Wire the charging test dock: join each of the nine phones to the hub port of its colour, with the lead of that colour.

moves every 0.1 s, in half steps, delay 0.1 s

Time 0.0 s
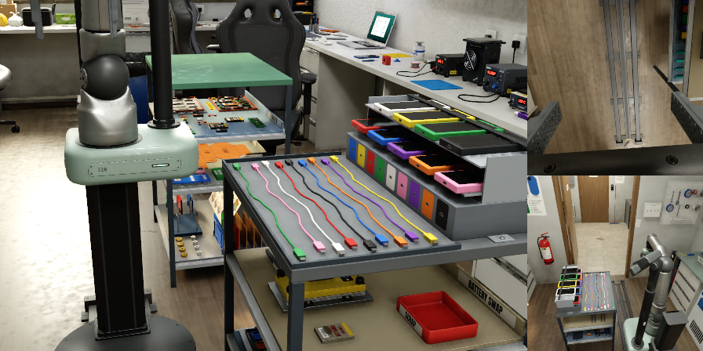C520 R423538523500600500597500526110e413480613

hold
B502500500
B508500500
B515500500
B523500500
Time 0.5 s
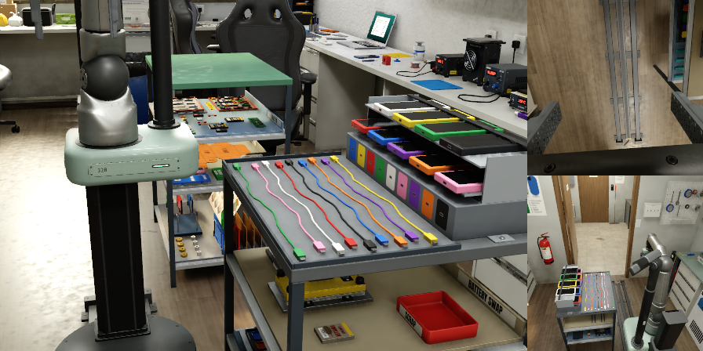C520 R424538521500600500597500526110e413480611

B530500501
B537500501
B544500501
B550500500
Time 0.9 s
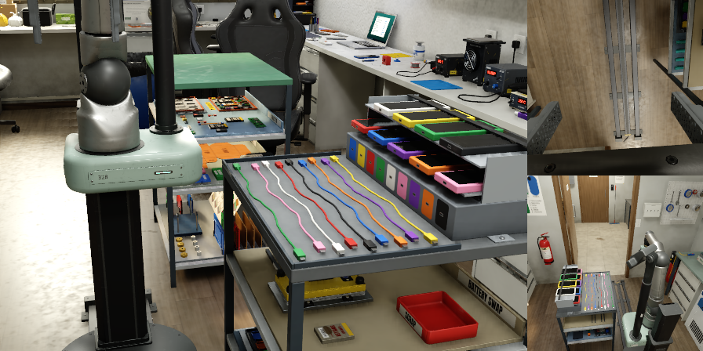C520 R428538507500600500597500526110e416480599

B555500500
B559500501
B562500501
B566499501
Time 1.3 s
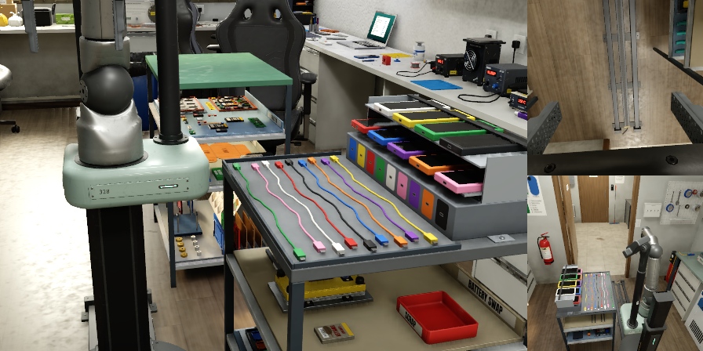C520 R435538483500600500597500526110e423480576

B568499501
B570500501
B570500501
B570500501
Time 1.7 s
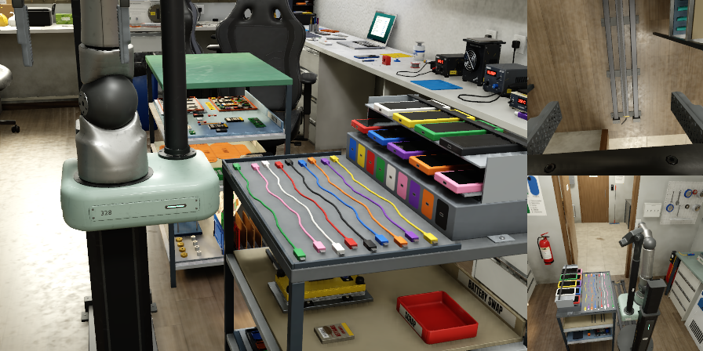C520 R443538454500600500596500526110e430480547

B569499501
B567499501
B564500501
B561500501
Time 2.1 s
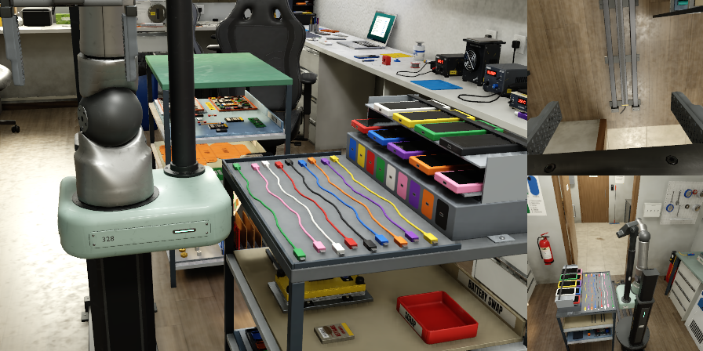C520 R451538424500600500596500527110e438480518

B557499501
B552499501
B546500501
B540499500
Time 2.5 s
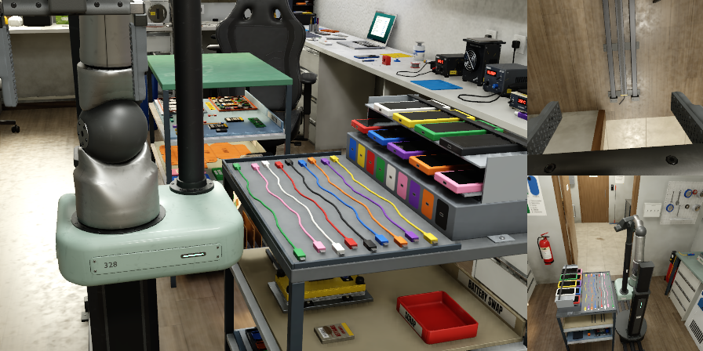C520 R458538401500600500596500527110e445480493

B534499500
B527500500
B520500501
B512500500
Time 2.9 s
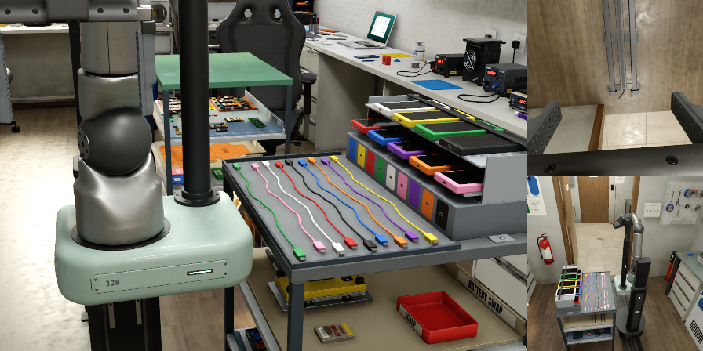C520 R461538387500600500596500527110e449480478

hold
hold
hold
hold
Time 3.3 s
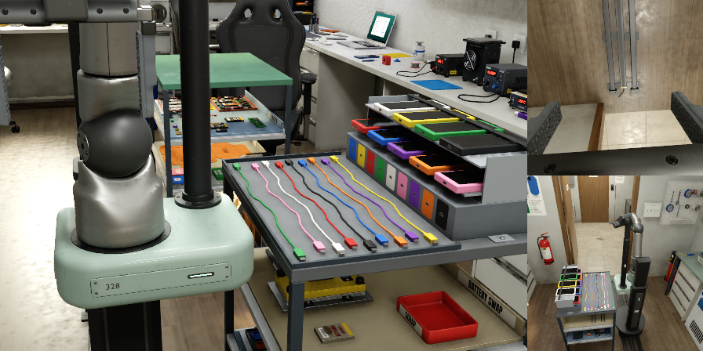C520 R462538386500600500596500527110e450480475

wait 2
R500504500
R500518500e500518500
R500534500e500536500
R500546500e500544500
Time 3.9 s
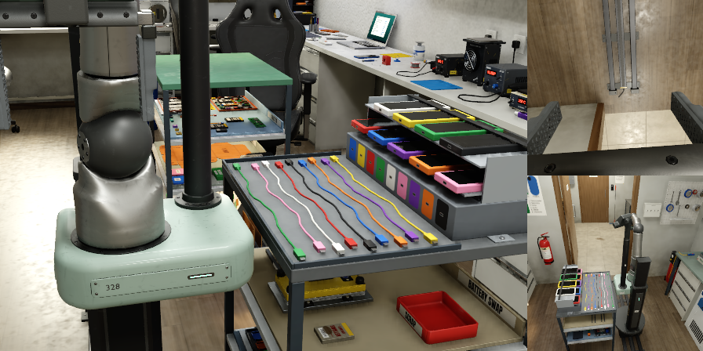C520 R462540385500600500596500527110e450481475

R500550500e500542500
R500548500e500542500
R500542500e500542500
R500534500e500542500
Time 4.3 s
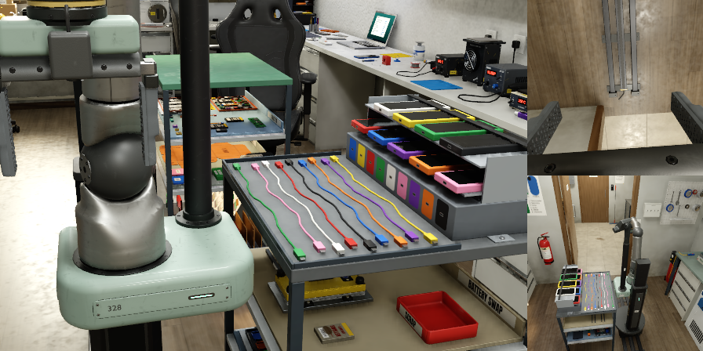C520 R462550385500600500596500527110e450490475

R500518500e500532500
hold
R500500500
hold
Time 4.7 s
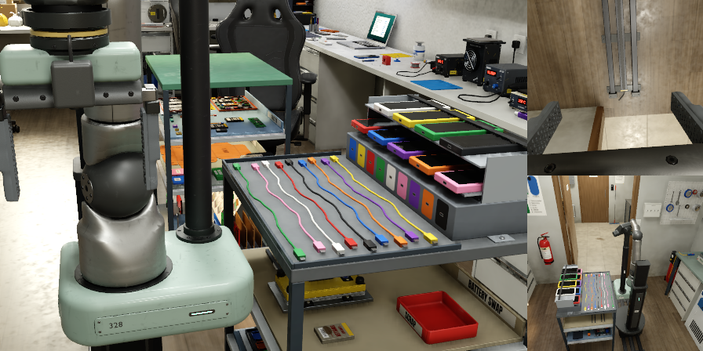C520 R462555385500600500596500527110e450497475

hold
hold
E509502
E533508
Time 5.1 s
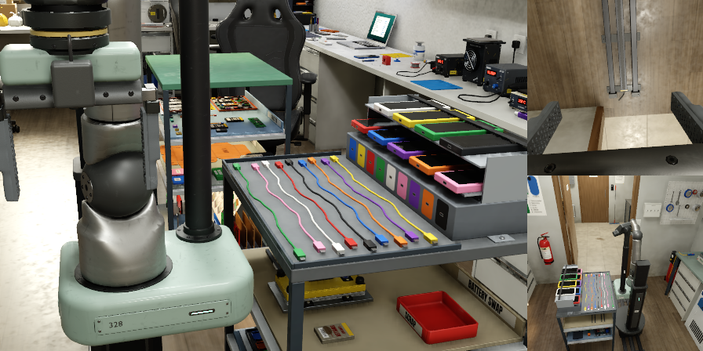C520 R462555385500600500596500527110e450497475

E566515
E598523
E622529
E632531
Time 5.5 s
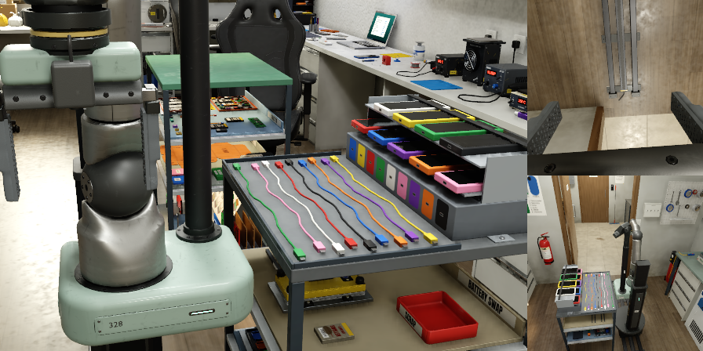C520 R462555385500600500596500527110e450497475

E628530
E608525
E577518
hold
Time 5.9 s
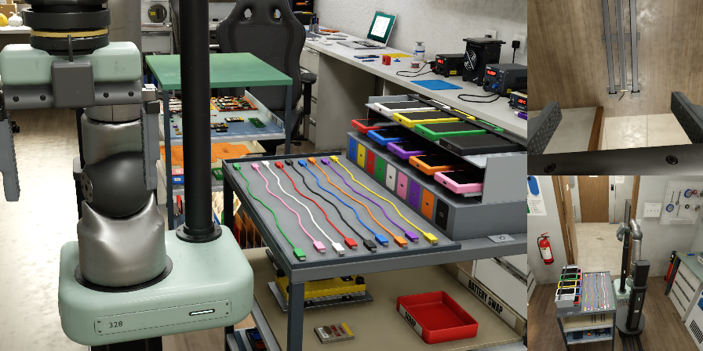C520 R462555385500600500596500527110e450497475

hold
hold
hold
hold
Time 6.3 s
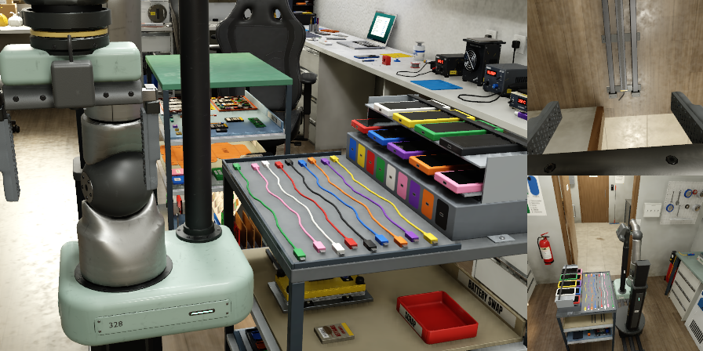C520 R462555385500600500596500527110e450497475

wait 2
R513506522498496499460
R528512549498490499460
R543514578496484499460
R556520594496480499460
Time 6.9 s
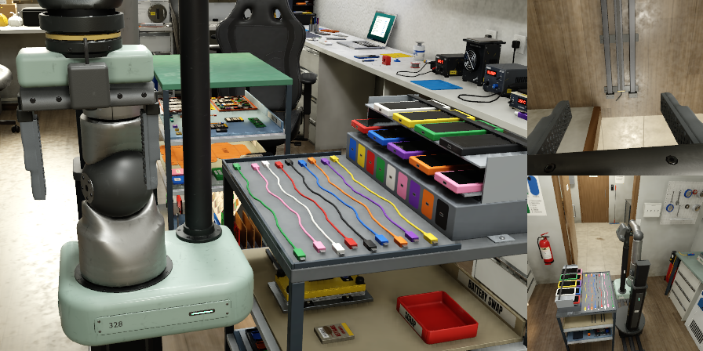C520 R465556391500600499595500530074e447496480

R559522603495478497460
R559522603495478497485
R559522605497478497500
R561522605497478497500
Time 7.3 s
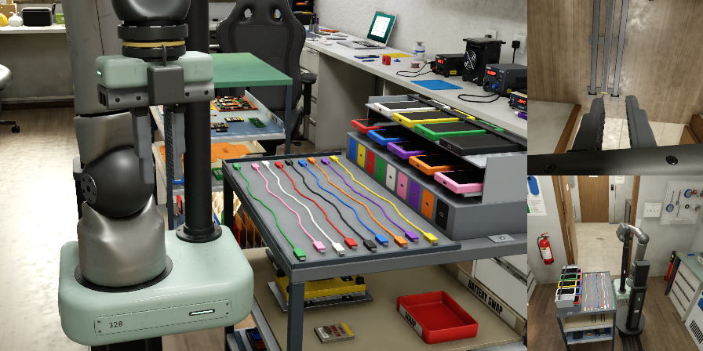C520 R477561412502600495589500545021e435496496

R559522603497478497500
R559522605497476497500
R561522603497476497500
R561522603497478495500
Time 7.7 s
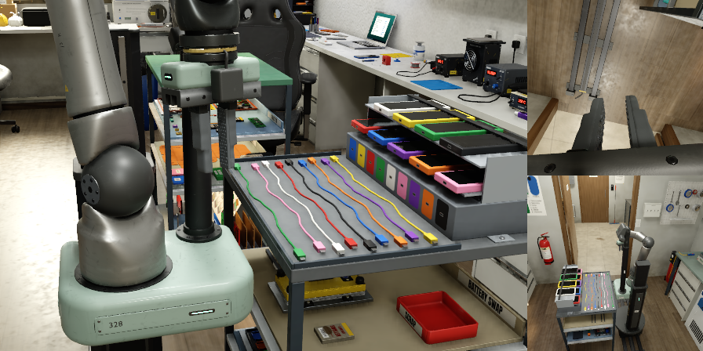C520 R490566435505600492580501560021e425499505

R561522603497478495500
R559522605499478496500
R561522605499478496500
R561522603497478495500
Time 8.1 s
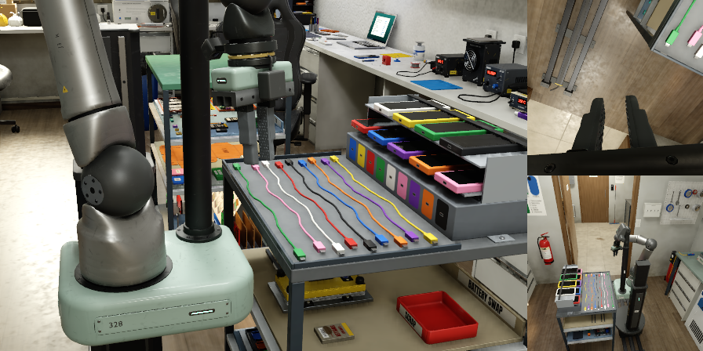C520 R504571458509599490568501573021e420500508

R561524603497478495500
R561522603500478494500
R563522606500478494500
R563522604499478496500
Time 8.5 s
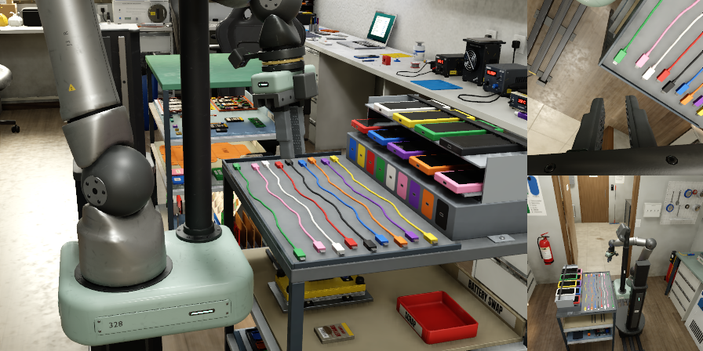C520 R517576481514598490555501583021e422499506

R563522604499476496500
R563522604500476494500
R563522606500478494500
R563522604500478494500
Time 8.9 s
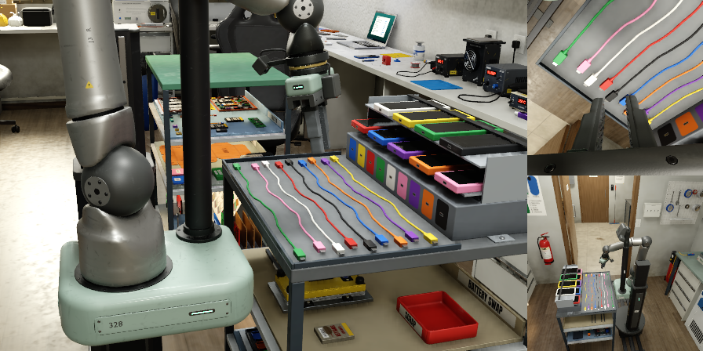C520 R530581504519598491540501592021e433497501

R560520595502480494500
R552518584501482496500
R541514565501486496500
R529510545501490496500
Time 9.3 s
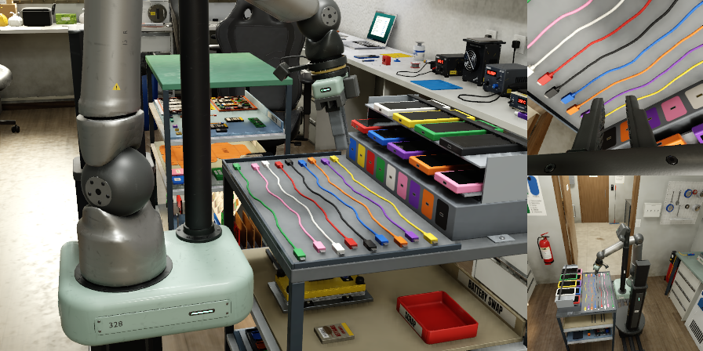C520 R542586525523597493526501597021e451496495

R514504524
hold
hold
hold
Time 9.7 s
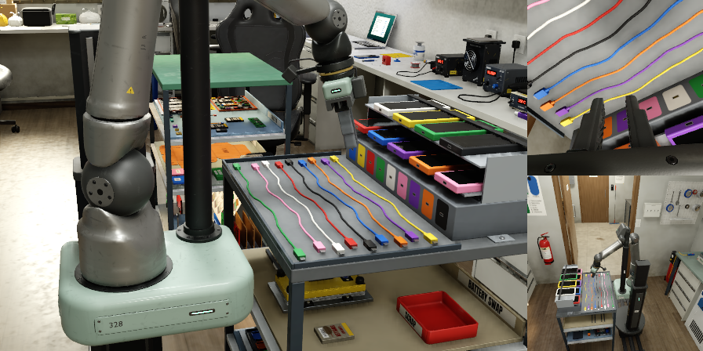C520 R546587532525597494521500598021e458496493

R506508485500510500500
R512516470500522500500
R521524454500536500500
R526530443500546500500
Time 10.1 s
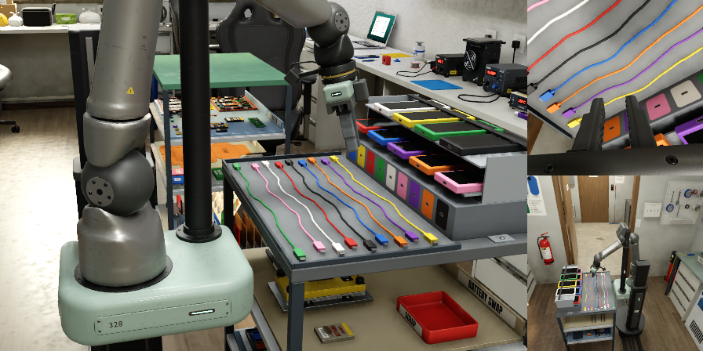C520 R547589528525597492529500596021e460497492

R527534437500550500500
R528536435500550500500
R526534434500552500500
R528534435500552500500
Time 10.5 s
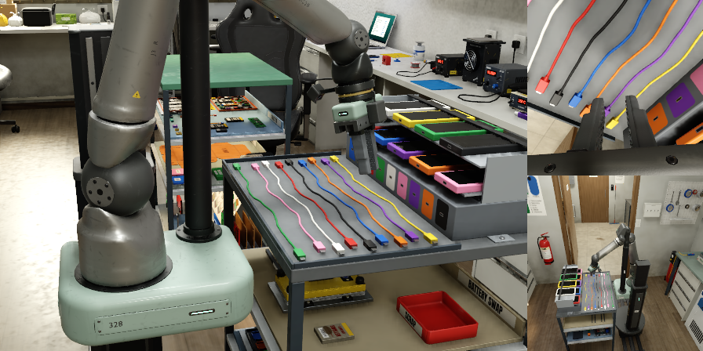C520 R553596515520597484562500579021e468498489

R527534437498550499500
R527534437498550499500e543516493
R524530442500546500500
R521524452500538500500
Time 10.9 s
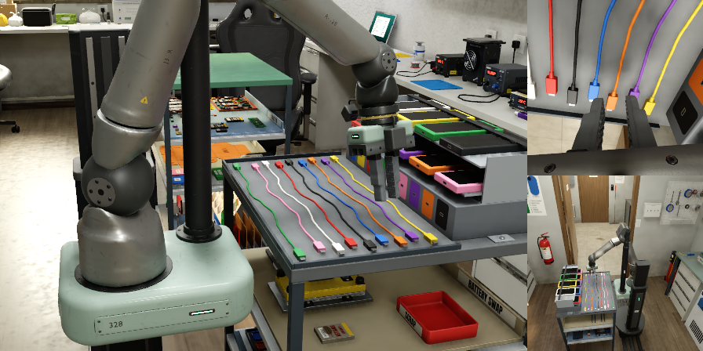C520 R559604501512597477587500549021e478502486

R516520463500528500500
R511514476500520500500
R504506486500512500500
hold
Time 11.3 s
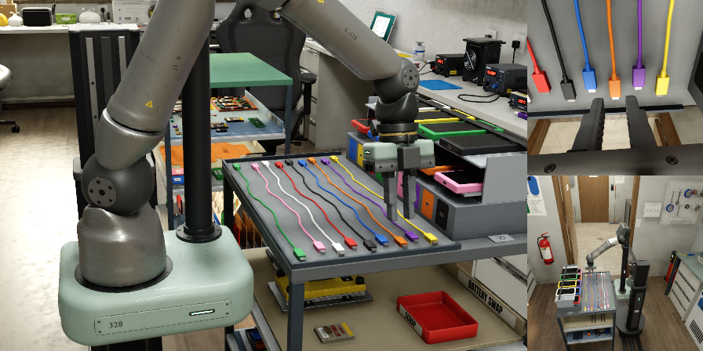C520 R562608492506597475596500527021e485505484

R500500500
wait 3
R499500502
hold
hold
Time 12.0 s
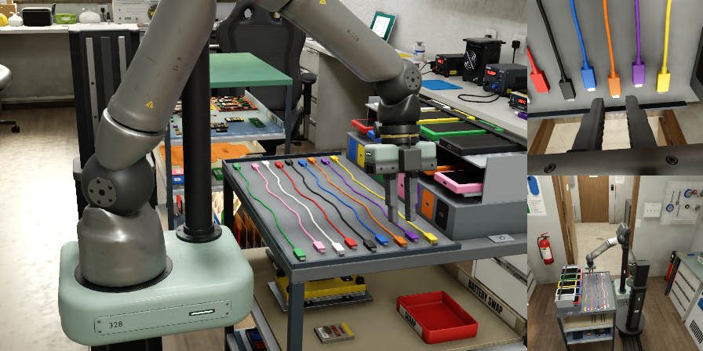C520 R563608492506597475597500525021e485505484

hold
R500508500498500499496
R499516502
R499522502500498500500
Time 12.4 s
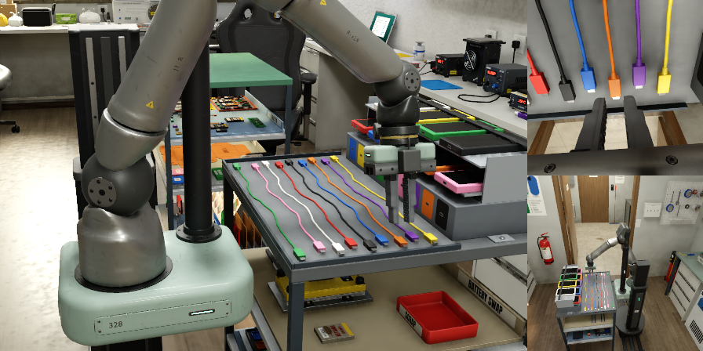C520 R563609492506596474597500525017e485505484

R500524500
R501524498
R500522500
R500522500
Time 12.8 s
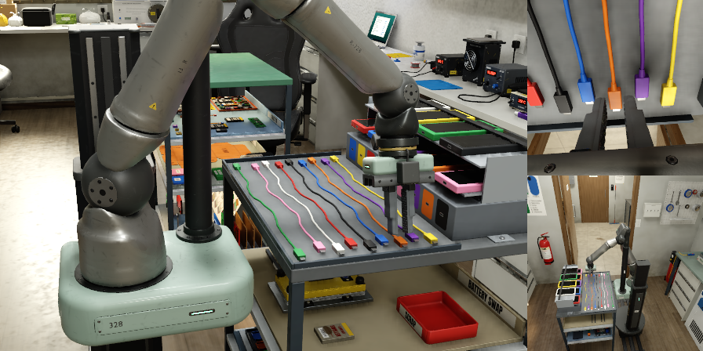C520 R563615492507597475597500526017e488506484

R500522500
R500514500
hold
R500500500501500498483
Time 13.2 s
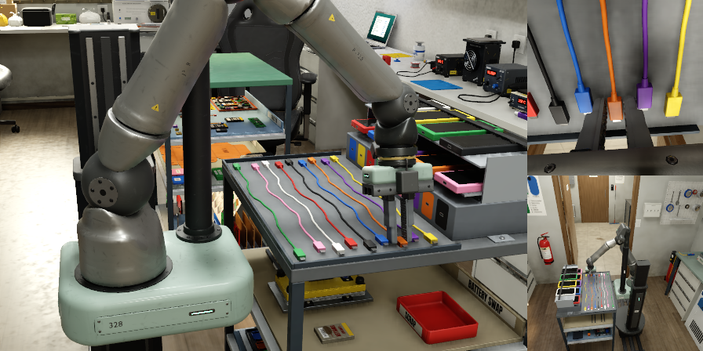C520 R563618492507597475597500526017e490507484

hold
R500502500500500500500
hold
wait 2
R500480506500496500500
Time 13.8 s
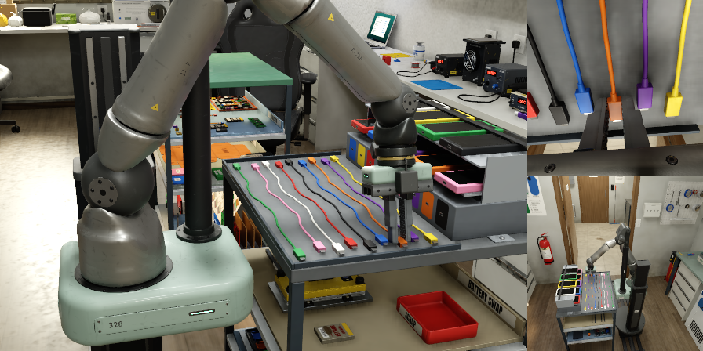C520 R562618492507597475597500526013e490507484

R499460510500492500500
R500458516500478500500
R501472519500462500500
R502482523500450500500
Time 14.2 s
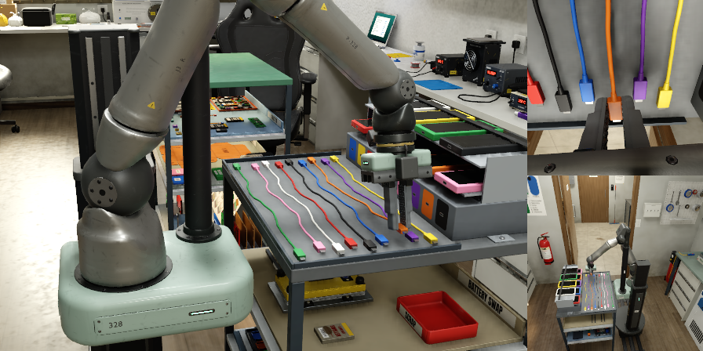C520 R562612494509597476594500534013e486505485

R504490524500442500500
R504496524500440500500
R503500526500440500500
R503500526500438500500
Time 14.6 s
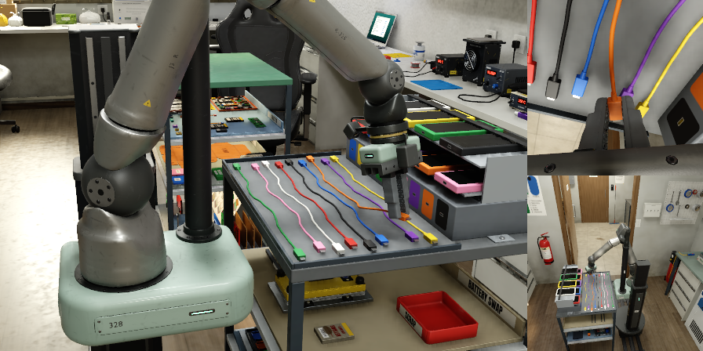C520 R563609499518596481572500570013e481503484

R505498526500438500500
R506498524500440500500
R506500524500438500500
R508502525502438501500
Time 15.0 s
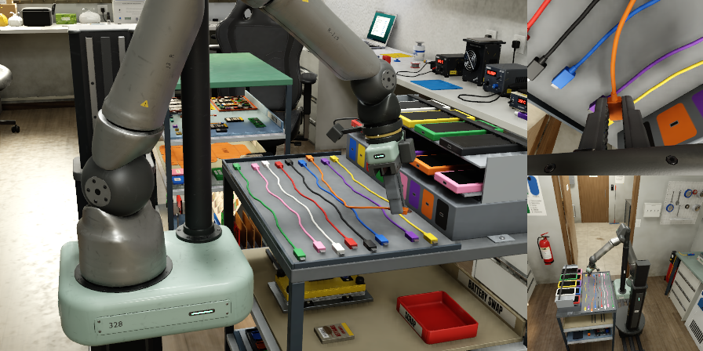C520 R564609505525596491532500595013e480503481

R510502525500440500500e515510467
R516502525500448500500
R523504523500458500500
R528506518500472500500
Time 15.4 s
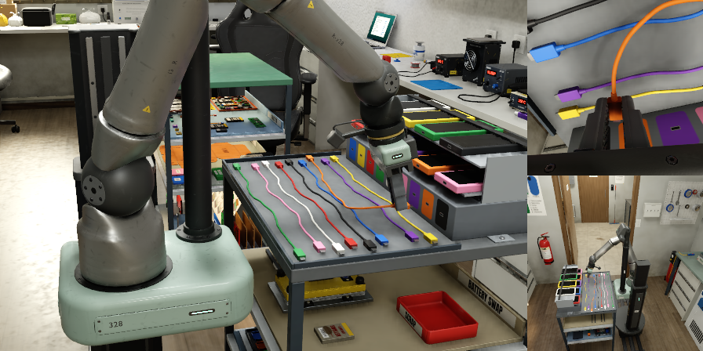C520 R566609511526596503489500599013e482505475

R528506512500484500500
R517504507
hold
hold
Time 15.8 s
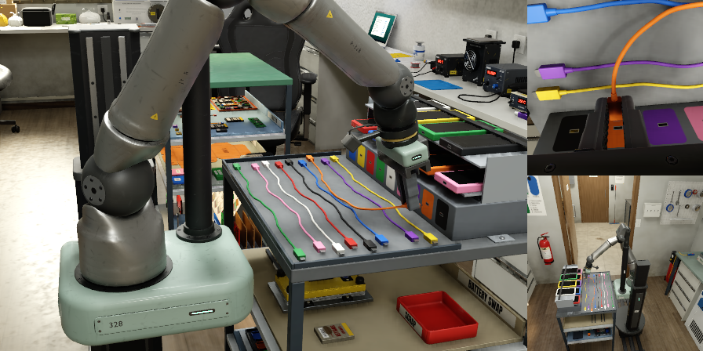C520 R572610513525597507474500597013e488508472

R505502503
R509502505
R512500503
R510498501
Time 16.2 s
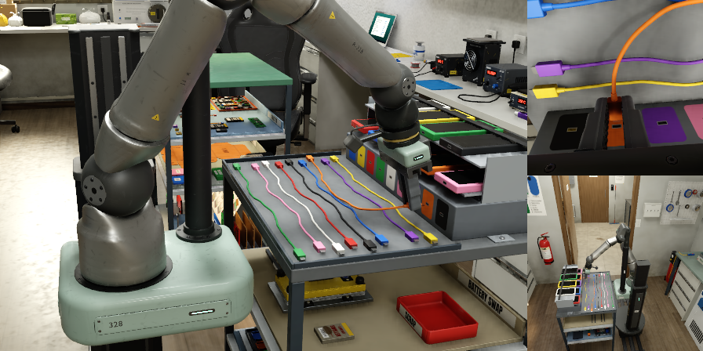C520 R573611514525597507474500597013e490509472

R510500503
R508500502501500498500
R510500503
R514500504
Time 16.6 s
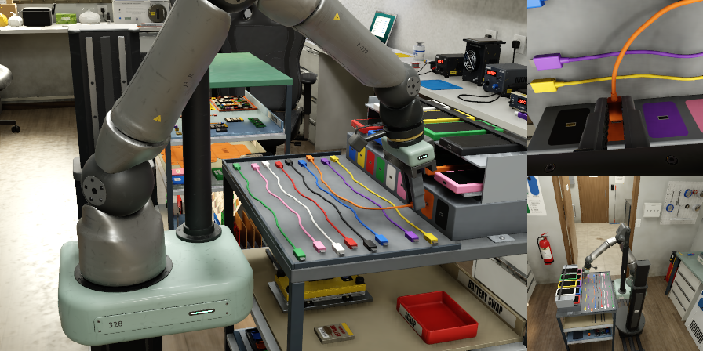C520 R574610514525597507474500597013e491509472

hold
R512502503501500496500
hold
hold
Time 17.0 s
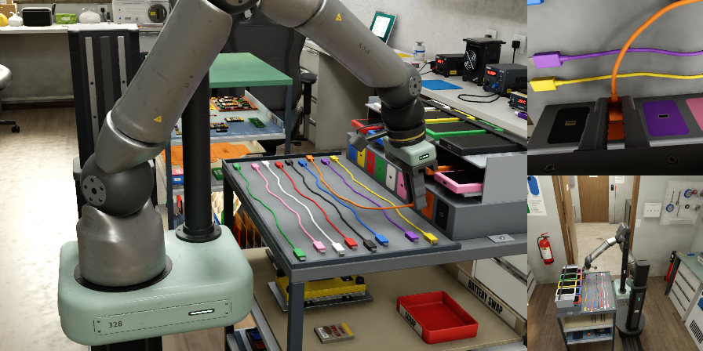C520 R575610515525597506474500597013e492510472

R515502504501500496500
R521502506502500494500
R521502506
hold
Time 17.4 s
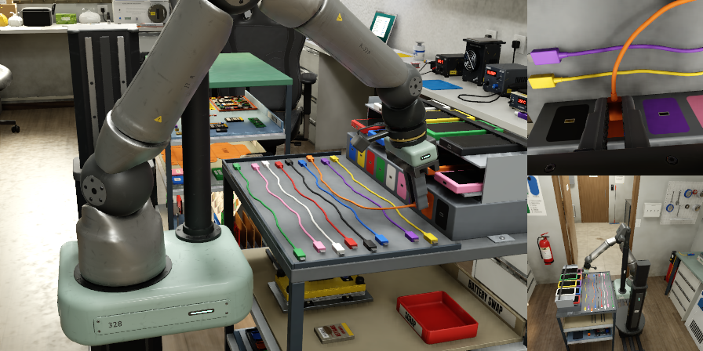C520 R576611515526596506474500597013e492510472

hold
R508500502501500498500
R500500500500500500500
R498500499500500500500
hold
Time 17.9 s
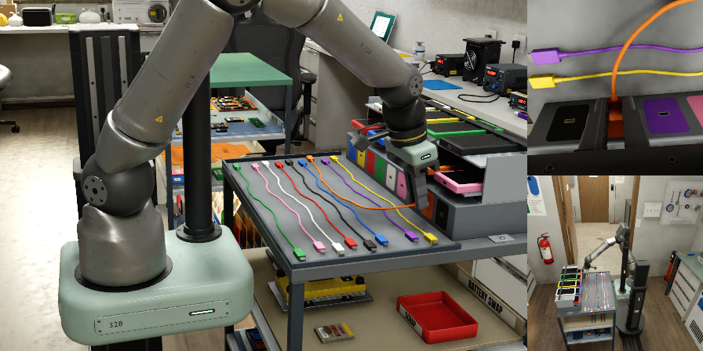C520 R576610515525596506474500597013e492510472

hold
R498500499500500500510
R498500499499500502507
hold
hold
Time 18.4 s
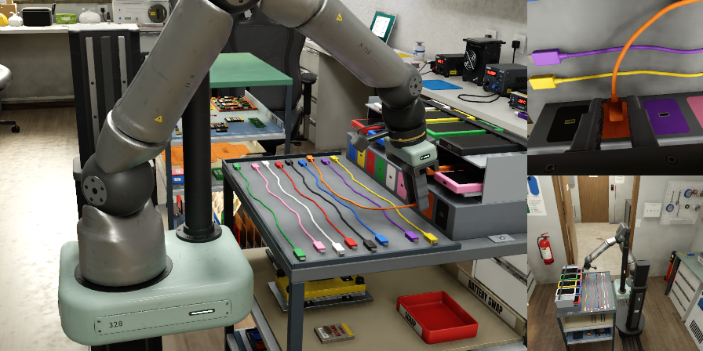C520 R576610515525597506474500597020e492510472

R492490498
R481472495501502498500
R472464488501512498500
R469472483500526500500
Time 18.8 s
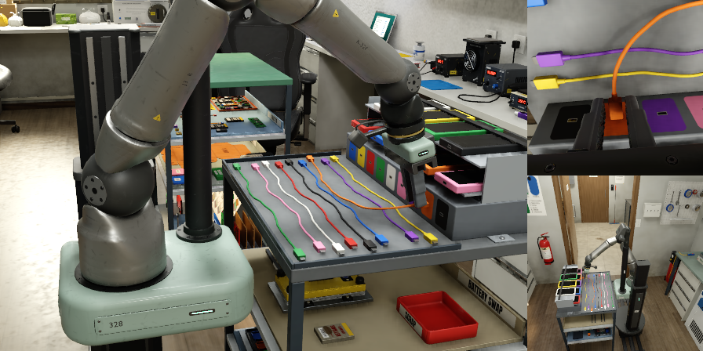C520 R574608514525597506475500597020e489508473

R474488481499540502500
R483496479500552500500
R492502477500558500500
R497506479500560500500
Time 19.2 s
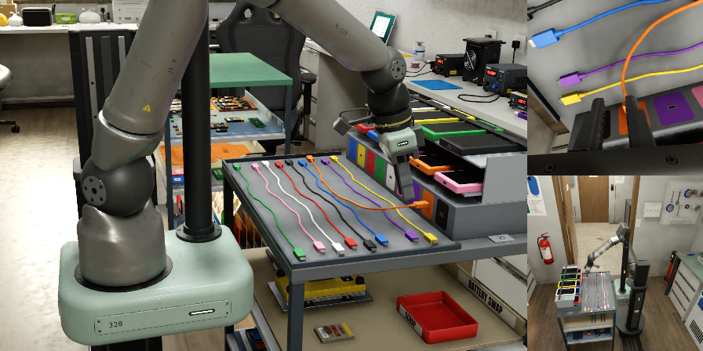C520 R568604510526597499504500600020e481503478

R499508479500560500500
R501506480500560500500
R499506479500560500500
R499508479500560500500
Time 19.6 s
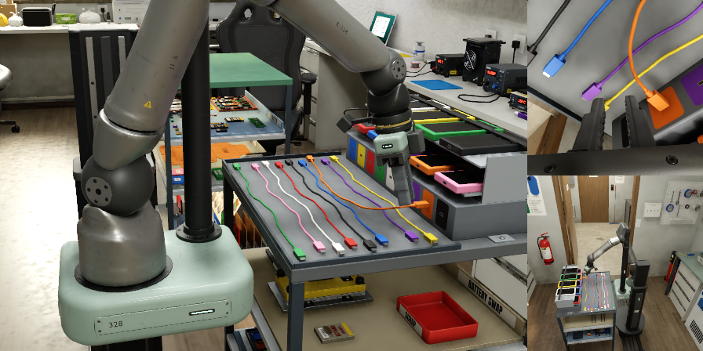C520 R568605505523597488548500588020e482503483

R501508480500560500500
R501508480500560500500
R501506482500556500500
R500506484500550500500
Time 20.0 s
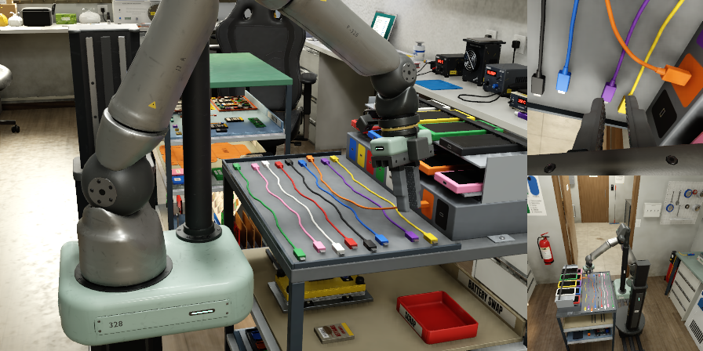C520 R568607501515597479582500558020e486505485

R500506485500542500500
R499504489500530500500
R500502494500518500500
hold
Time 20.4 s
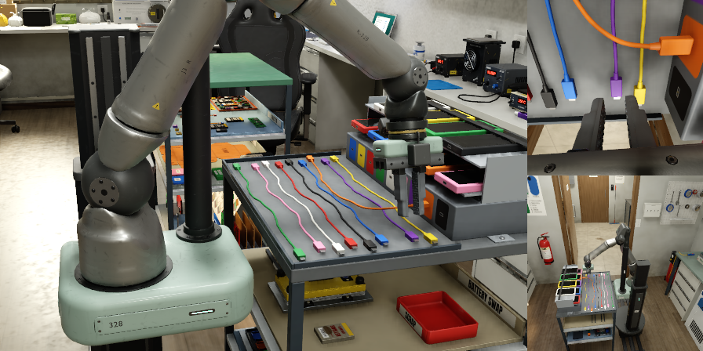C520 R568608498508597475596500529020e489507486

hold
hold
R502508501
R502518501
R500522500e512508493
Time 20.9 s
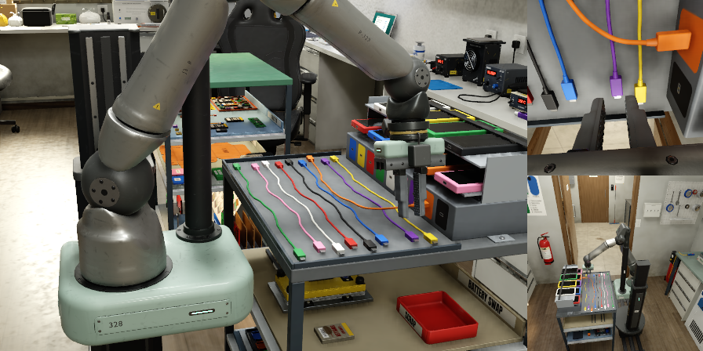C520 R568609497507597475597500526020e490507486

R500522500
R500524500
R499524502
R500522500
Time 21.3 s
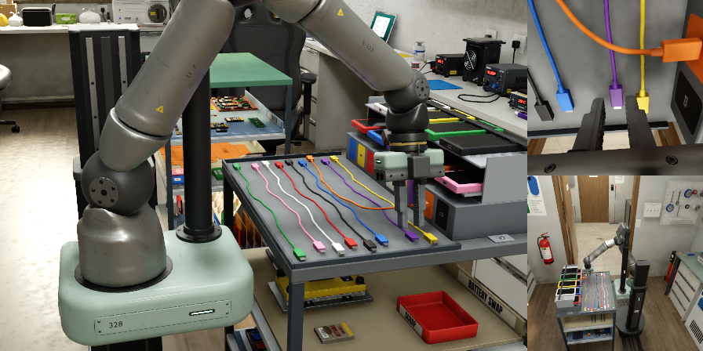C520 R568614497507597475597500526020e493509485

R501522498
R500514500
R500504500
R500502500500500500480
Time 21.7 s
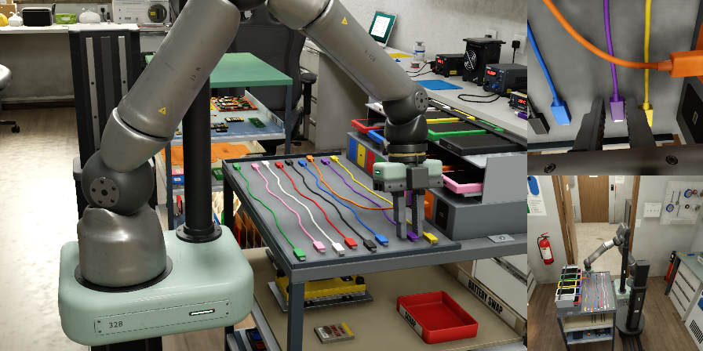C520 R568618497507597475597500526020e495510485

hold
hold
hold
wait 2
R498478506500496500500
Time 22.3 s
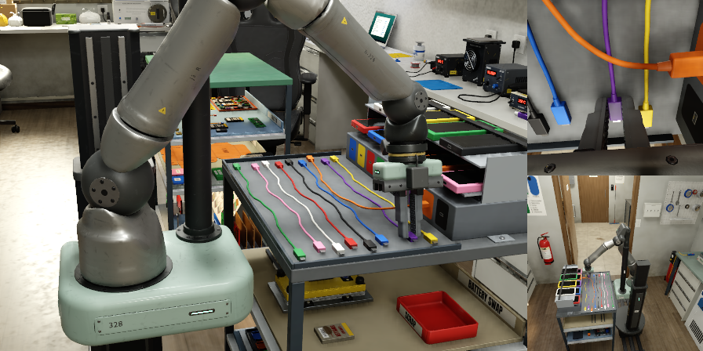C520 R568618497507597475597500526013e495510485

R495456511500490500500
R487452517500476500500
R484462523500460500500
R480470528500448500500
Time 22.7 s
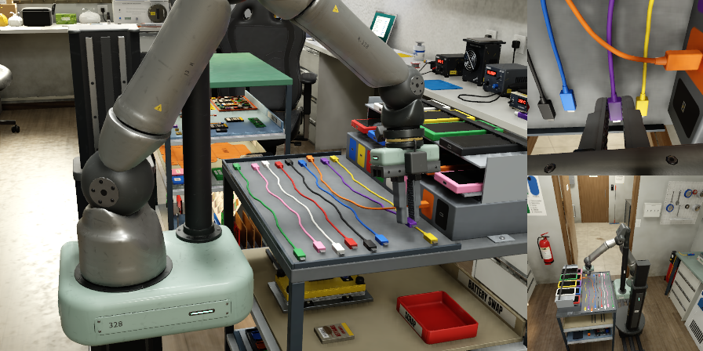C520 R567611499509597476594500535013e490507486

R478478529500442500500
R483486533500440500500
R487490534500440500500
R491494535500440500500
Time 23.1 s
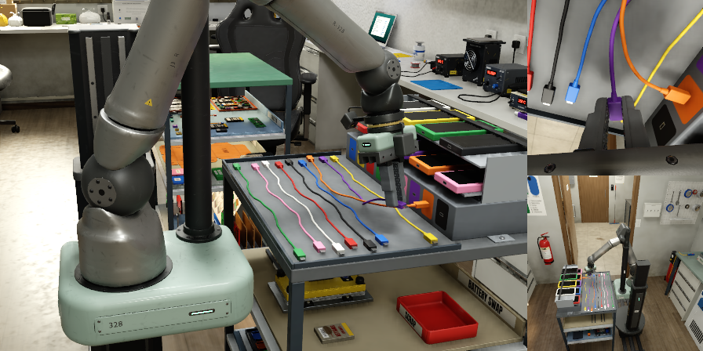C520 R562606506519596482571500571013e480503486

R493496535500440500500
R498502537500438500500
R500508537500438500500
R507512537500440500500
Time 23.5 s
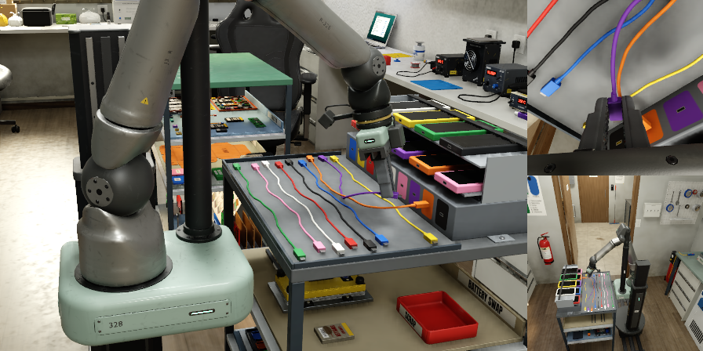C520 R561605514525596492531500595013e477501485

R511514538500442500500
R517516536500448500500
R523516531500458500500
R527514524500472500500
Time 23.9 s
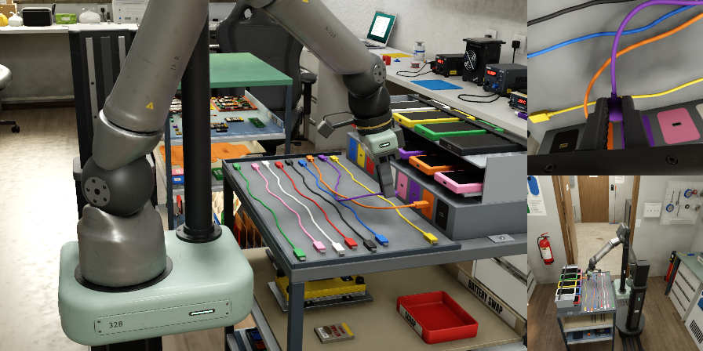C520 R563608522526596503488500599013e482504481

R527512515500486500500e535520485
R517508507
R506502502
hold
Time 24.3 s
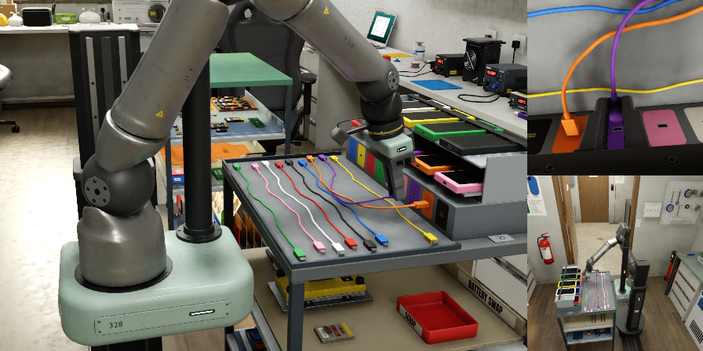C520 R568611526525597506475500597013e489508478

hold
R506500502
R512498503500498500500
R512500503
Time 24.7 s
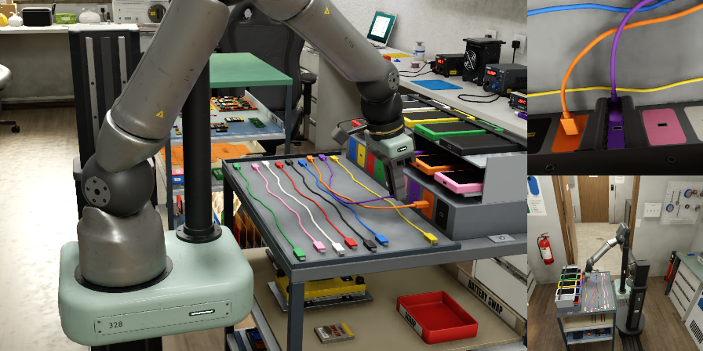C520 R569611526526596506475500597013e490508478

R510500503
R514500504501500498500
R516500502501500496500
R521500506502500494500
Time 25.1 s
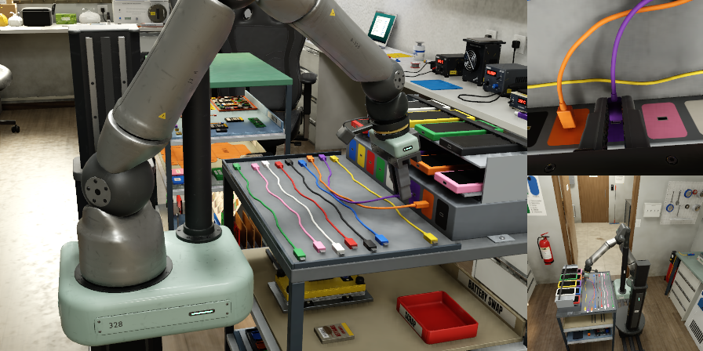C520 R571611527526596507474500597013e492509478

R525500507
hold
R517500505503500495500
hold
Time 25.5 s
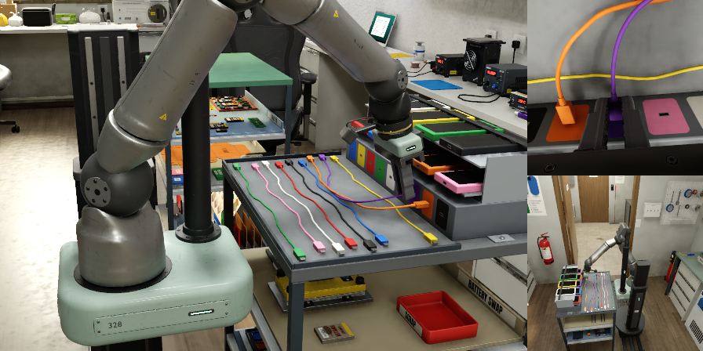C520 R573611527526596506474501597013e493510478

hold
R508500502501500496500
R500500500500500500500
R498500499
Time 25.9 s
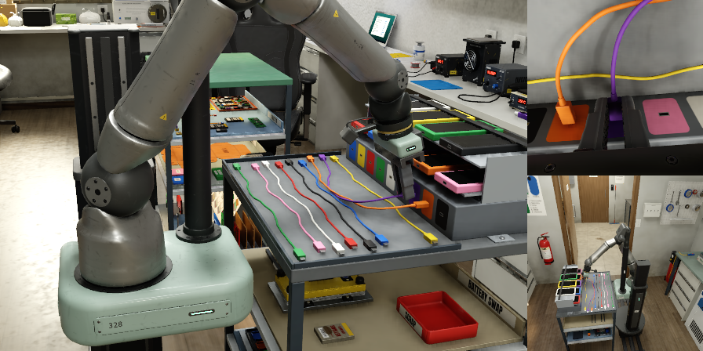C520 R573611527526596507474500597013e493510478

hold
hold
R498500499500500500510
R498500499500500500507
hold
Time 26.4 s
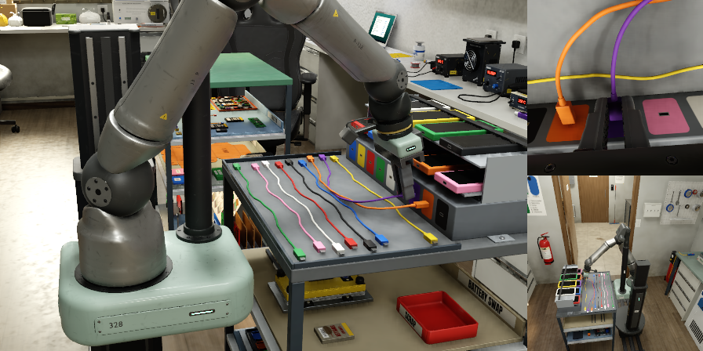C520 R572611527526596507474500597018e492509478

hold
R492490498
R479472494500502500500
R462464481500512500500
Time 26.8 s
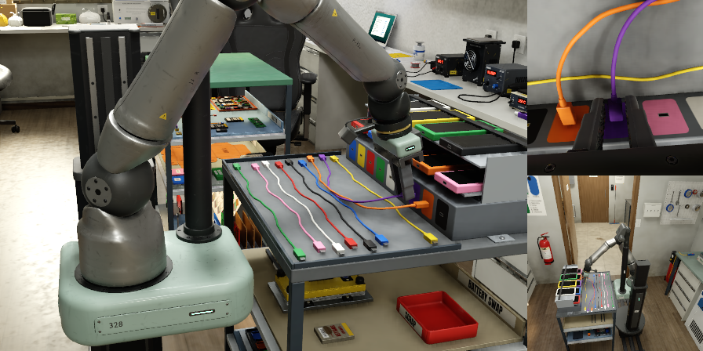C520 R572610527526596507474500597020e491509478

R443472466500528500500
R437486456500542500500
R440496453499552502500
R447504451499558502500
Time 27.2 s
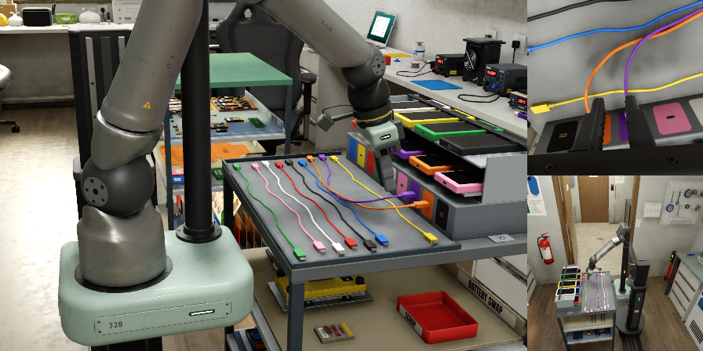C520 R561604520527596502493500600020e476501482

R449506449500560500500
R449506449500560500500
R449508449499558502500
R451508450499558502500
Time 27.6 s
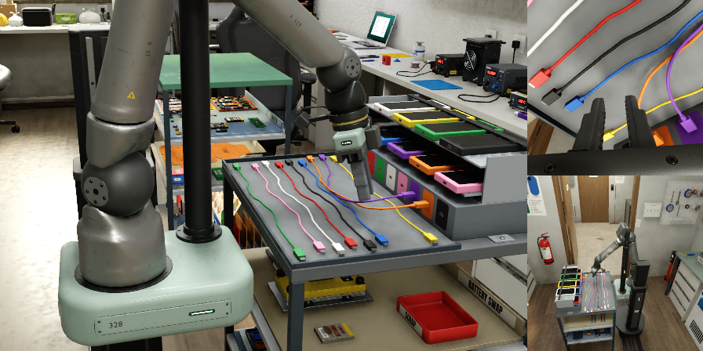C520 R549605509525596490538500593020e464498488

R451508450500560500500
R452506448500560500500
R452506448500560500500
R455508453499556502500
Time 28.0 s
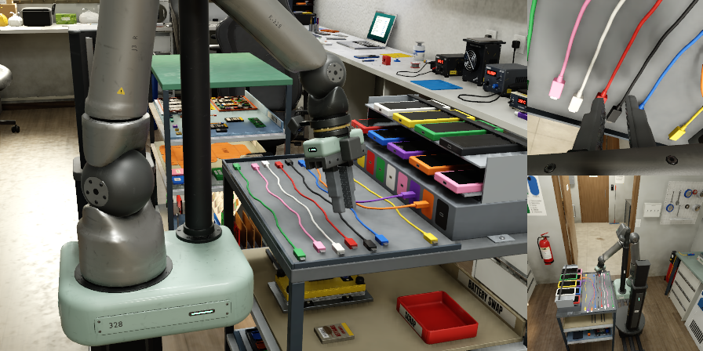C520 R538607498518596480575500567020e457496491

R459506458499550502500
R468504466500540500500
R474504474500530500500
R484502483500520500500
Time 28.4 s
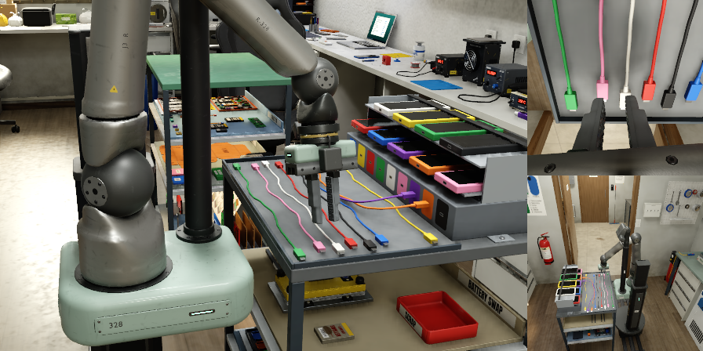C520 R529608488509597475594500534020e453496492

hold
R498500499
hold
hold
R500510500
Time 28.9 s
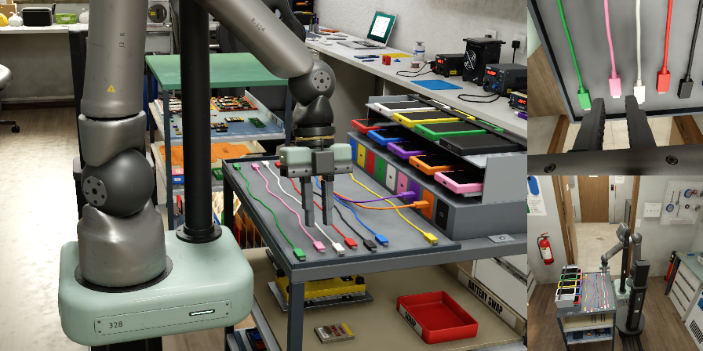C520 R527608486507597475597500526020e452496492

R500518500
R500522500
R498522499
R500522500
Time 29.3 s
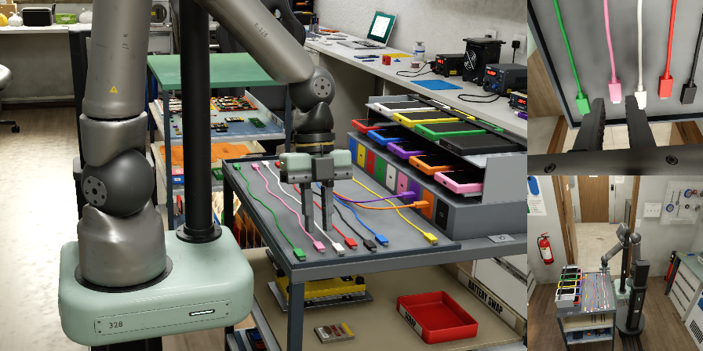C520 R527611486507597475597500526020e455496491

R500524500
R500524500
R500522500
R500512500
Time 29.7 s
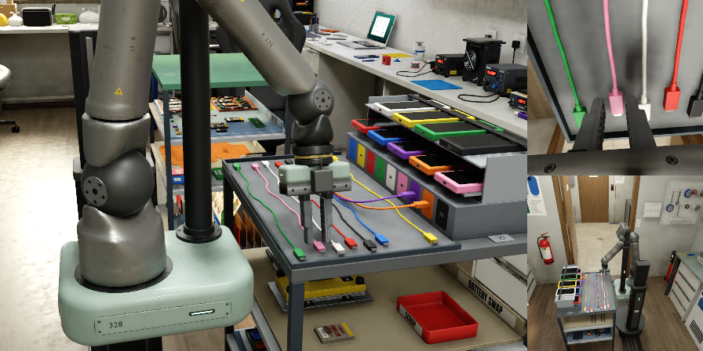C520 R527617486507597475597500526020e459497489

R500504500
hold
R500502500502500501480
hold
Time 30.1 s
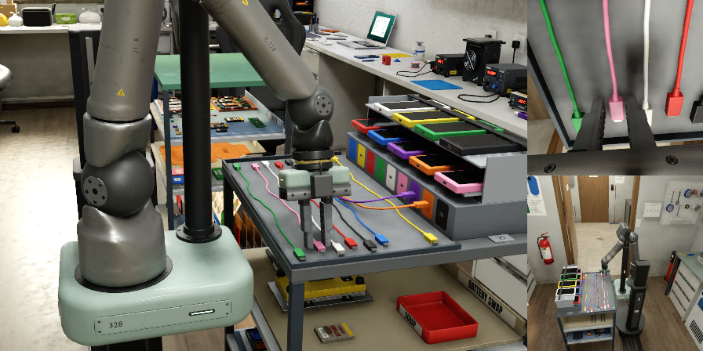C520 R527618486507596475597500526020e461497488

R500502500500500500500
hold
hold
hold
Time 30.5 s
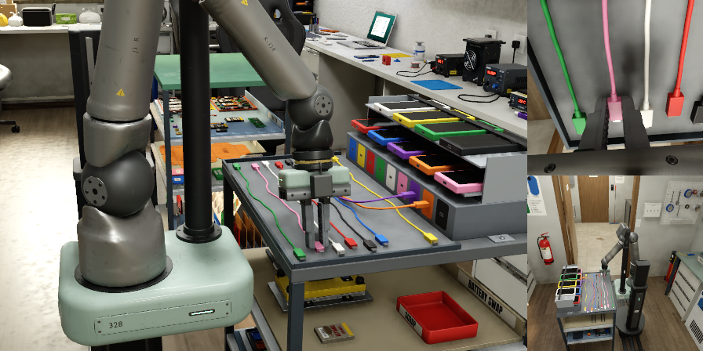C520 R527618486507597475597500526013e461497488

R500480506500498500500
R503460513500494500500
R512458526500482500500
R523468539500470500500
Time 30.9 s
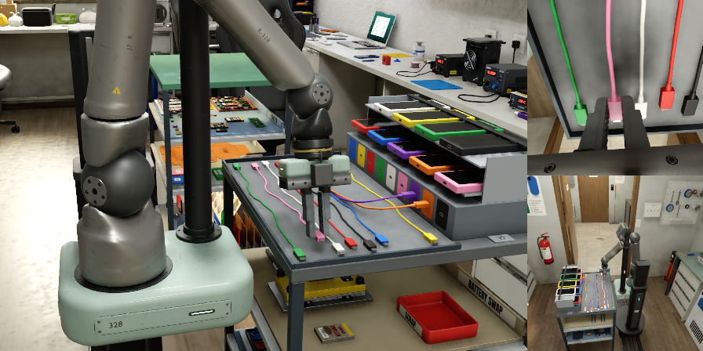C520 R527613488508597475596500530013e457496490

R532476550500456500500
R536484557500448500500
R542492561500446500500
R542494561500444500500
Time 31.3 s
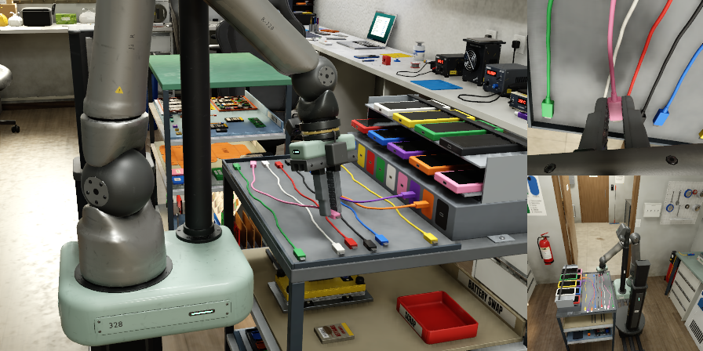C520 R534608500515597479580500560013e456496492

R540494560500444500500
R540494560501444498500
R542496561501444498500
R540498560500446500500
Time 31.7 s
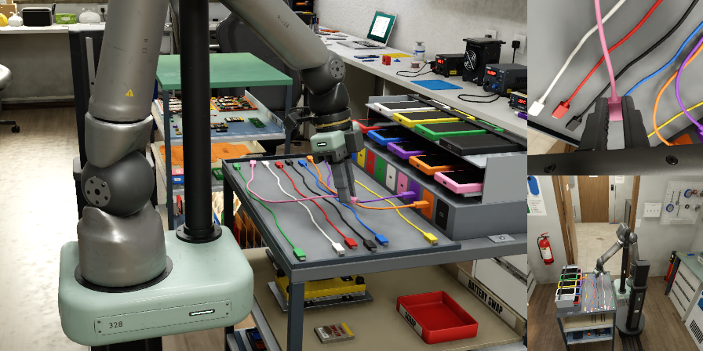C520 R543607513523596487547500588013e462497490

R540502560500444500500
R540504558502444501500
R542506559502446501500e561520473
R543510555501448498500e567524474
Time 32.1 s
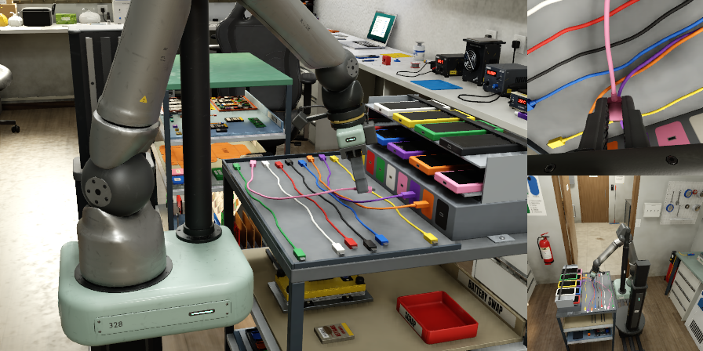C520 R552607526526597498507500600013e473500486

R545512549501456498500
R543512541500466500500
R538512527500480500500
R531508517501492498500
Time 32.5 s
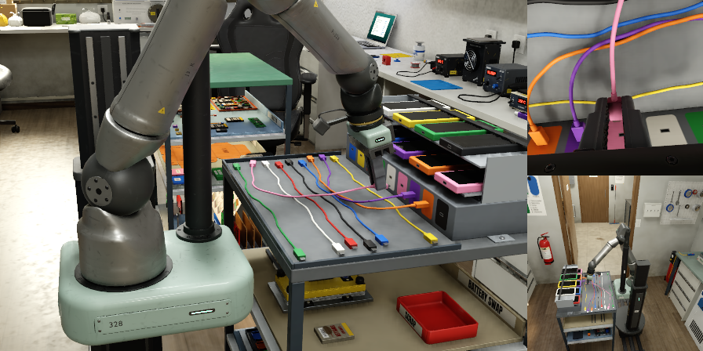C520 R562610536525597506476500597013e487506482

R516504509
R506502502500500500500
R501500498
hold
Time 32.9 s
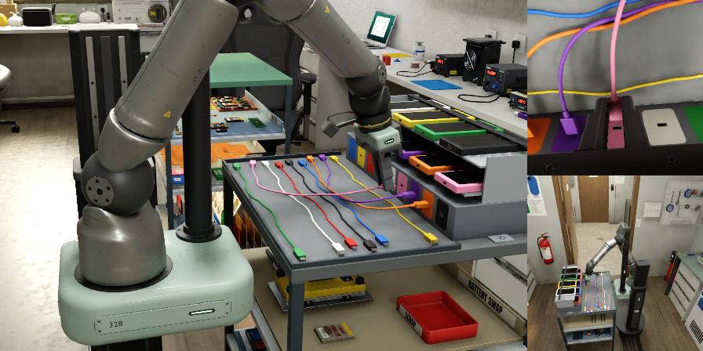C520 R565611538526596507474500597013e492508482

hold
hold
R506500502
R512500503
R512500503
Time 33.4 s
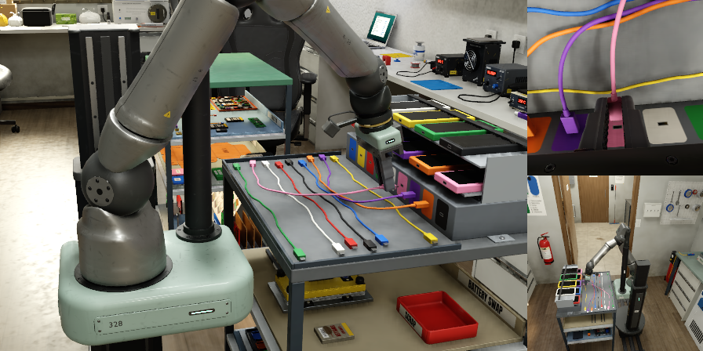C520 R566611538526596507475500597013e492509482

R510500503
R514500504501498498500
R515500504501498496500
R519502505501500496500
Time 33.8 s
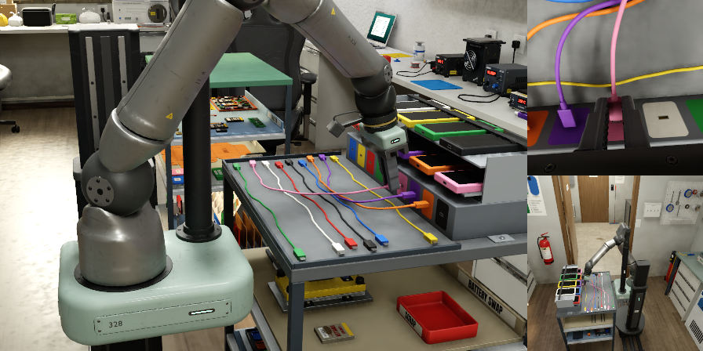C520 R568611539526596507474500596013e494510482

R523502506502502494500
R519502505
hold
hold
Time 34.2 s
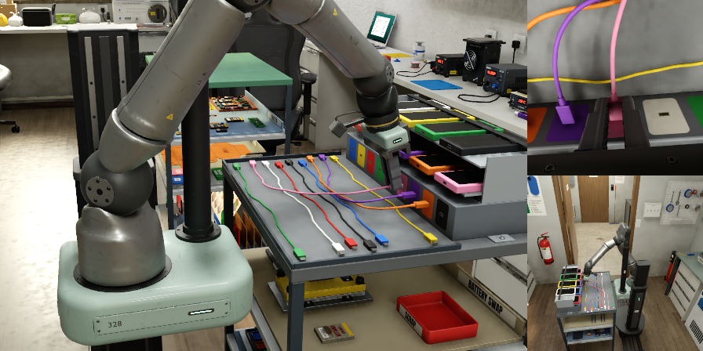C520 R569611539527596506474501597013e495510482

R508500502502500499500
R500500500502500501500
R498500499500500500500
hold
hold
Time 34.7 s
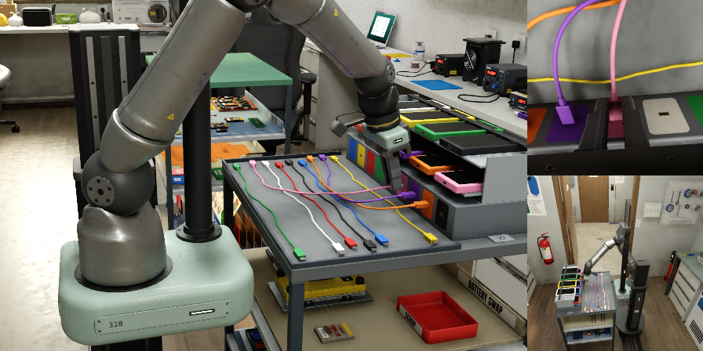C520 R569611539526596507474500597013e495510482

R496500499499500502510
R496500499499500502507
R498500499500500500500
R500500500
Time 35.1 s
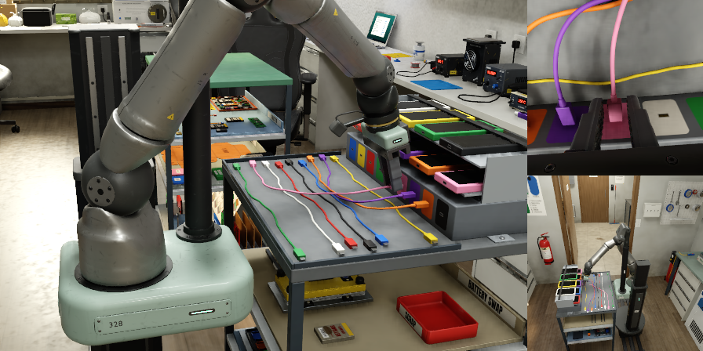C520 R569611539525596507474500597022e495510482

R494488500
R480470499500498500500
R463464509500488500500
R452472526500476500500
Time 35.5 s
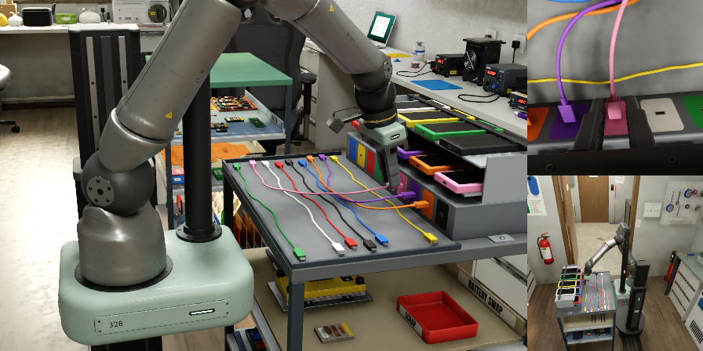C520 R567608539526596507474500596020e492508482

R449486551500464500500
R454496572500452500500
R457504584499444502500e532520496
R460506589499442502500e546526498
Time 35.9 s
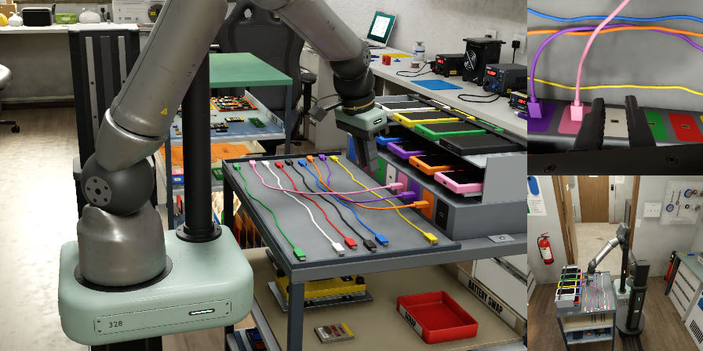C520 R556604549523596513449500586020e488506482

R462506589500442500500
R462506589500442500500
R462508589502442501500
R464508588502444501500
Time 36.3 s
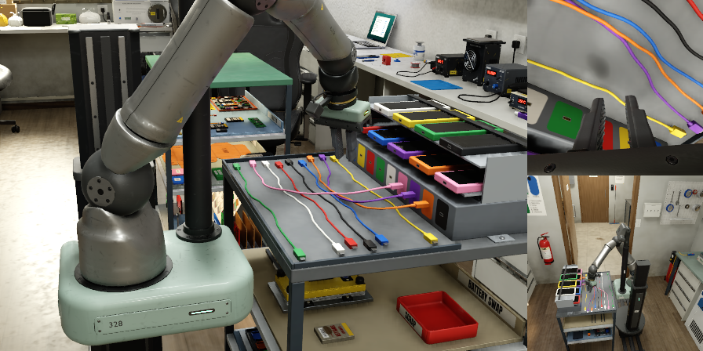C520 R547605569515597521417501556020e498512484

R462508589500444500500
R462508587500444500500
R465508584500446500500e554554546
R469508577500450500500
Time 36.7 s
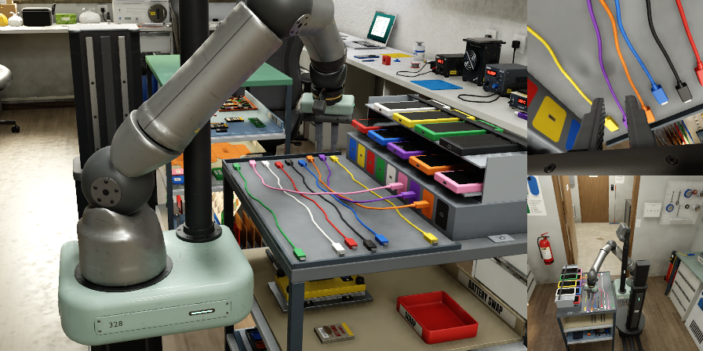C520 R539607588504597526401500515020e510522491

R473506563500458500500
R479504546500470500500
R488504528500482500500
R494502513
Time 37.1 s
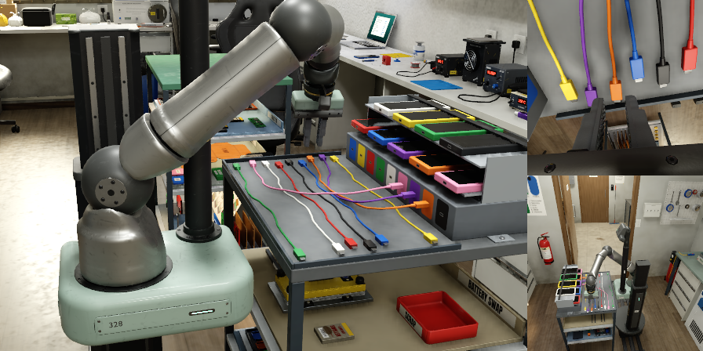C520 R533608602496597525401500483020e518531501

hold
hold
hold
hold
R502508499500508500500
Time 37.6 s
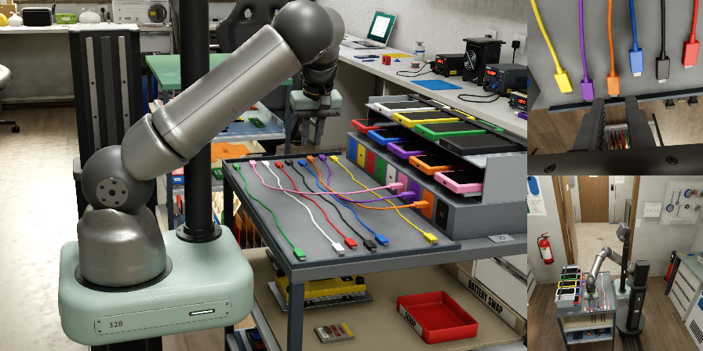C520 R533608604495597525402500480020e518532503

R503518497500514500500
R501522498500512500500
R501522498500508500500
R501522498
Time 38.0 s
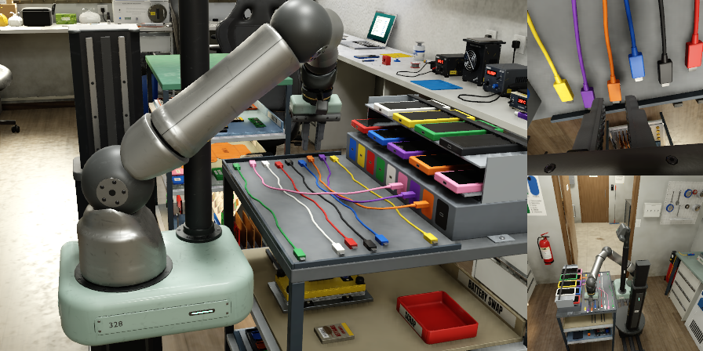C520 R533611603497597525401500487020e518531503

R500522500500502500500
R499524502
R500522500
R501514498
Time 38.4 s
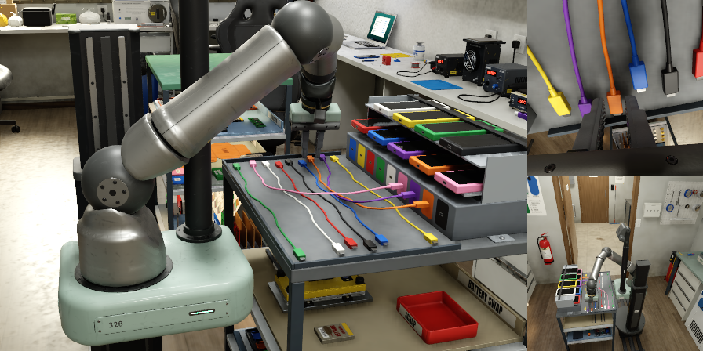C520 R533616603497597525401500489020e519532504

hold
hold
R500500500500500500480
hold
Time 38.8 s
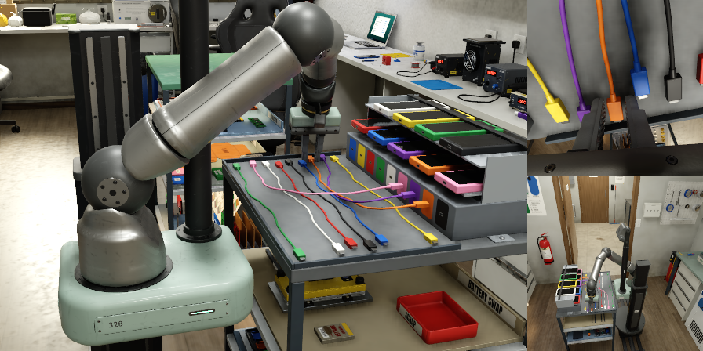C520 R533618603497597525401500489020e519533504

hold
hold
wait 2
R502478494500502500500
R505458483500506500500
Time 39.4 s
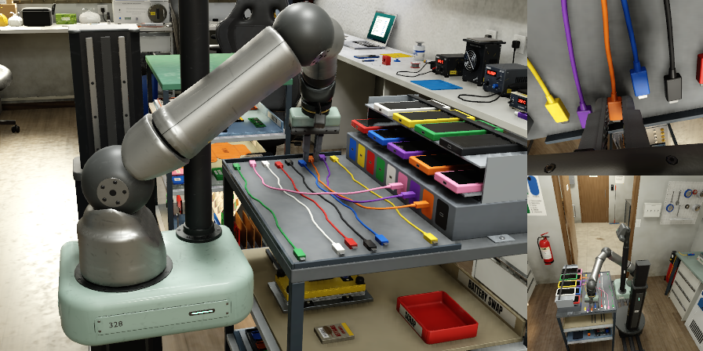C520 R533618603497597525401500490013e519533504

R513454460500516500500
R523460438500530500500e471462445
R529466421500540500500
R532476411500546500500
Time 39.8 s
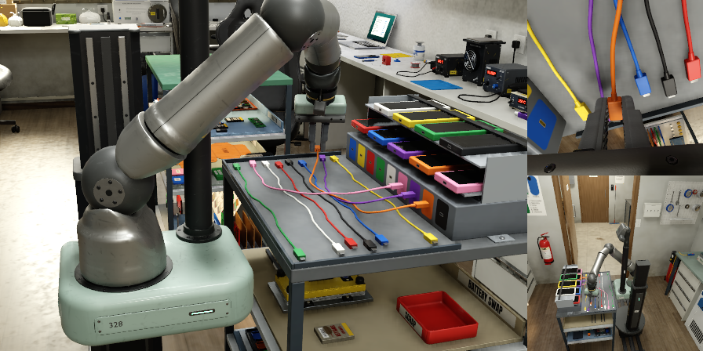C520 R537608593502597526400500506013e514526496

R534480410500548500500
R535482408499548502500
R535482408499548502500
R535482408500550500500
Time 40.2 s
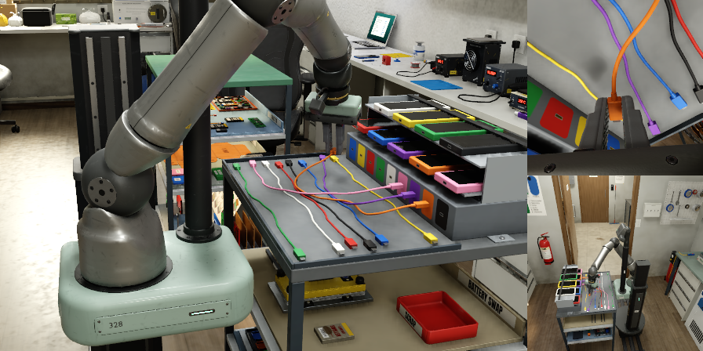C520 R544604573511597524409500542013e502515484

R535484408500550500500e446468471
R537484408500548500500e450474476
R537482407498548499500e452476485
R537482408498548499500
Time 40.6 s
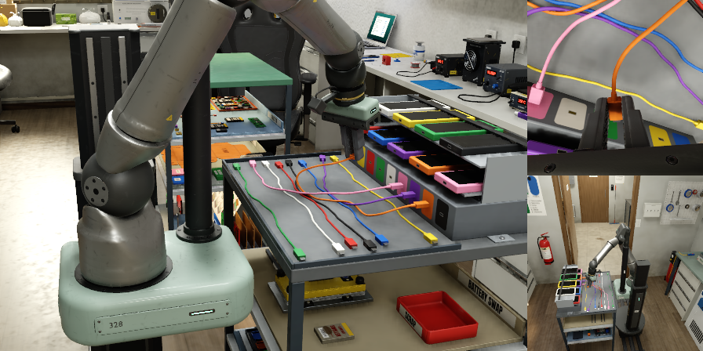C520 R552600552519596518431500573013e490508477

R538484411500548500500
R540486413500546500500
R542490426498540499500
R544494445499532502500
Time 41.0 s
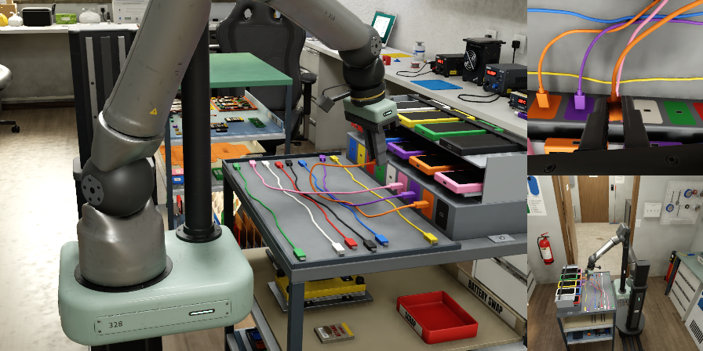C520 R561596533524596510461500592013e481504476

R541498470500520500500
R534504488500510500500
R519504499498504499500
hold
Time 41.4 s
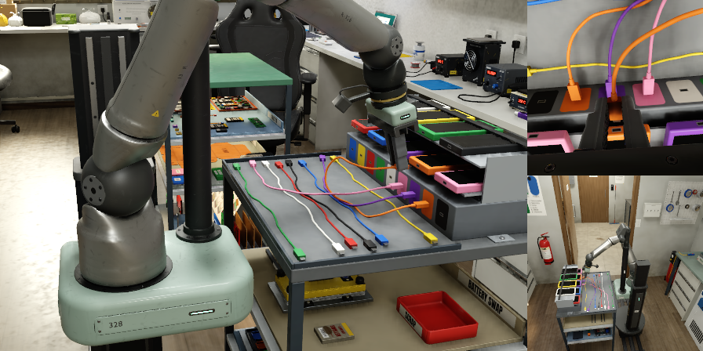C520 R569596527524597507474500597013e485506475

hold
hold
hold
R506500502
R512500503
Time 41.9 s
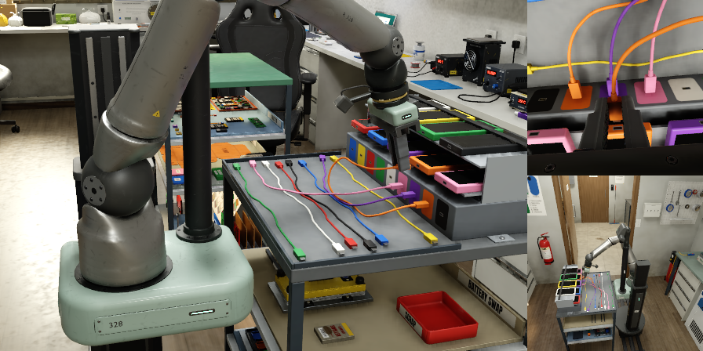C520 R569596527525597506474500597013e485506475

R512500503
R512500503
R514500504501500498500
R515500504501500496500
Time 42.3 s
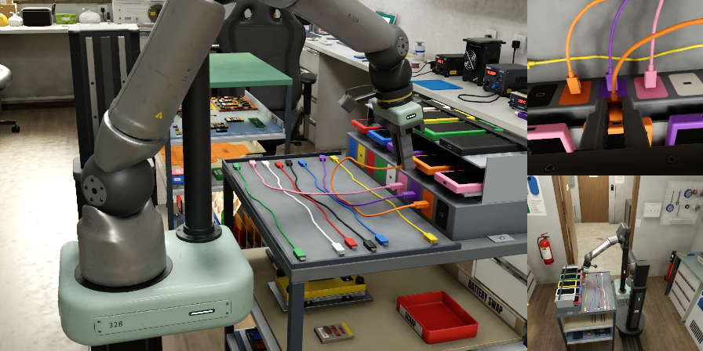C520 R572596528525597506474500597013e488507475

R519500505
R525500507503500495500
R523502506
R517500505502500494500
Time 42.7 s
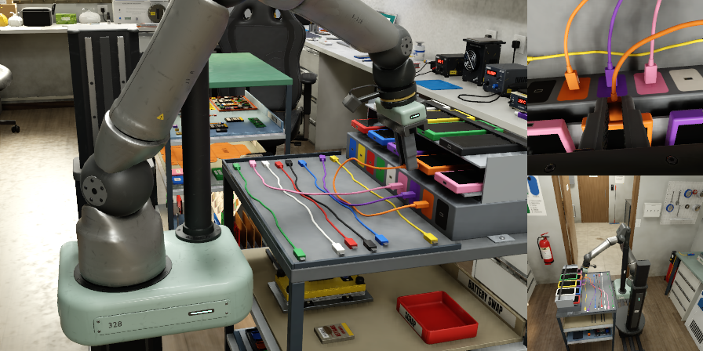C520 R573596528525597507474500597013e490508475

hold
hold
R508500502501500496500
R500500500500500500500
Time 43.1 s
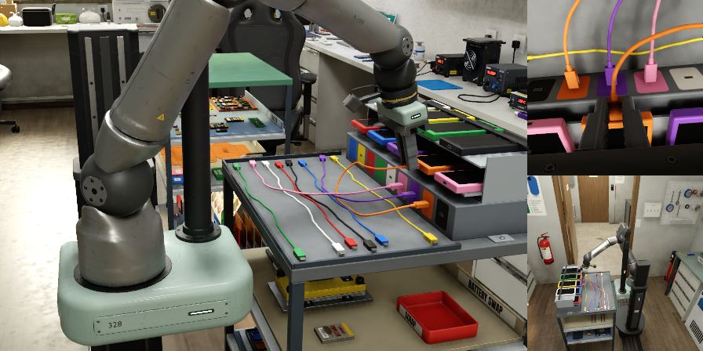C520 R573596528525597506474500597013e490508475

R498500499
hold
hold
R498500499500500500510
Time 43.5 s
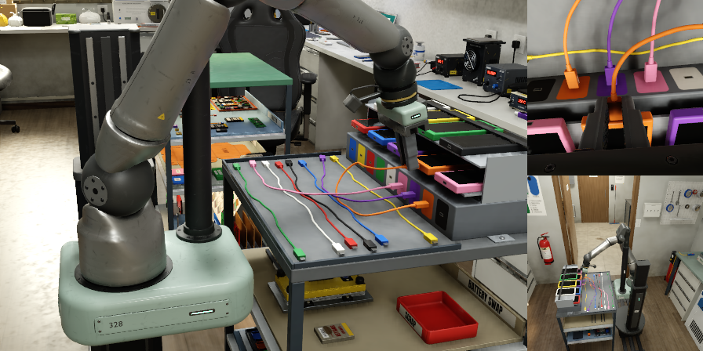C520 R573596528525597507474500597013e489508475

R498500499500500500507
hold
hold
R492490500
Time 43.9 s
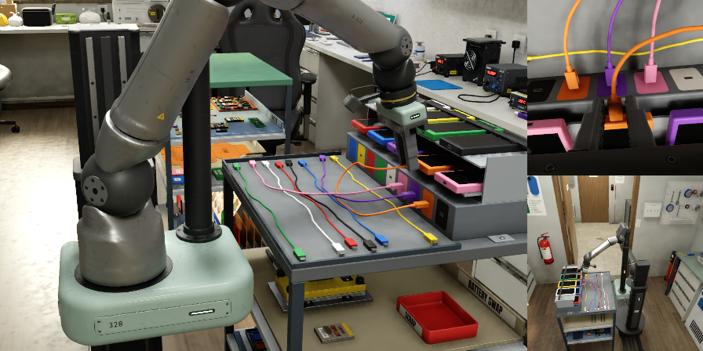C520 R573596528525597507474500597020e489508475

R480472499500498500500
R461468506500490500500
R445480520500480500500e457482497
R435494541500466500500e466486497
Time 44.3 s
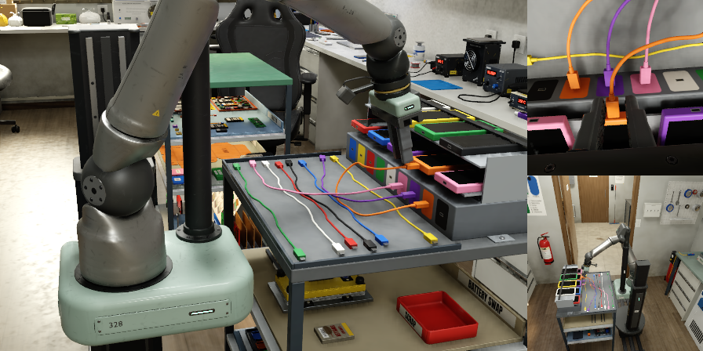C520 R568592528525597507471500596020e483505476

R433508559499456502500
R433518571499450502500
R436522576502448501500
R438522577502448501500
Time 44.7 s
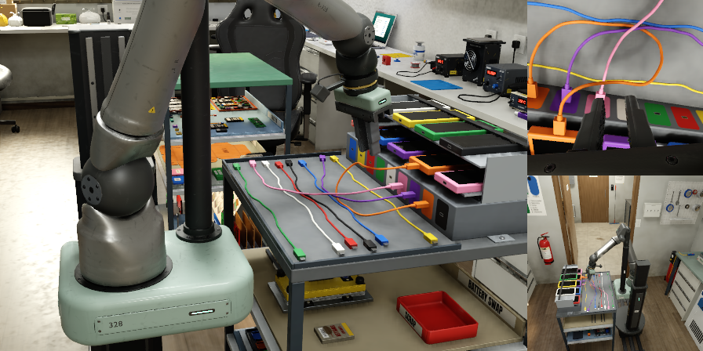C520 R554593540521597514443501582020e479503476

R440522577500448500500
R441522575500446500500
R441522575500446500500e551524501
R442524576500448500500
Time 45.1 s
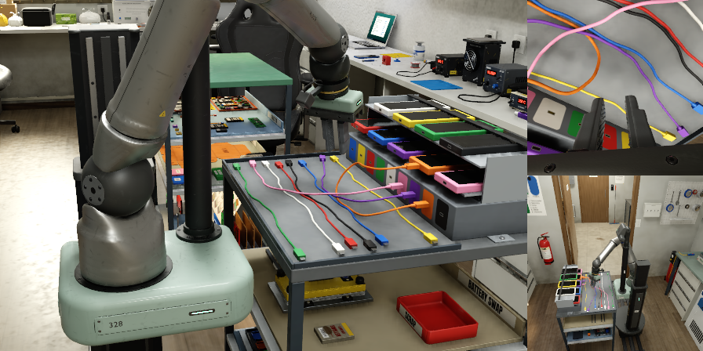C520 R540598557514597522415500553020e485506476

R440524577499448502500
R440522577499448502500
R442522576502448501500
R444522570502452501500
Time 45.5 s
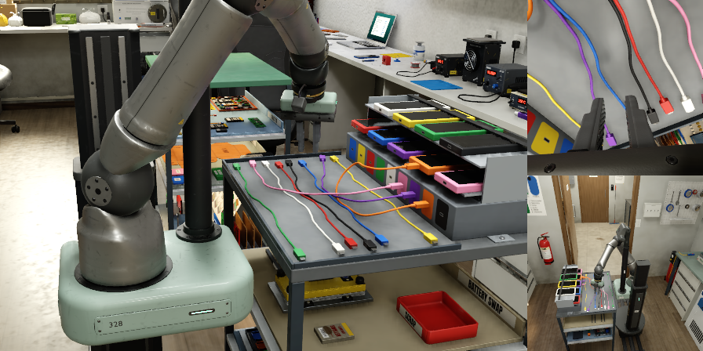C520 R527603574504597525401500515020e497512481

R450520563500456500500
R459516553500464500500
R469512539500474500500
R481506524502484501500
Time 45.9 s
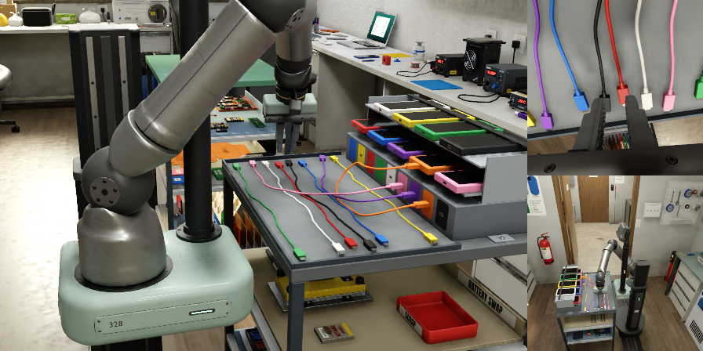C520 R516607588495597525402500482020e507519490

R491502510
R499500502500498500500
hold
hold
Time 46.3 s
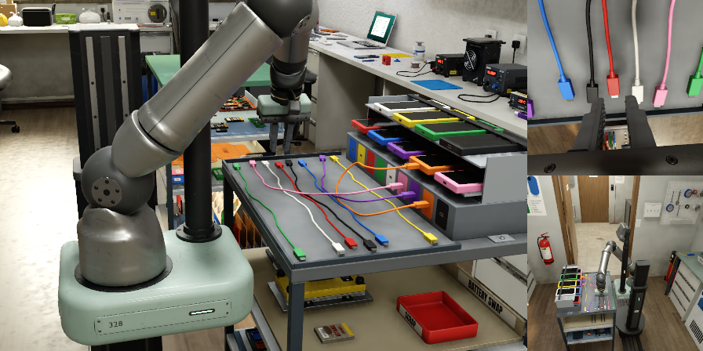C520 R514608591493597525403500474020e509520492

R500508494500508500500
R501518488500516500500
R501522488500514500500
R502522494500510500500e501502498
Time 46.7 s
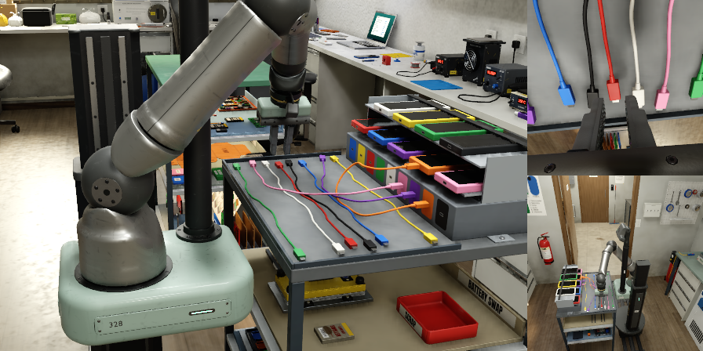C520 R514610590495597525402500480020e508519492

R501522496
R501522498
R500524500
R500524500
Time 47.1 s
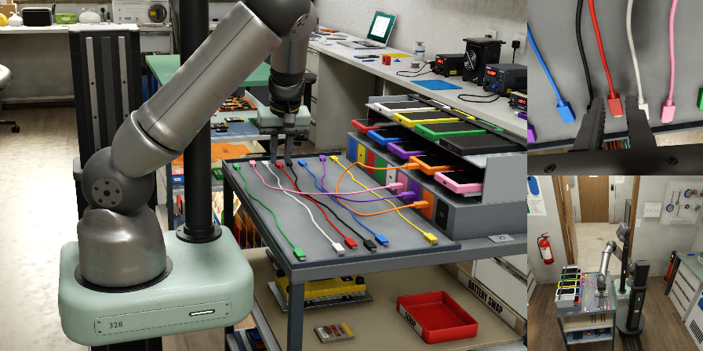C520 R514615589496597525401500484020e508520493

R500514500
hold
hold
R500500500500502500480
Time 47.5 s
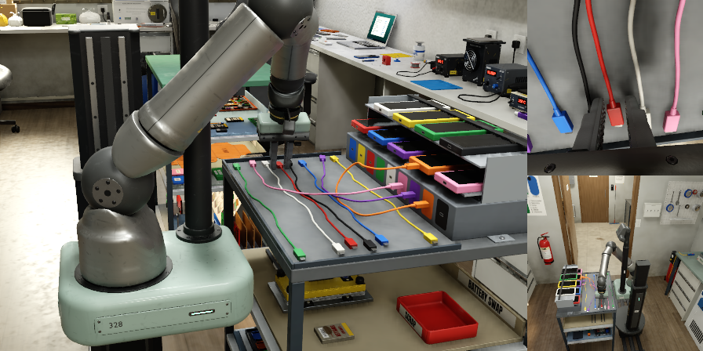C520 R514618589496597525401500484020e509521494

hold
hold
hold
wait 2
R502480494500502500500
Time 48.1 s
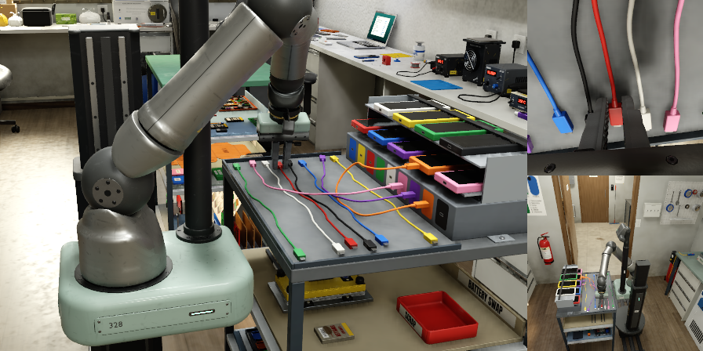C520 R514618589496597525401500485013e509521494

R507458489500506500500
R516456486500520500500
R529468483500536500500
R539478479500548500500
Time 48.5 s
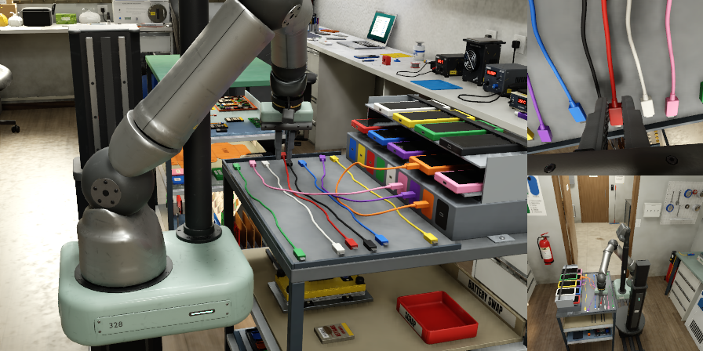C520 R517611587499597526400500496013e505517491

R546486477500554500500
R547490479500558500500
R545492479500558500500
R546494477501558498500
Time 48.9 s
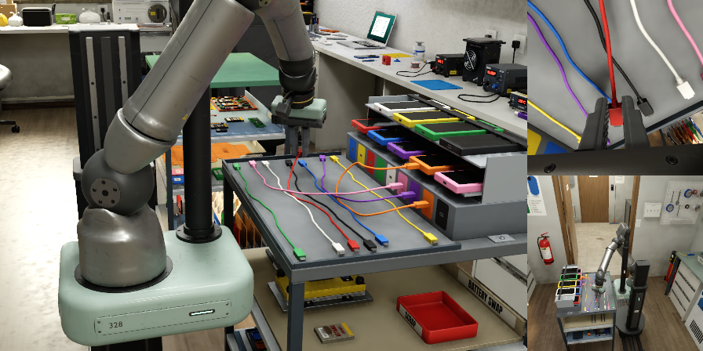C520 R526608582509597524407500537013e496511491

R546496477500560500500e477486517
R545498479500558500500
R547502478498558499500
R549506480498558499500
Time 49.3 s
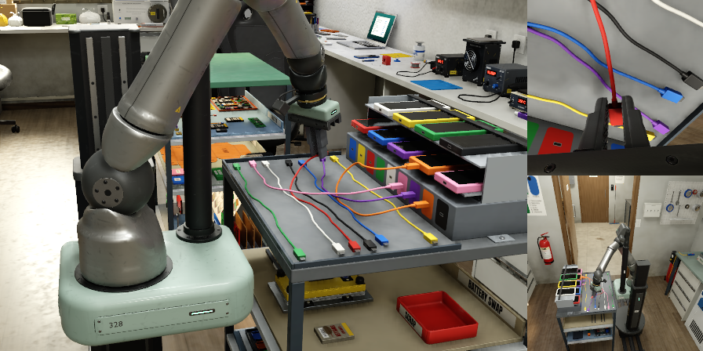C520 R537607577519597518432500574013e490507495

R551510480500556500500
R552512485501548498500
R548512490501538498500
R542510499500524500500
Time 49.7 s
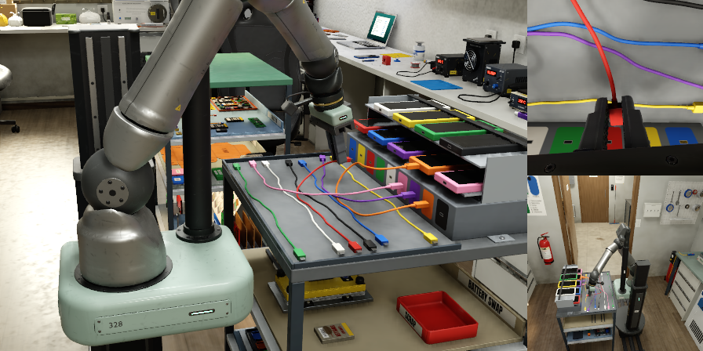C520 R548609573525597509466500594013e491508500

R534508503500512500500
R520504503
hold
hold
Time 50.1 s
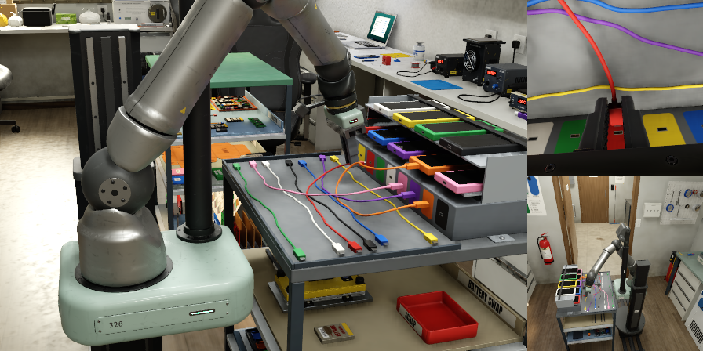C520 R554611574525597507474500597013e496511503

hold
R506500502
R512500503
R512502503
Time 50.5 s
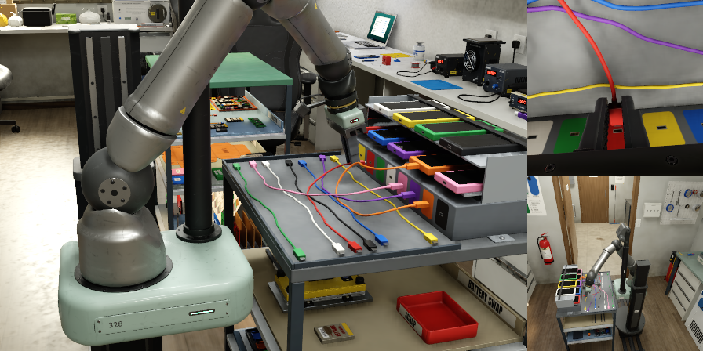C520 R555610574525597507474500597013e496511503

R510502503
R514500504501500498500
R517500505501500496500
R519500505
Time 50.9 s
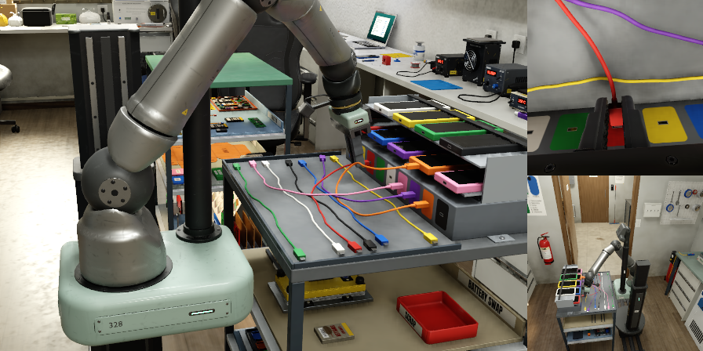C520 R557611574525597507474500597013e498513503

R523500506502500494500
R517500505
hold
hold
R508500502502500499500
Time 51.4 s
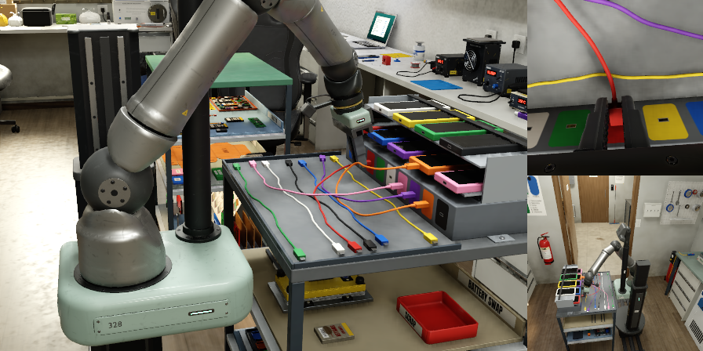C520 R558611575526596506474501597013e498513504

R500500500502500501500
R498500499
R496500499500500500500
hold
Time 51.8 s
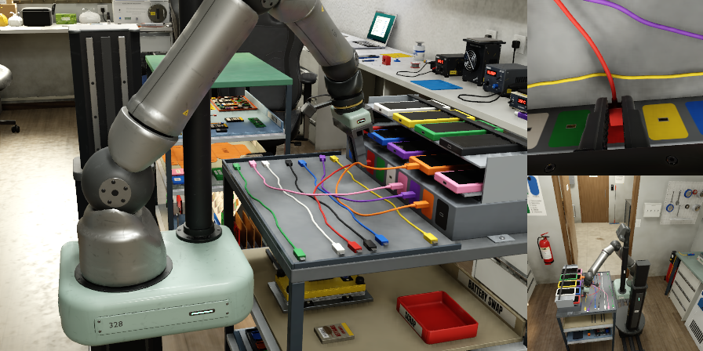C520 R558611575526596507474500597013e498513503

hold
R496500499499500502510
R496500499499500502507
hold
hold
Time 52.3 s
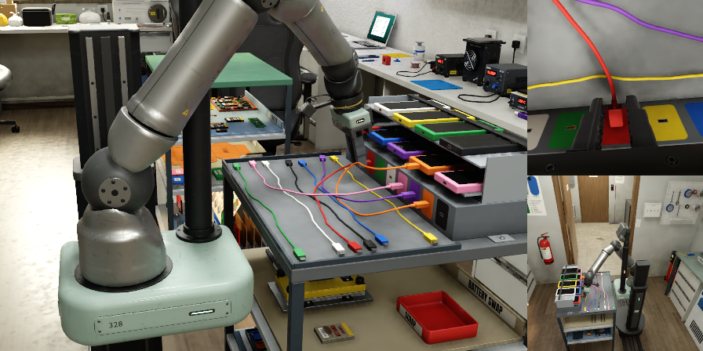C520 R557611575525597507474500597020e498513503

R492490498
R480472497500498500500
R455464496500488500500
R428472499500472500500
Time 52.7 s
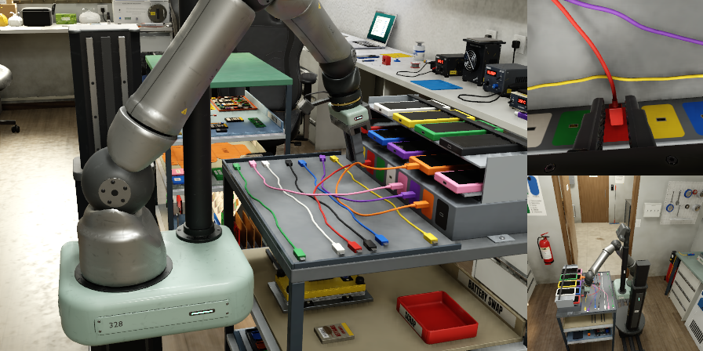C520 R555608574525597507473500596020e496511502

R414484506500458500500
R415494515500448500500e470482473
R419502518500442500500
R421506518499442502500
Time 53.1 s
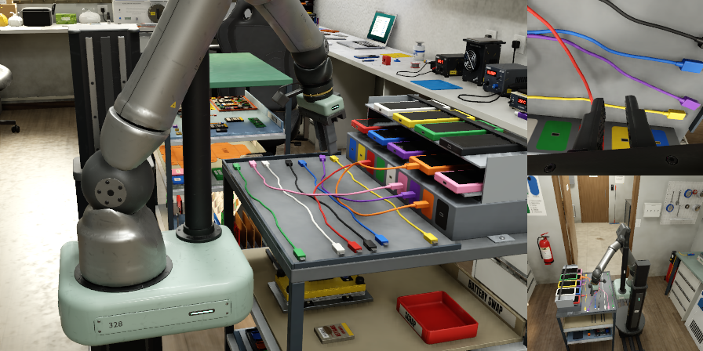C520 R538604576522596514446500584020e486505497

R420506520499442502500
R424508521500440500500
R423506519500440500500
R423506519499442502500
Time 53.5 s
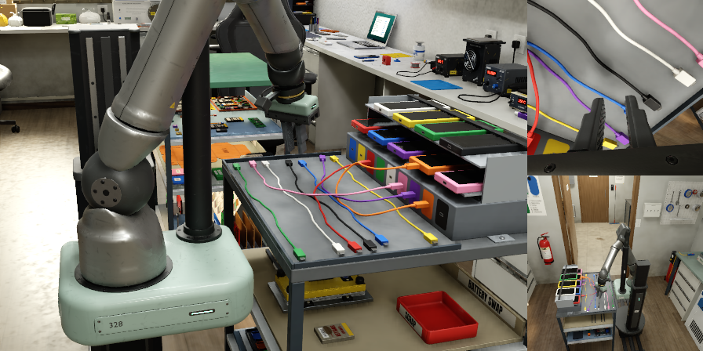C520 R521605580514597522415501552020e484504493

R422508521499442502500
R424508521500442500500e538518489
R426508520502444501500e541522494
R434508515501450502500
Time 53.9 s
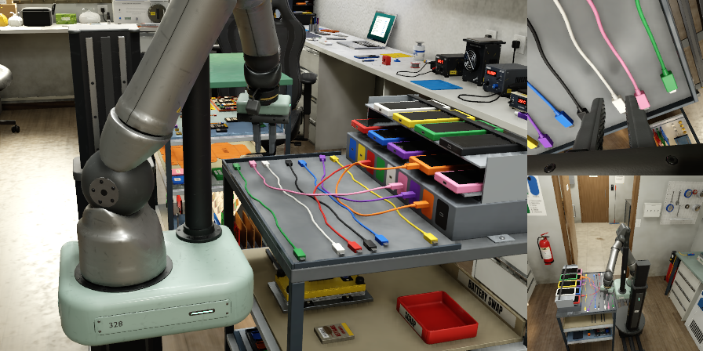C520 R503607584503597525400501510020e489507491

R444506514499458502500
R460504510500470500500
R476502506500482500500
R489502503500492500500
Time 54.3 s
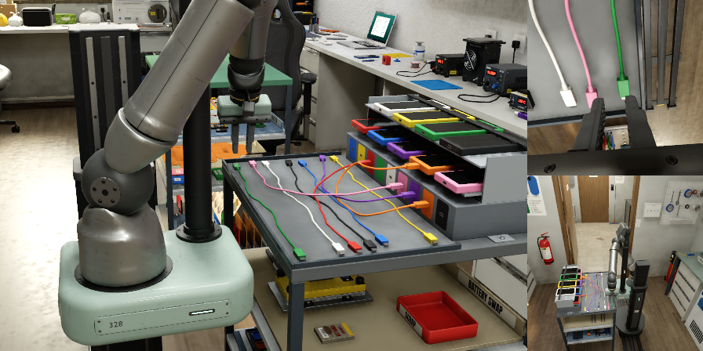C520 R491608587494597525402500478020e495510492

hold
hold
hold
R500508500
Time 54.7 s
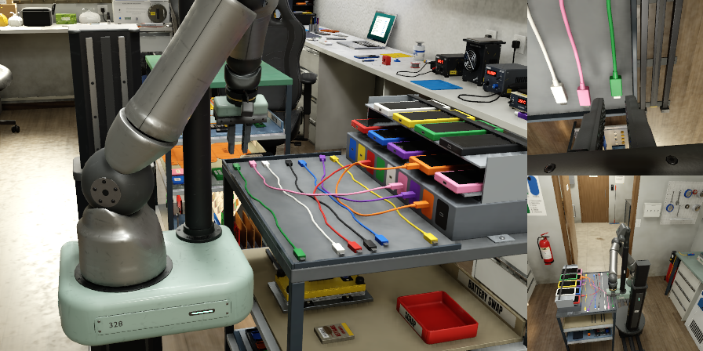C520 R490608587494597525403500474020e496511492

R500516500500502500500
R500522500
R500522500
R500522500
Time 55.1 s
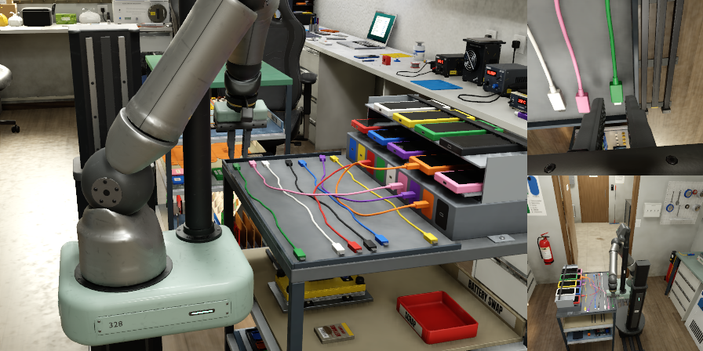C520 R490612588494597525403500475020e497511493

R500524500
R500524500
R500522500
R500512500
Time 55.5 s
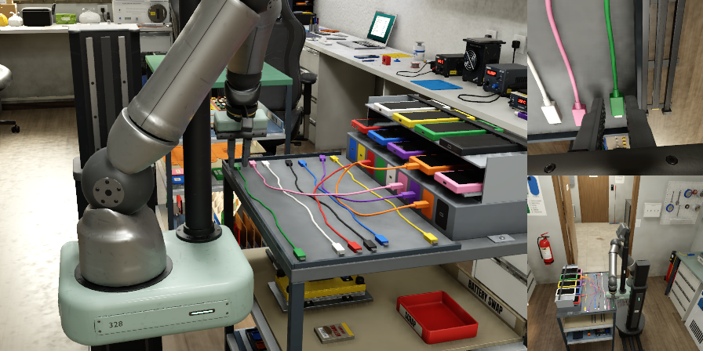C520 R490617588494597525403500475020e498512496

R500504500
hold
R500500500500500500480
hold
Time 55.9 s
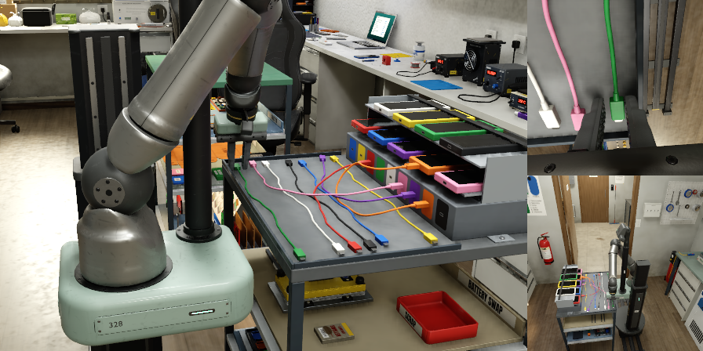C520 R490618588494597525403500475017e498512497

hold
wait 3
R503480495500502500500
R509458488500508500500
R527456483500520500500
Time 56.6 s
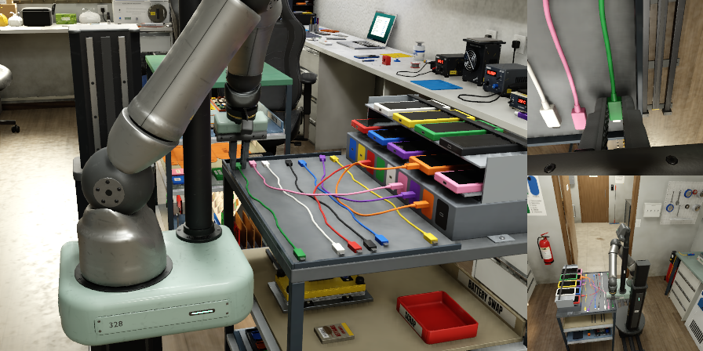C520 R490616587494597525403500476013e498512496

R546466477500532500500
R563474473500542500500
R572484470500550500500e468482481
R577490469500556500500
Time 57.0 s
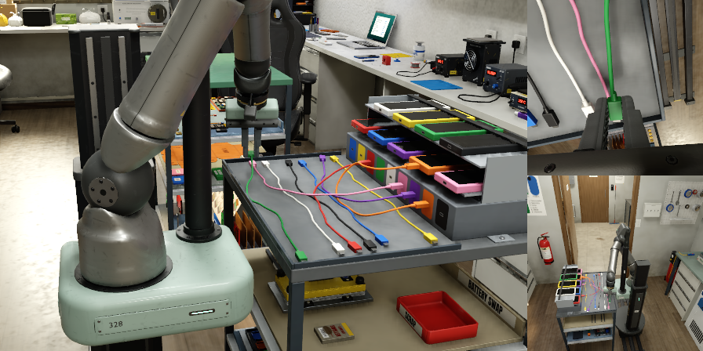C520 R499608582500597526400500498013e490507489

R577492467500556500500
R575494468500554500500
R577496469500554500500
R575496468498556499500
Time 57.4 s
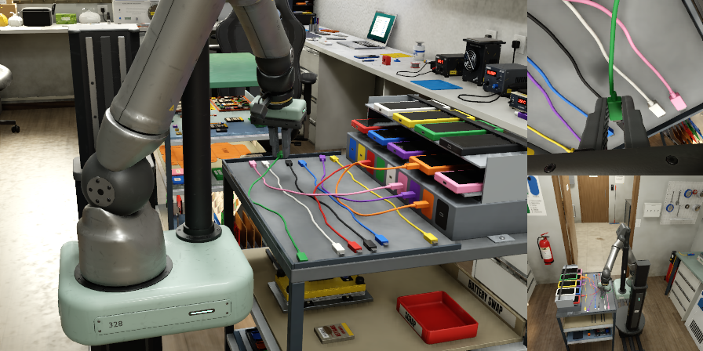C520 R516607575510597524408500540013e484504488

R575498468498556499500
R577502469500554500500
R579504469501554498500
R579508469501554498500
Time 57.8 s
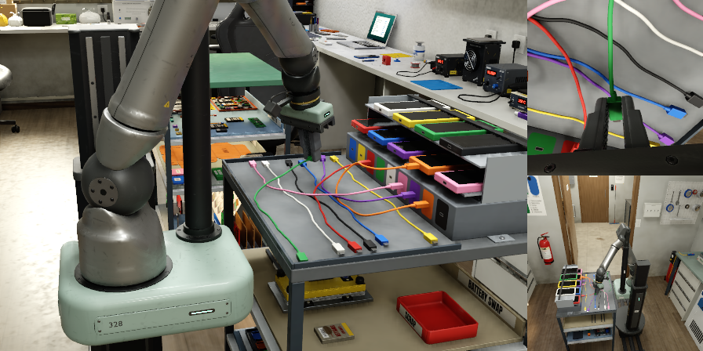C520 R533606568518597518433499574013e483503491

R578512473500550500500
R574514478498542499500
R566514487498532499500
R551510495500520500500
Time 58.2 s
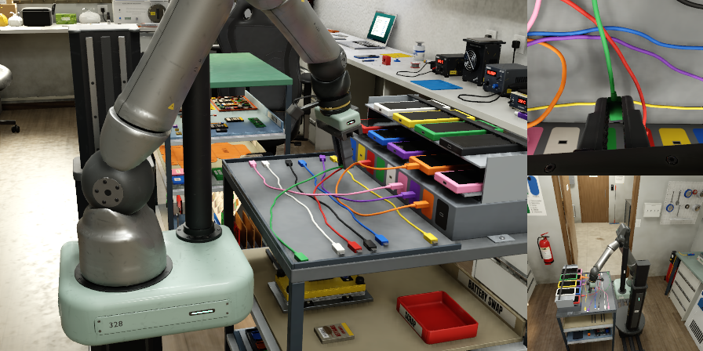C520 R550609562524597509465500594013e489506495

R537508502501510498500
R518504503
R506502502500500500500
hold
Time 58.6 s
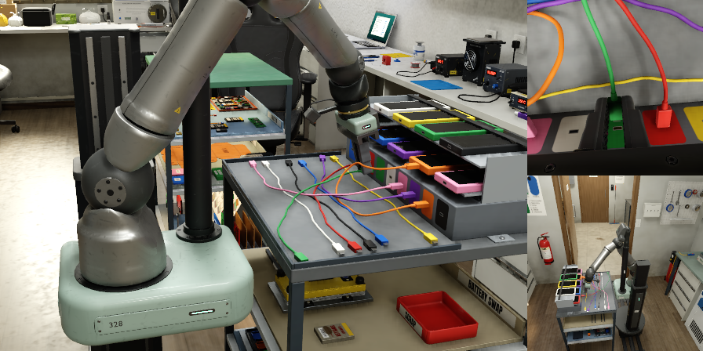C520 R559610562525597507474500597013e494510497

hold
R504500501
R510500503
R514500504
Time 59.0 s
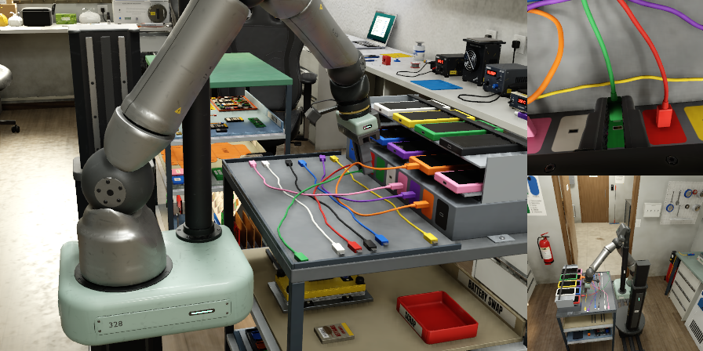C520 R559611562525597507474500597013e495510496

R512500503
R514500504501500498500
R515502504501500496500
R519502505501500496500e511508499
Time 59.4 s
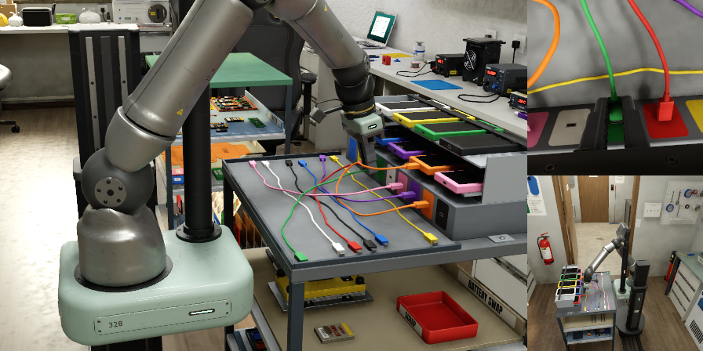C520 R562610563525597507474500597013e497511497

R525502507502500494500e513510497
R525502507e508506500
hold
hold
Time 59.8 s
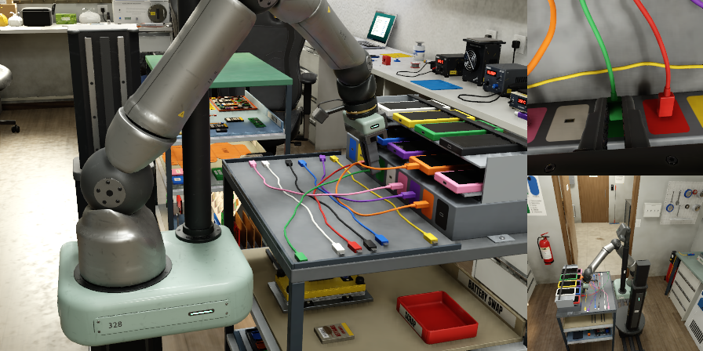C520 R563611563526596506474501597013e498512497

R508500502502500499500
R500500500502500501500
R498500499
R496500499500500500500
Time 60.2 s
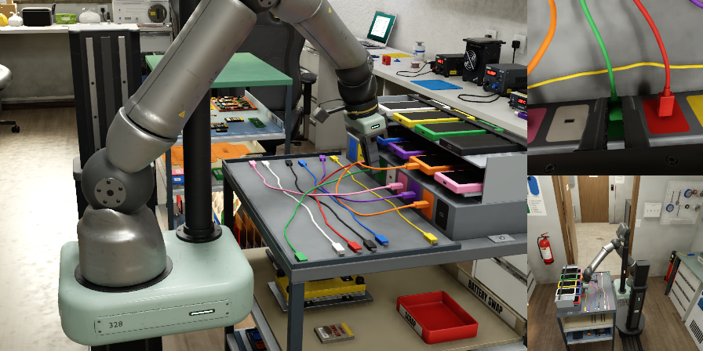C520 R563611563525597507474500597013e498512496

hold
hold
R496500499499500502510
R496500499499500502507
hold
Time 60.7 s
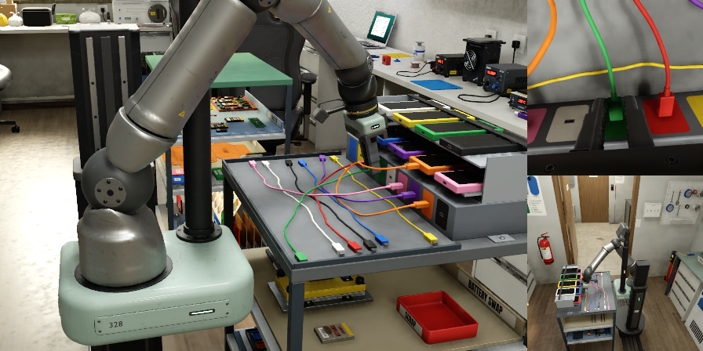C520 R563611563525597507474500597022e498512496

hold
R492490498500498500500
R480470497
R458464501500488500500
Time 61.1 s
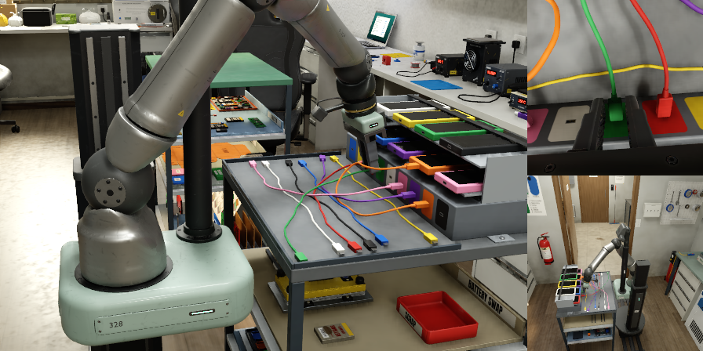C520 R561609563525597507473500596020e497512496

R437472510500472500500
R428486522500458500500
R427496534500448500500
R431504540500442500500
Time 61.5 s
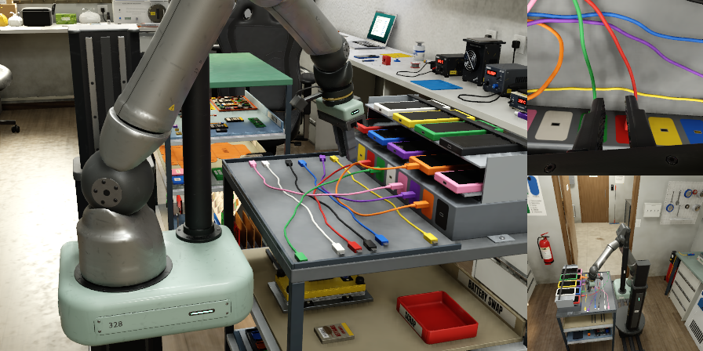C520 R548604566523597513451500587020e488506493

R435506541500440500500
R437506541500438500500
R437506543500438500500
R437506543499440502500e536520489
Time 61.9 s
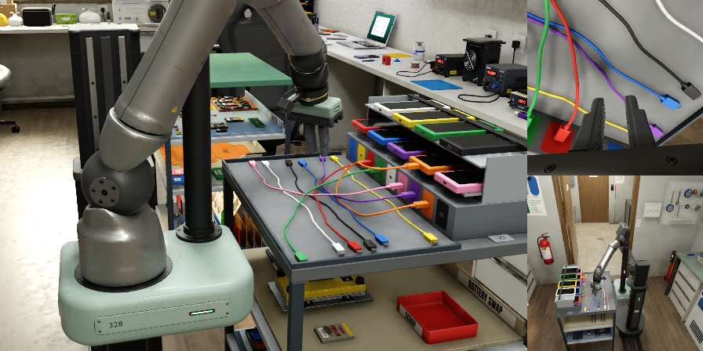C520 R533605575515596522417500556020e488506491

R437508541499440502500
R437508541500440500500
R435508543500440500500
R440508540500442500500
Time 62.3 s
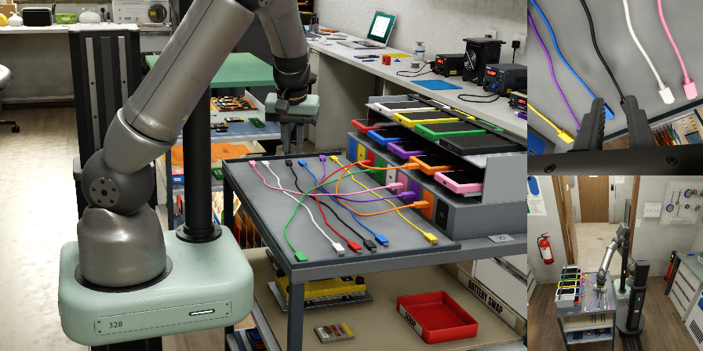C520 R519606585504597525401501513020e496511490

R447508535502448501500
R455506529499458502500
R467504522499468502500
R480502513500480500500
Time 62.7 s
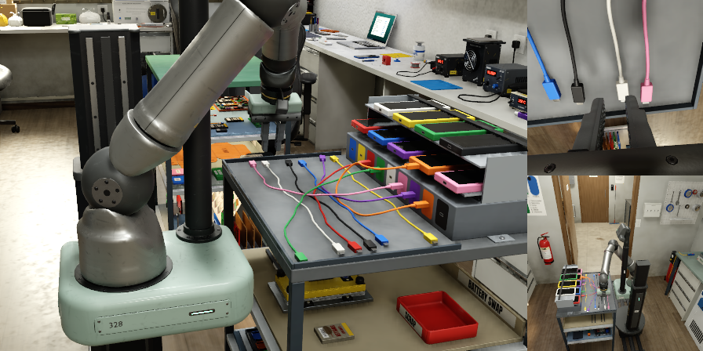C520 R508608592494597525403500476020e504517493

R492502506
hold
hold
hold
hold
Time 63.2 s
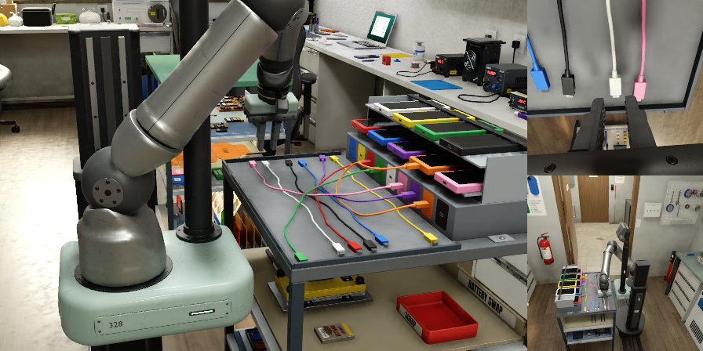C520 R506608593492597525404500470020e506518495

R501508498500504500500
R501518498500506500500
R500522500500504500500
R500522500500502500500
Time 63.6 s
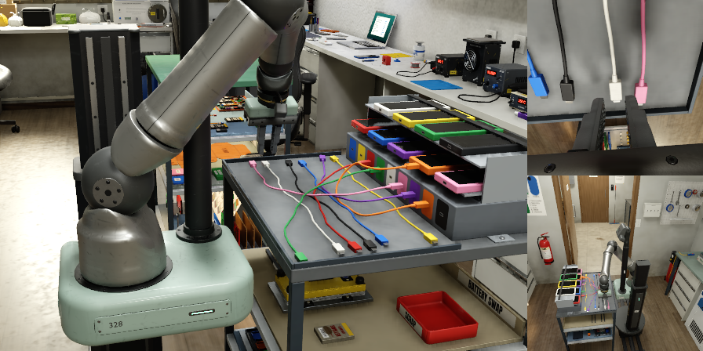C520 R506611593493597525404500473020e506518495

R500522500500502500500
R500522500
R500524500e511510505
R500522500
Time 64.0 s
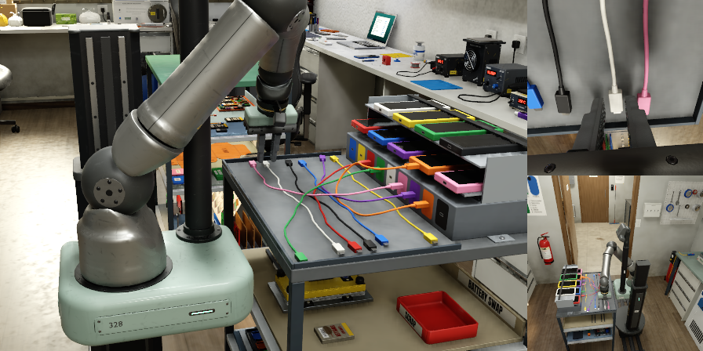C520 R506616593493597525403500474020e507519497

R500514500
hold
hold
R500500500500500500480
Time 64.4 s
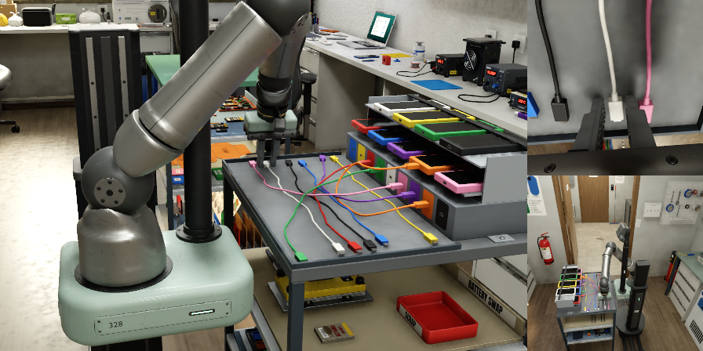C520 R506618593493597525403500474020e508521498

hold
hold
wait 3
R504476493500504500500
R510448484500508500500
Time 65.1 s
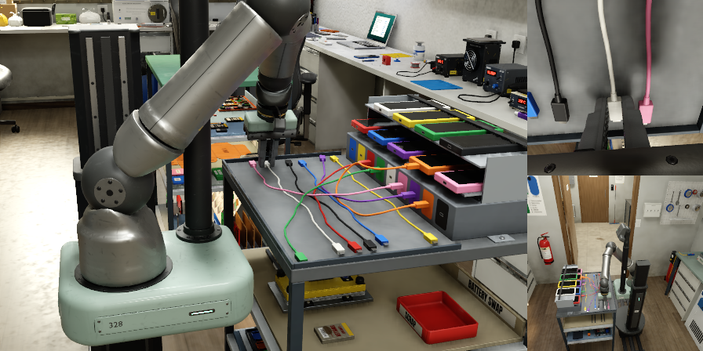C520 R506618593493597525403500474013e508520498

R524426473500520500500
R538414465500532500500
R547410457500538500500e446462448
R552414454500542500500
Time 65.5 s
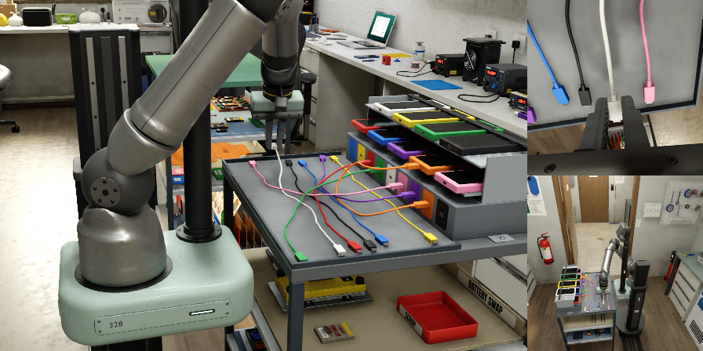C520 R512603587497597526401500489013e500513489

R556420455499544502500
R556422453500546500500
R559430450500550500500
R559442450500552500500
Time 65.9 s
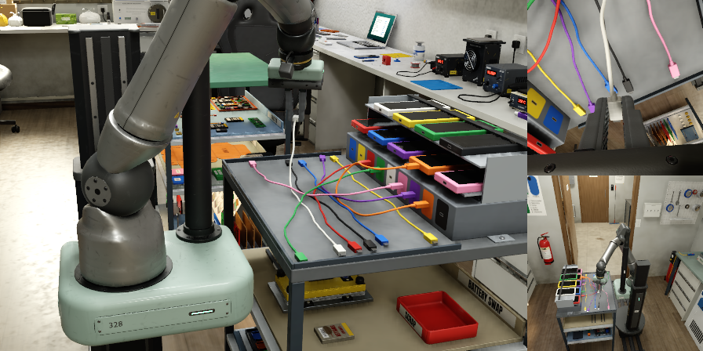C520 R524585577506596526403500522013e487506481

R563464451500554500500
R565488449498554499500
R565518451498554499500e491496510
R564542453500554500500e508502510
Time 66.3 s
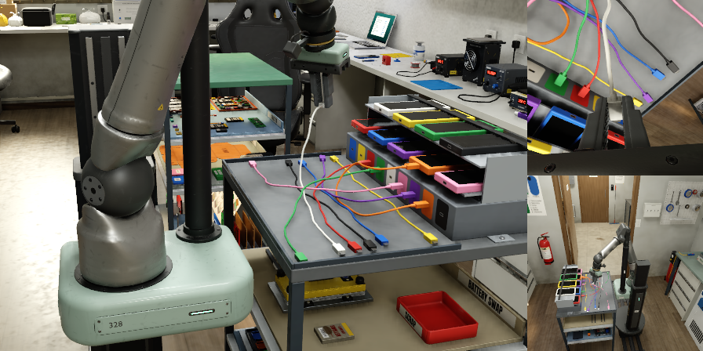C520 R537576566515597521420500559013e477502481

R560558454500554500500e518506511
R559566456500552500500
R559574458500548500500
R555578463501544498500
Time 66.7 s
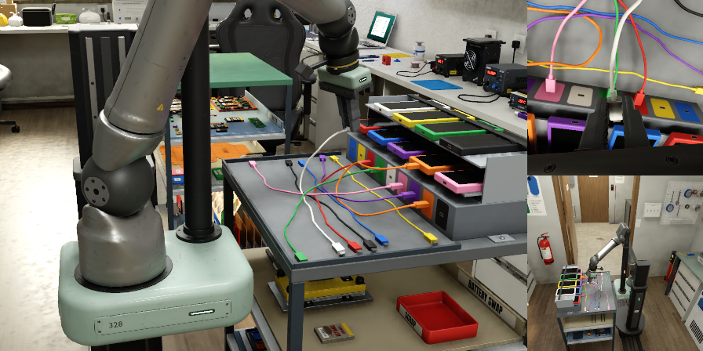C520 R551588556522597513450499587013e481503483

R542578476499532498500
R528574489498518499500
R518560496500508500500
R510542501
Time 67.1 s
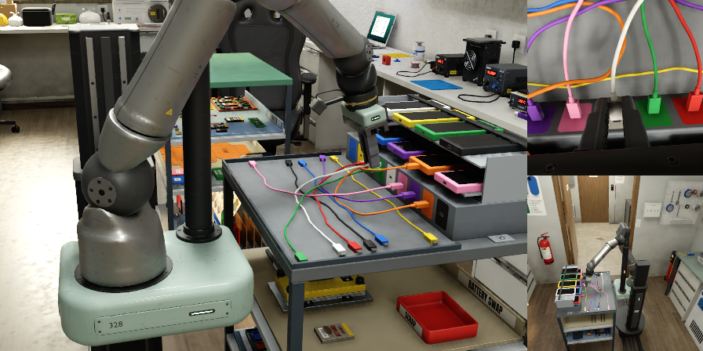C520 R561605550525597507473500596013e491508486

R504520501
hold
hold
hold
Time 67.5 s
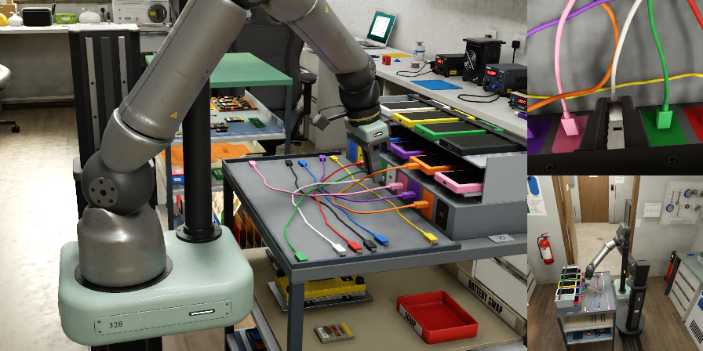C520 R562611550525597507474500597013e495510487

hold
R506500502
R512500503
R514500504
R511500505
R513500506501500498500
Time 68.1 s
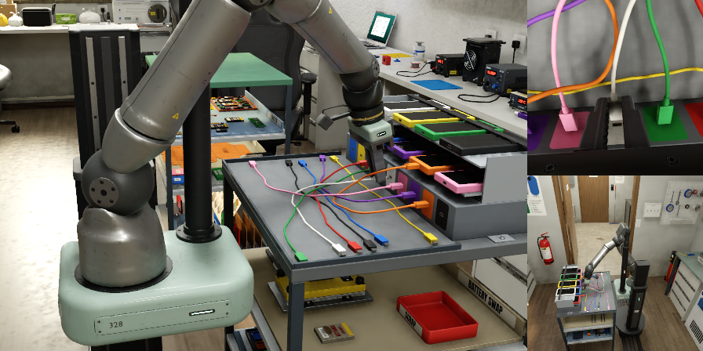C520 R564611550525597507474500597013e496511487

R515502504501500496500
R521502506
R523502506501500496500
R519502505
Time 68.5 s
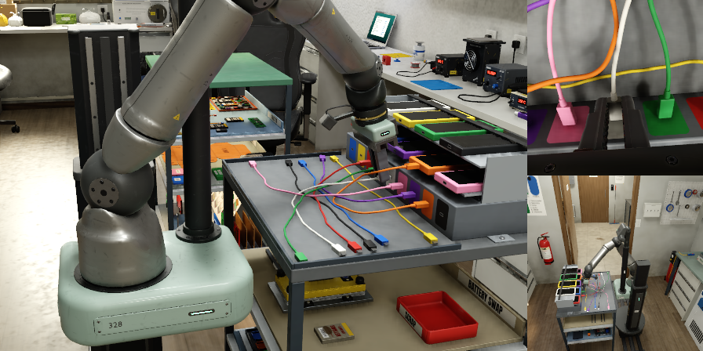C520 R566611551526596507474500597013e498512488

hold
hold
R508500502503500497500
R500500500502500499500
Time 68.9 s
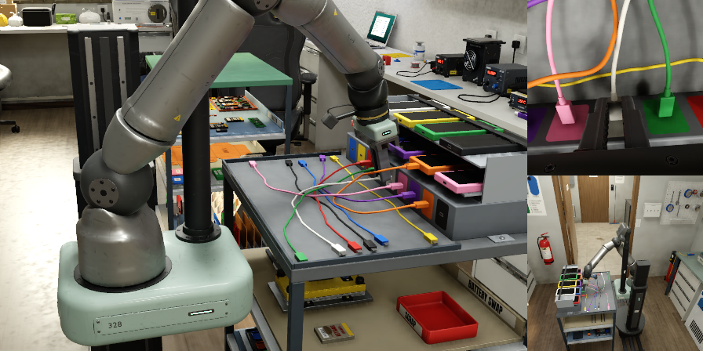C520 R566611551525597506474500597013e498512488

R498500499500500500500
hold
hold
R496500499500500500510
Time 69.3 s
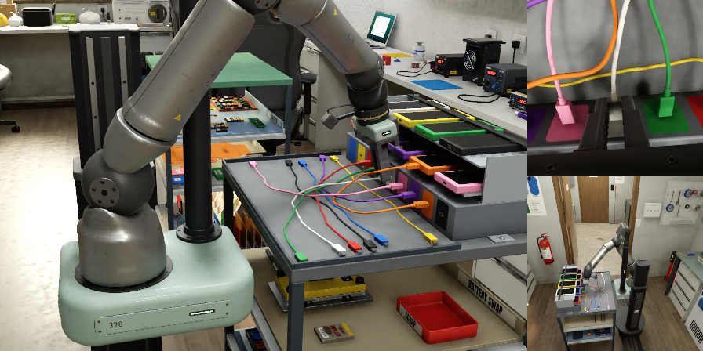C520 R566611551525597507474500597013e498512488

R496500499500500500507
hold
hold
R500496500
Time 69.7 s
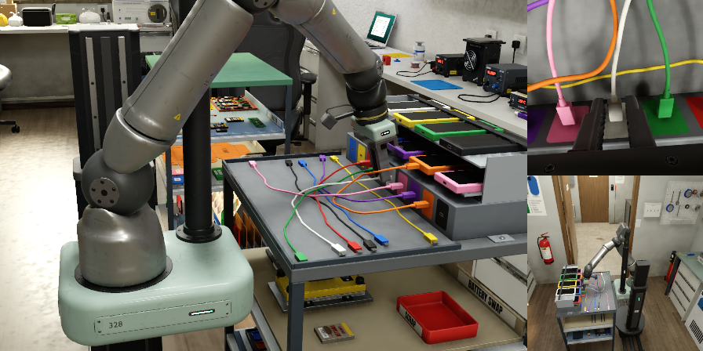C520 R566610551525597507474500597020e497512488

R496476501
R487458503500498500500
R478452513500490500500e478486490
R474458528500482500500
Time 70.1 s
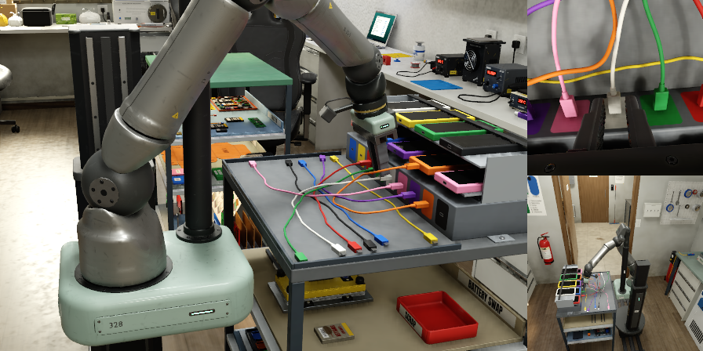C520 R564606551525597507474500596020e494510487

R468478551500472500500
R459496574500462500500
R457510584500454500500
R456516588500452500526
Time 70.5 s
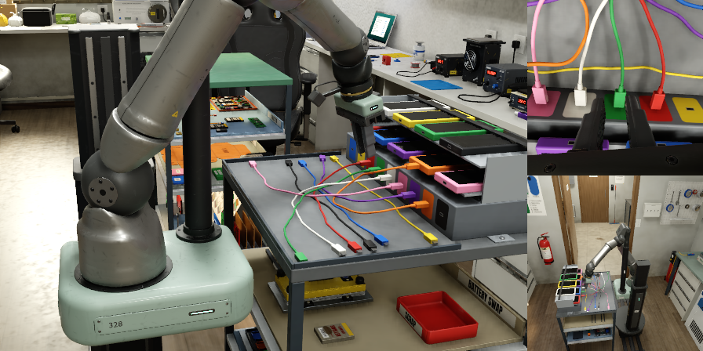C520 R557600562523597512454500589020e494509488

R457518590500452500500
R457518590500452500500
R458516588500454500500
R456516588502454501500e545540535
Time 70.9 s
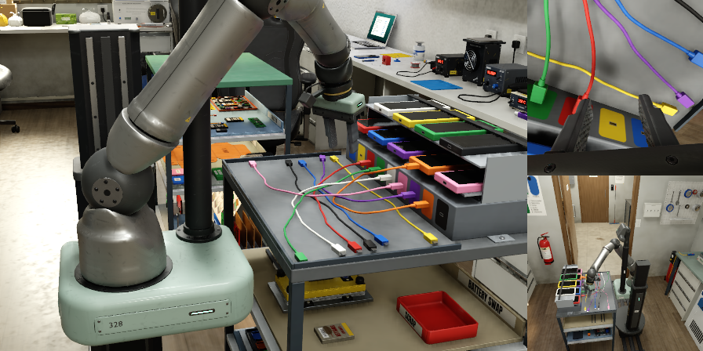C520 R548604581518597519425501566046e501514494

R462516579502458501500
R468514566500464500500
R473510553500472500500
R482508537500480500500
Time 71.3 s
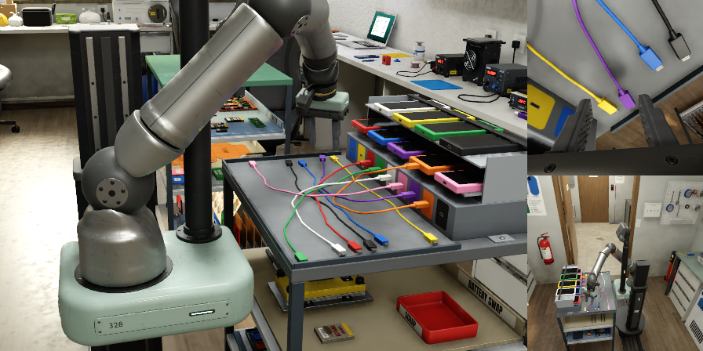C520 R539607599510597524408500539046e510522502

R491504518
hold
hold
hold
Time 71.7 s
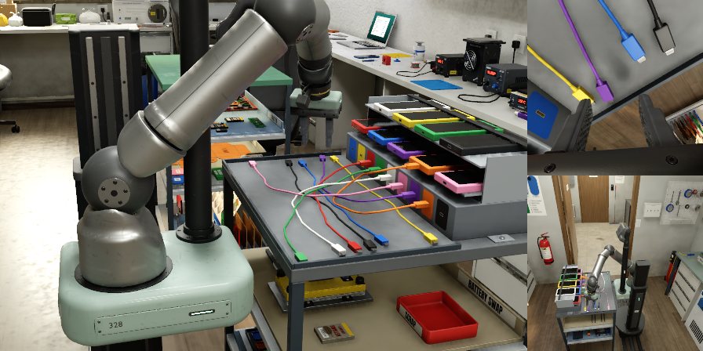C520 R536608604508597524405500531046e512525506

hold
hold
R502500499
hold
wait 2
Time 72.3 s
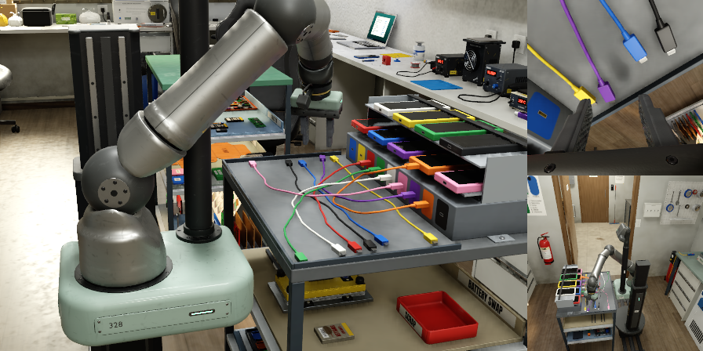C520 R537608604508597524405500531046e512525505

R502508499500508500494
R504518499500518500500
R502522501500516500500
R501522502500510500500
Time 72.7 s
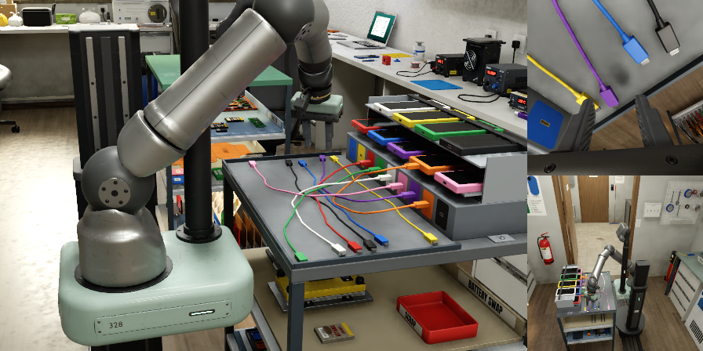C520 R537611604510597524408500539040e511525506

R502522501500506500500
R500524500
R500524500
R500522500
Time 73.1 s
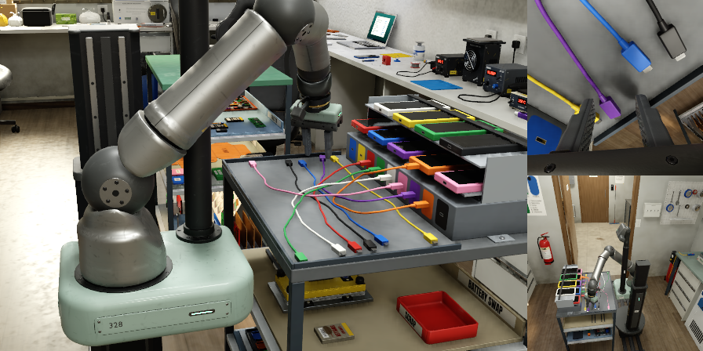C520 R538616604511597523409500542040e511525508

R500514500
hold
R500500500500500500460
hold
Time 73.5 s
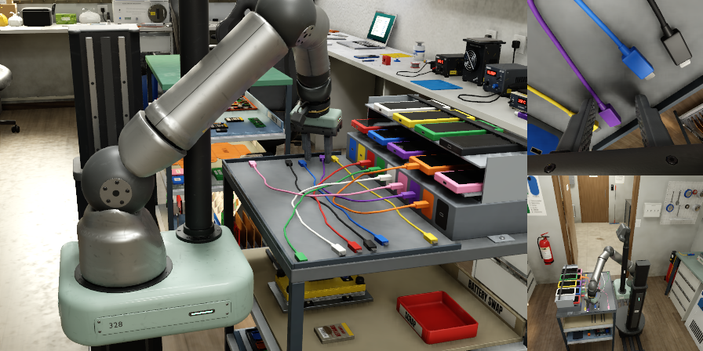C520 R538618604511597523409500542040e512526509

hold
hold
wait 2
R500500500500500500527
hold
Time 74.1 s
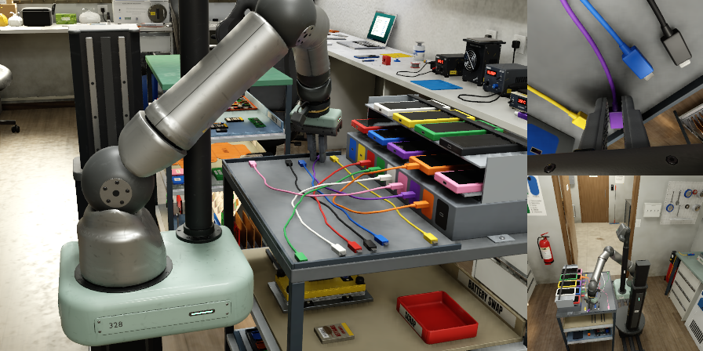C520 R538618604511597523409500542013e512526509

hold
hold
R500488500
R500466500
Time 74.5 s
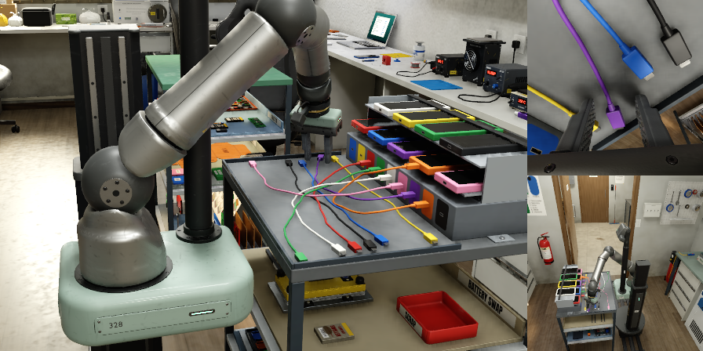C520 R538618604511597523409500542040e512526509

R500454500
R500458500e495490488
R500470500
hold
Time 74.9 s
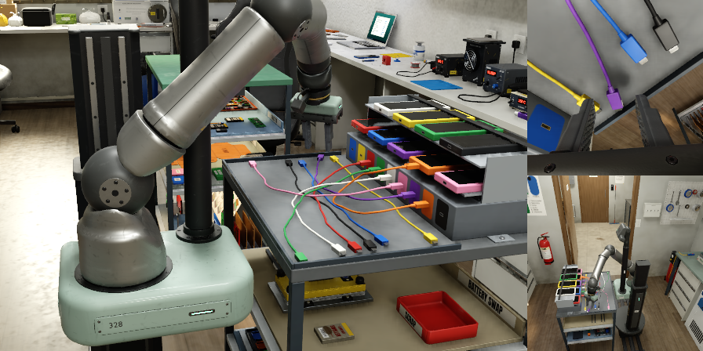C520 R537610604511597523409500542040e510524507

R499498502
hold
hold
R503508505500484500480
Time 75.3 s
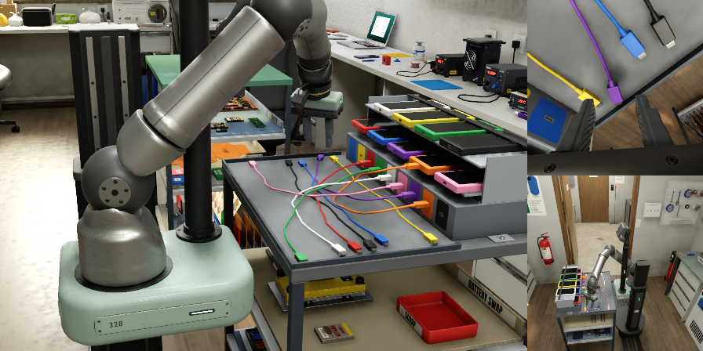C520 R538608604511597523409500542040e510524507

R506518510500470500500
R506524508500472500500
R502522507500482500500
R501522504500490500500
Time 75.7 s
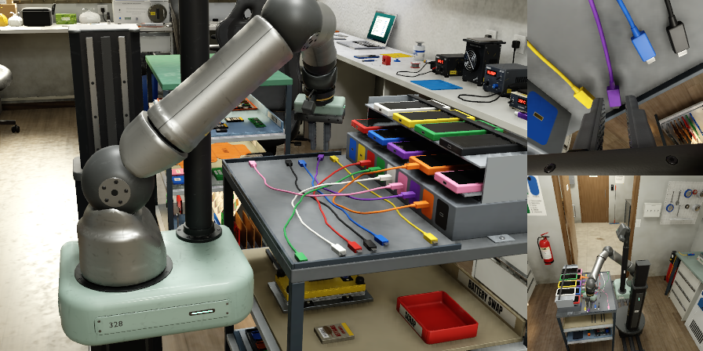C520 R538612605507597525403500526020e514528507

R499524502
R500524500
R500522500
hold
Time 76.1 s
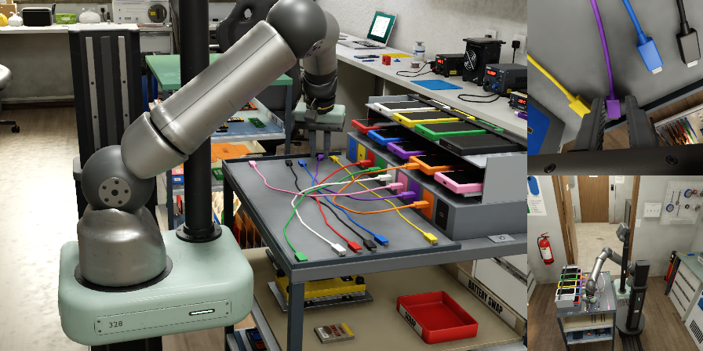C520 R539617606506597525403500523020e516530508

R500504500
R500502500500500500480
hold
hold
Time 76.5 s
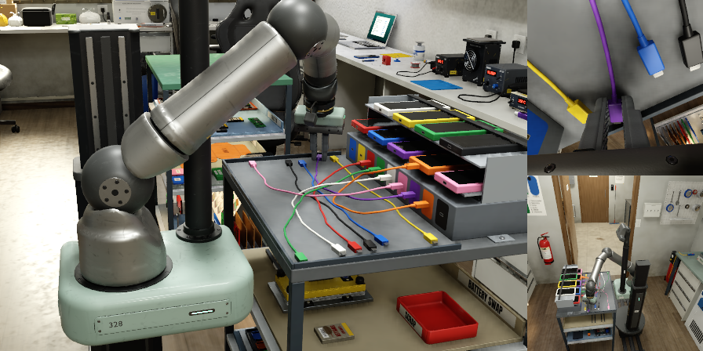C520 R538618606506597525403500523013e517531508

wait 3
R502478492500502500500
R503456482500506500500
R508450461500516500500
R516456442500530500500e469458452
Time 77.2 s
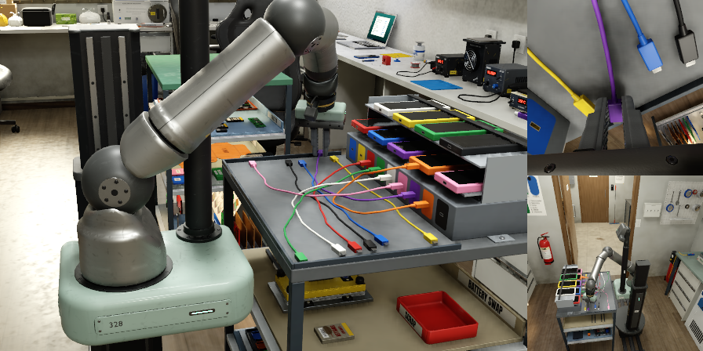C520 R539613604506597525403500525013e515528506

R521462423500542500500
R526470412500548500500
R529474408500550500500
R529476406500550500500
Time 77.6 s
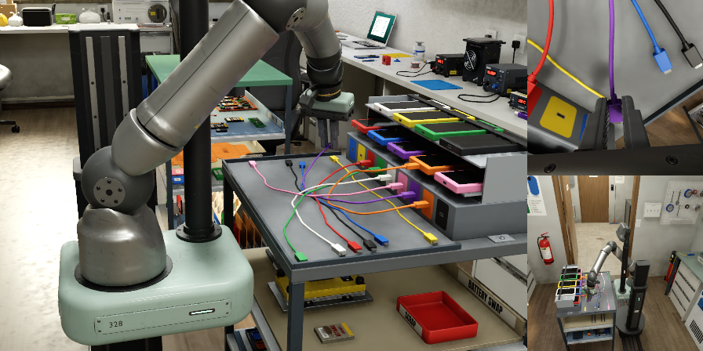C520 R543605588514597522414500552013e506518495

R529476408499550502500
R529476408499552502500
R531478409498550499500
R532478413498548499500e455478482
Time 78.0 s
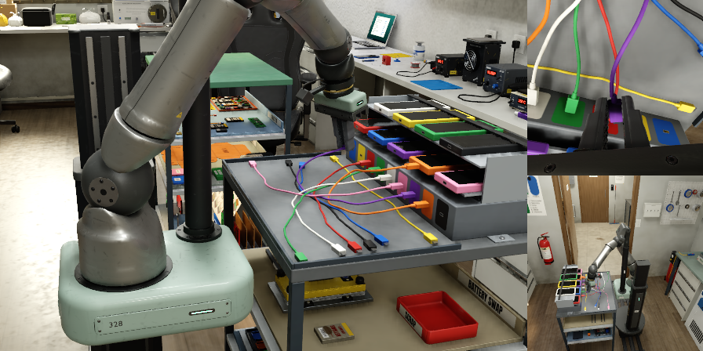C520 R550600567520597516441499581013e493508488

R537484425500544500500e475490485
R540490442500534500500
R539496469500520500500
R534502490500510500500
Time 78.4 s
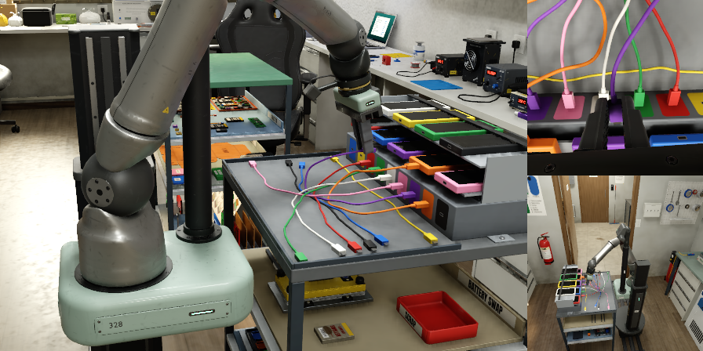C520 R557596551525597508469500595013e486505484

R519504499498504499500
hold
hold
R508500502
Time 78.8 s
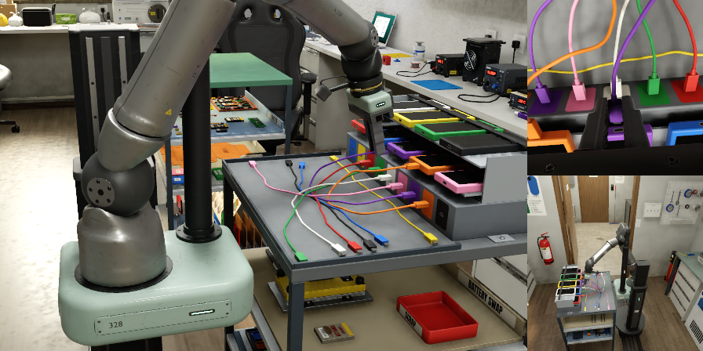C520 R562596550525597506474500597013e489507485

R513500506
R513502506
R510500503
R510500501
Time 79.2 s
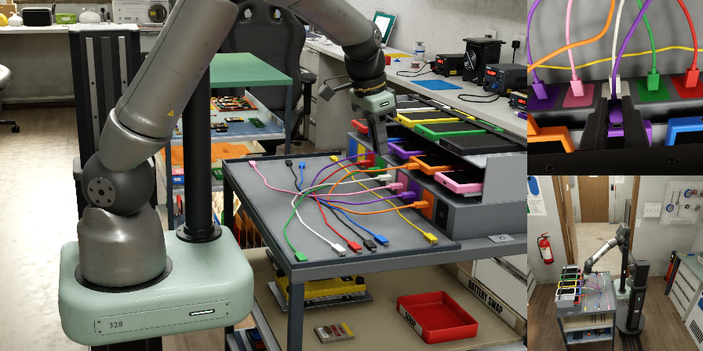C520 R564596551525597507474500597013e491508485

R510500503501500498500
R510500503
R512500503501500496500
hold
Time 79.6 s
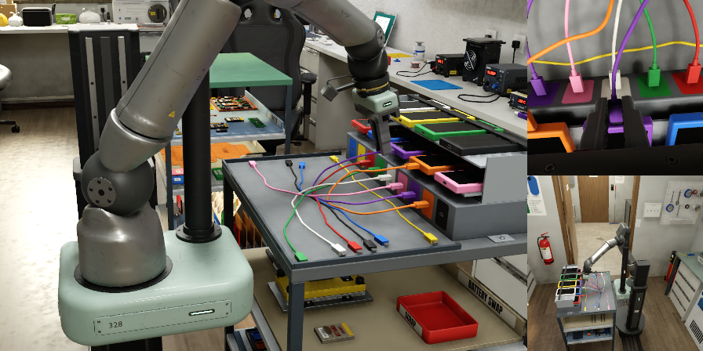C520 R566596551525597506474500597013e492509485

R508500502
hold
hold
R512500503
R517500505501500496500
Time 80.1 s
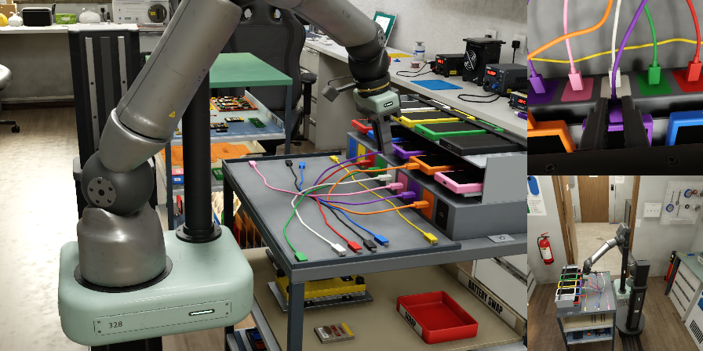C520 R566596551526596507474500597013e493509485

R517500505
hold
hold
R508500500503500497500
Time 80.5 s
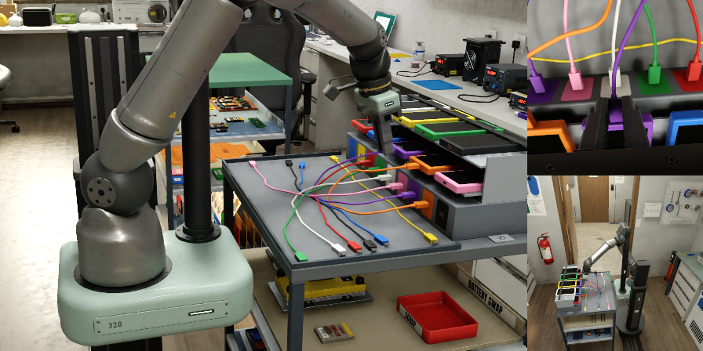C520 R566596551525597506474501597013e494509486

R499500498502500501500
R496500499
hold
hold
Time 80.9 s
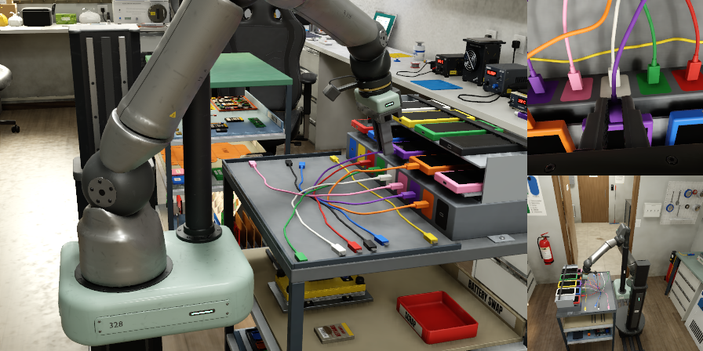C520 R566596551525596507474500597013e493509485

R496500499499500502510
R497500497499500502507
hold
hold
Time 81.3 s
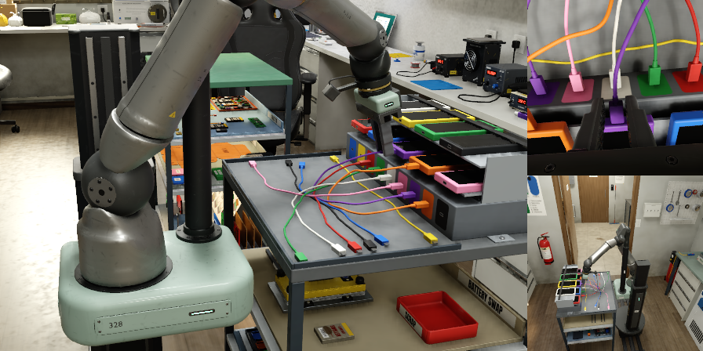C520 R566596551525597507474500597020e493509485

R492490498
R481472493500502500500
R472466480500510500500
R465474462500520500500
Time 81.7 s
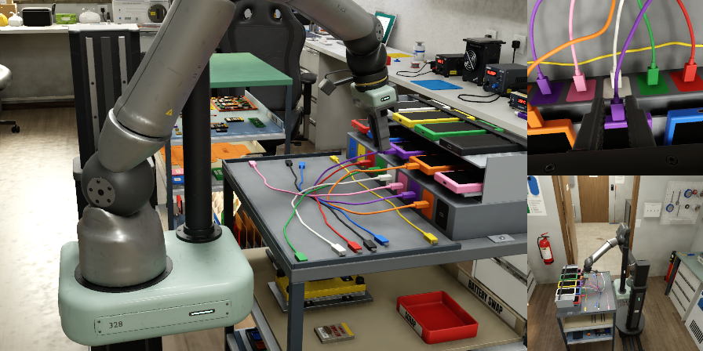C520 R563592549525597507476500597020e490507485

R466488443500534500500
R474500429500546500500
R484510421500554500500
R488514420499556502500
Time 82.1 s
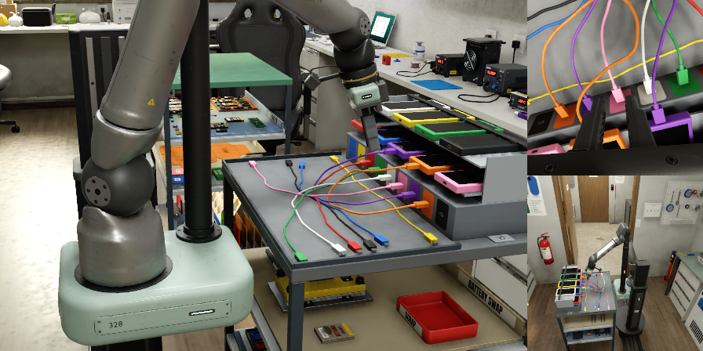C520 R557591536526597499504499600020e476501486

R490516421499556502500
R492520421498556499500
R494522424498556499500
R495526426500556500500
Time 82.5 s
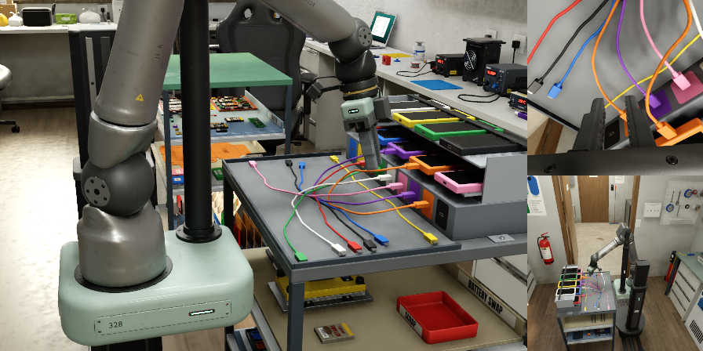C520 R555595519523597488546500589020e470499487

R497530427500556500500
R498534429500556500500
R501538436500552500500
R500536444499546502500
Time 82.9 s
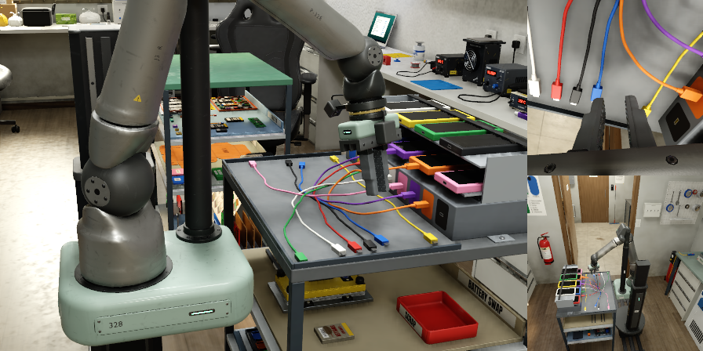C520 R554602503516597480579499561020e471500485

R501530457499538502500
R502524468498530499500
R501514480498518499500
R500506492
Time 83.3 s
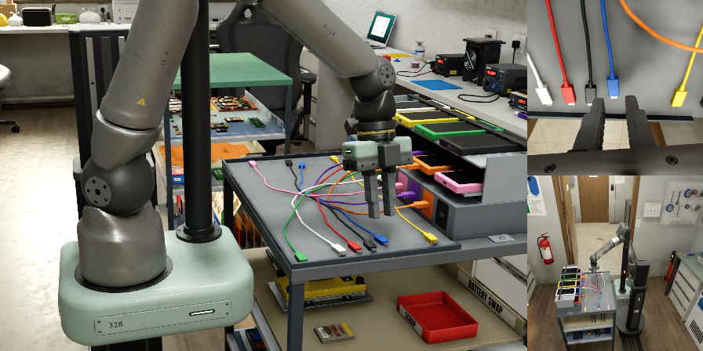C520 R555608494510597476592500538020e477502483

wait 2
R500500500
R500502500
R500508500
R501516502
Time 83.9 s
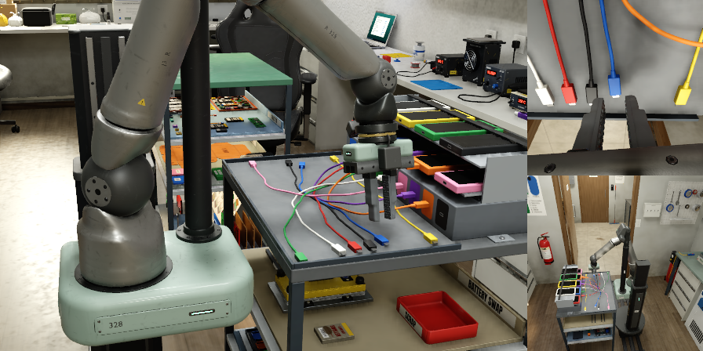C520 R555608493509597476593500537020e478502482

R501522502
R500524500
R500524500
R500522500
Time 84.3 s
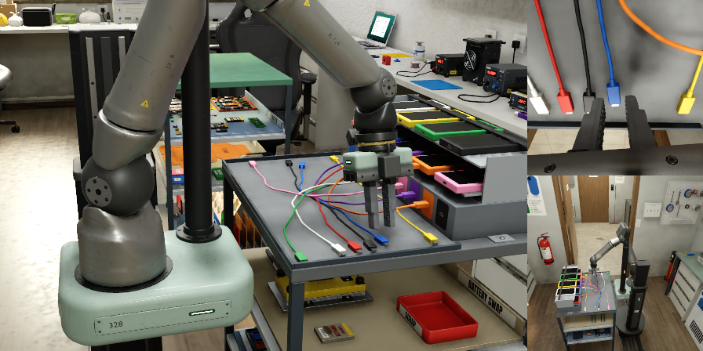C520 R555613494509597476593500538020e481503482

R500522500
R500522500e515506490
R500514500
hold
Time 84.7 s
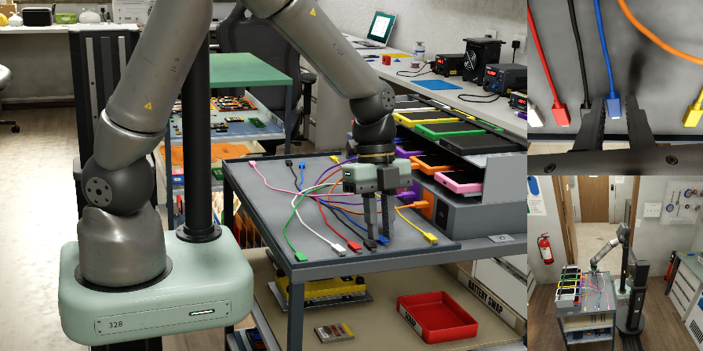C520 R555618494509597476593500538020e484504481

hold
R500502500500500500480
hold
hold
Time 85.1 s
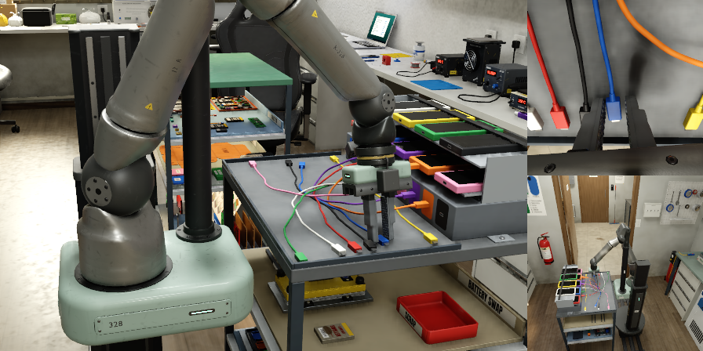C520 R555618494510597476593500538015e484505481

hold
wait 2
R498478508500498500500
R495452517500494500500
R492430537500484500500
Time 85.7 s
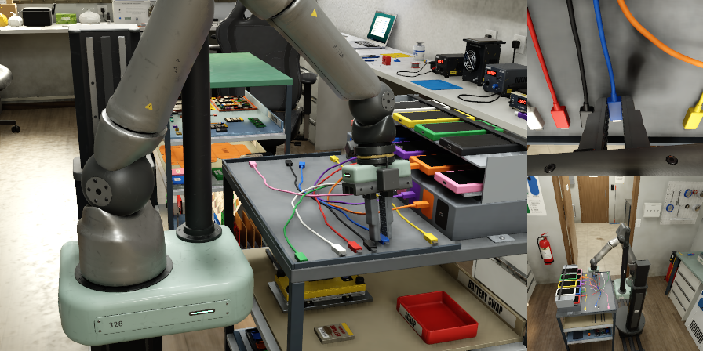C520 R555616494510597476592500538013e483504481

R491420556500474500500
R492416568500466500500
R491420572500464500500
R491422574502462501500
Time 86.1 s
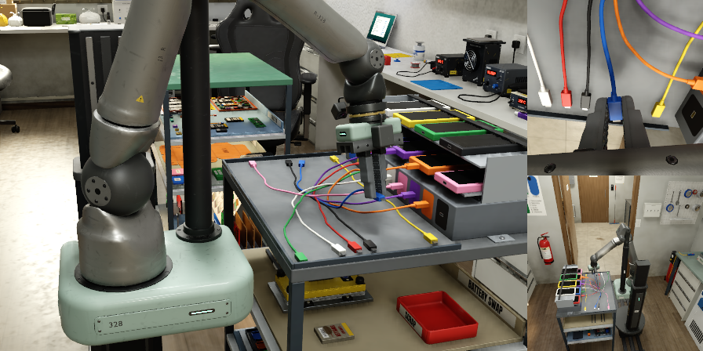C520 R553600505514596478584500554013e472500486

R490426576502460501500
R491432578500460500500
R492438583500458500500
R493450587500456500500
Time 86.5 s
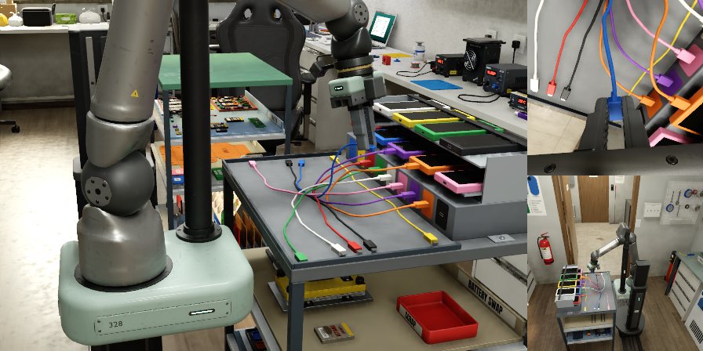C520 R551583522520597484564500577013e464497490

R495466588500454500500
R497494588500450500500
R499520589500450500500
R501540587500452500500
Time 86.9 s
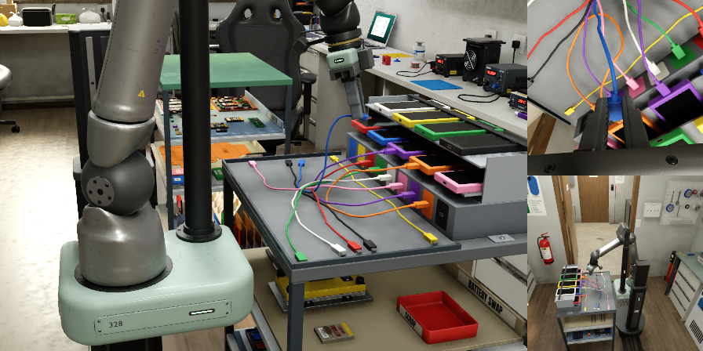C520 R549576542525597491533500594013e466498492

R502550583500452500500
R505556580502454499500
R508558579502456499500
R515552568500462500500
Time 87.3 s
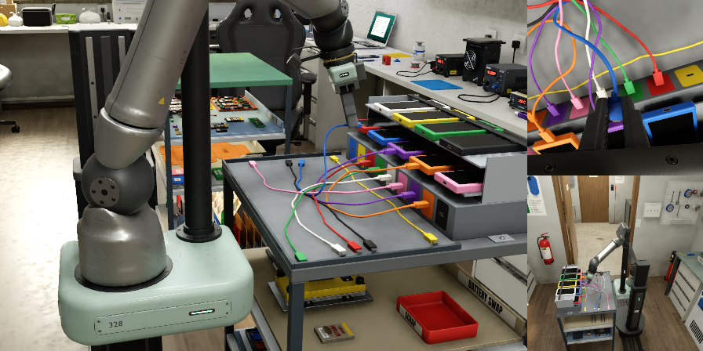C520 R550586560526596501497500600013e481502492

R523542554500472500500
R528528534502484501500
R526516519e536524504
R517506507501498498500
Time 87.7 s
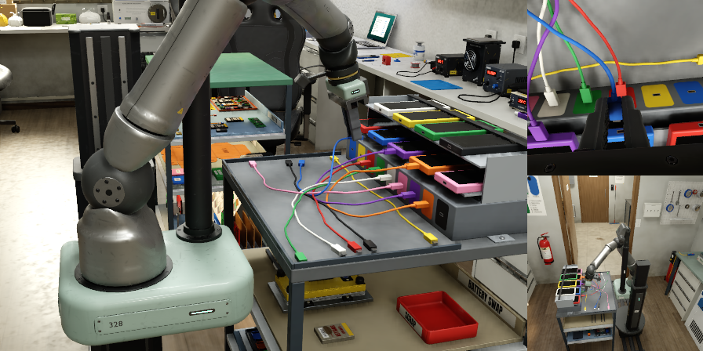C520 R555596572525597507475500597013e494510496

hold
R500498500
hold
hold
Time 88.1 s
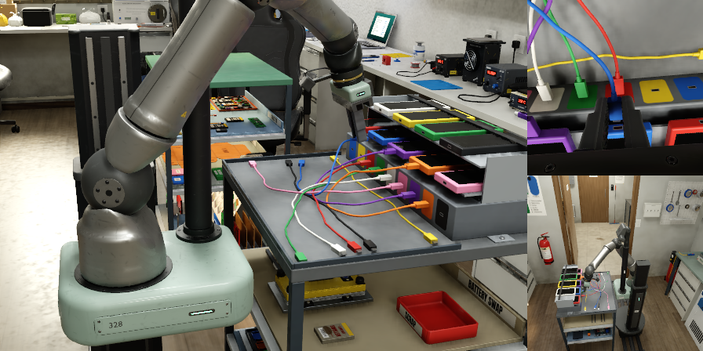C520 R557596573526596507474500597013e497511496

R506500502
R512500503
R514500504
R512500503
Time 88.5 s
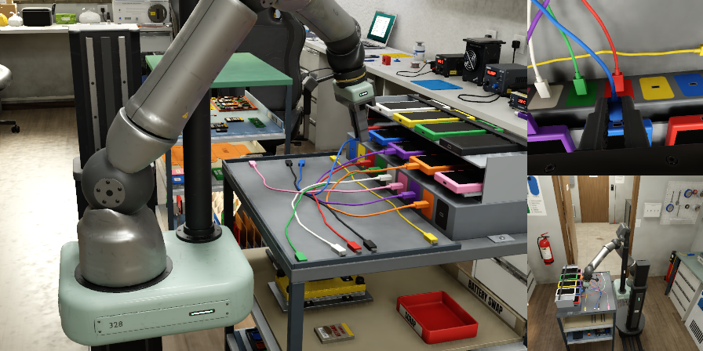C520 R558596574526596507474500597013e498512496

R514500504
R516500502501500496500
R520502503
R524502504502500494500
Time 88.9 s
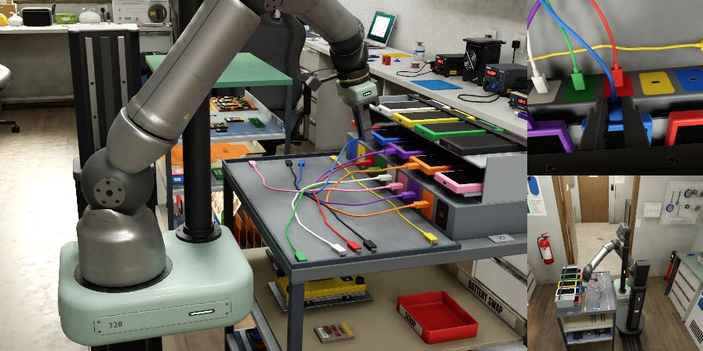C520 R560596574526596507474500597013e499513497

R522502504
hold
hold
R508500502501500498500
R500500500500500500500
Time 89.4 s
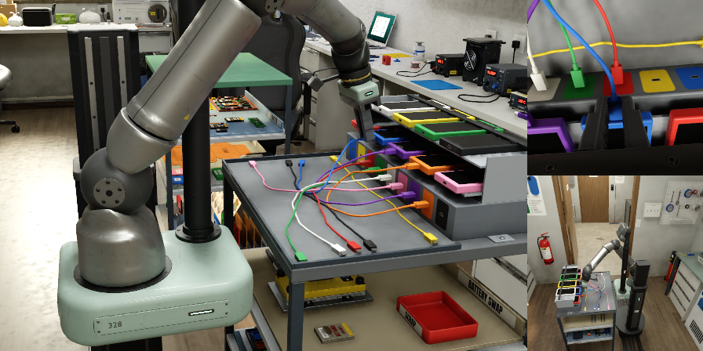C520 R561596574526596507474500597013e500514497

R498500499
hold
hold
R498500499499500502510
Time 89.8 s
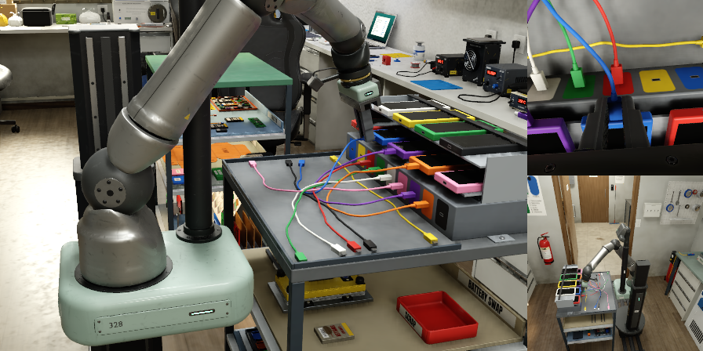C520 R561596574526596507474500597013e499513497

R498500499499500502507
hold
hold
R492490498
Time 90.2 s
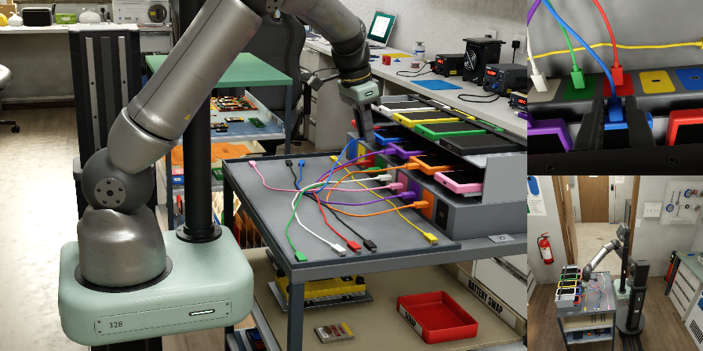C520 R561596574525596507474500597020e500513497

R482472497500498500500
R471468500500490500500
R461478506500478500500
R460492518500464500500
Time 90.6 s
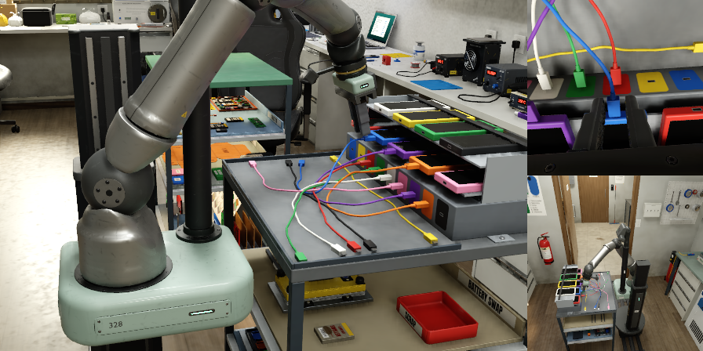C520 R557592574525596508471500596020e496511496

R465502530500452500500
R471512538499444502500e530518487
R475516541500442500500e542526489
R478520542502442501500e543530495
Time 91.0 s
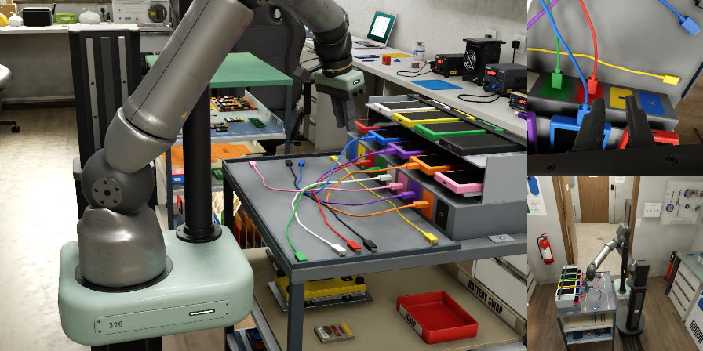C520 R549592580521597515440500580020e497511493

R478520542500442500500e544534499
R481520540500442500540e547540504
R483522541500442500540
R483526539500442500538
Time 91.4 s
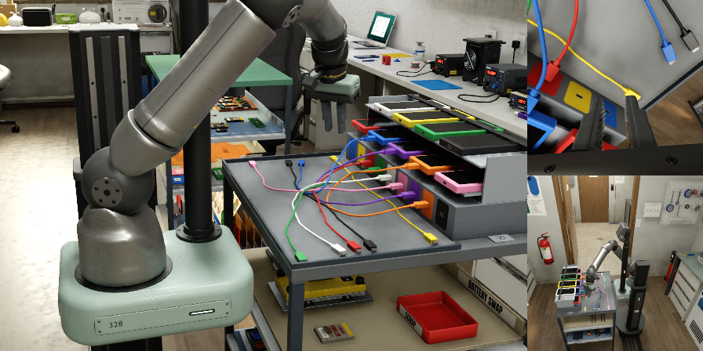C520 R544596589512596523411500546034e507519493

R484528537500442500500
R484528535499446502500
R489528532500452500500
R497530526500462500500
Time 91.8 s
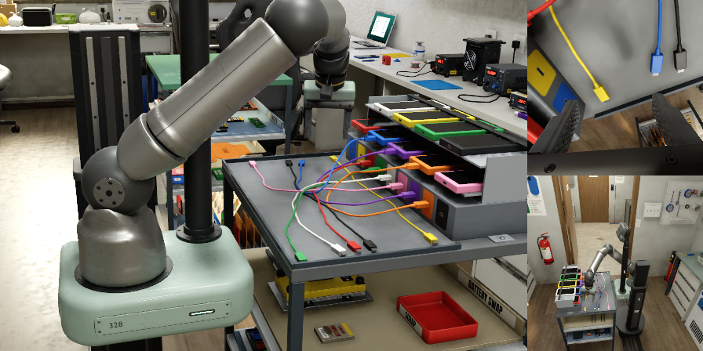C520 R541602598501597526400500504072e517529497

R505530520500476500500
R507522512500488500500
R503510503500494500500
hold
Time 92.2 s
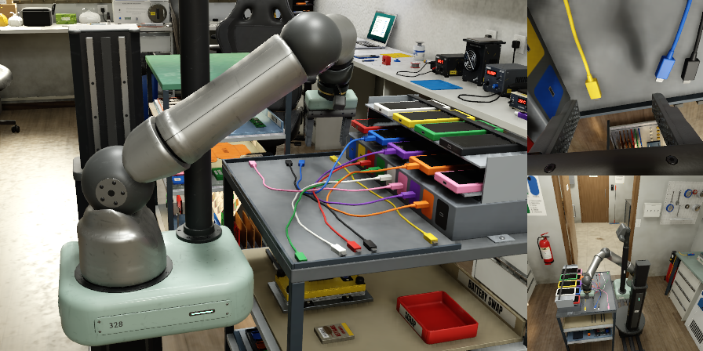C520 R541608602496597525401500484072e522536501

hold
hold
R502514501500502500500
R502530501500504500500e508512500
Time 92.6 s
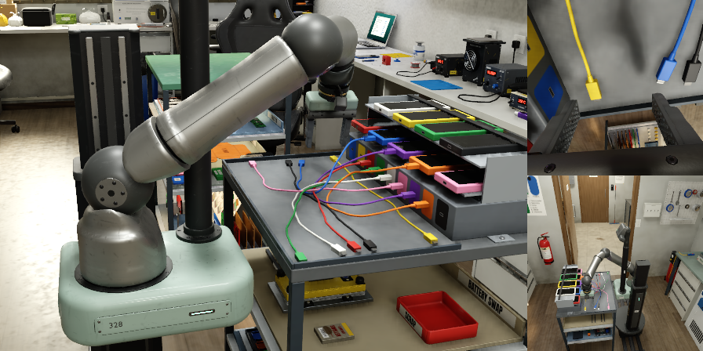C520 R541608602495597525401500483072e522537501

R499534502e511514499
R500530500
R500528500
R500524500
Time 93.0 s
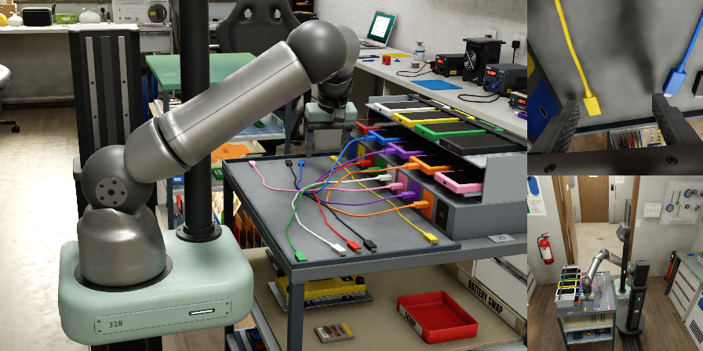C520 R541616602496597525401500484072e524539501

R498514499
hold
R500500500
R500500500500500500460
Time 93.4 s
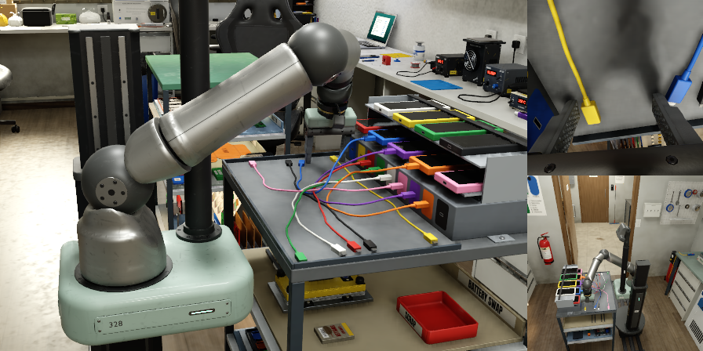C520 R541618602496597525401500484072e525540501

R500500500500500500460
R500500500500500500460
R500500500500500500466
hold
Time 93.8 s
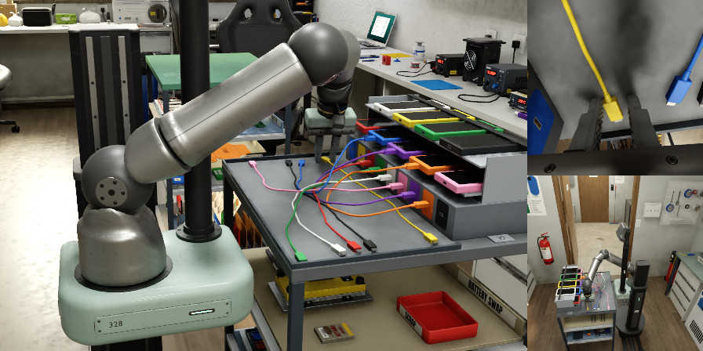C520 R541618602496597525401500484013e525540501

hold
hold
hold
R499476498500502500500
R495452495500506500500
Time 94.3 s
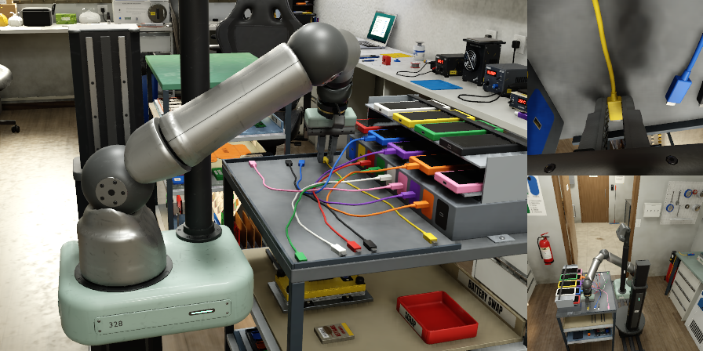C520 R541618602496597525401500484013e525540501

R492438490500516500500
R493438486500528500500
R501450482500544500500e465454484
R510464480500554500500
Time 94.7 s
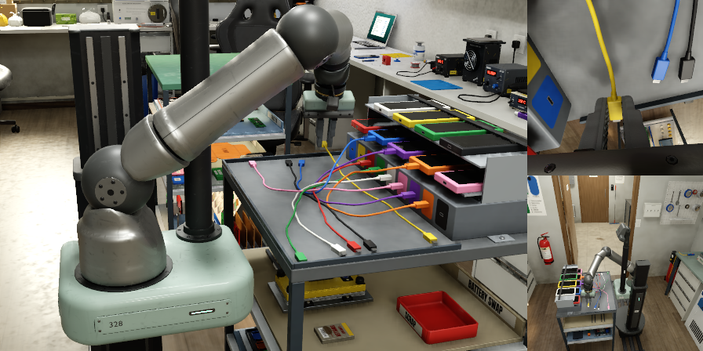C520 R540606600499597526400500497013e519532499

R514476479500558500500
R514480477500560500500
R516482477500560500500
R516484477500560500500
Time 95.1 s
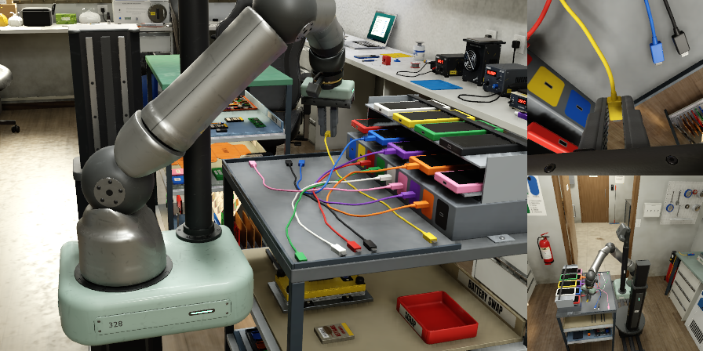C520 R543600595510597524408500539013e510522497

R516486477500560500500
R518486478500558500500e470478513
R518490478500558500500e476484512
R518496480500556500500
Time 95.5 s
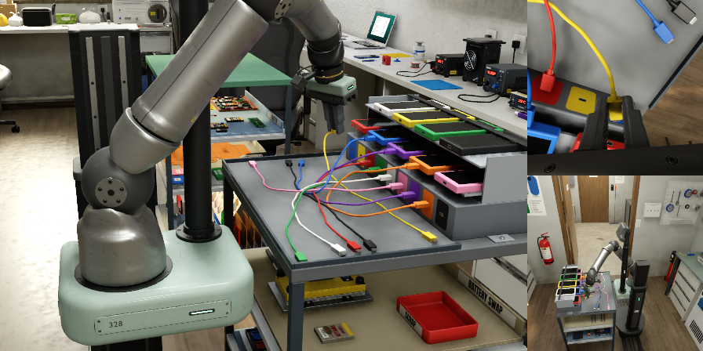C520 R546596590520597517435500576013e502515500

R515508483500548500500
R514526485500540500500
R515548492498526499500
R513562497500514500500
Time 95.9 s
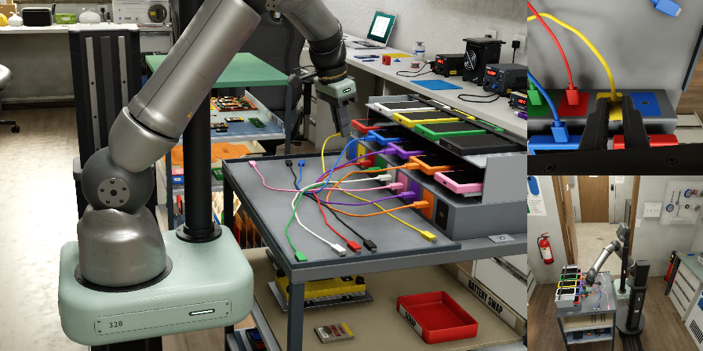C520 R550598586525597509467500594013e499513503

R512556501500508500500
R506538500
R502520501
hold
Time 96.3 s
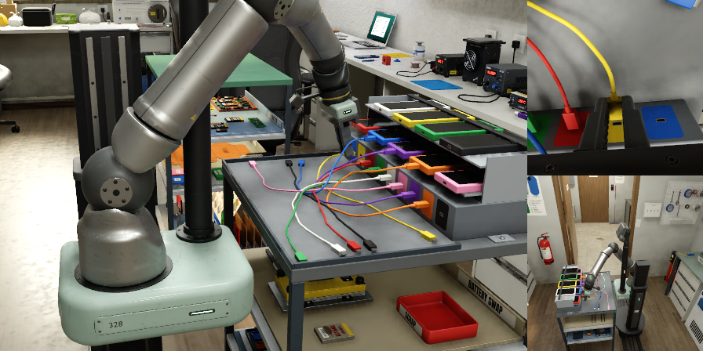C520 R552610586525597506474500597013e502517507

hold
hold
R506498502
R512500503
R514500504
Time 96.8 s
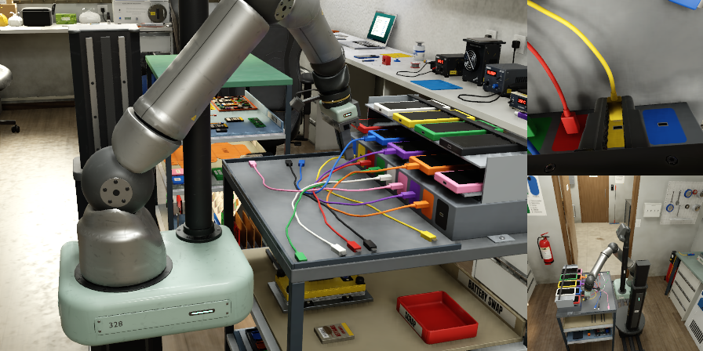C520 R553610586525597507474500597013e503517507

R512500503
R512500503501500498500
R515500504
R521500506501500496500
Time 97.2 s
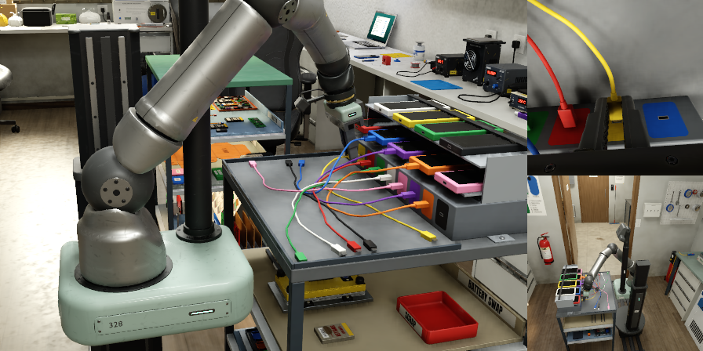C520 R555610587525597507474500597013e504519508

R525502507503500495500
R525502507
hold
R517500505502500494500
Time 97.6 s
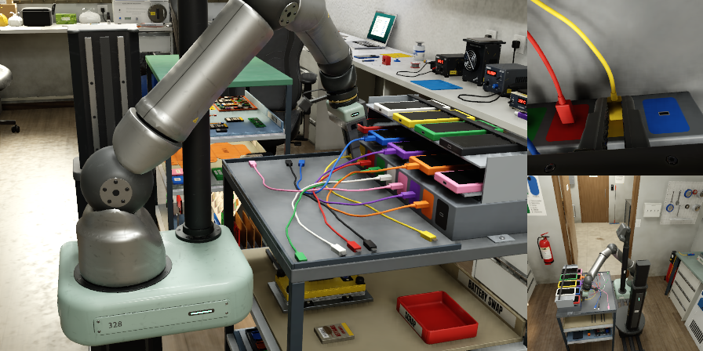C520 R557610587525596507474500597013e505520508

hold
R515500504
R508500502502500499500
R500500500502500501500
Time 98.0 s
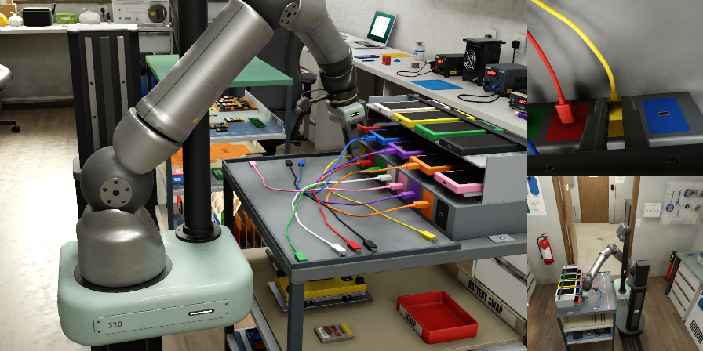C520 R557610587525597506474500597013e505520508

R498500499
hold
hold
R498500499498500501510
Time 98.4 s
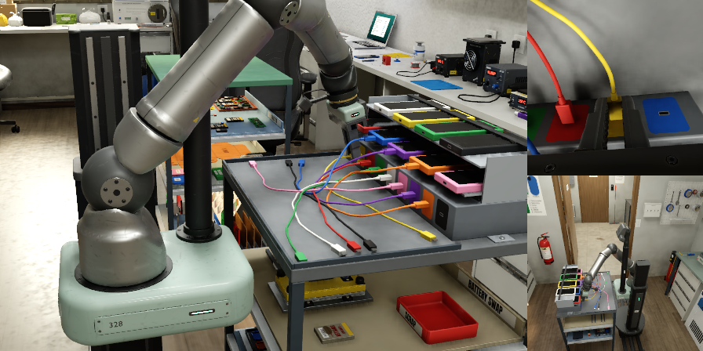C520 R557610587525596507474499597013e505519508

R498500499499500502507
R498498499500500500500
hold
R496486499
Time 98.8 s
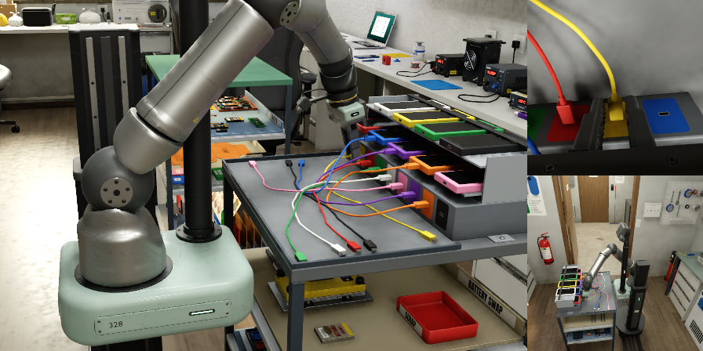C520 R556610587525597507474500597020e505519508

R495464497
R489438487500506500500e477476479
R483420471500514500500
R481420447500526500500
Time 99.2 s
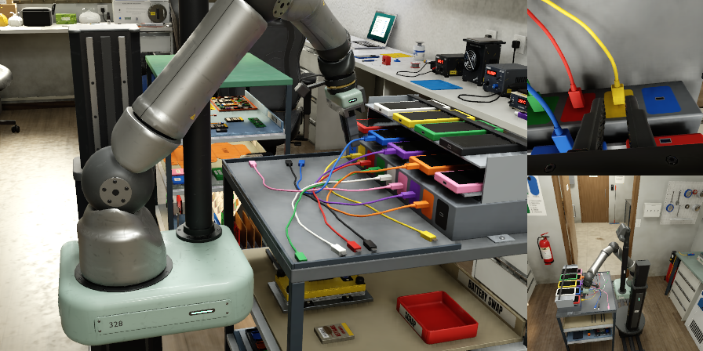C520 R555600585525597506477500597020e502516506

R482434427500538500500
R491454411500544500500
R498472398499544502500
R504484391499544502500
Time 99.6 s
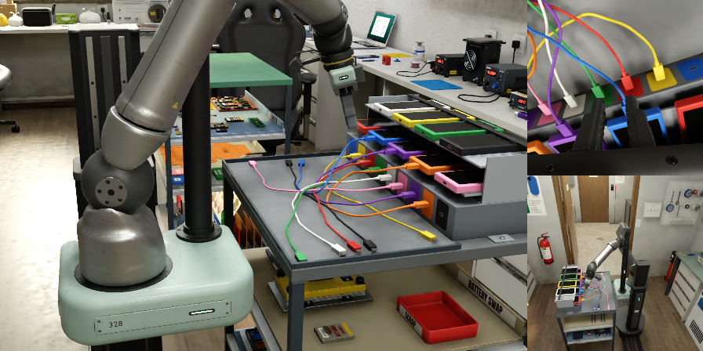C520 R551587568526596499506500600020e488506499

R509492391500544500500
R512498392498542499500
R519504391498540501500
R521510392499540502540
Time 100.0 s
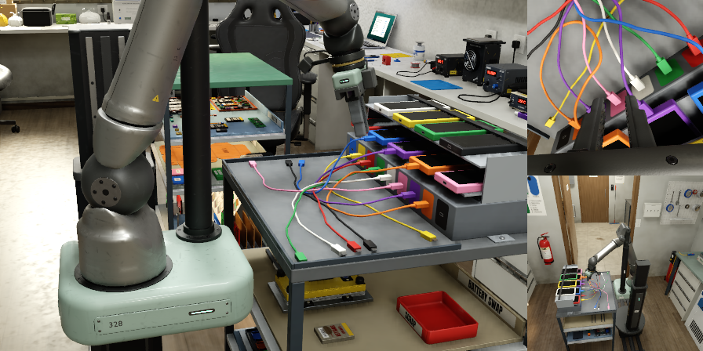C520 R554586544524597490538500593020e476501493

R521516392500540500540
R524524395500542500538
R527532398500542500500
R529540400498540499500
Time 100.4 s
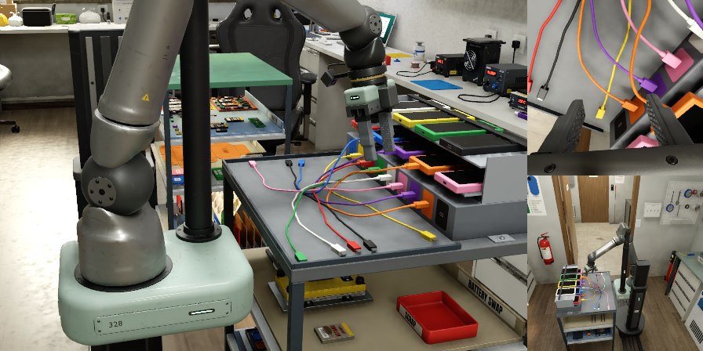C520 R559590520519597484565500576076e473500489

R530548404498540499500
R531552415500538500500
R532552428500532500500
R529546448498524499500e546522477
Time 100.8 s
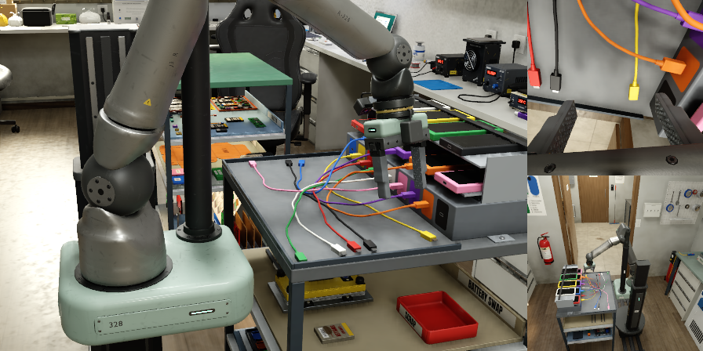C520 R565601500514597479584500554078e481503485

R525538467498516499500
R517526484500510500500
R507512496
hold
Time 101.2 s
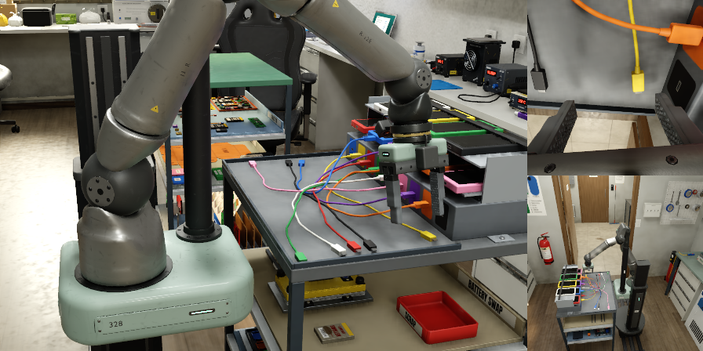C520 R570608494511597477590500544078e489507481

hold
R497514503500496500500
R494528507500494500500
R496534507500496500500
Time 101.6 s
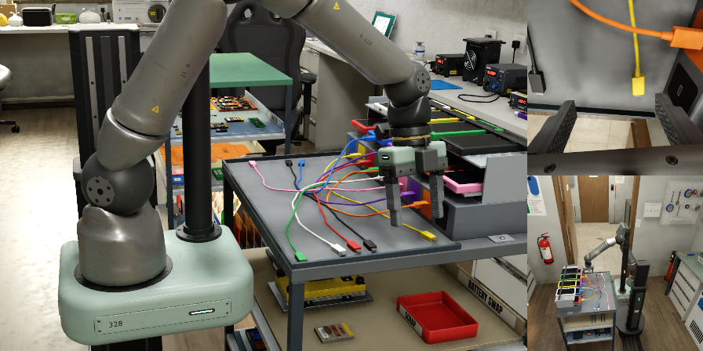C520 R570610494512597477589500546078e490507481

R497532503
R499528502
R499524502
R500514500
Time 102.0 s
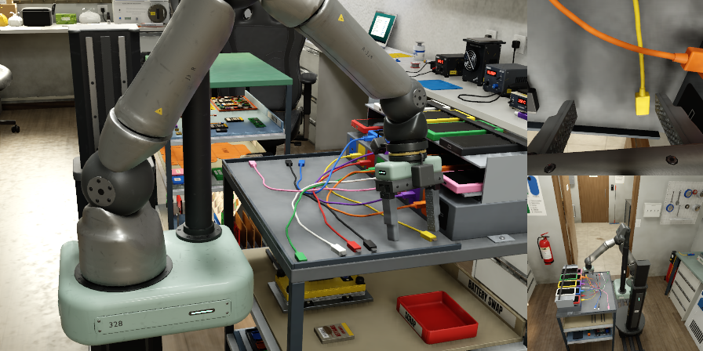C520 R569617495512597477588500547078e493509481

hold
hold
R500500500500500500460
R500500500500500500460
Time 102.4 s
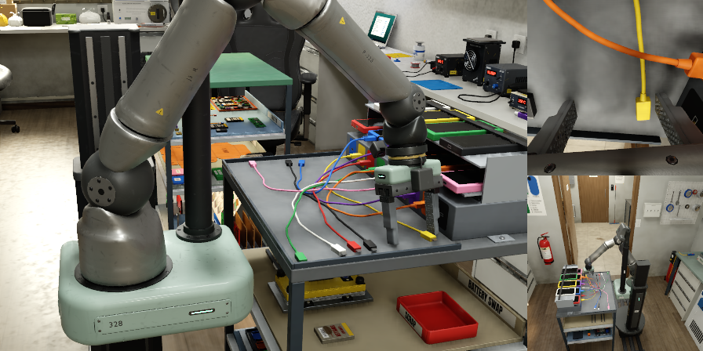C520 R569618495512597477588500547076e493509481

R500500500500500500460
R500500500500500500461
hold
hold
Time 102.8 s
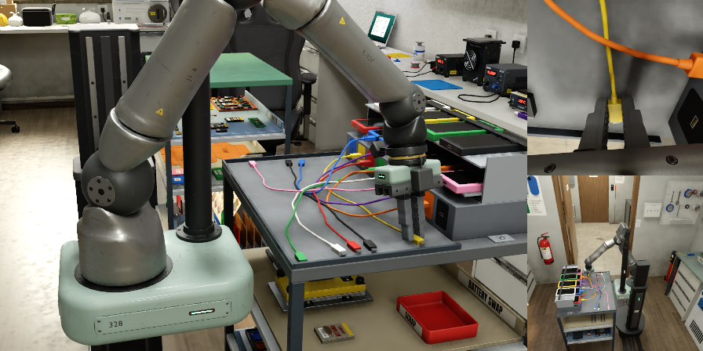C520 R569618495512597477588500547013e493509481

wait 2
R496476507500498500500
R491450516500494500500
R481426532500482500500
R471414548500472500500
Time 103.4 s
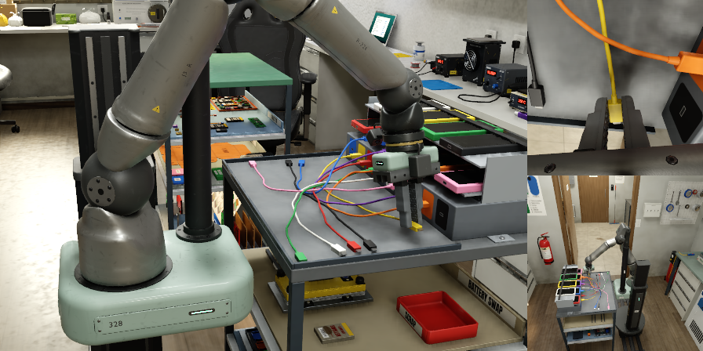C520 R568611498513597478586500550013e490507482

R464408559500466500500
R463412562500464500500
R464416565500462500500
R465418567499458502500
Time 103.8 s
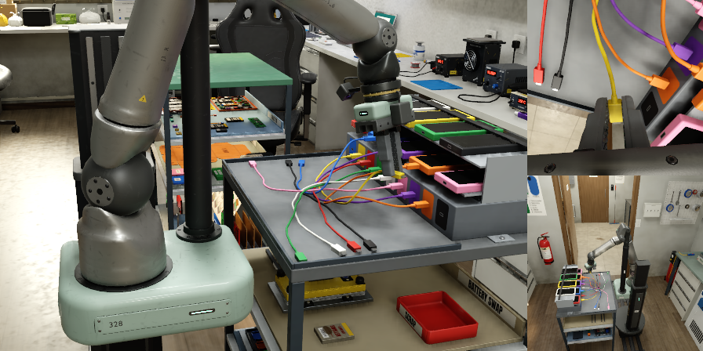C520 R560591511519597482570499571013e475500486

R469424570499456502500
R472432575500456500500
R482450582500452500500
R493472587500450500500
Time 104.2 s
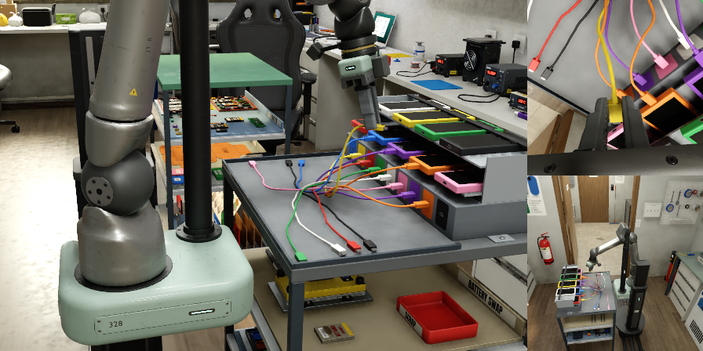C520 R553575527524596489542500591013e463497491

R509500589500448500500
R519518590500448500500
R528532590502448501500
R530536589502452499500
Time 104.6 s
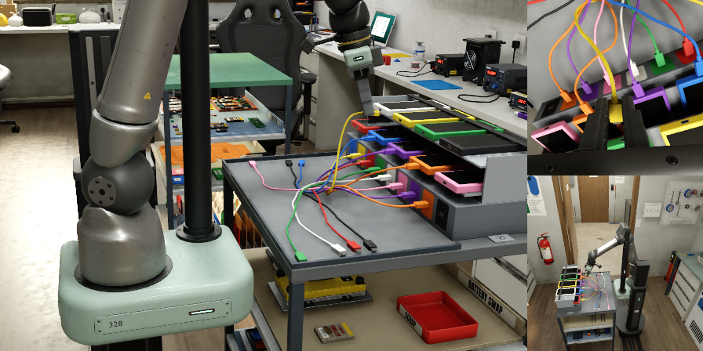C520 R556576547526597498504501600013e470499491

R534534575501460498500
R538530560500470500500
R537522539502482501500
R532514521502492499500
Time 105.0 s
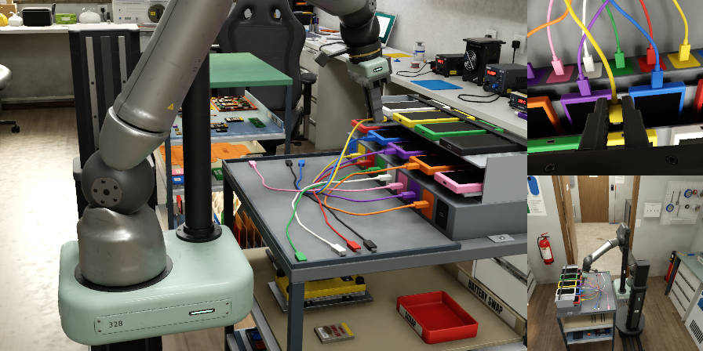C520 R563583562525597506476500597013e488506493

R518504509
hold
R501500498
hold
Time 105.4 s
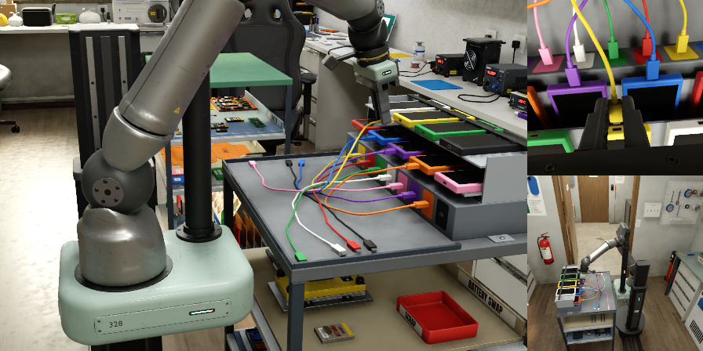C520 R567584564526596507474500597013e493508494

hold
R506500502
R512500503
R514500504
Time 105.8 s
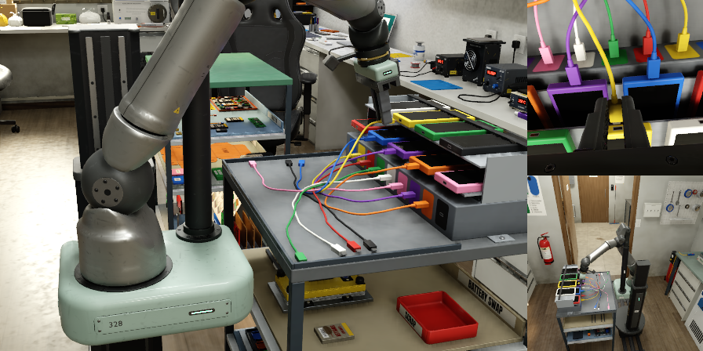C520 R568584564526596507475500597013e493509494

R510500503
R512500503
R515500504501500496500
R521500506
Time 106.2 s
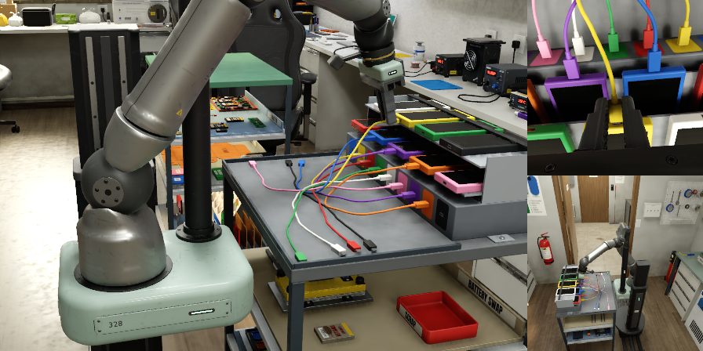C520 R570584564525596507474500597013e495510494

R525500507502500494500
hold
hold
R508500502501500498500
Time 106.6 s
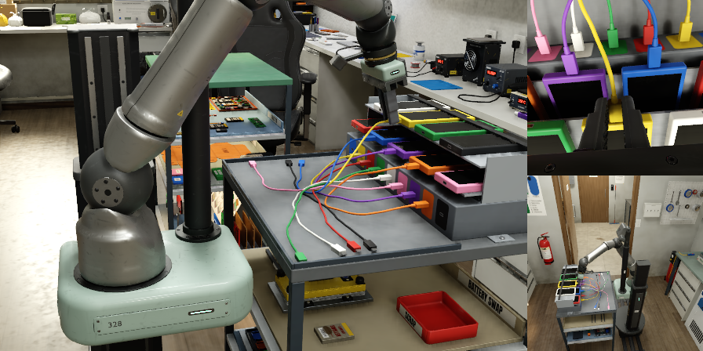C520 R571584565526596507474500597013e497511495

R500500500500500500500
R498500499
hold
hold
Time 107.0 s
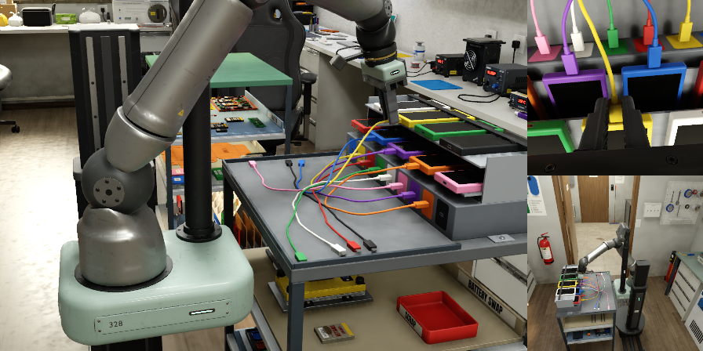C520 R571584565526596507474500597013e496511495

R498500499499500502510
R496500499499500502507
hold
hold
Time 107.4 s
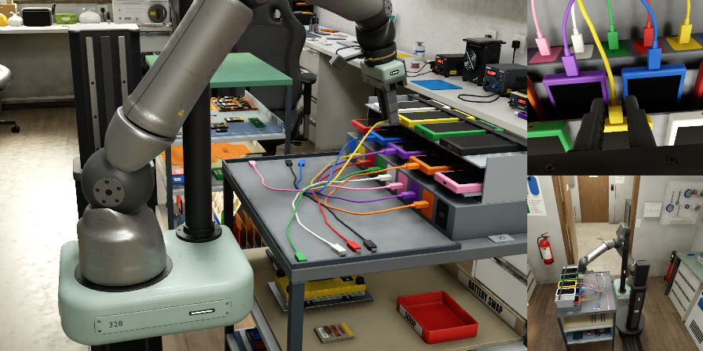C520 R571584565525597507474500597020e496511495

R495490497
R484472491500502500500
R471470478501510498500
R461484459500520500500
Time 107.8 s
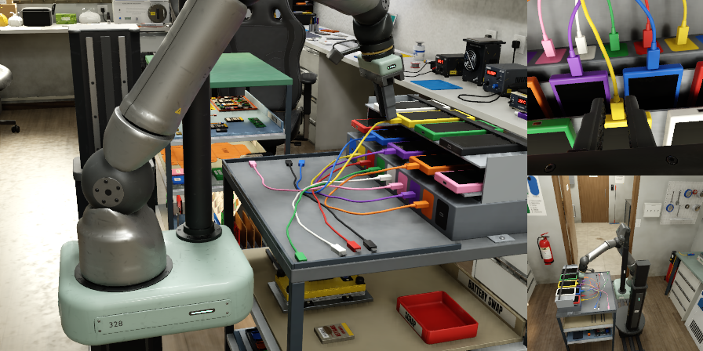C520 R568580563526596506476500597020e494509494

R460502440500532500500e443472483
R469518423500546500500
R475528415499554502500
R480532414499554502500
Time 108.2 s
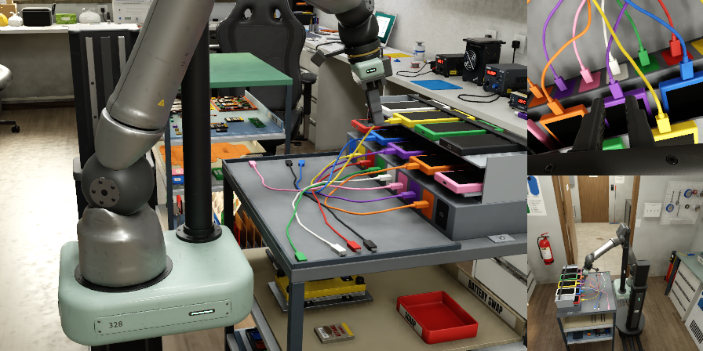C520 R561582549527596499504500600020e481503491

R482534412500554500500
R484534413500554500500
R484536413499554502500
R483538415500554500500
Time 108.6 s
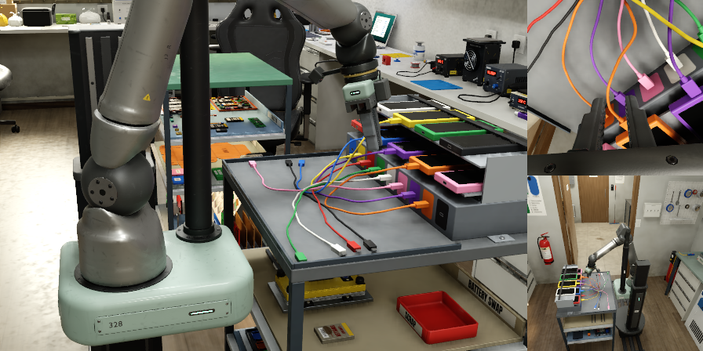C520 R557589530524596489544500590020e473500490

R483536415500554500500
R483536415500554500500
R485538415500554500500
R485540415499554502500
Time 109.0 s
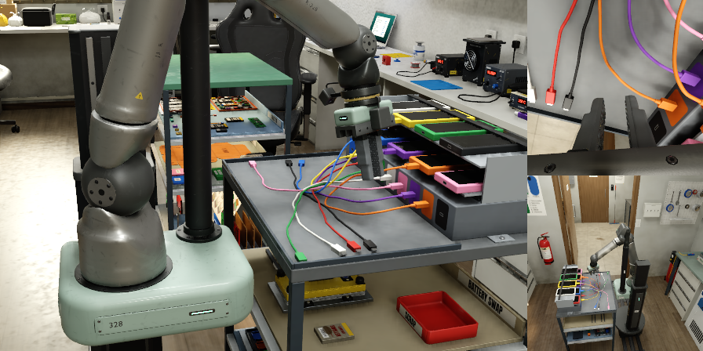C520 R553598511517597480577499564020e470499489

R486538420499550502500
R488534428500546500500
R488528443500538500500
R495522457500528500500
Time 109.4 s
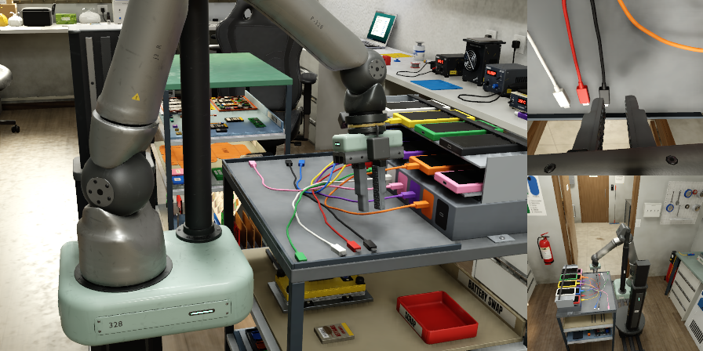C520 R550606494508597476595500531020e472500486

R497514474498516499500
R497506489498506499500
hold
R500500500500500500500
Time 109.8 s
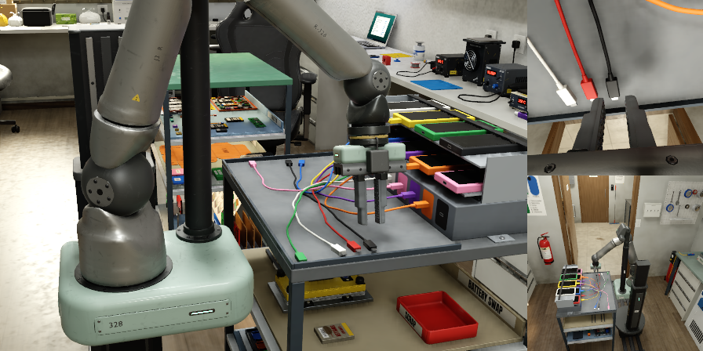C520 R549608489506597475598500521020e474500485

hold
R500504500500498500500
R499512502500494500500
R499520502500492500500
R500522500500494500500
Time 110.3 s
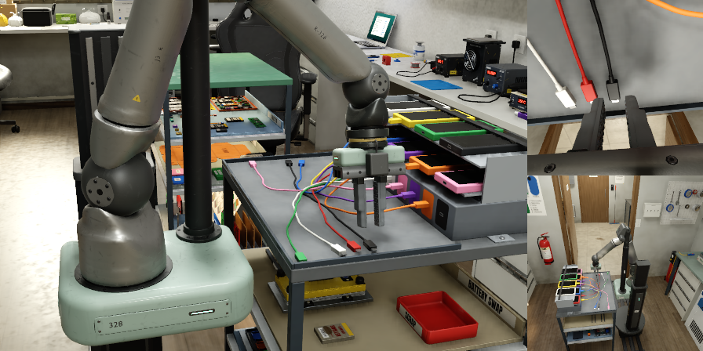C520 R549610489506597475597500524020e474500485

R500522500
R500522500500498500500
R500524500
R500524500
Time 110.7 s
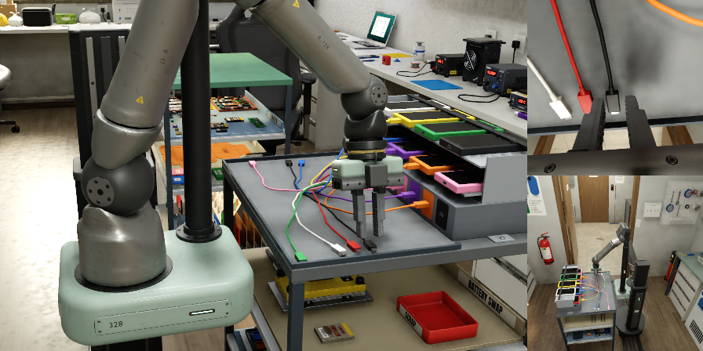C520 R549615489507597475597500526020e477501484

R500518500
hold
hold
R500500500500500500480
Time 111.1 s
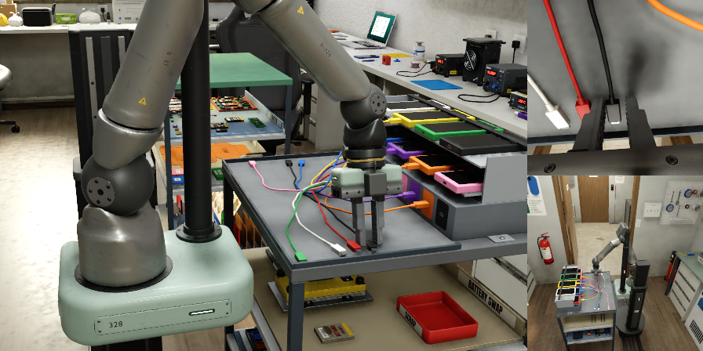C520 R549618489507597475597500526020e479502484

hold
hold
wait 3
R501480504500498500500
R502458509500492500500
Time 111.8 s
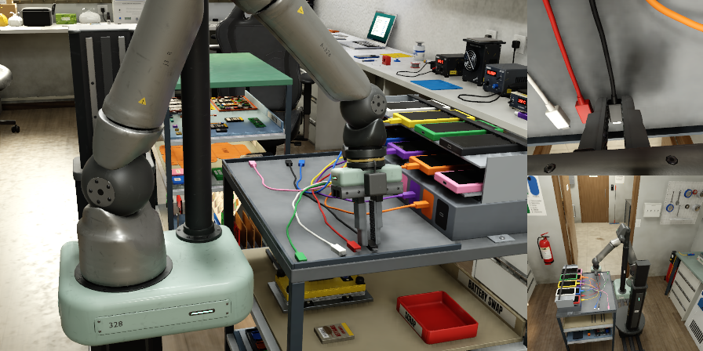C520 R549618489507597475597500526013e479502484

R508454510500480500500
R517464513500466500500
R525474513500452500500
R527478514500444500500
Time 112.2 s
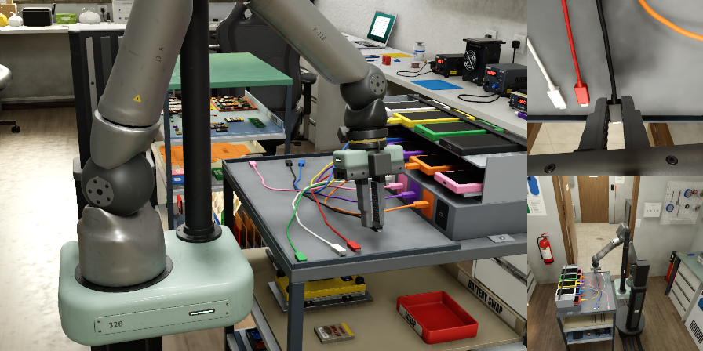C520 R551609491511597476591500541013e474500485

R530482512500442500500
R529484514500442500500
R529488514500442500500
R530488512500442500500
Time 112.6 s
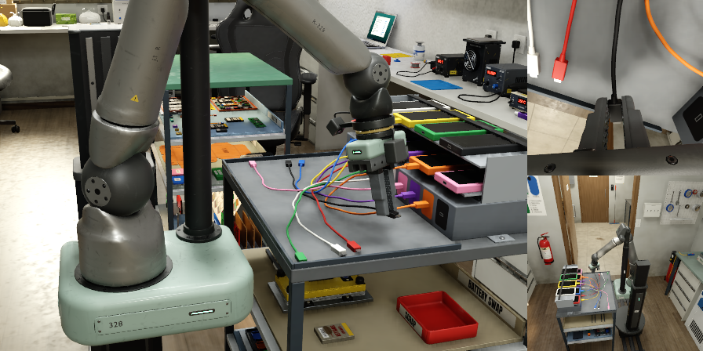C520 R557605494520597483566500575013e472500484

R530488512501442498500
R530488512501442498500
R529488514500442500500
R530492512500442500500e520512464
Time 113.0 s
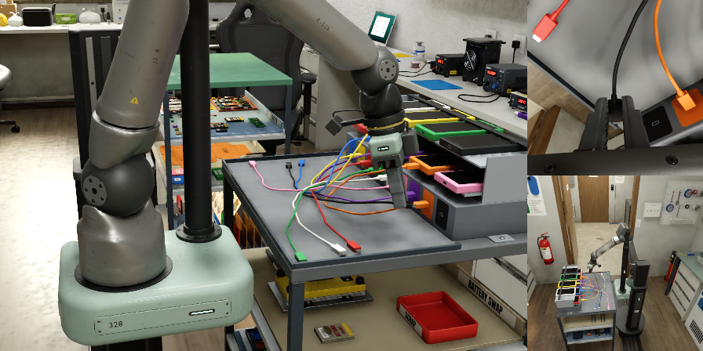C520 R564603497526596493527500596013e473500480

R528498512500446500500
R528506510500452500500
R526522511500464500500
R523538508501474498500
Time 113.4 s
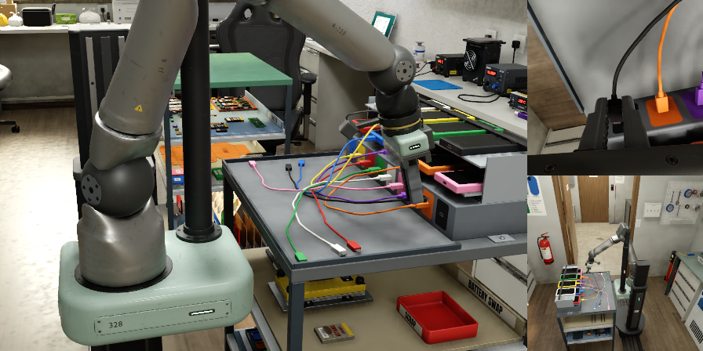C520 R570602500526597504486500599013e479504473

R517538507501486498500
R510532503
R504518501
R500506500
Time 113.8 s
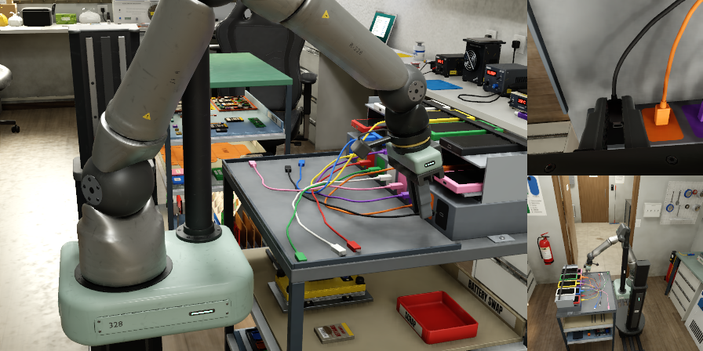C520 R574610501526596507474500597013e486508469

hold
hold
R506500502
R512500503
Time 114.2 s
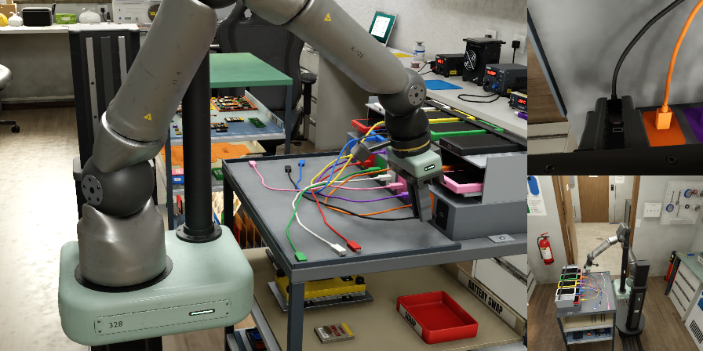C520 R574610501526596507474500597013e486508469

R514500504
R512500503
R514500504
R515500504501498498500
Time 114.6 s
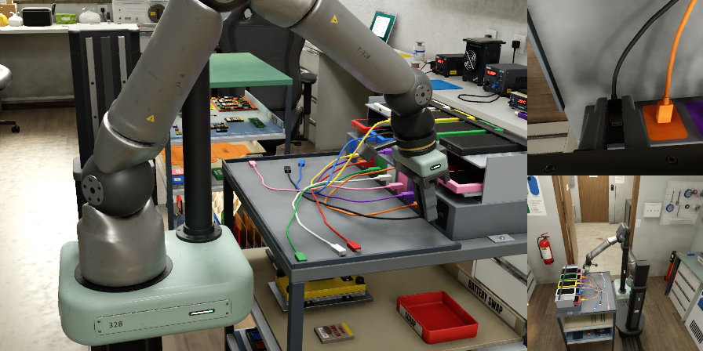C520 R577610502526596507475500597013e489509469

R521502506502498494500
R525502507
R523502506
R517502505502500494500
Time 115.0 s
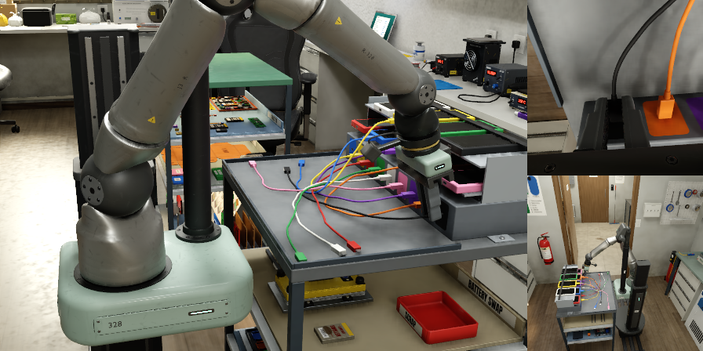C520 R578611502526596507474500597013e490510469

hold
hold
R508500502501500498500
R500500500500500500500
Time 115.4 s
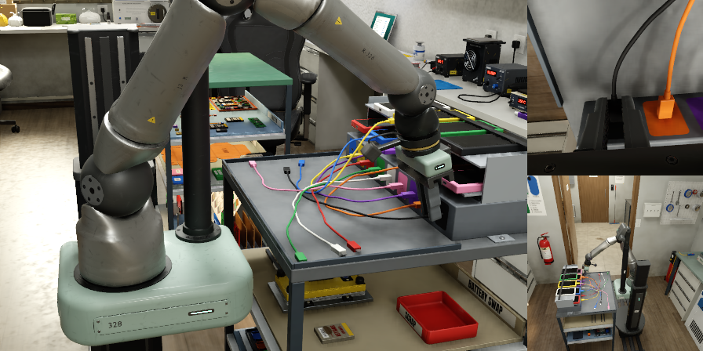C520 R578611502526596507474500597013e490510469

R498500499
hold
hold
R498500499499500502510
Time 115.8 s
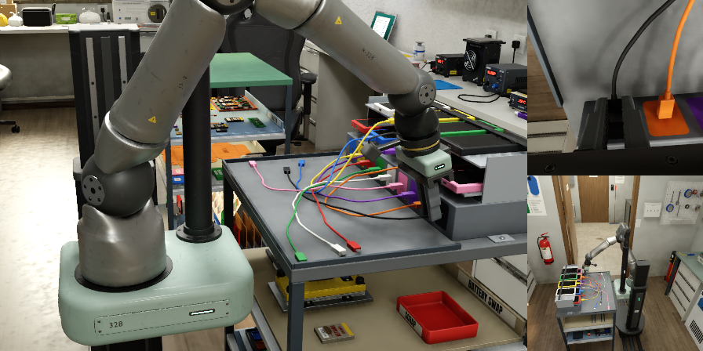C520 R578611502526596507474500597013e490510469

R498500499499500502507
hold
hold
R492488498500502500500
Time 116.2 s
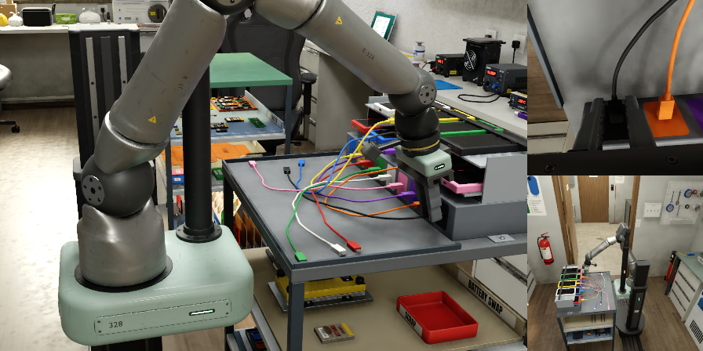C520 R578611502525596507474500597020e490510469

R479470494
R461456483500512500500
R440456467500530500500
R432464461500546500500
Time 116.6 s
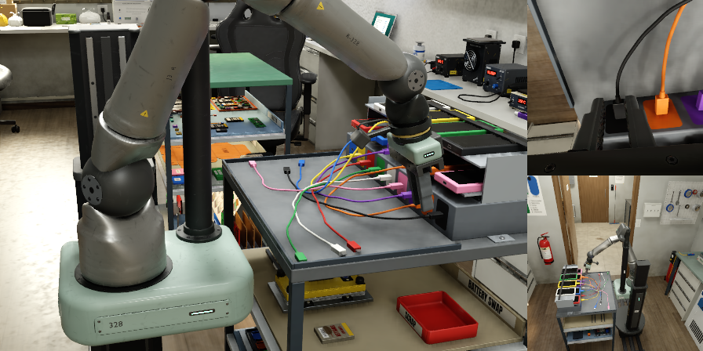C520 R572604499526596505481500598020e483506470

R434476462500554500500
R439490463499558502500
R437500464499558502500
R432508467499558502500
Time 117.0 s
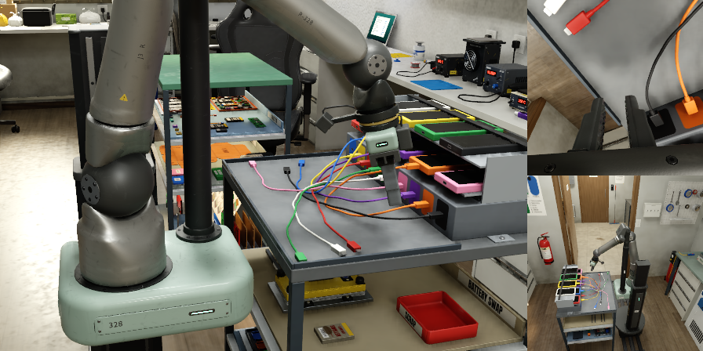C520 R557599491526596494523500597020e466498481

R429514471500558500500
R429516471500558500500
R427518470499556502500
R427518470499556502500
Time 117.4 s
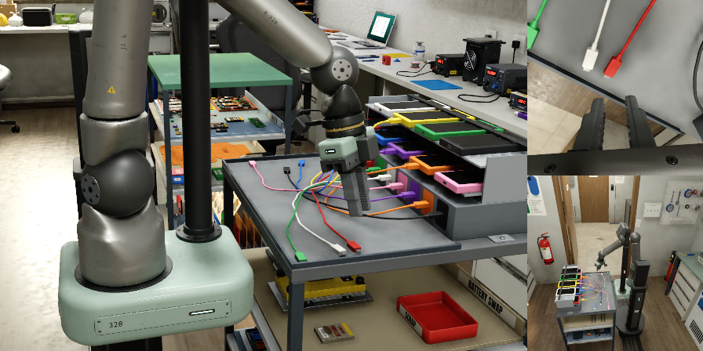C520 R542602484521596484562500578020e455496490

R427518470500558500500
R431518473500554500500
R438516475499548502500
R451512481499540502500
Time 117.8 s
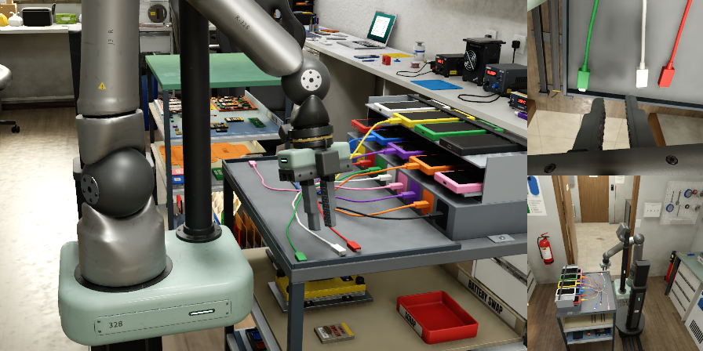C520 R526606478512596477589500546020e447496496

R462510486500530500500
R475506491500518500500
hold
hold
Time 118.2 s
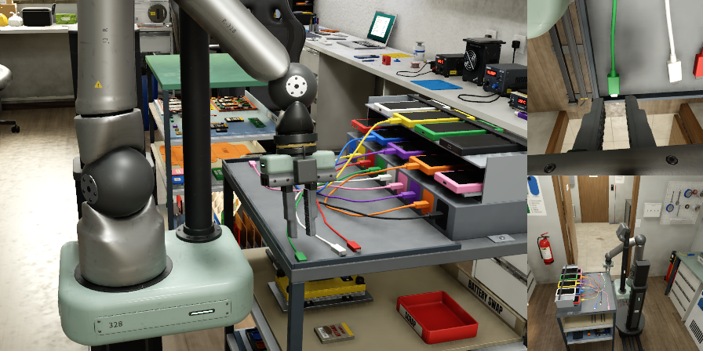C520 R519608475508596475596500528020e444496499

hold
R500510508500502500500
R502520517500504500500
R501526519
R498526514
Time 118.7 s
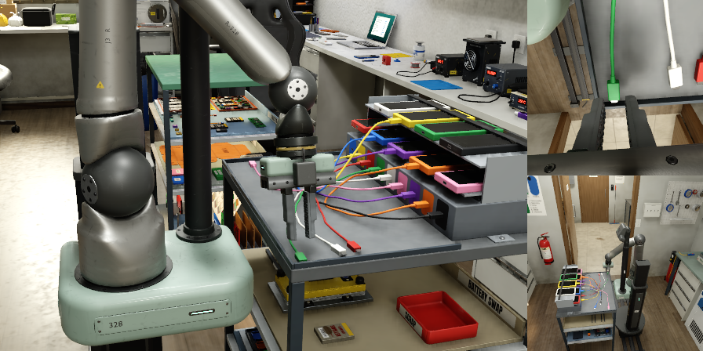C520 R519610477507597475596500526020e446496498

R499524510
R498520508
R498514501
R499508496
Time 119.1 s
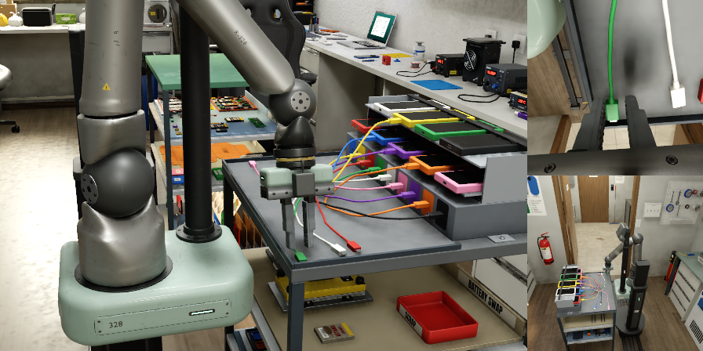C520 R519616480507596475596500526020e450496494

R500506492
R501506490
R503508488
R505508489
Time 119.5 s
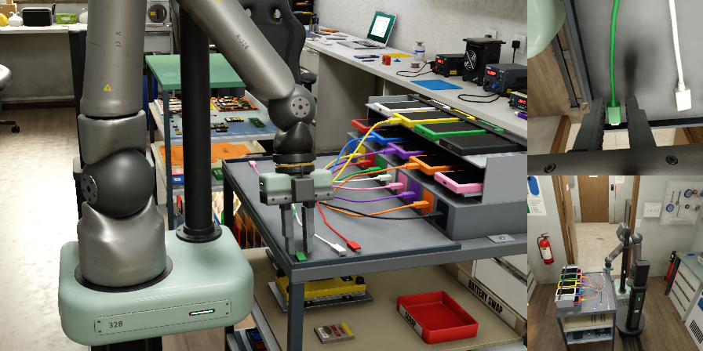C520 R519617478507597475596500526020e452496493

hold
R501500496
hold
R500500500500502500480
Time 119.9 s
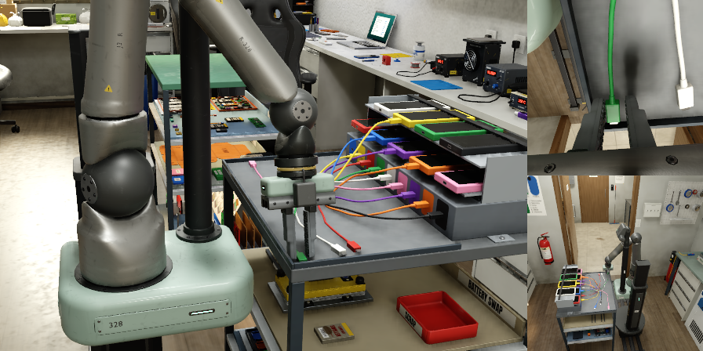C520 R519618477507597475596500526020e453496491

hold
hold
hold
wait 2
R500478506500496500500
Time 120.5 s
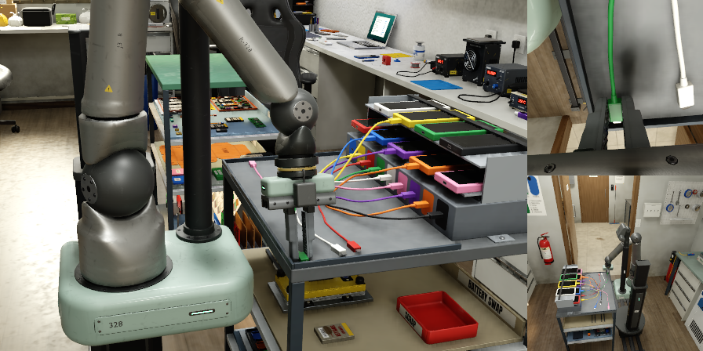C520 R519618477507597475597500525013e453496491

R506454516500492500500
R519446536500480500500
R537450554500464500500
R549456565500454500500
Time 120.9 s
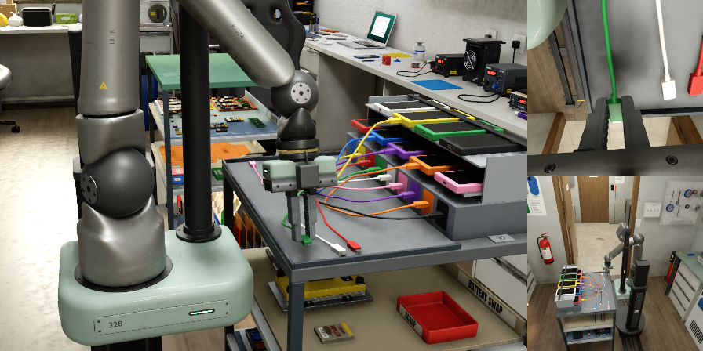C520 R521610481509597475594500533013e447496497

R554462570502448501500
R558466571502446501500
R557466573500446500500
R557468573500446500500
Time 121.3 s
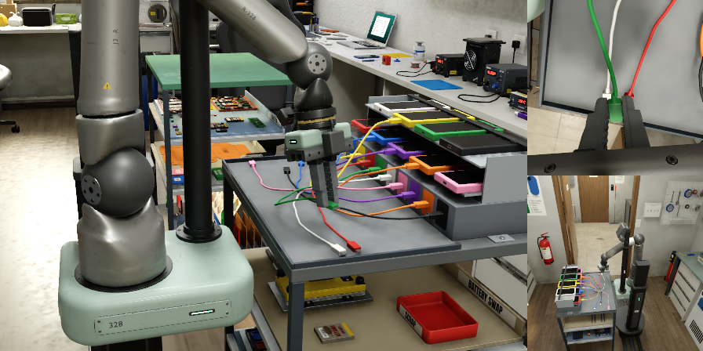C520 R533601496517597481575500566013e447496497

R557468573500446500500
R559468572500446500500
R559468572501446498500
R559470574502446499500
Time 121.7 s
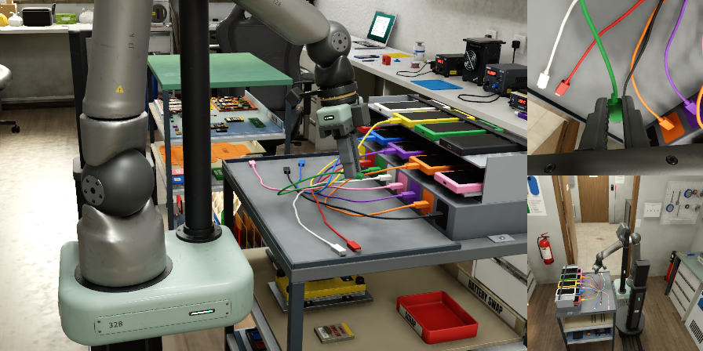C520 R546594512523597488542501591013e456496492

R557468573502446501500
R559470572500446500500
R560472570500448500500
R560478562501458498500e582530472
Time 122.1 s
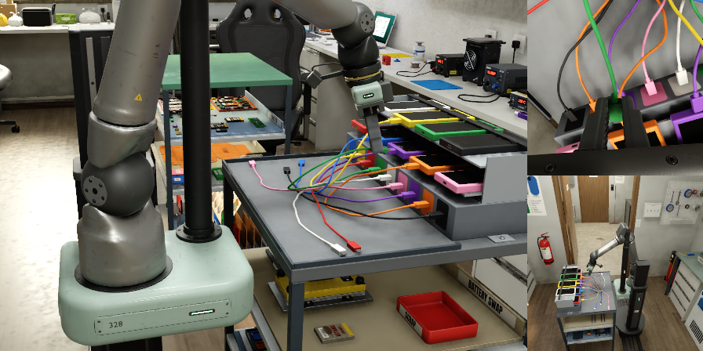C520 R558587528525597499501500600013e470499485

R557486549501468498500e577532481
R547494533500480500500
R536500522500490500500
R520502510
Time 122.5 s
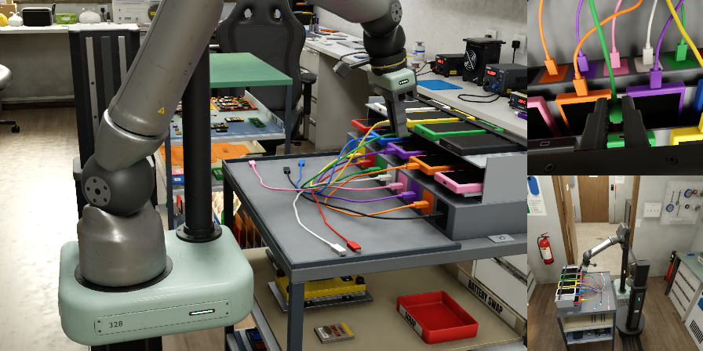C520 R571584539525597506476500597013e487506481

hold
hold
hold
R506500502
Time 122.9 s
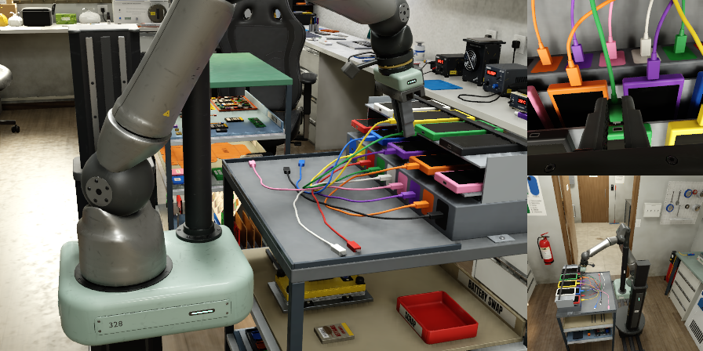C520 R573584540525597506475500597013e490507482

R512500503
R512500503
R510500503
R512500503502498499500
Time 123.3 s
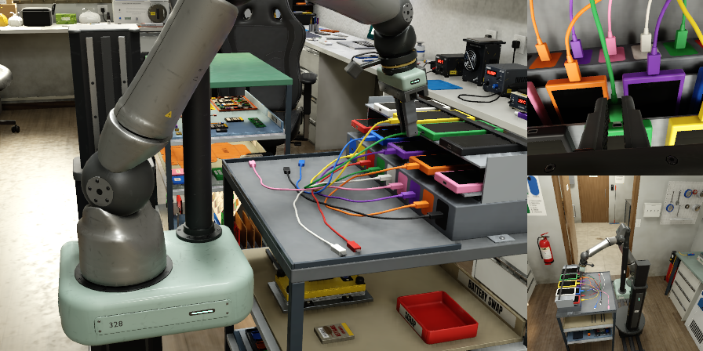C520 R575584541525597506475500597013e491508482

R517500505503498497500
R519500505502500494500
R523502506
R521502506
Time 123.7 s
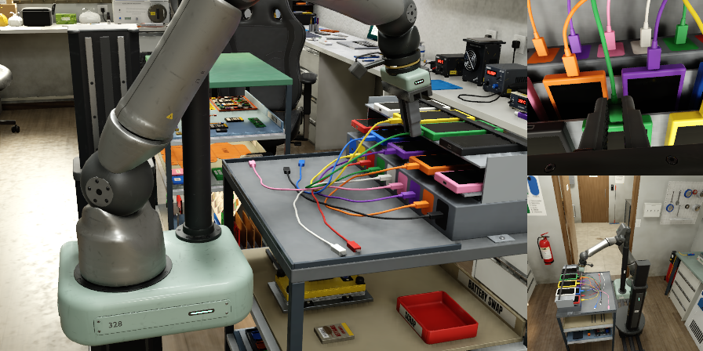C520 R577584541525596507474500597013e493509482

hold
hold
R508500502501500496500
R500500500500500500500
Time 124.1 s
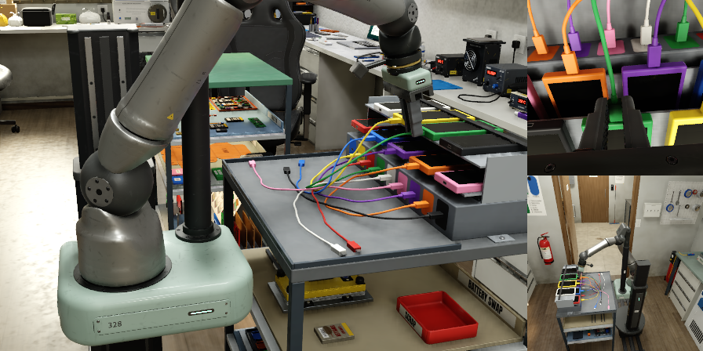C520 R577584542525597507474500597013e494510482

R498500499
hold
hold
R498500499499500502510
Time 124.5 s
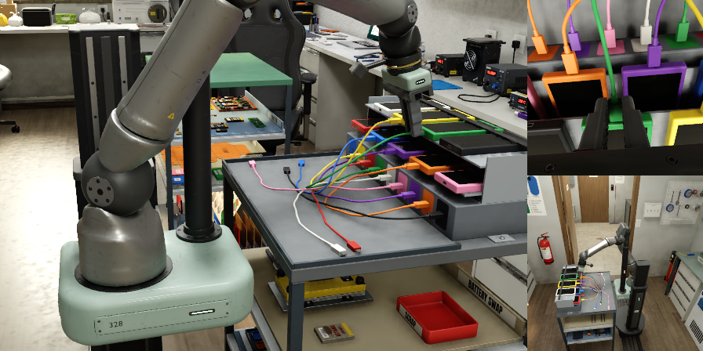C520 R577584542525596507474500597013e493509482

R498500499499500502507
hold
hold
R492490500
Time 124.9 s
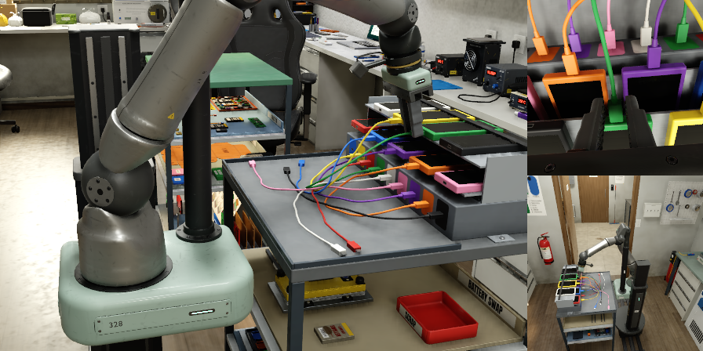C520 R577584542525597506474500597020e493509482

R480472499500498500500
R462466504500492500500
R441476517500484500500
R428492539500474500500
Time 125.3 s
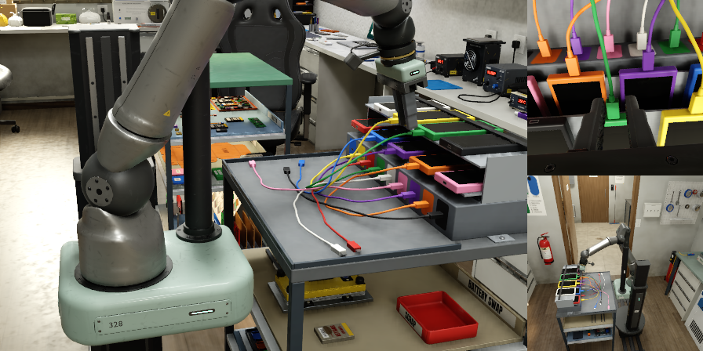C520 R573579542525597507472500596020e489507482

R424506560500462500500
R427516572500456500500
R430522576502454501500e504502501
R434528577500454500500
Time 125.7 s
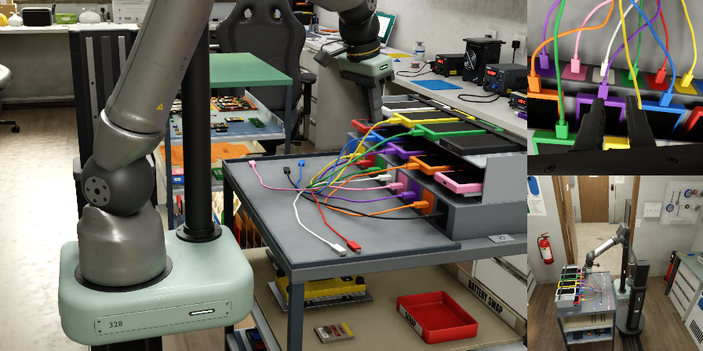C520 R557580554522597513448500585020e481503484

R438536577500454500500
R440542577499454502510
R446548577501452502500
R451554576502452501500
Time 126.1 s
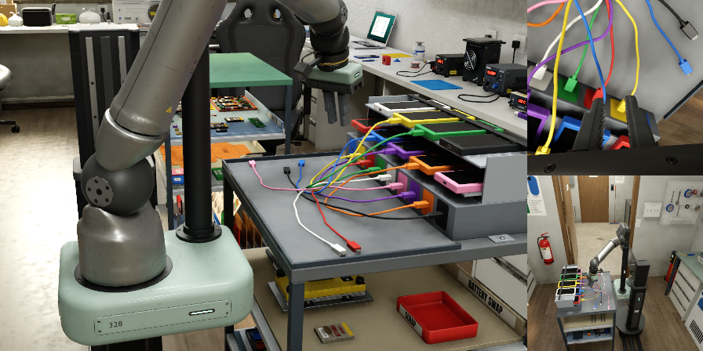C520 R542587571516597520421501562029e487505486

R451558574500454500500
R457560567500458500500
R465556561502462501500
R471546548502468501500
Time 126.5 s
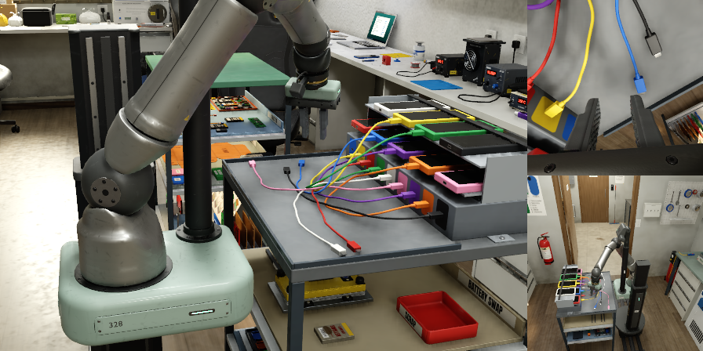C520 R532600587508597524405500531030e499513492

R478534536500476500500e535530524
R488520522500486500500e523520514
R495508509e509508506
Re502502501
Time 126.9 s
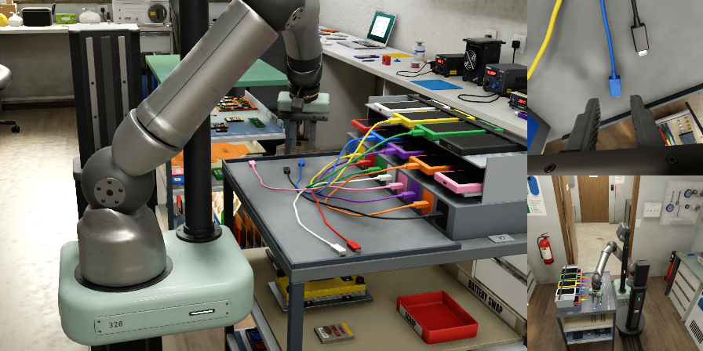C520 R527608595503597525401500512030e507519498

hold
hold
R500514500
R500530500
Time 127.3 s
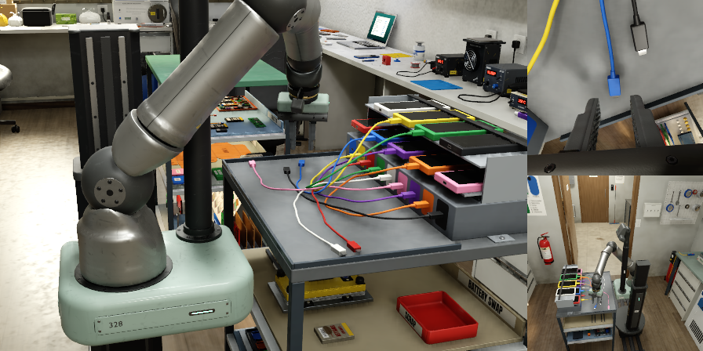C520 R527608595503597526401500512030e507519498

R500536500
R500532500
R500528500
R500522500
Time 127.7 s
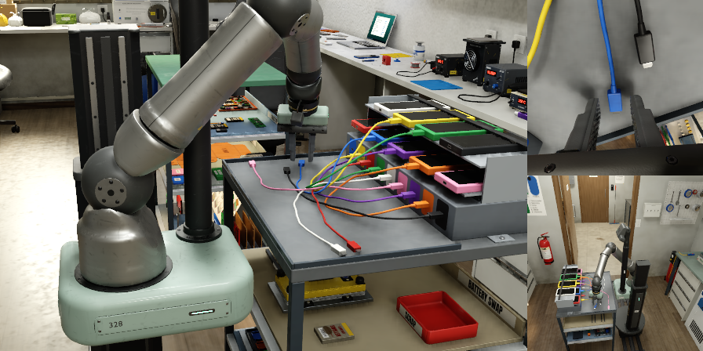C520 R527616595503597526401500512030e509521499

R500512500
hold
hold
R500500500500500500470
hold
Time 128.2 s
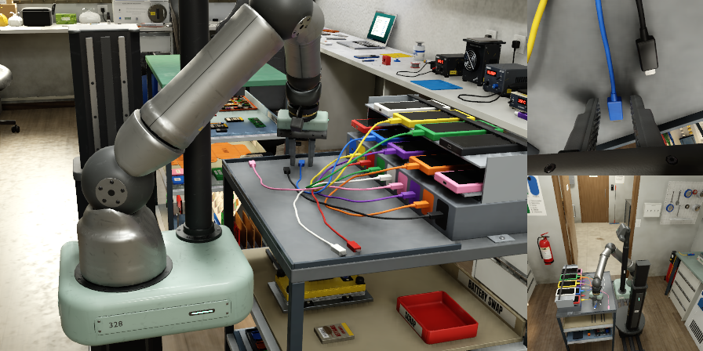C520 R527618595503597526401500512030e510522500

hold
hold
hold
hold
R501476496500502500500
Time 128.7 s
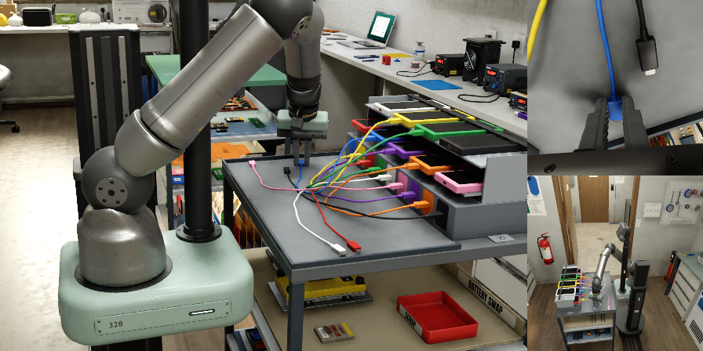C520 R527618595503597526401500512013e510522500

R504454493500508500500
R512450495501522498500
R523460500500538500500
R528468503500552500500
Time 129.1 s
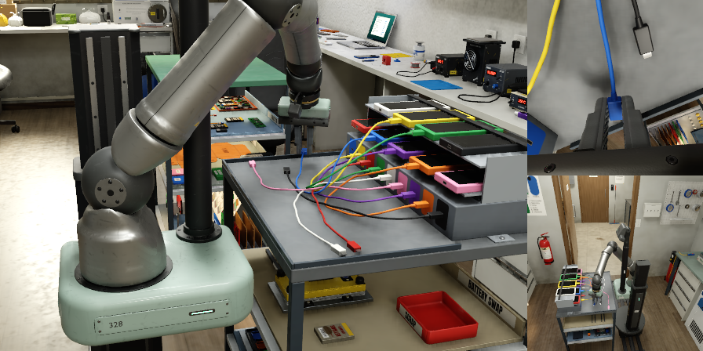C520 R529609594506597525403500524013e506518499

R536474505500560500500
R535476507500562500500
R537480508500562500500e481492532
R535482507500562500500e487498534
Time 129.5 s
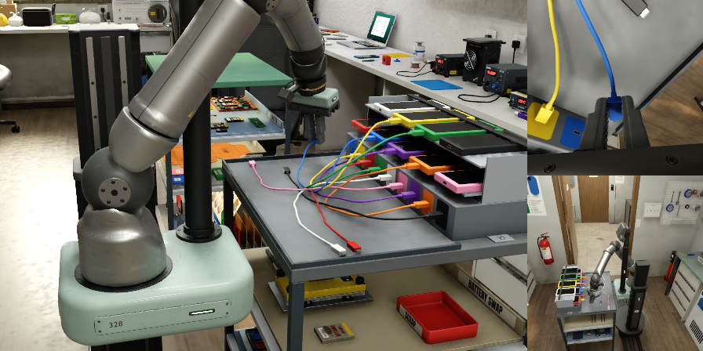C520 R536604596516597520423500564013e498513504

R536484505500562500500e491502535
R533490507499558498500
R531500506498550499500
R527522507500536500500
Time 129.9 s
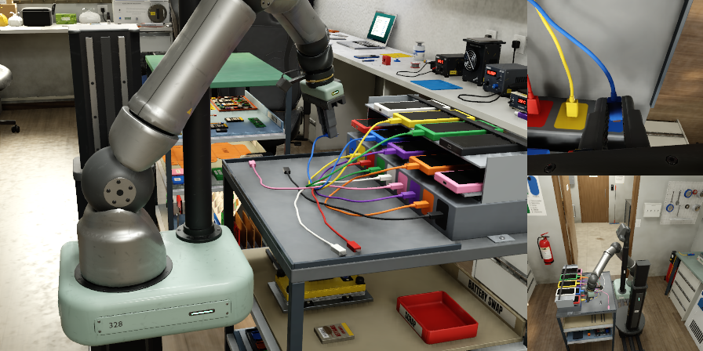C520 R544601597524597510459500591013e496514512

R526540505501524498500
R518544503501512498500
R510536503500504500500
R504520501
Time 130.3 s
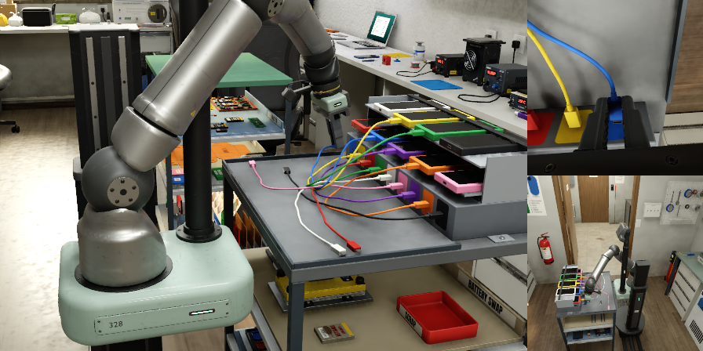C520 R549609598525597506474500597013e499518517

hold
hold
R500500500
hold
R506500502
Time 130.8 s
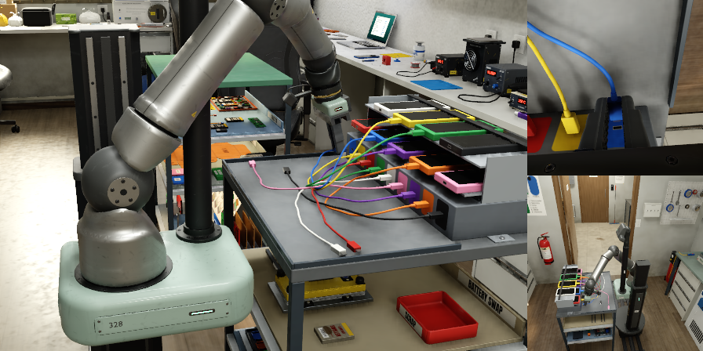C520 R549610598525597506474500596013e500519518

R512500503
R514502504
R512500503
R514500504502502499500
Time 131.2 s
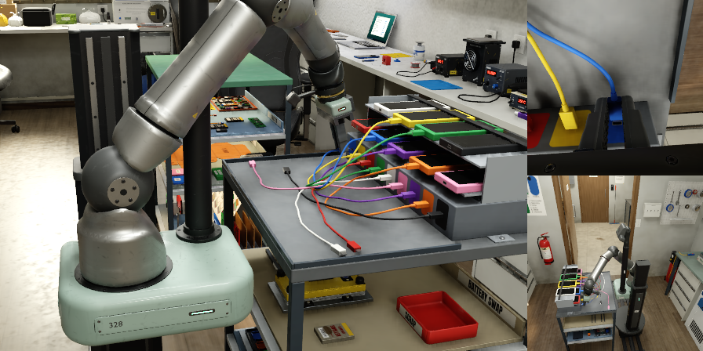C520 R551611599525597506474500596013e501520519

R515500504
R519500505501500496500
R523500506502500494500
R521500506
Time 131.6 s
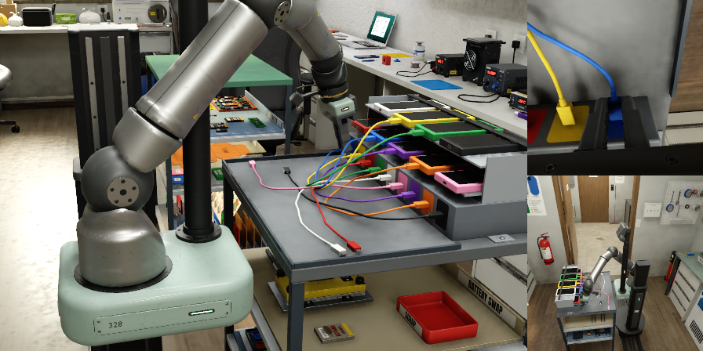C520 R553610599526596507474500597013e502521519

hold
hold
R508500502501500496500
R500500500500500500500
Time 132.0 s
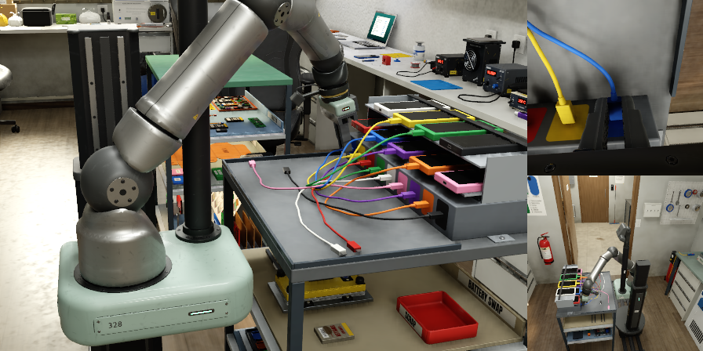C520 R553610599525597506474500597013e503521520

R498500499
hold
hold
R498500499500500500510
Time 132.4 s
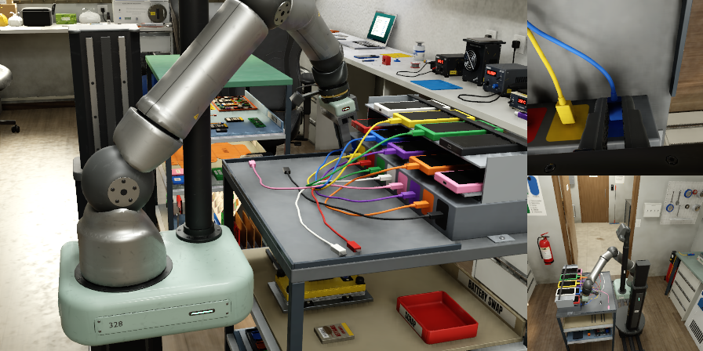C520 R553610599525597506474500597013e502521519

R498500499500500500507
hold
hold
R496486499
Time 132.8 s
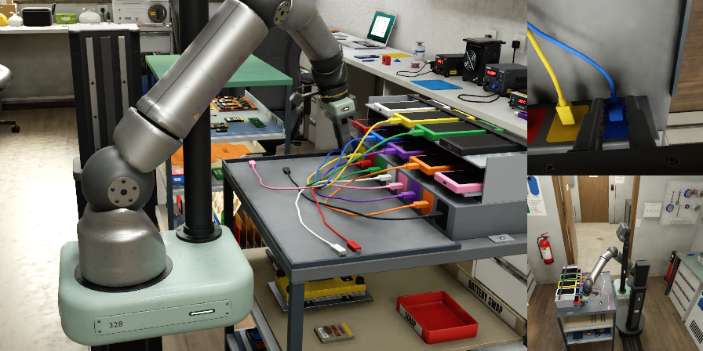C520 R553610599525597506474500597020e502521519

R490464497500498500500
R478450496500490500500
R464452495500480500500
R448466492500466500500
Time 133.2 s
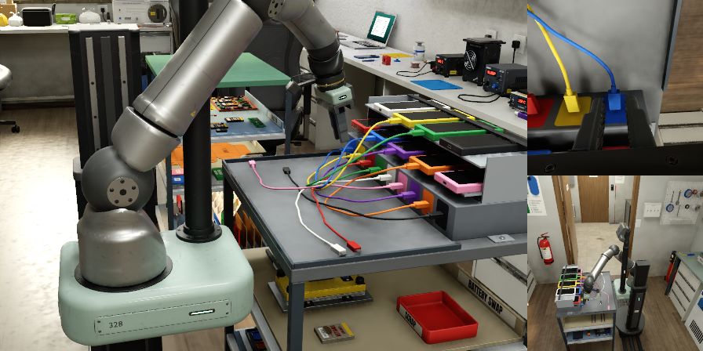C520 R549603599525597508469500595020e499518517

R438486492500452500500
R432504490499444502500
R430512492499442502500e494486459
R429512493500442500500e500492463
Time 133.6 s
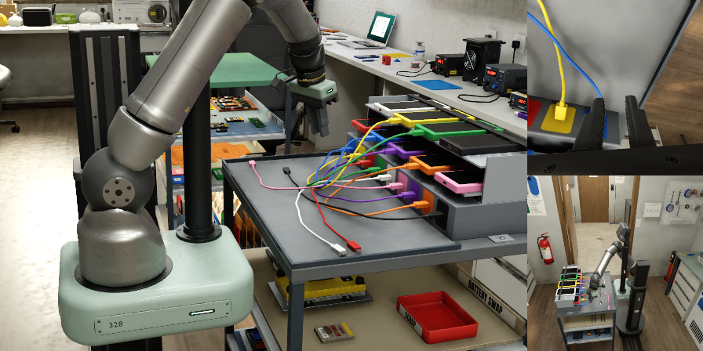C520 R536600597520597516437500577020e494512509

R431514494500442500500e501494467
R432516492499442502510
R432516492499440502500
R430514492500440500500
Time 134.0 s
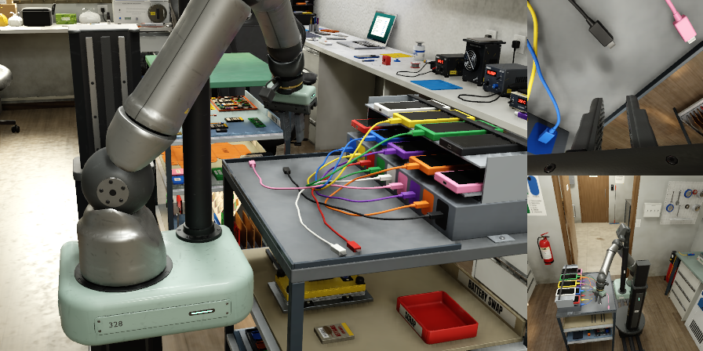C520 R520604595511597523409500542030e494510502

R429514493500442500500
R436514493499446502500
R442514493499450502500
R452510495500458500500
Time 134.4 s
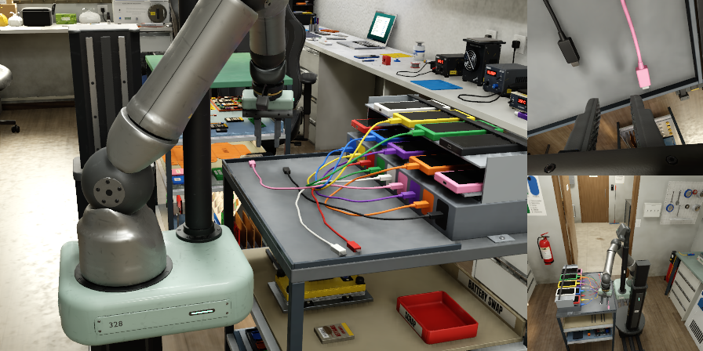C520 R506607594500597526400500500030e497511497

R464508496500470500500
R478506498499482502500
hold
R498500501500498500500
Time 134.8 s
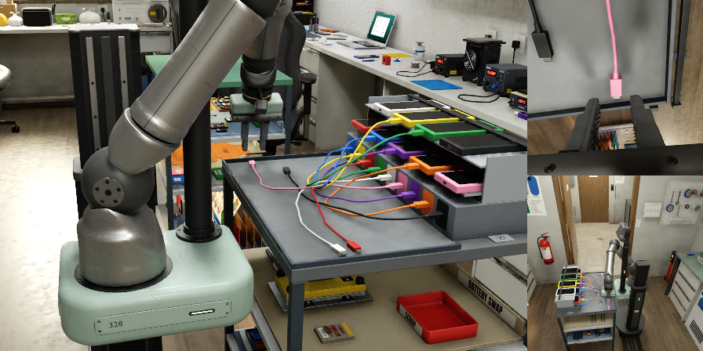C520 R499608593495597525402500480030e501514496

hold
hold
R500514500500506500500
R500528500500512500500
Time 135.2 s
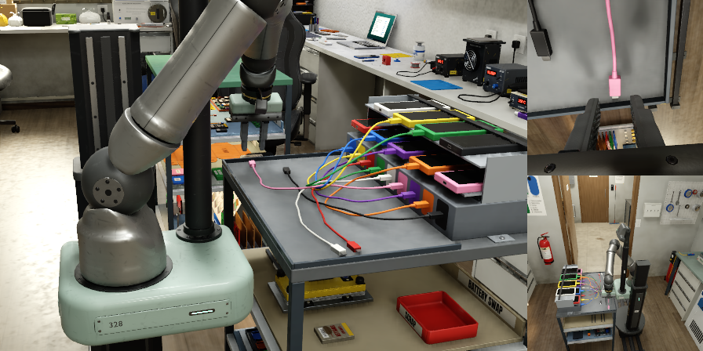C520 R498609593495597525402500480030e501514496

R500534500e505504512
R498532499500504500500e510508511
R500530500
R500524500
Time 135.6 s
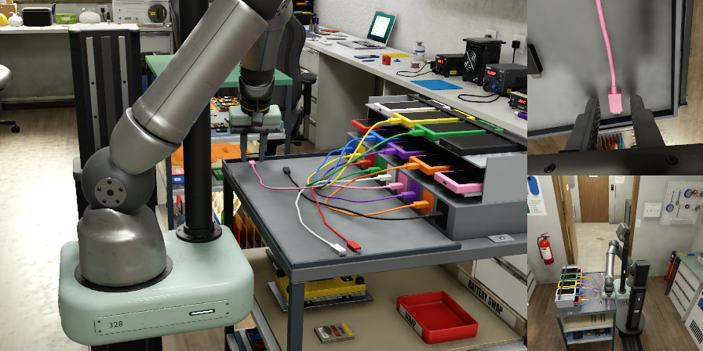C520 R498616593496597525401500486030e501515499

hold
R500504500
R500500500500500500470
R500500500
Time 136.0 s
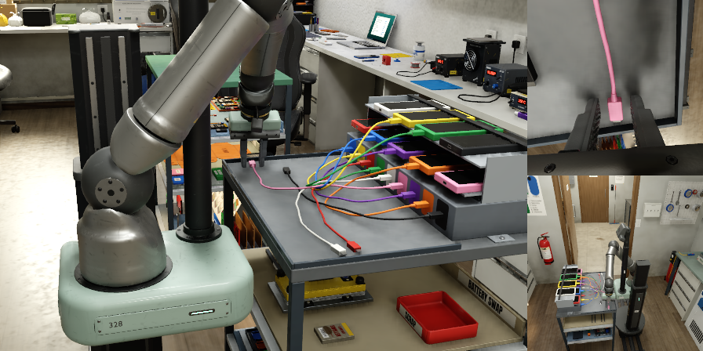C520 R498618593496597525401500486030e502516500

hold
hold
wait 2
R502480492
R503460480500504500500
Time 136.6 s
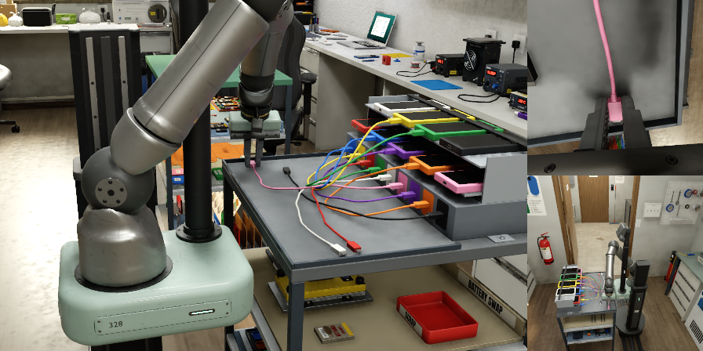C520 R498618593496597525401500486013e502516500

R510456453500510500500
R520466427500518500500
R527476406500526500500
R528486394500530500500e440474414
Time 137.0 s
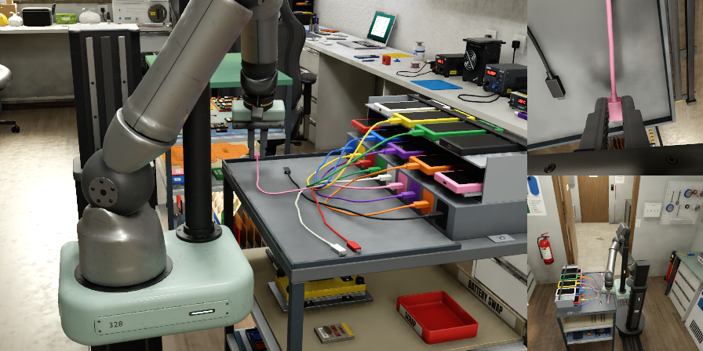C520 R502609580499597526400500496013e495510489

R529494390499534502500e440482414
R532498388499536502500e437488419
R531498390498538499500e436492423
R532498388498540499500
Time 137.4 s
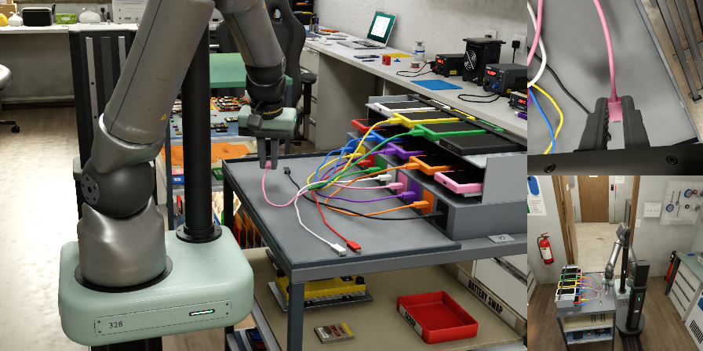C520 R508608556506596526402500522013e481505470

R534498389500540500500
R533498391500540500500
R537498392498540499500
R544498396498542499500
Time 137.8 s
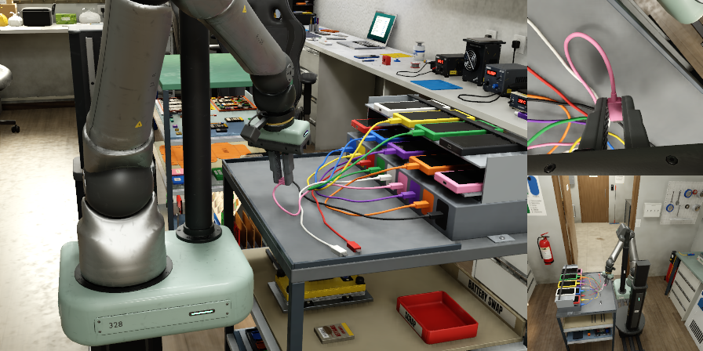C520 R515607532513596523414500550013e467506453

R553494404499542502500
R565488414500542500500
R582482433498540499500
R595478453498538499500
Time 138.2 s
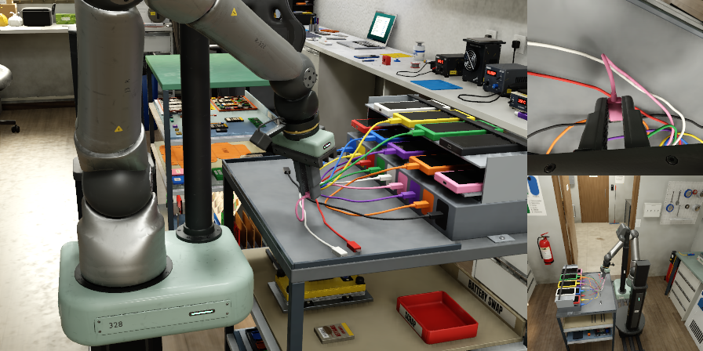C520 R528605512519597518434499575013e458507447

R606474468498536499500
R610472476498536499500e554494539
R610472482501534498500e563504527
R610474484501532498500e567510520
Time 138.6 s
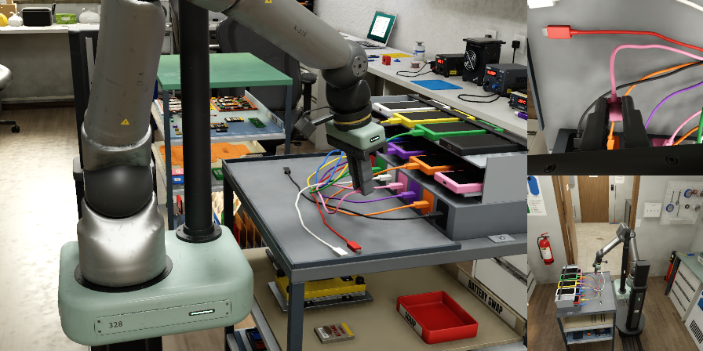C520 R551599505523597511457500590013e466505455

R598480489499526498500e569518514
R583490498498518499500e564522509
R561498504500510500500
R542504505
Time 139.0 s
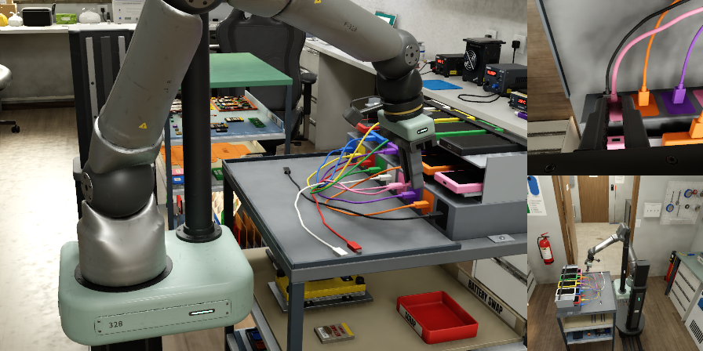C520 R571596503524597507473500596013e480509458

R522504504
hold
hold
hold
hold
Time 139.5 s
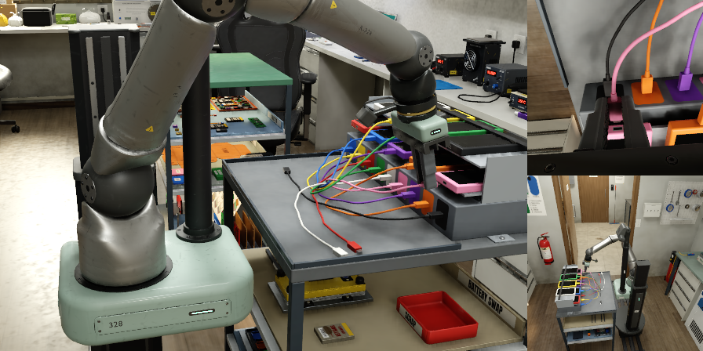C520 R575596504525597507474500597013e486511458

R506500502
R512500503499500502500
R514500504
R512498503
R512498503
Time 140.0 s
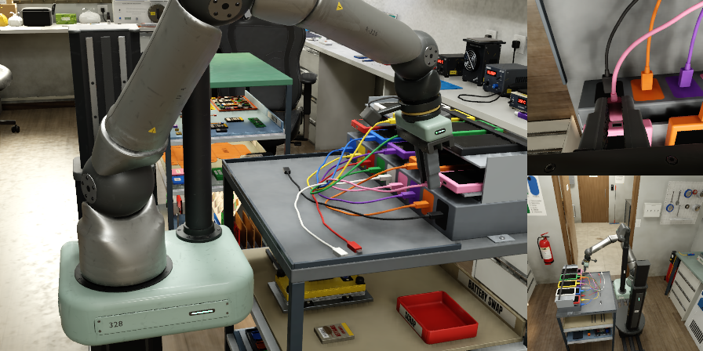C520 R577596504524597507474500597013e488512458

R515500504501500496500
R521502506502500494500
R523502506502500494500
R519502505
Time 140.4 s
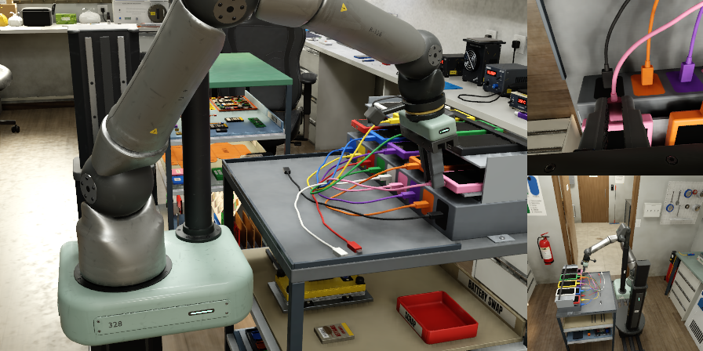C520 R579596505524597507474500597013e490513458

hold
R517500505502500494500
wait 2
R508500502501500498500
R500500500500500500500
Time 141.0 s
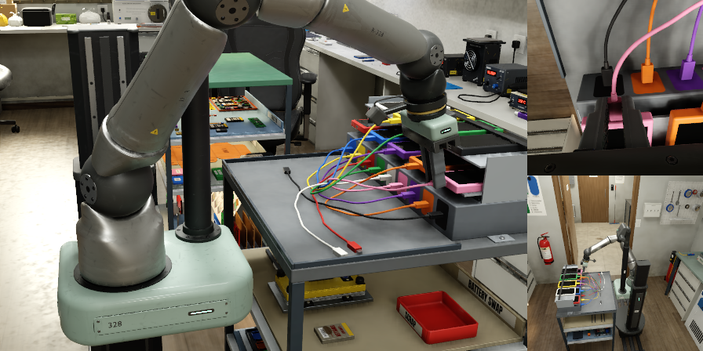C520 R579596505524597507474500597013e490513458

R498500499
hold
hold
R498500499499500502510
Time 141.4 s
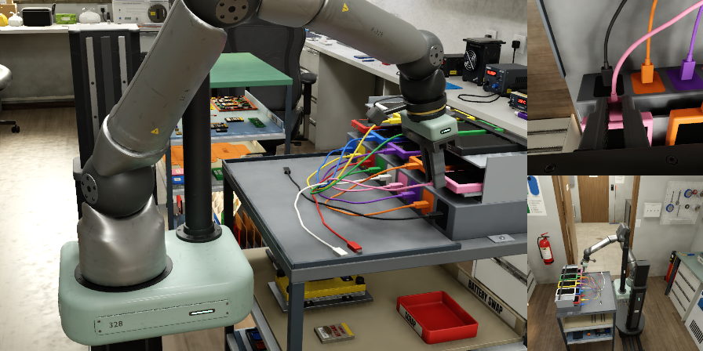C520 R579596505524597507474500597013e490513458

R498500499499500502507
hold
hold
R492490498
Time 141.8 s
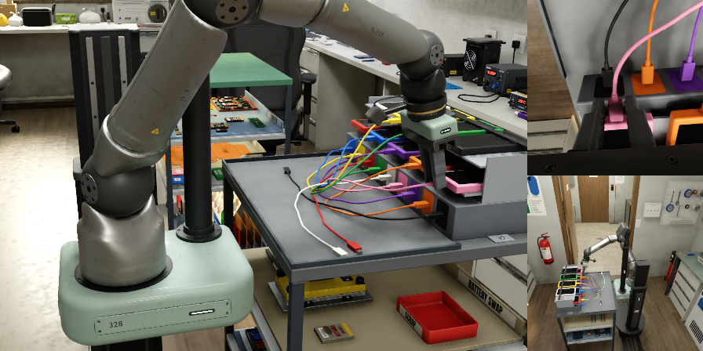C520 R579596505524597506474500597020e490513458

R479472494500502500500
R460468485500512500500
R444482477500526500500e433462519
R434502468500540500500e425460532
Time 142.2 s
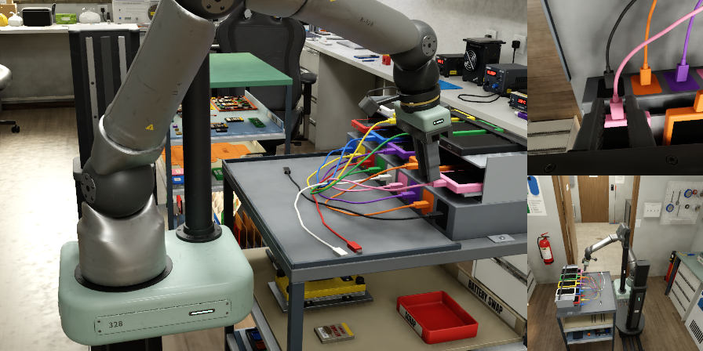C520 R575592503524597506478500598020e483509460

R435518464500552500500e429460547
R439526463500558500500e441466557
R443528464500560500500e451472559
R443530464500560500500e458480557
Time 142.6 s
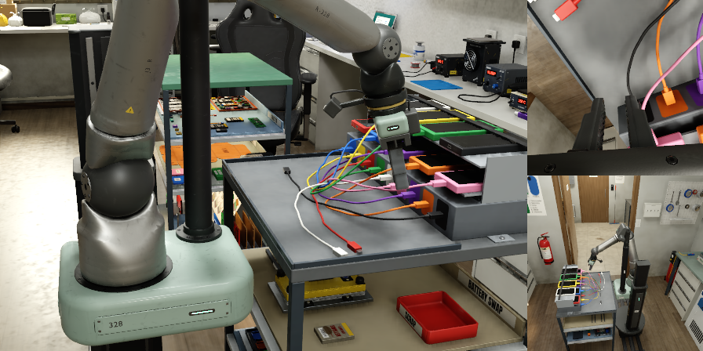C520 R561595496525597497515500599020e468501469

R443530464500560500500e466486551
R445530465500560500500
R445530465500560500500
R449528468498556501500
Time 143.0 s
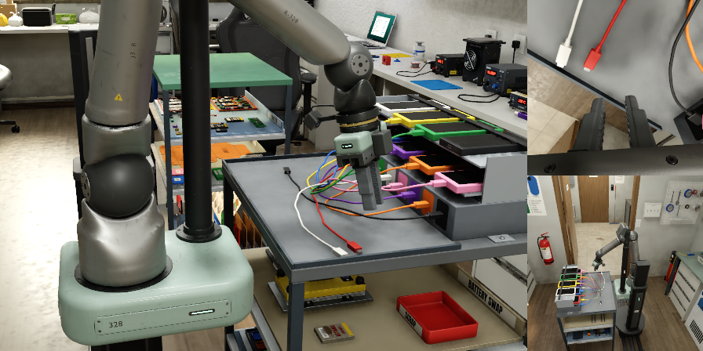C520 R548601488521597486558499582020e460497481

R454524471498550501500
R461520475500540500500
R470516482500530500500
R482510489500520500500
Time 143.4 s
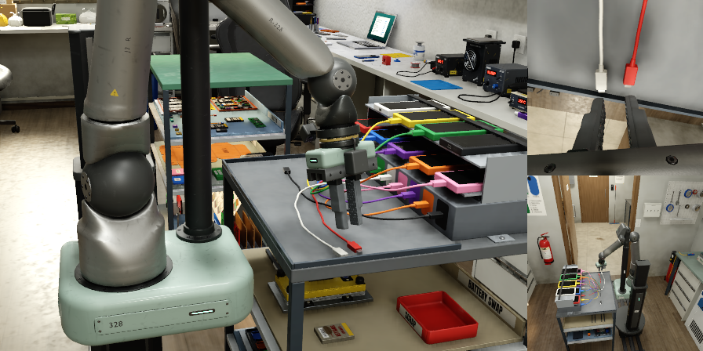C520 R538607481514597478584500555020e457496486

hold
R498500499
hold
hold
R499508502
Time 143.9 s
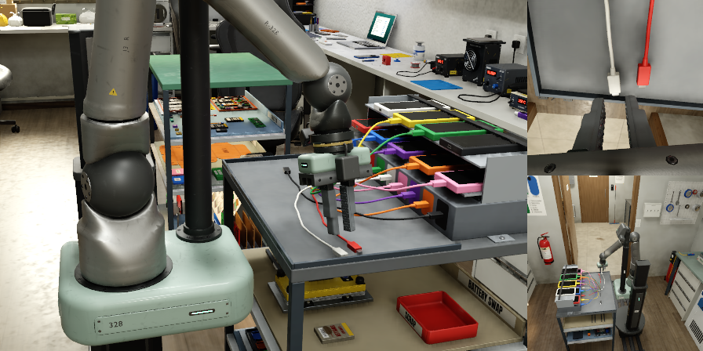C520 R536608480512597477588500547020e457496486

R498518506
R498522506
R499522504
R499524502
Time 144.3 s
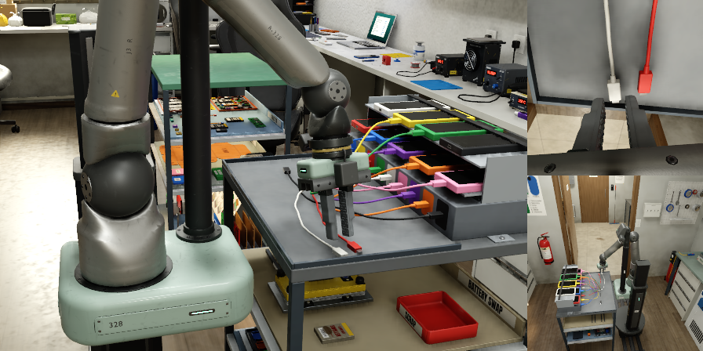C520 R535611481512597477588500547020e459497483

R499524502
R498524499
R500522500
R500512500
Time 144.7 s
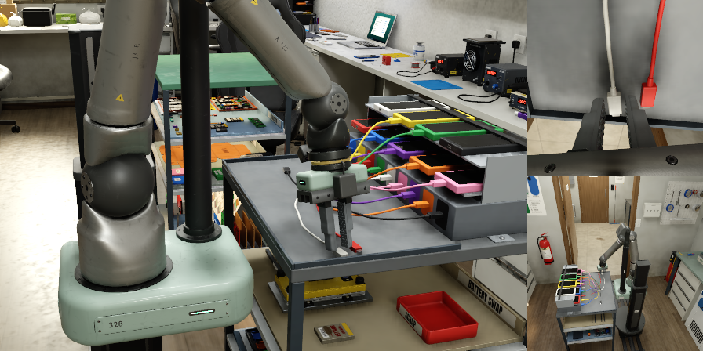C520 R535617481512597477588500547020e464498479

R500504500
hold
R501500498500500500480
hold
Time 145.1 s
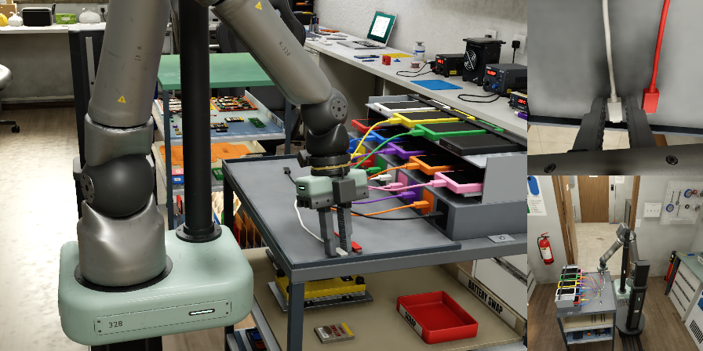C520 R535618481512597477588500547020e465498478

hold
hold
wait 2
Re503502488
Re505506474
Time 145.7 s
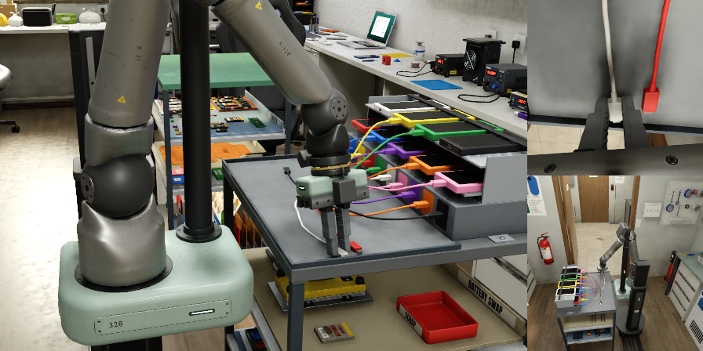C520 R535618481512597477588500547013e465498478

Re505508466
Re506510462
Re507510458
Re508514455
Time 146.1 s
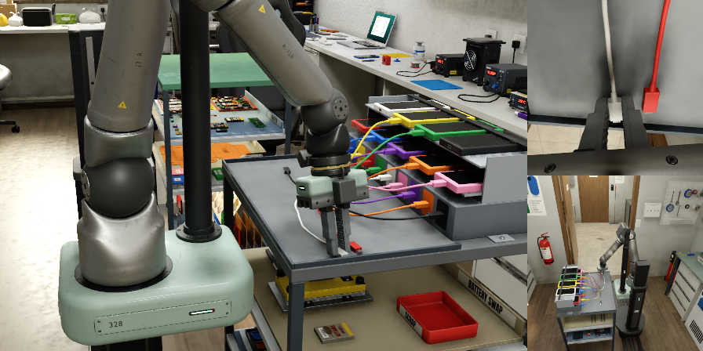C520 R535618481512597477588500547013e466500471

R499498502e506514456
R499478510500498500500e488504482
R499454520500494500500e468490510
R501434544500486500500e463486523
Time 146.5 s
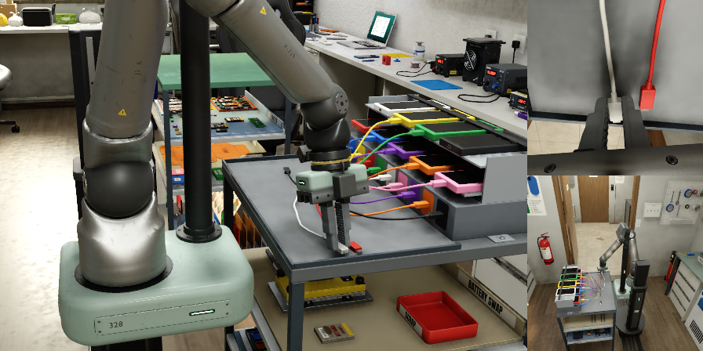C520 R535615482513597477588500548013e465502463

R507424568500478500500e471490515
R509422583499472502500e487498503
R510426587499470502500e499502498
R511430590500470500500e508502502
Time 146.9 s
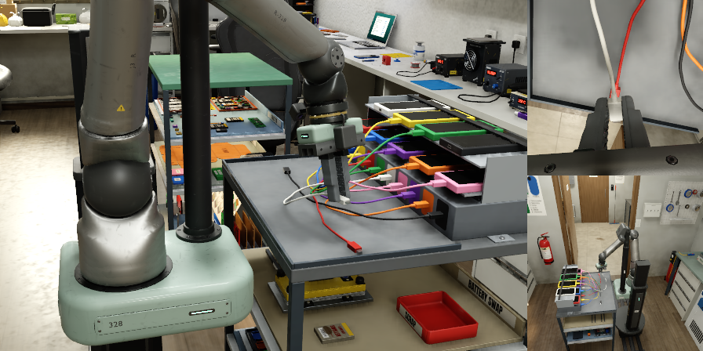C520 R536598497516597479578500563013e459500467

R511432592502468501500
R513434592502466501500
R514436595500466500500
R513440597500466500500
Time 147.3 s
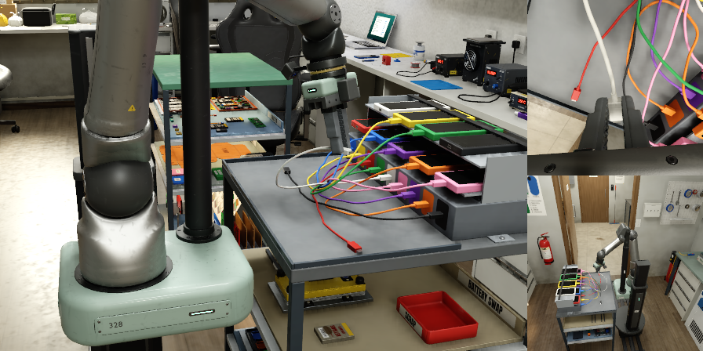C520 R539583517521597485560500580013e462500468

R515446597500466500500e529498539
R518460596500466500500e541504534
R520474596500464500500e557510528
R523492599502462501500e575520522
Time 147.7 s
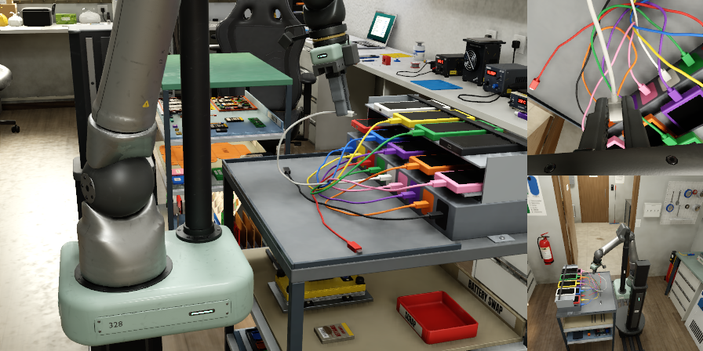C520 R542573539524597490537501593013e468499477

R524508604502460501500e583528529
R525522606501458498500
R525528606501458498500
R528532603502458501500
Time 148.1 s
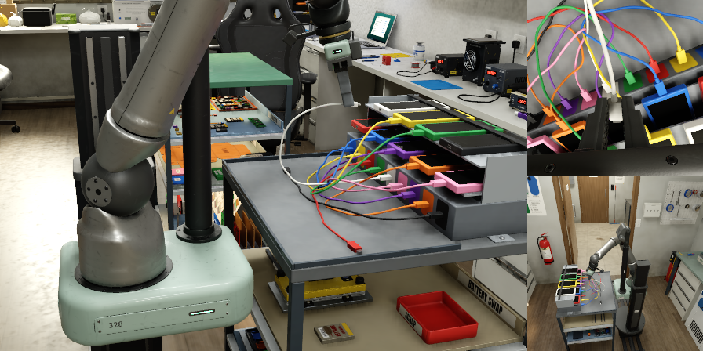C520 R548575561525597497507501600013e486505484

R531532601502460501500
R534530588502466499500e572552548
R537526570501474498500e561550543
R538518545500484500500
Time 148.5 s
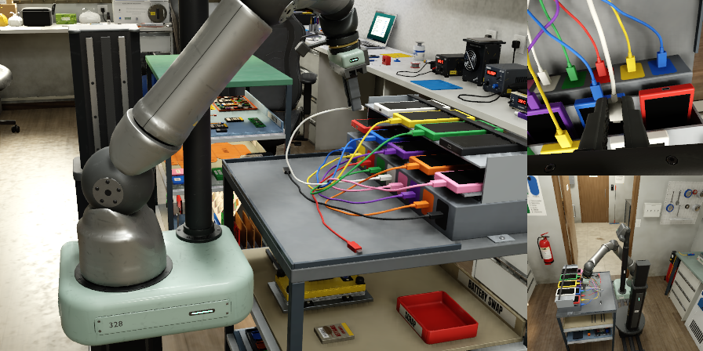C520 R555582582525597505480500598013e504516495

R532512527502492501500
R520506511502496499500
hold
hold
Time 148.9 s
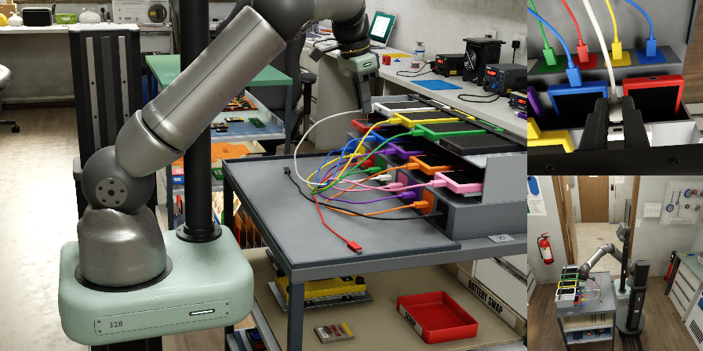C520 R561584587524597507474500597013e511523500

hold
R508500502
R514500504
R514500504
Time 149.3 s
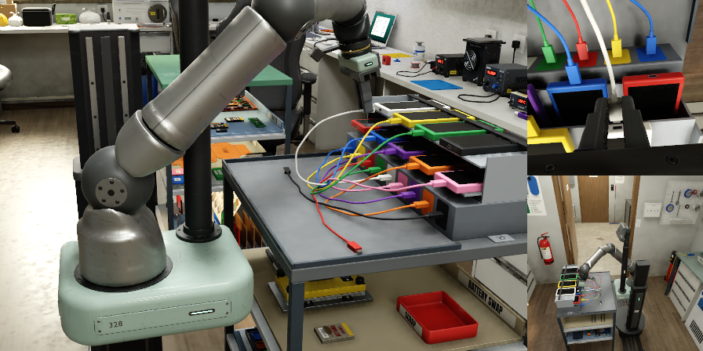C520 R562584587524597507474500597013e511523500

R510498503
R512498503501500498500
R517500505501500496500
R519500505
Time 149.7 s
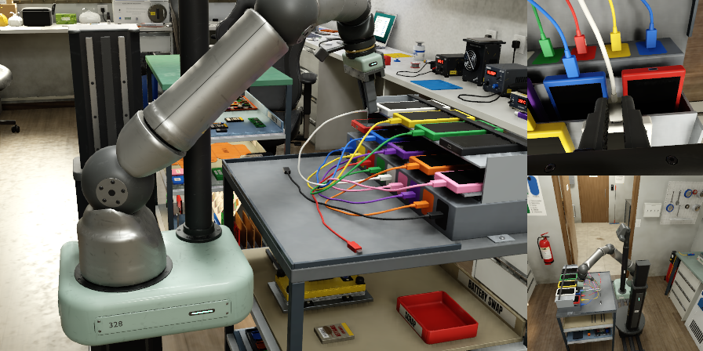C520 R564584588525597507474500597013e512524502

R526500505502500494500
hold
R517500505
hold
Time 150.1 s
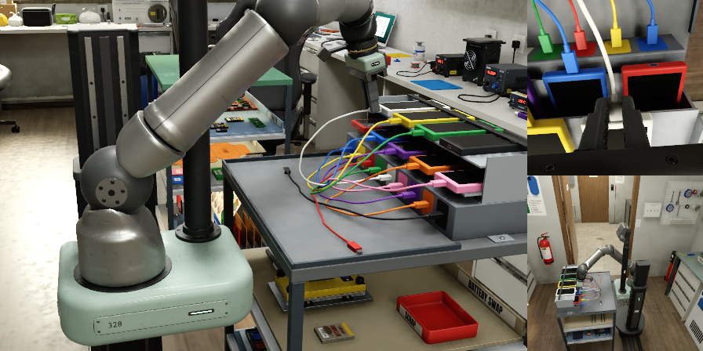C520 R565584588525597506474501597013e513525503

hold
R508500502503500497500
R500500500502500501500
R498498499
hold
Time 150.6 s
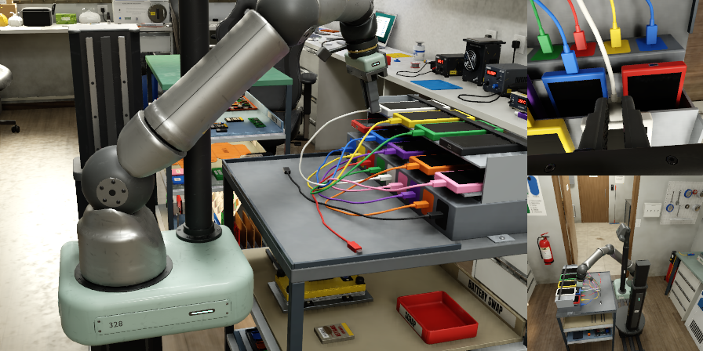C520 R565584588524597507474500597013e512525502

hold
R498500499500502500510
R498498499500502500507
hold
R500500500
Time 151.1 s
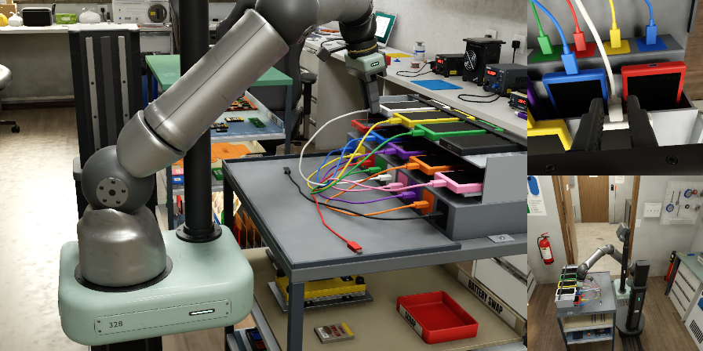C520 R565584588525597507475500597020e512524502

R493492496
R482474491
R469468475500506500500
R460478450500518500500e464464457
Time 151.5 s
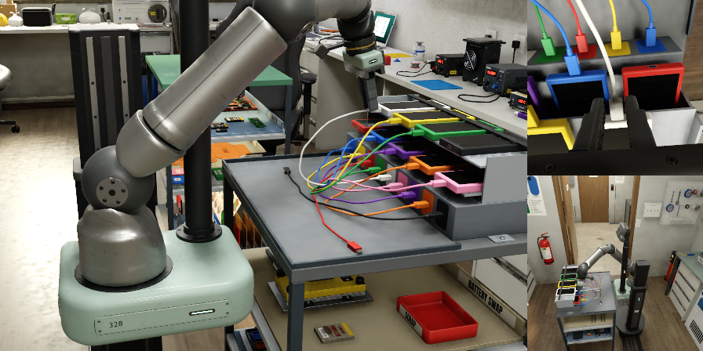C520 R563581587525597507475500597020e510523501

R458492427500528500500
R463506407500534500500
R467516398499540502500
R472522395499542502500e434458451
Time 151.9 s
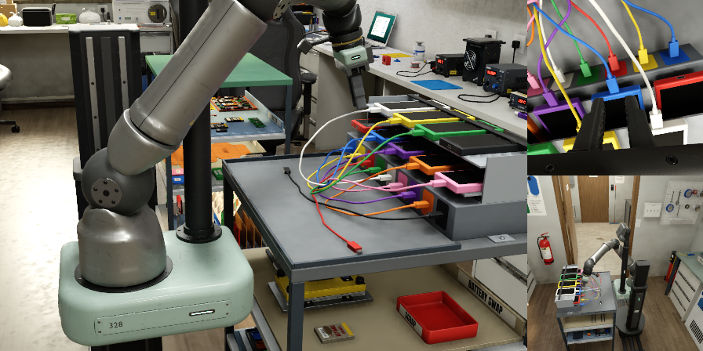C520 R555579572526597502493500600020e499513490

R476524396500542500500e434464460
R478526395500544500500
R480528395499544502500
R482530398499542502500
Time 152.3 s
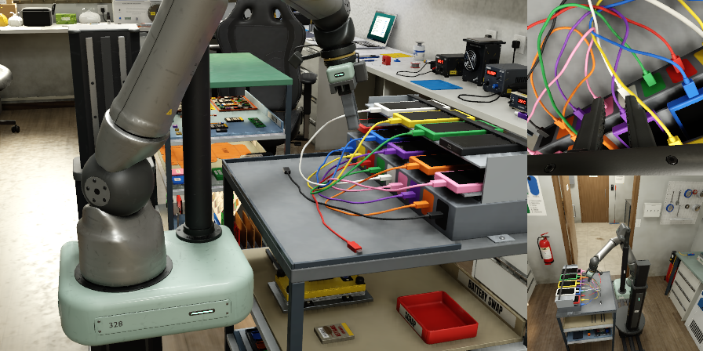C520 R549584549525597494526499597020e484504481

R484532398498542499510
R486534399498542499500e449484499
R488536397499542502500
R490538398499542502500
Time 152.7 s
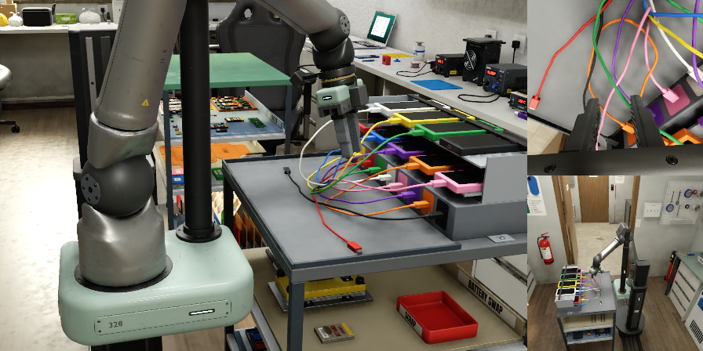C520 R545592526522597486556500583030e470499480

R490540400500542500500
R491542400500542500500
R492540405498540499500
R494538415498536499500
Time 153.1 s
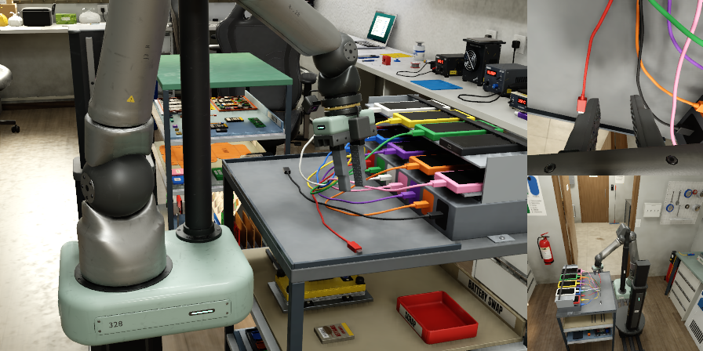C520 R543601504516597480579500561030e464498480

R493530432500528500500
R497522449500522500500
R498514468498514499500e509504484
R499506487
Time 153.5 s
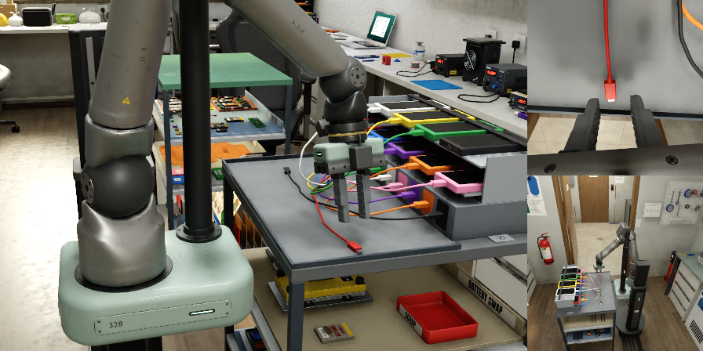C520 R542607488511597477591500541030e466499477

R499500498
hold
hold
R500516500
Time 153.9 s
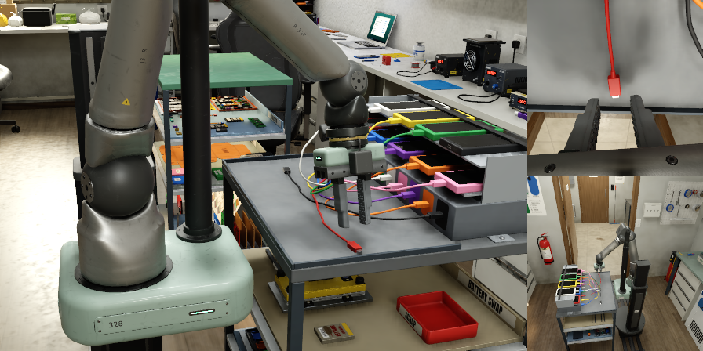C520 R542608487510597476592500539030e466499476

R500530500
R500534500
R500532500
R499528502
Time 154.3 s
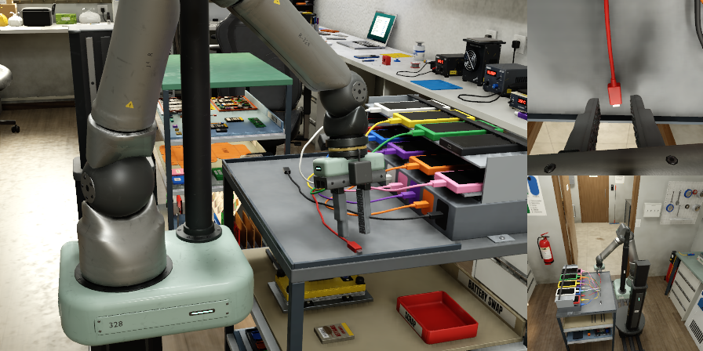C520 R542613486510596476592500539030e470500473

R500522500
R500514500
hold
hold
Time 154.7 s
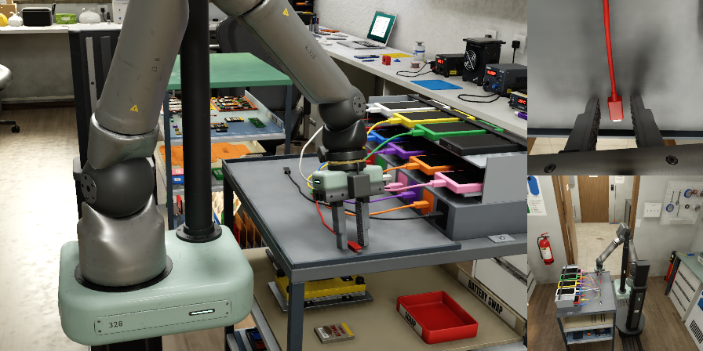C520 R542618486510597476592500539030e474502471

R500500500500500500470
hold
hold
hold
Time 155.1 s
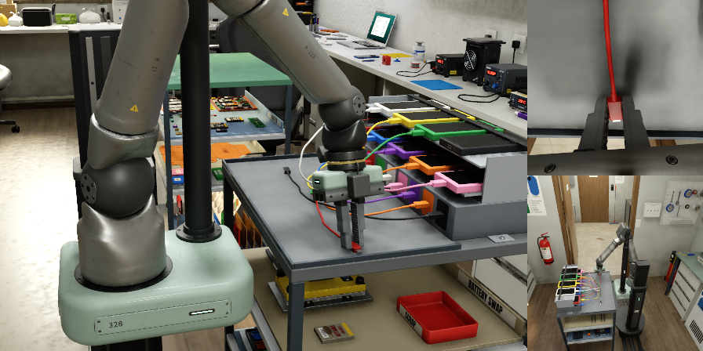C520 R542618486510596476592500539013e474502471

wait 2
R499478510500498500500
R498452522500494500500
R498434547500486500500
R500426570502478501500e457484538
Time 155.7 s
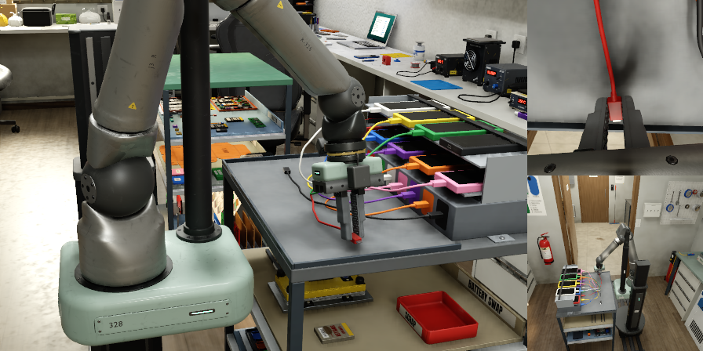C520 R542613489511596476591500541013e470500474

R502424585500472500500
R501428587499470502500
R502432592499468502500
R502434594502466501500
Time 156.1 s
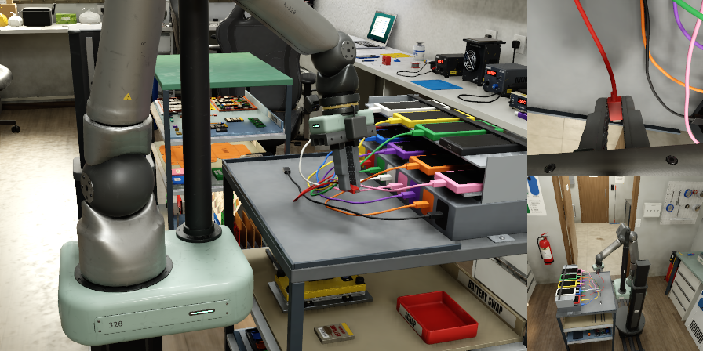C520 R542597506515596479581500558013e461497483

R501434596502466501500
R504436594500466500500
R506442595500466500500
R505446599500464500500e555514482
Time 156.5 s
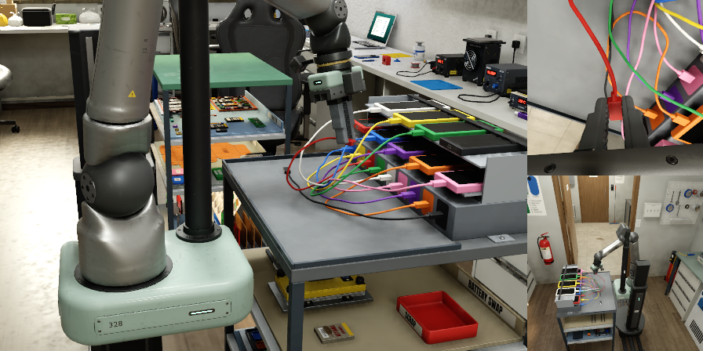C520 R542582527520597483564500577013e461497487

R506456603500462500500e568518487
R507468603500462500500e577522500
R509486606501460498500e581528513
R508502608502456499500e583534524
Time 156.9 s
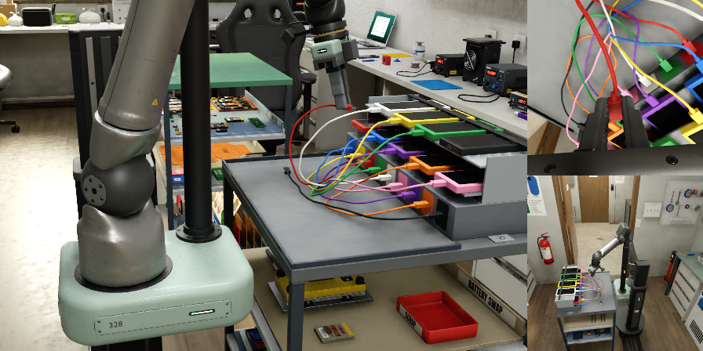C520 R543572549524597489539501592013e475501485

R511516606500456500500e582538534
R511524606500456500500e577540544
R511528604501456498500e570544550
R512532603502458499500e563546552
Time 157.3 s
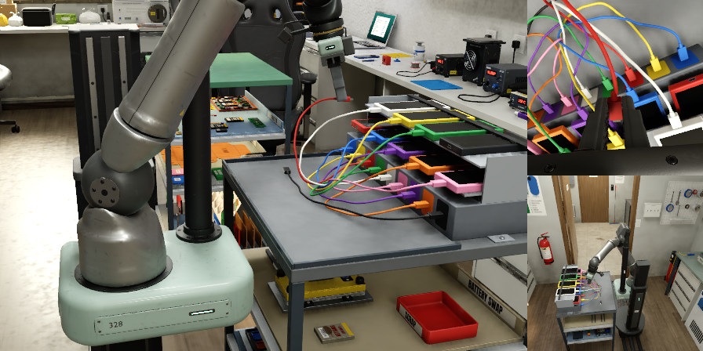C520 R546574573526597498507501600013e494509492

R513540590502464501500e555546550
R514550572501470498500e546542543
R512560547501480498500
R512568524502490501500
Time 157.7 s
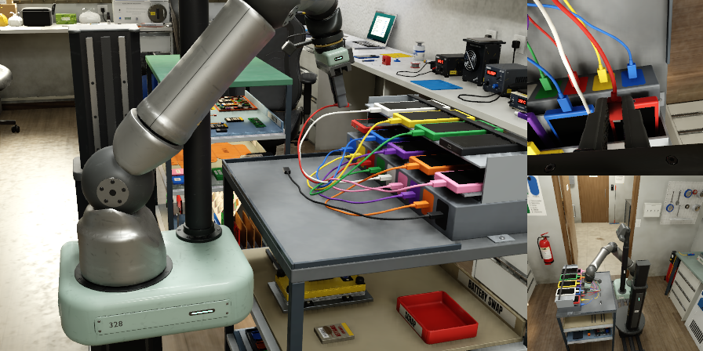C520 R548583593526596505479501598013e506519504

R510558509502496501500
R507540504
R501518502
R500506500
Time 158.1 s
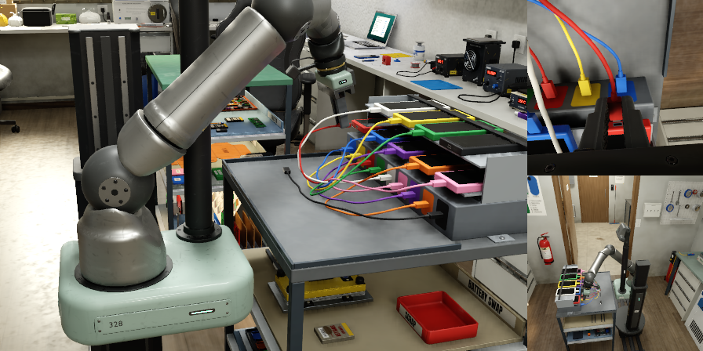C520 R550596596525596507474500597013e511524507

R501500498
hold
R502498501
R506500502
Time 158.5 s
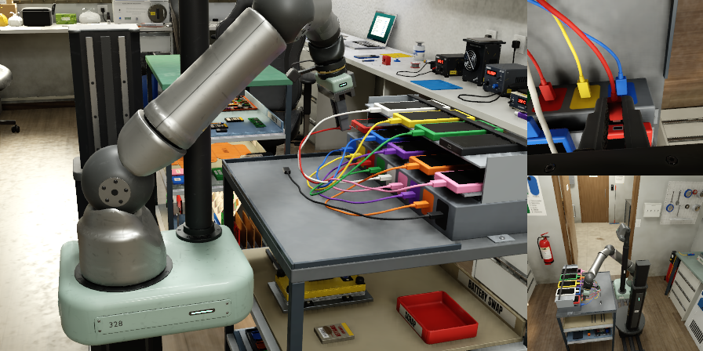C520 R551596596526596507474500597013e511524507

R512500503
R514500504
R512500503
R512500503501500498500
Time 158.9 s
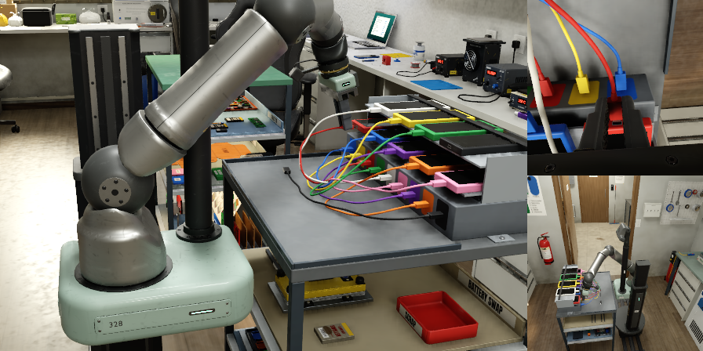C520 R553596597525596507474500597013e512525507

R515500504501500496500
R521500506502500494500
R528500505
R525500507
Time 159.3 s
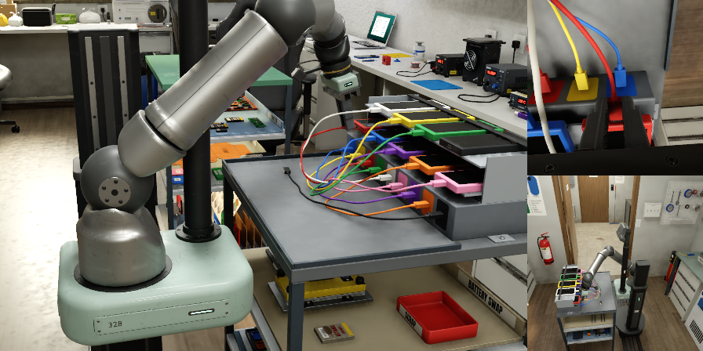C520 R554596597526596506474501597013e512526509

hold
hold
R508500502503500497500e503502495
R500500500502500499500
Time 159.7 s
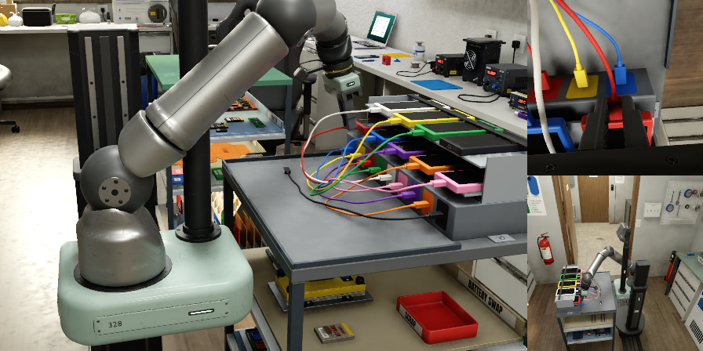C520 R555596598526596506474500597013e513527509

R498498499500500500500
hold
hold
R498500499500500500510
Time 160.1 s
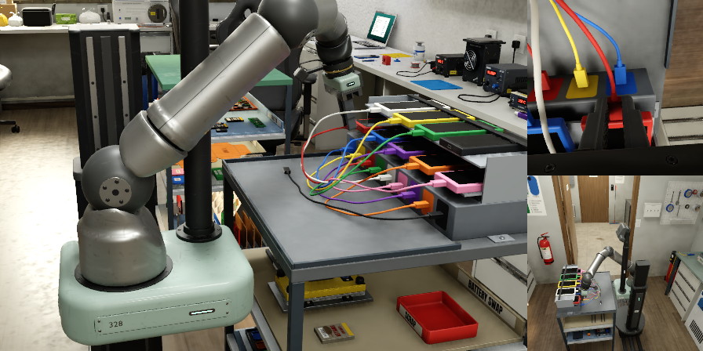C520 R555596598526596507474500597013e513527508

R498500499500500500507
hold
hold
R498496499
R494476498
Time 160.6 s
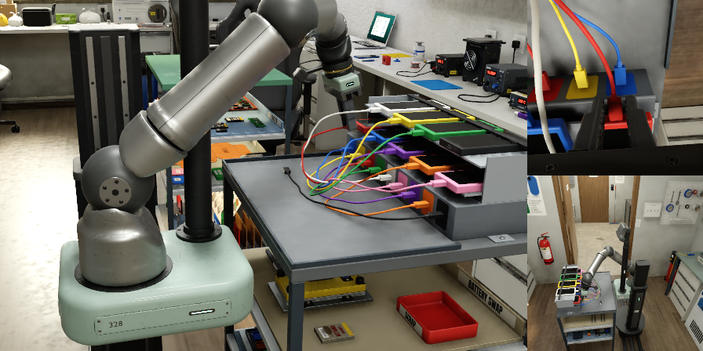C520 R555596598526596507474500597020e513527508

R488454497500498500500
R477444492500488500500
R466446487500476500500
R455466484500462500500e487480455
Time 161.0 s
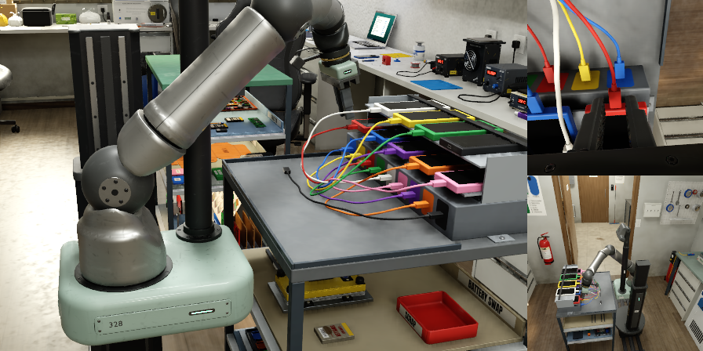C520 R552588597525596508470500595020e510523506

R447490482500452500500e496490447
R446510479499446502500
R446520479499442502500
R447528480500442500500
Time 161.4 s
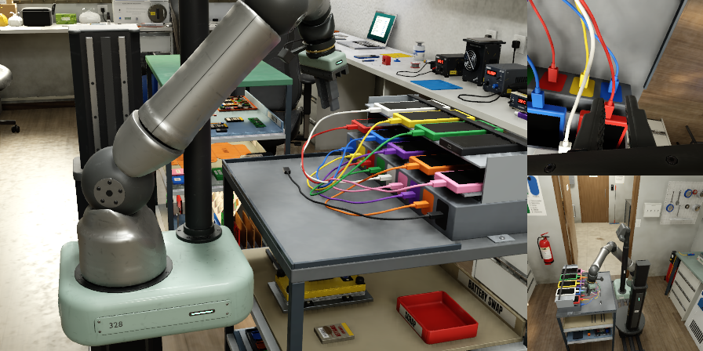C520 R541584593521596516440500580020e508520496

R450534478500442500510e521520452
R450536476499442502500e531530454
R452540477499444502500e532534459
R452542477500444500500e532538465
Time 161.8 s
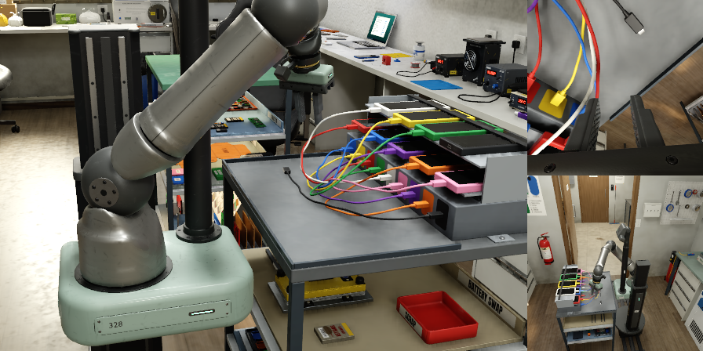C520 R529592588512596523411500546030e512523485

R454542477499444502500
R462544481499448502500
R471544486500456500500
R486540490500470500500
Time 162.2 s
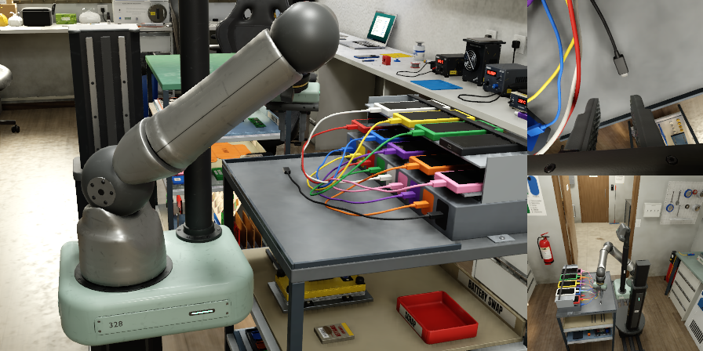C520 R520601583501597526400500505030e518532478

R497534495500482500500
R501522498e512518501
hold
hold
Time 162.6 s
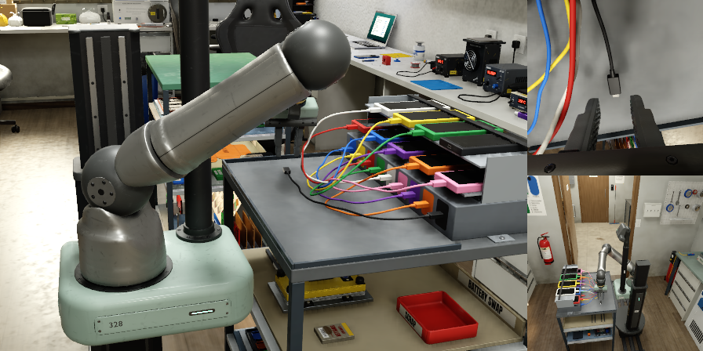C520 R518608582497596526401500489030e522537477

hold
R502514501500498500500
R502530501500494500500
R500534500
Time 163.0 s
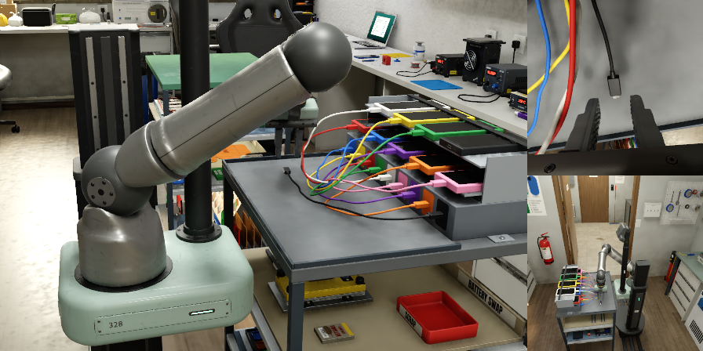C520 R518609582497596526401500489030e523538477

R500532500
R500528500
R500524500
R498512499
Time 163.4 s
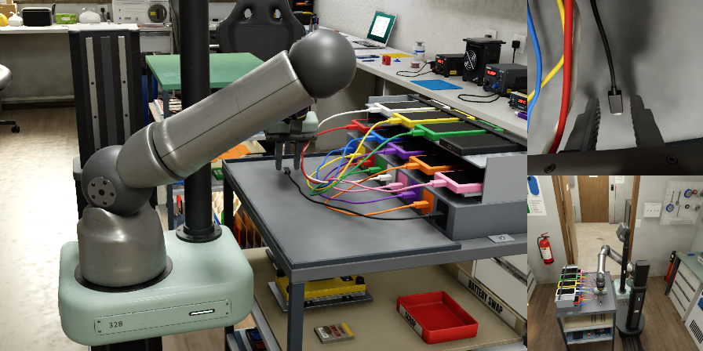C520 R518616582497596526401500487030e524540478

R500504500
hold
R500500500500500500470
hold
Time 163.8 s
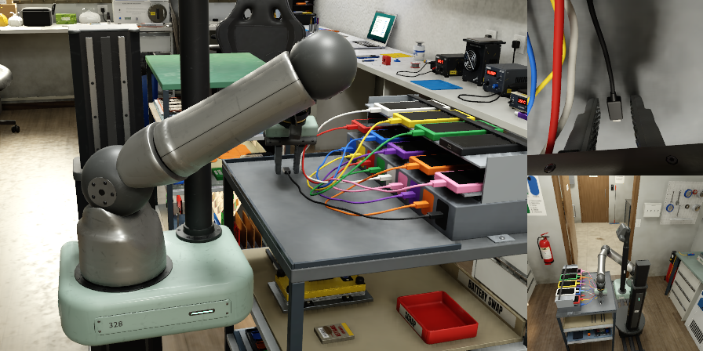C520 R518618582497596526401500487030e525541478

hold
hold
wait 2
R500478492e497498489
R497458479500504500500e488488474
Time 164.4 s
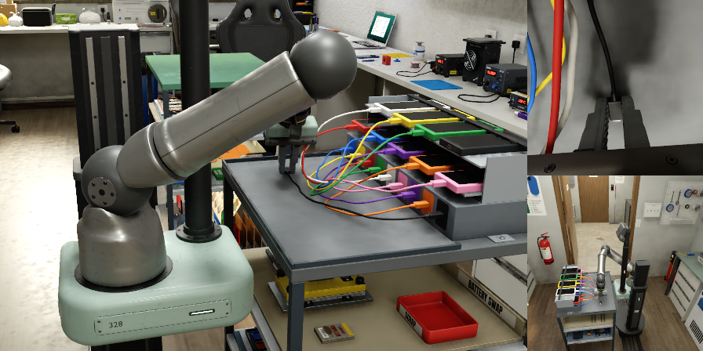C520 R518618582497596526401500487013e525541478

R486456453500512500500e470472450
R474466427500520500500e453462429
R472476403499530502500e439460409
R479486393499540502500e429464400
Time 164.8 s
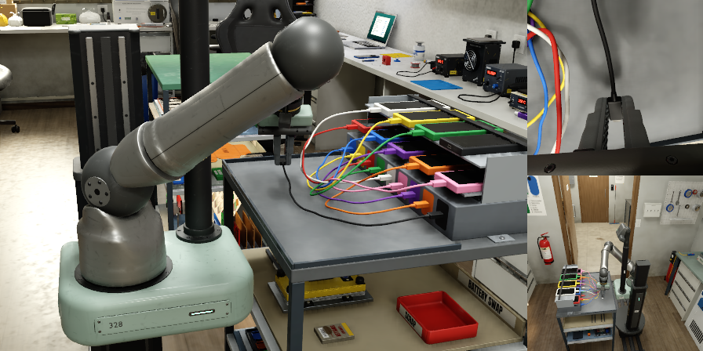C520 R514609569500596527400501498013e518535468

R491494388498544501500e421472400
R505496389498548501500e418480405
R518496393500550500500e416488411
R526496395500550500500e414492419
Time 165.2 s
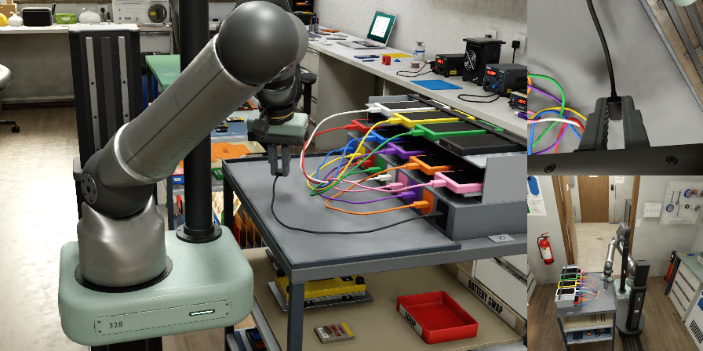C520 R513607545508597525405500533013e501529446

R535496400500552500500e418494435
R545490409498552499500e426494451
R564480424498548499500
R580470443500546500500
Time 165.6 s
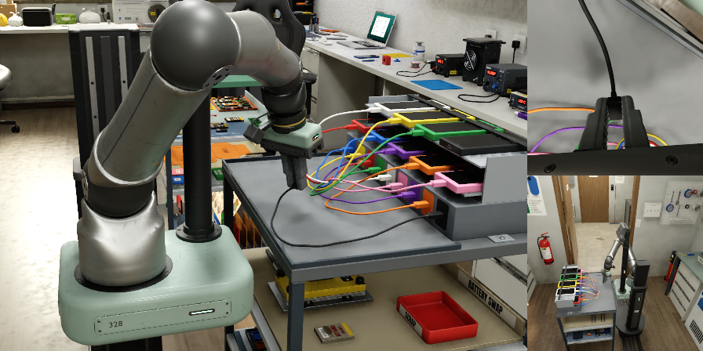C520 R522605524518596520425500566013e483527430

R595460463500540500500
R605452480500536500500e516480531
R610450492500532500500e530482541
R609448494499530498500e537484547
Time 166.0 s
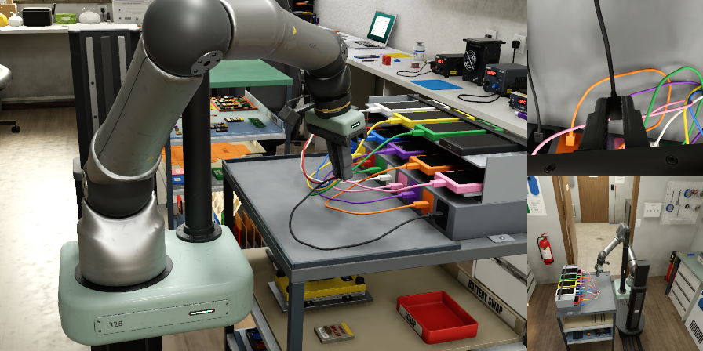C520 R544596517522597514448499586013e481524433

R608450498499530498500e543488549
R608454500501528498500e547494550
R599464502501522498500e550502546
R585476506501518498500e549508540
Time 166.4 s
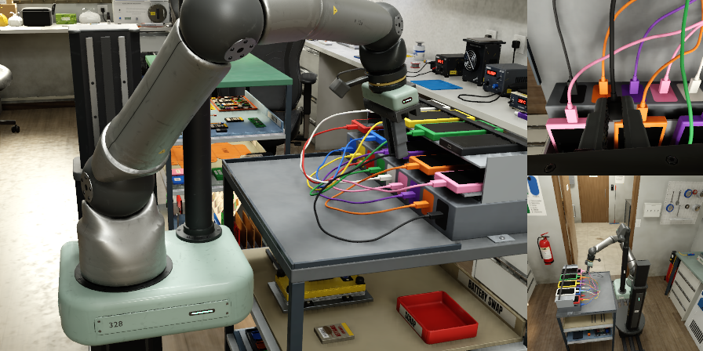C520 R567585516524597509468499595013e490522443

R566490509e543512532
R544502508498504499500e532512521
R522504504
hold
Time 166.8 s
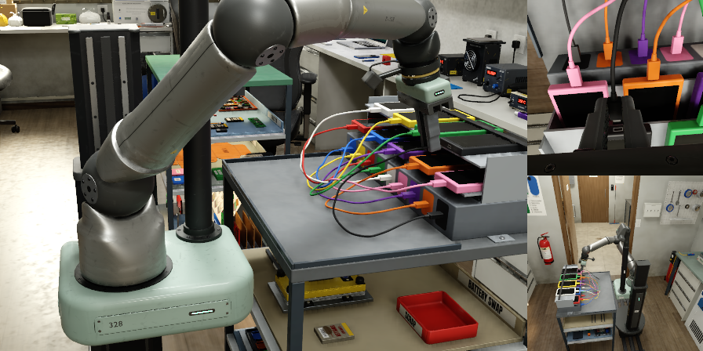C520 R580584517525597507474500597013e499524450

hold
hold
R506500502
R512500503
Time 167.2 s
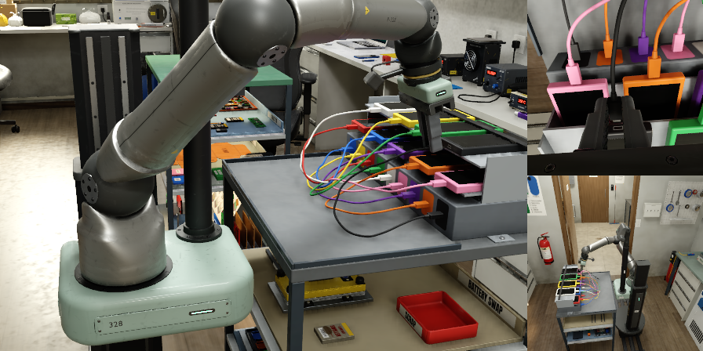C520 R580584517525596506474500597013e500524451

R514500504
R512500503501500498500
R514500504
R515500504501500496500
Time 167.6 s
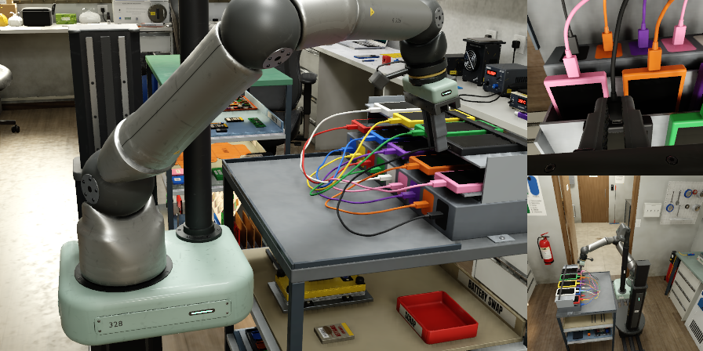C520 R583584518526596507474500597013e502525452

R521500506
R525500507502500494500
hold
hold
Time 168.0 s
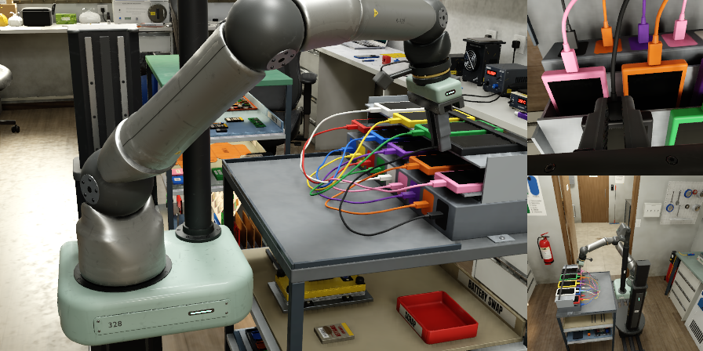C520 R584584519526596506474500597013e504526453

hold
R508500502501500496500
R500500500501500498500
R498498499500500500500
hold
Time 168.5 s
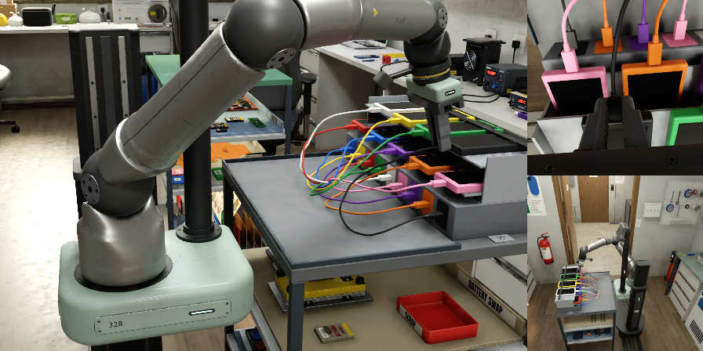C520 R584584519526596506474500597013e503525453

hold
R498500499502500501510
R498500499500500500507
R498500499500500500500
hold
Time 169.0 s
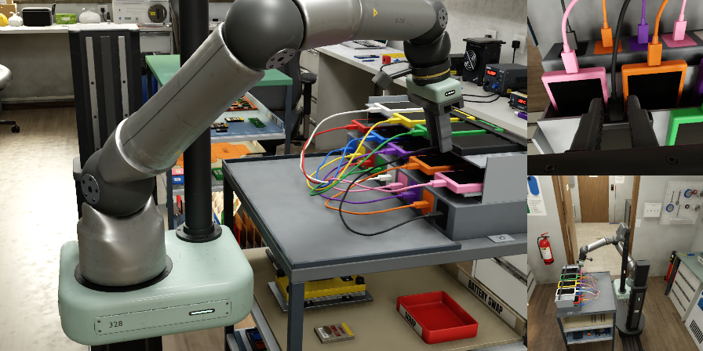C520 R584584518526596507474500597020e503525453

R498496499
R488480497e491496495
R476462498e481488495
R457450505499500504500e471476500
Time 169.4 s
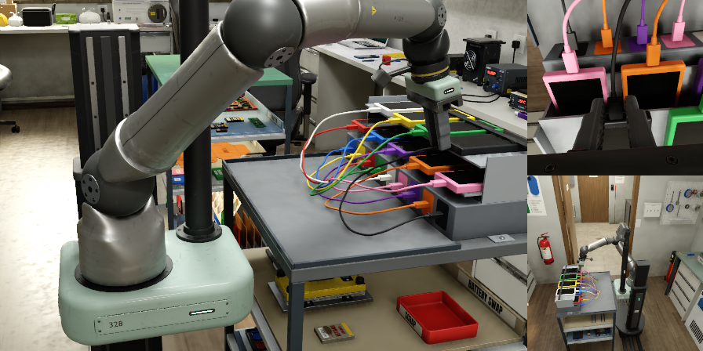C520 R583582518526596507474500597020e502525452

R443440518498500508540e470468511
R441432536497500510540e478470527
R445428551496502514540e492474544
R449430559496502515540e502478554
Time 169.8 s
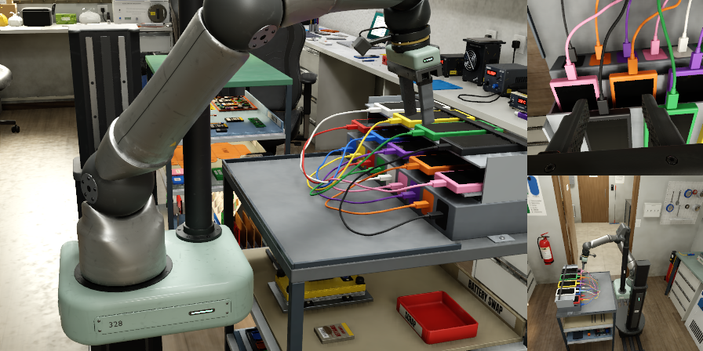C520 R572569522521598506474500597060e496519455

R451432557496500515533e504482555
R457440551497500512500e505488549
R468450541497502510500
R476464529498502508500
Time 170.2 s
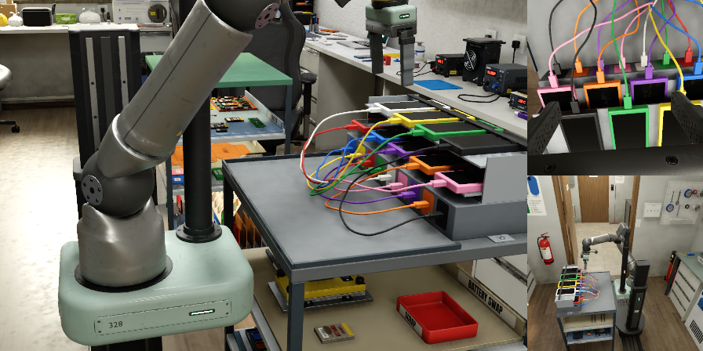C520 R561554534511599503475500597110e496515466

R484476521498500506500
R491488512
hold
hold
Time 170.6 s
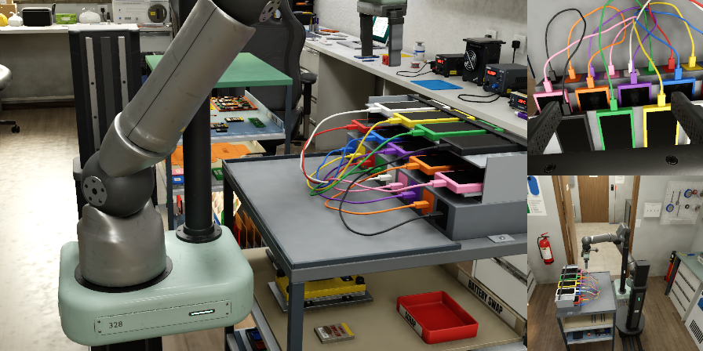C520 R557548539507600502476500597110e497514472

hold
hold
hold
hold
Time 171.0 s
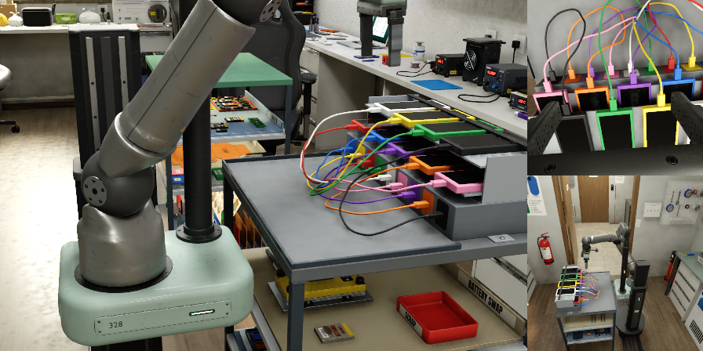C520 R557548539507600502476500597110e497514472

hold
hold
hold
hold
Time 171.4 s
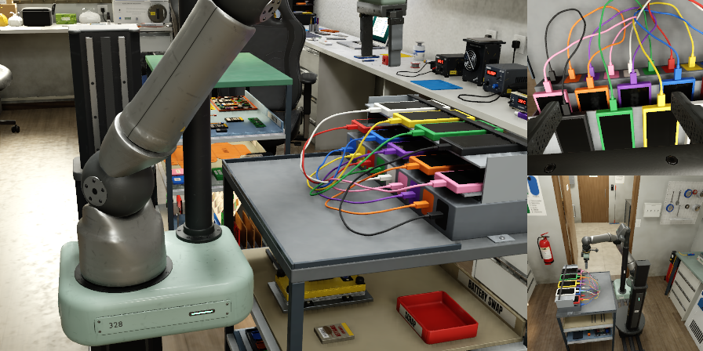C520 R557548539507600502476500597110e497514472

done
